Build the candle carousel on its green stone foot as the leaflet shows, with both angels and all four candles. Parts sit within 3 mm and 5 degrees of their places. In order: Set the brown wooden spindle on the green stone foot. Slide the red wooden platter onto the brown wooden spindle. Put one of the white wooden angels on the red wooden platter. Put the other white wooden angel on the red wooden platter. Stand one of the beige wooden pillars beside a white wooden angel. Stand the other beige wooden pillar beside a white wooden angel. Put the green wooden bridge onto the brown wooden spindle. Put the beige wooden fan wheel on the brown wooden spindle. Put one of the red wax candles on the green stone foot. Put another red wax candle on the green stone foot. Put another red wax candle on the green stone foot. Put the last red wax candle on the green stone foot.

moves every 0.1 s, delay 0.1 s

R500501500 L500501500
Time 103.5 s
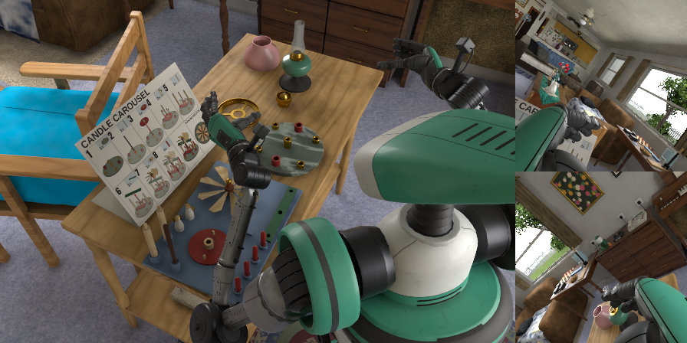C548 R579654481414515548549506587096t515488623i521606624m504606625r487607622l472604602e661713435 L486679464524515596593527473096t515512623i521394624m504394625r487393622l472396602e479738351

hold
Ri501500500r500489501l500498501
Ri502500500m501500500r500458494l502476507
Rm502500500r502437467l506446496
Rm502500500r503449447l507439468
Ri501500500r502476456l505461455
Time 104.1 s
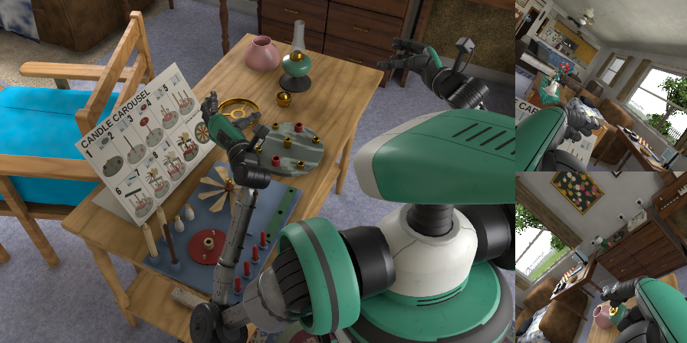C548 R579654482414515548549506587096t515488623i523605624m505606625r488563614l474577609e661712435 L486679464524515596593527473096t515512623i521394624m504394625r487393622l472396602e479738351

Rr501496479l501489465
Rl500501483
Rr500500498
R500499499r500501496l501500497e495500501 L500499499e505501503
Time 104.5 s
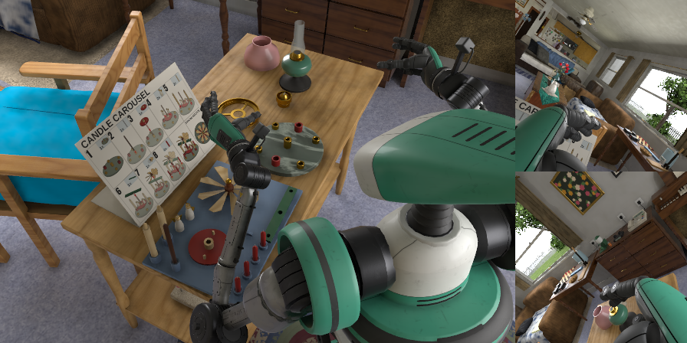C548 R579654482414515548549506587096t515488623i524605624m506606625r490539570l478539563e661712435 L486679464524515596593527473096t515512623i521394624m504394625r487393622l472396602e479738351

R501493498e488500501 L501493499e517503507
R501486498r500500498e482497499 L501485498501500500500e526500509
R501480498501500500500r500500499e480492497 L501479498e529493509
R500475498e479486498 L500475499e528487511
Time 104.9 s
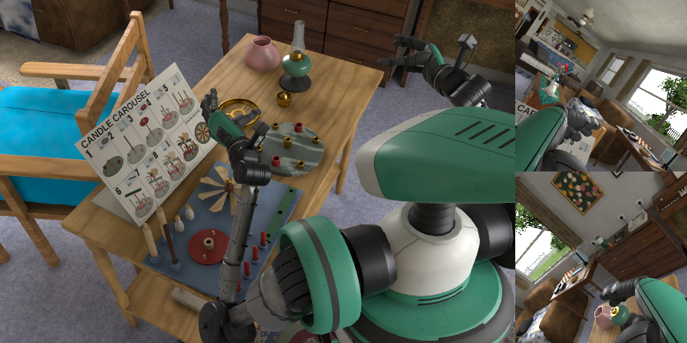C548 R579651481413515548549506587096t515488623i524605624m506606625r490540567l479539560e657713435 L486675463524515596593527473096t515512623i521394624m504394625r487393622l472396602e485738353

R500472499e479482499 L500473499e525483513
R499476500e483482498 L500476500e521482509
R500479501e487482496 L500479501e517480505
R500481501e490482494 L500480501e516480504
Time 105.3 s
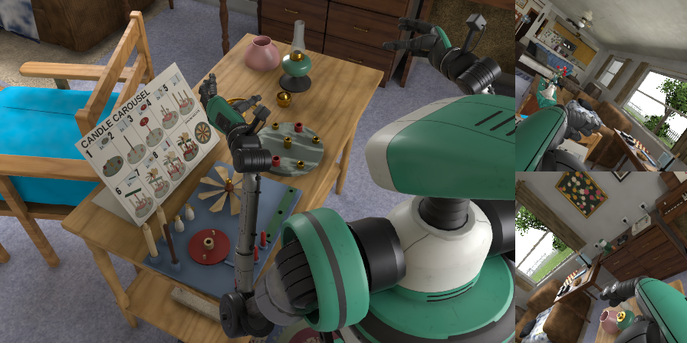C548 R579639481413515548549505587096t515488623i524605624m506606625r490540566l479539560e649707434 L486664463524514596593527473096t515512623i521394624m504394625r487393622l472396602e495732357

R500480500e490481495 L500480500e515479503
R500479500e489481495 L500480499e515479503
R500480500e489481495 L500480500e514478503
R500479500e488481496 L500479500e514478505
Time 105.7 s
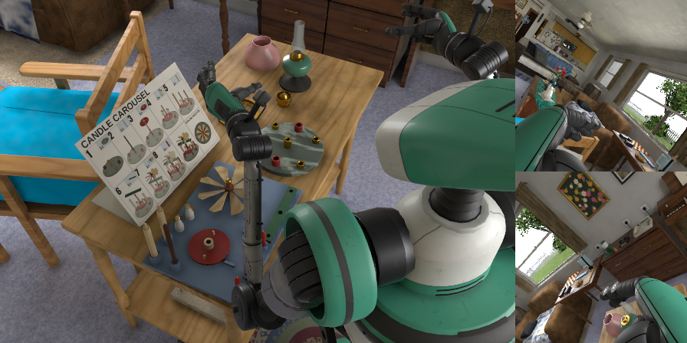C548 R579630481413515548549505587096t515488623i524605624m506606625r490540566l479539560e646700431 L486655463524515596593527473096t515512623i521394624m504394625r487393622l472396602e501724358

R500480500e488482496 L500480501e514478504
R499480501e486481496 L500480501e515478505
R499481501e486481495 L500480500e515477505
R500481501e484482495 L500481500e517478505
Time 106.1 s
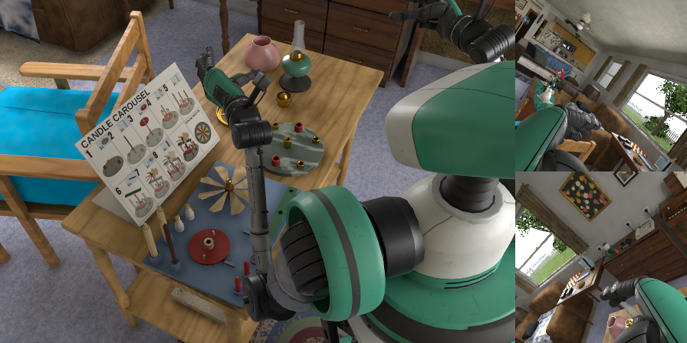C548 R579621481414515548549506587096t515488623i524605624m506606625r490540566l479539560e641693429 L486646463524515596593527473096t515512623i521394624m504394625r487393622l472396602e507715359

R500484501e483485493 L500484500e518478504
R500489501499500500500e484488490 L500489501e520480501
R499495500e484495492 Le517488502
Re488499497
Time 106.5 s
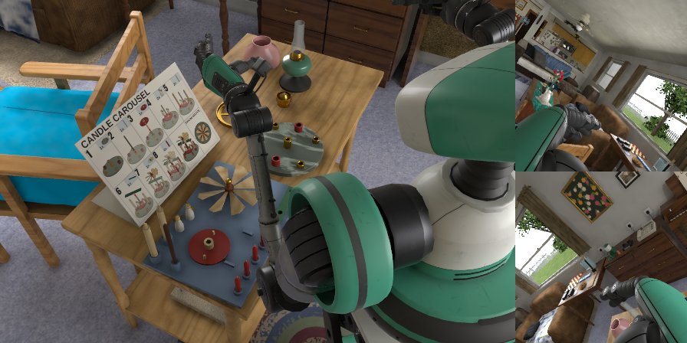C548 R579614481413515548549506587096t515488623i524605624m506606625r490540566l479539560e635687425 L486639463523515596593527473096t515512623i521394624m504394625r487393622l472396602e515707360

hold
R500500501
L500499500
hold
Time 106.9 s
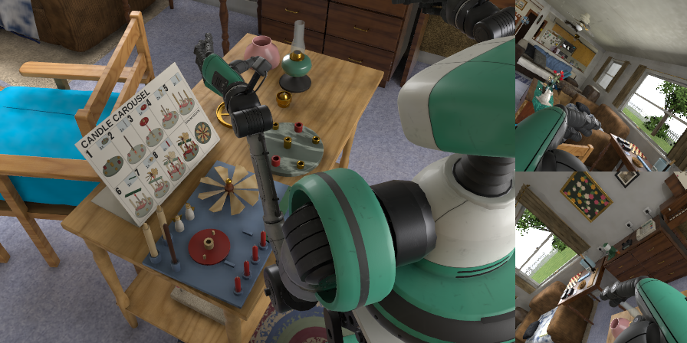C548 R579614481414516548549506587096t515488623i524605624m506606625r490540566l479539560e632688424 L486639464523515596593527473096t515512623i521394624m504394625r487393622l472396602e517706359

B500500504
B501501512
B503503523
B504504533
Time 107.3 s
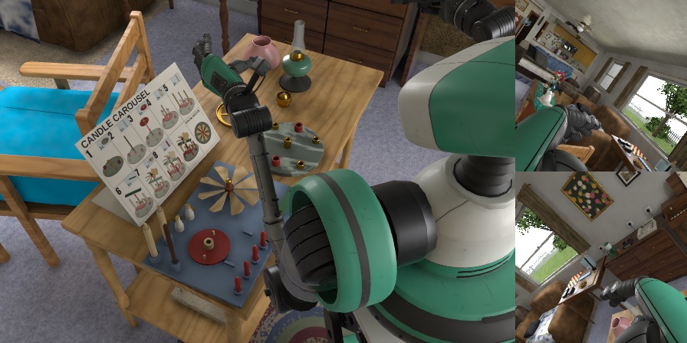C548 R577614481413515547548506588096t515488623i524605624m506606625r490540566l479539560e631688424 L485639462522515596593527475096t515512623i521394624m504394625r487393622l472396602e517706359

B505505544
B506506553
B507507562
B507508569
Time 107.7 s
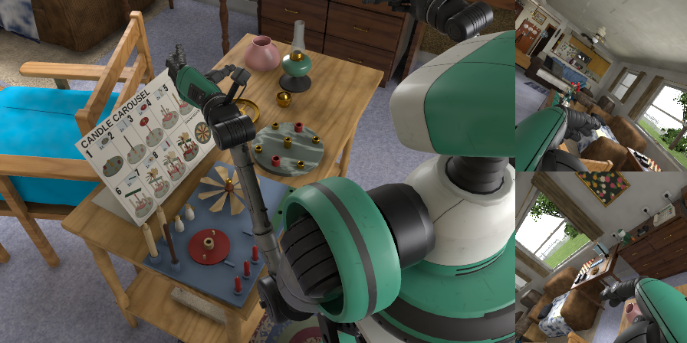C548 R559614482408515536537506593096t515488623i524605624m506606625r490540566l479539560e619688431 L470639452511515598595527486096t515512623i521394624m504394625r487393622l472396602e514706353

B508509575
B509509579
B509509583
R500501500 B509510586
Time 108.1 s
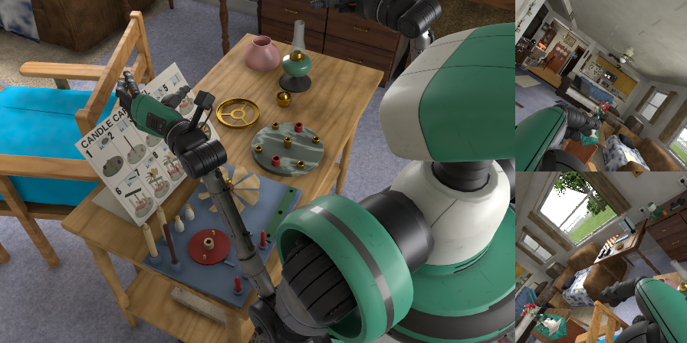C548 R528614477403515516518506598096t515488623i524605624m506606625r490540566l479539560e598688440 L447639429490515598596527506096t515512623i521394624m504394625r487393622l472396602e511706342

B509510586
B509510585
B509510582
B509509579
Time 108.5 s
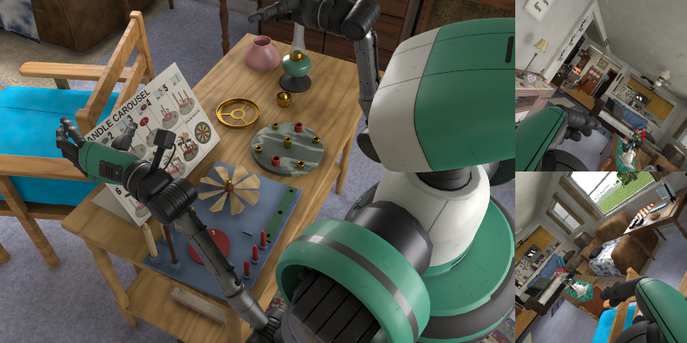C548 R494614464401515493493506600096t515488623i524605624m506606625r490540566l479539560e571688444 L427639398467515593592527528096t515512623i521394624m504394625r487393622l472396602e510706328

B508508573
B507508567
B506507559
B506505551
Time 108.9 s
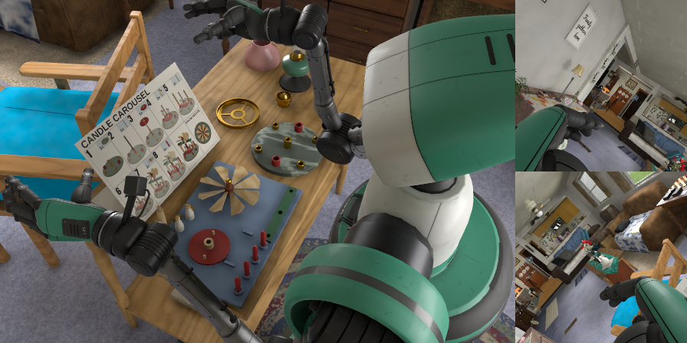C548 R468614446405516472473506596096t515488623i524605624m506606625r490540566l479539560e547688443 L416639367448515584584527547096t515512623i521394624m504394625r487393622l472396602e512706316

B505504541
B504504531
B502503520
B501501510
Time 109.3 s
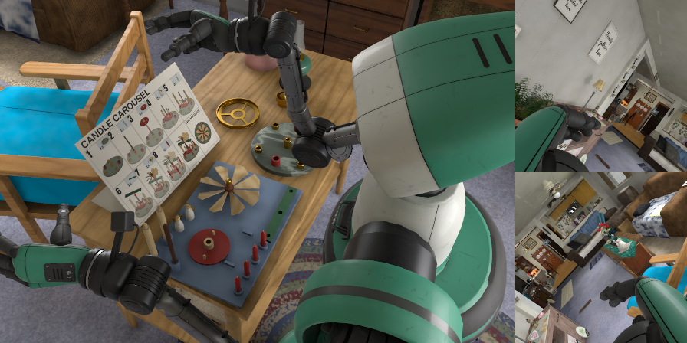C548 R454614432410516460461506592096t515488623i524605624m506606625r490540566l479539560e532688439 L413639347438515577577527558096t515512623i521394624m504394625r487393622l472396602e515706309

hold
hold
hold
hold
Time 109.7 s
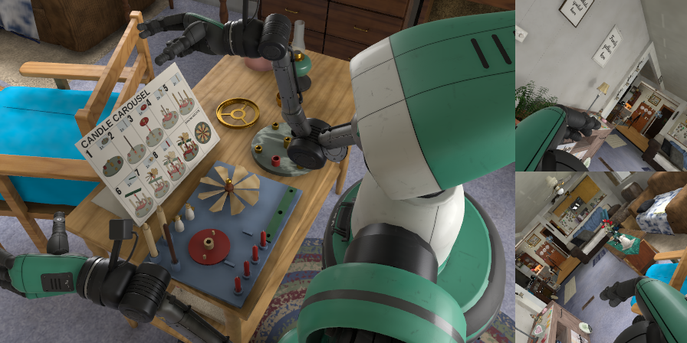C548 R454614430410515459460506591096t515488623i524605624m506606625r490540566l479539560e532688439 L413639346437515576577527558096t515512623i521394624m504394625r487393622l472396602e515706309

hold
hold
hold
hold
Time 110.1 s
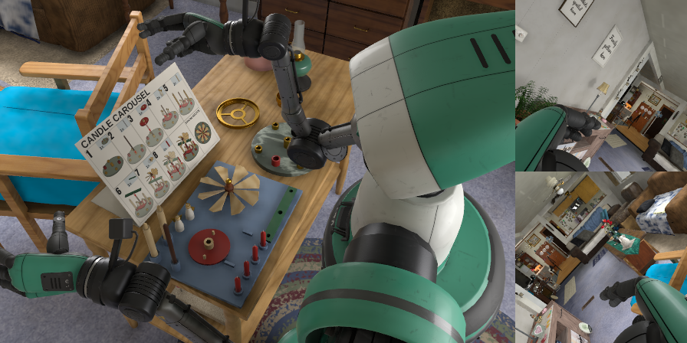C548 R453614431410515459460506591096t515488623i524605624m506606625r490540566l479539560e532688439 L413639346437515576577527558096t515512623i521394624m504394625r487393622l472396602e515706309

R501515498502499497500t500505501i500492501m500495500
R502529496504497493500t500510501i500486501m500489500
R503543493506495489500t500511501i500486501m500488500
R503550492507494487500t500513500i500489500m500488500
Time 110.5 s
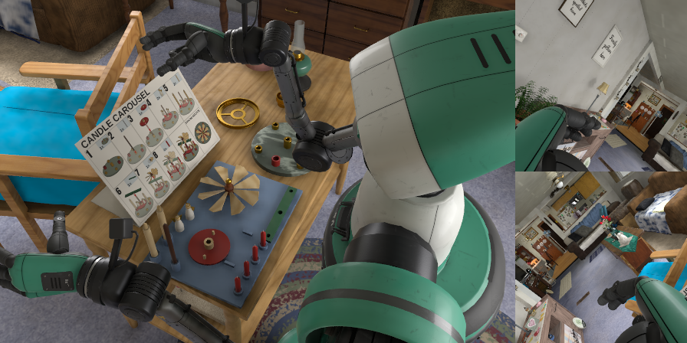C548 R454622430412522458458505590086t515495624i524594626m506599625r490540566l479539560e535690439 L413639346437515576577527558096t515512623i521394624m504394625r487393622l472396602e515706309

R503556492508494486500t500512500i500489500m500488500e530513504
R503557492508495486500t500513500i500489500m500488500e530511506
R503556491509495486500t500513500i500489500m500488500
R503556491509494486500t500512500i500488500m500488500
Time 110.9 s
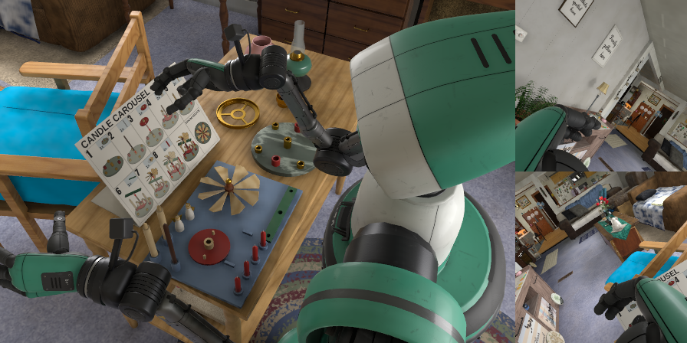C548 R456645426422543455452504588057t515510624i524581626m506584625r490540566l479539560e547696440 L413639346437515576577527558096t515512623i521394624m504394625r487393622l472396602e515706309

R503556491509494486500t500510500i500495500m500488500
R503556491509495486500t500507500i500495500m500495500
R503556490509495487500t500502500m500496500
R503556490510495487500t500499500i500498500m500499500e519500505
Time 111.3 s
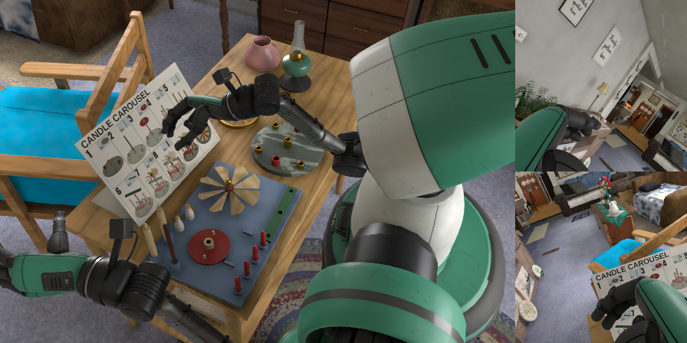C548 R457668422436563456446503584035t515522624i524572626m506572625r490540566l479539560e558699441 L413639346437515576577527558096t515512623i521394624m504394625r487393622l472396602e515706309

R503557490510494487500t500505499i500496499m500495499r500500499l500500499e516498506
R502556491510495487500t500502500i500499500m500499500r500500499e512499504
R502557491510495488500t500504499i500498499m500498499e508500501
R502554490510495488500t500499500i500502500m500502500r500500501e505501500
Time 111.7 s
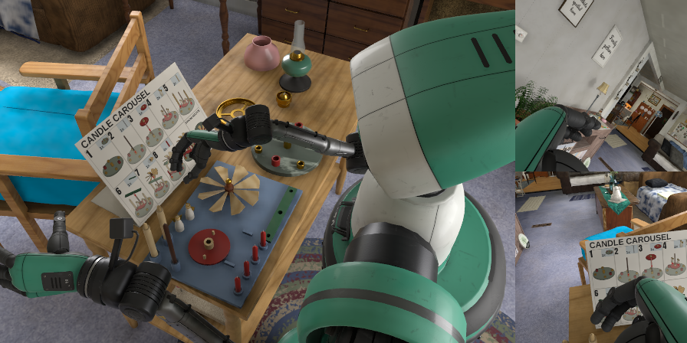C548 R459691419451579462440501580030t515524624i524569625m506569625r490540566l479539559e565699443 L413639346437515576577527558096t515512623i521394624m504394625r487393622l472396602e515706309

R502546491509496490500r500500501l500500501e502501499
R502534494507497493500e500501499
R502520497504498496500
R501508499
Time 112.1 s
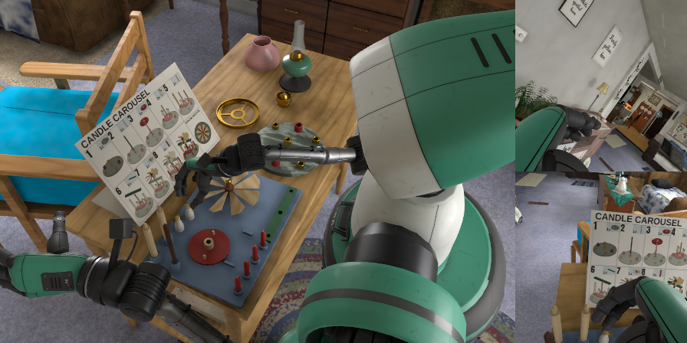C548 R460708416463588470436500577032t515523624i524570625m506570625r490540566l479539560e567699442 L413639346437515576577527558096t515512623i521394624m504394625r487393622l472396602e515706309

hold
hold
R496514497
R492529495
R488543492
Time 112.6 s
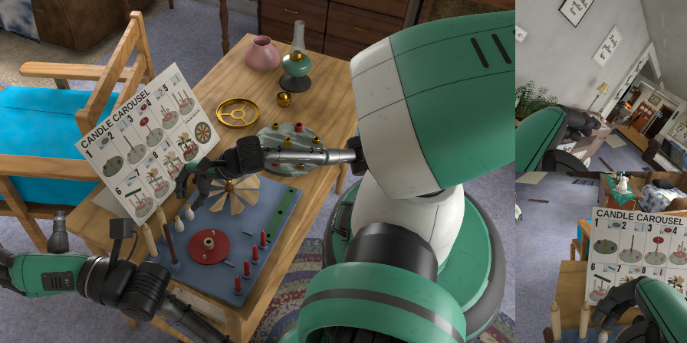C548 R459710416464588470436500577032t515523624i524570625m506571625r490540567l479539560e567700442 L413639346437515576577527558096t515512623i521394624m504394625r487393622l472396602e515706309

R485550491
R484554490e496506487
R485553490e494505487
R487544492e494505488
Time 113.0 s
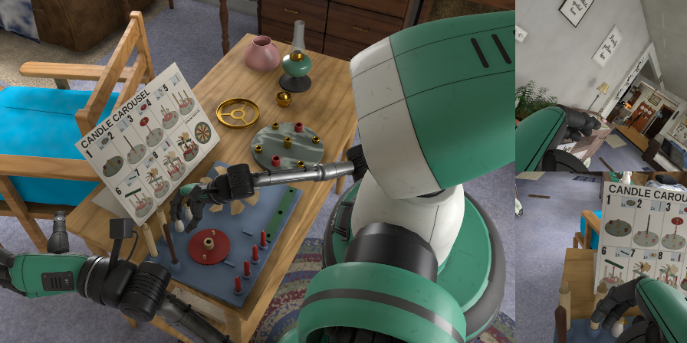C548 R454730412465589470436500576032t515523624i524570625m506571625r490540567l479539560e567702436 L413639346437515576577527558096t515512623i521394624m504394625r487393622l472396602e515706309

R491534494e495504490
R495519497
R498507499
hold
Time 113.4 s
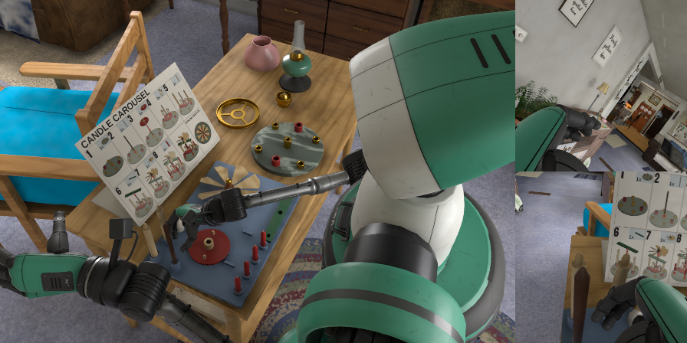C548 R450744409464588470436500577032t515523624i524570625m506571625r490540567l479539560e565704432 L413639346437515576577527558096t515512623i521394624m504394625r487393622l472396602e515706309

hold
R498509498t500502500i500498500m500498500
R495516495t500504500i500496500m500496500
R493520493i500496500
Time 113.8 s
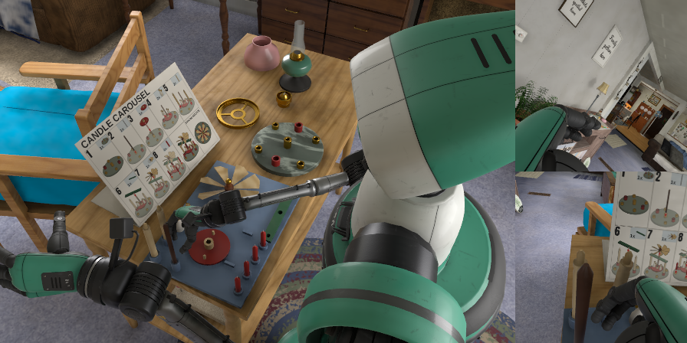C548 R449746409464588470436500577031t515524624i524570625m506570625r490540567l479539560e564704432 L413639346437515576577527558096t515512623i521394624m504394625r487393622l472396602e515706309

R493518494t500501500i500499500m501500500r500500499
R494517495t500505499i500498499m500498499r500500498l500500498
R496514496t500499500i500501500m500501500r500500499l501500500
R497509497t500503500i500498500m500498500l500500499
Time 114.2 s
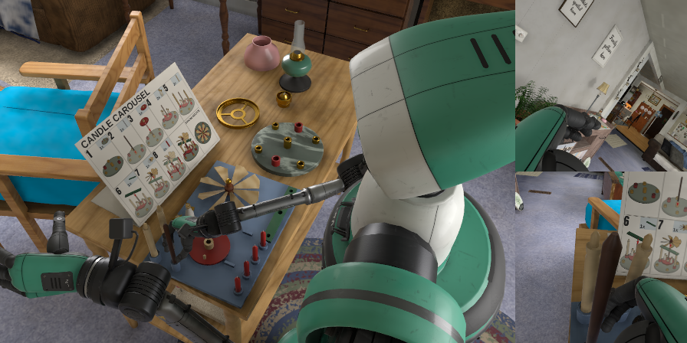C548 R447753406464588470436500577023t515528624i524566625m506567624r490540565l478539559e562705428 L413639346437515576577527558096t515512623i521394624m504394625r487393622l472396602e515706309

Rt500503500i500498500m500498500r500500497l500500497
Rt500504499l501500497
Rt500499500i500501500m500500501r500500501l500500501
Rt500499501i500499501m500499501
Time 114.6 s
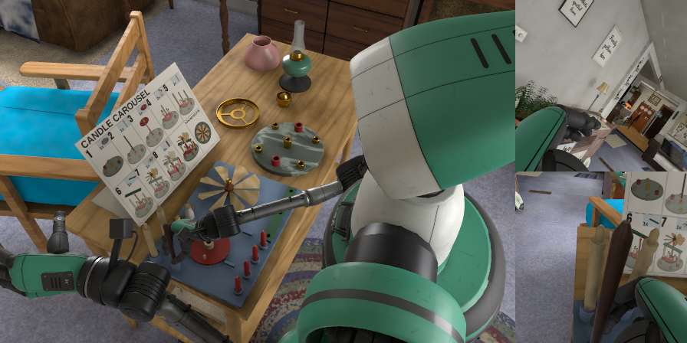C548 R446754406464588470436500577019t515531623i524565625m506565625r490540563l479539557e561705427 L413639346437515576577527558096t515512623i521394624m504394625r487393622l472396602e515706309

Rt500501501i500497500m500496500
Ri500496500m500495500
Rt500504500i500495500m500495500
Rt500504500i500496500m500495500
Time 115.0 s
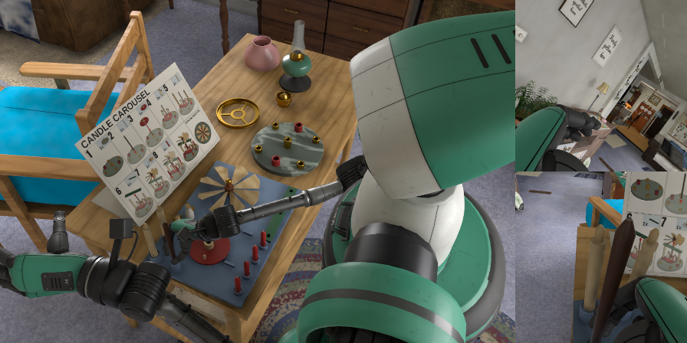C548 R446754406464588470436500577015t515532624i524562625m506561625r490540566l478539559e561705427 L413639346437515576577527558096t515512623i521394624m504394625r487393622l472396602e515706309

Ri500496500m500495500
Rt500504500i500495500m500495500
Rt500499500m500495500
Ri500495500m500499500
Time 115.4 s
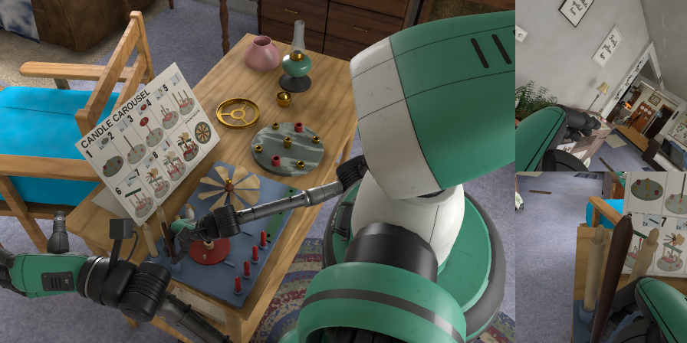C548 R446754406464588470436500577007t516534625i524557625m506556626r490540566l478539559e561705427 L413639346437515576577527558096t515512623i521394624m504394625r487393622l472396602e515706309

Ri500494500
Rt500506499i500499499m500498499
Rt500510497i499499498m500496498r500501498l501500498
Rt500508498i499501499m500497499r500500497
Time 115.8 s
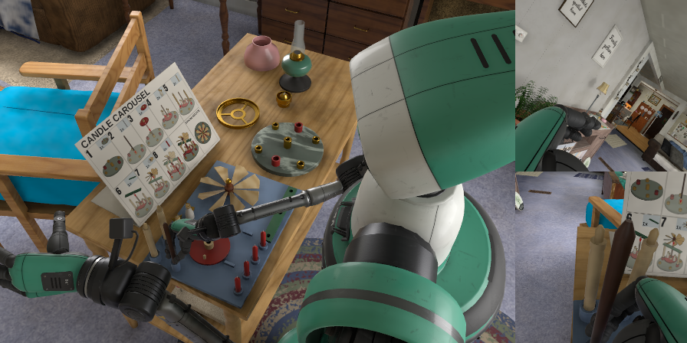C548 R446754406464588470436500577006t515533625i524553626m506555625r490540566l478539559e561705427 L413639346437515576577527558096t515512623i521394624m504394625r487393622l472396602e515706309

Rt500506499i499499500l501500497
Rt500505499r500500497
Ri500498499m500496498l500501498
R500501500
Rr500501498l500501499
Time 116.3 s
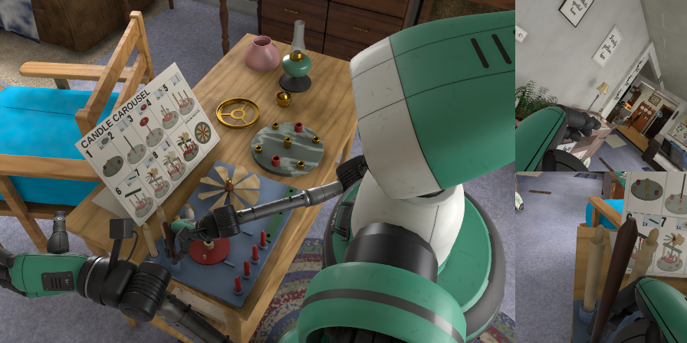C548 R446754406464588470436500577006t515534625i524555626m507555626r490540562l479540556e561705427 L413639346437515576577527558096t515512623i521394624m504394625r487393622l472396602e515706309

hold
hold
R500502500
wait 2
R500490500
R500478500
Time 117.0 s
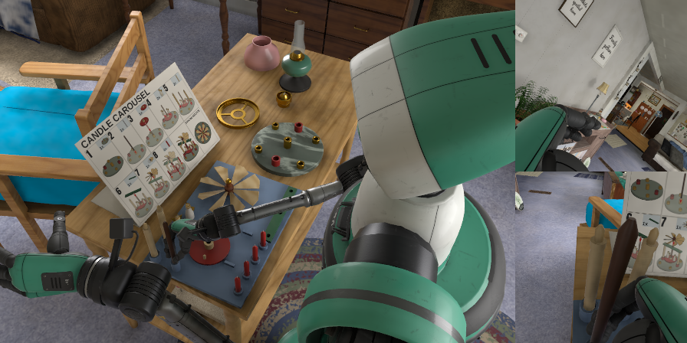C548 R446754406464588470436500577005t516534625i524554625m507555625r490541560l479540555e561705427 L413639346437515576577527558096t515512623i521394624m504394625r487393622l472396602e515706309

R500470501
R503471504500501500500e501497510
R514478517500504500500e511496514
R526487532500509499500e524496516
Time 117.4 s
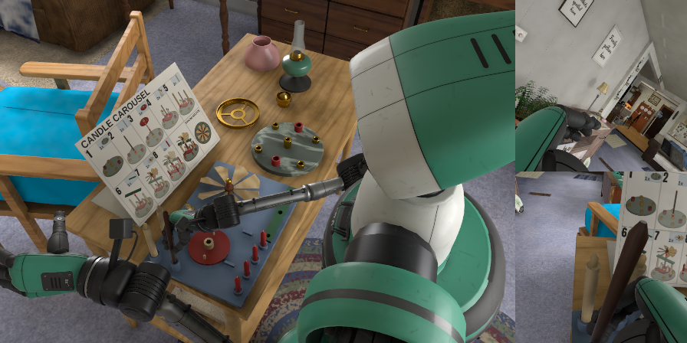C548 R447743407464588470436500577005t516534625i524554625m507555625r490541560l479540555e562705429 L413639346437515576577527558096t515512623i521394624m504394625r487393622l472396602e515706309

R534494542500512499500t500506498l500500499e532496516
R537497545500513499500t500507498r499501499e533494516
R537499546501513498500i499498499m499496498r499501498l500500498e533492515
R537499546501513498500i499497499e532490514
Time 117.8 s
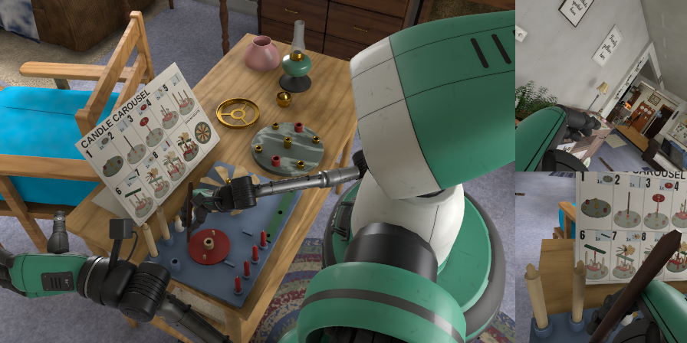C548 R459739422461589476448500585005t516535624i524555625m507555625r490541560l478541554e573703436 L413639346437515576577527558096t515512623i521394624m504394625r487393622l472396602e515706309

R537500546501514498500e532489514
R537500546501514498500r500501499l500501499
R537500546501514498500
R537500547500513498500
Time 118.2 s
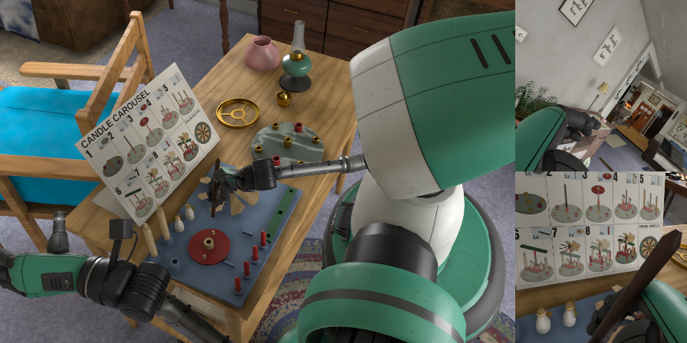C548 R473738441459590484465500594005t516535624i524554625m506555625r490542558l478541553e586699441 L413639346437515576577527558096t515512623i521394624m504394625r487393622l472396602e515706309

R537501546500513498500e528483510
R536501546500513498500e526482509
R536502546501514498500e524483507
R537502546501514498500e523484504
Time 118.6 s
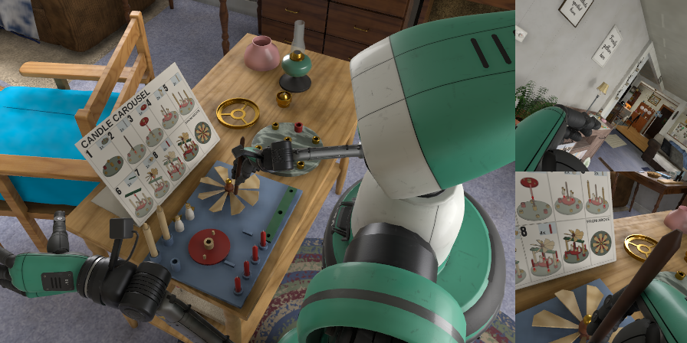C548 R488738460459591492482501598005t516535624i524554625m506555625r490543557l478542552e598692445 L413639346437515576577527558096t515512623i521394624m504394625r487393622l472396602e515706309

R537503546501514498500e521486503
R537503546500513498500
R536503546500513498500
R536503546500513498500e514490499
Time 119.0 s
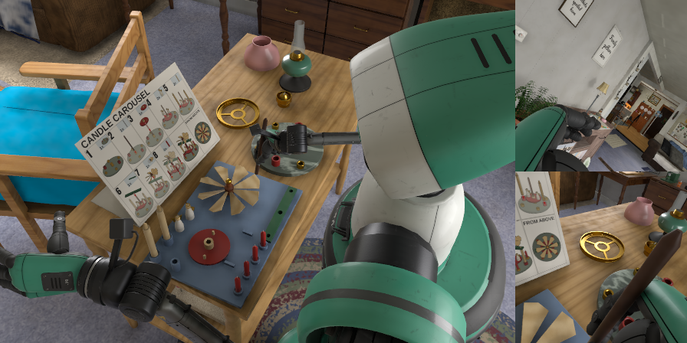C548 R503738479460592499501501600005t516535624i524554625m506555625r490543557l478542552e607686446 L413639346437515576577527558096t515512623i521394624m504394625r487393622l472396602e515706309

R536504545500514498500e511491500
R536505545500514498500e508493500
R536505546500514498500e506495500
R535505544500513498500e504495501
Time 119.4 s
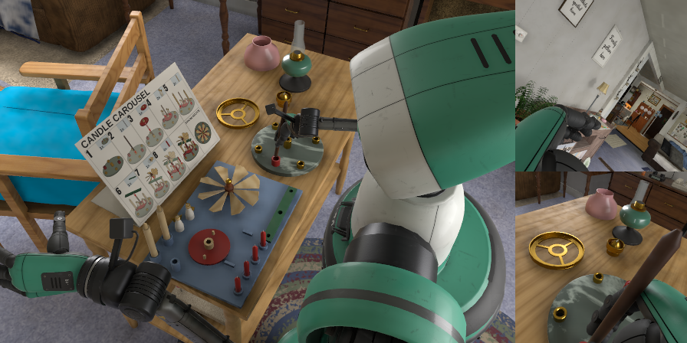C548 R518739498463593506520502598005t516535624i524554625m506555625r490543557l478542552e612683446 L413639346437515576577527558096t515512623i521394624m504394625r487393622l472396602e515706309

R529504537500511498500e502496502
R522503528500508498500e500498502
R512502516e500499502
Re501499501
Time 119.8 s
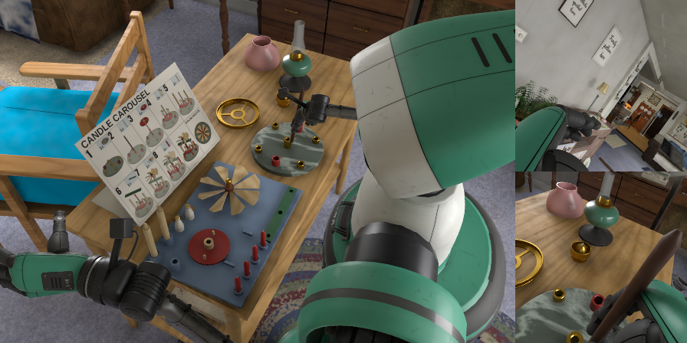C548 R530741514466593511535502594005t516535624i524554625m506555625r490543557l478542552e613681446 L413639346437515576577527558096t515512623i521394624m504394625r487393622l472396602e515706309

R501501500501501500500
hold
hold
R493502502501500497500
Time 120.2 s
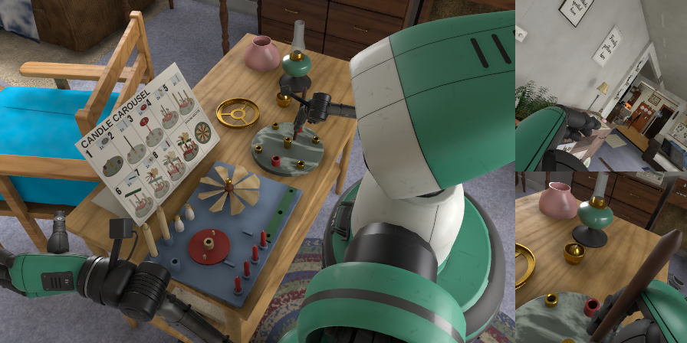C548 R531741515466593512536501593005t516535624i524554625m506555625r490543557l478542552e613681446 L413639346437515576577527558096t515512623i521394624m504394625r487393622l472396602e515706309

R487503505503500494500
R483503507504500492500
R484504506504500492500
R489506504503500494500
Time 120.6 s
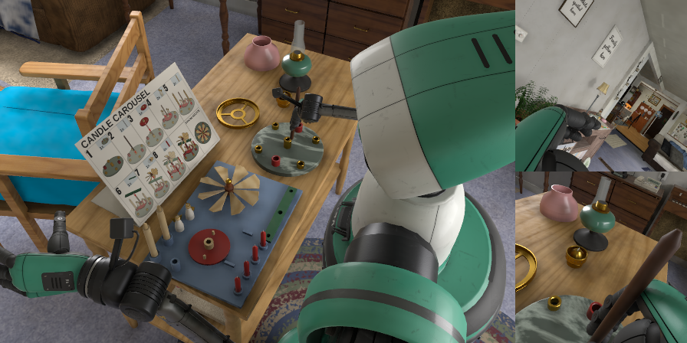C548 R527742517473595515536495593005t516535624i524554625m506555625r490543557l478542552e607683450 L413639346437515576577527558096t515512623i521394624m504394625r487393622l472396602e515706309

R495509502e492500506
R498510501
R499509500
R500507499
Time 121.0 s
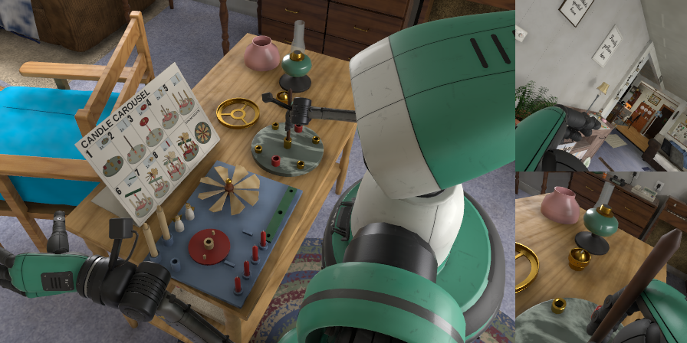C548 R524744518478596518536491593005t516535624i524554625m506554625r490543557l478542552e603683452 L413639346437515576577527558096t515512623i521394624m504394625r487393622l472396602e515706309

Rt499507498i500498500
hold
R500501500
R500502500t499504499i499499500m500497499l501499501
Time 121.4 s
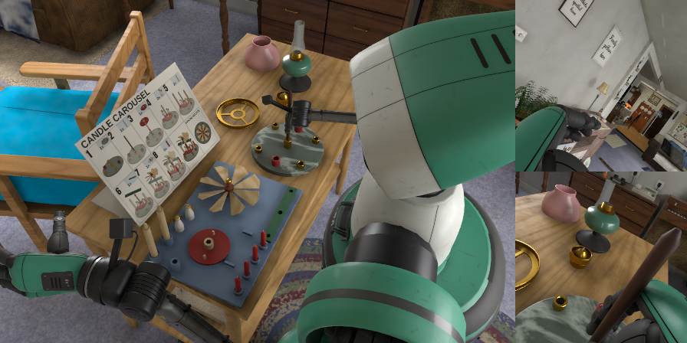C548 R524746518478596518536491593004t515535624i524554625m506555625r490543557l478542552e602684452 L413639346437515576577527558096t515512623i521394624m504394625r487393622l472396602e515706309

R500506500r500499501
R500510500i499499499
R500512500r500499501l500500501
R500513500
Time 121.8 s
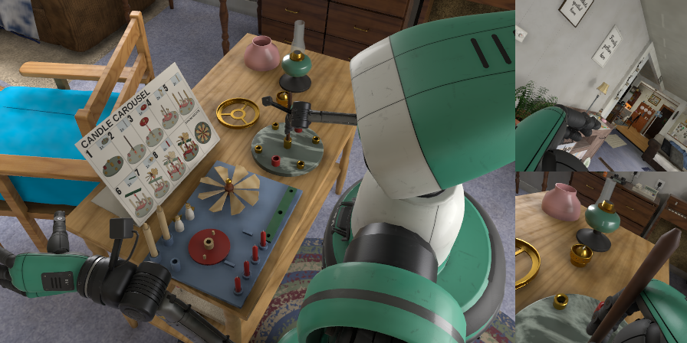C548 R524748518478596518536491593005t515535624i523555626m506555625r490542558l479541553e602685452 L413639346437515576577527558096t515512623i521394624m504394625r487393622l472396602e515706309

R500512500
R500512500
hold
R500504500
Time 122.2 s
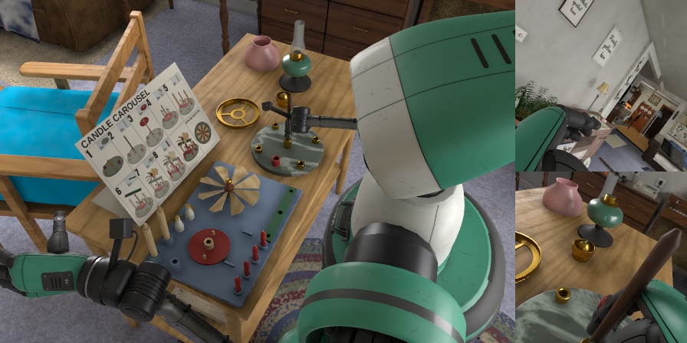C548 R524752518478596518536491593005t515535624i523555625m506555625r490541559l478541554e601686451 L413639346437515576577527558096t515512623i521394624m504394625r487393622l472396602e515706309

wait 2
Ri500499500
Rt500501500m500499500
Rt500499500i500501500m500501500
Rt500499500m500502500
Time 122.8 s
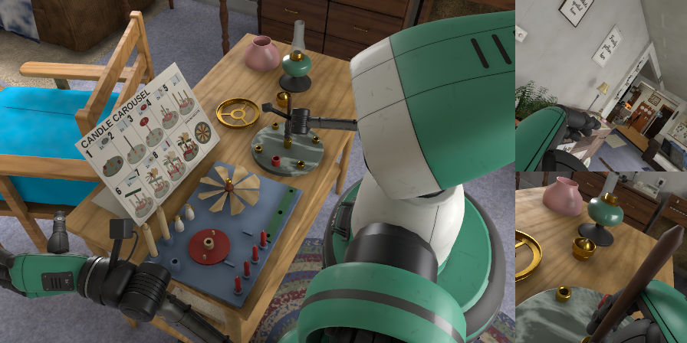C548 R524753518478596518536491593006t515534625i524555625m506555625r490541559l478541554e600687450 L413639346437515576577527558096t515512623i521394624m504394625r487393622l472396602e515706309

Rt500498500i500502500m500502500
Rt500497500i500503500m500503500
Rt500495500i500507500m500507500r500500501l500500501
Rt500497500m500507500r500499504l500500502
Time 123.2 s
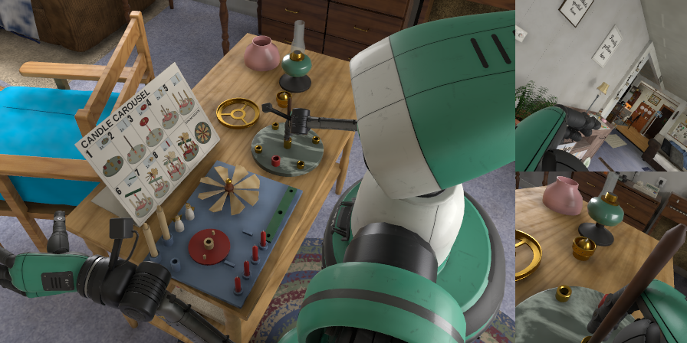C548 R524753518478596518536491593011t515531625i524558625m506558625r490541559l478541554e600687450 L413639346437515576577527558096t515512623i521394624m504394625r487393622l472396602e515706309

Rt500499500r500499505
Ri500502500r500499505
Rr500500502l500500502
Rr500500502
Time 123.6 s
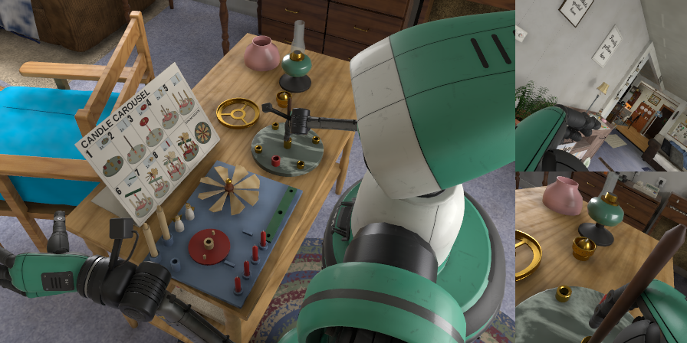C548 R524753518478596518536491593019t515530625i524564625m506564625r490540565l478541557e600687450 L413639346437515576577527558096t515512623i521394624m504394625r487393622l472396602e515706309

hold
Rl501500501
hold
R501499500t500498500i500503500m500502500
R503490498t500492500i500508500m500508500l500499501
R505479496t500487500i500513500m500513500e513489503
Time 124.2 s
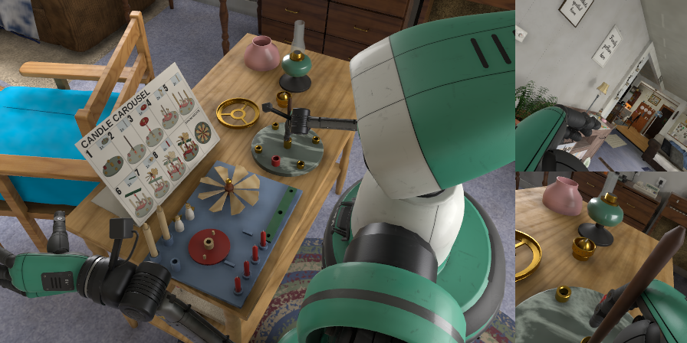C548 R524752518478596518536491593022t515529625i524565625m506565625r490540566l479541558e600687450 L413639346437515576577527558096t515512623i521394624m504394625r487393622l472396602e515706309

R507473493500499500500e517486503
R508474488500498500500l500500501e519486500
R510485474500494501500l501500501e527488490
R511496458500490502500e533489481
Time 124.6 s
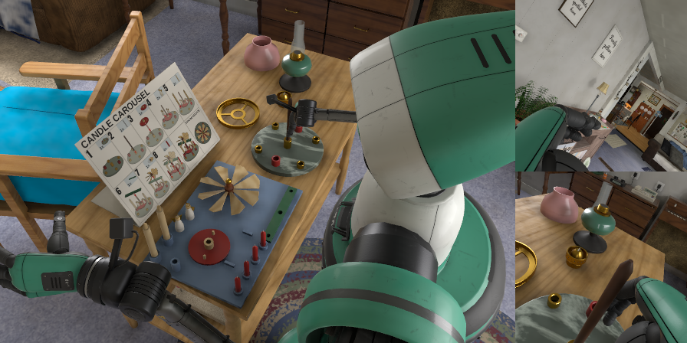C548 R527742514477596518534491593045t515517625i524577625m506577625r490540566l478540559e607682451 L413639346437515576577527558096t515512623i521394624m504394625r487393622l472396602e515706309

R505503447499486503500l501499501e531491478
R494504444499485504500e523493482
R480504447499485504500e511498490
R470504451499485504500e500503497
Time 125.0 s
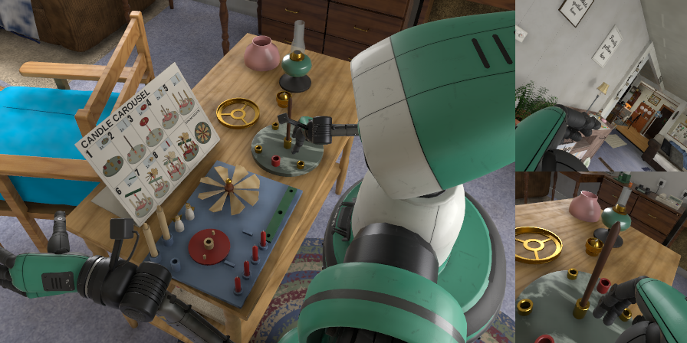C548 R528742493470595512516492598046t515516625i524577625m506577625r490540566l479539560e618679443 L413639346437515576577527558096t515512623i521394624m504394625r487393622l472396602e515706309

R463503455498486504500e491507501
R461503457498486503500e487510503
R461502457498486503500e483512504
R461503457498486503500e482514503
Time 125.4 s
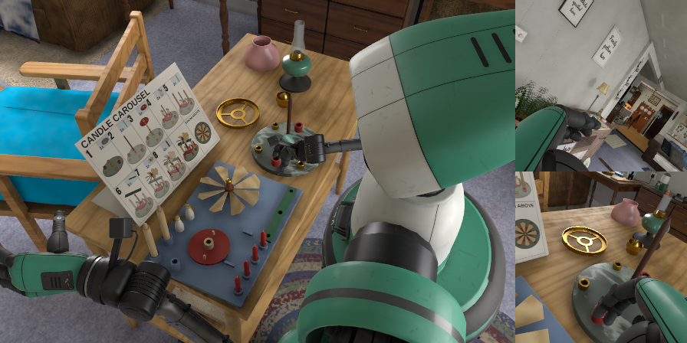C548 R513743475464593504497494600046t515516625i524577625m506577625r490540566l479539560e615682443 L413639346437515576577527558096t515512623i521394624m504394625r487393622l472396602e515706309

R461502457498487503500e480516502
R460502457498487503500e478517500
R460502457498486503500e476517498
R460502458498486503500e475517497
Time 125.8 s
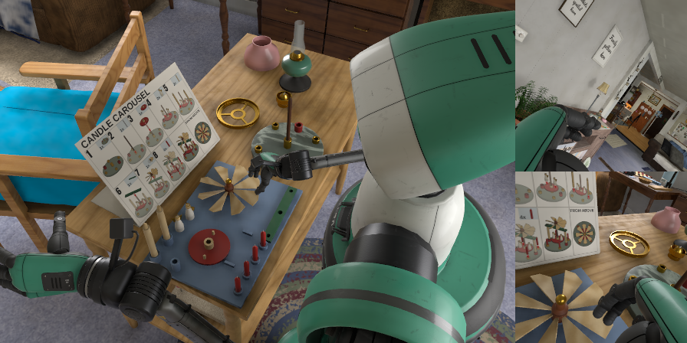C548 R497743456461592495479496598046t515516625i524577625m506577625r490540566l479539560e607689443 L413639346437515576577527558096t515512623i521394624m504394625r487393622l472396602e515706309

R461505457497486503500e474517495
R462509457497486503500e473517493
R464514458497486503500e474515491
R468520460497487503500e475513491
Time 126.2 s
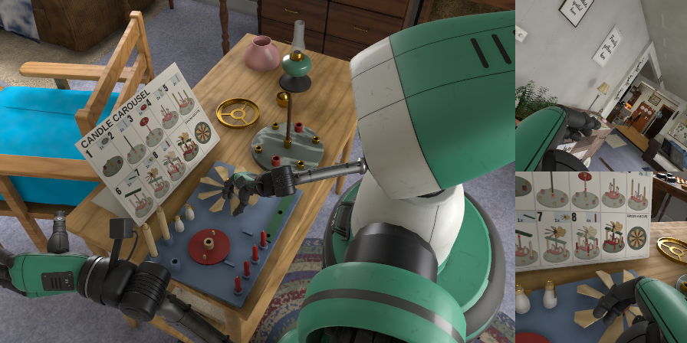C548 R481745438459590484460498592046t515516625i524577625m506577625r490540566l479539560e596696441 L413639346437515576577527558096t515512623i521394624m504394625r487393622l472396602e515706309

R475523467497489502500e480510492
R483522476498491501500
R492514487
R498506496499498501500
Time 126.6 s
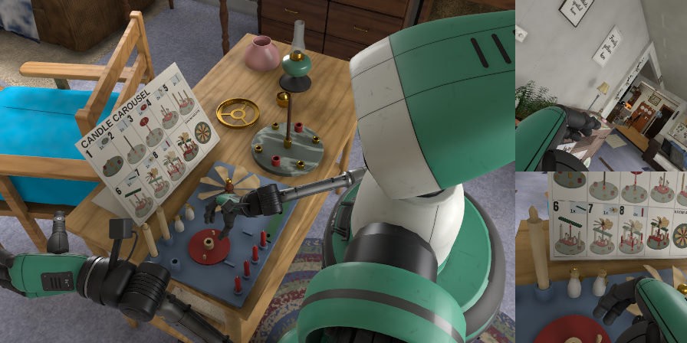C548 R471753425461589476447499585046t515516625i524577625m506577625r490540566l479539560e586701436 L413639346437515576577527558096t515512623i521394624m504394625r487393622l472396602e515706309

hold
hold
hold
hold
R497509497500501499500t500505500i500496500m500496500
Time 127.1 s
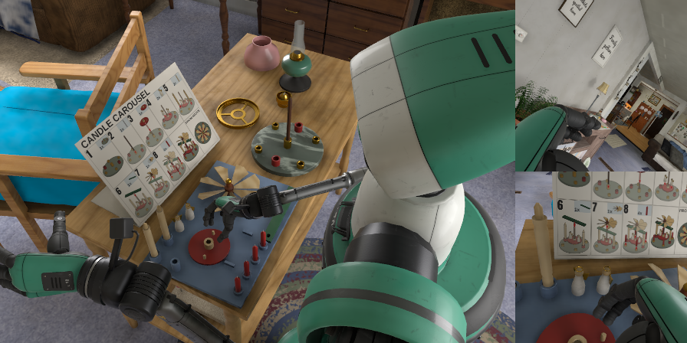C548 R471753425460588475446500584046t515516625i524577625m506577625r490540566l479539560e587701437 L413639346437515576577527558096t515512623i521394624m504394625r487393622l472396602e515706309

R494516495t500505499i500498500m500498499l500500499
R492519494500501500500t500502500m500498500
R492517495t500502500i500499500m500499500
R493516496500501500500t500507499i500496499m500496499r500500499l500500499
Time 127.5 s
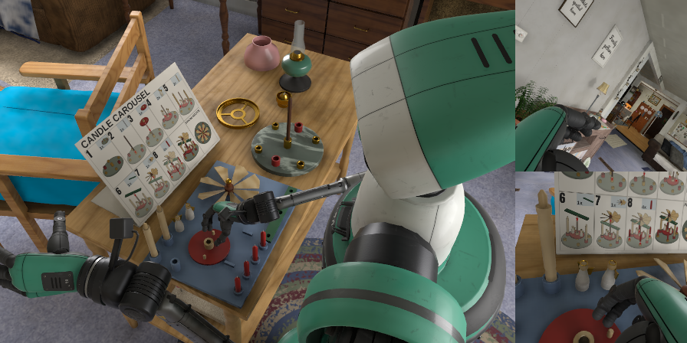C548 R469758424460588475447500585039t515520624i524575625m506575625r490540566l479539559e584703434 L413639346437515576577527558096t515512623i521394624m504394625r487393622l472396602e515706309

R494514496t500501500i500499500m500499500r500500501l500500501
R496509498t500506499i500497500m500497500r500500499l500500499
R499504499t500497501i500500501m500501501r500500501l500500501
hold
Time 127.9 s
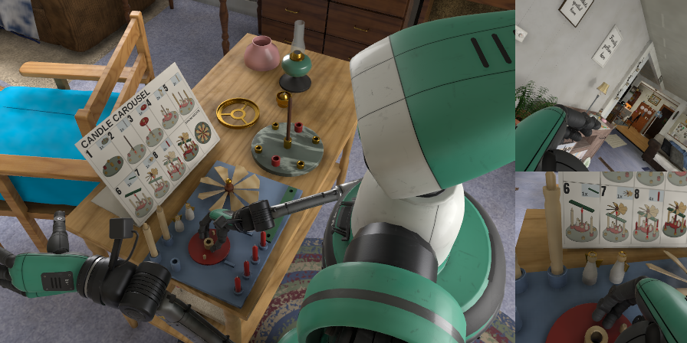C548 R467763422460588476448500585034t515524624i524573625m506572625r490540566l479539559e581704430 L413639346437515576577527558096t515512623i521394624m504394625r487393622l472396602e515706309

Ri500501500
Rt500503500i500497500m500498501
Rt500506500i500494500m500496501
Rt500506500i500495500m500495500
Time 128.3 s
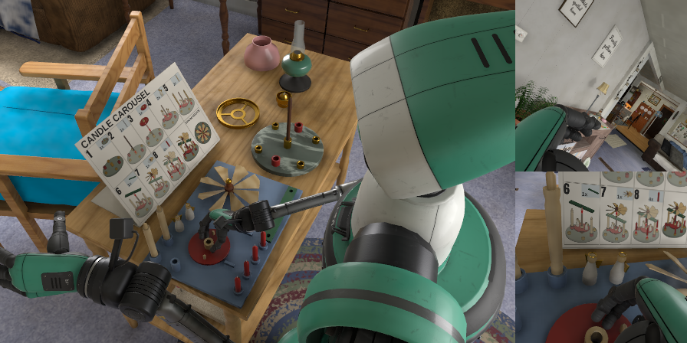C548 R467763422460588476448500585033t515523625i524571626m506572625r490540566l478539560e581704430 L413639346437515576577527558096t515512623i521394624m504394625r487393622l472396602e515706309

Rt500505500i500494500m500494500
Rt500500499i500494500m500494500
Rm500495500
Ri500494500m500494500
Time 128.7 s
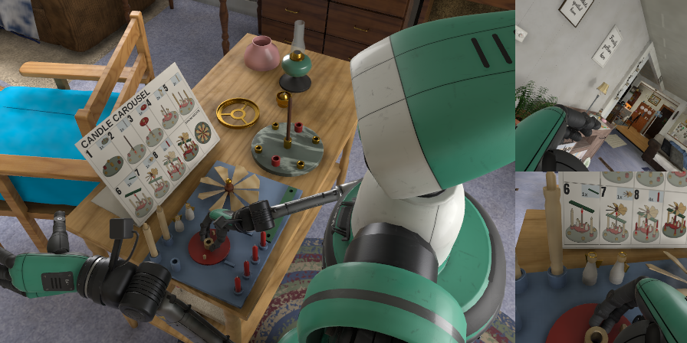C548 R467763422460588476448500585023t515526624i524563626m507565626r490540566l478539560e581704430 L413639346437515576577527558096t515512623i521394624m504394625r487393622l472396602e515706309

Ri500499500m500494500
Rm500497500
Rt500506499i500497499m499499499r500500499l501500499
Rt501512498i499494498m499497498r500500497l501500497
Rt501516496i499492497m499494497
Rt501514497r500500497l501500497
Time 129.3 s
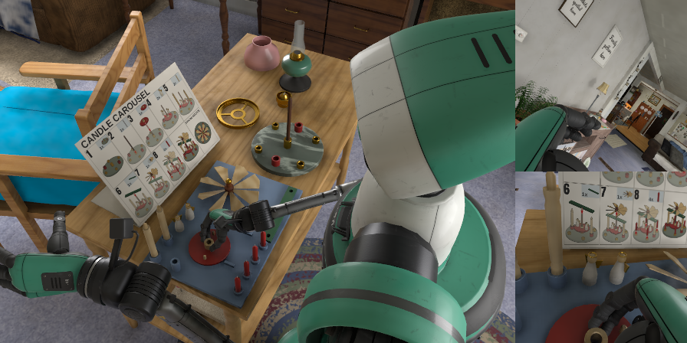C548 R467763422460588476448500585020t515526624i524560626m506562625r490540565l479539559e581704430 L413639346437515576577527558096t515512623i521394624m504394625r487393622l472396602e515706309

Rt502514497i499493498m500492497r500500497l501500497
Rm500493498r500500497
Ri498492498r500500497l500500498
Rr500500497l500500498
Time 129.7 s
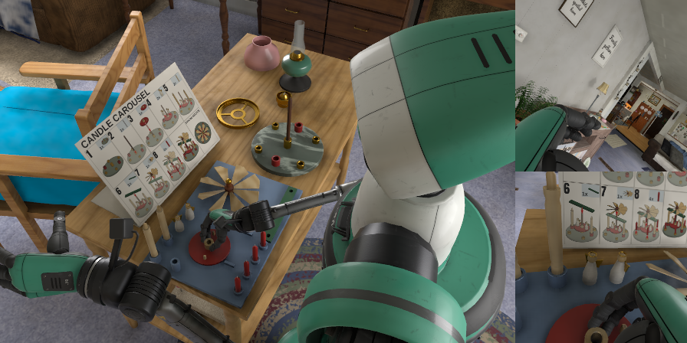C548 R467763422460588476448500585019t515527624i524560625m506561625r490540561l479539555e581704430 L413639346437515576577527558096t515512623i521394624m504394625r487393622l472396602e515706309

R500500500
R500491500t501514496r500501498l500501498
R499479501t501512497i499493498m500495498r500501498
R497467507t501510497i499495498m500496498e501495514
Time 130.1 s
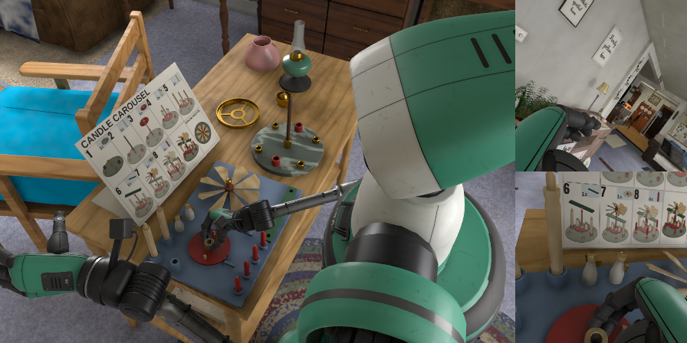C548 R467762422460588476448500585019t515527624i524560626m506561625r490540558l479539553e582704431 L413639346437515576577527558096t515512623i521394624m504394625r487393622l472396602e515706309

R496462514500501500500r500501499l500501499e499493518
R495457524500502499500t501511497i499494498e497491521
R496455530500502499500t501512497i499493498m499495498r499501499l500501499e497489523
R500454535500503499500t501514497m499494498r499501499l500501499e500487525
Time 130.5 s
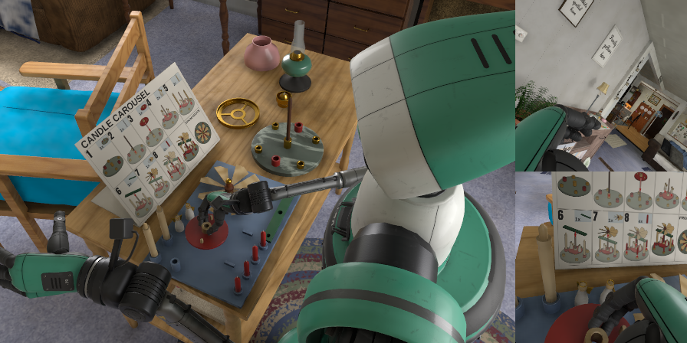C548 R466747427460589476449500586019t515527624i524560625m507562625r491541557l478541551e581702437 L413639346437515576577527558096t515512623i521394624m504394625r487393622l472396602e515706309

R506456537500503499500t501512497m500495498r499501499e504485525
R512458538500503499500t501510498i499494498r500502499e510483525
R518461538500503500500m500496498e515480525
R524465538500504499500t501511497m500495498e521477524
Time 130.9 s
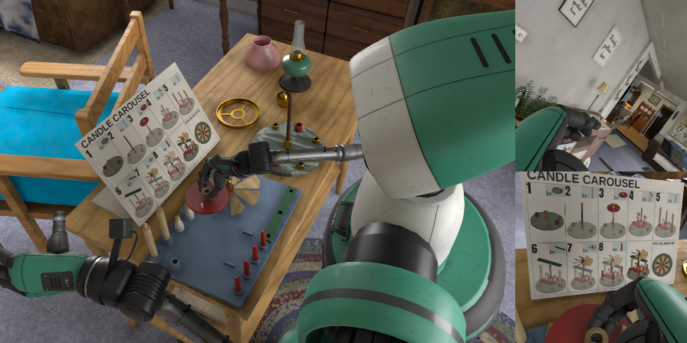C548 R468728442460589478453501588019t515527624i524560626m506562625r490542556l478542551e583696446 L413639346437515576577527558096t515512623i521394624m504394625r487393622l472396602e515706309

R529467538500504499500t501513497i499493498
R532470538501504499500t501514497m500494498
R535473537501503499500i498492498
R536474537500503499500t501514496
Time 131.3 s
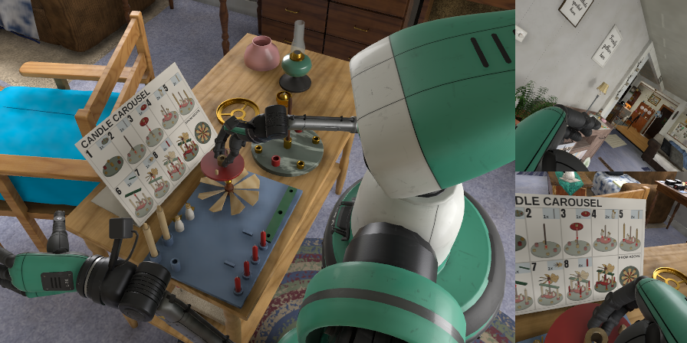C548 R480713460460590481458500591019t515527624i524560626m507562625r490543556l478542550e597683456 L413639346437515576577527558096t515512623i521394624m504394625r487393622l472396602e515706309

R536473537500504499500i498492497
R536474537500504499500
R536475538500504499500
R538478539500504499500
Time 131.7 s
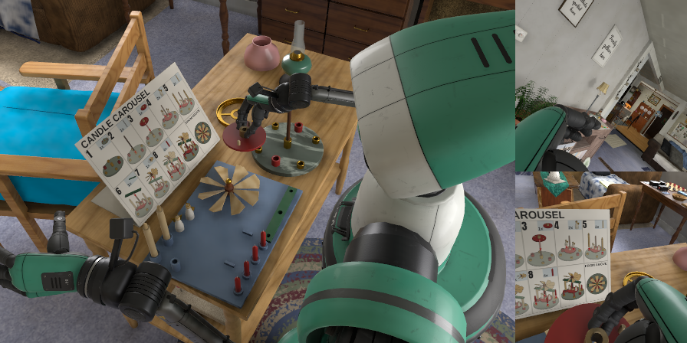C548 R493703473460590483462501592018t514527624i524560626m507562625r490543556l478542550e606678454 L413639346437515576577527558096t515512623i521394624m504394625r487393622l472396602e515706309

R539482541501504499500
R540489542501504499500
R541495542500503499500e515498486
R541502542500502499500
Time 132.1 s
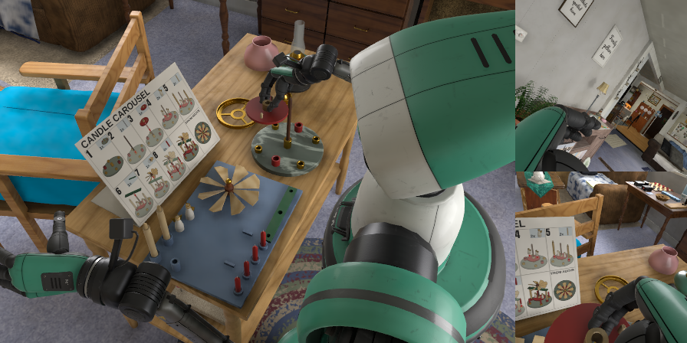C548 R509695489460590485466501594018t514527624i524560625m507562625r490543556l478542550e614678448 L413639346437515576577527558096t515512623i521394624m504394625r487393622l472396602e515706309

R540508542500502499500
R539515541
R538520540
R538523539t503514496e506498494
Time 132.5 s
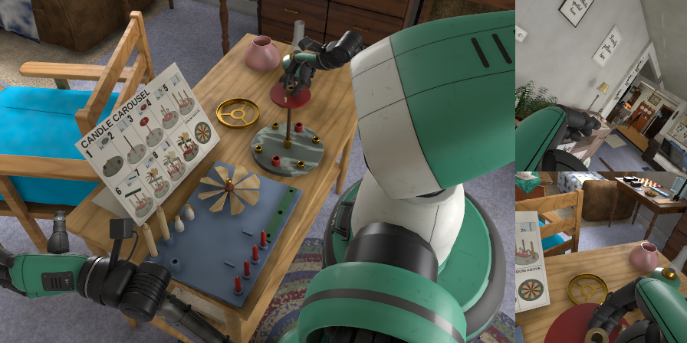C548 R525697506460591486469501595018t514527624i524560625m507562625r490543556l478542550e619679442 L413639346437515576577527558096t515512623i521394624m504394625r487393622l472396602e515706309

R536524537e504497498
R530521531501501500500e502498500
R523517523
R513509513
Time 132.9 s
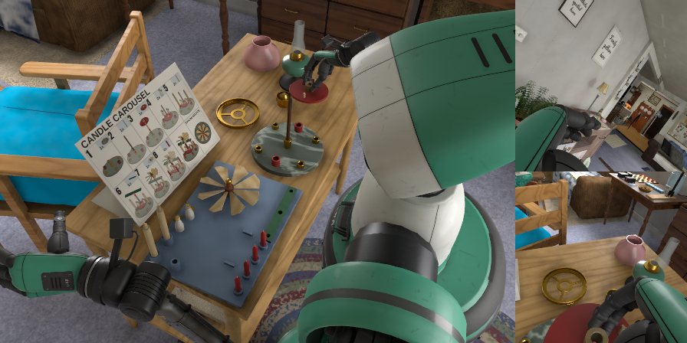C548 R539706521460591486469501595018t515527624i524560625m507562625r490543556l478542550e620678441 L413639346437515576577527558096t515512623i521394624m504394625r487393622l472396602e515706309

hold
Rt501512497i499493498m499495498
Rt501509498i499494498m499496498
R498501499
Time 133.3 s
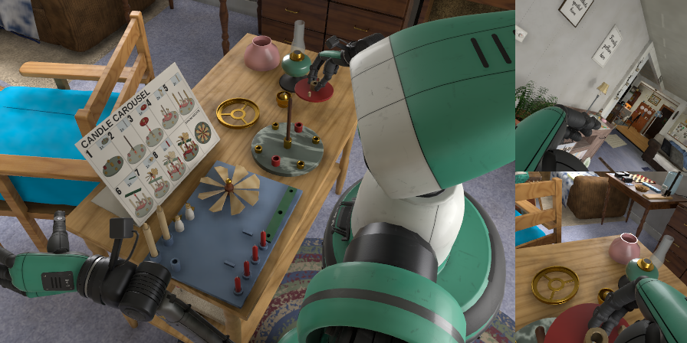C548 R542708525460591487469501595019t515527624i524560625m506562625r490543556l478542550e620678441 L413639346437515576577527558096t515512623i521394624m504394625r487393622l472396602e515706309

R491501497500501499500
R481501494501501499500t501510498
R475501492
R473501492501500499500
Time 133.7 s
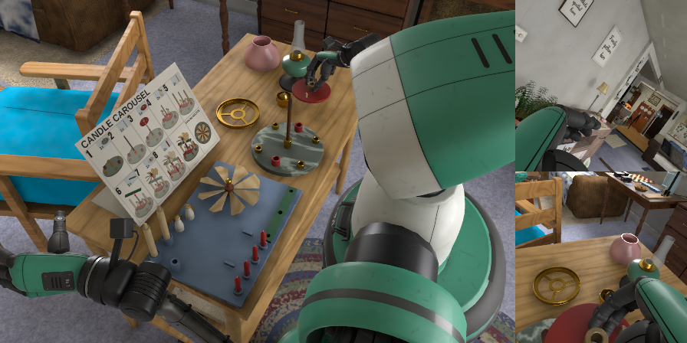C548 R539708524461591487470501595019t515527624i524560625m506561625r490543556l478542550e619678442 L413639346437515576577527558096t515512623i521394624m504394625r487393622l472396602e515706309

R474501492501501499500
R474501492501501499500
R480503493
R485505495501500500500
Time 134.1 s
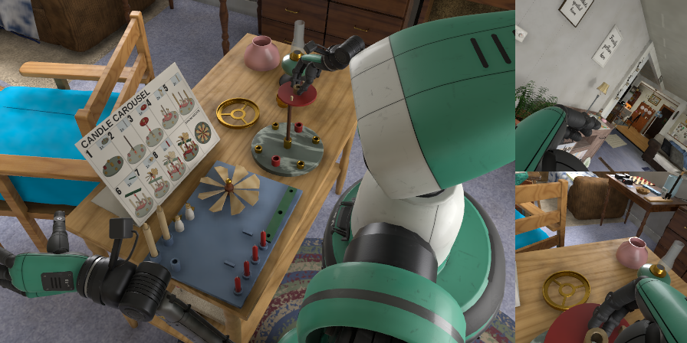C548 R528708520462592489471500596019t515527624i524560625m506561625r490543556l478542550e616679445 L413639346437515576577527558096t515512623i521394624m504394625r487393622l472396602e515706309

R493508497
R497510499
R500510500
R500510500
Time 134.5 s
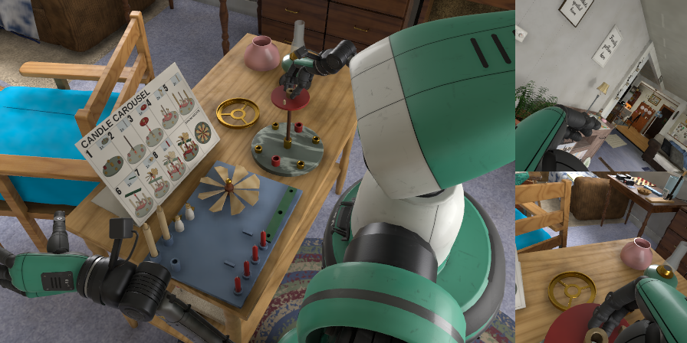C548 R524711519462592490471499596019t515527624i524560625m506561625r490543556l478542550e615680446 L413639346437515576577527558096t515512623i521394624m504394625r487393622l472396602e515706309

R501507500
hold
hold
hold
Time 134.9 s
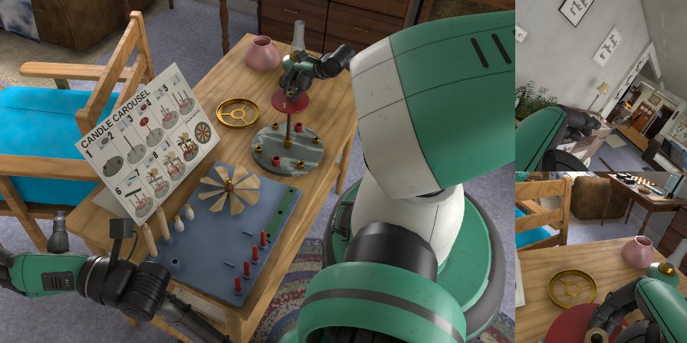C548 R524713519462592490471499596019t515527624i524560625m506561625r490543556l478542550e615681445 L413639346437515576577527558096t515512623i521394624m504394625r487393622l472396602e515706309

R500512500e501498501
R500523500
R500531500
R500532501500499500500t500511497m501497499
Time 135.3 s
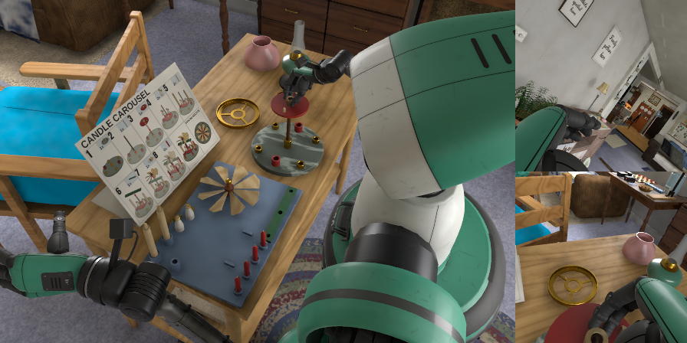C548 R524719519462592489471499596019t515527624i524560625m506561625r490543556l478542550e615680445 L413639346437515576577527558096t515512623i521394624m504394625r487393622l472396602e515706309

R500533501
R500533500t500512497
R500532500499500500500t501513497i498493498m500495499
R500532500t502514496i498492497m499494498
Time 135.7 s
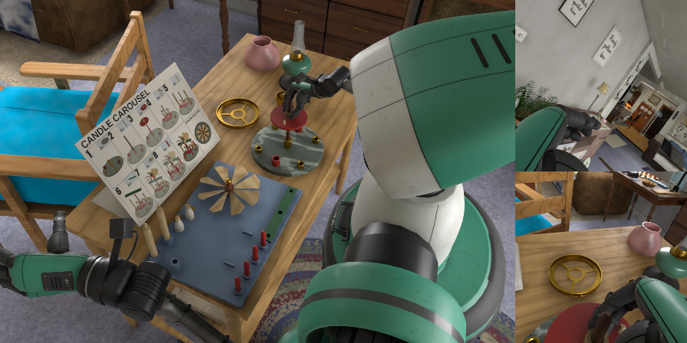C548 R524732519462592489470500595019t514527624i524560625m507562625r490543556l478542550e613683444 L413639346437515576577527558096t515512623i521394624m504394625r487393622l472396602e515706309

R500532500
R500532500500500500500
R500532500
R500530501500499500500t502512497i499493498m500495498
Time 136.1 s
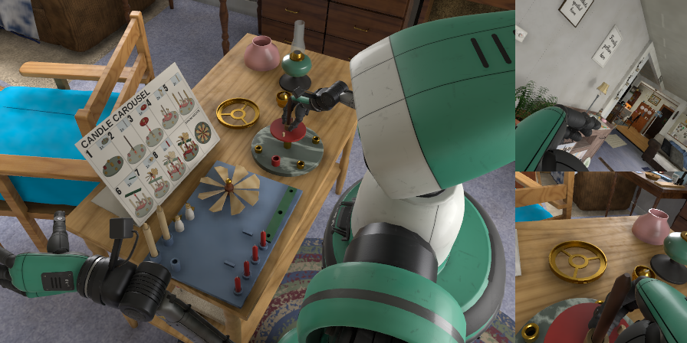C548 R524745519462592487470501595018t514528624i523560625m506562626r490543556l478542550e610686443 L413639346437515576577527558096t515512623i521394624m504394625r487393622l472396602e515706309

R500524500t502510497i499494498m500496498
R500516500t502512497i499493498m500495498
R500509500t502510498i499494499m500497499
hold
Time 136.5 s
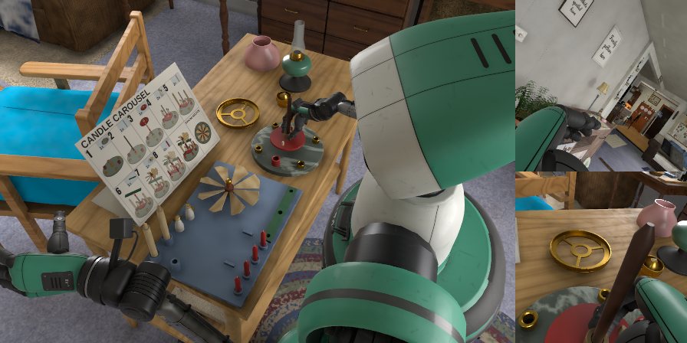C548 R524753519463592487469501595019t515527624i524560625m506561625r490543556l478542550e607688443 L413639346437515576577527558096t515512623i521394624m504394625r487393622l472396602e515706309

Rt501512497i499494498m500497499
Rt501514496i499493497m500496498
Rt501511497i499495498m500497499
Rt500504499i500498500m500499500
Rt500499500i500501500m500501500
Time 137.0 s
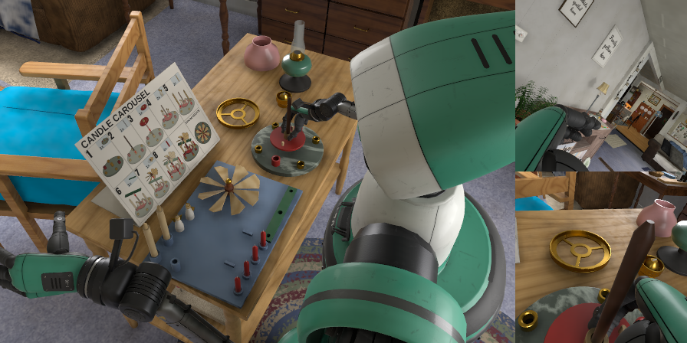C548 R524753519462592487469500595019t515527624i524560625m506561625r490543556l478542550e607689443 L413639346437515576577527558096t515512623i521394624m504394625r487393622l472396602e515706309

Rt500499500i500502500m500502500
Rt500498500i500502500m500503500
Rt500498500i500503500m500504500
Rt500495500i500507500m500509501r500499501l500499501
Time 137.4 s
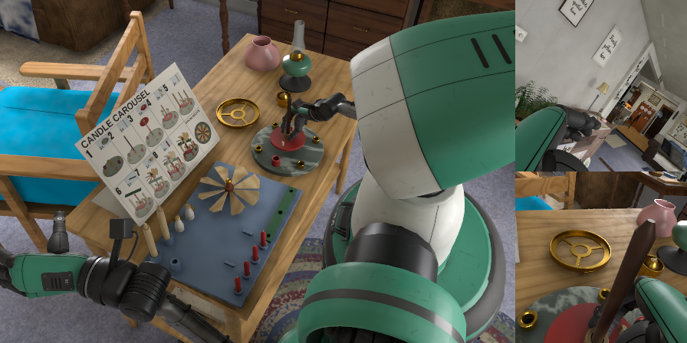C548 R524753520463592487469500595023t515524624i524562626m506562624r490543556l478542550e607689443 L413639346437515576577527558096t515512623i521394624m504394625r487393622l472396602e515706309

Ri500509500m500511501r500499502l501497503
Rt500498500m500510501r500498506l500499504
Rt500502500m500508501r500499504l500499503
Rr500497504l501500506
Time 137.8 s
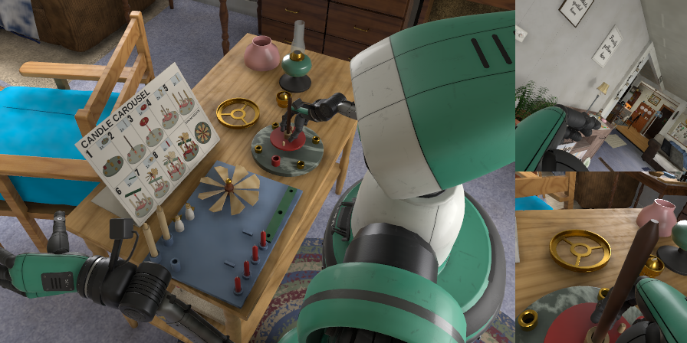C548 R524753519463592487469501595036t515520624i524571626m506571624r490541560l478540554e607689443 L413639346437515576577527558096t515512623i521394624m504394625r487393622l472396602e515706309

Rm500504502r500499505
hold
Rm500502502r500501503
Rl500500501
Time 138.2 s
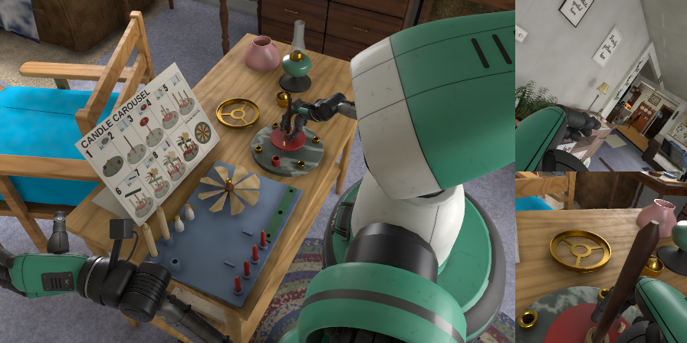C548 R524753519463592488469500595035t515523624i524571626m506573625r490540565l479539559e607689443 L413639346437515576577527558096t515512623i521394624m504394625r487393622l472396602e515706309

Rm500501501r500500501
R501501501t500496501i500504500m500505501
R504492502t500495500i500505499m500507500e508493503
R508482503t500495500i500504500m500507500e513489503
R511475503i500502500m500502499e516486502
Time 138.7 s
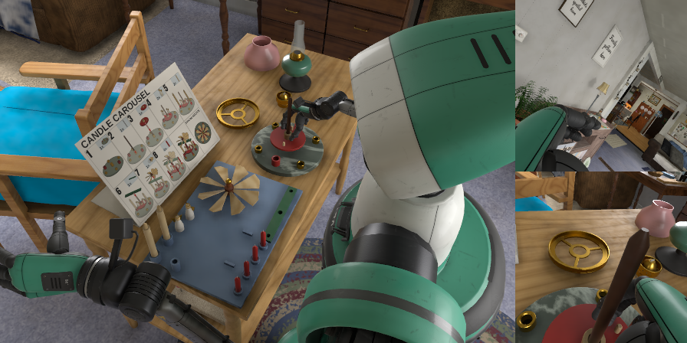C548 R525751520463592487469501595043t515519624i524575625m506578626r490540566l479539560e608688443 L413639346437515576577527558096t515512623i521394624m504394625r487393622l472396602e515706309

R515474499500498500500m500498499e518485499
R523479487500492501500m500497500
R529485475499486501500
R528490467499483501500
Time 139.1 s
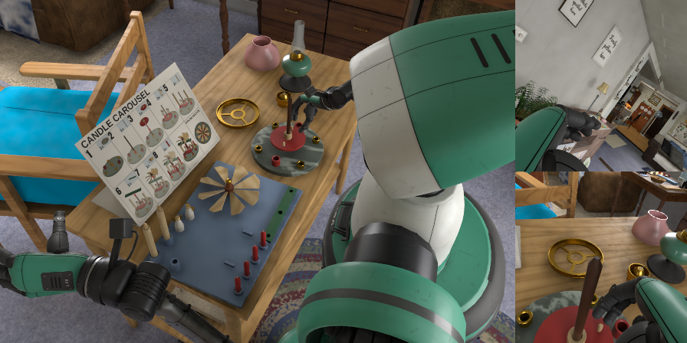C548 R533741517463592485463500593045t515517624i524576625m506577625r490540566l479539560e616682442 L413639346437515576577527558096t515512623i521394624m504394625r487393622l472396602e515706309

R520492465499482501500m500499500e523487481
R509494464499481501500e513498480
R497495464499480501500e503508482
R482497466499480501500e496511491
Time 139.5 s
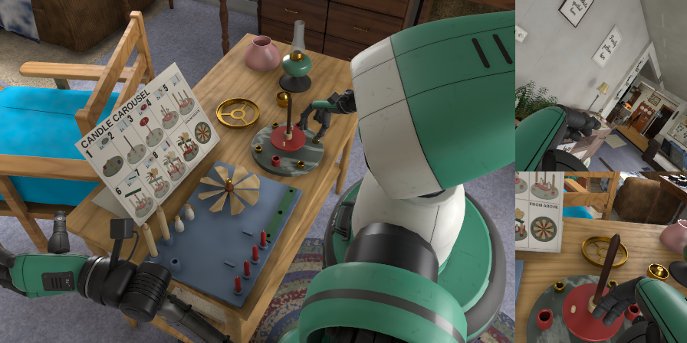C548 R540737503467591476441500581044t515517624i524576625m506576626r490540566l479539560e626676435 L413639346437515576577527558096t515512623i521394624m504394625r487393622l472396602e515706309

R469499467499481501500
R458501471499483500500
R452501474499485500500
R449502477500486500500
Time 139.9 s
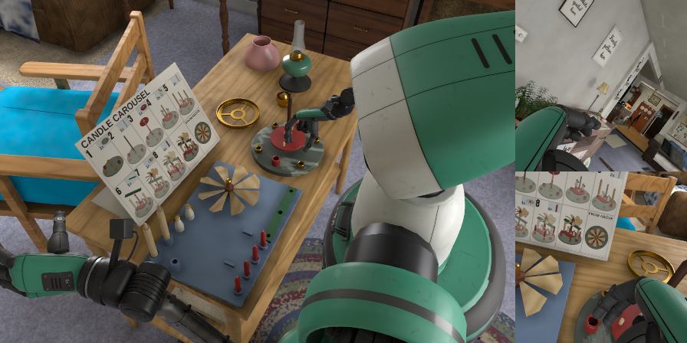C548 R527737489474591468423501563044t515517624i524576625m506576626r490540566l479539560e623680435 L413639346437515576577527558096t515512623i521394624m504394625r487393622l472396602e515706309

R448502477500486501500
R448502478500487501500
R448502478499487501500
R448503478499487500500
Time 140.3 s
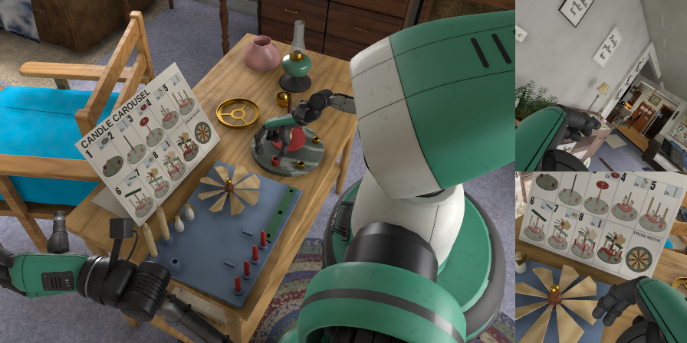C548 R506737480481591463412501547044t515517624i524576625m506576626r490540566l479539560e612682446 L413639346437515576577527558096t515512623i521394624m504394625r487393622l472396602e515706309

R448502477500487501500
R448502478500487501500
R448503477500487501500
R448505477499486501500
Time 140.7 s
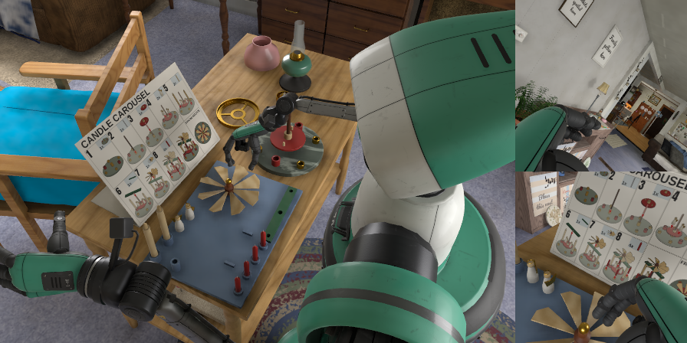C548 R486738470488591459404501529044t515517624i524576625m506576626r490540566l479539560e596685455 L413639346437515576577527559096t515512623i521394624m504394625r487393622l472396602e515706309

R449509477499486501500
R449515478500485501500
R451521478500483501500
R454526479500482501500
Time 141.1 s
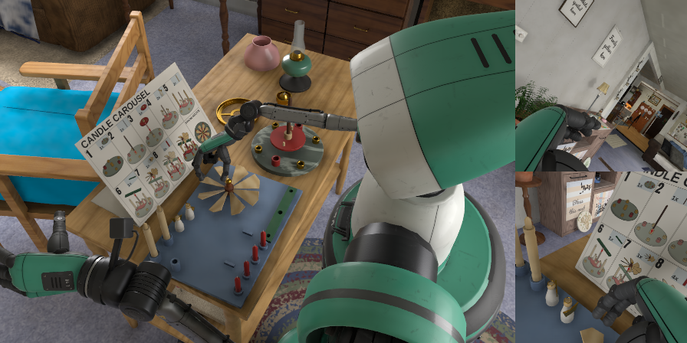C548 R466742461497590457400501509044t515517624i524576625m506576626r490540566l479539560e573690455 L413639346437515576577527559096t515512623i521394624m504394625r487393622l472396602e515706309

R458529481500483500500
R467527485500486500500
R477521489500490501500
R489512494500495501500
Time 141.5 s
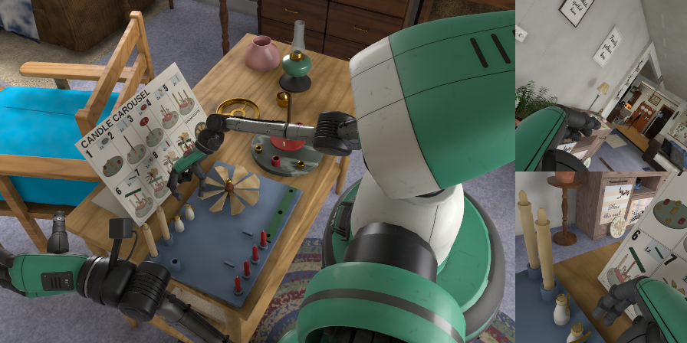C548 R451753454507590456401501486044t515517624i524576625m506576626r490540566l479539560e547690449 L412639346437515576577527559096t515512623i521394624m504394625r487393622l472396602e515706309

hold
hold
hold
R501509496501500500500t500503500i500496500m500496500
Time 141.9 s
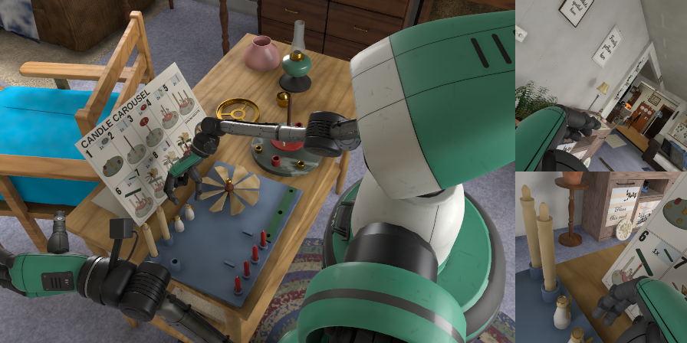C548 R449754453507590456401500483044t515517624i524576625m506576626r490540566l479539560e541688447 L413639346437515576577527558096t515512623i521394624m504394625r487393622l472396602e515706309

R502517492501499500500i500498500m500498500
R502521490t501507499i499496499m500496499r500500498l500500498
R501518491t500499500i500499500m500499500r499500500l500499500
R501516492t500503500i500497500m500497500r500500499l500500499
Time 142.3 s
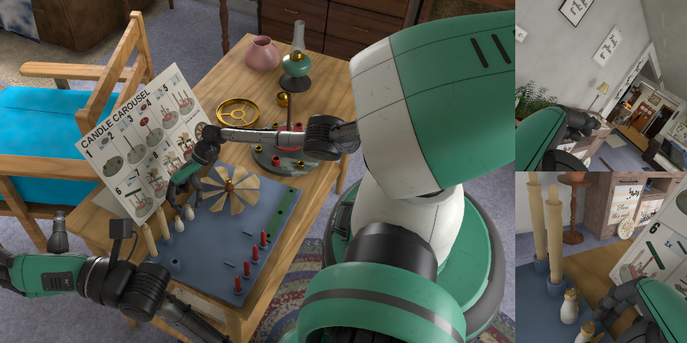C548 R450760450508590457402500482036t515522624i523572625m506573625r490540565l479539559e540689445 L413639346437515576577527558096t515512623i521394624m504394625r487393622l472396602e515706309

R501515493t500499500i500500501m500500501r500500501l500500501
R501510496t500503500i500499500m500498500
Rt500499500i500501500m500501500
hold
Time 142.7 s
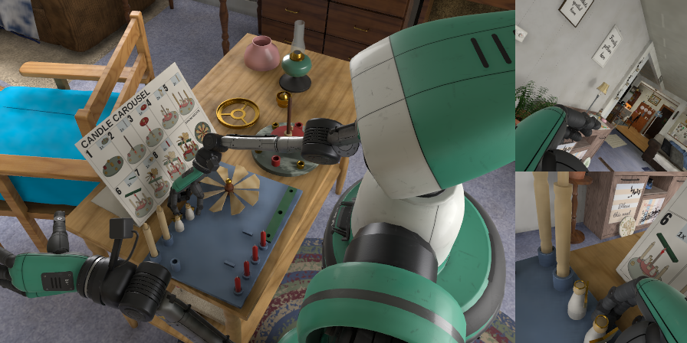C548 R450765448508590457402500483035t515522624i524572625m506572625r490540566l478539560e539690443 L413639346437515576577527558096t515512623i521394624m504394625r487393622l472396602e515706309

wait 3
R499502501m500501500
hold
Rm500502500
hold
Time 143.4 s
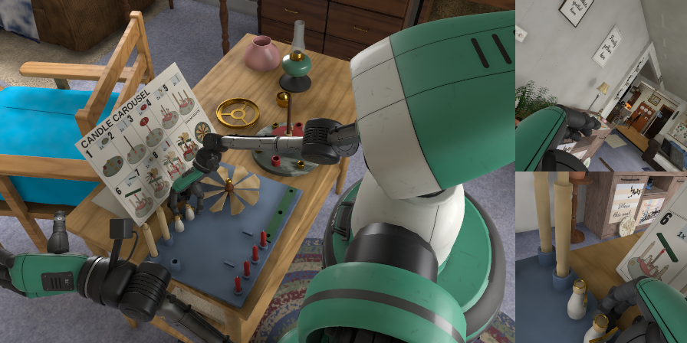C548 R450765448508590457402500483036t515521624i524572625m506572625r490540566l478539560e539690443 L413639346437515576577527558096t515512623i521394624m504394625r487393622l472396602e515706309

hold
Rt500504500i500495500m500496500
hold
Rt500504500i500495500
Rt500503500i500494500m500496500
Rt500503501i500495500m500496501
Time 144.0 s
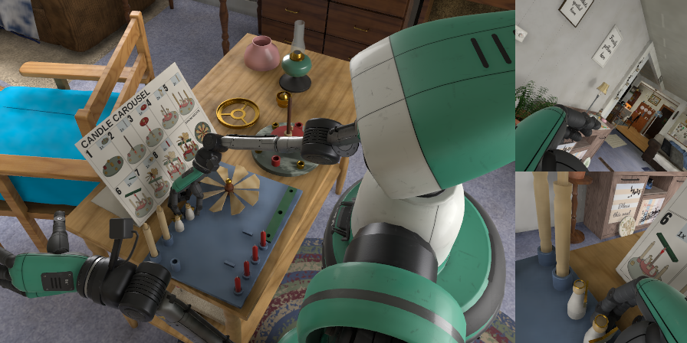C548 R450765448508590457402500483029t515525624i524567625m506569625r490540566l478539560e539690443 L413639346437515576577527558096t515512623i521394624m504394625r487393622l472396602e515706309

Ri500494500m500496501
Rt500504500i500494500m500495500
Rt500501500i500498500m500494500
Ri500500499m500494499
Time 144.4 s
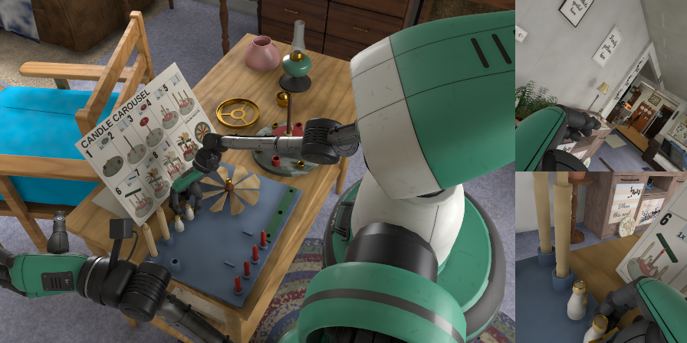C548 R450765448508590457402500483022t515527625i524562626m506565626r490540566l478539560e539690443 L413639346437515576577527558096t515512623i521394624m504394625r487393622l472396602e515706309

Rt500503499i499497499m500499500
Rt500508498i499495499m500499499r500500499l500500499
Rr500500497l501500497
hold
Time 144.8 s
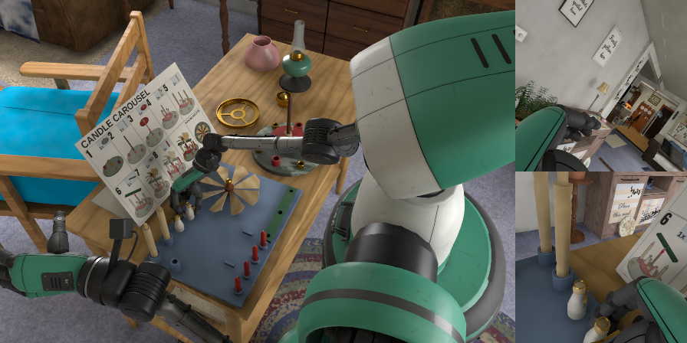C548 R450765448508590457402500483019t515527625i524561626m507562625r490540566l478539560e539690443 L413639346437515576577527558096t515512623i521394624m504394625r487393622l472396602e515706309

Rm500498499r500500497
Rt501506499r500501498l500500498
hold
hold
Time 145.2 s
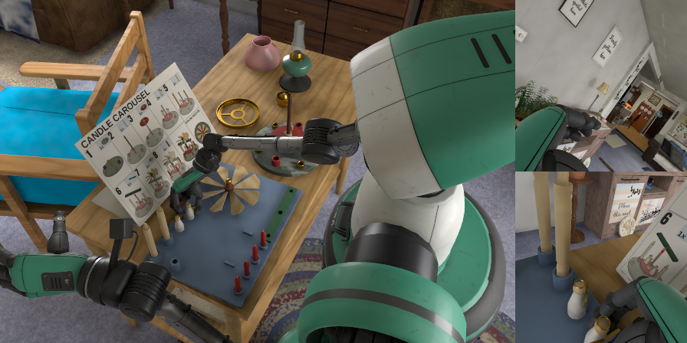C548 R450765448508590457402500483019t515528624i524561626m507562625r490540562l479539556e539690443 L413639346437515576577527558096t515512623i521394624m504394625r487393622l472396602e515706309

R500491500r500501498l500501499
R502480500500501500500
R512475497500504500500
R526476492500508500500t501507498l500500499
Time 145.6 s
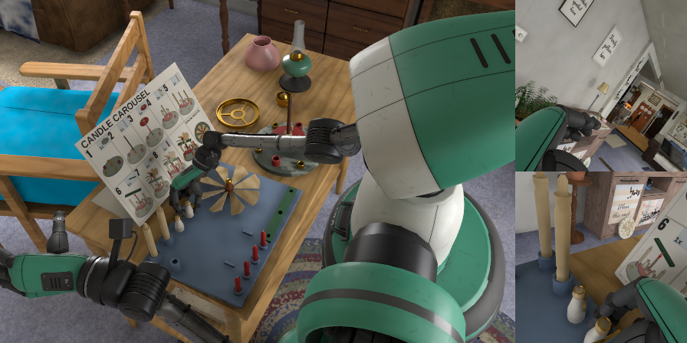C548 R450761448507590457401500483019t515527625i524560626m507562625r490541560l479540555e542691444 L412639346437515576577527558096t515512623i521394624m504394625r487393622l472396602e515706309

R540478491501513500500
R549479494501517500500t501508498i499495498
R553483500501518500500m499497499r500500499
R553487508500519500500r500501498l500501499
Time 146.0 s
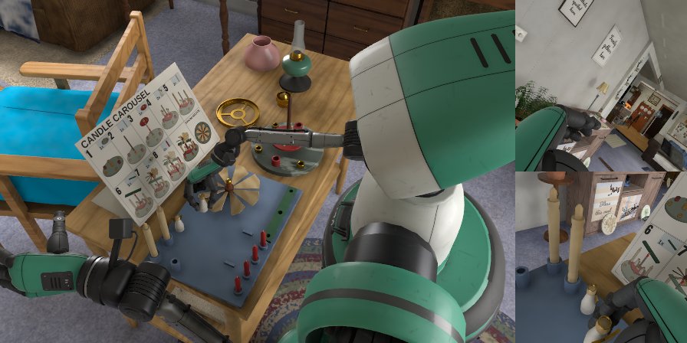C548 R464751446500591459400500500019t515528624i524560626m507562625r490541560l478540554e569695449 L413639346437515576577527558096t515512623i521394624m504394625r487393622l472396602e515706309

R550491518500519500500
R548495526501518499500l500501499
R546498532501517499500
R545501536501517499500
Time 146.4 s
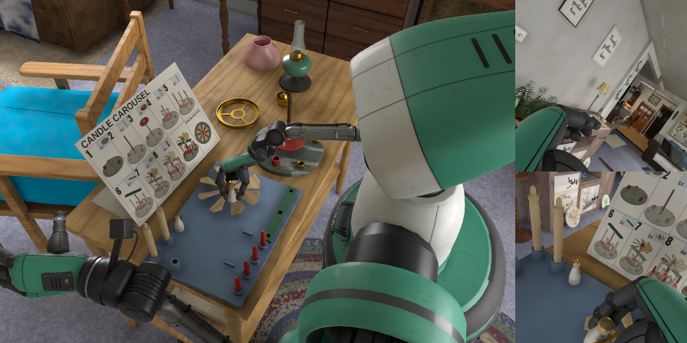C548 R486746453489592462404500528018t515528624i524560625m506562625r490542558l478541553e599687451 L413639346437515576577527558096t515512623i521394624m504394625r487393622l472396602e515706309

R545502538501518499500
R544502538501518499500
R544502538501518499500
R544502538501518499500
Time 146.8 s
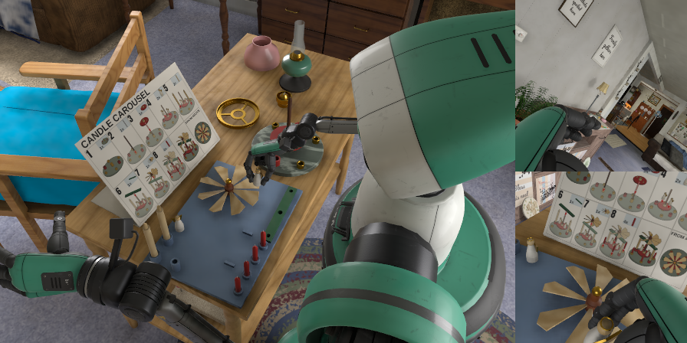C548 R502746466481592466412500548018t515528624i524560625m506562625r490542558l478541553e611683447 L413639346437515576577527558096t515512623i521394624m504394625r487393622l472396602e515706309

R544502538502517498500
R544502538502517498500
R543502539501518498500
R542502541501518498500
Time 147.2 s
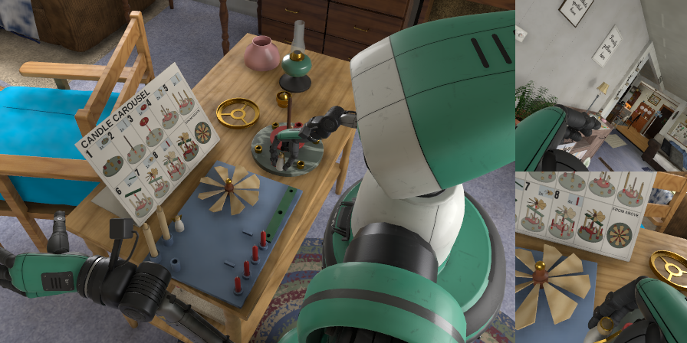C548 R519746481475593473426500568018t515528624i524560625m506562625r490542558l478541553e620680439 L413639346437515576577527558096t515512623i521394624m504394625r487393622l472396602e515706309

R537502543501518498500
R532502546501517499500
R524502550501517499500
R517501553501516498500t501507499i500495499
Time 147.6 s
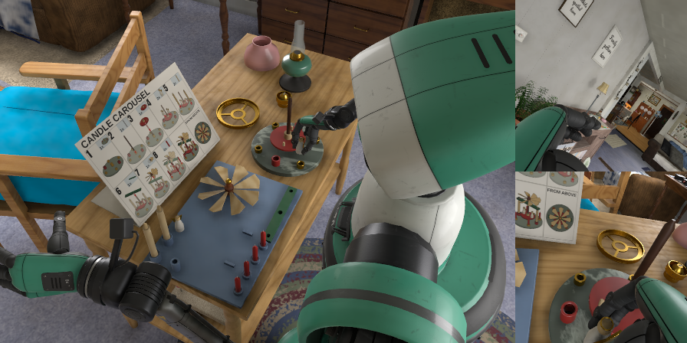C548 R534746499471594480445501584018t515528624i524560625m506562625r490542558l478541553e623679435 L413639346437515576577527558096t515512623i521394624m504394625r487393622l472396602e515706309

R508501554501515498500t501508499
R502501553501513498500
R497501546501510499500t501508498
R494500535501507499500l501500499
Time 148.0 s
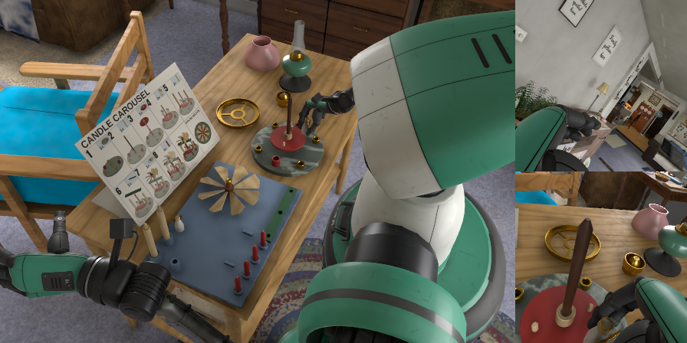C548 R538747520469594487464501593018t515528625i525560626m506562625r490542558l478541553e616682442 L413639346437515576577527558096t515512623i521394624m504394625r487393622l472396602e515706309

R495501520501504499500
R498501508
Rt501507498
R500500500501501500500t501506499m500498500l500500501
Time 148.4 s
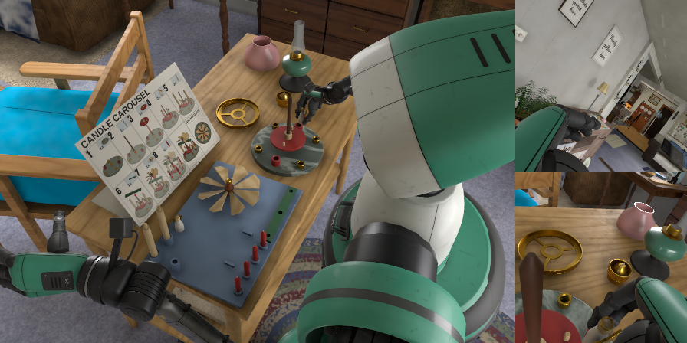C548 R536746530469594489470501595018t515528624i525560626m506562625r490542558l479541552e610683447 L413639346437515576577527558096t515512623i521394624m504394625r487393622l472396602e515706309

Rr499500501
Rl500499502
R498502499r500499501
R489502497499502499500
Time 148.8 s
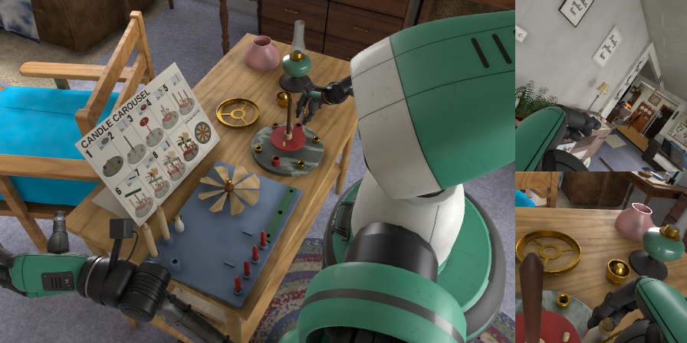C548 R536746530469595490471500596018t515528625i525560626m506562625r490542559l478541553e610683447 L413639346437515576577527558096t515512623i521394624m504394625r487393622l472396602e515706309

R479503494499504498500
R478504495499504498500
R484508496500503499500
R492511498500502499500
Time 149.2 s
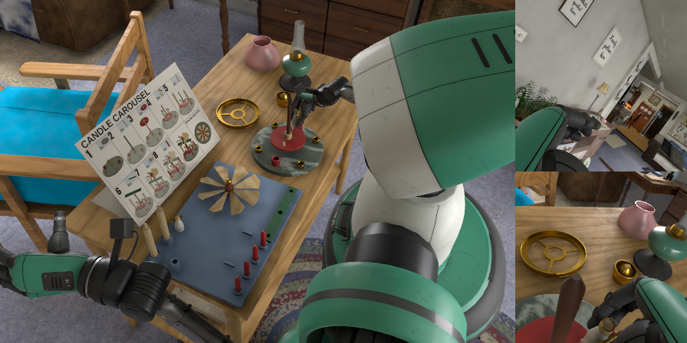C548 R530747529470595490475502597018t515528625i525560626m506562626r490541559l478540554e606686447 L413639346437515576577527558096t515512623i521394624m504394625r487393622l472396602e515706309

R497511499500501500500
R500508499
R501504500
hold
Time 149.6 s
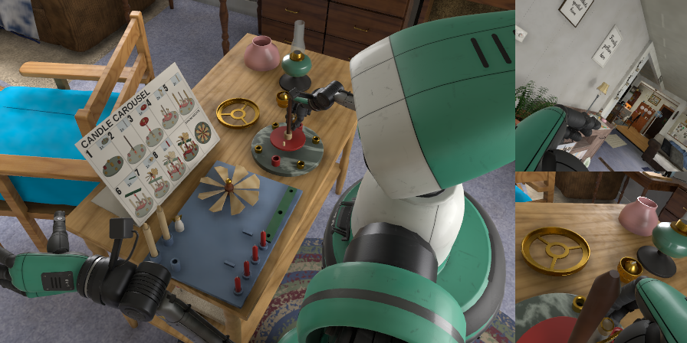C548 R528751528471595491476502597018t515528625i525560626m506562625r490541559l478540554e604688447 L413639346437515576577527558096t515512623i521394624m504394625r487393622l472396602e515706309

hold
hold
R501504499500499499500
R503507498500498499500
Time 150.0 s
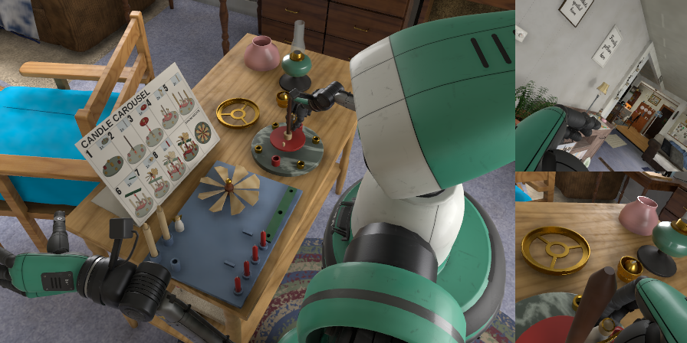C548 R528751528471595491476502597018t515528625i525560626m506562626r490541559l478540554e604688447 L413639346437515576577527558096t515512623i521394624m504394625r487393622l472396602e515706309

R503506498500498499500
R501503499
hold
hold
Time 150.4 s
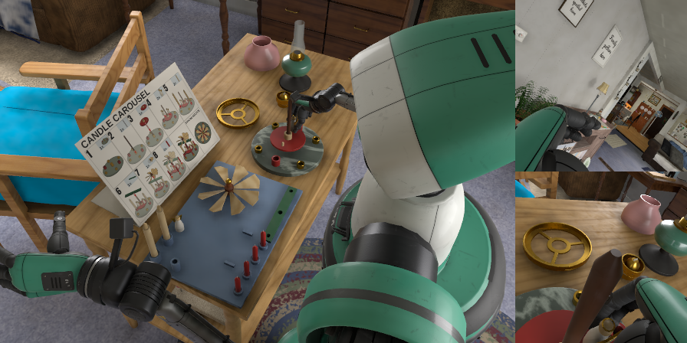C548 R529753528472595490474502597018t515528625i525560626m506562626r490541559l478540554e604688447 L413639346437515576577527558096t515512623i521394624m504394625r487393622l472396602e515706309

Rt501505499i499497499
Rt500502500i500499500m500499500
Rt500499500i500501500m500501500
Rt500499500i500501500m500502500
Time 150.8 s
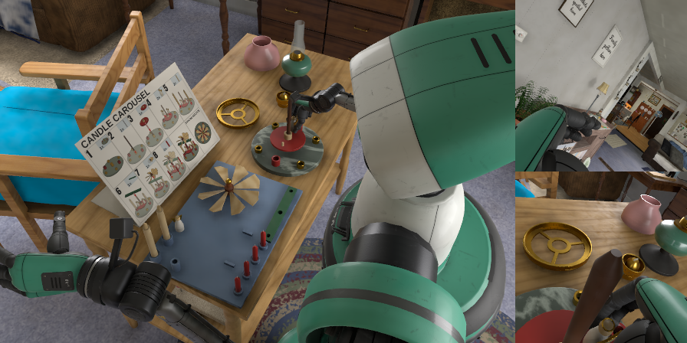C548 R529753527472596490474502597019t515527625i525561626m506562626r490541559l478540554e604688447 L413639346437515576577527558096t515512623i521394624m504394625r487393622l472396602e515706309

Rt500498500i500502500m500502500
Rt500497500i500503500m500503500
Rt500495500i500507500m500506500r500500501l500500501
Ri499508500m500506500r500499503l500500502
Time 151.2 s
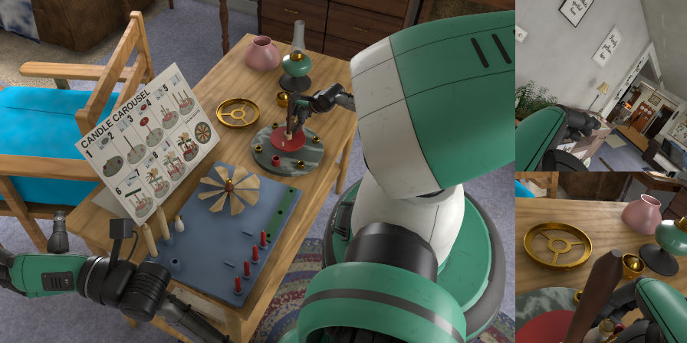C548 R529753527472595490474502597025t514525625i525563626m506565626r490541559l478540554e604688447 L413639346437515576577527558096t515512623i521394624m504394625r487393622l472396602e515706309

Rt501499500r500499505
Rr500499505l500500502
Rr500500502
Ri500500499r500500502l500500502
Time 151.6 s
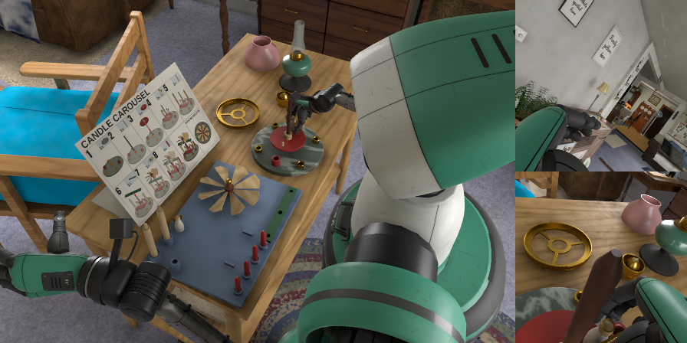C548 R529753527472595490474502597033t515523625i524571626m506570626r490540564l478540556e604688447 L413639346437515576577527558096t515512623i521394624m504394625r487393622l472396602e515706309

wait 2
Rl501500501
Rl501499502
Rl500499501
R500499500t500498499i500502500m500503499l500499501
R503491501t500495499i500506500m500506499
R506481503t500495500
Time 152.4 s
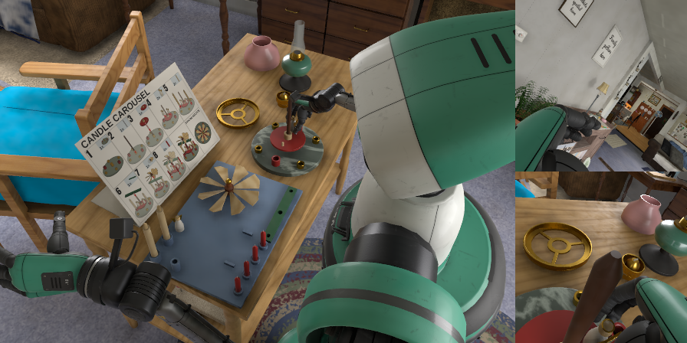C548 R529752527472595490474502597035t515522624i524571625m506572625r490540566l478539559e604688447 L413639346437515576577527558096t515512623i521394624m504394625r487393622l472396602e515706309

R507474504
R504472506500499500500
R488473512500497501500
R471476519500494501500
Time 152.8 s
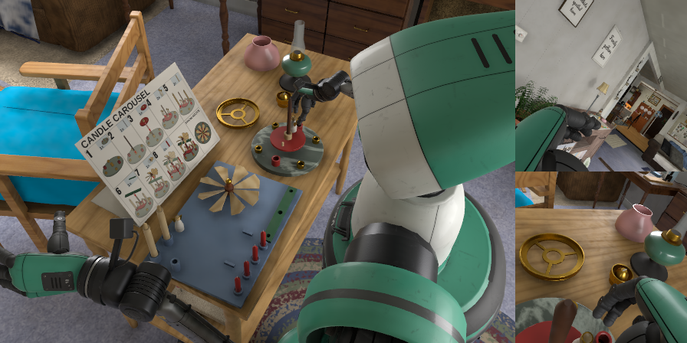C548 R531741529472595490474502596044t515518625i524576625m506576625r490540566l478539560e608684447 L413639346437515576577527558096t515512623i521394624m504394625r487393622l472396602e515706309

R456480518499492502500e473487532
R450484511499491502500
R448489496500491502500
R450494482500491502500
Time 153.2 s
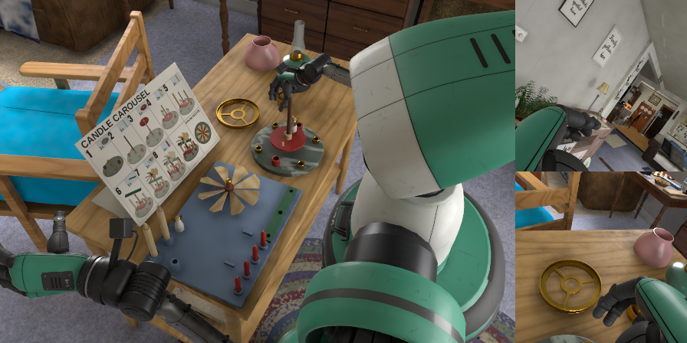C548 R513733535471595486463502593044t515518625i524576625m506576625r490540566l478539560e598680458 L413639346437515576577527558096t515512623i521394624m504394625r487393622l472396602e515706309

R455500470500491502500
R459504463500492502500
R462508459499493502500
R463509457499493502500
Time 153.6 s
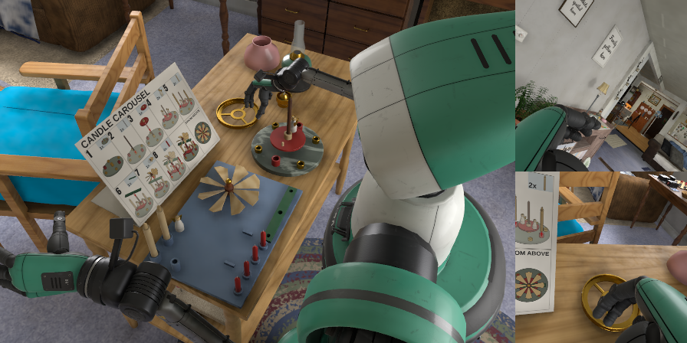C548 R495733522471594482452502588044t515518625i524576625m506576625r490540566l478539560e591682460 L413639346437515576577527558096t515512623i521394624m504394625r487393622l472396602e515706309

R463508457499493502500
R463508457499493502500
R464509457499493502500
R464509458499493502500
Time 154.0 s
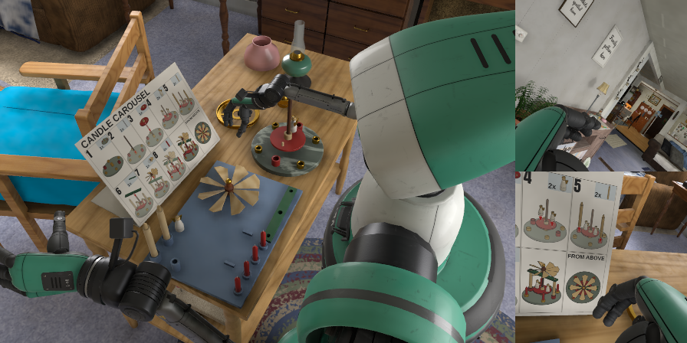C548 R480736504471593478444502583044t515518625i524576625m506576625r490540566l478539560e585687457 L413639346437515576577527558096t515512623i521394624m504394625r487393622l472396602e515706309

R464508458499493502500
R464508457499493502500
R465510456499493502500
R467511456499492502500
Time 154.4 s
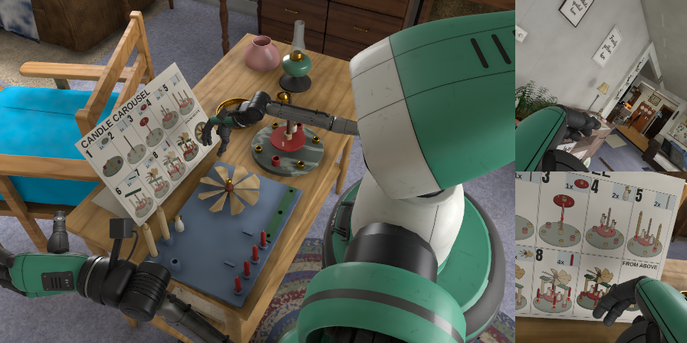C548 R465739487471592474436501577044t515518625i524576625m506576625r490540566l478539560e577692452 L413639346437515576577527558096t515512623i521394624m504394625r487393622l472396602e515706309

R470512454499492502500
R473514453499493502500
R476517451499493501500
R480518451499493501500
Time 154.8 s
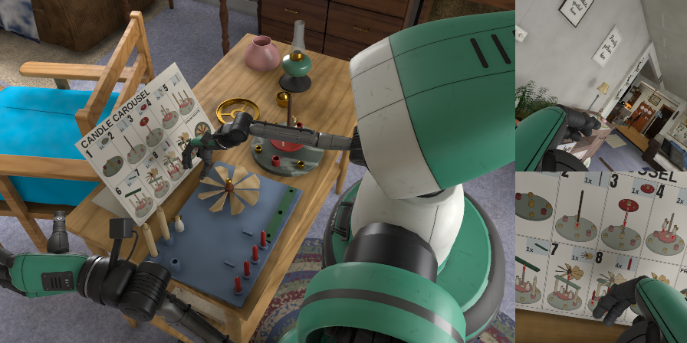C548 R454744468472591470428501569044t515518625i524576625m506576625r490540566l478539560e569697446 L413639346437515576577527558096t515512623i521394624m504394625r487393622l472396602e515706309

R484519450499493502500e491508485
R488520452499493502500
R492518459499494501500
R496515469499495501500
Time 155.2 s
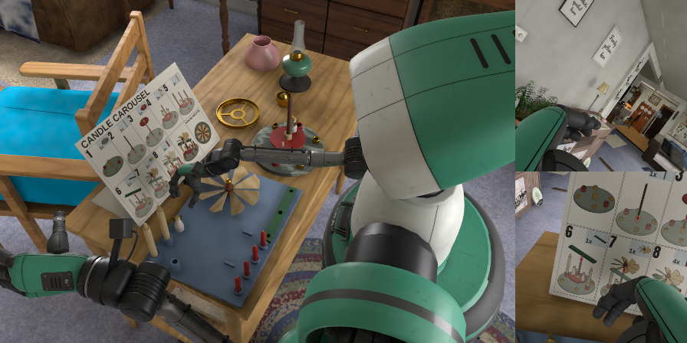C548 R448752448473590466421500562044t515518625i524576625m506576625r490540566l478539560e564701440 L413639346437515576577527558096t515512623i521394624m504394625r487393622l472396602e515706309

R499509483
R500504494
hold
hold
R498509498t500502500i500499501m500499501
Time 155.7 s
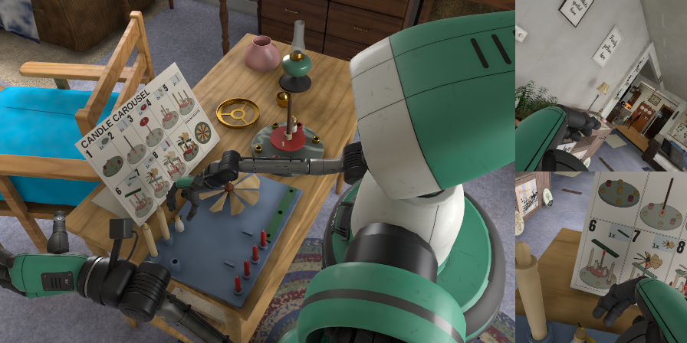C548 R447755441474590465419500559044t515518625i524576625m506576625r490540566l478539560e564702436 L413639346437515576577527558096t515512623i521394624m504394625r487393622l472396602e515706309

R496516495t500507499i500498500m500499500r500500499l500500499
R495519493t500503500r499500500l501500500
R495517494t500502500m500499500
R496516495t500505500i500497500m500497500r500500499l500500499
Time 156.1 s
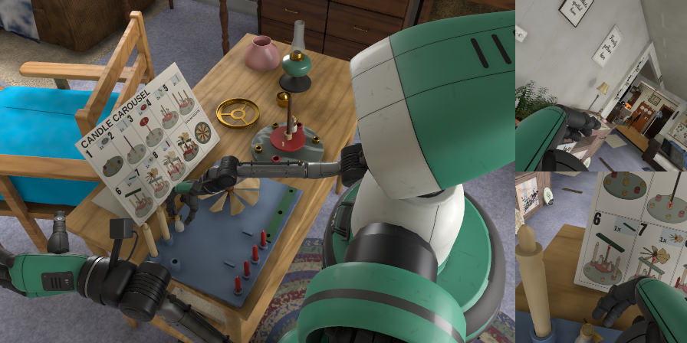C548 R446759440474590464419500559038t515522624i524575625m506575625r490540565l479539559e562703435 L413639346437515576577527558096t515512623i521394624m504394625r487393622l472396602e515706309

R497514495t500499500i500500501m501500500r500500501l500500501
R498509496t500504499i500498500m500498500r500500499l500500499
Rt500497500i500499500m500499500r500500501l500500501
hold
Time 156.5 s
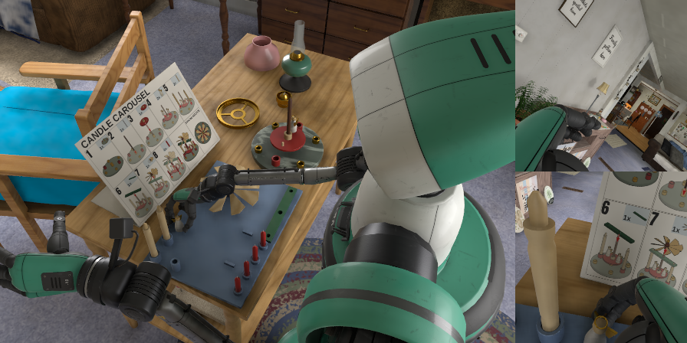C548 R444764438474590464419500559036t515523624i524573626m506574625r490540566l479539559e559703432 L413639346437515576577527558096t515512623i521394624m504394625r487393622l472396602e515706309

hold
Rt500504500i500495500m500495500
hold
Ri500495500m500495500
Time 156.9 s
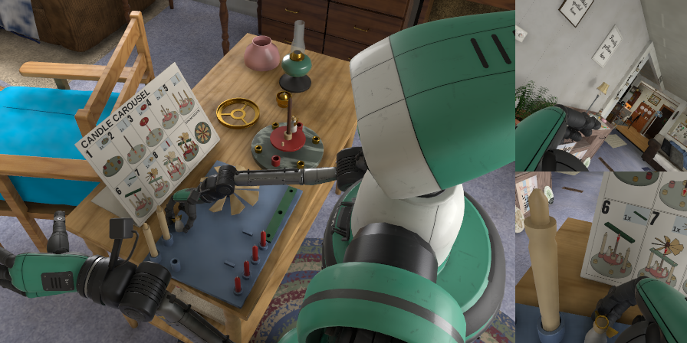C548 R444765438474590464419500559031t515524624i524570625m506570625r490540566l478539560e559703432 L413639346437515576577527558096t515512623i521394624m504394625r487393622l472396602e515706309

Rt500504500i500495500m500495500
Ri500495500m500495500
Rt500503500i500495500m500495500
Rt500504500i500494500m500498500
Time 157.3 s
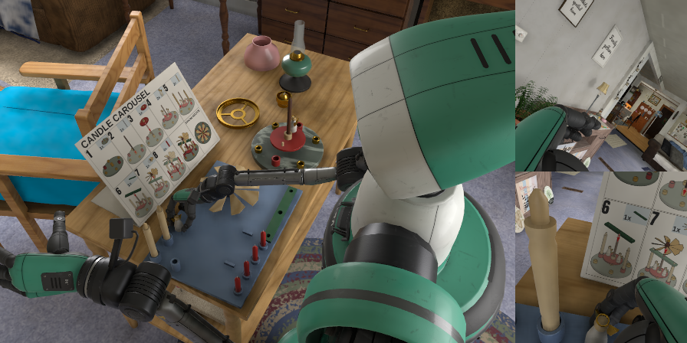C548 R444765438474590464419500559022t515528624i524564626m506565625r490540566l478539560e559703432 L413639346437515576577527558096t515512623i521394624m504394625r487393622l472396602e515706309

Rt499500500i500499500
Rt500505499i499498499m500498499r500500499l501500499
Rt501507498r500500497l501500497
Rt501506499
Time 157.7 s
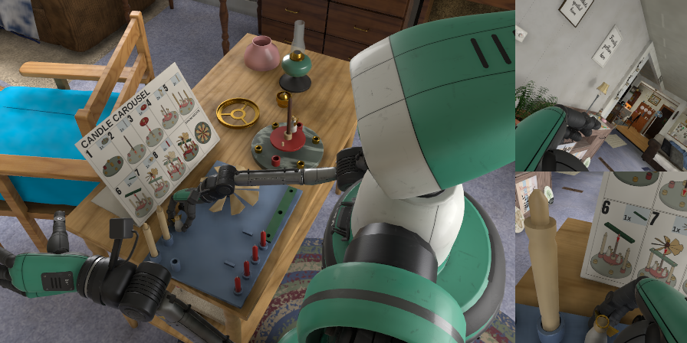C548 R444764438474590464419500559021t515527625i524562626m506563625r490540566l478539560e559703432 L413639346437515576577527558096t515512623i521394624m504394625r487393622l472396602e515706309

Ri500497499m500497499r500500497l501500497
Ri500496499r500500497
Rt500505499l500501498
hold
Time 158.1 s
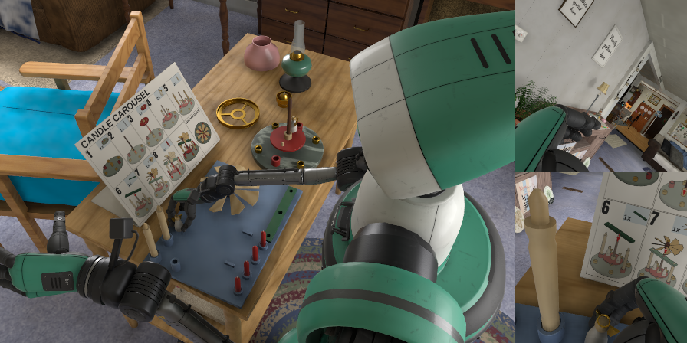C548 R444764438474590464419500559019t515528625i524562625m506563625r490540562l479539556e559703432 L413639346437515576577527558096t515512623i521394624m504394625r487393622l472396602e515706309

R500495500r500501499l500501499
R500484501
R503475508500504500500
R509471520501510499500
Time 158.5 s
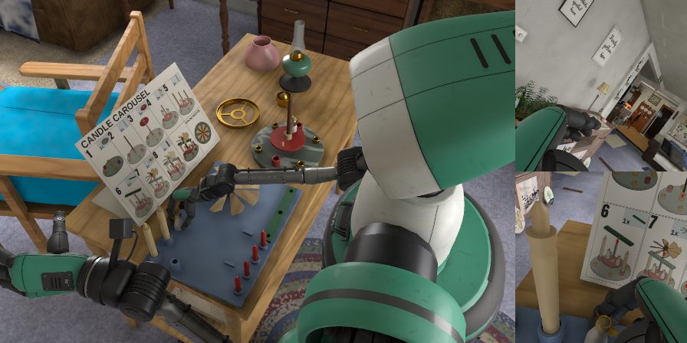C548 R444762438474590464419500559019t515528625i524562625m506563625r490540561l479540555e560703433 L413639346437515576577527558096t515512623i521394624m504394625r487393622l472396602e515706309

R515471530501515499500
R518471537501518499500t501507498r500501499l500500499
R519473540500519499500t501508498m500496499r500501498
R519473541500519499500l500501498
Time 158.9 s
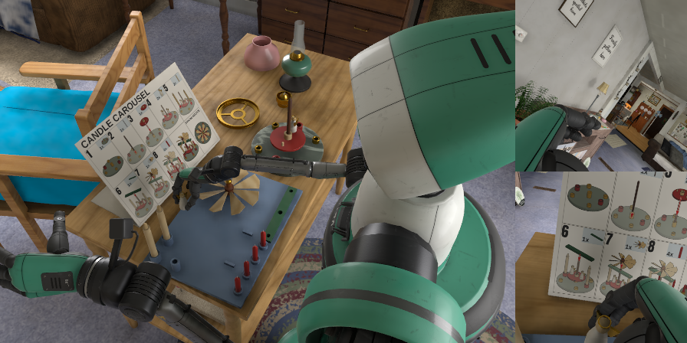C548 R449749449469590471432500573019t515528624i524562625m506563625r490541560l479540555e566704433 L413639346437515576577527558096t515512623i521394624m504394625r487393622l472396602e515706309

R520475539500520499500i499496499r500501498
R521478534501520499500e507500500
R521482527501520499500
R522486522501520498500
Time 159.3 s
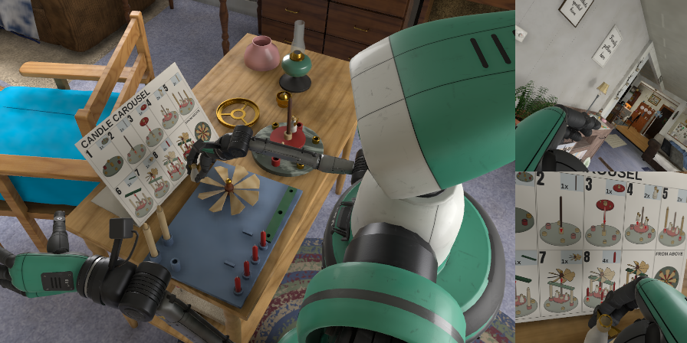C548 R457739465463591480454500589019t515529624i524562625m506563626r490542558l478541553e570704433 L413639346437515576577527558096t515512623i521394624m504394625r487393622l472396602e515706309

R523491517500520498500
R524494513500520499500
R524497509500520499500
R524499506500520499500
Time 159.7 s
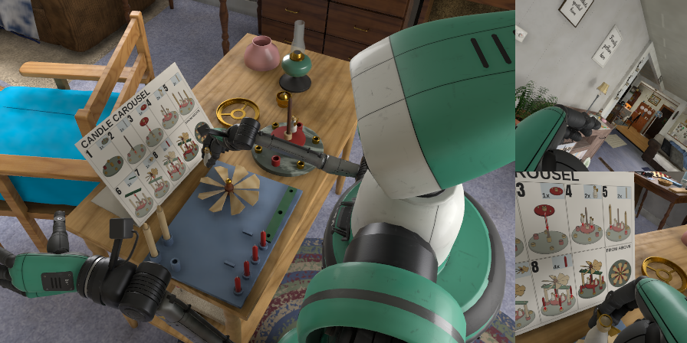C548 R466734473460591492480500598019t515529624i524562625m506563626r490542558l478541553e572706429 L413639346437515576577527558096t515512623i521394624m504394625r487393622l472396602e515706309

R524501503500520498500
R524502502500520498500e503502490
R524504502500519498500e505500499
R523506503500519498500e504500501
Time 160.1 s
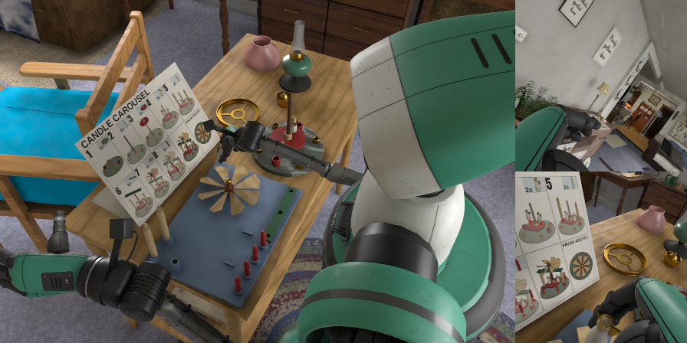C548 R476733475461592503508501600019t515529624i524562625m506563626r490542558l478541553e574707423 L413639346437515576577527558096t515512623i521394624m504394625r487393622l472396602e515706309

R521507506500520499500e498501496
R518507508500520499500e494501497
R516509511499520499500e493499504
R514511514499519498500e491499508
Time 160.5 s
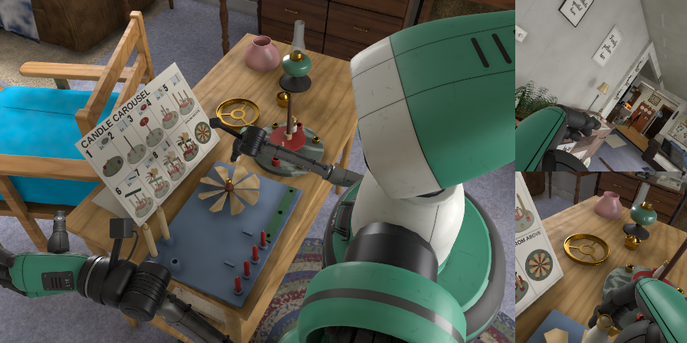C548 R485735478464592513535500594019t515529624i524562625m506563626r490542558l478541553e574707422 L413639346437515576577527558096t515512623i521394624m504394625r487393622l472396602e515706309

R512512518499519498500e486499505
R509513522500519499500e481499503
R506513522500518499500
R503512519500515499500
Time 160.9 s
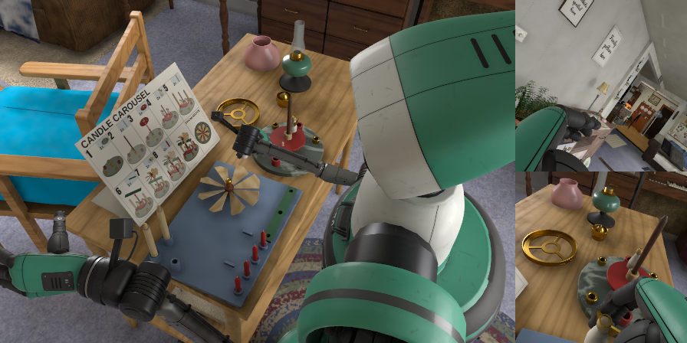C548 R490739485470593521559501581019t515529624i524562625m506563626r490542558l478541553e569707424 L413639346437515576577527558096t515512623i521394624m504394625r487393622l472396602e515706309

R501509513499509499500
R501505507500504500500
R501502502
hold
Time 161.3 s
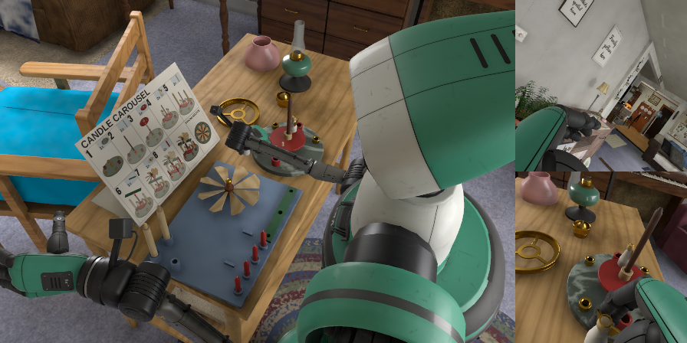C548 R491743491474593525570501571019t515529624i524562625m506563626r490542558l478541553e563706425 L413639346437515576577527558096t515512623i521394624m504394625r487393622l472396602e515706309

hold
hold
hold
B494505500
B484512500
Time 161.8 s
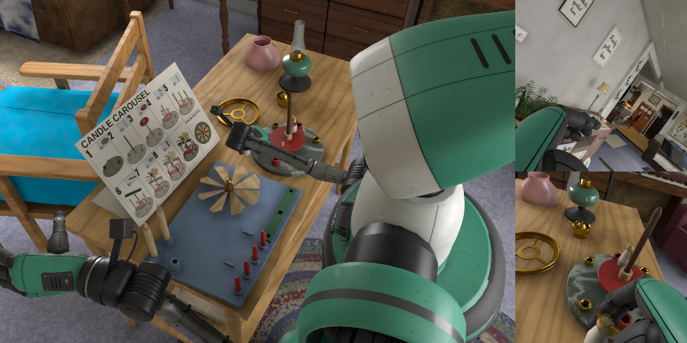C548 R491743491474593525570500571019t515529624i524562625m506563626r490542558l478541553e563706425 L413639346437515576577527558096t515512623i521394624m504394625r487393622l472396602e515706309

B475519500
B472520501
B475518501
B484512500
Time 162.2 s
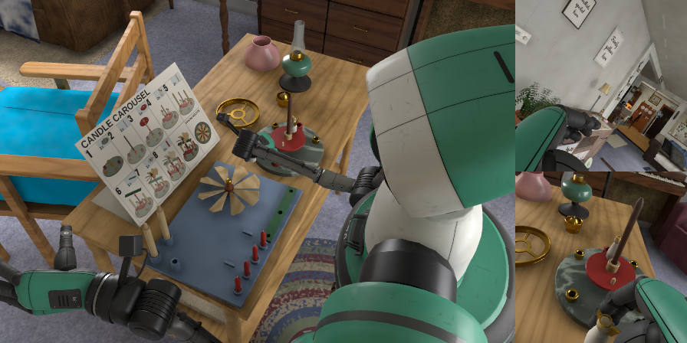C548 R497743483474593525570501571019t515529624i524562625m506563626r490542558l478541553e569706416 L419639337437515576577527559096t515512623i521394624m504394625r487393622l472396602e521706300

hold
hold
hold
hold
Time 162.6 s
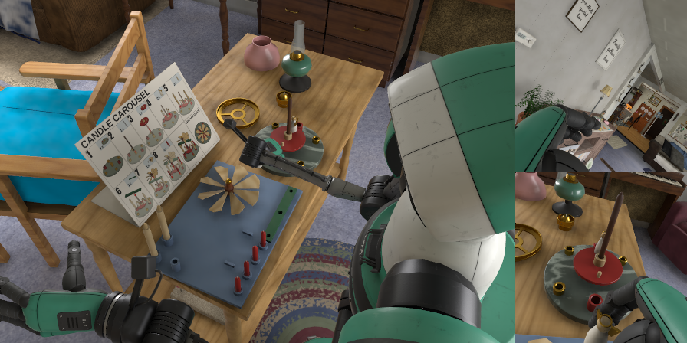C548 R500743478474593525570500571019t515529624i524562625m506563626r490542558l478541553e572706412 L421639333437515576577527558096t515512623i521394624m504394625r487393622l472396602e524706296

R503498497500500500500
hold
hold
hold
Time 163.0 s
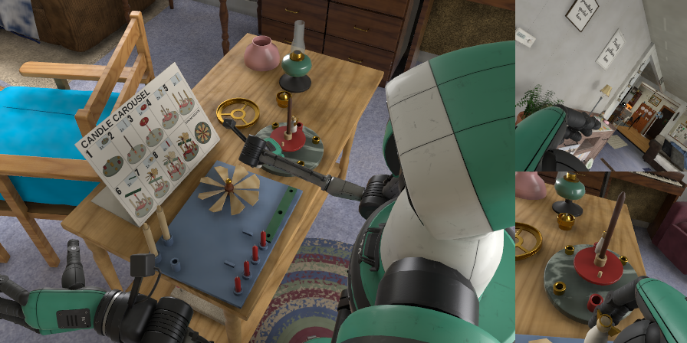C548 R501742478474593525570501571019t515529624i524562625m506563626r490542558l478541553e572706412 L422639332437514576577527559096t515512623i521394624m504394625r487393622l472396602e524706296

hold
hold
R505501504500505500500
R510502510500510500500
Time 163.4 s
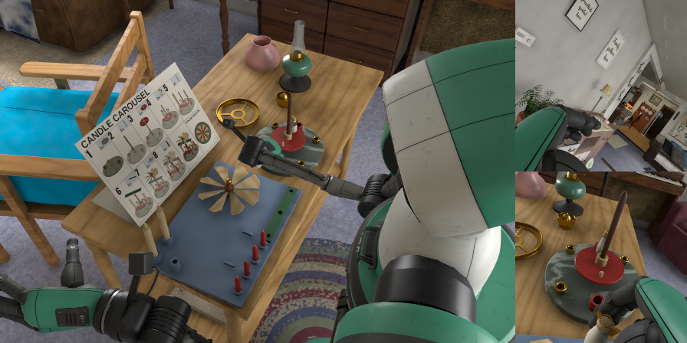C548 R500743479474593525570501571019t515529624i524562625m506563626r490542558l478541553e572706412 L421639333437515576577527558096t515512623i521394624m504394625r487393622l472396602e523706296

R514503517499515500500
R517504520499518499500
R518504521499520499500
R518504521500521499500
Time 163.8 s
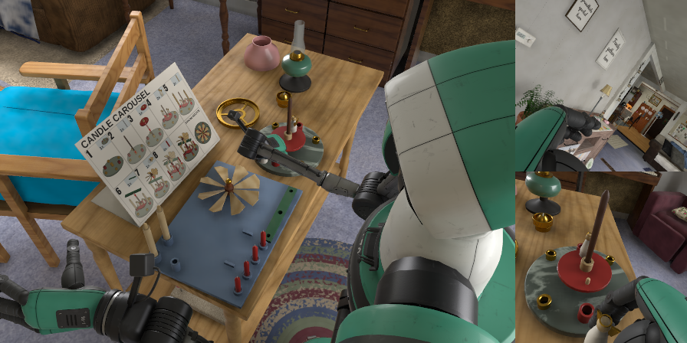C548 R506744485479594528582501557019t515529624i524562625m506563626r490542558l478541553e568705413 L421639333437515576577527559096t515512623i521394624m504394625r487393622l472396602e523706296

R518503522500520499500
R519503522499520499500
R519503522499520500500
R518503521499520500500
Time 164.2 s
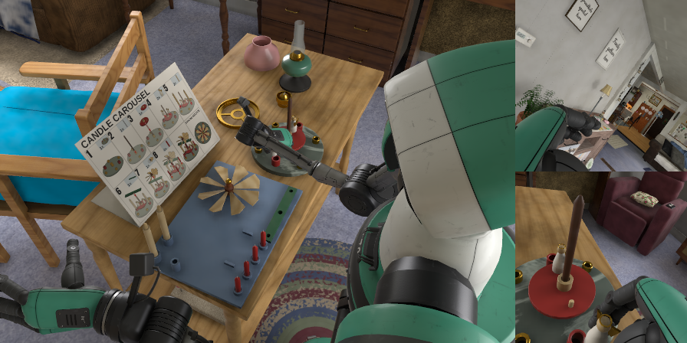C548 R513745494489594532595500531019t515529624i524562625m506563626r490542558l478541553e561702418 L421639333437515576577527559096t515512623i521394624m504394625r487393622l472396602e523706296

R514503518500516500500
R511502513500512500500
R507502507500507500500
hold
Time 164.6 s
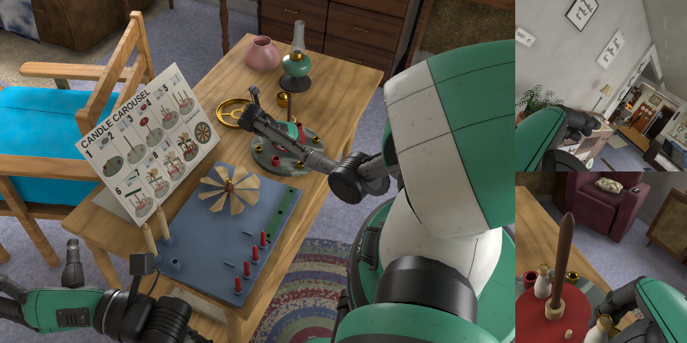C548 R520746501496594533600501509019t515529624i524562625m506563626r490542558l478541553e556698423 L421639333437515576577527558096t515512623i521394624m504394625r487393622l472396602e523706296

Rt500507498i500497499m500495498
hold
R499501501500500499500
R499502510502500498500
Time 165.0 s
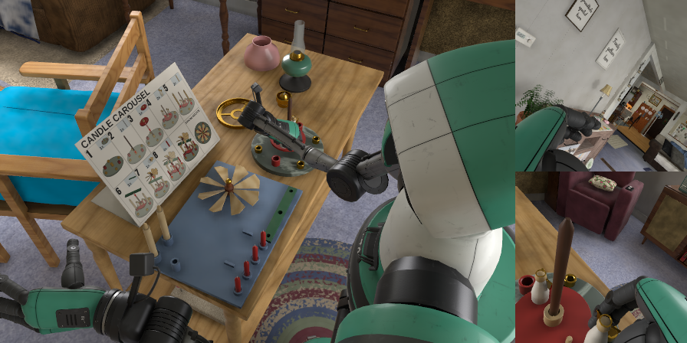C548 R521746502497594533600501506019t515529624i524562625m506563625r490542558l478541553e555698423 L421639333437515576577527559096t515512623i521394624m504394625r487393622l472396602e523706296

R498504520504500497500
R498507519504500497500
R499509512503500498500
R499511505
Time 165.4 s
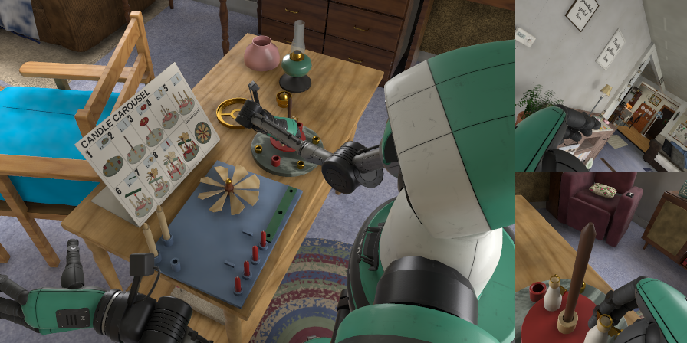C548 R520747508501593536600497506019t515529624i524562625m506563625r490542558l478541553e552694427 L421639333437515576577527559096t515512623i521394624m504394625r487393622l472396602e523706296

R500510502
R500507500
hold
hold
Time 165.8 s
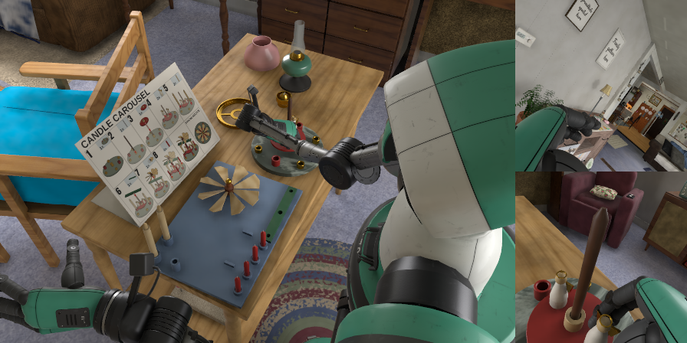C548 R520751509501593538600496506019t515529624i524562625m506563625r490542558l478541553e551693428 L421639333437515576577527559096t515512623i521394624m504394625r487393622l472396602e523706296

hold
R500505501500502501500
R499509501500503501500
R499508501500503500500
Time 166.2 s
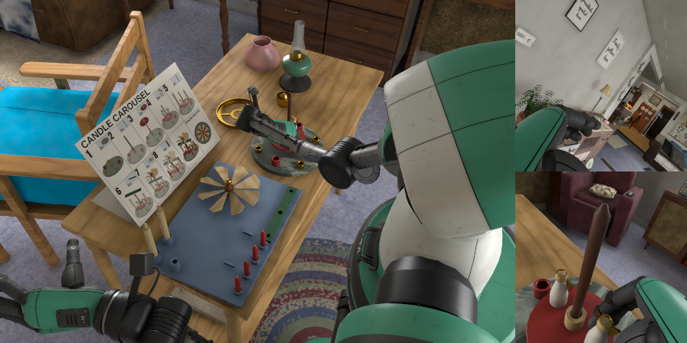C548 R520752509501593538600497504019t515529624i524562625m506563625r490542558l478541553e550693429 L421639333437515576577527558096t515512623i521394624m504394625r487393622l472396602e523706296

R500504500
hold
hold
hold
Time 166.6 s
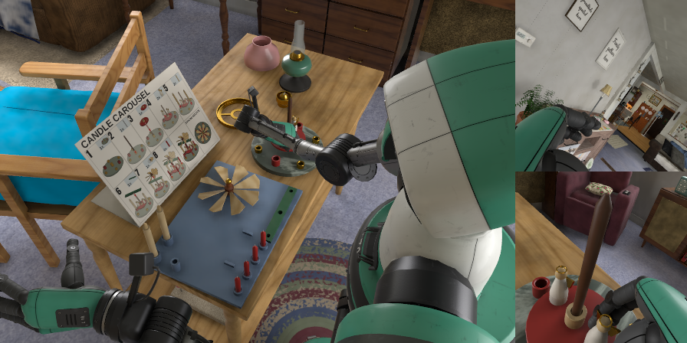C548 R520753509502593537600497502019t515529624i524562625m506563625r490542558l478541553e549691430 L421639333437515576577527558096t515512623i521394624m504394625r487393622l472396602e523706296

hold
Rt501504499i499499500m500498499
Rt500499500i500499500m500499500
Ri500501500m500501500
Rt500499500i500502500m500502500
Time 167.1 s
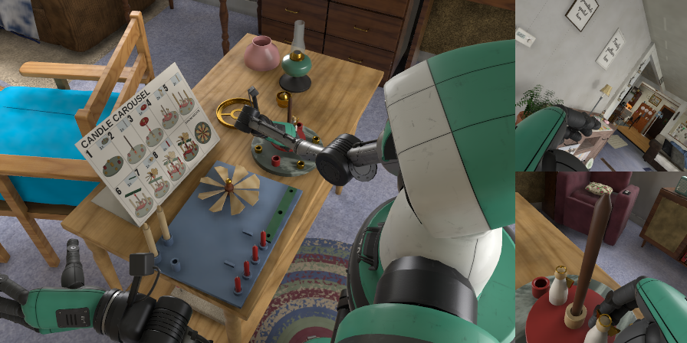C548 R520753509502593537600497502020t516528624i524562626m506563625r490542558l478541553e549691430 L421639333437515576577527558096t515512623i521394624m504394625r487393622l472396602e523706296

Rt500498500i500503500m500503500
Rt500497500i500503500m500503500
Rt500496500i500506500m500506500r500500502l500499502
Rt500498500r500500504l500499504
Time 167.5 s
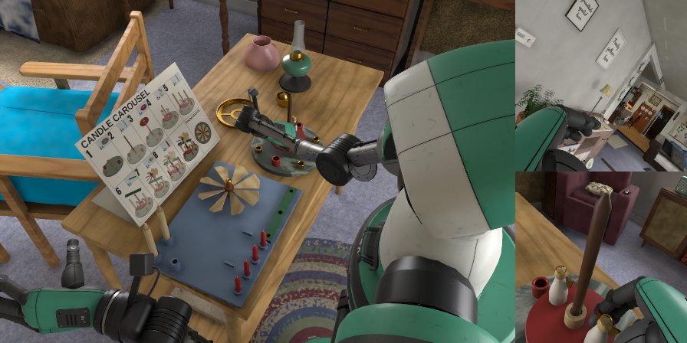C548 R520753509502593537600497502025t515525624i524565626m506566626r490542558l478541553e549691430 L421639333437515576577527558096t515512623i521394624m504394625r487393622l472396602e523706296

Rm500503500r500499504
Rr499500503l500500503
hold
Rr500500502l500500502
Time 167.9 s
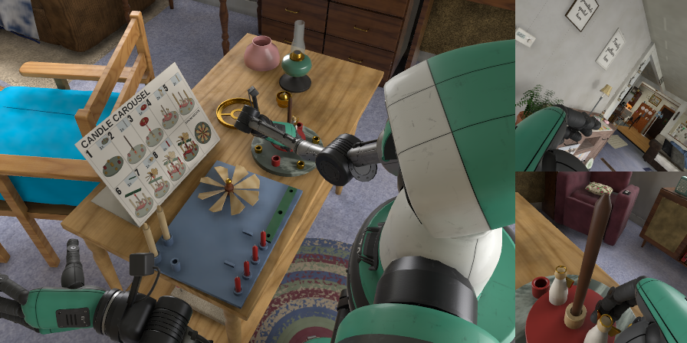C548 R520753509502593537600497502032t515523624i524570626m506570625r490542563l478540557e549691430 L421639333437515576577527558096t515512623i521394624m504394625r487393622l472396602e523706296

Rr500500502
hold
Rr500499501l501499501
Rt500505500i499494500m500495500r500499502l501499501
hold
Ri500494500m500494500r500499501
Rt500504500i500494500m500494500
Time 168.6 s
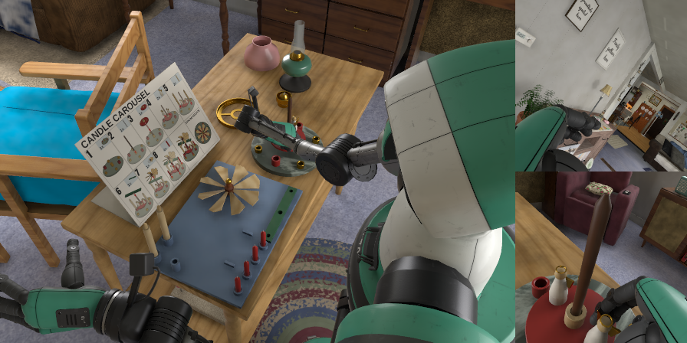C548 R520753509502593537600497502025t515527624i524566626m506567626r490541566l479539559e549691430 L421639333437515576577527558096t515512623i521394624m504394625r487393622l472396602e523706296

Ri500494500m500494500
Rt500499500i500494500m500499500
Rt500504499i500498499m500498499
Rt501509498i499498499m500497498r500500497l500500498
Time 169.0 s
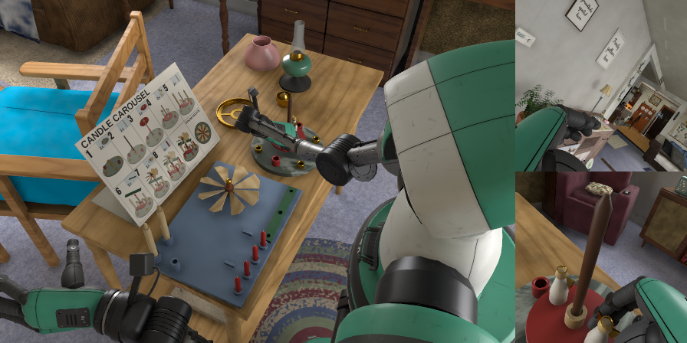C548 R520753509502593537600497502020t515527625i524561626m507563626r490540566l479539559e549691430 L421639333437515576577527558096t515512623i521394624m504394625r487393622l472396602e523706296

Rt501508498l501500497
Ri499497499r500500497
Rt500506499r500500497l501500498
Rl500501498
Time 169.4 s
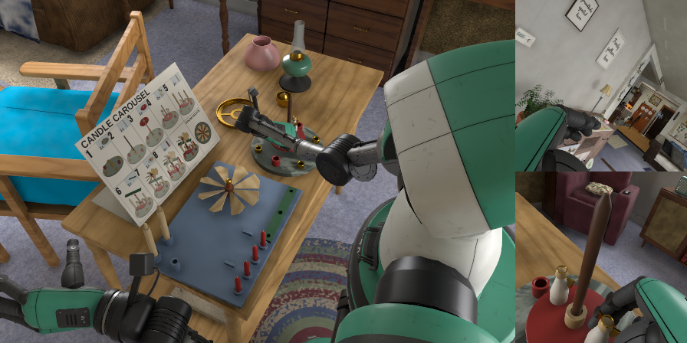C548 R520753509502593537600497502019t516528624i524561626m507563625r490540563l479539557e549691430 L421639333437515576577527558096t515512623i521394624m504394625r487393622l472396602e523706296

Rt500507499r500501498
R500501500500501500500r500501498l500501498
R500500500500503500500
R500499500500505500500r500501498
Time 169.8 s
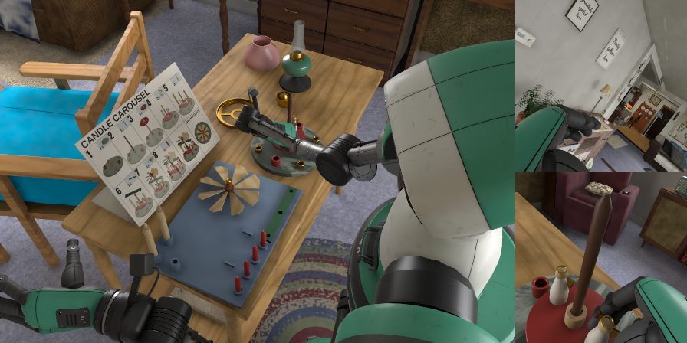C548 R520753509502593537600497502019t515528625i524561626m507563625r490541561l479540555e549691430 L421639333437515576577527558096t515512623i521394624m504394625r487393622l472396602e523706296

R500500500500506500500m499496499
R500501500500506500500t500508498
R500502500500505500500i500496499
R500502500500504500500m500496499l500500499
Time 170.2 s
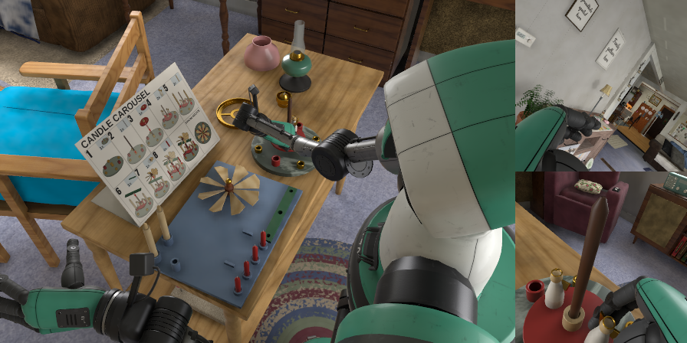C548 R520753509505593537600497493018t515528624i524561626m506563626r490541559l479540554e545687432 L421639333437515576577527559096t515512623i521394624m504394625r487393622l472396602e523706296

Rr500501499
hold
Rm500495498
Rl500501500
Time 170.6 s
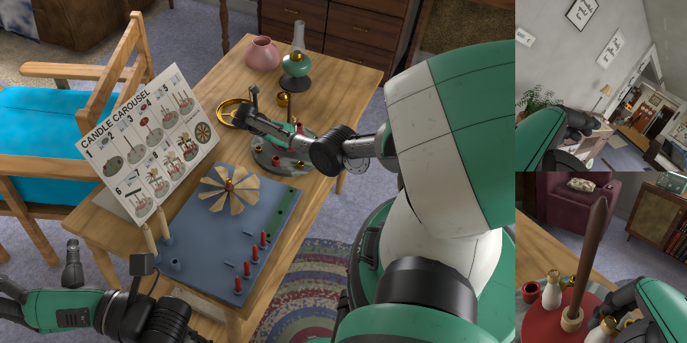C548 R520753509506593537600497491018t515529624i524560626m506563626r490542558l478541553e545687432 L421639333437515576577527559096t515512623i521394624m504394625r487393622l472396602e523706296

Rt500504499i499498499m500498499
Rt500501500i500501500m500500501l500499500
Rt500499500m500501500l500499500
Rt500498500i500502500m500502500
Rt500498500i500502500m500502499
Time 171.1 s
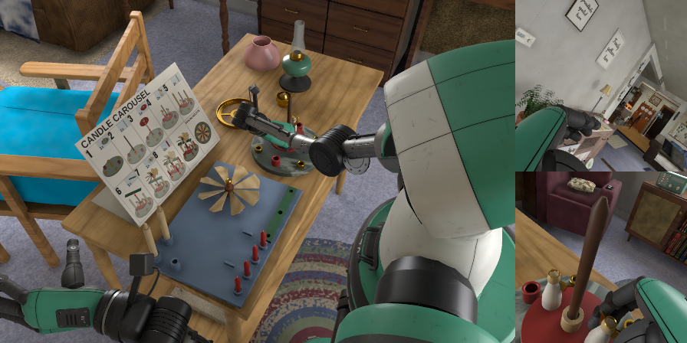C548 R520753509506593537600497491020t515528625i524561626m506564627r490542558l478540553e545687432 L421639333437515576577527558096t515512623i521394624m504394625r487393622l472396602e523706296

Rt500497500i500503500m500503500
Rt500495500i500508500m500506500r500499503l501500502
Rt500497500r500498503l501498503
Rt500499500r500499503l501499505
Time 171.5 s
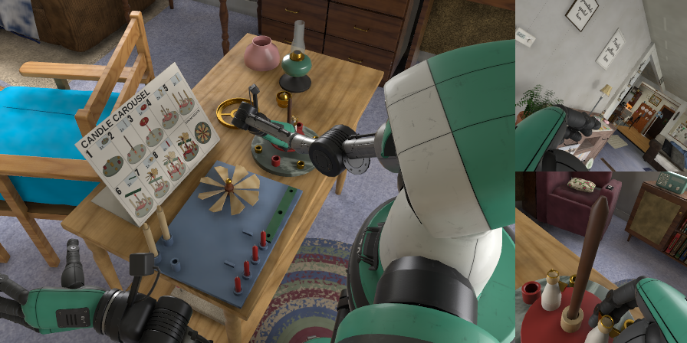C548 R520753509506593537600497491027t515524625i524565626m506567626r490542559l478540553e545687432 L421639333437515576577527558096t515512623i521394624m504394625r487393622l472396602e523706296

Rr500500502
Rr500500502l500501503
Rr500500502l500500502
Rm500500499r500500502
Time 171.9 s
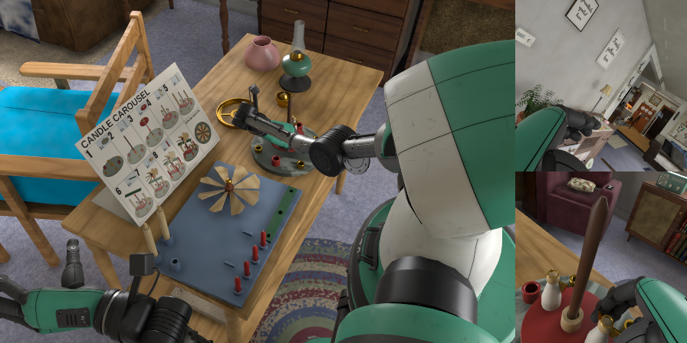C548 R520753509506593537600497491033t515523625i524570626m506571626r490541563l479539559e545687432 L421639333437515576577527558096t515512623i521394624m504394625r487393622l472396602e523706296

Rr500500502
Ri499500500
R499495498t500497500i499503500m500503500r500500502
R499485495r500499501
R497477490t500497500
R496474486500498500500
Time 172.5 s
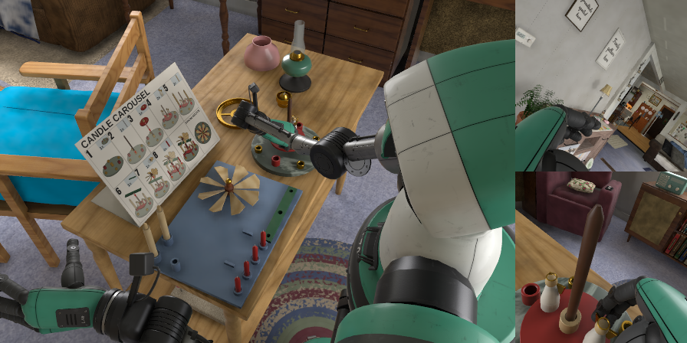C548 R520750508506593537600497491036t515521625i523573626m506573625r490541566l479539559e546688431 L421639333437515576577527558096t515512623i521394624m504394625r487393622l472396602e523706296

R490479481501494500500
R482490475502488500500
R475499471503483500500e513518478
R473503469503481501500e514517479
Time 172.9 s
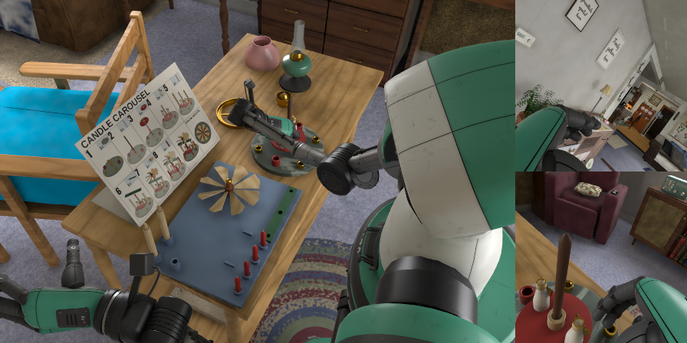C548 R516741501503592539600498499038t515520625i523573626m506574625r490540566l479539559e550695424 L421639333437515576577527558096t515512623i521394624m504394625r487393622l472396602e523706296

R473504469503481501500
R473503469503481501500
R473503469504480501500
R473503470504480502500
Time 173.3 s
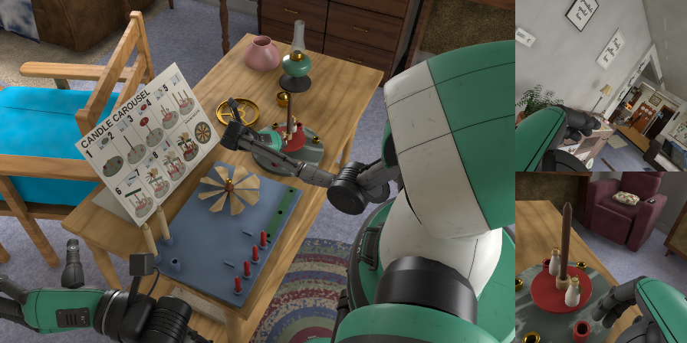C548 R504742488491590542597498526038t515520625i523573626m506574625r490540566l479539559e555701415 L421639333437515576577527558096t515512623i521394624m504394625r487393622l472396602e523706296

R473504470503481502500
R473503470503481502500
R473503470502480502500e512505491
R473503471502480503500e514503500
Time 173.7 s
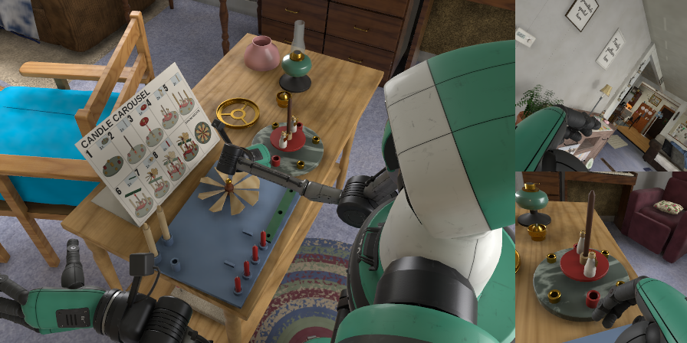C548 R493743476477588542586498551039t515520625i523573626m506574625r490540566l479539559e560705409 L421639333437515576577527559096t515512623i521394624m504394625r487393622l472396602e523706296

R473503471502481503500e514501510
R474504471502481503500e513500514
R474504471502481503500e510500509
R473503471502480503500
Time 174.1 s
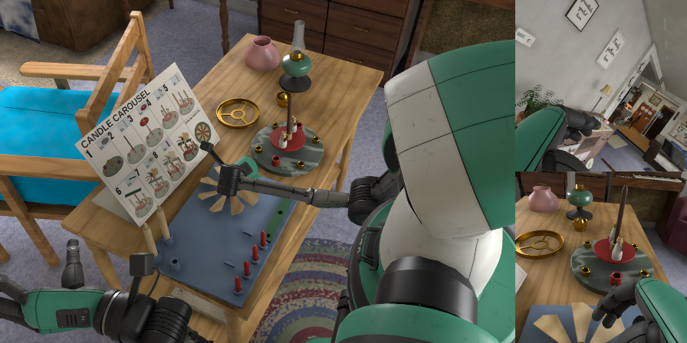C548 R481743463463586537569499572039t515520625i523573626m506574625r490540566l479539559e565705411 L421639333437515576577527558096t515512623i521394624m504394625r487393622l472396602e523706296

R473503471501480504500
R473503471501481504500
R473503471501481504500
R473502471501480504500
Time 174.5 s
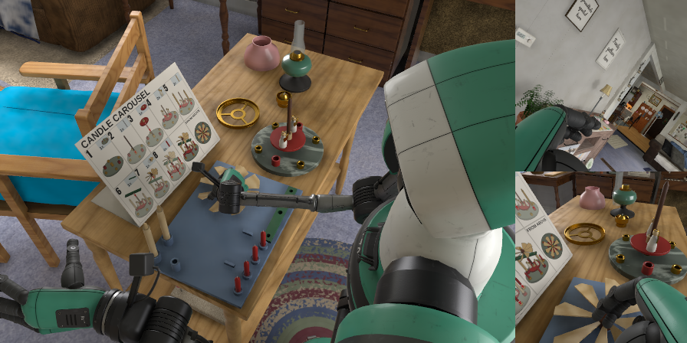C548 R470744451451583527547499588039t515520625i523573626m506574625r490540566l479539559e567706411 L421639333437515576577527559096t515512623i521394624m504394625r487393622l472396602e523706296

R473503472500480504500
R473503472500480504500e499499505
R473503472500481504500e497498506
R473502473500481504500
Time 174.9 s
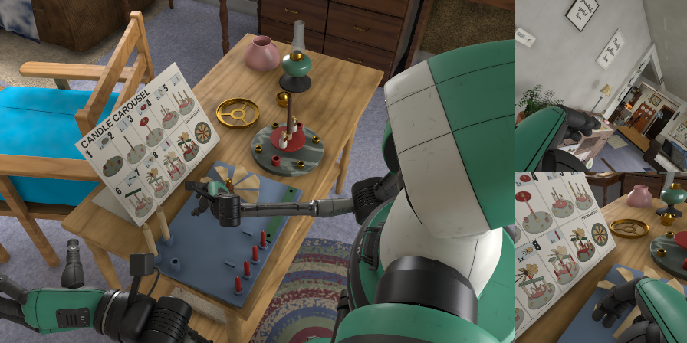C548 R458745438441580512521500598039t515520625i523573626m506574625r490540566l479539559e567706411 L421639333437515576577527559096t515512623i521394624m504394625r487393622l472396602e523706296

R475502475500483503500
R480502480500486503500
R487502487500490502500
R494502494
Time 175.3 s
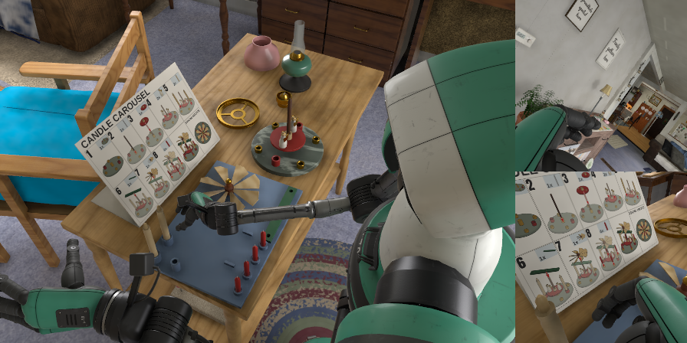C548 R448745428437577498497500600039t515520625i523573626m506574625r490540566l479539559e564705412 L421639333437515576577527559096t515512623i521394624m504394625r487393622l472396602e523706296

hold
hold
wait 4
R501501500
hold
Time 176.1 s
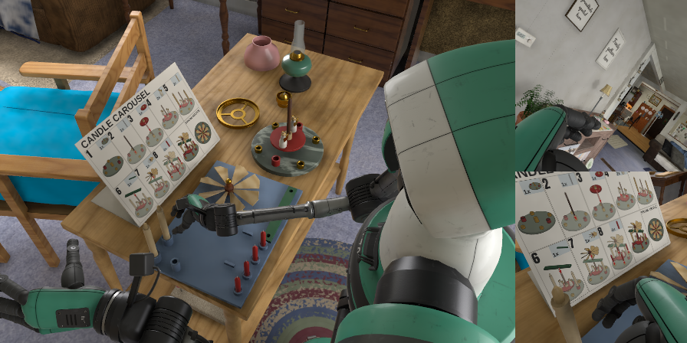C548 R447745426436577496493500600039t515520625i523573626m506574625r490540566l479539559e564705412 L421639333437515576577527558096t515512623i521394624m504394625r487393622l472396602e523706296

hold
hold
R493506501t500505500i500495500m500495500
R486512501t500506499i500497499m500498499
R484514500t500503500i500497500m500499500e482494503
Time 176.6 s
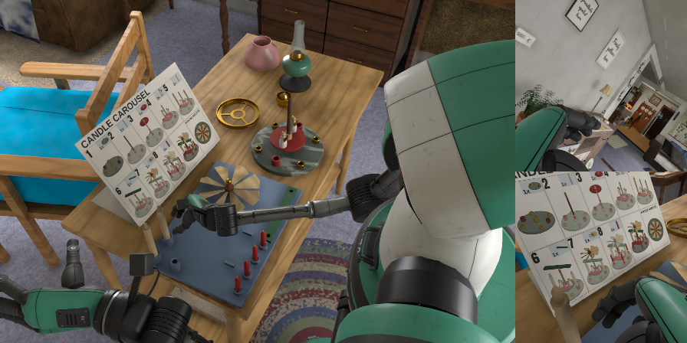C548 R446746426436577496493500600037t515521625i523573626m506573625r490540566l479539559e563705412 L421639333437515576577527558096t515512623i521394624m504394625r487393622l472396602e523706296

R486515500t500502500i500498500m500499500e484493508
R488513501t500505499i500497500m500497500r500501498l500500499e486494506
R490513500t501500500i500499500m500500501r499500500l500500501e488496499
Rt500499500m500499500r500500501l500500501
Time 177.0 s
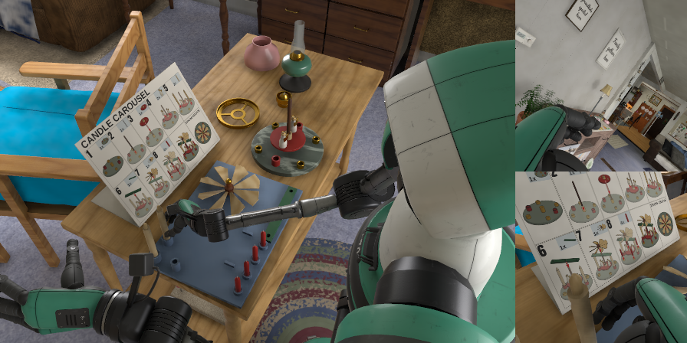C548 R440752426436577496493500600029t515526624i523568625m506570625r490540565l479539559e556702413 L421639333437515576577527559096t515512623i521394624m504394625r487393622l472396602e523706296

hold
R500501499
hold
Rt500502500i500497500m500498500
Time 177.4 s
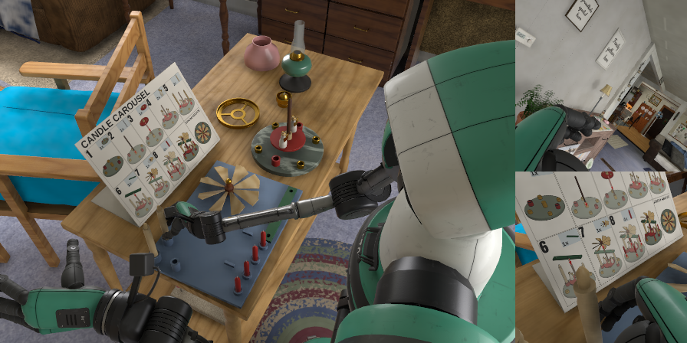C548 R439753426436577496493500600029t515525624i523568625m506569625r490540566l478539560e554702412 L421639333437515576577527559096t515512623i521394624m504394625r487393622l472396602e523706296

Rt500504500i500495500m500496500
Ri500495500m500496500
Rt500504500i500495500m500496500
Rt500504500i500495500m500496500
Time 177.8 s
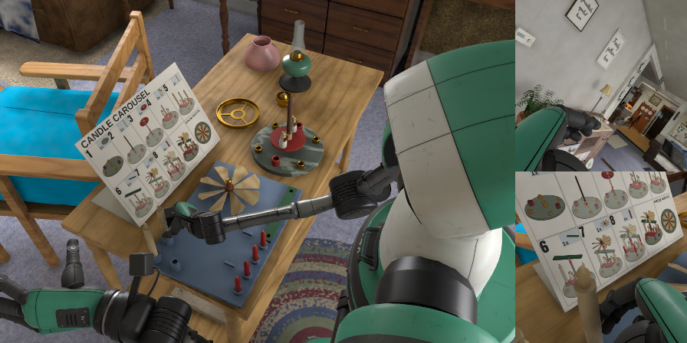C548 R439753426436577496493500600021t515528624i523564626m506565625r490540566l478539560e554702412 L421639333437515576577527558096t515512623i521394624m504394625r487393622l472396602e523706296

Ri500495500m500496500
Rt500503500i500494500m500496500
Rt500499500i500499499m500495500
Ri500500499
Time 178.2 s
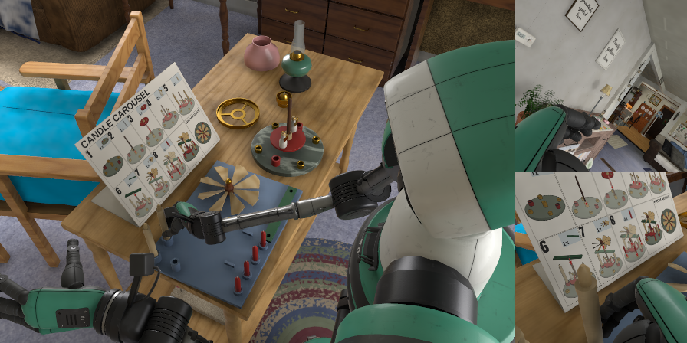C548 R439753426436577495493500600014t515531624i524559626m506560625r490540566l478539560e554702412 L421639333437515576577527558096t515512623i521394624m504394625r487393622l472396602e523706296

Rm500498500
Rt500507499i500496500r500500499l501500499
Rt500508498i500495499m500500499r500500497l501500497
Rt500506498i500496499
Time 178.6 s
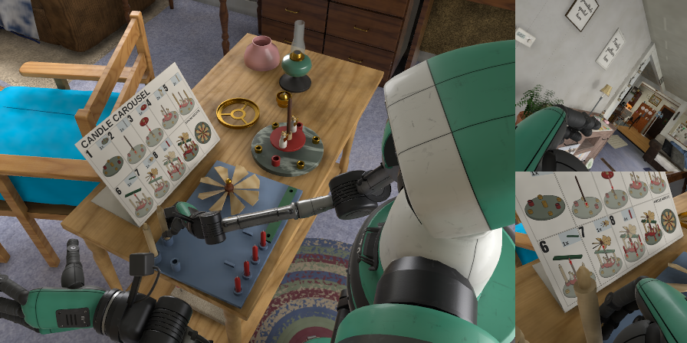C548 R439753426436577495493500600013t515530624i524559626m506559626r490540566l479539560e554702412 L421639333437515576577527558096t515512623i521394624m504394625r487393622l472396602e523706296

Rt500505499m500499499r500500497l500500497
Rm500498499r500500498l500501498
Rt501505499i499496499r500501498
Rr499501498l500501498
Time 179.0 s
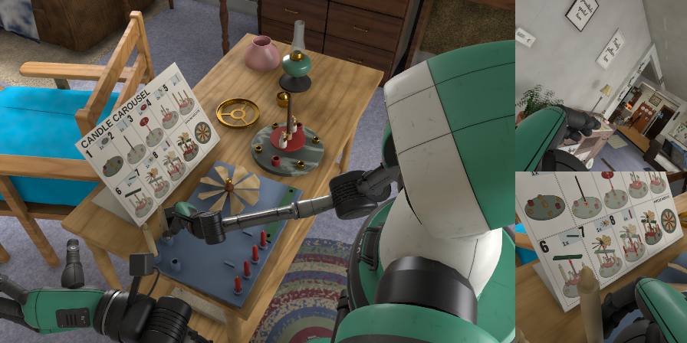C548 R439753426436577495493500600013t515531624i524558625m506559625r491540562l479539556e554702412 L421639333437515576577527558096t515512623i521394624m504394625r487393622l472396602e523706296

R500499500t501506499
R500490500r500501498
R500480501
R501473502m500497499l500500499
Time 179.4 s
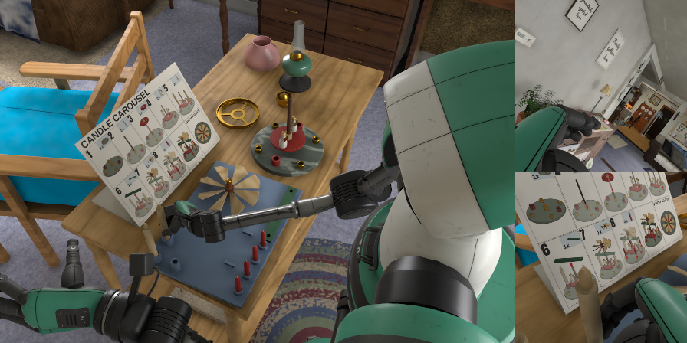C548 R439749426436577495493500600013t515531625i524558626m506559625r490541560l479540554e555702413 L421639333437515576577527558096t515512623i521394624m504394625r487393622l472396602e523706296

R505472505500502500500
R517476514500508500500r499500499
R529481523500514500500t502507498i499495498l500501499e517503507
R537485529500518499500t502508498r500501498e519503507
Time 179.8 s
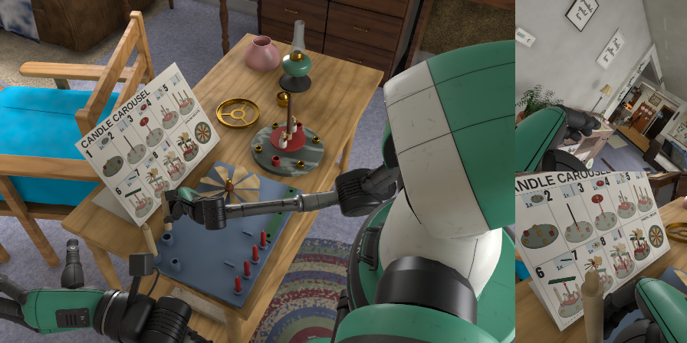C548 R445739431436577502503500600012t515531625i524558625m506559625r490541559l478540553e560703415 L421639333437515576577527558096t515512623i521394624m504394625r487393622l472396602e523706296

R540487531500519499500e519503506
R540490532500520499500e518503504
R540491533500520499500
R539493533500520499500
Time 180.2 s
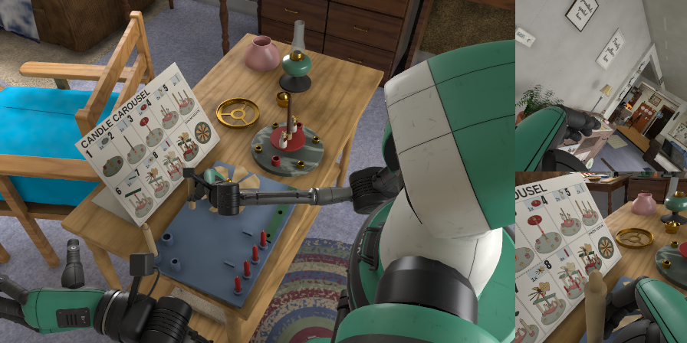C548 R459734443439577516526501597012t515531624i524558625m506559625r490542558l478541553e566704417 L421639333437515576577527558096t515512623i521394624m504394625r487393622l472396602e523706296

R539495533500519499500
R540497533500519499500
R540498533500520499500e512500505
R540501533500520499500e510499505
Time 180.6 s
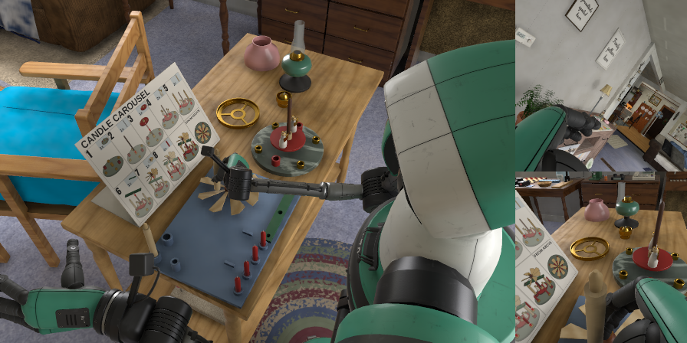C548 R476731457446578531551501586012t515531624i524558625m506559625r490542558l478541553e572705417 L421639333437515576577527558096t515512623i521394624m504394625r487393622l472396602e523706296

R539504533499520499500e510499504
R539506533499519499500
R540509533499519498500
R540512533500520498500
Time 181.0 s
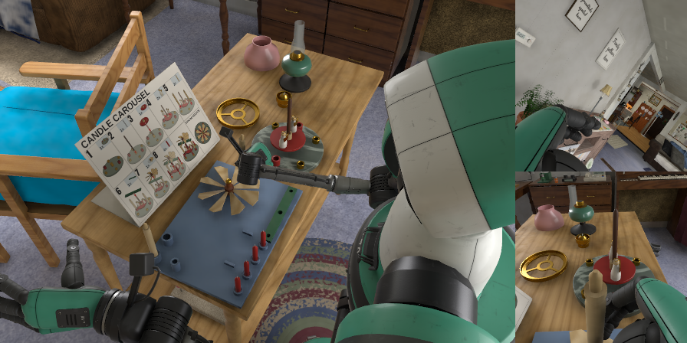C548 R492733471457579543572501570012t515531624i524558625m506559625r490542558l478541553e577704419 L421639333437515576577527558096t515512623i521394624m504394625r487393622l472396602e523706296

R540515533500520499500
R539518532500519499500e505499504
R538518531499518499500e504498506
R532516527499515500500
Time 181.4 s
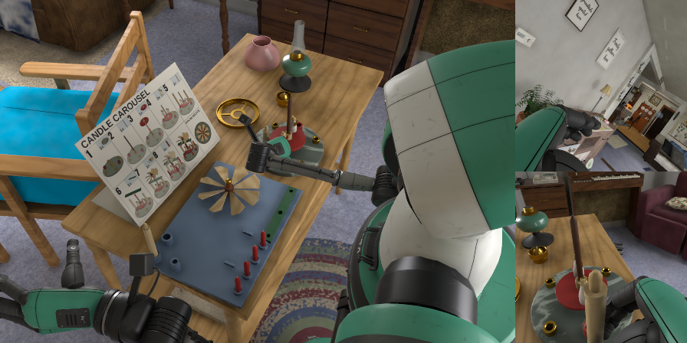C548 R510740486473580553589500545012t515531624i524558625m506559625r490542558l478541553e580704420 L421639333437515576577527558096t515512623i521394624m504394625r487393622l472396602e523706296

R524512520500512500500
R513507511
hold
R501501500500501500500
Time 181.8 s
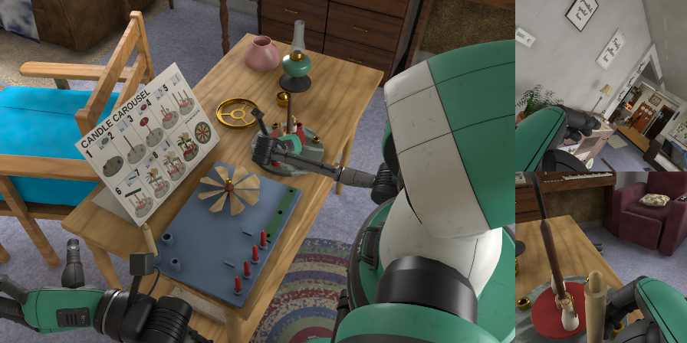C548 R517743492478580555593501536012t515531624i524558625m506559625r490542558l478541553e580704421 L421639333437515576577527558096t515512623i521394624m504394625r487393622l472396602e523706296

hold
R499501502
R496501510498500499500
R494503518496500499500
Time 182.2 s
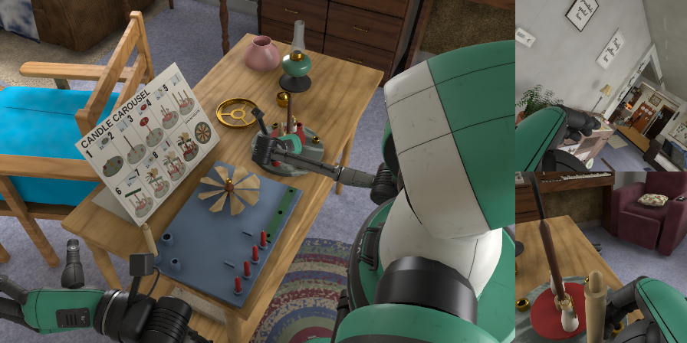C548 R517743493479581555594501535012t515531624i524558625m506559625r490542558l478541553e579704421 L421639333437515576577527558096t515512623i521394624m504394625r487393622l472396602e523706296

R494506517496500499500
R496509510497500500500
R499510504
R500510501
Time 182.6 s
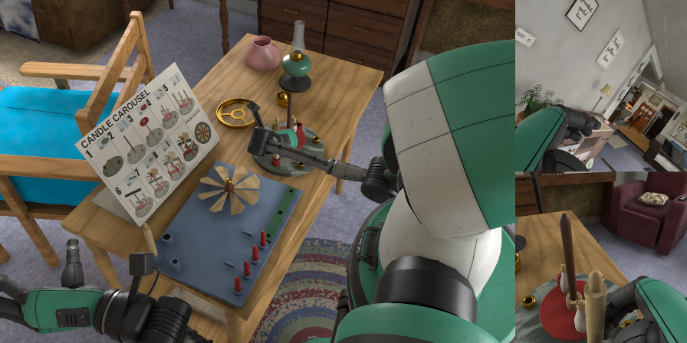C548 R515745498480583551594501535012t515531624i524558625m506559625r490542558l478541553e575703424 L421639333437515576577527558096t515512623i521394624m504394625r487393622l472396602e523706296

R500507500
Ri498494499m500499500l501500499
R500501500
hold
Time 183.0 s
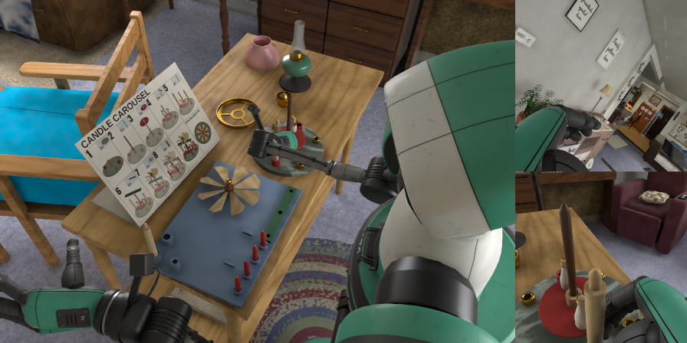C548 R515747498480583551594502535012t516531624i524558626m506559625r490542558l478541552e574703423 L421639333437515576577527559096t515512623i521394624m504394625r487393622l472396602e523706296

R500502500
R500506500501499500500
R500511499502499499500
R501514499
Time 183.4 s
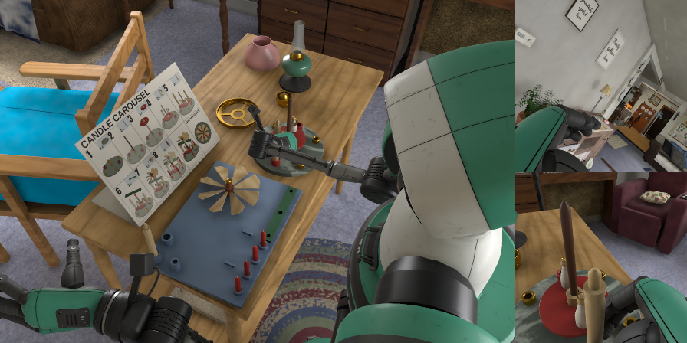C548 R515749498479583552593501535012t515531624i524558626m506559625r490542557l479541552e574703423 L421639333437515576577527558096t515512623i521394624m504394625r487393622l472396602e523706296

R500513499501500499500
R500508500
hold
hold
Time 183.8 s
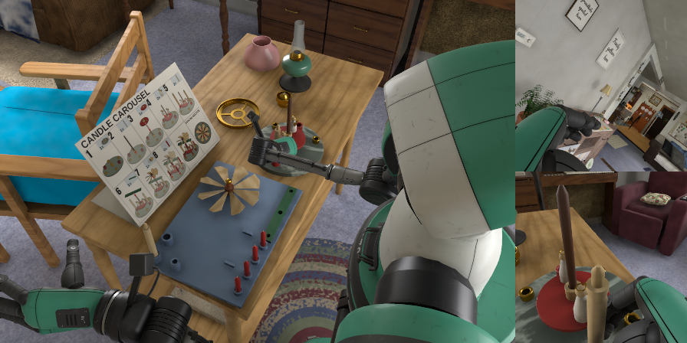C548 R515752498480582553593500535012t516531624i524557626m506559625r490542557l479541552e574703422 L421639333437515576577527559096t515512623i521394624m504394625r487393622l472396602e523706296

hold
Rt500504499i500497499m500499500
Rt499500500i500499500m500500501
Rt500499500i500501500m500501500
Rt500498500i499502500m500502500
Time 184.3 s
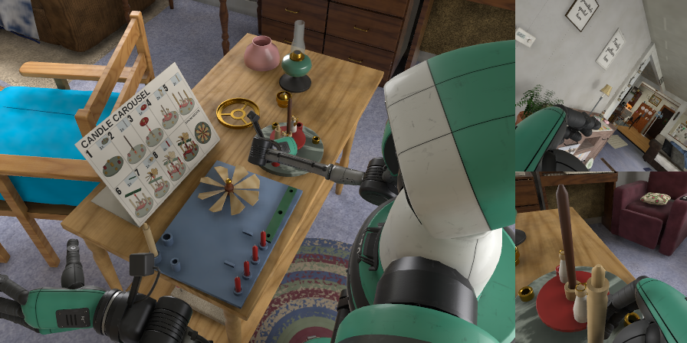C548 R515752498480583553593500535013t516530625i524558626m506559626r490542557l479541552e574703422 L421639333437515576577527559096t515512623i521394624m504394625r487393622l472396602e523706296

Rt500498500i499503500m500503500
Rt500497500i500503500m500503500
Rt500496500i500508500m500506500r500498502l500499502
Rt500498500r500498504l500499504
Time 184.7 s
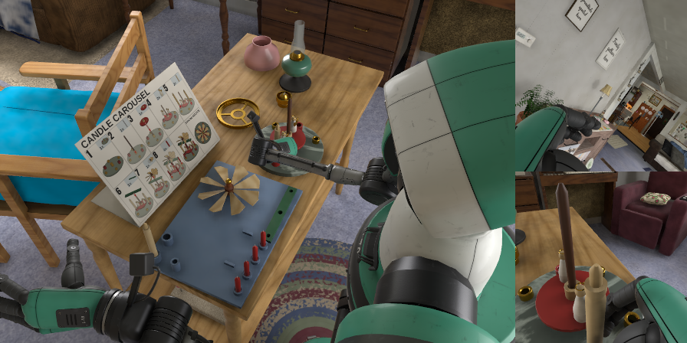C548 R515752498480583553594500535019t516527625i523561626m506563626r490542557l479541552e574703422 L421639333437515576577527558096t515512623i521394624m504394625r487393622l472396602e523706296

Rr500497504l500499503
Rt499501500r500500506l501498503
Rr500500504l501498503
Ri500499500r500501503
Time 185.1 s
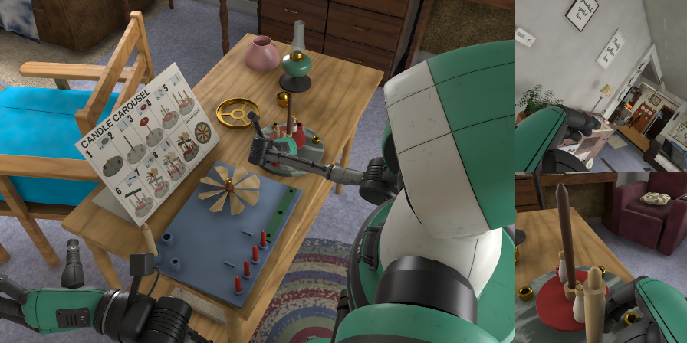C548 R515752498480583553594500535026t515526625i523567626m506567626r491540564l479538557e574703422 L421639333437515576577527558096t515512623i521394624m504394625r487393622l472396602e523706296

Rr499500502
Rl500501501
hold
R501496497t500496500i501504500m500504500l500501501
R503488491t500494500i501507500m500506500
R504480485l500500501e513501498
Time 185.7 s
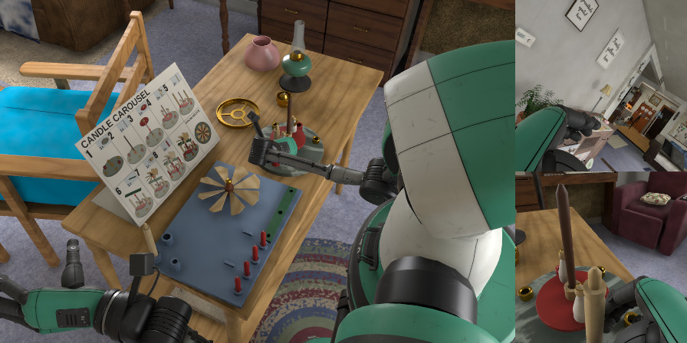C548 R515752498480583553593500535026t515526625i523567626m506568626r490540566l479539559e574703422 L421639333437515576577527558096t515512623i521394624m504394625r487393622l472396602e523706296

R504477482501499500500e514501498
R495481477501495500500e511502496
R480491470501489500500e506504493
R467499464501484500500e501504491
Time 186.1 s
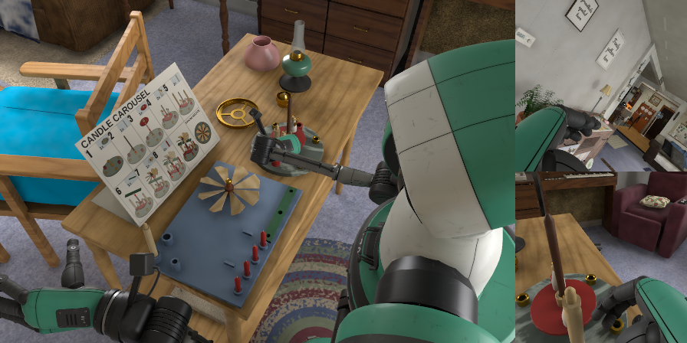C548 R516743491479582553593500538037t515521625i524573626m506573626r490540566l479539560e579704421 L421639333437515576577527558096t515512623i521394624m504394625r487393622l472396602e524706296

R462502461501482501500e498503491
R461503461501482501500e497502492
R461503461501481501500e495502493
R461503461501481501500e494502494
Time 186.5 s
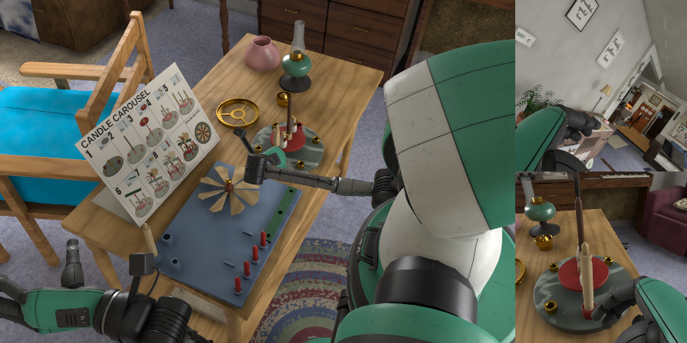C548 R501743475466581548581499558037t515521625i524573626m506573626r490540566l479539560e579705417 L421639333437515576577527559096t515512623i521394624m504394625r487393622l472396602e523706296

R461502460501481502500e493502494
R460503461501481502500e492501495
R460503461501480502500
R461502462500481501500
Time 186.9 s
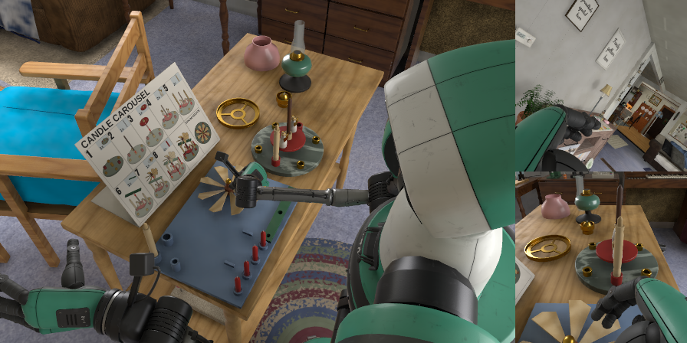C548 R485743459454580538563499578037t515521625i524573626m506573626r490540566l479539560e576706415 L421639333437515576577527559096t515512623i521394624m504394625r487393622l472396602e524706296

R461502461500481501500
R461502462500481502500
R461503461500481502500e485499498
R461503462500481502500
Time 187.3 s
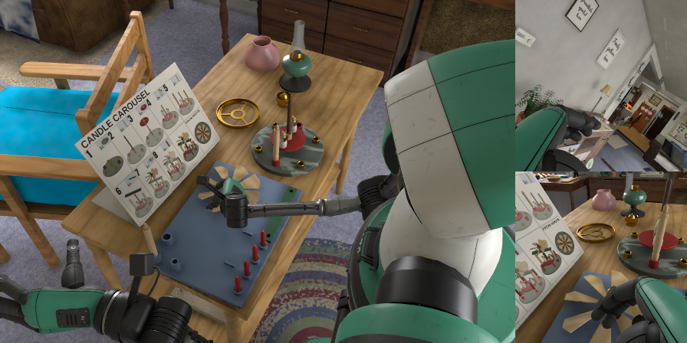C548 R468744442444579525540499592038t515521625i524573626m506573626r490540566l479539560e570706412 L421639333437515576577527559096t515512623i521394624m504394625r487393622l472396602e524706296

R460503462500480502500
R460502462500480502500e479493505
R460502462500481502500e476491507
R465502467500483501500e477490507
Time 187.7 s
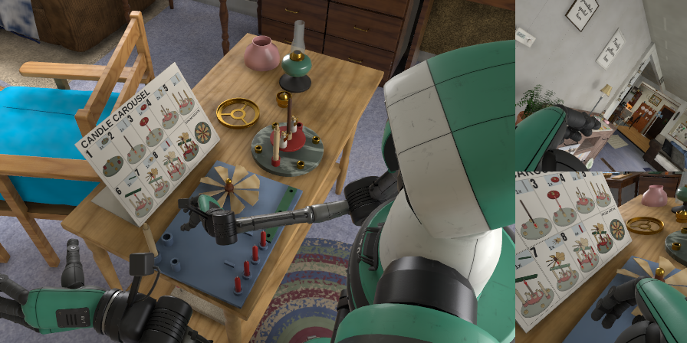C548 R452744425437577509514500599038t515521625i524573626m506573626r490540566l479539560e562705411 L421639333437515576577527559096t515512623i521394624m504394625r487393622l472396602e523706296

R472502472499486501500e480491507
R482501483499491501500e486493506
R492502493
hold
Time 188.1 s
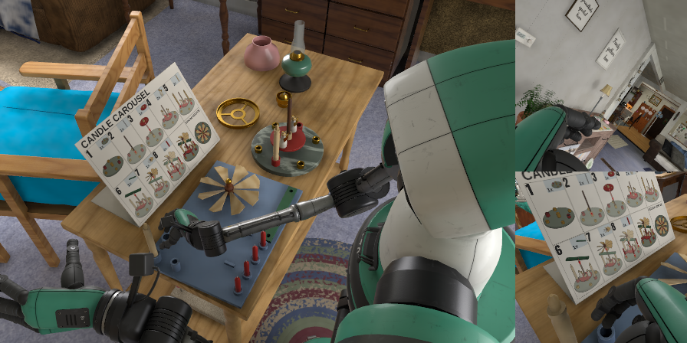C548 R440745414436576497495499600038t515521625i524573626m506573626r490540566l479539560e554701413 L421639333437515576577527559096t515512623i521394624m504394625r487393622l472396602e524706296

hold
hold
R495508500500499500500t500504499i499496499m500499499
R489514500t501509499i499494499m500496499r500500498l500500499
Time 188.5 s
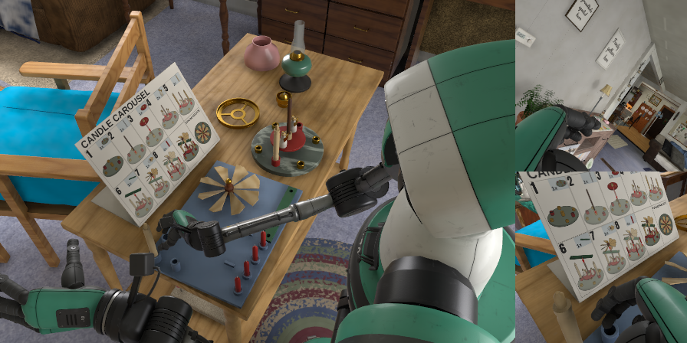C548 R439745413435576496494500600037t515521625i524573626m506573626r490540566l479539560e553701413 L421639333437515576577527558096t515512623i521394624m504394625r487393622l472396602e524706296

R487517499t500503500i500496500m500497500r501500500l501500500
R488516499500500499500t500502500i500499500m500499500
R489514499t500505499i500497499m500497499r500501498l501500498
R491512499t500499500i500500499m500499500r499500500l500500501
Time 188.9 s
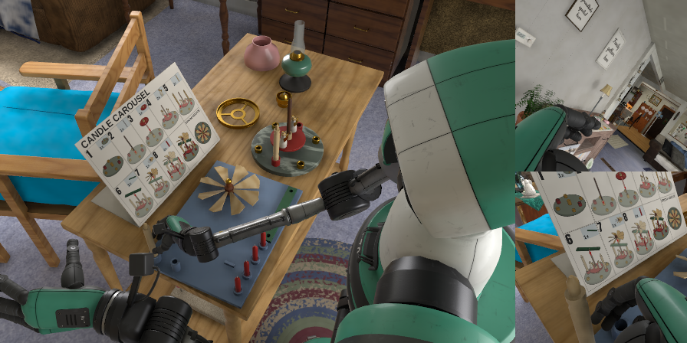C548 R434751413436577495493500600028t515526624i524569626m506570625r491540566l479539559e549700410 L421639333437515576577527559096t515512623i521394624m504394625r487393622l472396602e524706296

R495507500i500501500l500500501
R498504500r500500501l500500501
hold
R500501500
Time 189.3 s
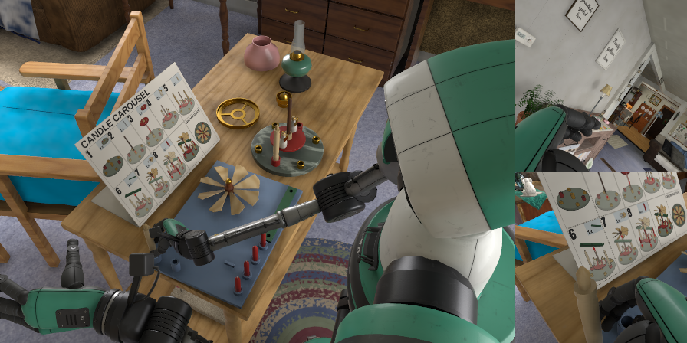C548 R432754413436577495493500600029t515525624i524569625m506569625r490540566l479539560e545699408 L421639333437515576577527559096t515512623i521394624m504394625r487393622l472396602e524706296

hold
Rt500503500i500497500m500497500
Rt500505500i500496500m500495500
Ri500495500
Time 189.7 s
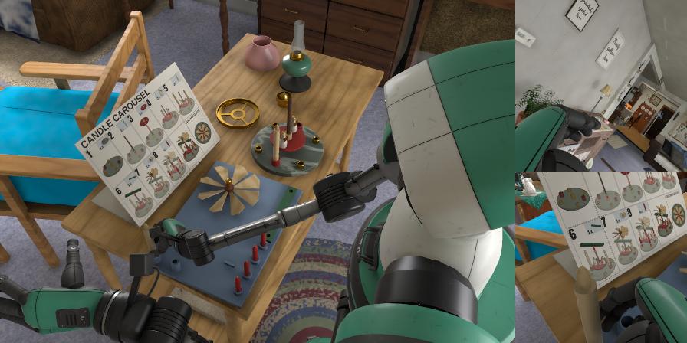C548 R432754413436577495493500600026t515526624i524568625m506568625r490540566l479539559e545699408 L421639333437515576577527559096t515512623i521394624m504394625r487393622l472396602e524706296

Rt500504500i500495500m500495500
Rt500504500i500495500m500495500
Ri500495500m500495500
Rt500504500i500495500m500495500
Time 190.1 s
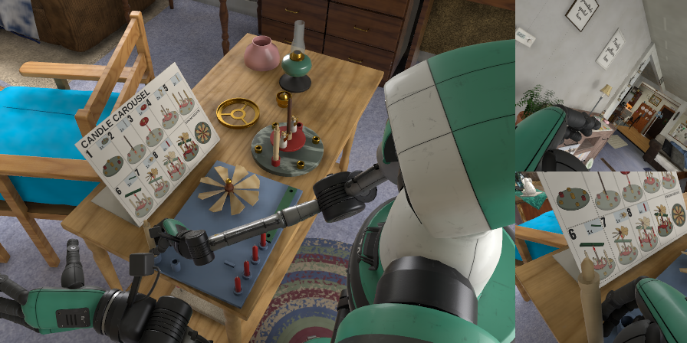C548 R432754413436577495493500600015t515531624i524562625m506561625r490540566l479539559e545699408 L421639333437515576577527559096t515512623i521394624m504394625r487393622l472396602e524706296

Rt500500499i500499500m500499500
Rt500505498i500499499m500499499
Rt501509497i499498498m500498498r500500497l500500497
Rt501508498i499498499l501500497
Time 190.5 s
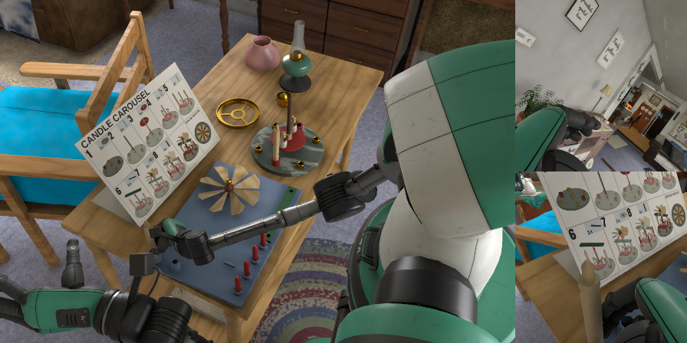C548 R432754413436577495493500600014t515532624i524560625m506560625r490540566l479539559e545699408 L421639333437515576577527558096t515512623i521394624m504394625r487393622l472396602e524706296

Rr500500497
Ri500497500m500497499r500500497l501501498
Rt500506499i500496499l500500498
Rr500500497l500500498
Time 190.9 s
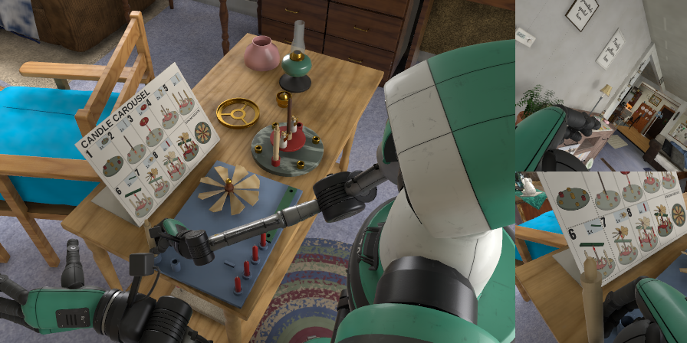C548 R432754413436577495493500600013t515533624i524561625m507560625r490540562l479540556e545699408 L421639333437515576577527558096t515512623i521394624m504394625r487393622l472396602e524706296

Rr500500497l500500498
Re497496510
Re494492517
Rt501506498i499498499r500501499l500501499e493490519
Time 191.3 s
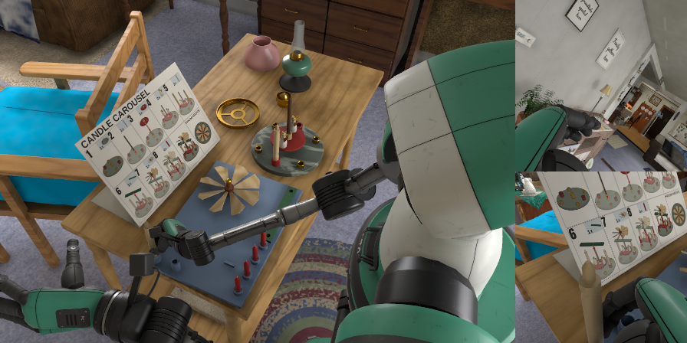C548 R432754412436577495493500600013t515532624i524560625m507560625r490540559l479540553e545698409 L421639333437515576577527559096t515512623i521394624m504394625r487393622l472396602e523706296

Re493490516
hold
Rr499501499l500501499
hold
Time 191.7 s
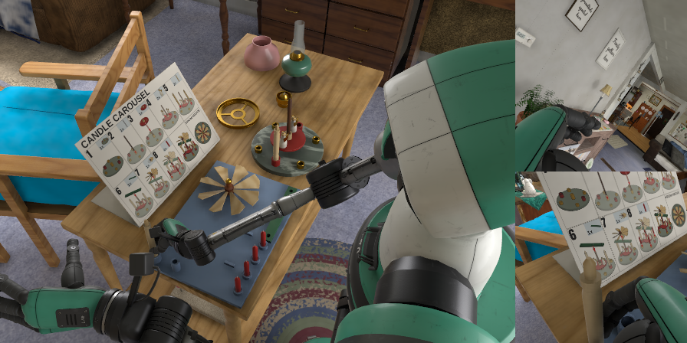C548 R432754413436577495493500600013t515533624i523560625m507560625r490541558l478541553e542695415 L421639333437515576577527558096t515512623i521394624m504394625r487393622l472396602e523706296

hold
R500490500e501497508
R500479501
R499470502
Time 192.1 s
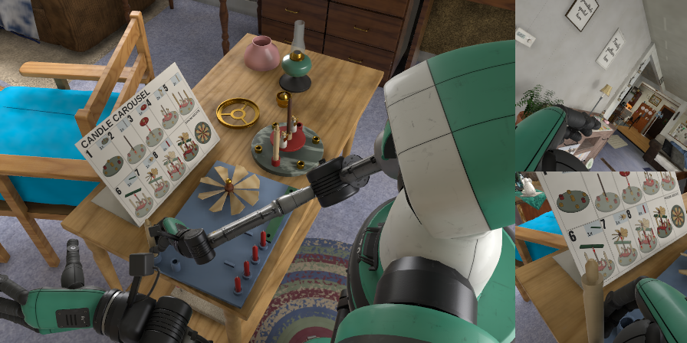C548 R432751413436577495493500600013t515533624i523560625m507560625r490542557l478541552e542694416 L421639333437515576577527558096t515512623i521394624m504394625r487393622l472396602e523706296

R498469505
R494464517500499500500
R491462529e499487523
R489460537500498500500e498483526
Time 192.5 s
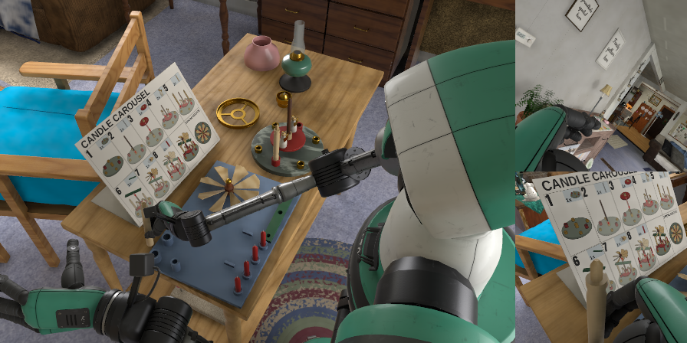C548 R431737417436577495492500600013t515533624i523560625m507560625r490542557l478541552e543693421 L421639333437515576577527558096t515512623i521394624m504394625r487393622l472396602e523706296

R490461539500498499500e498483525
R492463542500498499500e501484524
R496466545500498499500e504484524
R502471548500498500500e509484526
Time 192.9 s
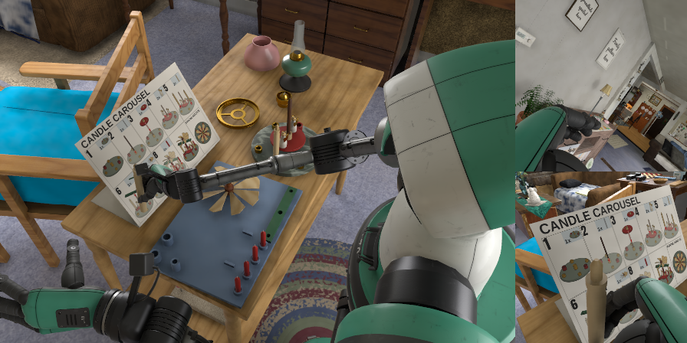C548 R427721433437578493490500599013t515533624i523560625m507560625r490542557l478541552e543686431 L421639333437515576577527558096t515512623i521394624m504394625r487393622l472396602e523706296

R507476551500498500500e514485527
R513484553500498500500e519487527
R518489553500497500500e523488526
R523497552500497499500e527488524
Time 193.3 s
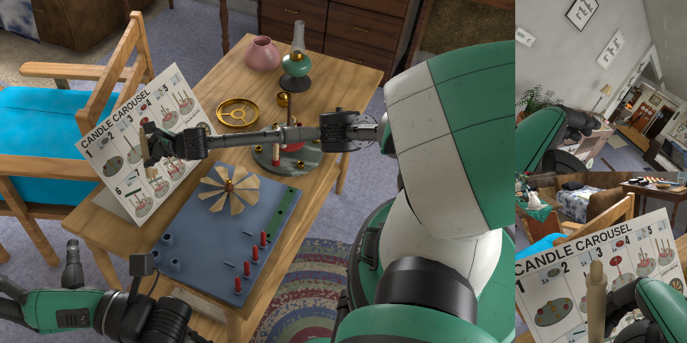C548 R430712454438578491487500599013t515533624i523560625m507560625r490542557l478541552e548680442 L421639333437515576577527558096t515512623i521394624m504394625r487393622l472396602e523706296

R526502551e528488522
R527505550500498499500
R528505550500498500500
R528505551500498500500
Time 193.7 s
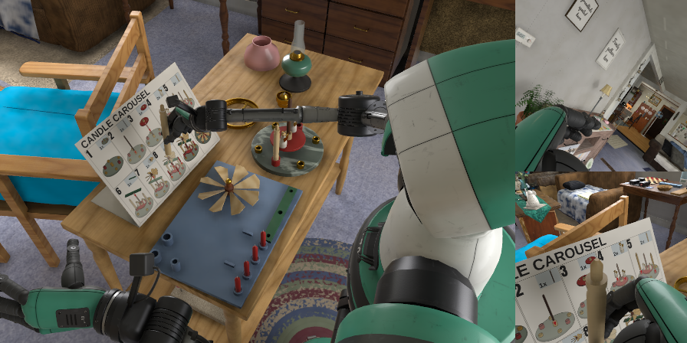C548 R441712475439578489483500599013t515533624i523560625m507560625r490542557l478541552e559676451 L421639333437515576577527558096t515512623i521394624m504394625r487393622l472396602e524706296

R528506551500498500500
R528506550500498499500
R529505550501498499500e518484512
R529505550501498499500e515483511
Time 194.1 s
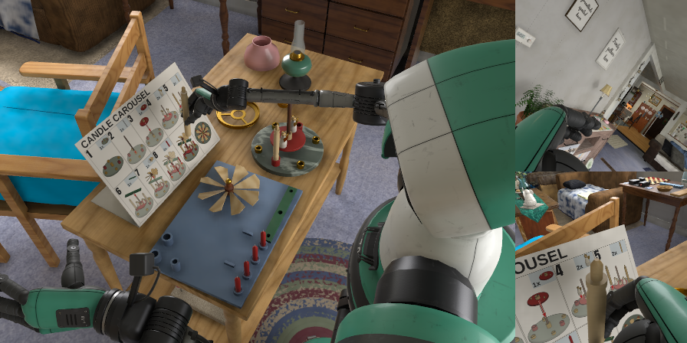C548 R452714495440579488480500598013t515533624i523560625m507560625r490542557l478541552e568671456 L421639333437515576577527558096t515512623i521394624m504394625r487393622l472396602e523706296

R528505550500498500500
R528506549500498500500
R528506549500498499500
R530506549500498499500
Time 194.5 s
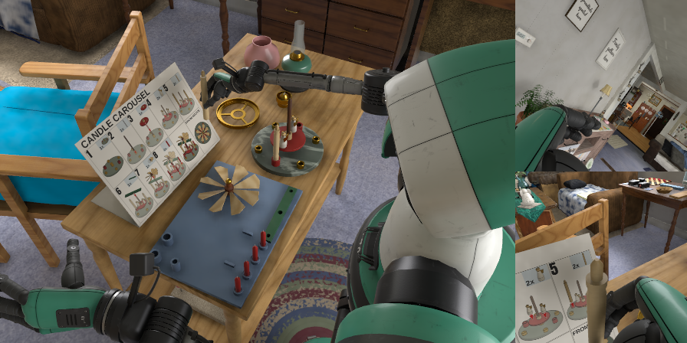C548 R463716516441579486477500597013t515533624i523560625m507560625r490542557l478541552e572666459 L421639333437515576577527558096t515512623i521394624m504394625r487393622l472396602e524706296

R532507546500498500500
R537510542501498500500
R541512537501498499500
R546515530
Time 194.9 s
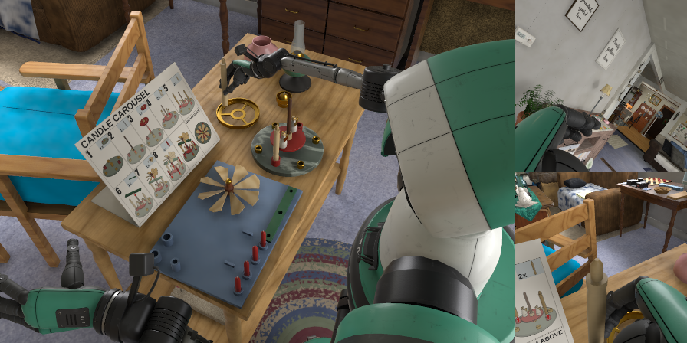C548 R477719534442580484474500597013t515533624i523560625m507560625r490542557l478541552e572664460 L421639333437515576577527558096t515512623i521394624m504394625r487393622l472396602e524706296

R549517522500498499500
R552519515t499505499m499496499r500501500
R553520508
R554520502501499500500
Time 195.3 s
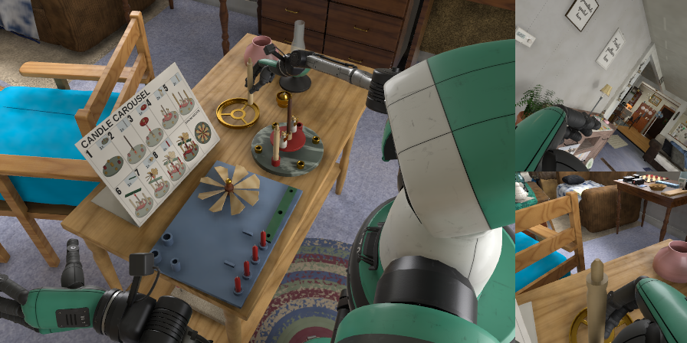C548 R497726542443580483472500596013t515532624i523560625m506560625r490542557l478541552e576666460 L421639333437515576577527558096t515512623i521394624m504394625r487393622l472396602e524706296

R554521498
R554521497500499500500
R553521497e531501494
R553522496499499500500e526503493
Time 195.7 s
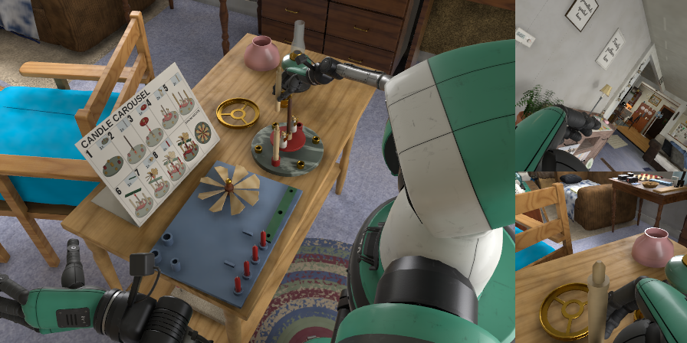C548 R519734542443580483472499596013t515532624i523560625m506560625r490542557l478541552e591667459 L421639333437515576577527558096t515512623i521394624m504394625r487393622l472396602e524706296

R551521496500499500500e523506492
R543518497500499500500
R532514498
R518508499
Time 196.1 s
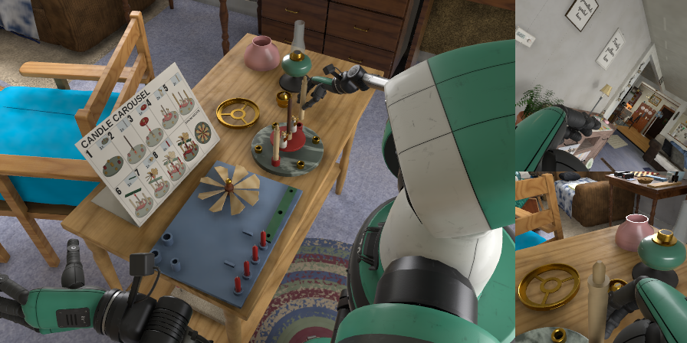C548 R538741541443580483470499596013t515532624i523560625m506560625r490542557l478541552e600670455 L421639333437515576577527558096t515512623i521394624m504394625r487393622l472396602e523706296

hold
hold
hold
R489502497503499499500
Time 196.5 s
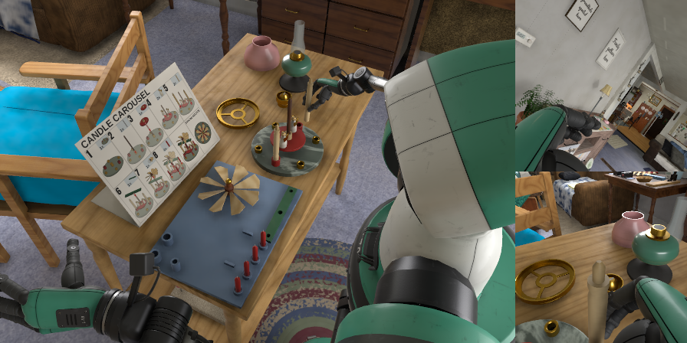C548 R541742541443580483470500596013t515532624i523560625m506560625r490542557l478541552e602671454 L421639333437515576577527558096t515512623i521394624m504394625r487393622l472396602e523706296

R481503493506499499500
R481506492506500499500
R489509495
R495511498502500500500
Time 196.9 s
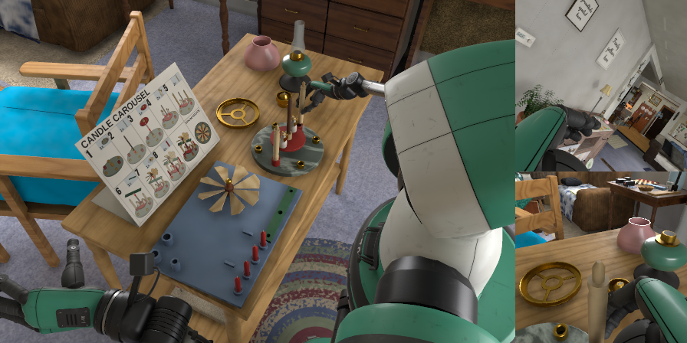C548 R535744538444582488470494595013t515532624i523560625m506560625r490542557l478541552e603671453 L421639333437515576577527559096t515512623i521394624m504394625r487393622l472396602e523706296

R499511501
R500507501
hold
R500501500
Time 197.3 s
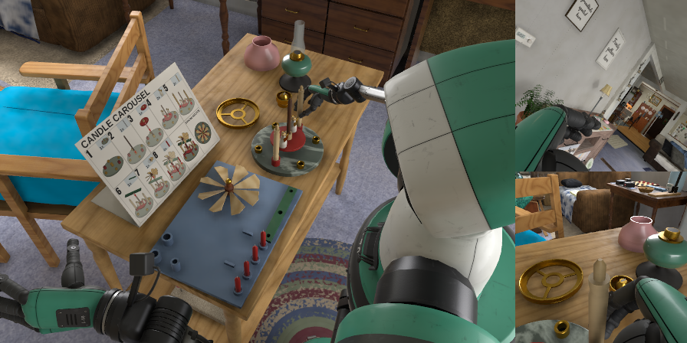C548 R535747538444582488470493595013t515532624i523560625m506560625r490542557l478541552e601674452 L421639333437515576577527558096t515512623i521394624m504394625r487393622l472396602e523706296

hold
R500502500
R500506501
R499512501
R499515501501500500500
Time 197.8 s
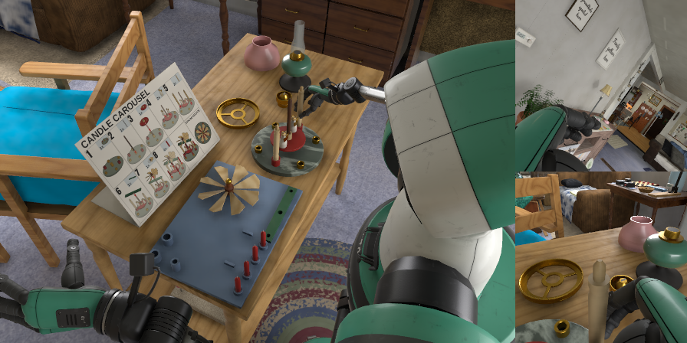C548 R535748538444582488470493595013t515532624i523560625m506560625r490542557l478541552e599676452 L421639333437515576577527559096t515512623i521394624m504394625r487393622l472396602e523706296

R499515500
R500509500
hold
hold
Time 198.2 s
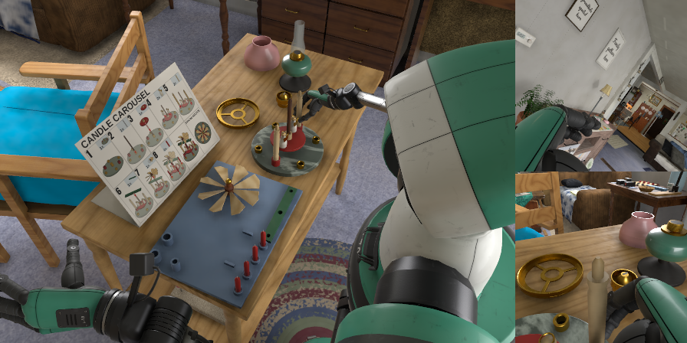C548 R535752538444582489470492595013t515532624i523560625m506559625r490542557l478541552e596678451 L421639333437515576577527558096t515512623i521394624m504394625r487393622l472396602e523706296

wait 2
Rt500505499i500499500
Rt500502500m500499500
Rt500499500i500501500m500501500
Rt500499500i500501500m500502500
Rt500498500i500502500m500502500
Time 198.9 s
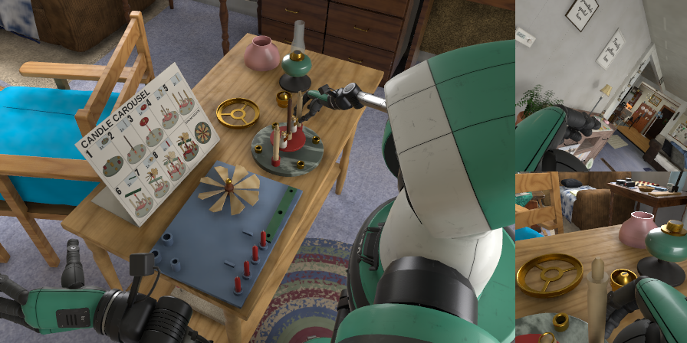C548 R535752538444582489470492595015t515531624i523561625m506560625r490542557l478541552e596678451 L421639333437515576577527559096t515512623i521394624m504394625r487393622l472396602e523706296

Rt500497500i500503500m500503500
R500502501t500496500i500503500m500504500
Ri500503500m500505500r500499502l500499502
Ri500503500r500498504l500500503
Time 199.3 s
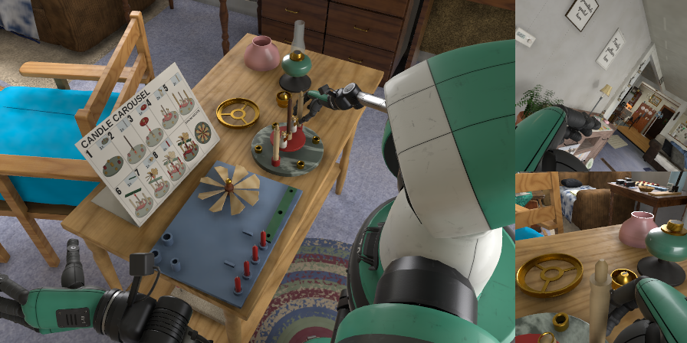C548 R535752538444582489470492595021t515528624i524564625m506564625r490542557l478541552e595678451 L421639333437515576577527559096t515512623i521394624m504394625r487393622l472396602e523706296

Rr500497504l500499504
Rr501498504l500500503
hold
Rr500500502l500500502
Rr500501503l501499503
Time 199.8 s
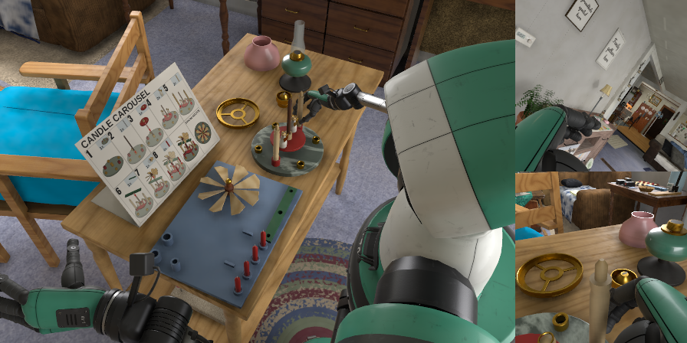C548 R535752538444582489470492595025t515527624i524566625m506567625r491539563l478541557e595679451 L421639333437515576577527558096t515512623i521394624m504394625r487393622l472396602e523706296

hold
hold
hold
R499501500e499507495
Re497511492
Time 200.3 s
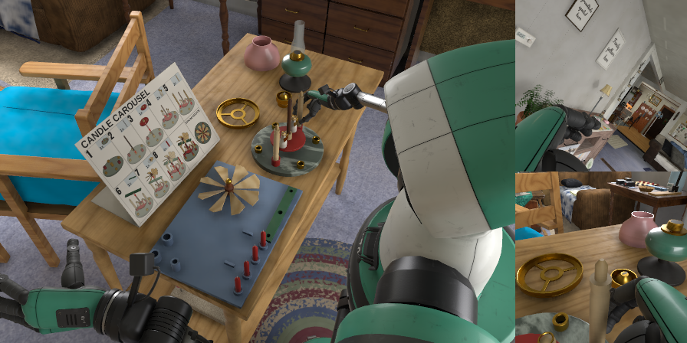C548 R535752538444582489470492595025t515527624i524566625m506567625r491540566l479540559e595679451 L421639333437515576577527558096t515512623i521394624m504394625r487393622l472396602e523706296

Re495512491
Re494510493
Re493511493
Re491510493
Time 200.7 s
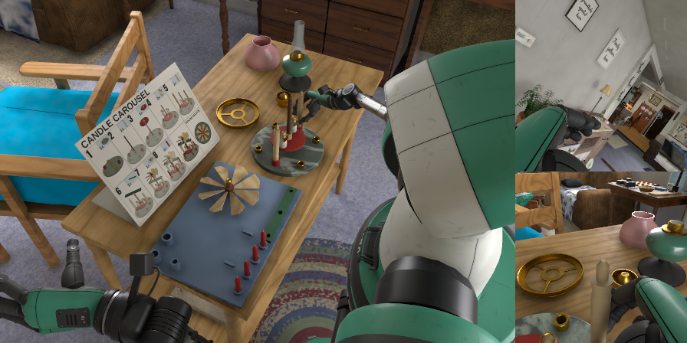C548 R534752538444582489470492595025t515527624i524566625m506567625r491540566l479540559e593683448 L421639333437515576577527559096t515512623i521394624m504394625r487393622l472396602e524706296

Re490510493
hold
hold
hold
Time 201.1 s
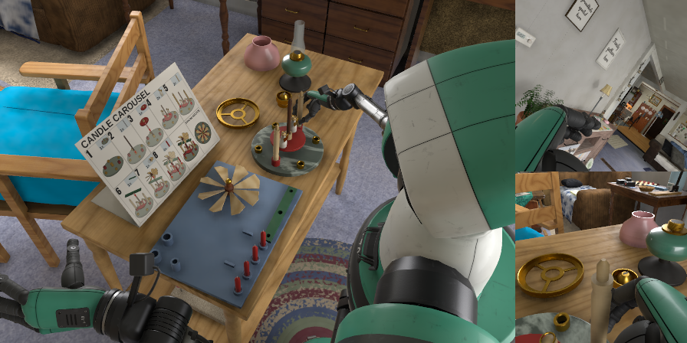C548 R534753538444582489470492595025t515527624i524566625m506567625r491540566l479540559e589687445 L421639333437515576577527559096t515512623i521394624m504394625r487393622l472396602e523706296

R507492502t500497500i500503500m500503500
R514483503t500492500i500509500m500508500
R518476504
R520478500500498500500
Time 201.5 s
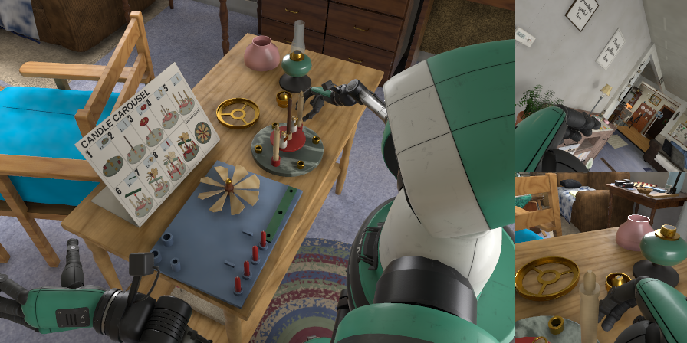C548 R538748539445583490470492595035t514522624i524572625m506572625r491540566l479540559e593687445 L421639333437515576577527558096t515512623i521394624m504394625r487393622l472396602e523706296

R526486488501494497500
R531497474501490494500
R526505459502487491500
R515508450503485491500
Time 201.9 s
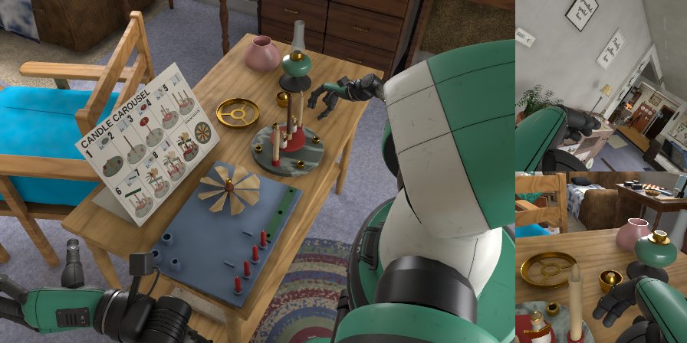C548 R549743533451586486461492592041t514519624i524575625m506575625r491540566l479540559e605686441 L421639333437515576577527558096t515512623i521394624m504394625r487393622l472396602e523706296

R499511445503485491500
R487512445503485492500
R479513445503486492500
R478513445503486492500
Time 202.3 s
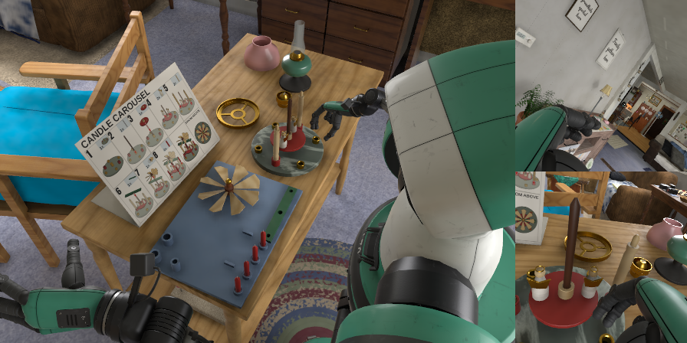C548 R549747511465592482442494581042t514519624i524575625m506575625r491540566l479540559e618688429 L421639333437515576577527559096t515512623i521394624m504394625r487393622l472396602e523706296

R477513445504486493500
R476512446504486493500
R474511447505486493500
R472509447505486493500
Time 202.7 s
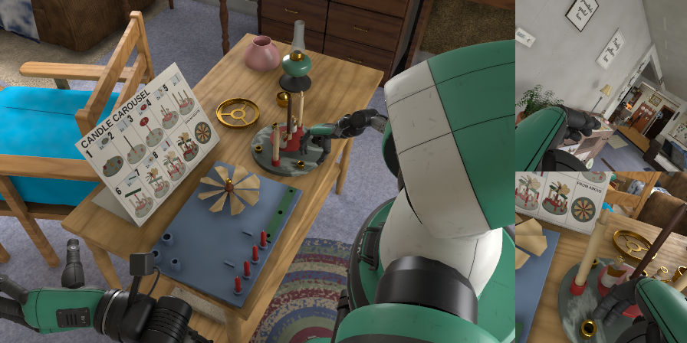C548 R540752489479596483428496569042t514519624i524575625m506575625r491540566l479540559e623689421 L421639333437515576577527559096t515512623i521394624m504394625r487393622l472396602e523706296

R471508448505486494500
R469507449506487494500
R466506451506487495500
R465504453506487495500e487513492
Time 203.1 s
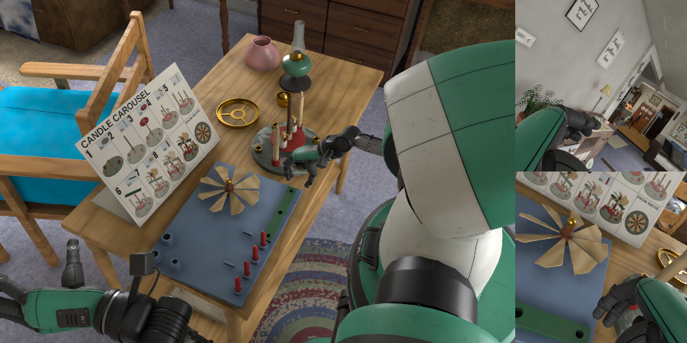C548 R528754468491599489416498554042t514519624i524575625m506575625r491540566l479540559e623691417 L421639333437515576577527559096t515512623i521394624m504394625r487393622l472396602e523706296

R470503461505488496500e487512494
R477502471504491497500
R487501485
R495501495
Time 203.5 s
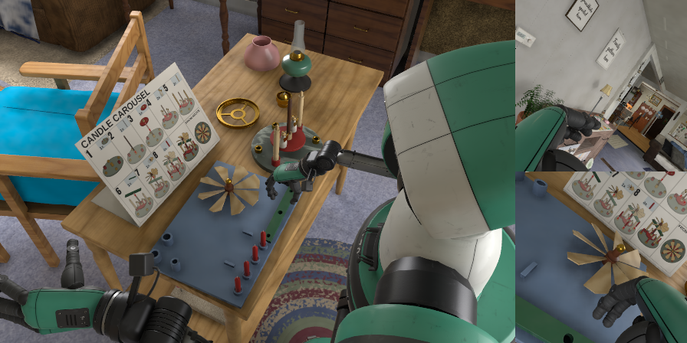C548 R518755453497600495409500541042t514519624i524575625m506575625r491540566l479540559e618695414 L421639333437515576577527559096t515512623i521394624m504394625r487393622l472396602e523706296

R500501500500500500500
hold
hold
R500510499t501501500i500498500m500499500
R499519498t501505499i500499500m500498499
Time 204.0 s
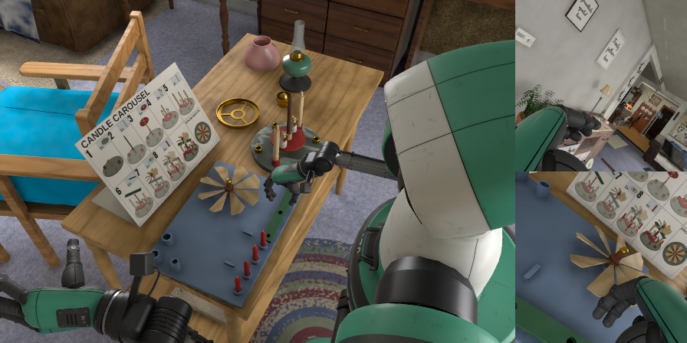C548 R517755453498600495409500540042t514519624i524575625m506575625r491540566l479540559e617696414 L421639333437515576577527559096t515512623i521394624m504394625r487393622l472396602e523706296

R499523498t500501500m500499500
R499521499
R500519499
R500516499t500499500i500499500
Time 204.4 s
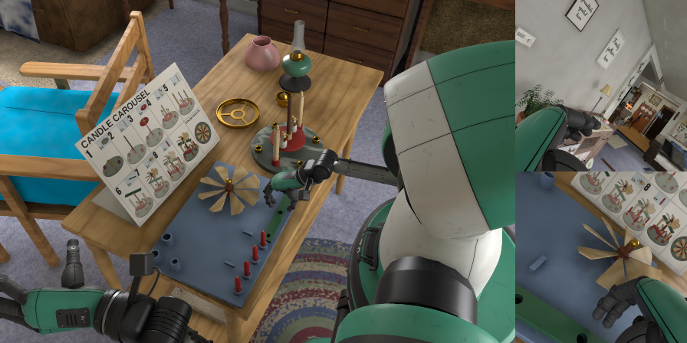C548 R517763453498600495409500540039t515521624i524574625m506574625r491540566l479540559e616697413 L421639333437515576577527558096t515512623i521394624m504394625r487393622l472396602e523706296

R500511499
hold
Rm501502501
hold
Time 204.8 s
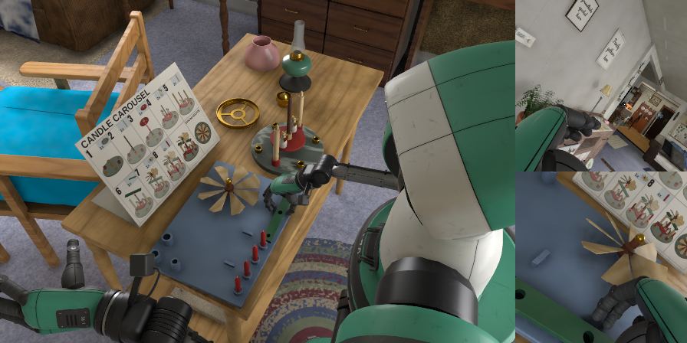C548 R516766453497600496409499541038t515520624i523573625m506572625r491540566l479540559e615698412 L422639333437515576577527559096t515512623i521394624m504394625r487393622l472396602e523706296

Rt500502500i500498500m501499501
Rt500505500i500496500m500497501
hold
Ri500496500m500496500
R502506499t500504500i500496500m500496500
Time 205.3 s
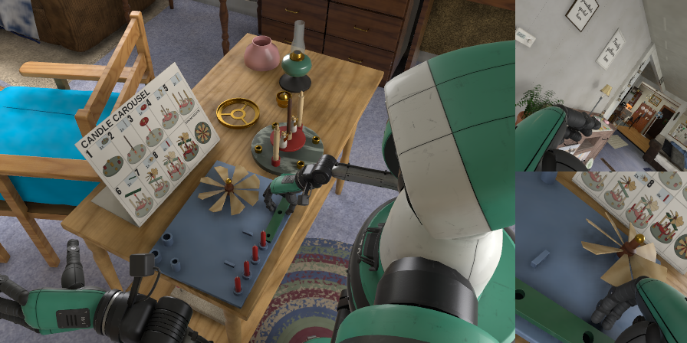C548 R516766453497600496409499541033t515522624i523570625m506571625r491540566l479540559e615698412 L421639333437515576577527559096t515512623i521394624m504394625r487393622l472396602e523706296

Rt500504500i500496500m500496500
Rt500504500i500496500m500496500
Rt500505500i500496500m500496500
Ri500496500
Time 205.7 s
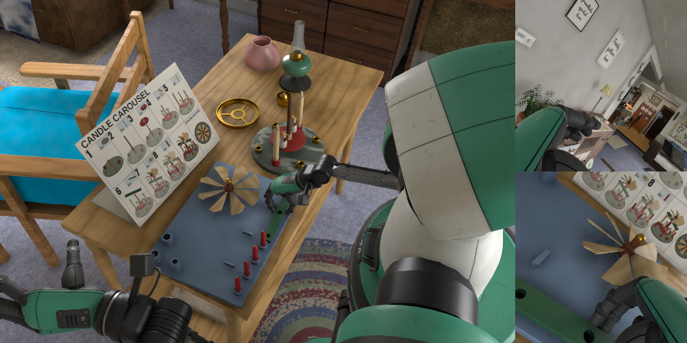C548 R517766452497600495409499540027t515524624i524565625m506566625r491540566l479540559e615698412 L422639333437515576577527559096t515512623i521394624m504394625r487393622l472396602e523706296

Rt501500500i500501500m500496501
Rt500502500i500499500m500501501
Rt501508498i500497499m500499499
Rt501515497i499494499m500497499r500500497l500500498
Rt502519495i499492498m500494498
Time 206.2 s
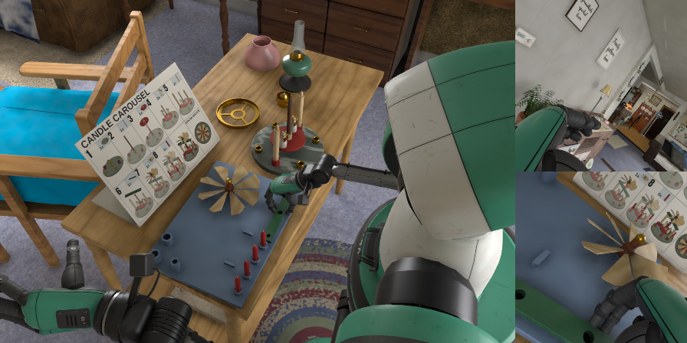C548 R517766452497600495409500540026t515524624i524564625m506565625r491540566l479540559e615698412 L421639333437515576577527559096t515512623i521394624m504394625r487393622l472396602e523706296

Rl501500497
Rr499500497
Rl501501498
Rr500500497l500500498
hold
R501504500r500501497l500500498
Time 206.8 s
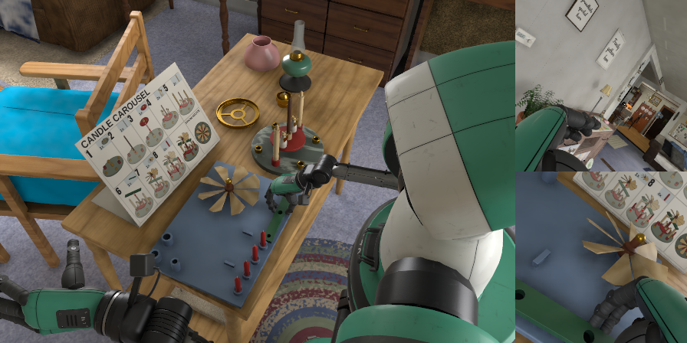C548 R517766452497600495409499540023t515526624i524564625m506564624r490540560l479540555e615698412 L422639333437515576577527559096t515512623i521394624m504394625r487393622l472396602e523706296

R501495500
R501483501
R500470510i499492497m499493497r500501498l500501498
R501464519
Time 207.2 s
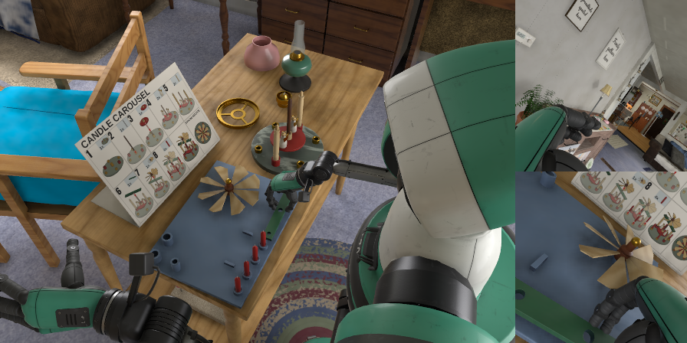C548 R517761453498600495409500540023t515526624i524564626m506565625r490541558l479540553e616697413 L421639333437515576577527558096t515512623i521394624m504394625r487393622l472396602e523706296

R502460527
R503459531499501500500t501516496m500494498r499501499l500501499
R503458534
R504458535499502500500
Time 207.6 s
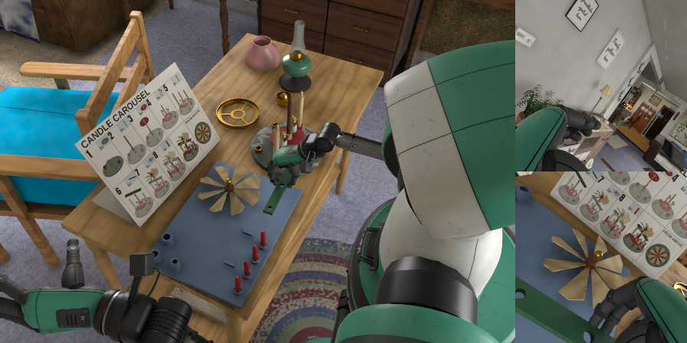C548 R518745464497600495409500541023t515526624i524564625m506564625r490542556l478542551e618693420 L421639333437515576577527558096t515512623i521394624m504394625r487393622l472396602e523706296

R505458535
R505459534499502500500
R506459535
R506460536499502500500
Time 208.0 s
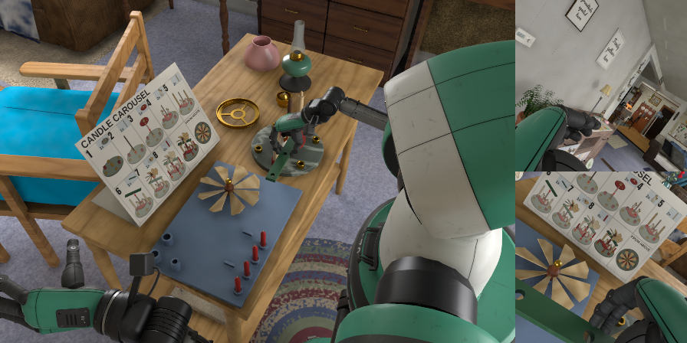C548 R520727478497600494410500543023t514526624i524564625m506564625r490542556l478542551e617688430 L421639333437515576577527558096t515512623i521394624m504394625r487393622l472396602e523706296

R507463538
R507467541499502499500
R507474546
R506482550
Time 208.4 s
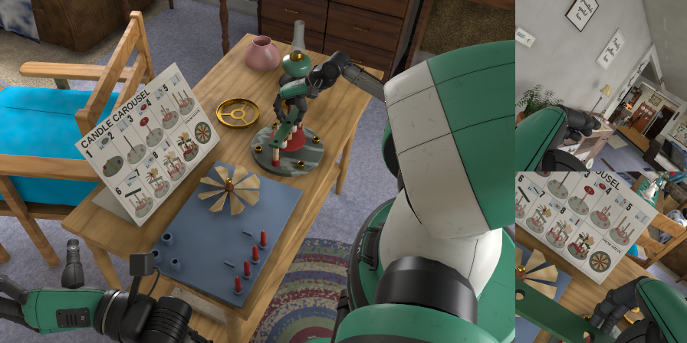C548 R522712494497600493411501545023t514526624i524564625m506564625r490542556l478542551e614682439 L421639333437515576577527558096t515512623i521394624m504394625r487393622l472396602e523706296

R506493552500501500500
R505501551
R504506543
R503508532
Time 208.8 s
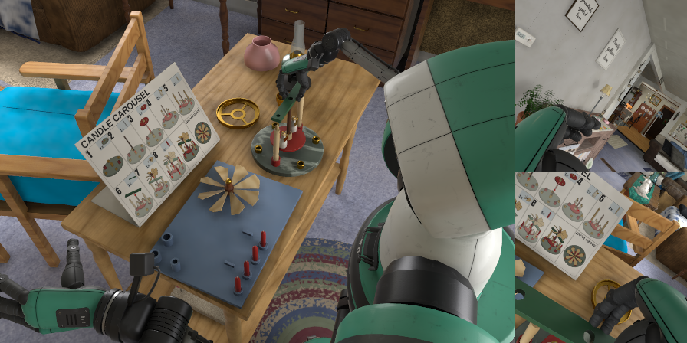C548 R524709515497600492411502546023t514526624i524564625m506564625r490542556l478542551e607676449 L421639333437515576577527558096t515512623i521394624m504394625r487393622l472396602e523706296

R501506517
hold
hold
hold
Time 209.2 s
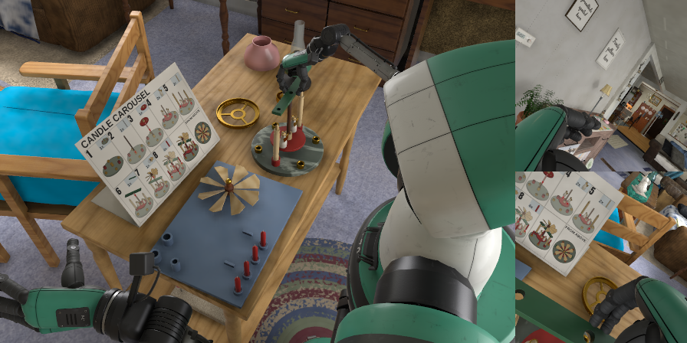C548 R525711521497600492411501546023t514526624i524564625m506564625r490542556l478542551e602673452 L421639333437515576577527558096t515512623i521394624m504394625r487393622l472396602e523706296

hold
Rt503516496m500493497r500501500
R500503500501501501500
R500504499504502503500
R500506498505502503500
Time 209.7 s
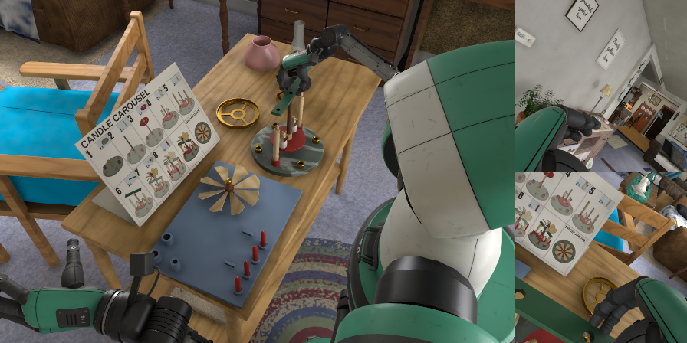C548 R525711521497600493412501547023t515526624i524564625m507564624r490543556l478542551e603674452 L421639333437515576577527558096t515512623i521394624m504394625r487393622l472396602e523706296

R501509498
R500511499
R500512500500501500500
R500509500
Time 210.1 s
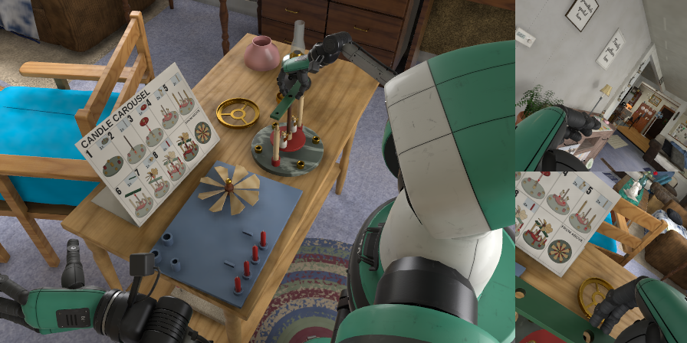C548 R525714520494600497412496548023t515526624i524564625m507564624r490543556l478542551e604677449 L421639333437515576577527559096t515512623i521394624m504394625r487393622l472396602e523706296

R500505500
hold
hold
hold
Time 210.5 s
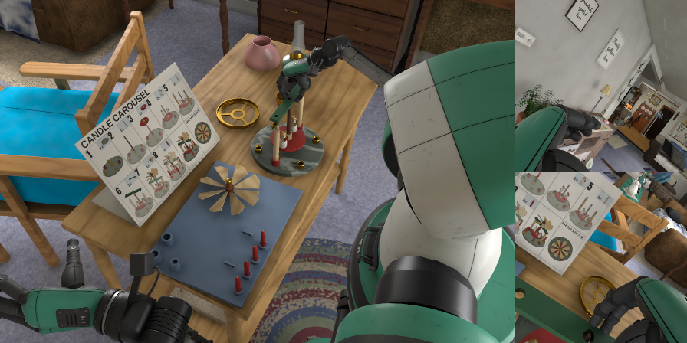C548 R525716521494600497413496549023t515526624i524564625m507564624r490543556l478542551e604677449 L421639333437515576577527558096t515512623i521394624m504394625r487393622l472396602e523706296

hold
R500510501500498501500
R500517501500497501500
R500519500
R500514500500499500500
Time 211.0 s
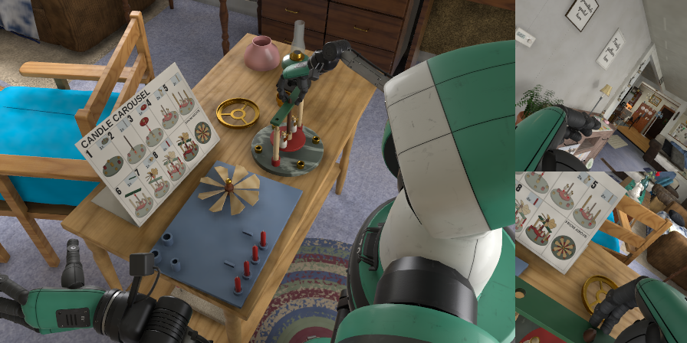C548 R525720521493600497412495547023t515526624i524564625m507564624r490543556l478542551e603678448 L421639333437515576577527558096t515512623i521394624m504394625r487393622l472396602e523706296

R500512500
R500510500
R500511500
R500512500
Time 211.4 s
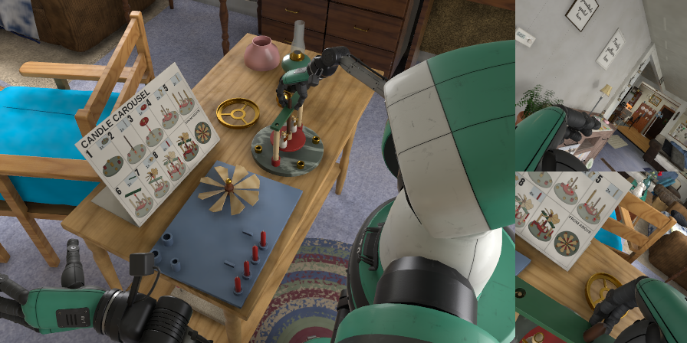C548 R525725521493600497411496546023t515526624i524564625m507564624r490543556l478542551e603680448 L421639333437515576577527558096t515512623i521394624m504394625r487393622l472396602e523706296

R500509500
hold
hold
R500503500t501516496
Rt500512497i499494498m499495498
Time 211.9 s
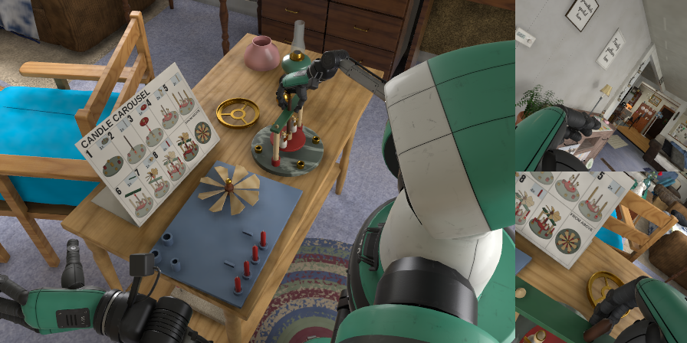C548 R525727521493600497411495546023t515526624i524564625m507564624r490543556l478542551e602680447 L421639333437515576577527559096t515512623i521394624m504394625r487393622l472396602e523706296

Rt500504499i500498499m500498499
Rt500499500i500501500m500501500
Rt500499500i500501500
Rt500498500i500502500m500502500
Rt500498500i500503500m500503500
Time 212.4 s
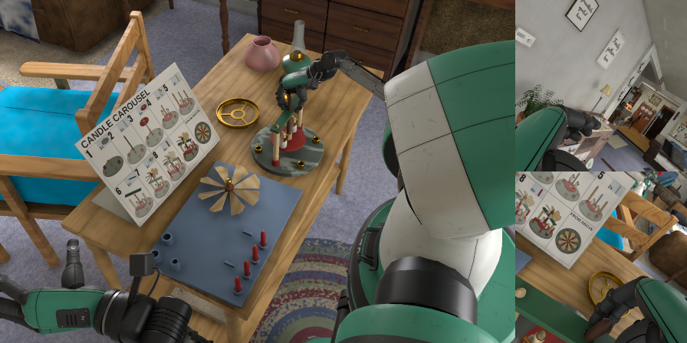C548 R525727521494600497411496546026t515524624i524565625m507565624r490543556l478542551e602680447 L421639333437515576577527559096t515512623i521394624m504394625r487393622l472396602e523706296

Rt501497500i500504500m500504500
Rt500498500i500504500m500504500r500499502l500499501
Rt500499500i500503500r500497503l501498503
R500501500i500502500m500502500r500498506l501498506
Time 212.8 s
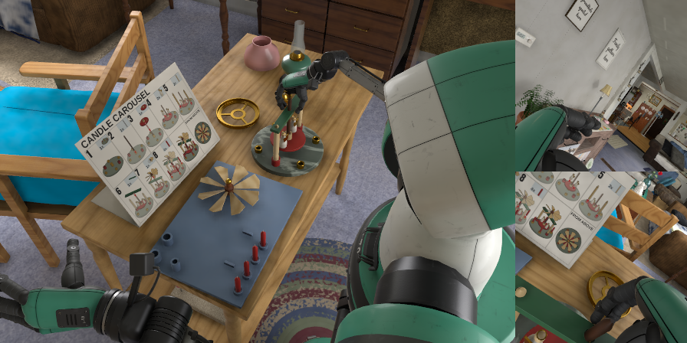C548 R525727521493600497411496546033t515521624i524569625m507569624r490543556l478542551e602680447 L421639333437515576577527558096t515512623i521394624m504394625r487393622l472396602e523706296

Rm500502501r500499505l500500504
Rl500500502
Rt500501500i499501500r500500502l500500502
Rr500500502
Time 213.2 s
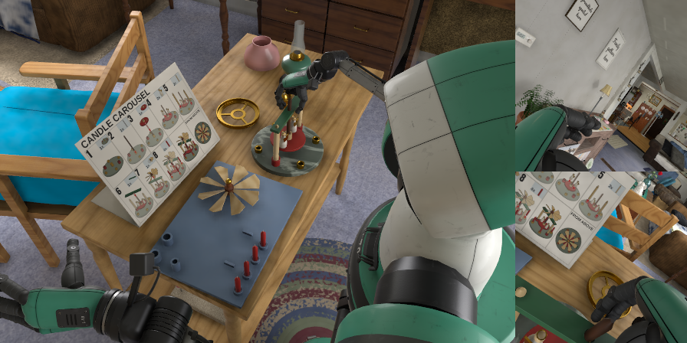C548 R525727521493600497411496546035t515521624i524571625m507572625r490541563l478540557e602680447 L421639333437515576577527558096t515512623i521394624m504394625r487393622l472396602e523706296

Rr500500502
R500499500t500497500i500503500m500503500r500500502l501500501
R501490500i500503500r500500502
R501480501l501500501
R501473501l500499501
R500473498499501500500t500499500
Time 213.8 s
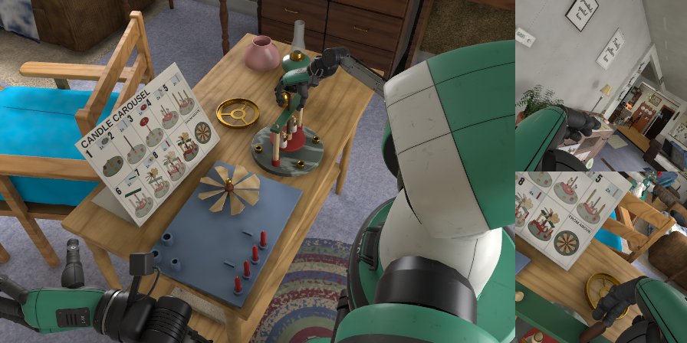C548 R525723521493600497411495546040t515519624i523575625m507575625r490540566l479540559e603679448 L421639333437515576577527558096t515512623i521394624m504394625r487393622l472396602e523706296

R492482489497505501500
R483492478496510502500
R476501469494514503500
R473503465494516504500
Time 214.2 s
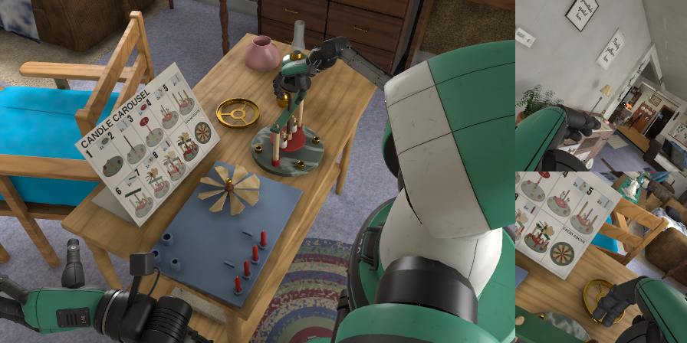C548 R522715517492600495415496552041t515519624i523575625m507575625r490540566l478539559e604679448 L421639333437515576577527559096t515512623i521394624m504394625r487393622l472396602e523706296

R473507464493517504500
R473508464494517505500
R474509464494517505500
R474511464494517505500
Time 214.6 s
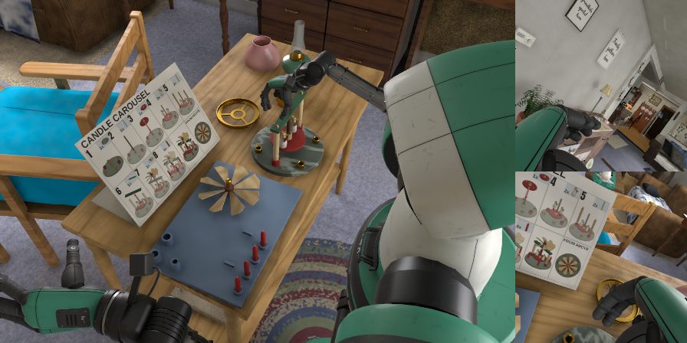C548 R509717500483598489432496573041t515518624i523575625m507575625r490540566l478539559e604687440 L421639333437515576577527559096t515512623i521394624m504394625r487393622l472396602e523706296

R475514465495517506500
R475517466495516506500
R477520468495516506500
R478523471496517507500
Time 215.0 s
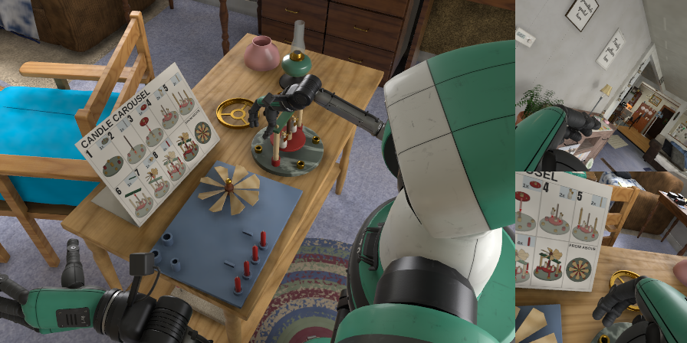C548 R500722488473595487449498586041t515518624i523575625m507575625r490540566l478539559e600694434 L421639333437515576577527559096t515512623i521394624m504394625r487393622l472396602e523706296

R479528473497517507500
R480531474497517507500
R482534477497517507500e483516466
R483536479498516507500
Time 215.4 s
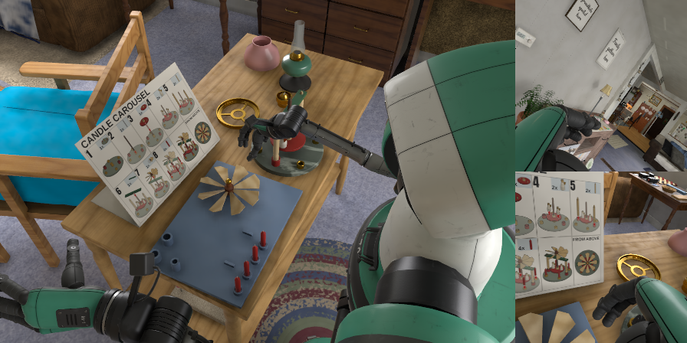C548 R491732477461592489470499596042t515518624i523575625m507575625r490540566l478539559e593703420 L421639333437515576577527559096t515512623i521394624m504394625r487393622l472396602e523706296

R486531483499513506500
R490524487499510504500e490506482
R495514494e496502494
R498506498500502501500e499500500
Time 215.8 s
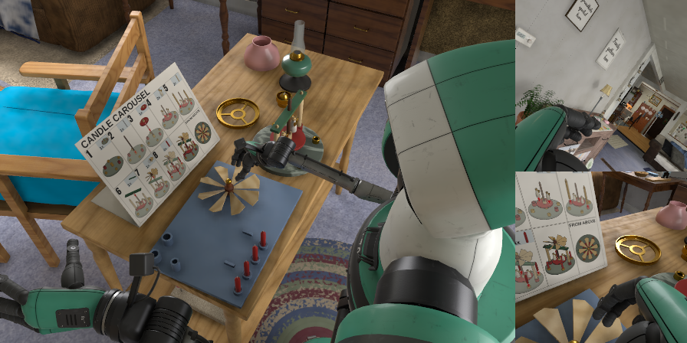C548 R485744470452588495489500599042t515518624i523575625m507575625r490540566l478539559e588707409 L421639333437515576577527559096t515512623i521394624m504394625r487393622l472396602e524706296

R500502500
hold
R500502500t500503500i500498500m500497500
R496508499t500505500i500496500m500495500
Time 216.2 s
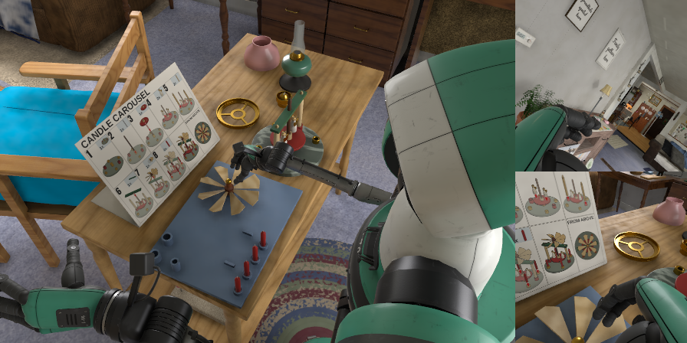C548 R485745469451587496491500600041t515518624i523575625m507575625r490540566l478539559e588707409 L421639333437515576577527558096t515512623i521394624m504394625r487393622l472396602e524706296

R492514499m500495500
R490517499t500504500i500496500m500495500
R491516500t500503500i500496500e493499506
R492515499t500503499i500499500m500498499r500500499e495499507
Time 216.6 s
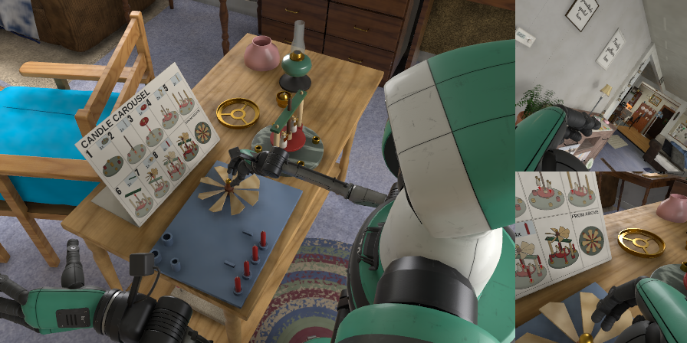C548 R482750469452587496491500600031t515524624i523570625m507569625r490540566l478539559e585708408 L421639333437515576577527559096t515512623i521394624m504394625r487393622l472396602e524706296

R494513500t500501500m499500500r500499500
R496509499t500501500i501500500m500499500r501500500
Rt500505500i500497500m500497500r500500498l501500498
Rt500499500i500501500m500499500r500501500l501500500
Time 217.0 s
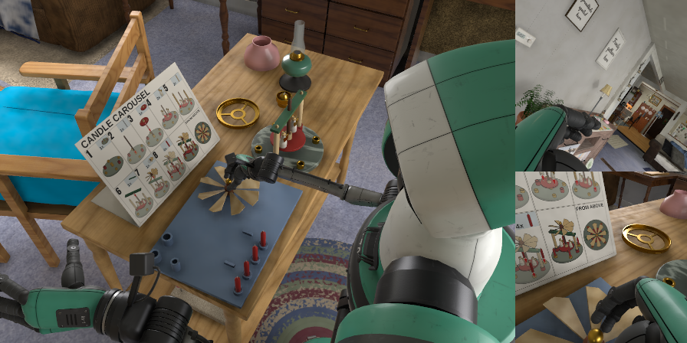C548 R479754469452587496491500600028t515526624i524569625m506567625r490540566l478539559e583707410 L421639333437515576577527558096t515512623i521394624m504394625r487393622l472396602e523706296

Rt500504499i499498500m500499499r500500499
Rt499501500i500498500m500498500r500500501
Rt500503500i500496500m500496500l500500501
Rt500502501i500496500
Rt500502500i500496500m500496500
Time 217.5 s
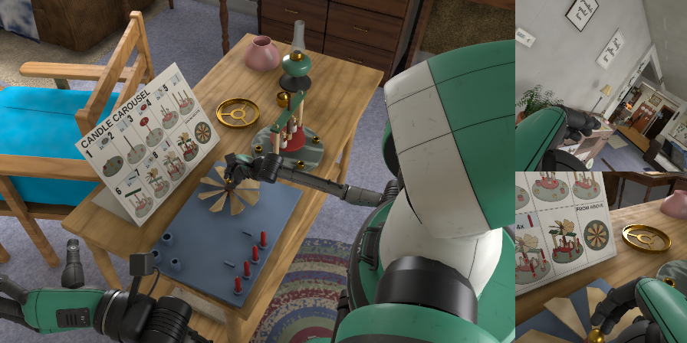C548 R479754469452587496491500600021t515529624i523566625m506564625r490540565l479539559e583707410 L421639333437515576577527558096t515512623i521394624m504394625r487393622l472396602e523706296

Rt500503500i500496500m500496500
Rt500504500i500496500m500496500
Ri500496500m500496500
Rt500499500i500496500m500498500
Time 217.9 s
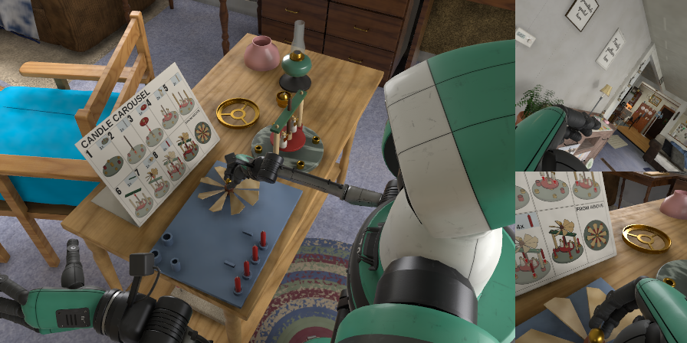C548 R479754469452587496491500600013t515532624i523561625m506559625r490540566l479539560e583707410 L421639333437515576577527559096t515512623i521394624m504394625r487393622l472396602e523706296

Ri500496500m500501500
Rt500504499i500500499m500499500
Rt501510498i500499499m500497499r500500498l500501498
Rt501509498i500500499r500500497l501500497
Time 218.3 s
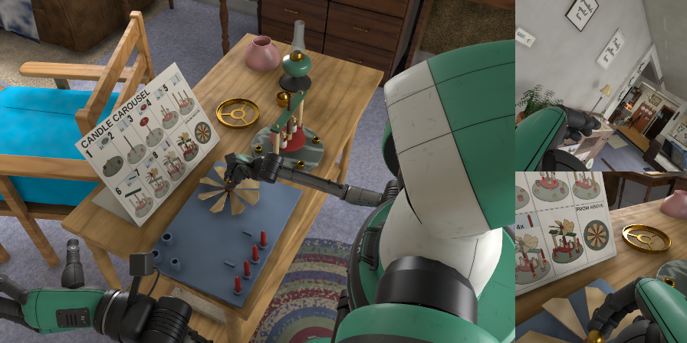C548 R479754469452587496491500600013t515531624i524558625m506559625r490540566l479539560e583707410 L421639333437515576577527558096t515512623i521394624m504394625r487393622l472396602e523706296

Rt500505499m500497499
Ri499497499r500500497l500500498
Rt500505499r500500497l500500498
Rm500496498l500500498
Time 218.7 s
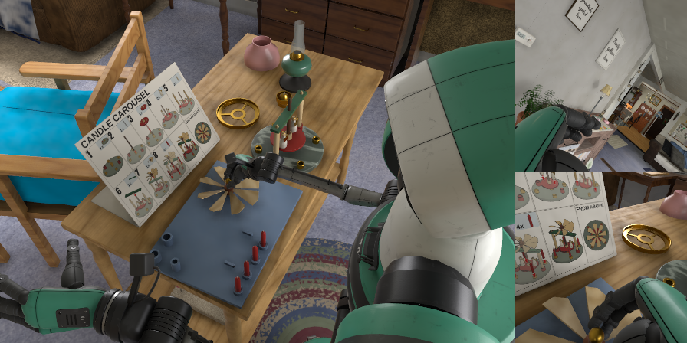C548 R479754469452587496491500600011t515533624i524560625m507559626r490540563l479539557e583707410 L421639333437515576577527558096t515512623i521394624m504394625r487393622l472396602e523706296

Rr500501498l500501498
R500500500t500506498r500501498
R500491500l500501498
R501480500r499501498l500501498
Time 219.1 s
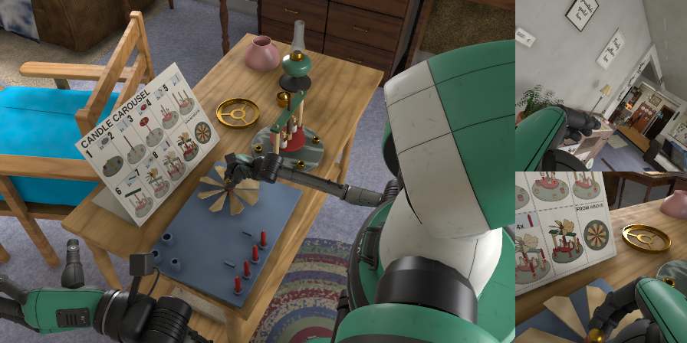C548 R479754469452587496491500600011t515533624i523559625m507558625r490541560l479540554e583707410 L421639333437515576577527558096t515512623i521394624m504394625r487393622l472396602e523706296

R503471501
R507467502500500499500
R516463503t501507498r500501499
R525459505500500498500i500497499l500500499
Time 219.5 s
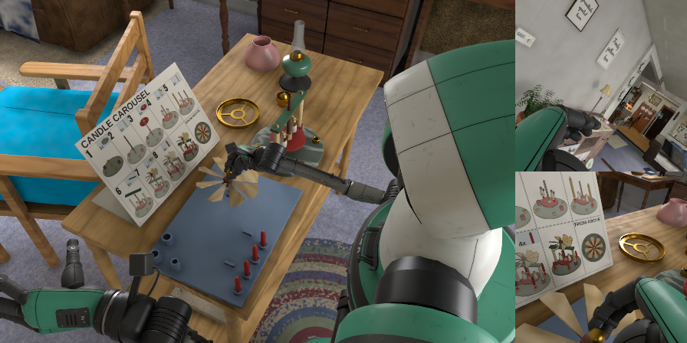C548 R481743469452587496491500600010t515534624i523559625m507558625r490542558l478541552e584707411 L421639333437515576577527558096t515512623i521394624m504394625r487393622l472396602e523706296

R529456506500500498500m499496498r500501498e520494511
R530455506500500498500t500507498l500501499e519494513
R530455506499500498500e516493513
R529456507499500497500e513494513
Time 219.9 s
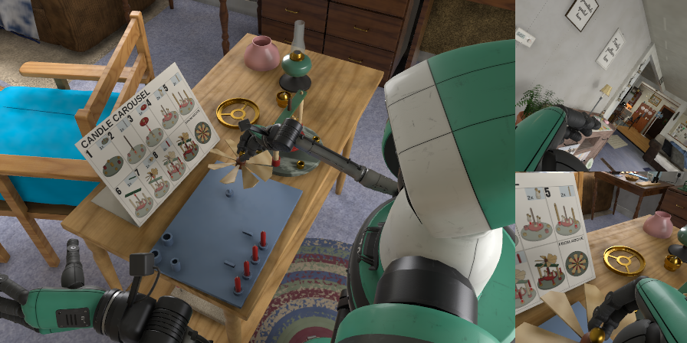C548 R492726471454589497491499600010t516534624i524559625m506558625r490543556l478541551e592705414 L421639333437515576577527558096t515512623i521394624m504394625r487393622l472396602e523706296

R529457510e510492514
R531460515500501498500
R532463523500501498500
R532467530500500498500
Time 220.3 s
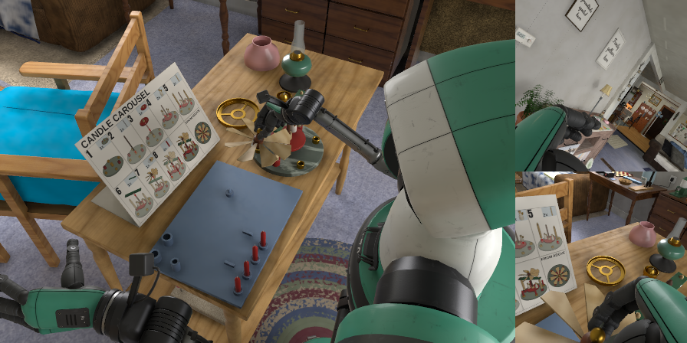C548 R504708475456590496492500600009t516534624i524559625m506558625r490543556l478542551e597703419 L421639333437515576577527558096t515512623i521394624m504394625r487393622l472396602e523706296

R530473536500500498500
R530480540
R530486542500500498500
R532492543500500498500e507489517
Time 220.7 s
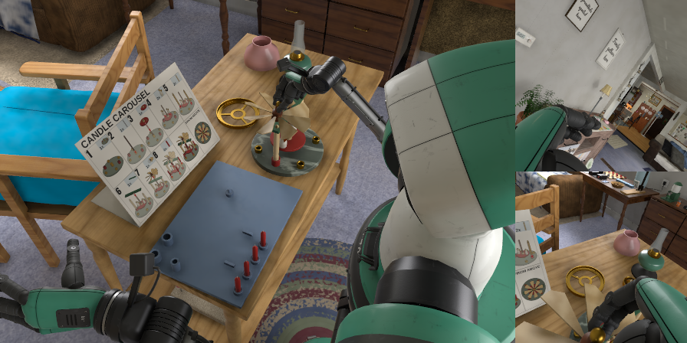C548 R516696489458591497492500600009t516534624i524559625m506558625r490543556l478542551e599699425 L421639333437515576577527558096t515512623i521394624m504394625r487393622l472396602e524706296

R533500543500501498500e509489514
R534507542501501498500
R534513539501501497500
R533518536501501497500
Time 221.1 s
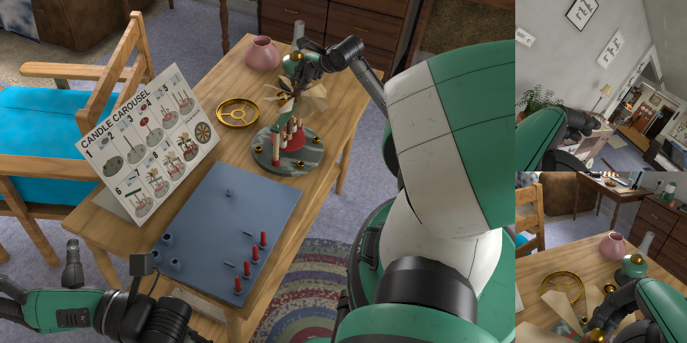C548 R530695506461592496493501600009t516534624i524559625m506558625r490543556l478542551e602695431 L421639333437515576577527558096t515512623i521394624m504394625r487393622l472396602e523706296

R527518529501501497500
R520514521
R511508511
hold
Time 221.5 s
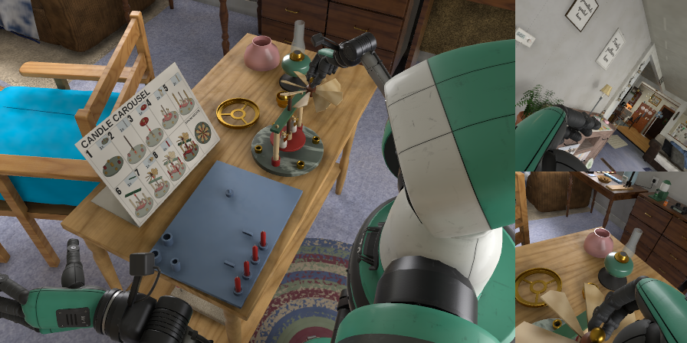C548 R541701519464593497493500600009t516534624i524559625m506558625r490543556l478542551e604694432 L421639333437515576577527558096t515512623i521394624m504394625r487393622l472396602e523706296

hold
hold
hold
R488501499500501498500
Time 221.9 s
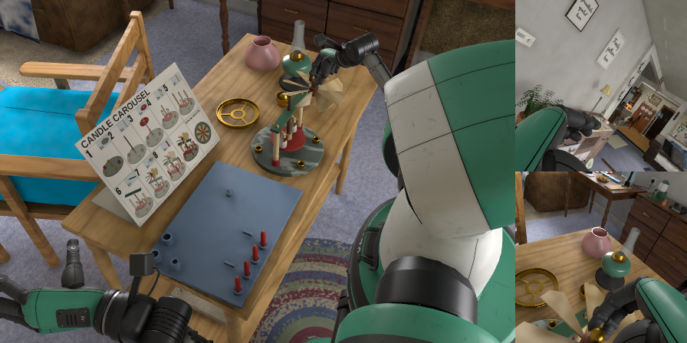C548 R542702520464593498494500600009t516534624i524559625m506558625r490543556l478542551e604694432 L421639333437515576577527558096t515512623i521394624m504394625r487393622l472396602e523706296

R476501498501501497500
R468500498502502496500
R468501498501502496500
R470502497501501497500
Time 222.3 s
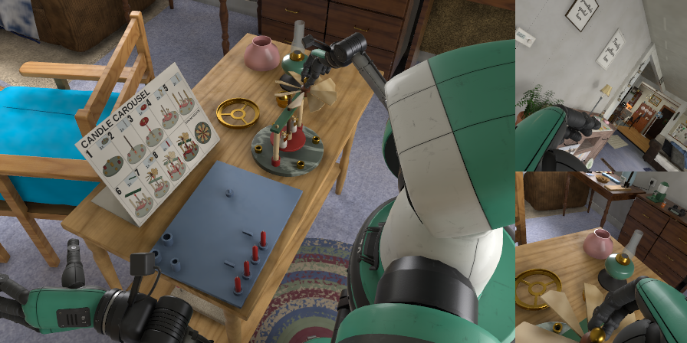C548 R534702519467595499495499600009t515534624i524559625m506558625r490543556l478542551e601693435 L421639333437515576577527559096t515512623i521394624m504394625r487393622l472396602e524706296

R476504498501501498500
R486508498501501499500
R495510499
R499512500e503500499
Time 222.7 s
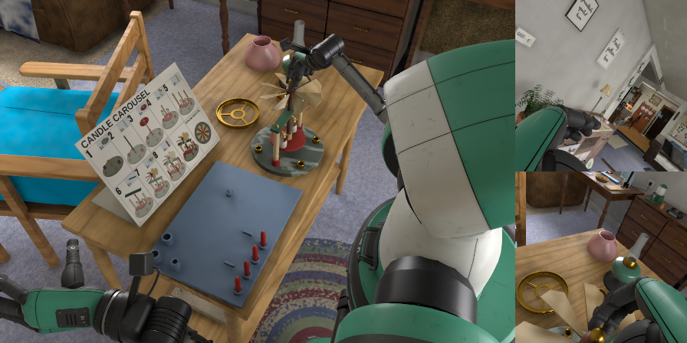C548 R525703519471596501497498600009t515534624i524559625m506558625r490543556l478542551e596692438 L421639333437515576577527559096t515512623i521394624m504394625r487393622l472396602e523706296

R500511500
R500508500
hold
hold
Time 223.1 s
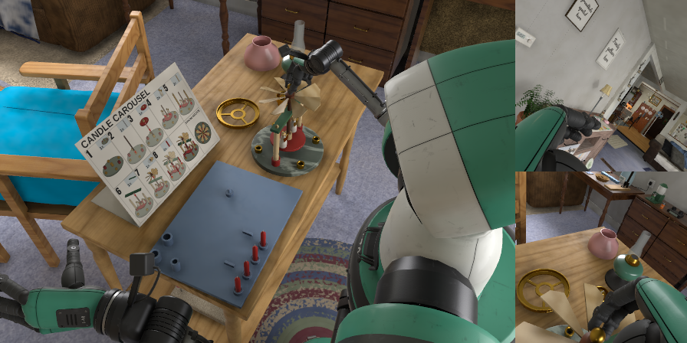C548 R524707519471596501497498600009t515534624i524559625m506558625r490543556l478542551e597692437 L421639333437515576577527558096t515512623i521394624m504394625r487393622l472396602e523706296

hold
R501506499500499500500
R502511499501499500500
R502510500
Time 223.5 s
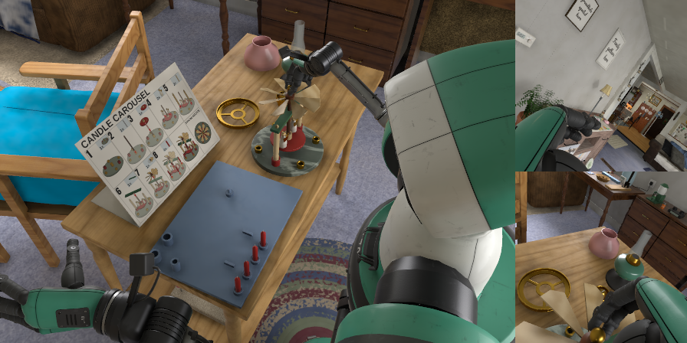C548 R524709518471596501496498600009t515534624i524559625m506558625r490543556l478542551e597693437 L421639333437515576577527558096t515512623i521394624m504394625r487393622l472396602e523706296

R501505500
Ri499496499
hold
Rt500505499i499497499m500497499
Rt500502500i500499500m500499500
Rt500499500i500501500m500501500
Rt500499500i500502500m500502500
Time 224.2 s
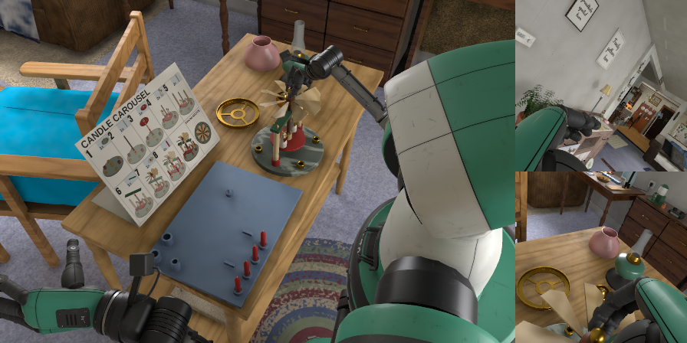C548 R525710518471596502496497600011t515533624i524559625m506558625r490543556l478542551e598693435 L421639333437515576577527558096t515512623i521394624m504394625r487393622l472396602e523706296

Rt500498500i500503500m500502500
Rt500498500i500503500m500503500
Rt500497500i500503500m500503500
Rt500497500i500503500m500505500r500500503l501498503
Rr500499504l500499503
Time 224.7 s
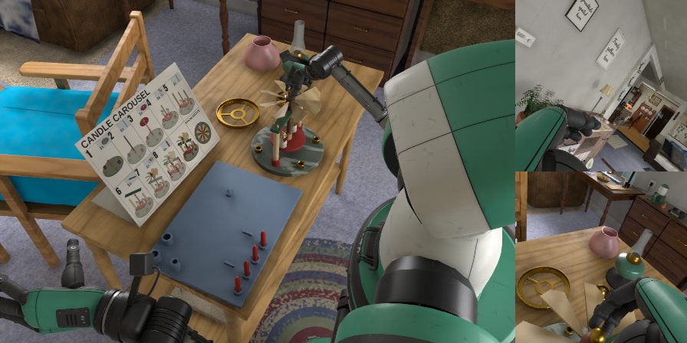C548 R525710518471596502496497600016t515531624i524563625m506561625r490543556l478542551e598693435 L421639333437515576577527558096t515512623i521394624m504394625r487393622l472396602e523706296

Ri500502500m500503500r500498507l500499504
Rt500499500l500499502
Rr500500503l501498504
Rr500500502l501499504
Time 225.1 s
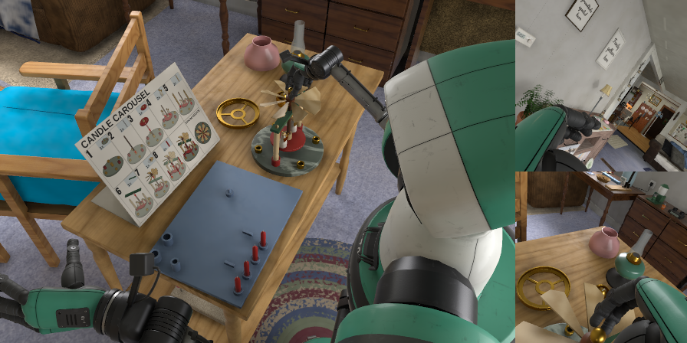C548 R525710518471596502496497600022t515529624i524565625m506565625r490541563l478540555e598693435 L421639333437515576577527558096t515512623i521394624m504394625r487393622l472396602e523706296

Rr500500502
hold
R500499500t500496500i500504500m500504500r500499501
R503491500t500495500i500505500m500505500r500499501
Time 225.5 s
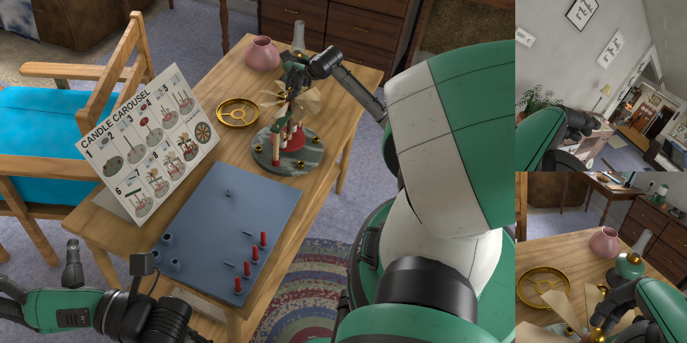C548 R525710518471596502496497600022t515528624i524566625m506565625r490541565l479539559e598693435 L421639333437515576577527558096t515512623i521394624m504394625r487393622l472396602e523706296

R506481500
R508474498
R507474494500499500500
R500485479499496502500
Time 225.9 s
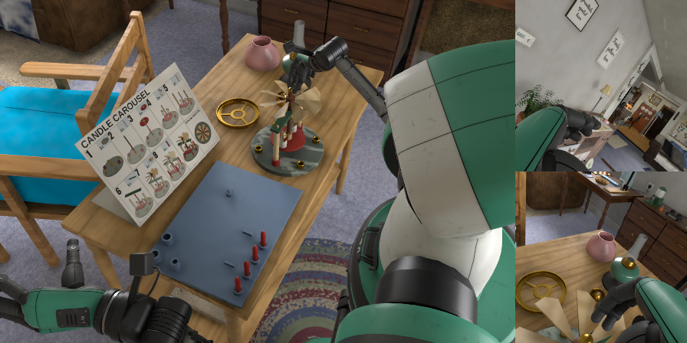C548 R527702518471596502496497600032t515524624i524570625m506570625r490540566l479539559e598692437 L421639333437515576577527558096t515512623i521394624m504394625r487393622l472396602e523706296

R491498463499493504500
R487509452499491506500
R486514449498490507500e514514469
R488518448498489507500
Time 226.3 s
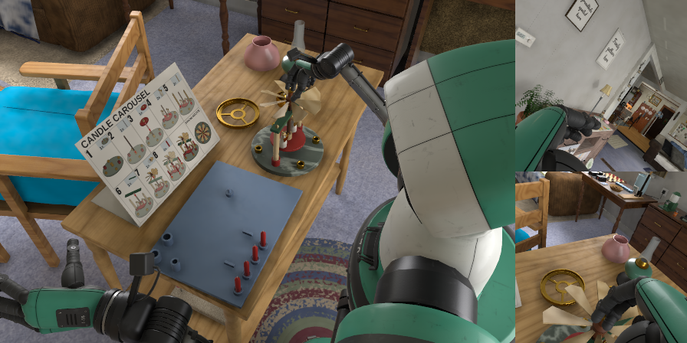C548 R524701503465594498486497599032t515523624i524570625m506570625r490540566l479539559e601696430 L421639333437515576577527559096t515512623i521394624m504394625r487393622l472396602e523706296

R489521449498489507500
R491525450497489507500
R492527452497490507500
R494529453497490507500
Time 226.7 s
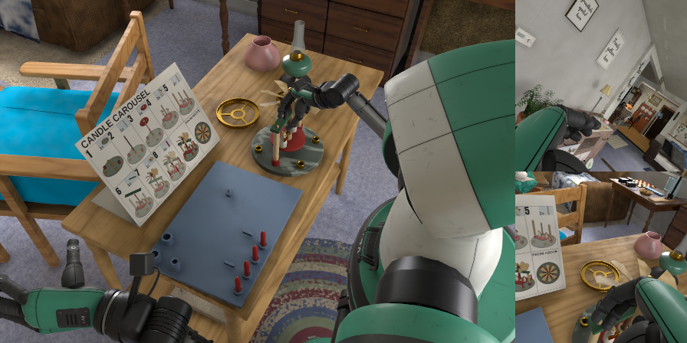C548 R519710482457590490472498596032t515523624i524570625m506570625r490540566l479539559e608700415 L421639333437515576577527558096t515512623i521394624m504394625r487393622l472396602e523706296

R494531454497489507500e525494470
R494532455496489507500e530487479
R494533455496490507500e531483488
R494534456496490507500e527483492
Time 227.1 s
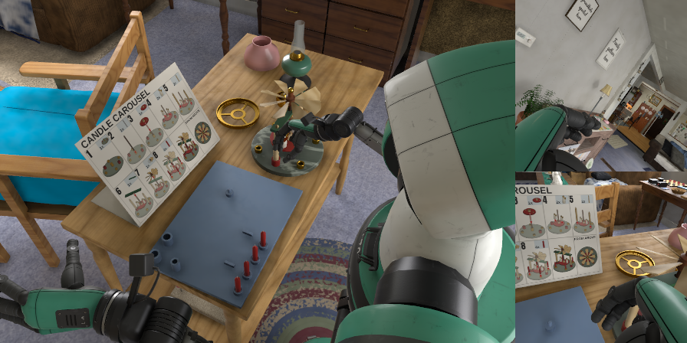C548 R517721463451585479458498591032t515523624i524570625m506570625r490540566l479539559e617699402 L421639333437515576577527559096t515512623i521394624m504394625r487393622l472396602e523706296

R493536457496489506500e520487493
R492537459495489506500
R491538460495490506500
R491539461495490506500
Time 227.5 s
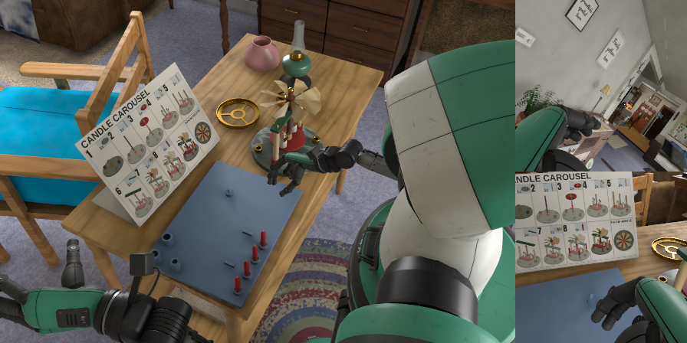C548 R513736445448579467445499584032t515523624i524570625m506570625r490540566l479539559e625694398 L421639333437515576577527559096t515512623i521394624m504394625r487393622l472396602e523706296

R491538463496491505500
R493533470496492504500
R494526478497494503500
R496515489
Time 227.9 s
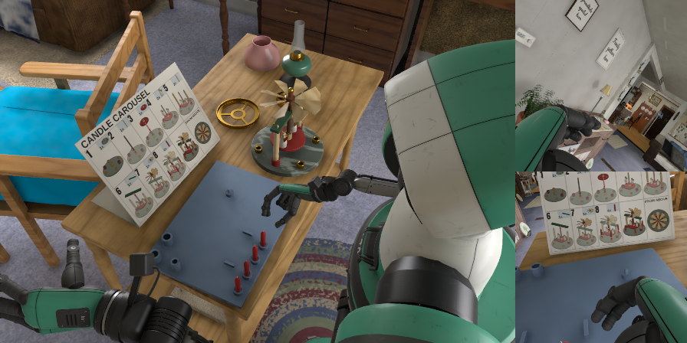C548 R510749430448573456436500577032t515523624i524570625m506570625r490540566l479539559e626693400 L421639333437515576577527558096t515512623i521394624m504394625r487393622l472396602e523706296

R498506496
hold
hold
R498508496500499500500t500503500i500499500m500498500
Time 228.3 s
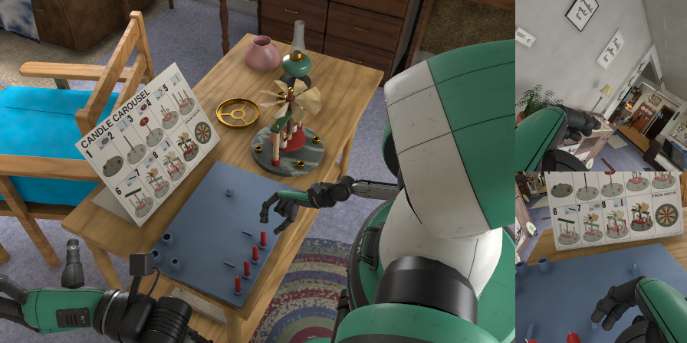C548 R509751428448572455435500576032t515523624i524570625m506570625r490540566l479539559e626693402 L421639333437515576577527558096t515512623i521394624m504394625r487393622l472396602e523706296

R494514492i500497500m500497500
R492517491499500501500
R491515492t500503499i500499500m500499500r500500499
R492514492500500500500t500501500m500499500r500501500
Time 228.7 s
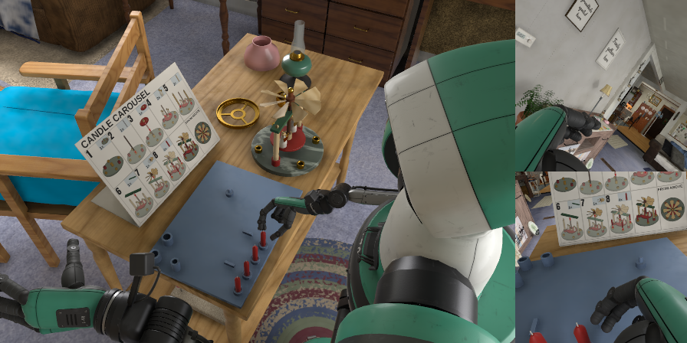C548 R507756425447572454434500575027t515526624i524568625m506568625r490540566l479539559e624694402 L421639333437515576577527558096t515512623i521394624m504394625r487393622l472396602e523706296

R492512493t500501500
R495507496t500505500i499498500m500498500r500501498l500500498
Rt500500501i500499500m500500501r500500501l500500501
Rt500501500m500499500r500499500l500500501
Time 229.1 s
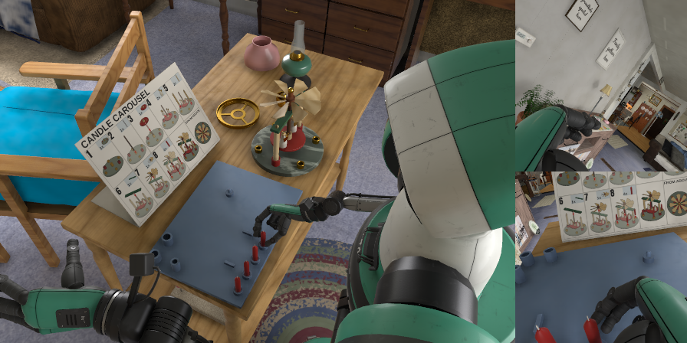C548 R504760423448572454434500575022t515530624i523567625m506566625r490541565l478539558e620697401 L421639333437515576577527559096t515512623i521394624m504394625r487393622l472396602e523706296

Rt500497500m500501500r500499501
Rt500502500i500499500m500497500
R500502500t500504500i500496500m500496500
hold
Rt500504500i500496500m500495500
Rt500504500i500496500m500495500
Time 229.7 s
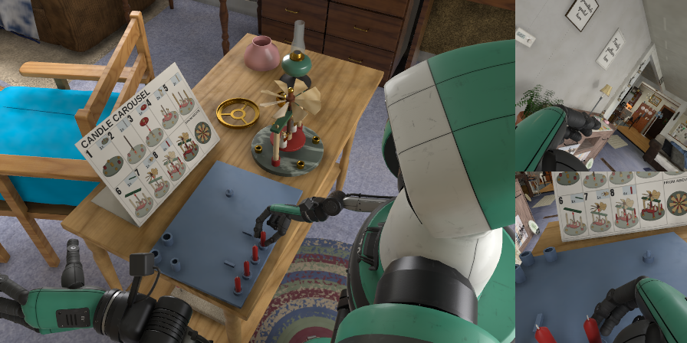C548 R504760423448572454434500575017t515532624i524564625m506563625r490540566l478539560e620697401 L421639333437515576577527559096t515512623i521394624m504394625r487393622l472396602e523706296

Rm500495500
Rt500504500i500496500m500495500
Rt500499500i500496500m501500500
hold
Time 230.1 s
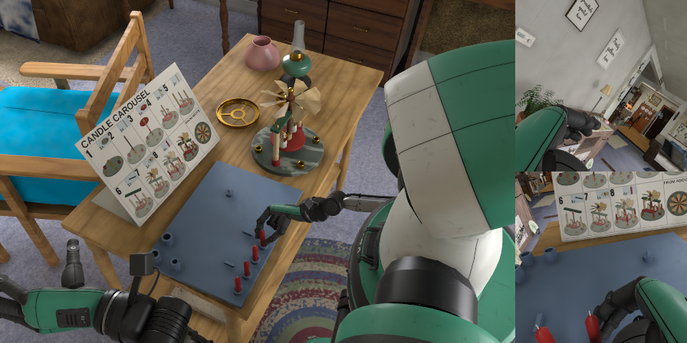C548 R504760423448572454434500575010t515534625i524560625m506558626r490540566l478539560e620697401 L421639333437515576577527558096t515512623i521394624m504394625r487393622l472396602e523706296

Rt500505499i499500500m500498499
Rt501511497i499499499m499495498r500501498l501500498
Rt500508498i500500499m499496499r500500497
Ri500498499r500500497l501500497
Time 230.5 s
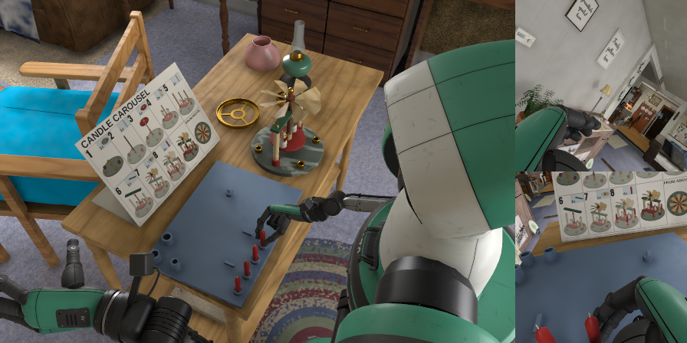C548 R504760423448572454434500575009t515535625i523560625m506558625r490540565l478539559e620697401 L421639333437515576577527558096t515512623i521394624m504394625r487393622l472396602e523706296

Rt500505499r500500497
Rl500500498
Rr500501498l500500498
Rt500506498r500501498l500501498
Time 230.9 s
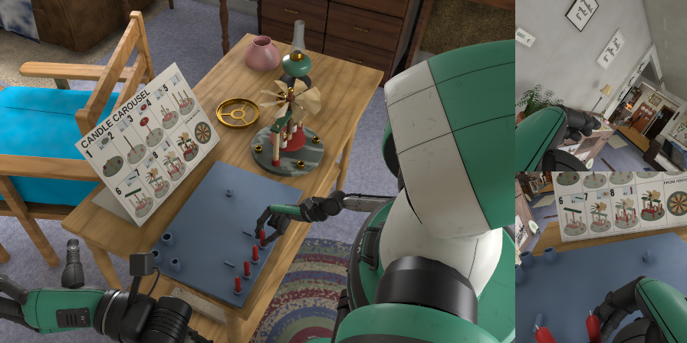C548 R504760423448572454434500575009t515535625i524560625m506558626r490540562l479539556e620697401 L421639333437515576577527558096t515512623i521394624m504394625r487393622l472396602e523706296

R500499500
R500490500m500496498r500501498l500501499
R502480503500501500500
R509479516500505500500i499497499l500500499
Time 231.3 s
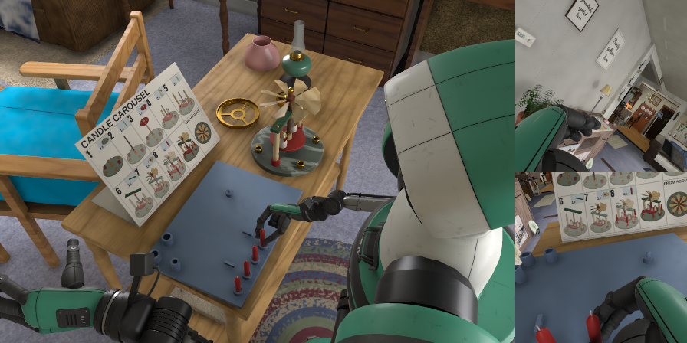C548 R504758423448572454434500575009t515535624i524560625m506558626r490541560l479541554e621697400 L421639333437515576577527558096t515512623i521394624m504394625r487393622l472396602e523706296

R517484531500510500500
R523490543500514500500t500507498e511492496
R526494548500516499500e511492499
R527497550501516499500r499501499l500501499e508494499
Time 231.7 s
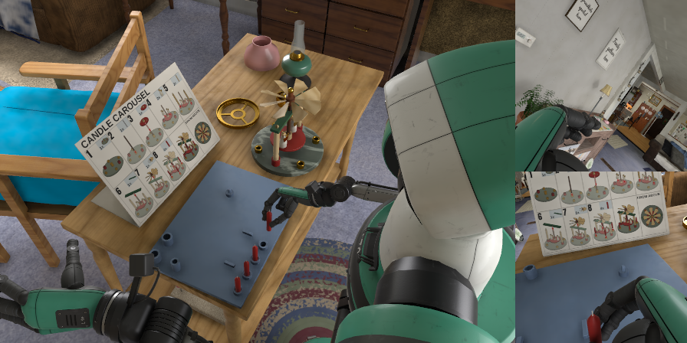C548 R510751434443572461444500583009t515535624i523559625m506558625r490542559l478541553e624694397 L421639333437515576577527559096t515512623i521394624m504394625r487393622l472396602e523706296

R527498550501517499500e506495501
R527499550500517499500
R527499550500517499500
R527500550500517499500e498502500
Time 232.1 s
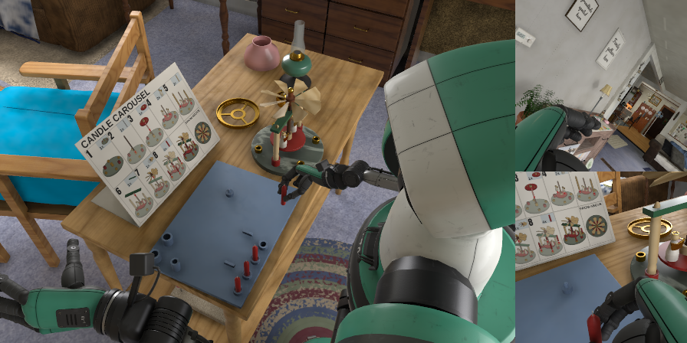C548 R521749455436573475464501593009t515535624i523559625m506558625r490542558l478541553e627692398 L421639333437515576577527558096t515512623i521394624m504394625r487393622l472396602e523706296

R527501550501517499500e496503502
R527501550501517499500e492506502
R527502550500517499500e491506505
R526503550500517499500e489508507
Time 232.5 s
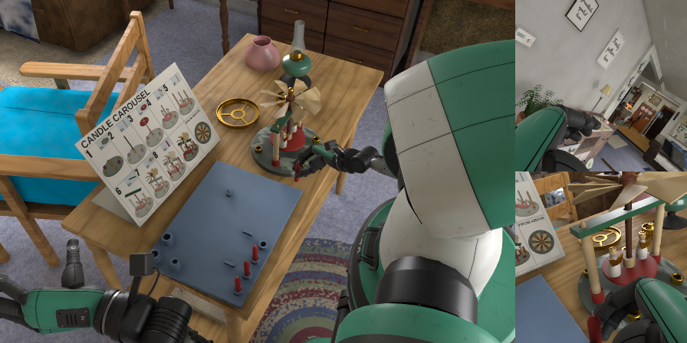C548 R532749477433573491487501599009t515535624i523559625m506558625r489542558l478542553e626693399 L421639333437515576577527558096t515512623i521394624m504394625r487393622l472396602e523706296

R526503550500517499500
R526503550500517498500
R526504550500516498500t499507498
R525505550500516499500
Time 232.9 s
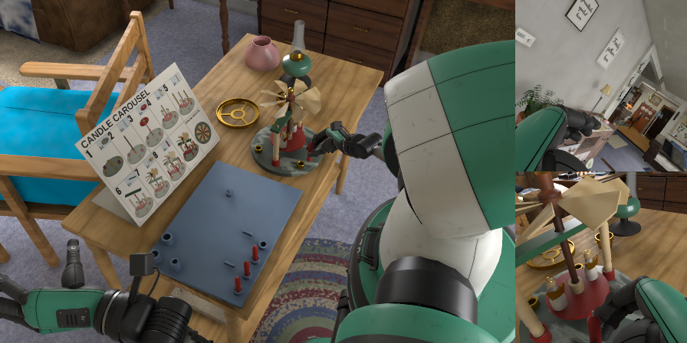C548 R542749498433574506510501599009t515535624i523559625m506558625r489542558l478542553e620697402 L421639333437515576577527558096t515512623i521394624m504394625r487393622l472396602e523706296

R525505548500516499500
R521505540500514499500
R515504530500511498500
R508502517501507499500
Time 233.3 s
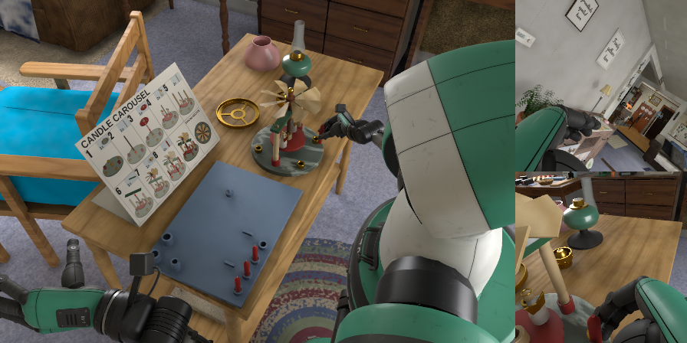C548 R552751517437575519531502595009t515535624i523559625m506558625r489542558l478542553e611701408 L421639333437515576577527558096t515512623i521394624m504394625r487393622l472396602e523706296

hold
hold
R499501500
R498501501
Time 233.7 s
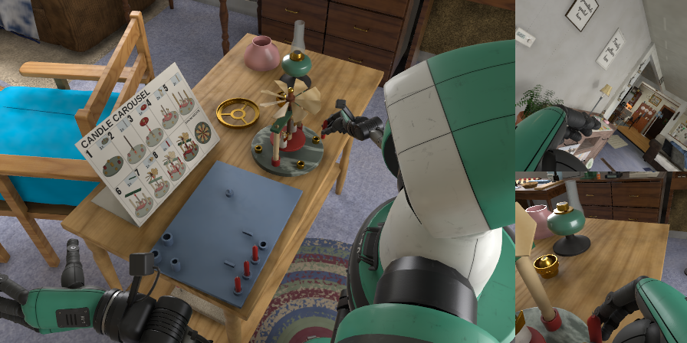C548 R555751522438575523537501593009t515535624i523559625m506558625r489542558l478542553e608702410 L421639333437515576577527558096t515512623i521394624m504394625r487393622l472396602e523706296

R491502503
R484502505
R485505504
R491508502
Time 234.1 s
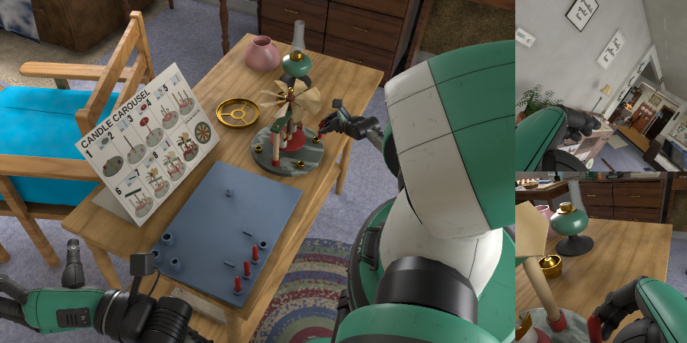C548 R551752523438575524537501593009t515535624i523559625m506558625r489542558l478542553e605703411 L421639333437515576577527559096t515512623i521394624m504394625r487393622l472396602e523706296

R497510500
R500510500
R500507500
hold
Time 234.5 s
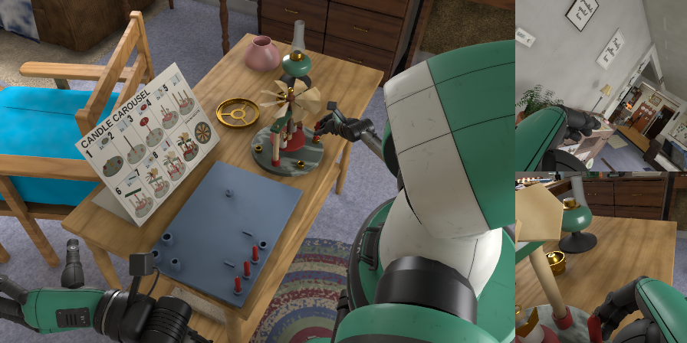C548 R549754523438575524537501593008t515535624i523559625m506558625r489542558l478542553e602704412 L421639333437515576577527558096t515512623i521394624m504394625r487393622l472396602e523706296

hold
hold
R500499500
R500495499
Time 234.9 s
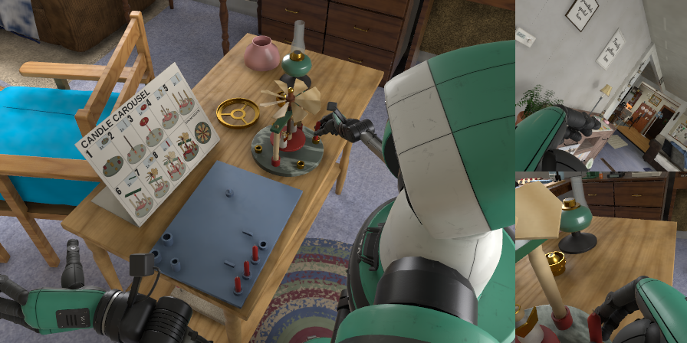C548 R549755523438575524537500593008t515535624i523559625m506558625r489542558l478542553e602704412 L421639333437515576577527559096t515512623i521394624m504394625r487393622l472396602e523706296

R500495500
hold
hold
hold
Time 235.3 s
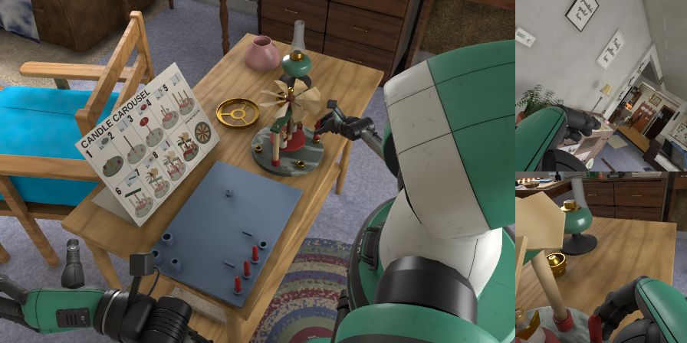C548 R549753523439575524537501593008t515535624i523559625m506558625r489542558l478542553e602704411 L421639333437515576577527559096t515512623i521394624m504394625r487393622l472396602e523706296

R500501500497500497500
R500501499495500494500
R499502499495500494500e501497507
R499506499496500495500
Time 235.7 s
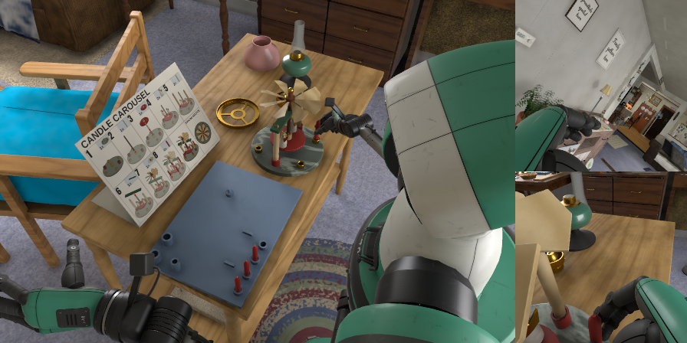C548 R549753523443579520537503593008t515535624i523559625m506558625r489542558l478542553e602703412 L421639333437515576577527559096t515512623i521394624m504394625r487393622l472396602e523706296

R500509500
R500510500
hold
R500506499
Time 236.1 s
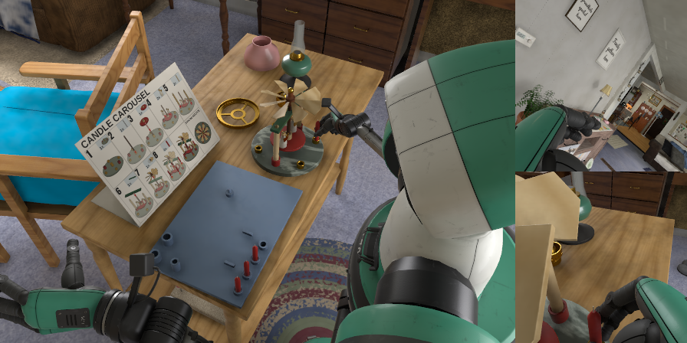C548 R549756523445581518537504593008t515535624i523560625m506557625r489542558l478542553e602703414 L421639333437515576577527559096t515512623i521394624m504394625r487393622l472396602e524706296

hold
hold
R500497499
R500491499
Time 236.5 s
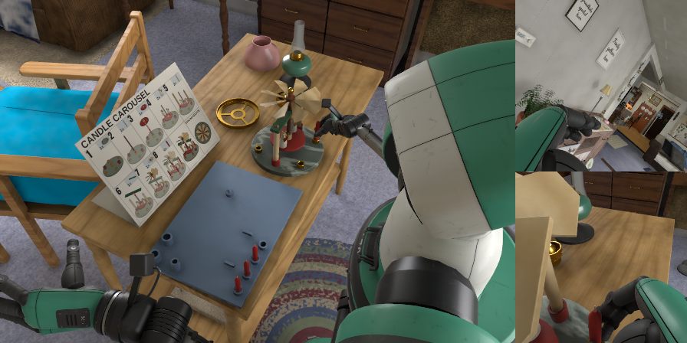C548 R549756523445581518537504593008t515536624i523560625m506557625r489542558l478542553e602703414 L421639333437515576577527559096t515512623i521394624m504394625r487393622l472396602e524706296

R500491500
hold
hold
hold
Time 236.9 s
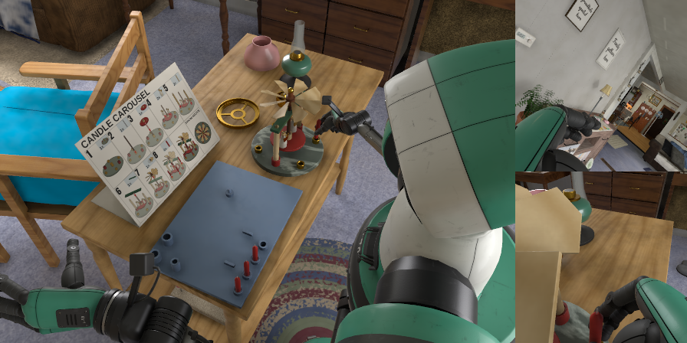C548 R549753522445582518537504593008t514536624i523560625m506557625r489542558l478542553e602703414 L421639333437515576577527559096t515512623i521394624m504394625r487393622l472396602e524706296

R499501501503500498500
R499502502506500497500
R498504502507500497500
R499507501506500498500
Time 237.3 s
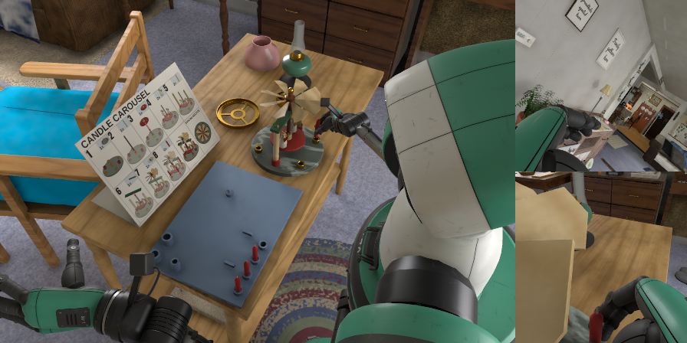C548 R549753523447582522537498593008t514536624i523560625m506557625r489542558l478542553e601703413 L421639333437515576577527558096t515512623i521394624m504394625r487393622l472396602e524706296

R499510500504500499500
R500511500
hold
R500504500
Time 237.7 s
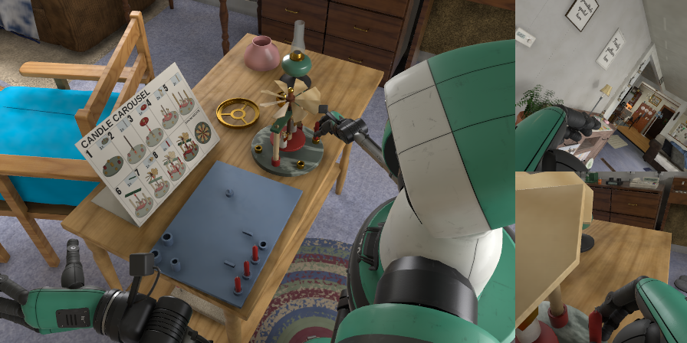C548 R549756524448581526537494593008t514536624i523560625m506557625r489542558l478542553e599704411 L421639333437515576577527558096t515512623i521394624m504394625r487393622l472396602e524706296

hold
hold
R500507498
R500512497
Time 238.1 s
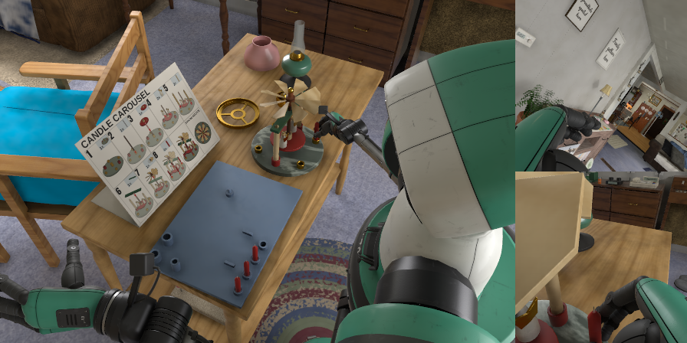C548 R549757523448582526537494593008t514536624i523560625m506557625r489542558l478542553e599704411 L421639333437515576577527558096t515512623i521394624m504394625r487393622l472396602e524706296

R500511498
hold
hold
Rt501504499
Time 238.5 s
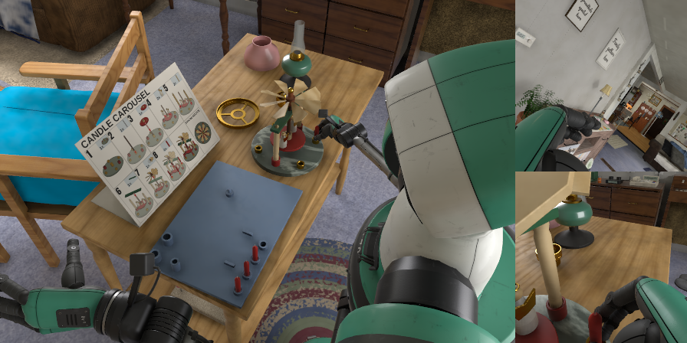C548 R549759523448581526537493593008t514536624i523560625m506558625r489542558l478542553e598705411 L421639333437515576577527558096t515512623i521394624m504394625r487393622l472396602e524706296

Rt500501500i500499500m500499500
Rt500499500i500501500m500501500
Rt500499500i500502500
Rt500498500i500502500m500502500
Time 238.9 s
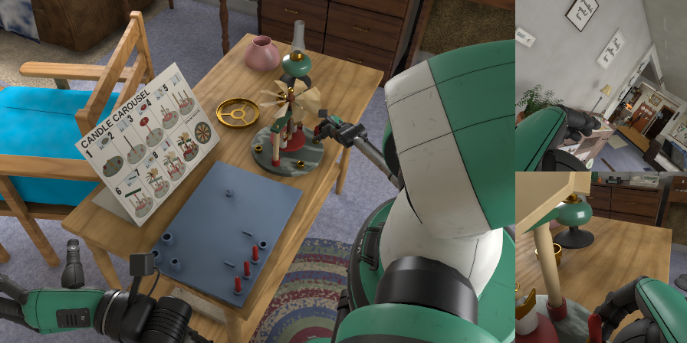C548 R549759523448581526537494593010t514535624i524560625m506558625r489542558l478542553e598705411 L421639333437515576577527559096t515512623i521394624m504394625r487393622l472396602e524706296

Rt500497500i500503500m500503500
Rt500496500i500503500m500505500
Ri500501500m500506501
R500501500
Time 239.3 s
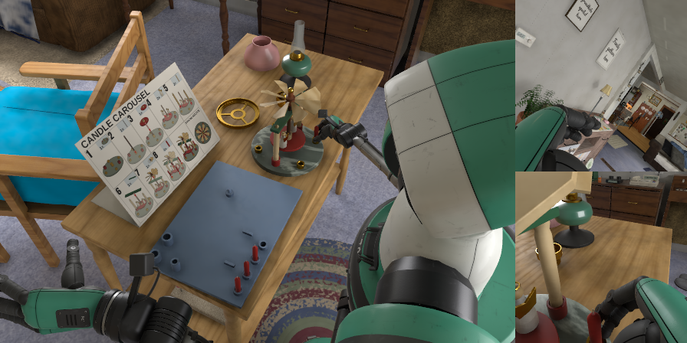C548 R549759523448582526537494593016t514531624i523564625m506561624r489542558l478542553e598705411 L421639333437515576577527559096t515512623i521394624m504394625r487393622l472396602e524706296

Rm500505501
Rt500499500
Rt501499500i500501500m500501500r500500502l501498503
Rm500499500r501497504l500499503
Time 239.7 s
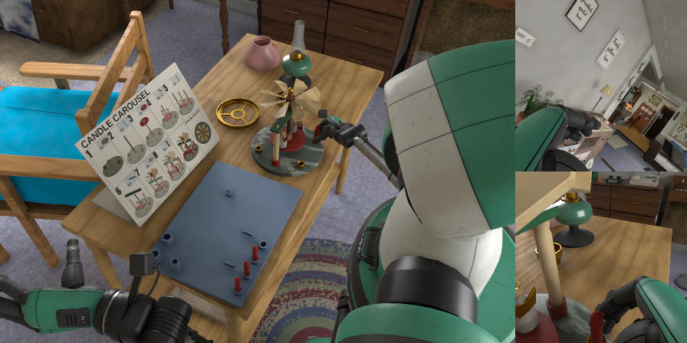C548 R549760523448582526537494593020t514530624i523563625m506566625r489542558l478541553e598705411 L421639333437515576577527558096t515512623i521394624m504394625r487393622l472396602e524706296

Rt501499500l500500503
Rr500500502l500500503
R501500500t501497500i500503500m500502500r500500502l500500502
R506493497t501494500i500506500m500505500r500500502
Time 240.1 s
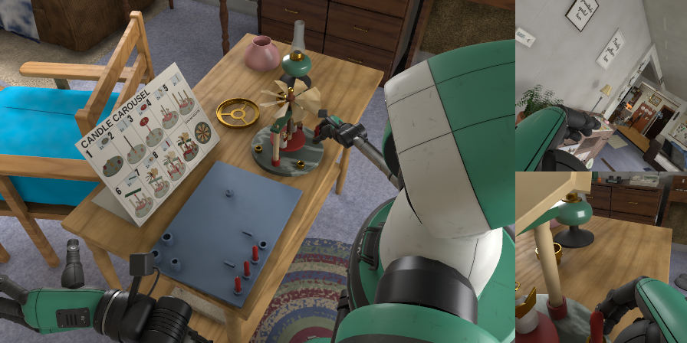C548 R549759523448581526537494593021t514529624i523564625m506565625r490540562l478540557e598705411 L421639333437515576577527558096t515512623i521394624m504394625r487393622l472396602e524706296

R511484494r500499503l500500501
R514478492500499500500r500500502
R512477489500498500500t500499500r500500502l501499502
R501478478500493501500
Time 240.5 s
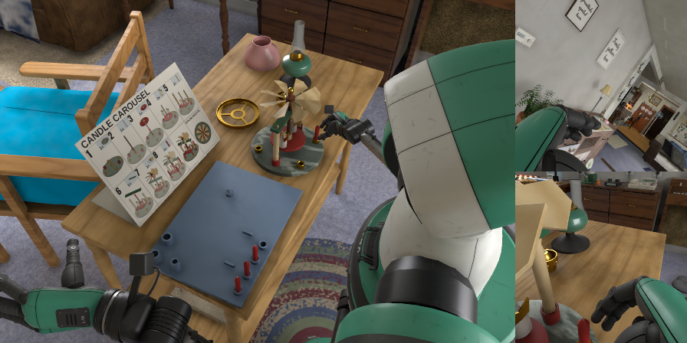C548 R553752520448582526536493593032t515523624i524570625m506570625r490540565l478540558e603704408 L421639333437515576577527558096t515512623i521394624m504394625r487393622l472396602e524706296

R489480466500488502500
R481483458500484502500e535485487
R477485456499482503500
R475487454499481503500
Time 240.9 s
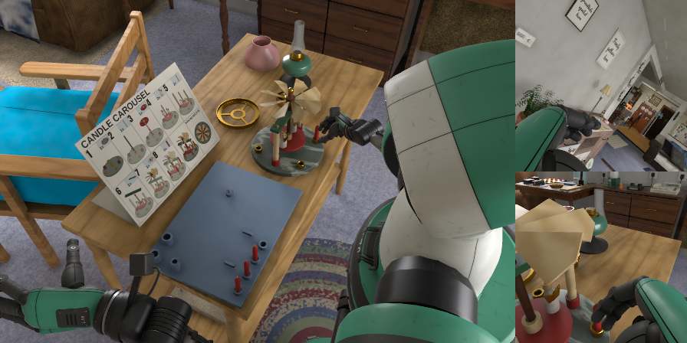C548 R549744506443581517521494598032t515523624i524570625m506570625r490540566l479539559e614700402 L421639333437515576577527559096t515512623i521394624m504394625r487393622l472396602e524706296

R475489454499481503500
R475492453499482503500
R474494453498482502500
R474496453498481502500
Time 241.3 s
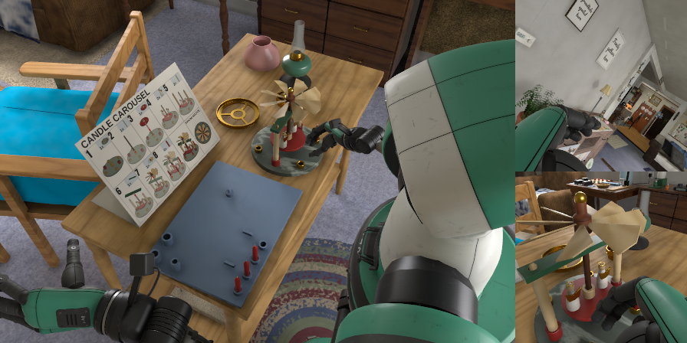C548 R539739487438579501496495600032t515523624i524570625m506570625r490540566l479539559e625694399 L421639333437515576577527558096t515512623i521394624m504394625r487393622l472396602e524706296

R474498453499481503500
R474501453498482503500e517483513
R474502453498482502500
R473504453498482502500
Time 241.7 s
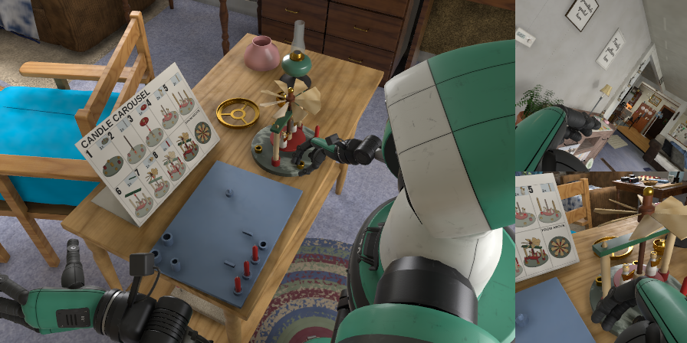C548 R528738467438577484471497596032t515523624i524570625m506570625r490540566l479539559e632687401 L421639333437515576577527559096t515512623i521394624m504394625r487393622l472396602e523706296

R474506453498482502500
R474509453498481502500
R474511454498481502500
R474514455498482501500
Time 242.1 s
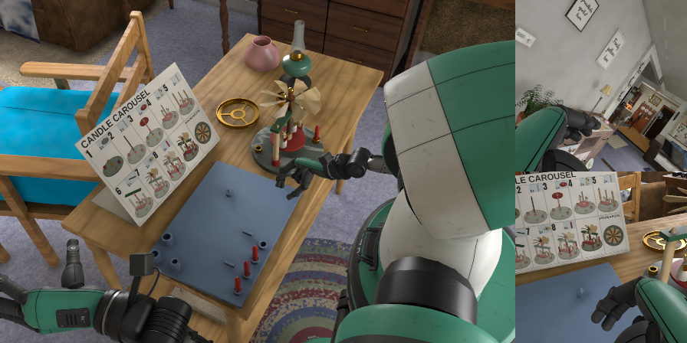C548 R518740447443575467448498585032t515523624i524570625m506570625r490540566l479539559e634684408 L421639333437515576577527559096t515512623i521394624m504394625r487393622l472396602e523706296

R475517455498482501500
R475519456498482501500
R476520458498483501500
R480518466498486501500
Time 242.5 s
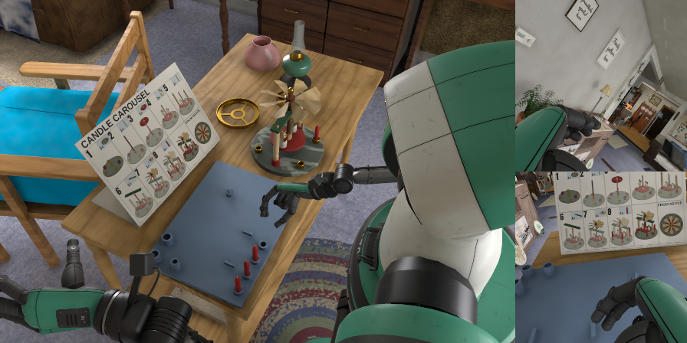C548 R507748425453573450427499568032t515523624i524570625m506570625r490540566l479539559e626686422 L421639333437515576577527559096t515512623i521394624m504394625r487393622l472396602e523706296

R485515475498489501500
R492509487499494500500
hold
hold
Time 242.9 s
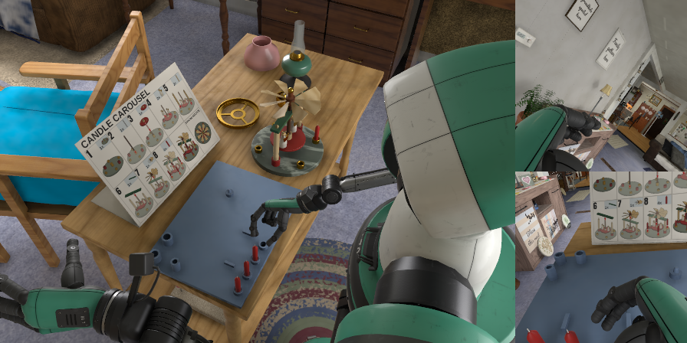C548 R503751418458572445420500560032t515523624i524570625m506570625r490540566l479539559e621686427 L421639333437515576577527558096t515512623i521394624m504394625r487393622l472396602e523706296

hold
R496507495t500501500i500499500
R492514490500499500500t500505499m500498499l500500499
R491516488t500502500m500498500l500499500
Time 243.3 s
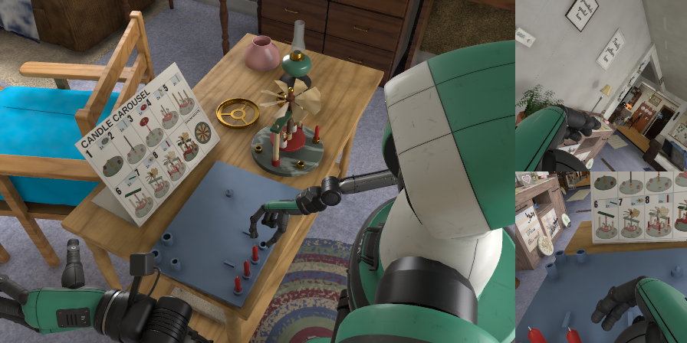C548 R503753417458572445420500560031t515524624i524570625m506570625r490540566l479539559e621687427 L421639333437515576577527559096t515512623i521394624m504394625r487393622l472396602e523706296

R492515490m500499500
R493514490t500504500i500498500m500498500r500501498l500500499
R494512492t500499500i500501500m500501500r500501500l500501500
R496508494t500504500i500498500m500498500l500501500
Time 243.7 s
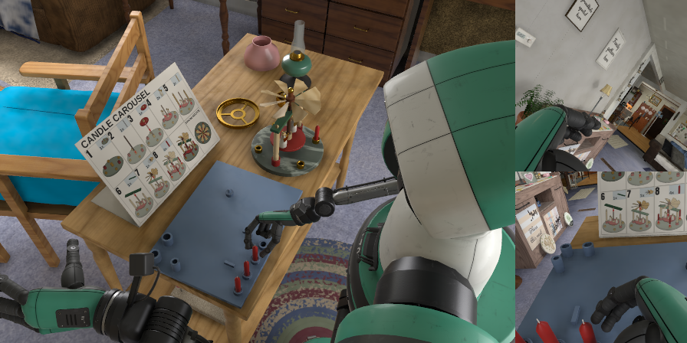C548 R499759413459572444420500560026t515527624i523568625m506568625r490540565l478539559e617692423 L421639333437515576577527559096t515512623i521394624m504394625r487393622l472396602e523706296

Rt500499500r500500501
R500502500t500502500i500499500m500499500
Rt500498500i500499500
Rt500502500i500498500m500498500
Rt500504500i500496500m500496500
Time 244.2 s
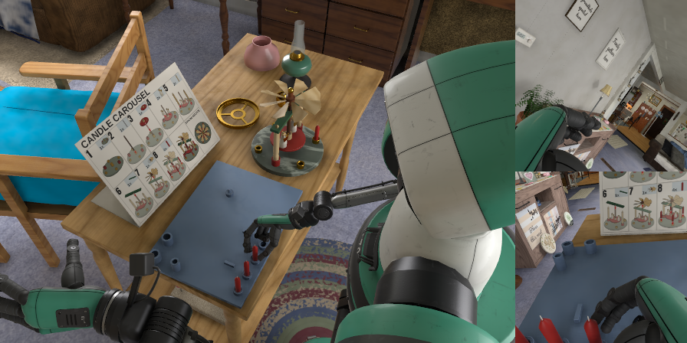C548 R498760412458572444420500560024t515528624i523567625m506567625r490541566l478540559e616694422 L421639333437515576577527558096t515512623i521394624m504394625r487393622l472396602e523706296

Rt500504500i500496500m500496500
Rt500504500i500496500m500496500
Rt500503500i500496500m500496500
Rt499503500i500496500m500496500
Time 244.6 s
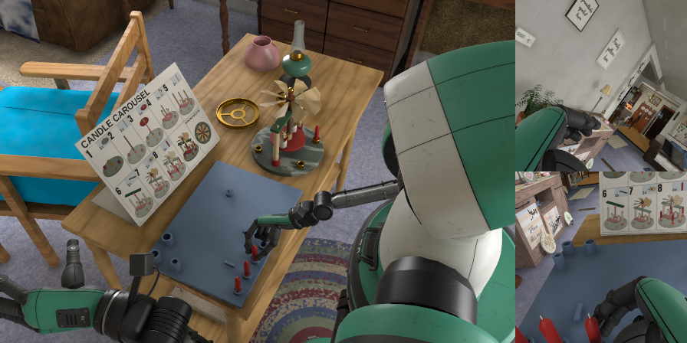C548 R499760412459572444420500560015t516532624i524562625m506562625r490541566l478540559e616694422 L421639333437515576577527559096t515512623i521394624m504394625r487393622l472396602e523706296

Rt499503500i500496500m500496500
Rt500504500i500495500m500496500
Rt500499500i500495500m500495500
Rt500503499i500499499m500499499
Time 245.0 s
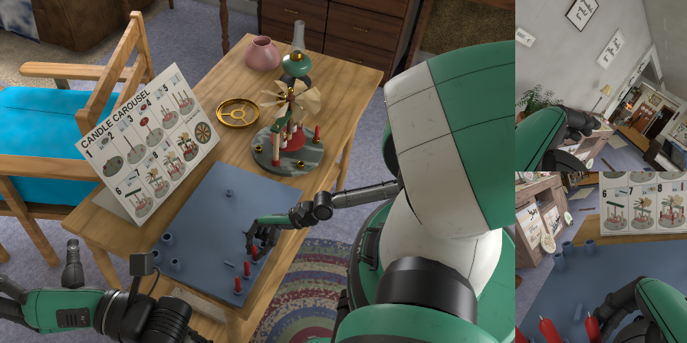C548 R499760412458572444420500560010t515534625i524558626m506558626r490541566l478540559e616693422 L421639333437515576577527558096t515512623i521394624m504394625r487393622l472396602e523706296

Rt501509497i499499498m500499498r500500498l501500498
Ri499500499r500500497
Ri499497500m500497499l501500497
Ri500496499r500500497
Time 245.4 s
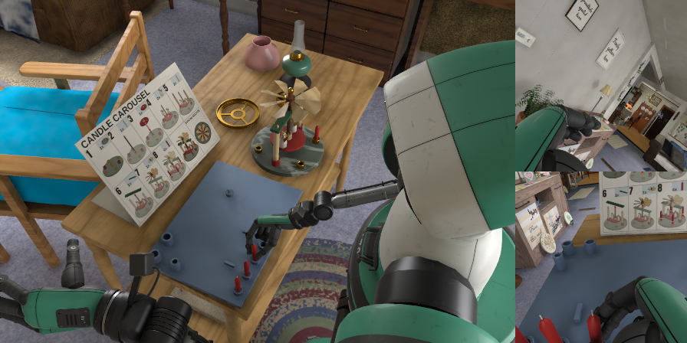C548 R499760412459572444420500560009t515535624i523559625m506559625r490541563l479540557e616693422 L421639333437515576577527558096t515512623i521394624m504394625r487393622l472396602e523706296

Rt500506499i500495499r500500497l500500498
Rl500500498
Rr500500497l500500498
R500499500
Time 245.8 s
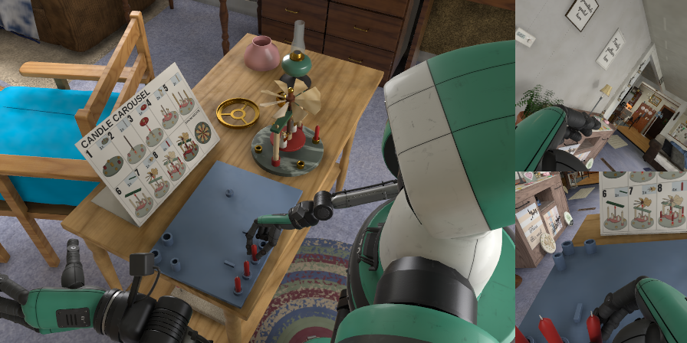C548 R499760412459572444420500560008t515535624i524558625m506558625r490540560l479540555e616693422 L421639333437515576577527558096t515512623i521394624m504394625r487393622l472396602e523706296

R500490500i499497499r499501498l500501498
R501481503500501500500
R507481514500506500500
R515487527500511500500r500501499l500501499
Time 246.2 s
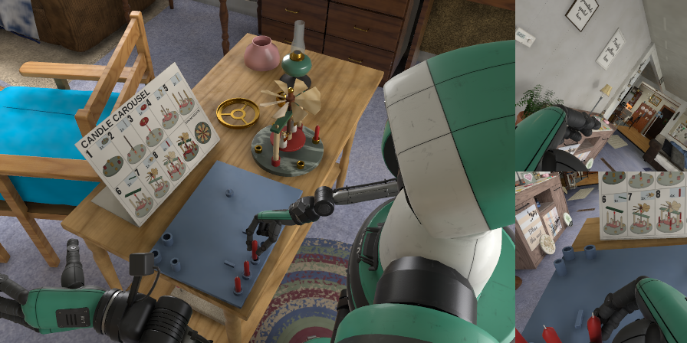C548 R499754413458572445420500561008t515535625i524558625m506558625r490541558l479541553e618693421 L421639333437515576577527558096t515512623i521394624m504394625r487393622l472396602e523706296

R521494538500515499500
R524498545501517499500
R526501547501518499500
R526501548501519499500
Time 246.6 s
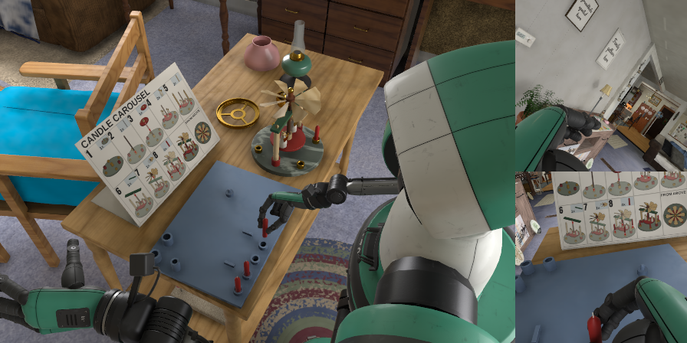C548 R507752429448573455435500576008t515535625i524558625m506558625r490542557l478542552e625691414 L421639333437515576577527558096t515512623i521394624m504394625r487393622l472396602e523706296

R526501548500519499500
R526501548500519499500
R526501548501519499500
R525501548501519499500
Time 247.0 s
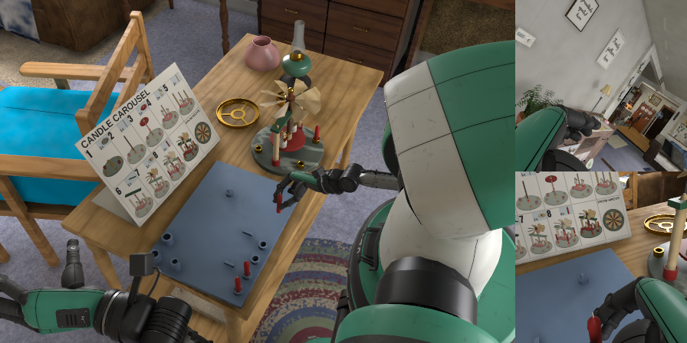C548 R517751449439574470457501590008t515535625i524558625m506558625r490542557l478542552e628690405 L421639333437515576577527558096t515512623i521394624m504394625r487393622l472396602e523706296

R525501548501519499500
R525501548500519499500e490509486
R525502547500519499500e492506496
R524501548500519499500e493505503
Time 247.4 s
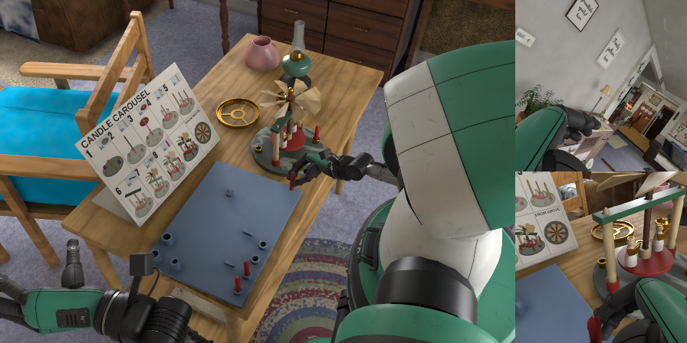C548 R528751470434574487482501598008t515535625i524558625m506558625r490542557l478542552e626693398 L421639333437515576577527559096t515512623i521394624m504394625r487393622l472396602e523706296

R524501548500519499500e490507503
R523501546500518499500e489508505
R519501538500515499500e489507504
R514501528501511499500e489507502
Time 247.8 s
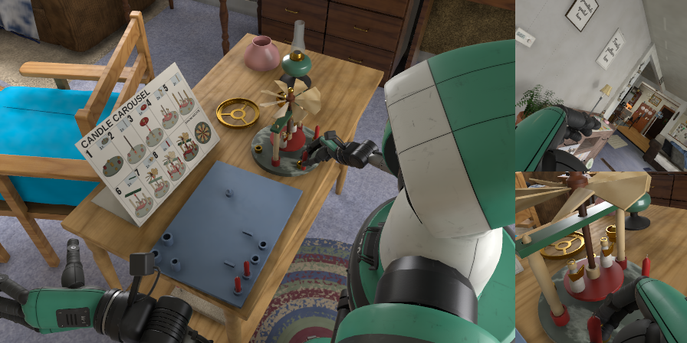C548 R537751489434575503507502600008t515535625i524558625m506558625r490542557l478542552e623695400 L421639333437515576577527558096t515512623i521394624m504394625r487393622l472396602e523706296

R508500515501507499500
R503501506
hold
hold
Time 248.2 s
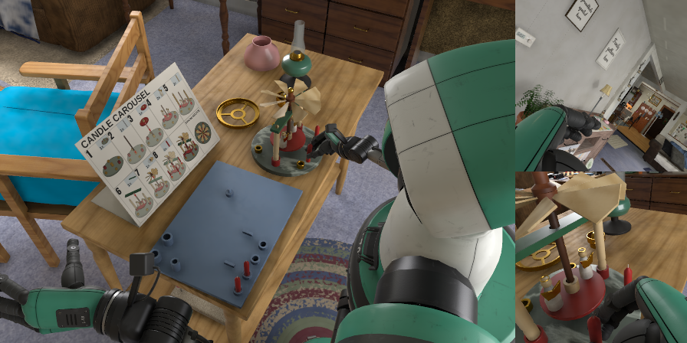C548 R540751495435576509515501599008t515535625i524558625m506558625r490542557l478542552e619698401 L421639333437515576577527559096t515512623i521394624m504394625r487393622l472396602e524706296

hold
hold
R490502500
R482504501
R484507502
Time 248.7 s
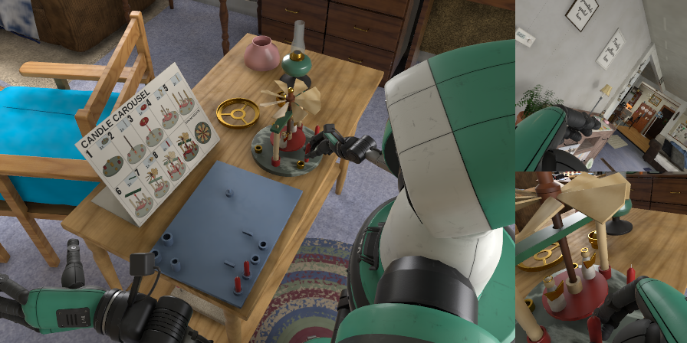C548 R538751495435575509515501599008t515535625i524558625m506558625r490542557l478542552e618698401 L422639333437515576577527559096t515512623i521394624m504394625r487393622l472396602e524706296

R492509501
R497510500
R500510500
R500506500
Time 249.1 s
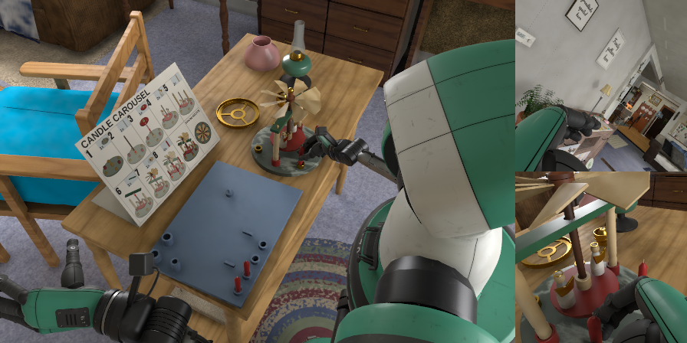C548 R535755496435576509515501599008t515535625i524558625m506558625r490542557l478542552e614701401 L421639333437515576577527558096t515512623i521394624m504394625r487393622l472396602e524706296

hold
hold
R500502500
R500502500
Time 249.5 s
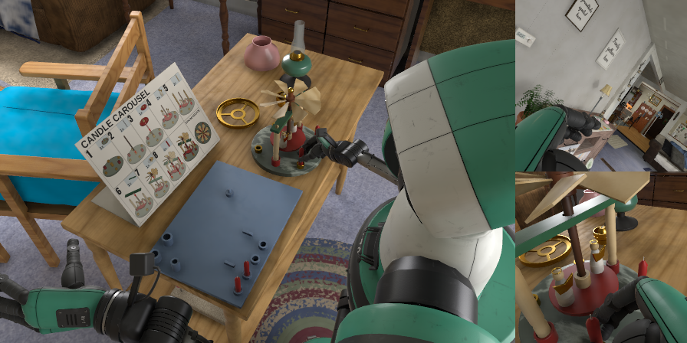C548 R535755496435576510515501599008t515535625i524558625m506558625r490542557l478542552e613701401 L421639333437515576577527558096t515512623i521394624m504394625r487393622l472396602e524706296

R500504500
R499507500
R499509500
R499508500
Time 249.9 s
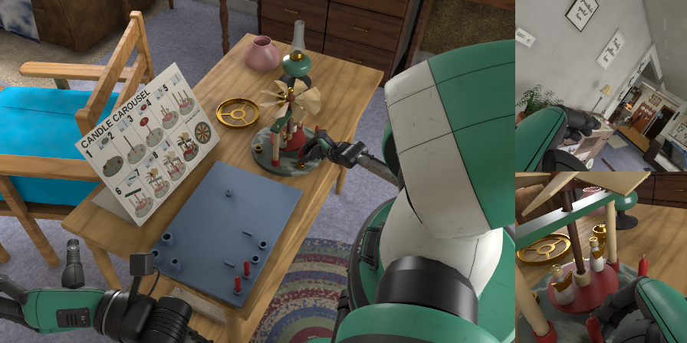C548 R534757496435576509515501599008t515535625i524558625m506558625r490542557l478542552e613701401 L421639333437515576577527558096t515512623i521394624m504394625r487393622l472396602e524706296

R500506500
hold
hold
hold
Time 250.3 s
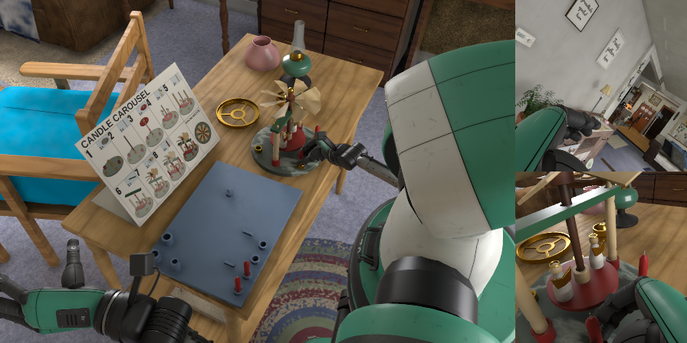C548 R535758496435575510515501599008t515535625i524558625m506558625r490542557l478542552e612701401 L421639333437515576577527559096t515512623i521394624m504394625r487393622l472396602e524706296

Rt501506498i499498499m500498499
Rt500502500i500499500m500499500
Rt500499500i500501500m500501500
Rt500498500i500501500m500501500
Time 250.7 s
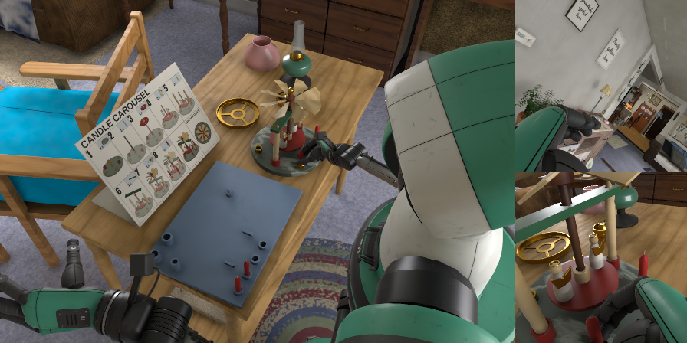C548 R535758496435576510515501599009t515534625i524559626m506558625r490542557l478542552e612701401 L421639333437515576577527559096t515512623i521394624m504394625r487393622l472396602e524706296

Rt500498500i500502500m500502500
Rt500498500i500503500m500503500
Rt500495500i500505500m500506500r500500501l500499501
Rt500496500m500504500r500498503l501498503
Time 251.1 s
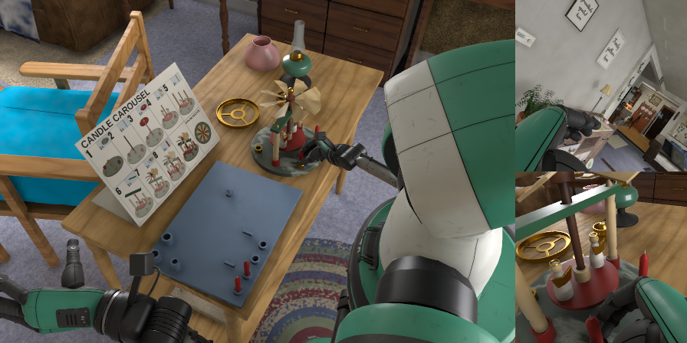C548 R534759496435576509515501599014t515532625i524561626m506561625r490542557l478541552e612702401 L421639333437515576577527559096t515512623i521394624m504394625r487393622l472396602e524706296

Rr500499506l500499502
Rl501498503
Rr500500504l500499504
hold
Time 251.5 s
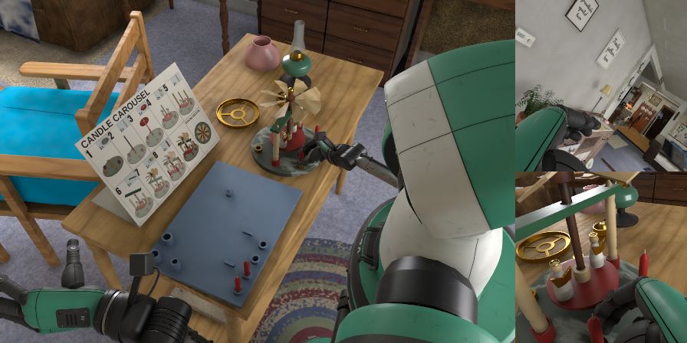C548 R534759496435576509515501599021t515529625i524564626m506565625r490541563l479539555e612702401 L421639333437515576577527559096t515512623i521394624m504394625r487393622l472396602e524706296

Rr500500502l500501503
Rr500500502l501500502
hold
R501499499t500498500i500502500m500502500
R507492498t500495500i500506500m500506500
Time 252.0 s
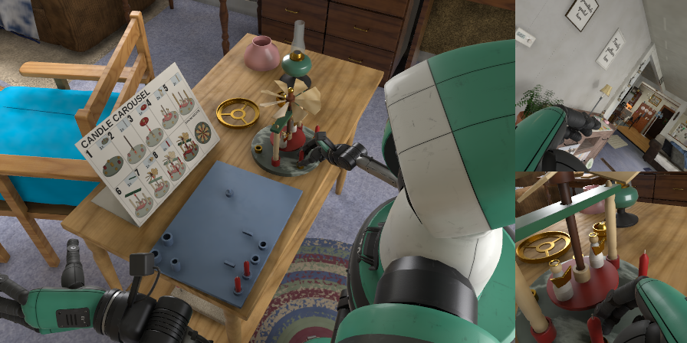C548 R534759496435576509515501599021t515529625i524565626m506565625r490540566l479539559e612702401 L421639333437515576577527558096t515512623i521394624m504394625r487393622l472396602e524706296

R514485497
R519480496500499500500
R518480491500497500500
R508487476500492500500
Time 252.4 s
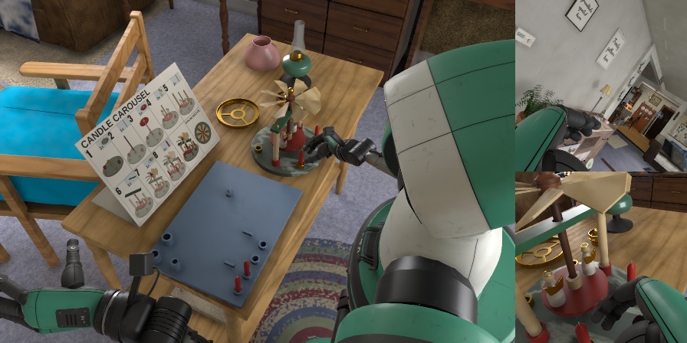C548 R540752494435576509515501599032t515524625i524570626m506570625r490540566l479539560e618699400 L421639333437515576577527558096t515512623i521394624m504394625r487393622l472396602e524706296

R496495460500487501500e530478495
R488501450500484501500
R484502447500482501500
R479502448499481502500
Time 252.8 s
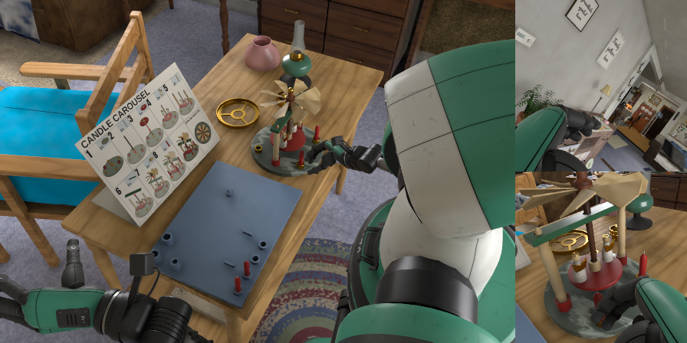C548 R539749478434575498497500600032t515524625i524570626m506571625r490540566l479539560e629691398 L421639333437515576577527559096t515512623i521394624m504394625r487393622l472396602e524706296

R476502449499481502500
R473503451499481501500
R470502453500482501500
R467502454500482501500
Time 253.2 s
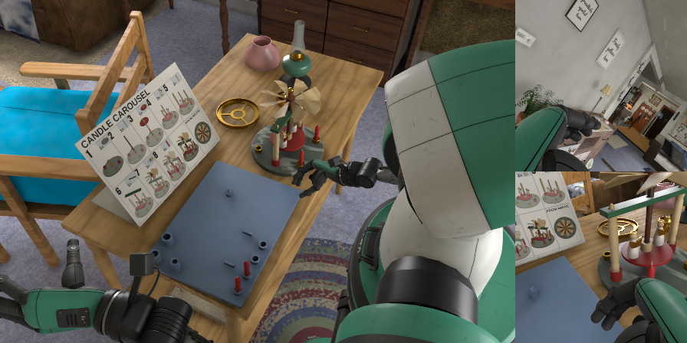C548 R529750456436575480471501596032t515524625i524570626m506571625r490540566l479539560e634685400 L421639333437515576577527559096t515512623i521394624m504394625r487393622l472396602e524706296

R465502455499482501500
R465502456499481501500
R467502456499481501500
R468503455499482501500e487504529
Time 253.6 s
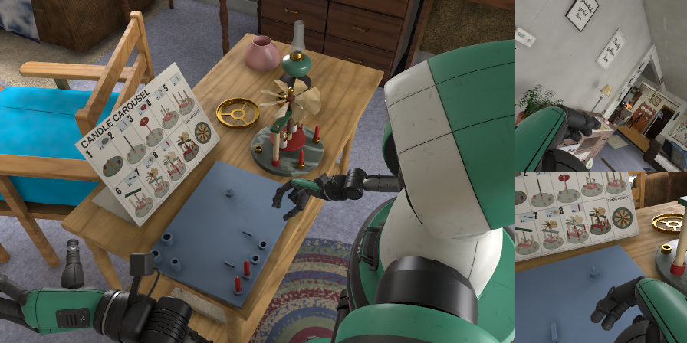C548 R515750437442574465448501586032t515524625i524570626m506571625r490540566l479539560e632686407 L421639333437515576577527559096t515512623i521394624m504394625r487393622l472396602e524706296

R468503453499482501500
R469503453500482501500
R472503454500483501500
R477503461499485501500
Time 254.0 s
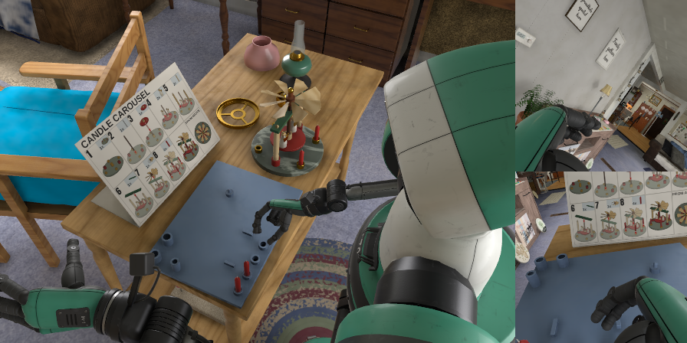C548 R503751417452573451429500570032t515524625i524570626m506571625r490540566l479539560e625689417 L421639333437515576577527559096t515512623i521394624m504394625r487393622l472396602e523706296

R483502471499489501500
R491501485500494500500
R497502494
R499501500500499500500
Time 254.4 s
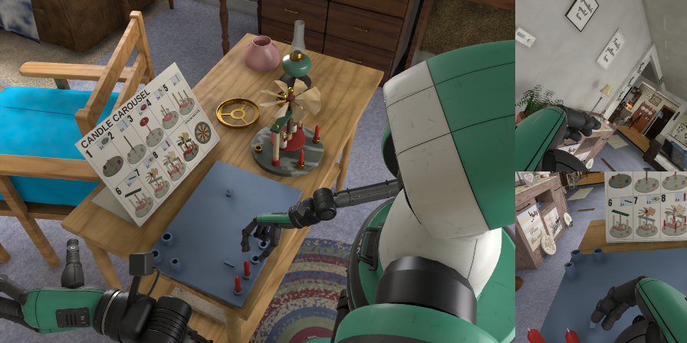C548 R498751407459572445420500560032t515524625i524570626m506571625r490540566l479539560e618692422 L421639333437515576577527559096t515512623i521394624m504394625r487393622l472396602e523706296

hold
hold
R496508495t500503500i500497500m500498500
R493514491499501501500t501506499i500498500m500499500
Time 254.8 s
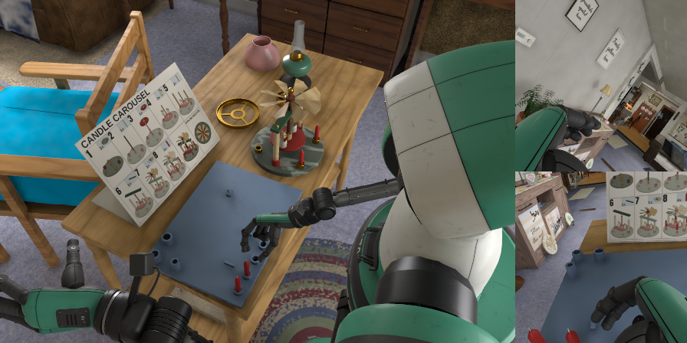C548 R498752407459572445420500560032t515524625i524570626m506571625r490540566l479539560e618692423 L421639333437515576577527558096t515512623i521394624m504394625r487393622l472396602e523706296

R492516488t501510498i500496499m500497499r500500497l500501498
R492515490t500501500i500499500m500500501r499500500l500501500
R493514490t500503500i500498500m500498500r500500499l500500499
R493512492t499496501i500500501r500500501l500500501
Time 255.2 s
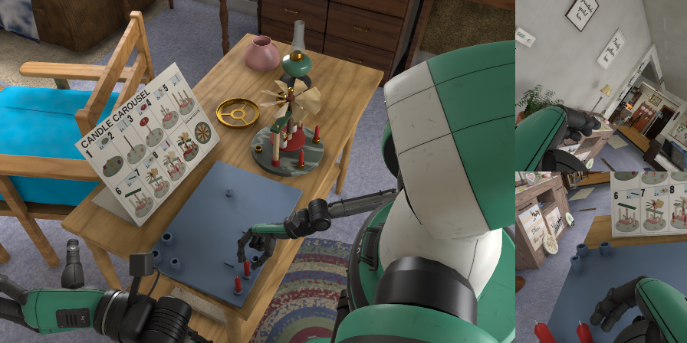C548 R494758402458571444420500560023t515530624i524567625m506569625r490540565l479540559e615696419 L421639333437515576577527559096t515512623i521394624m504394625r487393622l472396602e523706296

R496508495
Rm500499500r500500501l500500501
R500501500
Rt500499500i500500499
Rt500503500i500495499m500498500
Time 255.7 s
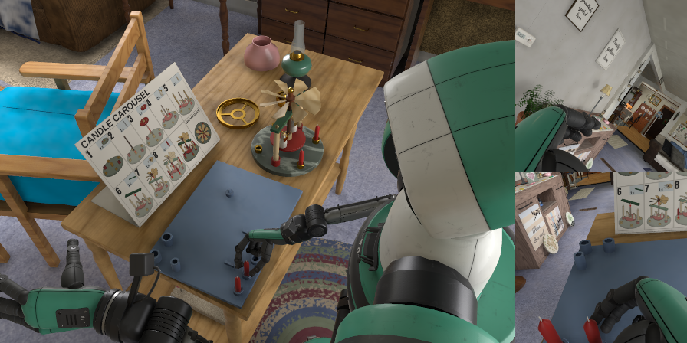C548 R493760401458571444420500561025t515527624i524567626m506567625r490540566l478539560e612698416 L421639333437515576577527559096t515512623i521394624m504394625r487393622l472396602e523706296

Rt500505500i500494500m500495500
Rt500505500
Rt500505500i500495500m500495500
Rt500505500i500494500m500495500
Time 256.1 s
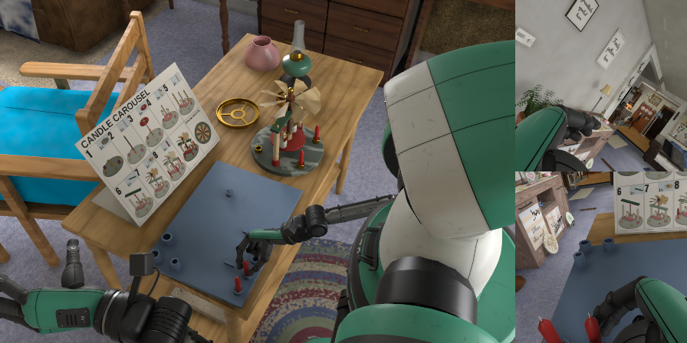C548 R493760401458571444420500561015t515532624i524561626m506562625r490540566l478539560e612698416 L421639333437515576577527559096t515512623i521394624m504394625r487393622l472396602e523706296

Rt500505500i500494500m500495500
Rt500500499i500498500m500495500
Rt500503499i499497499m500499500
Rt501508498i499496499m500498499r500500499l500500499
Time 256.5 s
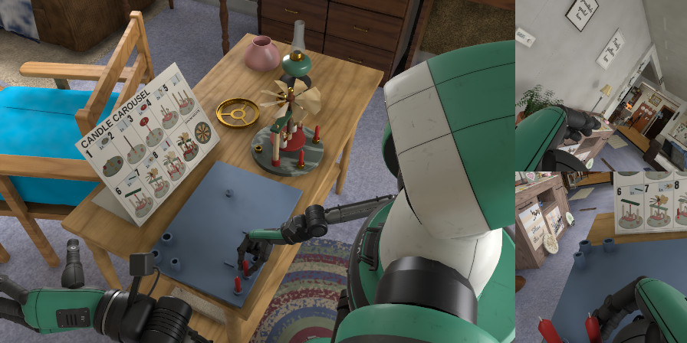C548 R493760401458571444420500561010t515533625i524557626m506558626r490540566l478539560e612698416 L421639333437515576577527558096t515512623i521394624m504394625r487393622l472396602e523706296

Rt501511497i499496498m500498498r500500497l501500497
hold
Ri499495498m500497498r500500497
Rt501508498r500500497l500500498
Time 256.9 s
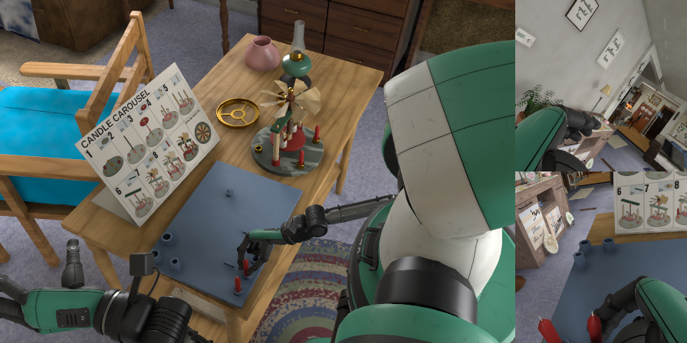C548 R493760401458571444420500561008t515535624i524557625m506558625r490540563l479539557e612698416 L421639333437515576577527558096t515512623i521394624m504394625r487393622l472396602e523706296

Rl500500498
Rr500500497l500501498
R500499500r500500497l501501498
R500490500
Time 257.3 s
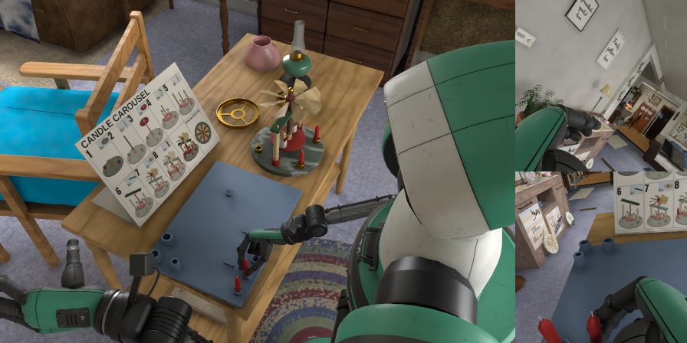C548 R493760401458571444420500561008t515535624i524557626m507558625r490540560l479540555e612698416 L421639333437515576577527558096t515512623i521394624m504394625r487393622l472396602e523706296

R499479501500499500500r500501498l500501498
R495470506500496500500
R491464511501493499500
R485458517501490499500r500502499
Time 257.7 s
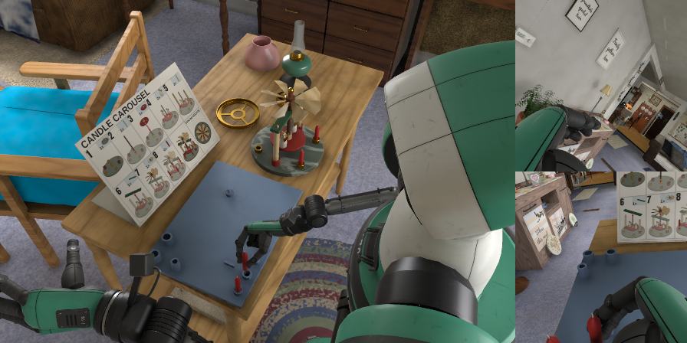C548 R492750402460572443418500558008t515535624i524557626m507558625r490541558l479541552e614696419 L421639333437515576577527559096t515512623i521394624m504394625r487393622l472396602e523706296

R481454520501488499500
R480452522501487499500
R480452522500487499500
R480452522500486499500
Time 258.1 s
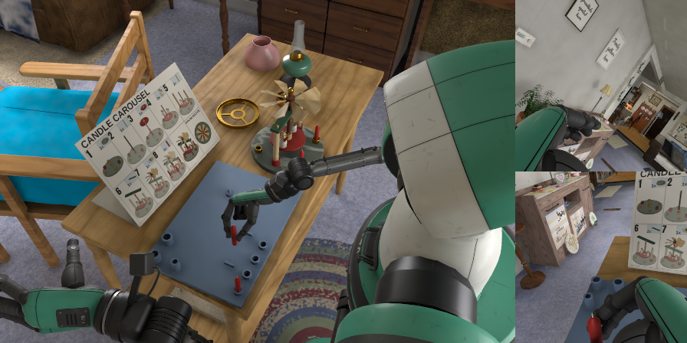C548 R485731410470573439410500544008t515535625i524557626m507558625r490543557l478541552e606686440 L421639333437515576577527559096t515512623i521394624m504394625r487393622l472396602e523706296

R480452523501486499500
R480452523501487500500
R479452522501487500500
R480452521501486500500
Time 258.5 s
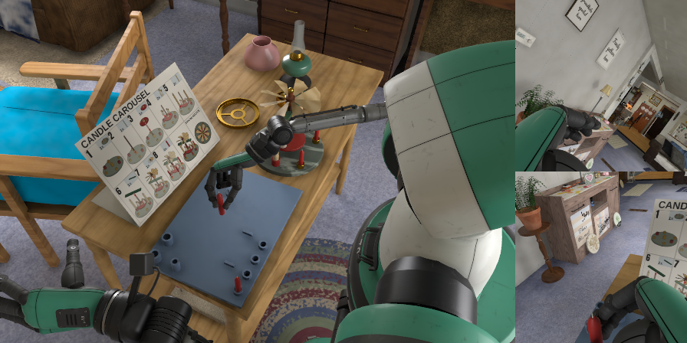C548 R477712419483574435404501526008t515535625i524557626m507558625r490543557l478541552e594673455 L421639333437515576577527559096t515512623i521394624m504394625r487393622l472396602e523706296

R481453520501487500500
R484461517500489500500
R487471513500492500500
R493485507
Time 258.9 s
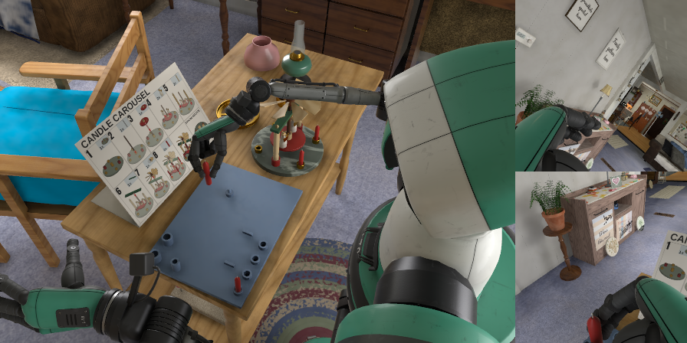C548 R471694426494575434400501510008t515535625i524557626m507558625r490543557l478541552e583671457 L421639333437515576577527559096t515512623i521394624m504394625r487393622l472396602e523706296

R498495502
hold
R501501499500500500500
R500501500
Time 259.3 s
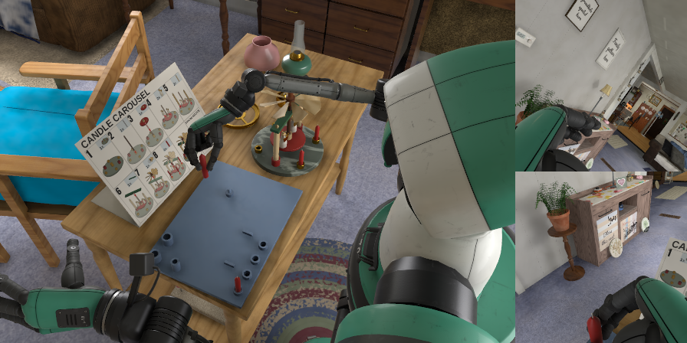C548 R470691427496575434400501508008t515535625i524557626m507558625r490543557l478541552e579671458 L421639333437515576577527559096t515512623i521394624m504394625r487393622l472396602e523706296

B500498500
B500493500
B499487500
B499481500
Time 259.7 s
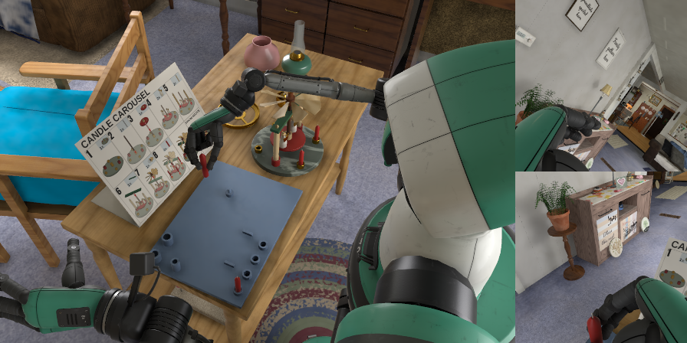C548 R470691428496576435400501507008t515535625i524557626m507558625r490543557l478541552e579671459 L422639334437515576577526559096t515512623i521394624m504394625r487393622l472396602e524706297

B499476500
B499471501
B498466501
B499461500
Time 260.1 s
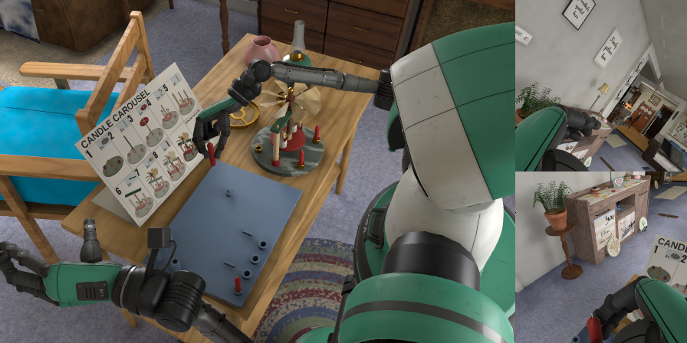C548 R474691438496575434400501507008t515535625i524557626m507558625r490543557l478541552e583671467 L426639344437515576576527559096t515512623i521394624m504394625r487393622l472396602e527706305

B499457500
B498454501
B497450501
B498447500
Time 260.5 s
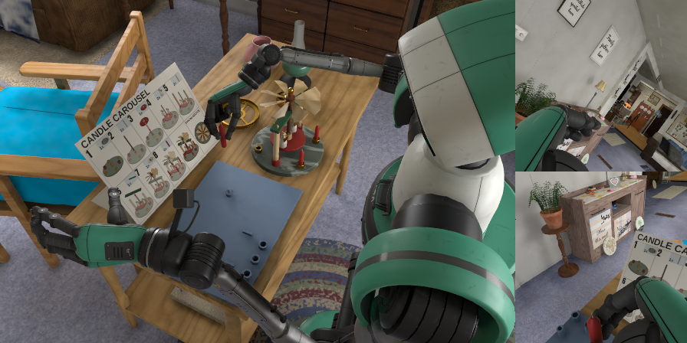C548 R480691455496575434400501507008t515535625i524557626m507558625r490543557l478541552e589671483 L432639360437515576576527559096t515512623i521394624m504394625r487393622l472396602e533706321

B498444500
B498443501
B498441501
B498440501
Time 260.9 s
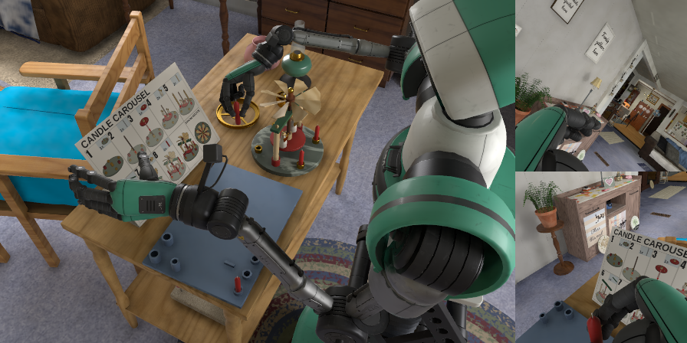C548 R488691476496575434400501507008t515535625i524557626m507558625r490543557l478541552e596671504 L440639381436515576576527559096t515512623i521394624m504394625r487393622l472396602e541706342

B497440500
B497440500
Ri500496499 B498441501
B498442501
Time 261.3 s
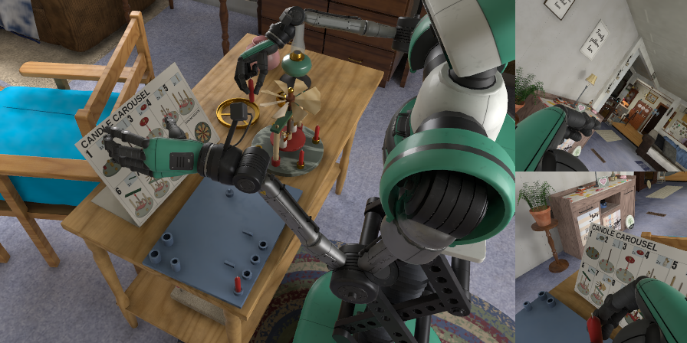C548 R497691499496575434400501507008t515535625i524557626m507558625r490543557l478541552e605671527 L449639404436515576576527559096t515512623i521394624m504394625r487393622l472396602e550706365

B498444501
B498446500
B498449501
R500501499 B498452500
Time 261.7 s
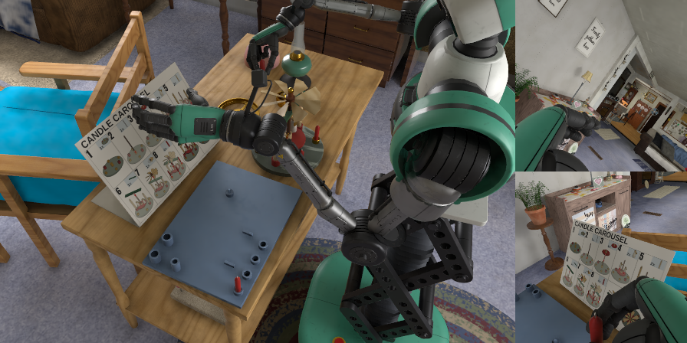C548 R504691520496575434400501507007t515535624i525556626m507559625r490543557l478541552e613671548 L457639425436515576576527559096t515512623i521394624m504394625r487393622l472396602e558706386

B498456501
B498460500
B498465501
B499469500
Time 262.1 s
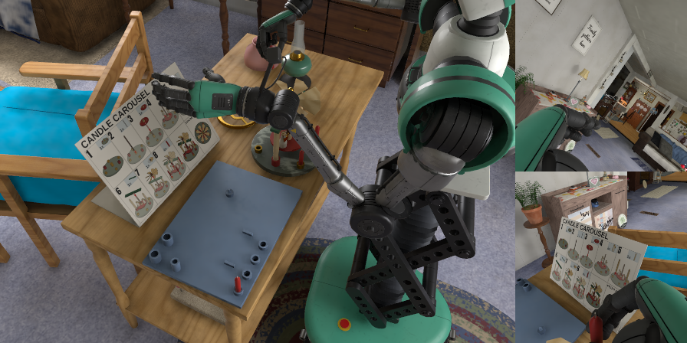C548 R511691536496575434400501507007t515535624i525556626m507559625r490543557l478541552e619671565 L463639442436515575576527559096t515512623i521394624m504394625r487393622l472396602e565706403

B499475500
B500480500
B500485500
B500490500
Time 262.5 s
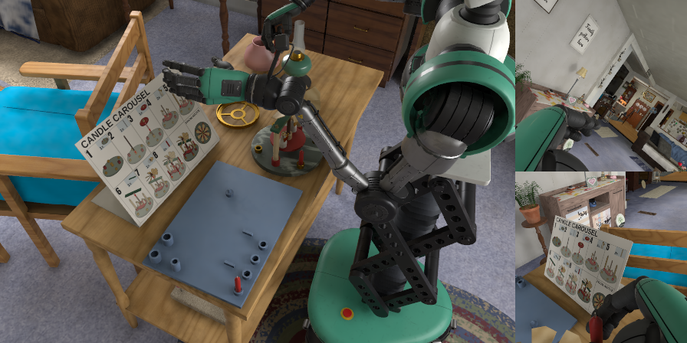C548 R514691545496575434400501506007t515535624i525556626m507559625r490543557l478541552e623671576 L467639451436515575576527559096t515512623i521394624m504394625r487393622l472396602e569706413

hold
hold
hold
hold
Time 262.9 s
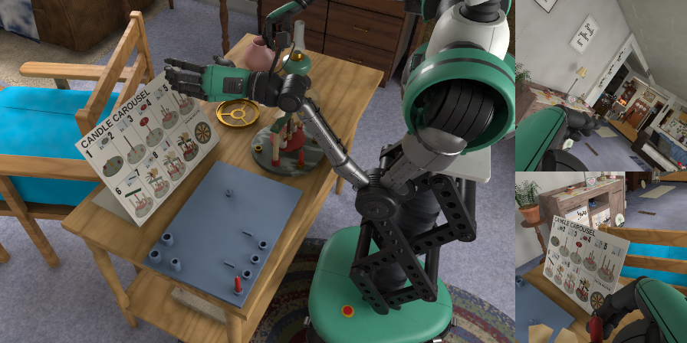C548 R515691547496575434400501507007t515535624i525556626m507559625r490543557l478541552e624671578 L467639452436515575576527559096t515512623i521394624m504394625r487393622l472396602e569706416

hold
hold
hold
hold
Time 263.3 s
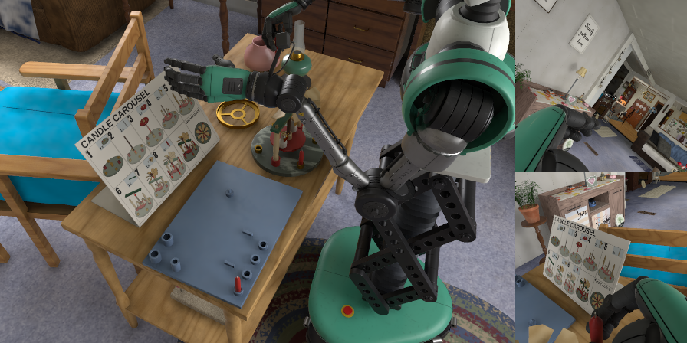C548 R514691547496575434400501507007t515535624i525556626m507559625r490543557l478541552e624671578 L467639452436515575576527559096t515512623i521394624m504394625r487393622l472396602e569706416

hold
R500515502
R500531505
R501547507
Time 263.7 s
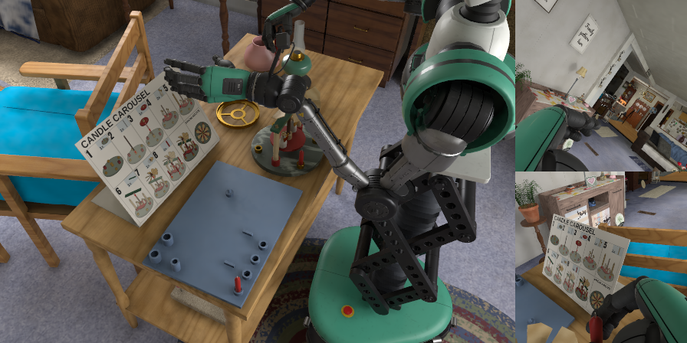C548 R514695547497575434400501506007t515535624i525556626m507559625r490543557l478541552e624672578 L467639452436515575576527559096t515512623i521394624m504394625r487393622l472396602e569706416

R502554507
R505558505
R507558504
R508559503
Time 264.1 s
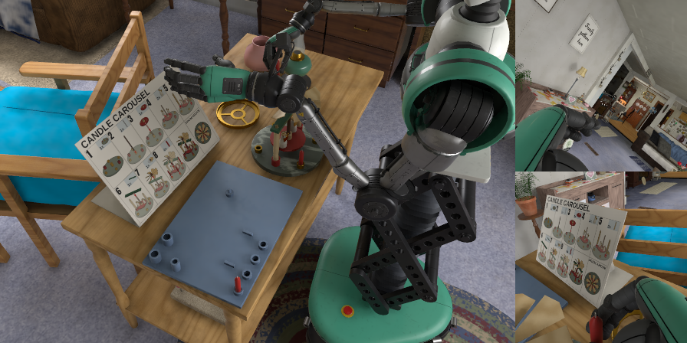C548 R516716550497575434400501506007t515535624i525556626m507559625r490543557l478541552e625678574 L467639452436515575576527559096t515512623i521394624m504394625r487393622l472396602e569706416

R507559502
R502558498
R496556494
R491547492
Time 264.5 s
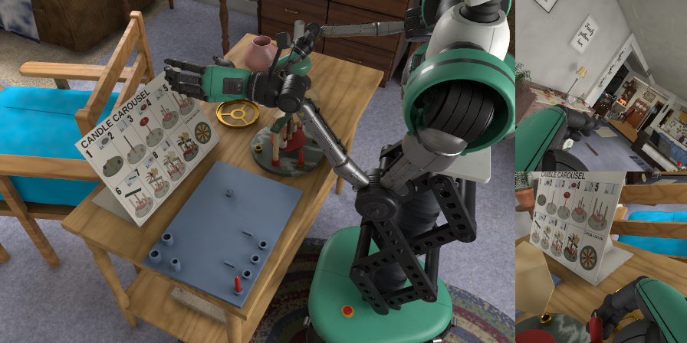C548 R517739550497575434400501506007t515535624i525556626m507559625r490543557l478541552e624686567 L467639452436515575576527559096t515512623i521394624m504394625r487393622l472396602e569706416

R490534492
R494518495
R498507498
hold
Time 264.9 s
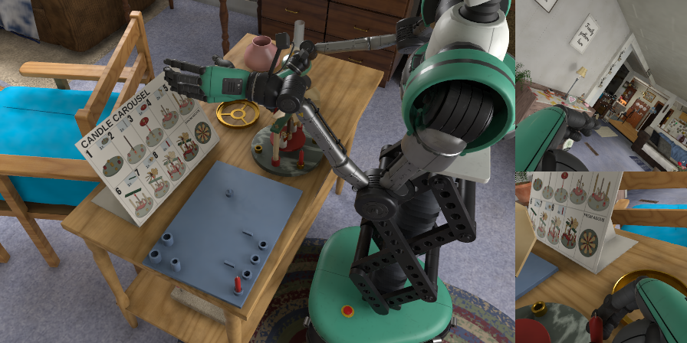C548 R514751547497575434400501506007t515535624i525556626m507559625r490543557l478541552e618692560 L467639452436515575576527559096t515512623i521394624m504394625r487393622l472396602e569706416

hold
R501502493504500500500
R501503486507500500500
R502505485506500500500
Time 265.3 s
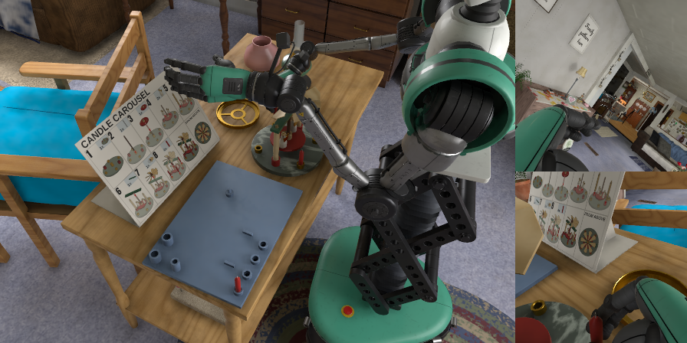C548 R515752545497577437400501506007t515535624i525556626m507559625r490543557l478541552e619692561 L467639452436515575576527559096t515512623i521394624m504394625r487393622l472396602e569706416

R502507490504500500500e504498503
R501510495
R500510499
R500508499
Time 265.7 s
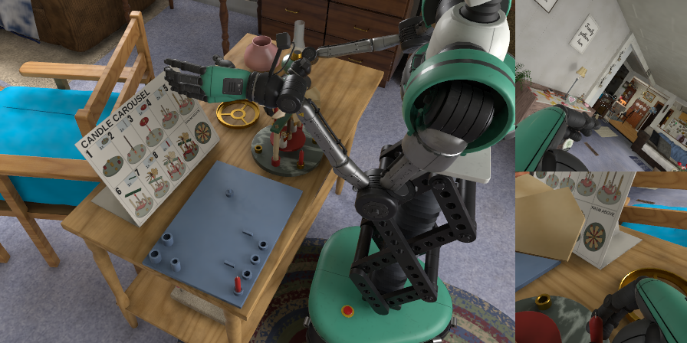C548 R515754542496581441400500507007t515535624i525556626m507559625r490543557l478541552e620692561 L467639452436515575576527559096t515512623i521394624m504394625r487393622l472396602e569706416

R500504500
hold
hold
R501506499
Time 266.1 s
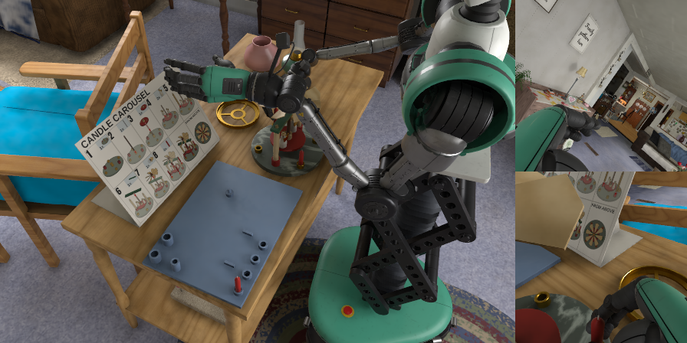C548 R515756542496581441400500507007t515535624i525556626m507559625r490543557l478541552e620692560 L467639452436515575576527559096t515512623i521394624m504394625r487393622l472396602e569706416

R501511499
R500510499
hold
hold
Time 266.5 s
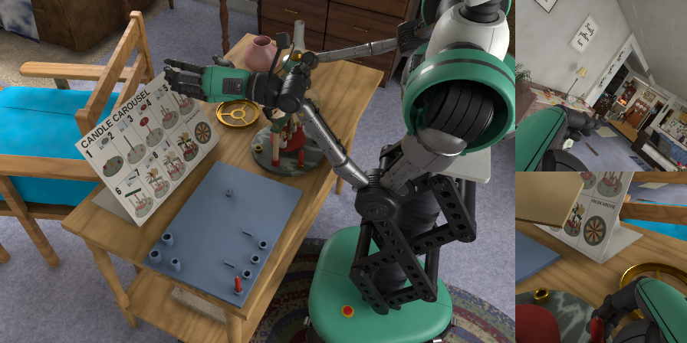C548 R515758542496580441400500507007t515536624i525556626m507559625r490543557l478541552e619693559 L467639452436515575576527559096t515512623i521394624m504394625r487393622l472396602e569706416

hold
Rt501504499i499498500m500498500
Rt501500500i500499500m500499500
Rt500499500i500501500m500501500
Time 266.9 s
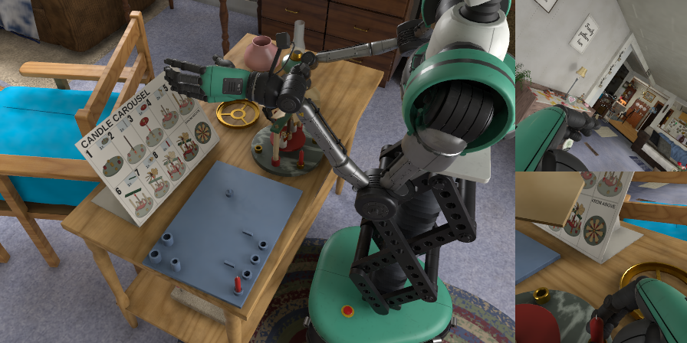C548 R515758542496581441400500507008t515535624i525556626m507559625r490543557l478541552e619693559 L467639452436515575576527559096t515512623i521394624m504394625r487393622l472396602e569706416

Rt500498500i500502500m500502500
Rt500498500i500503500m500503500
Rt500497500i500503500m500503500
Rt500496500i500507500m500505500r500499502l500499502
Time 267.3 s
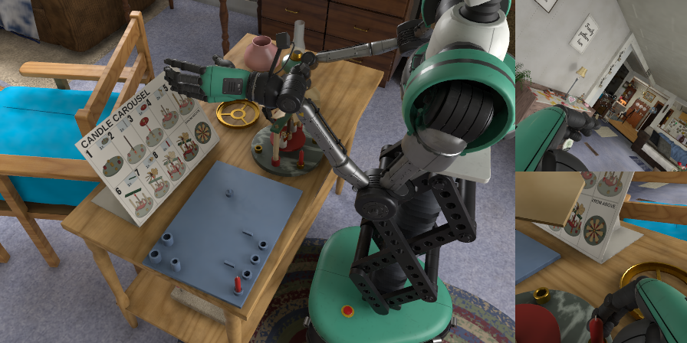C548 R515758542497581441400500507012t515533625i525559626m507562625r490543557l478541552e619693559 L467639452436515575576527559096t515512623i521394624m504394625r487393622l472396602e569706416

Rm500502500l500499504
Ri499504500m500501500r500498506l500499503
Ri499501499
Rr500500504l500500502
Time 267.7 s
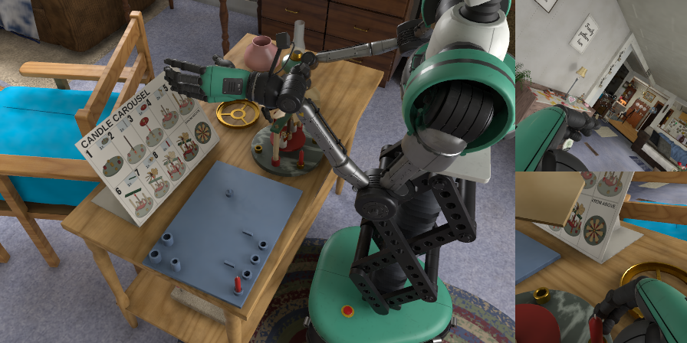C548 R515758542497580441400501507020t515529625i524565626m507565625r490541561l478540556e619693559 L467639452436515575576527559096t515512623i521394624m504394625r487393622l472396602e569706416

Rr500500502
Rr500500502
Rl500500502
Rr500500502
Rl501499502
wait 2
Li501500500r500508501l500501501
Li502500500m501500500r500538496l502520507
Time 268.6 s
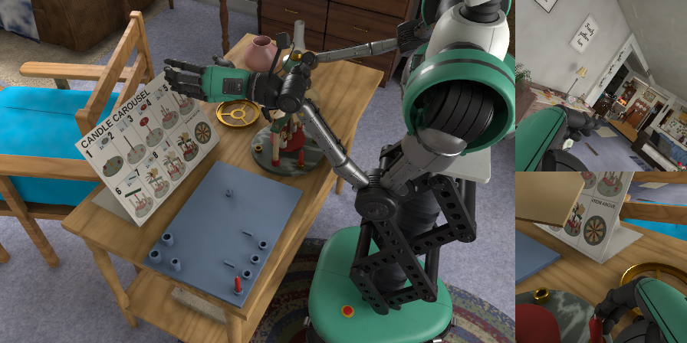C548 R515758542496580441400500507020t515529625i524564625m507565625r490541566l479539560e619693559 L467639452436515575576527559096t515512623i521394624m504394625r487393622l472396602e569706416

Lm502500500r502563471l505552498
Li502500500r502554450l507563471
Lr502527451l505542452
Lr501505473l502513461
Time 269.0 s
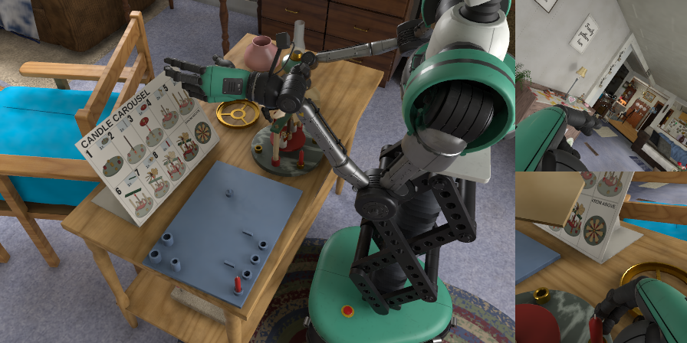C548 R515758542497580441400500507020t515529625i524564625m507565625r490541566l479539560e619693559 L467639452436515575576527559096t515512623i523395624m506394625r489455595l477448600e569706416

Ll500500485
Lr501500498l501500498
R500499501t500494500i500506500m500506500 L502507496500499499500t500495501i500508501m500506500r500500498l501500497e501501491
R501496504 L504517490499498498500t500489501i500514501m500511500e507503474
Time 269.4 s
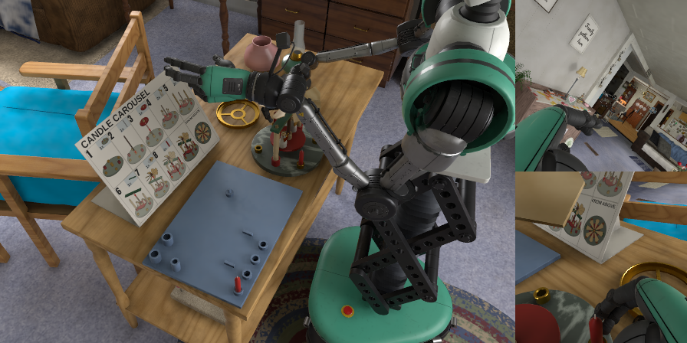C548 R515758542497580441400500507020t515529625i524564625m507565625r490541566l479539560e619693559 L467639452436515575576527559096t515512623i524395624m506394625r490460568l479462563e569706416

R501493507 L507530482498497496500t500489501i500514500m500512500e515504457
R501491507 L510539475498497495500t500488500i500511500m500512500e522503446
R500490507 L511545472498497494500t500488500i500512500m500512500e530501450
R500490508 L511547472498496494500t500487500i500513500m500512500e536500465
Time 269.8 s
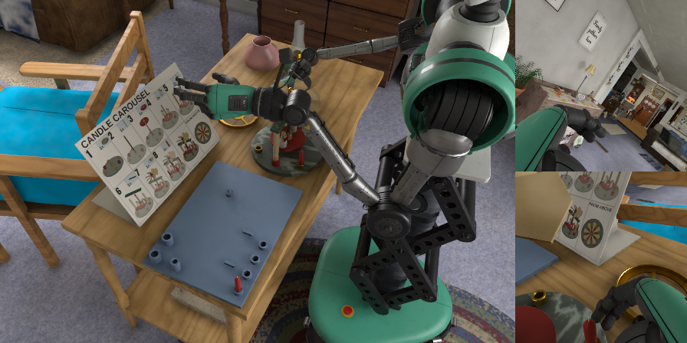C548 R515755544497580441400500507032t515524625i524570625m507570625r490541566l479539560e620692560 L470649445434519573575524562076t515500624i524411625m506407625r490460566l479461560e576707401

R500489509 L511546473498496494500t500487500i500512500m500512500e539499479
R501490509 L511547473497496494500t500489500i500511500m500512500
R502491509 L511546472497496494500t500490500i500505500m500511500
R503491508 L512546471498496493500t500492500i500504500m501505500e535492483
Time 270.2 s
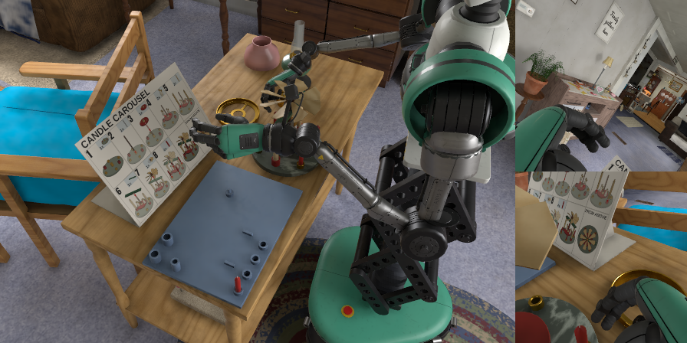C548 R515751547496581441400500507032t515524625i524570625m507571625r490541566l479539560e621690563 L474668434432527568573520565045t515484624i524426625m506422625r490460566l479461559e592707390

R507491507 L511547471498496493500t500497500m501504500e532490482
R512491508 L511547471498496493500t500501500i500501500m500501500e529490487
R517492509 L511547472498496494500t500496499i500503499m500504499r500499499e528491492
R519492510 L511546473498496494500t500498500i499500500m500501500r500499500
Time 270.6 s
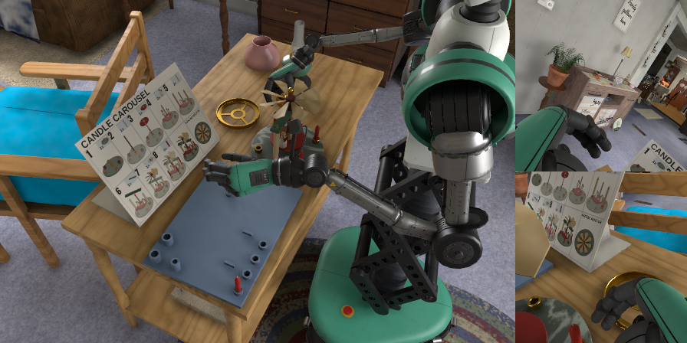C548 R518747550496581441400500507032t515524625i524570625m507571625r490541566l479539560e624688565 L479687422432535564571515568034t515478624i524430625m507429625r490460566l479461559e606703384

R520491511500500500500 L511547472498496494500t500496500i500502500m500502500
R520491510 L511546472498497493500t500501500i500499500m500499500r500500501
R520491510 L511546471498497493500t500501500m500499500
R520491510 L511546471498496493500
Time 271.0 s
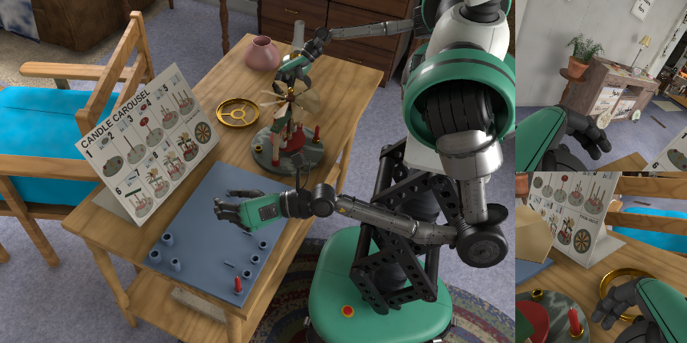C548 R526743555496581441400500507032t515524625i524570625m507571625r490541566l479539560e632684569 L483706411432543559569511571029t515475624i524431625m506431625r490460566l479461559e616700382

R520490511 L511547472498496493500
R521490511 L511547473498497494500
R520491510 L510546472498497494500e505494493
R519492509 L511546471498496493500e502495493
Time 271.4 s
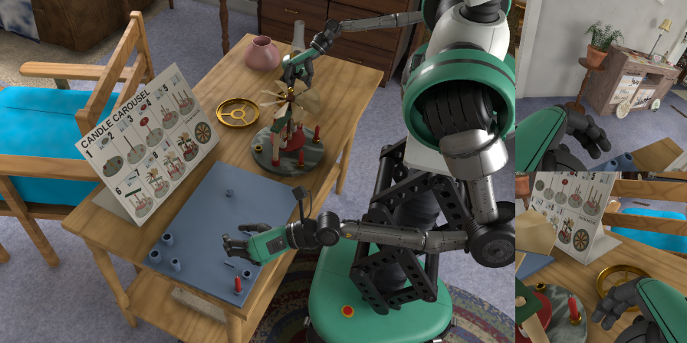C548 R535738559496581441400500507032t515524625i524570625m507571625r490541566l479539560e640678572 L488725399434551555567507574031t515477624i524430625m506430625r490460566l479461559e620697381

R517492509 L511546471498496493500
R515493508 L511547472498497493500
R512495506 L509541475499498494500
R510497505 L507532480499498495500
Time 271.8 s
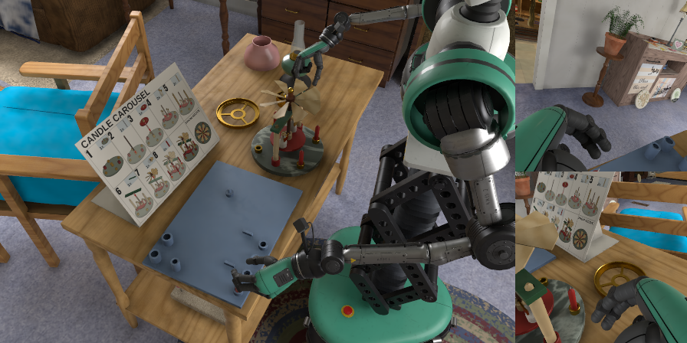C548 R542735563496581441400500507032t515524625i524570625m507571625r490541566l479539560e646673573 L493744387436558551564502577031t515477624i524430625m506430625r490460566l479461559e621696379

R506498503 L504521486499498497500
R503500502 L502511494
hold
hold
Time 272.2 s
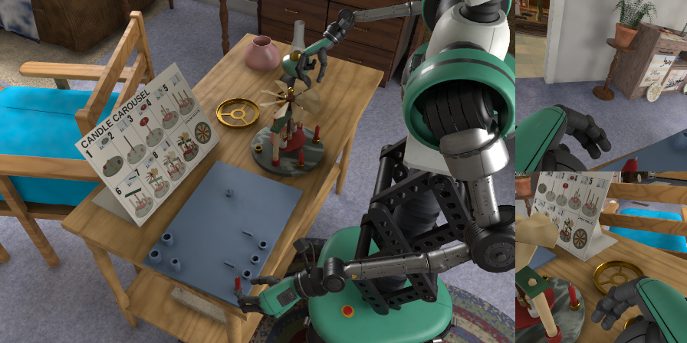C548 R545733564496581441400500507032t515524625i524570625m507571625r490541566l479539560e648671574 L495753381438561549562500578031t515477624i524430625m506430625r490460566l479461559e619696378

hold
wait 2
L500502500
hold
hold
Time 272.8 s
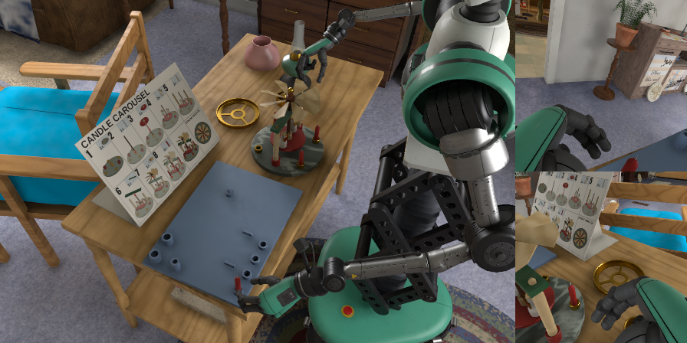C548 R545733564496581441400500507032t515524625i524570625m507571625r490541566l479539560e648671574 L495753381438561549562500578031t515477624i524430625m506430625r490460566l479461559e619696378

hold
L495506504t500497500i500503500m500503500
L490511508500500499500t500496499i500501500m500502499r500500499
L488513510t500499500m500502500r500500499
L489512509t500499500r500500499
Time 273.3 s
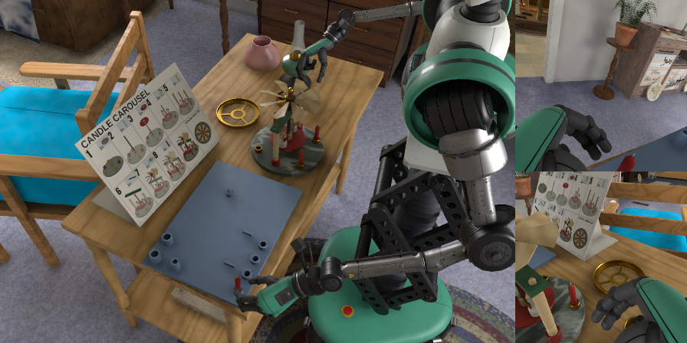C548 R545733564496581441400500507032t515524625i524570625m507571625r490541566l479539560e648671574 L493755383438561549562500578028t515475624i524432625m506432625r490460566l479461559e617698379

L490512508t500496500i500502500m500502500r500500499l500499499
L491510507t500501500i500499500m500499500r500500501l500499500
L495507504t500497500i500502500m500502500r500500499
Lt500501500m500500501r500500501l500500501
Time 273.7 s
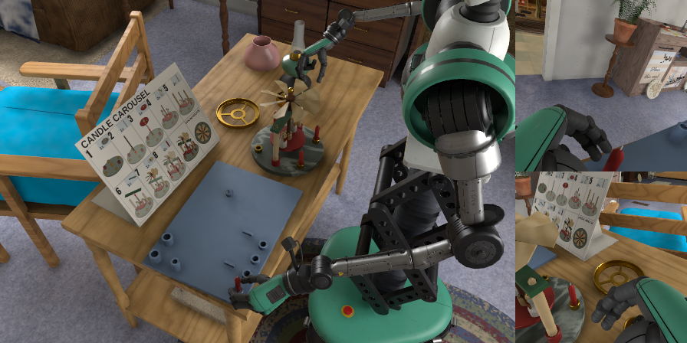C548 R545733564496581441400500507032t515524625i524570625m507571625r490541566l479539560e648671574 L489759386439562549562499578024t515472624i524432625m506433625r490460565l479461559e612701383

L500501500t500498500i500501500m500501500
Lt500494499i500502500m500503499r500500498l500500498
Lt500499501m500503500r500500501l500501500
Lt500498500i500504500m500504500r500500501
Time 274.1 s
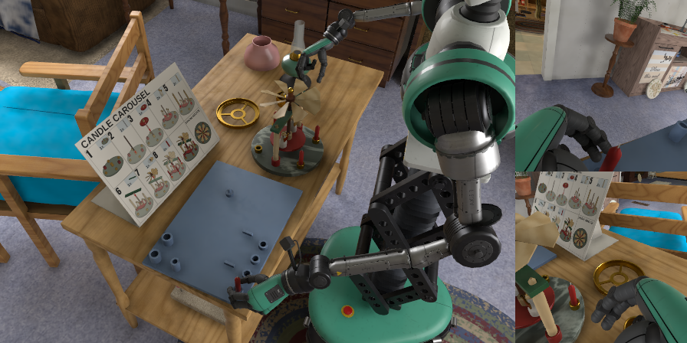C548 R545733564496581441400500507032t515524625i524570625m507571625r490541566l479539560e648671574 L488760387439562549562500578020t515469624i524434625m506435625r490460565l479460558e612702384

Lt500498501m500504501
Lt500496500i500504500m500505500
Li500504500m500505500
Lt500496500m500506500
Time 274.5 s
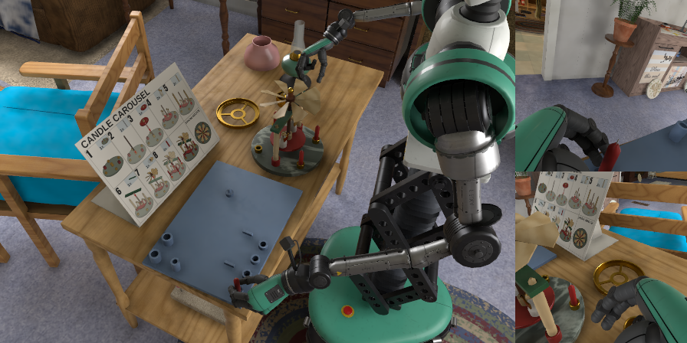C548 R545733564496581441400500507032t515524625i524570625m507571625r490541566l479539560e648671574 L488760387439562549562500578013t515467624i524438625m506440625r490460566l478462559e612702384

Lt499500500i500504500m500501500
Li500504501
Li500504500
Li500506500
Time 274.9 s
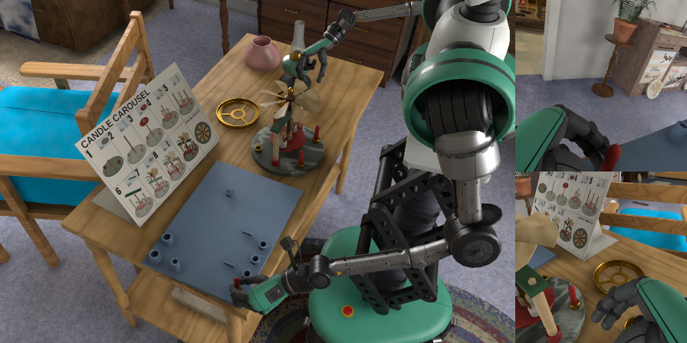C548 R545733564496581441400500507032t515524625i524570625m507571625r490541566l479539560e648671574 L488760387438562549562500578011t515468625i524442626m507441626r490460566l478462559e612702384

Lt501496499i500502499m500502499
Lt501491498i499503499m500504499r500500498l501499499
Lt501490497m500504498r500500497l501499497
Li499503499
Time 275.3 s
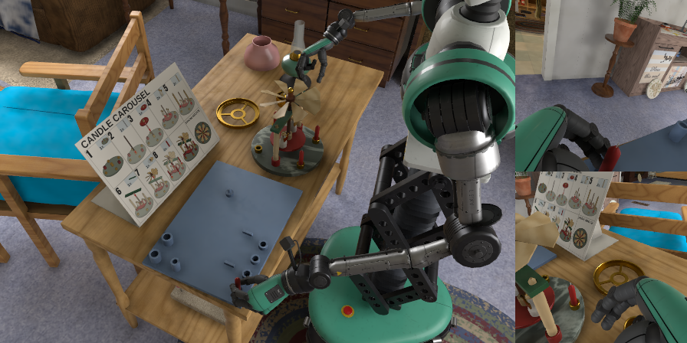C548 R545733564496581441400500507032t515524625i524570625m507571625r490541566l479539560e648671574 L488760387439562549562499578009t515467624i524443626m507442625r490460565l479461559e612702384

Lt501492498i499504498r500500497l501500497
Lt501494499r500500497l500500498
Lt501495499i499503499m499503499r500500497l500500498
L500499500r500499498l500499498
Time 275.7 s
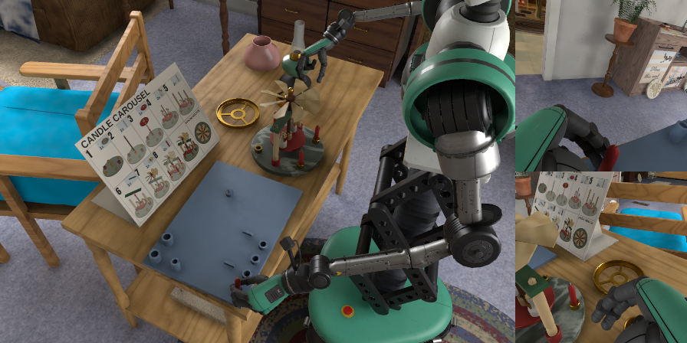C548 R545733564496581441400500507032t515524625i524570625m507571625r490541566l479539560e648671574 L488760387439562549562499578009t515467625i524443625m507442625r490460561l479461555e612702384

L500490501
L500481504500501500500
L501481517500506500500
L502488533500511500500t500493498r499499499
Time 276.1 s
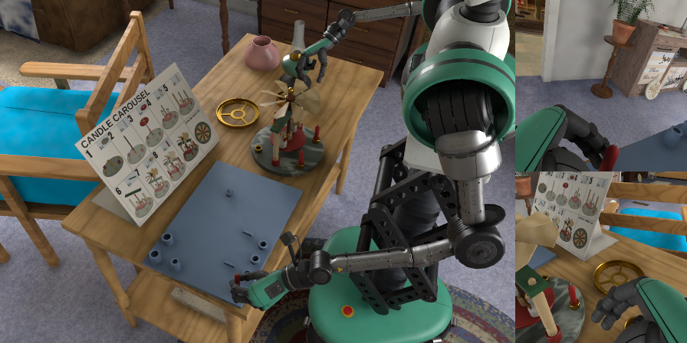C548 R545733564496581441400500507032t515524625i524570625m507571625r490541566l479539560e648671574 L488755388439562550563500578009t515467625i523443626m506442625r490459560l479460554e613701382

L503495547499515500500i500504499m500503499
L503499553499516499500t500492498r500499498l500500499e491495483
L503500555500517499500m500504499r500499498e486496482
L504501555500518499500l500499499e482497483
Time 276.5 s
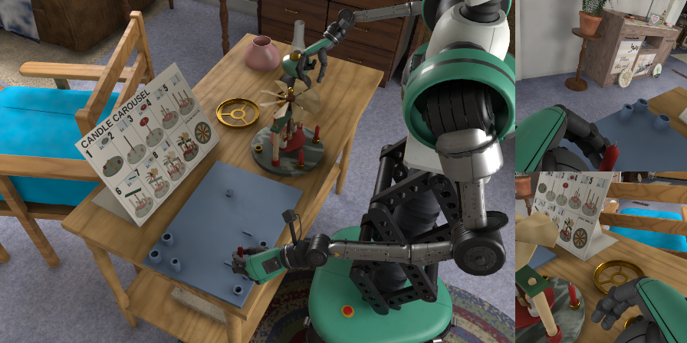C548 R545733564496581441400500507032t515524625i524570625m507571625r490541566l479539560e648671574 L490752407451563560577500564008t515466624i524443626m506442625r490458559l479460553e612699377

L504501556500518500500m500504498e478498485
L503500556499518500500e474498487
L503501555499518499500
L503501555499518499500
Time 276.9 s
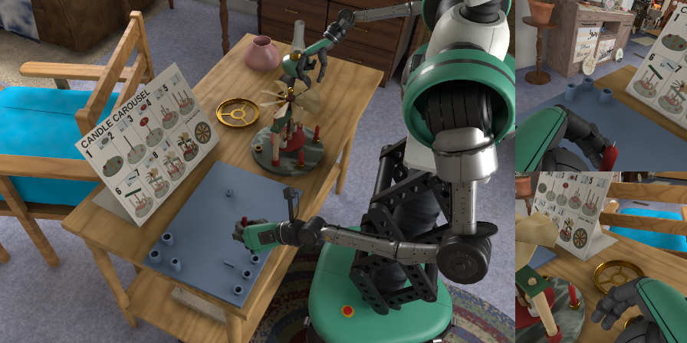C548 R545733564496581441400500507032t515524625i524570625m507571625r490541566l479539560e648671574 L491752431467564570590500543008t515466624i524444626m506442625r490458558l478459552e604699372

L503501555500518499500
L503500556500518500500
L502500556499517500500
L502501556499517500500
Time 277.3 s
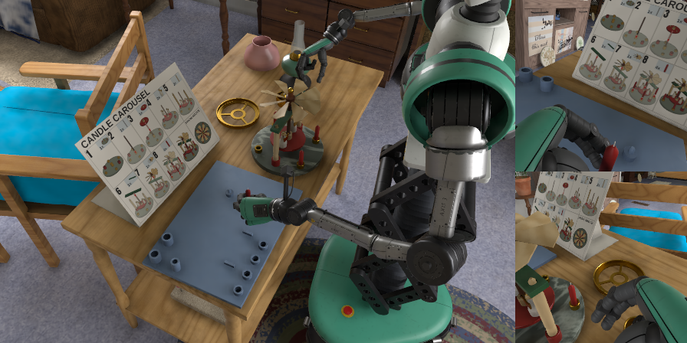C548 R545733564496581441400500507032t515524625i524570625m507571625r490541566l479539560e648671574 L493752454485564575598500519008t515466624i524444626m506442625r490458558l478459552e590699371

L502501556499518499500
L502500556499518499500
L501500556499517500500
L501500556499517500500
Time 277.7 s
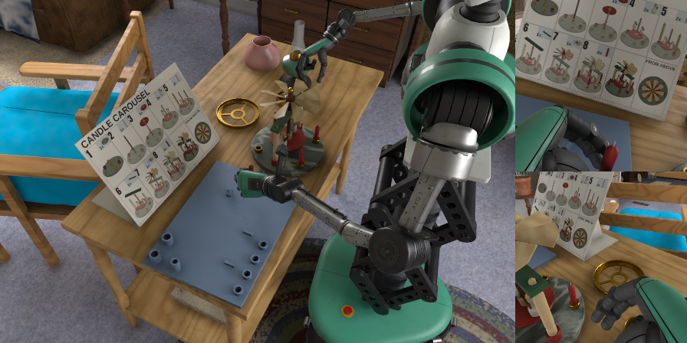C548 R545733564496581441400500507032t515524625i524570625m507571625r490541566l479539560e648671574 L495752477504565576600499495008t515466624i524444626m506442625r490458558l478459552e572699376

L502500557499517500500e446486527
L501499555499517500500e446481531
L500500546499514500500
L499499534500511500500
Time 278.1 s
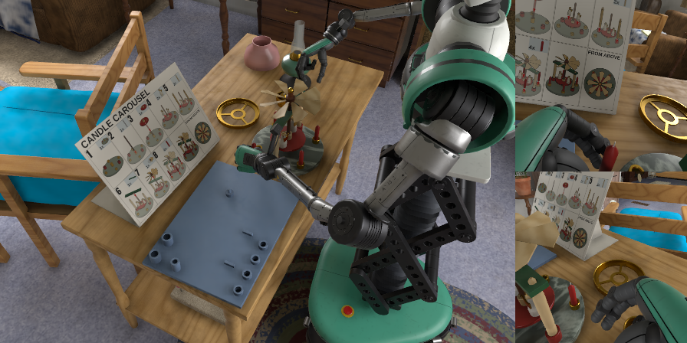C548 R545733564496581441400500507032t515524625i524570625m507571625r490541566l479539560e648671574 L497752500522566572596499471008t515466624i524444626m506442625r490458558l478459552e552695387

L500500519500506500500
hold
hold
hold
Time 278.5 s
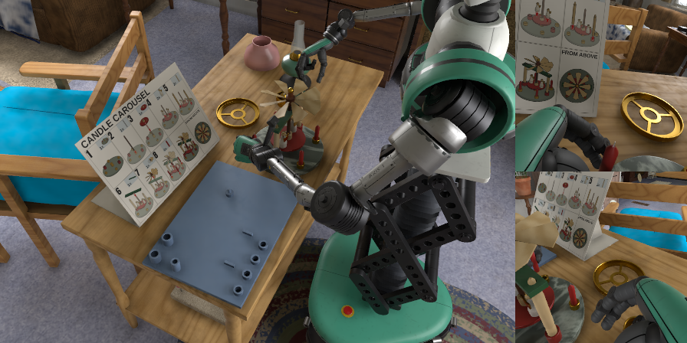C548 R545733564497581441400500507032t515524625i524570625m507571625r490541566l479539560e648671574 L497751507527566570593499464008t515466624i524444626m506442625r490458558l478459552e543690394

L504501509498500501500
L508501518496500502500
L509503518497500502500
L505507511498500502500
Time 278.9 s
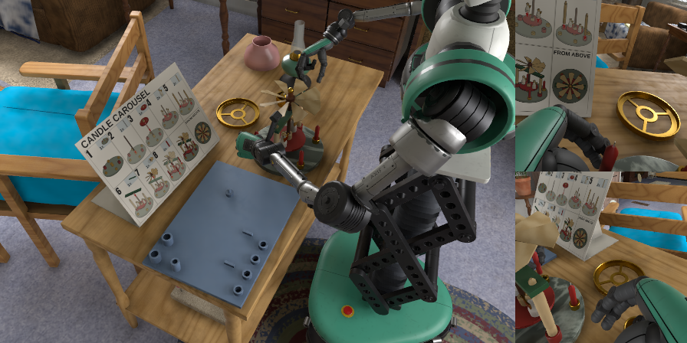C548 R545733564496581441400500507032t515524625i524570625m507571625r490541566l479539560e648671574 L499751511526569568593499464008t515466624i524444626m506442625r490458558l478459552e545692397

L502510504
L500510501
L500507499
hold
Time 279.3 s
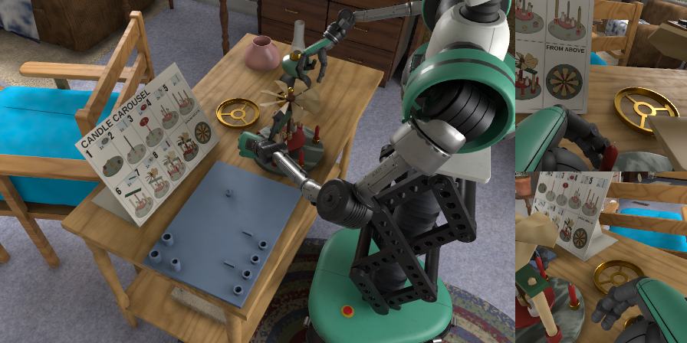C548 R545733564496581441400500507032t515524625i524570625m507571625r490541566l479539560e648671574 L500755513525570567593500464008t515466624i524444626m506442625r490458558l478459552e547694400

L500501500
hold
L500502500
L501506500
L501511500
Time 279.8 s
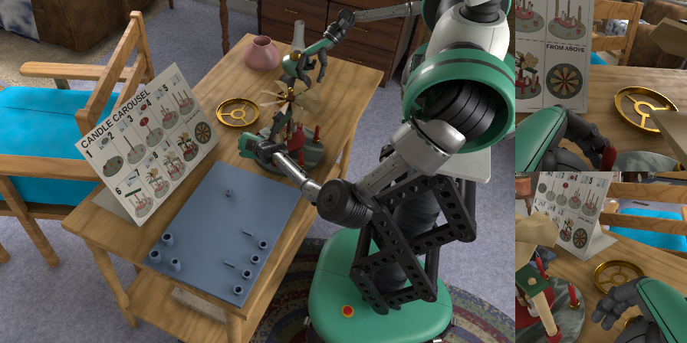C548 R545733564496581441400500507032t515524625i524570625m507571625r490541566l479539560e648671574 L500755513525570567593500464008t515466624i524444626m506442625r490458558l478459552e547695400

L501509500
hold
hold
Lt501495499i499503499m500504499
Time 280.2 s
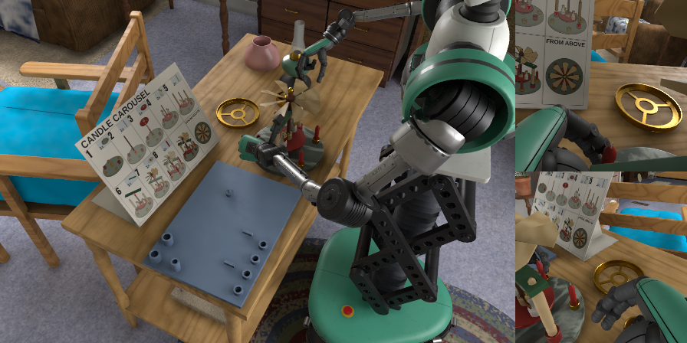C548 R545733564496581441400500507032t515524625i524570625m507571625r490541566l479539560e648671574 L500758513525570567593500464008t515466624i524444626m506442625r490458558l478459552e548695401

Lt500498500i500501500m500501500
Lt500501500i500499500m500499500
Lt500501500i500499500m500499500
Lt500502500i500498500m500498500
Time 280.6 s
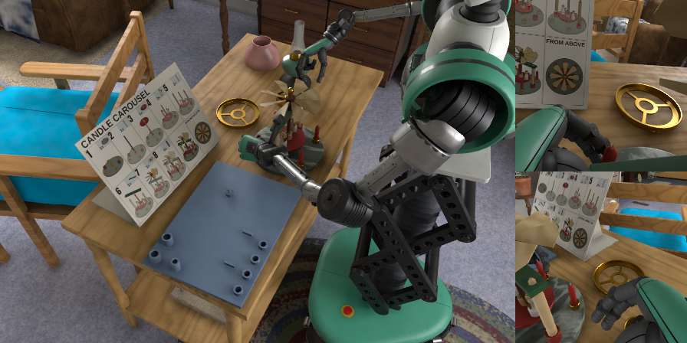C548 R545733564496581441400500507032t515524625i524570625m507571625r490541566l479539560e648671574 L500758513525570567593500464009t514467625i524443626m506441626r490458558l478459552e548695401

Lt500502500i500497500m500497500
Lt500505500i500493500m500494500r500500501l500501501
Lt501503500m500496500r500500502
Lr500503504l501503503
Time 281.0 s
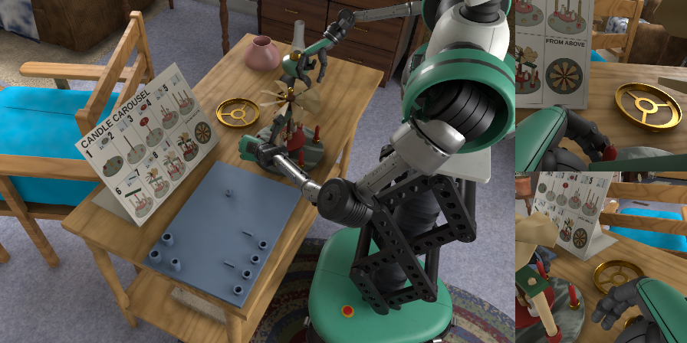C548 R545733564496581441400500507032t515524625i524570625m507571625r490541566l479539560e648671574 L501758513525570567593500464016t514469625i524440626m506437626r490458558l478459553e548695401

Lr500503504l501502503
Lr500502504l501502503
Ll500500502
Li499500500r500500502l500500502
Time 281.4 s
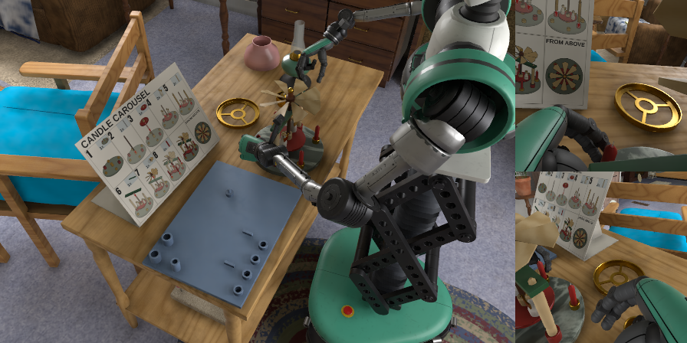C548 R545733564496581441400500507032t515524625i524570625m507571625r490541566l479539560e648671574 L501758513525570567593500464021t515471625i524435626m506435626r490461563l479462557e548695401

Lr500500502
Ll500500502
Lr500499501
Lr500499501l500499501
L500500498t500501500i500499500m500499500
L497494492t500507500i500493500m500493500
L494487485t500509500i500491500m500491500
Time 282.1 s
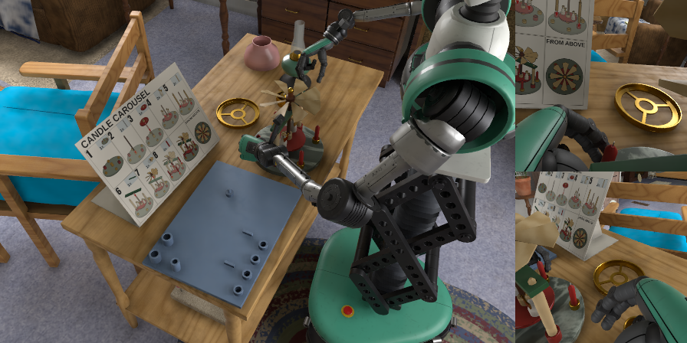C548 R545733564496581441400500507032t515524625i524570625m507571625r490541566l479539560e648671574 L500757511525570567593500464024t515473625i523433626m506433626r490460566l478461559e547695400

L492481481
L491479479
L482478478
L474478478
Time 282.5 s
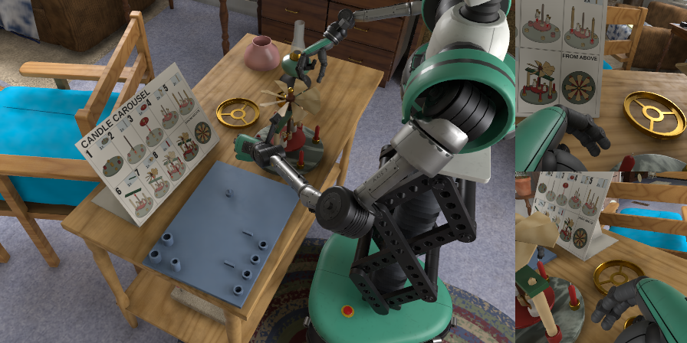C548 R545733564496581441400500507032t515524625i524570625m507571625r490541566l479539560e648671574 L497749504525570567594501465039t515480625i523426626m506426626r490460566l478461559e546692393

L472480480
L478484484500500499500
L487491490e488483493
hold
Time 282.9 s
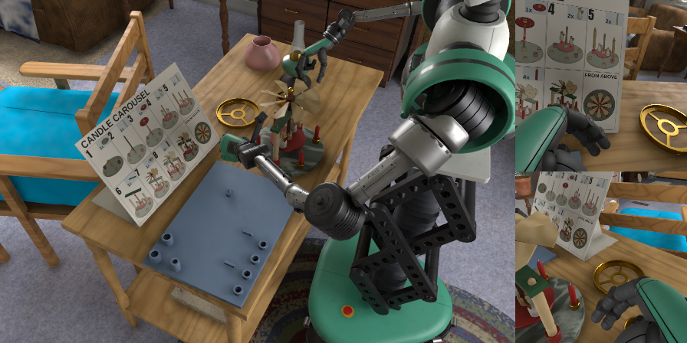C548 R545733564496581441400500507032t515524625i524570625m507571625r490541566l479539560e648671574 L487741497525570567594500465039t515480625i523426626m506426626r490460566l478461559e539683386

hold
R500501500
hold
hold
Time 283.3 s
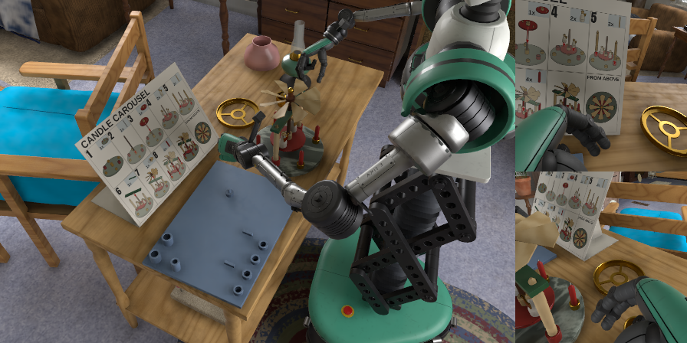C548 R545733564496581441400500507032t515524625i524570625m507571625r490541566l479539560e648671574 L487741496526570567593500464039t515480625i523426626m506426626r490460566l478461559e537681386

hold
hold
hold
hold
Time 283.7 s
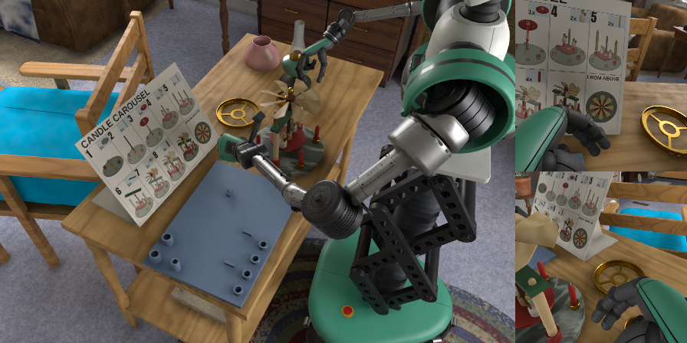C548 R545733564496581441400500507032t515524625i524570625m507571625r490541566l479539560e648671574 L487741496526570567593500464039t515480625i523426626m506426626r490460566l478461559e537681386

done
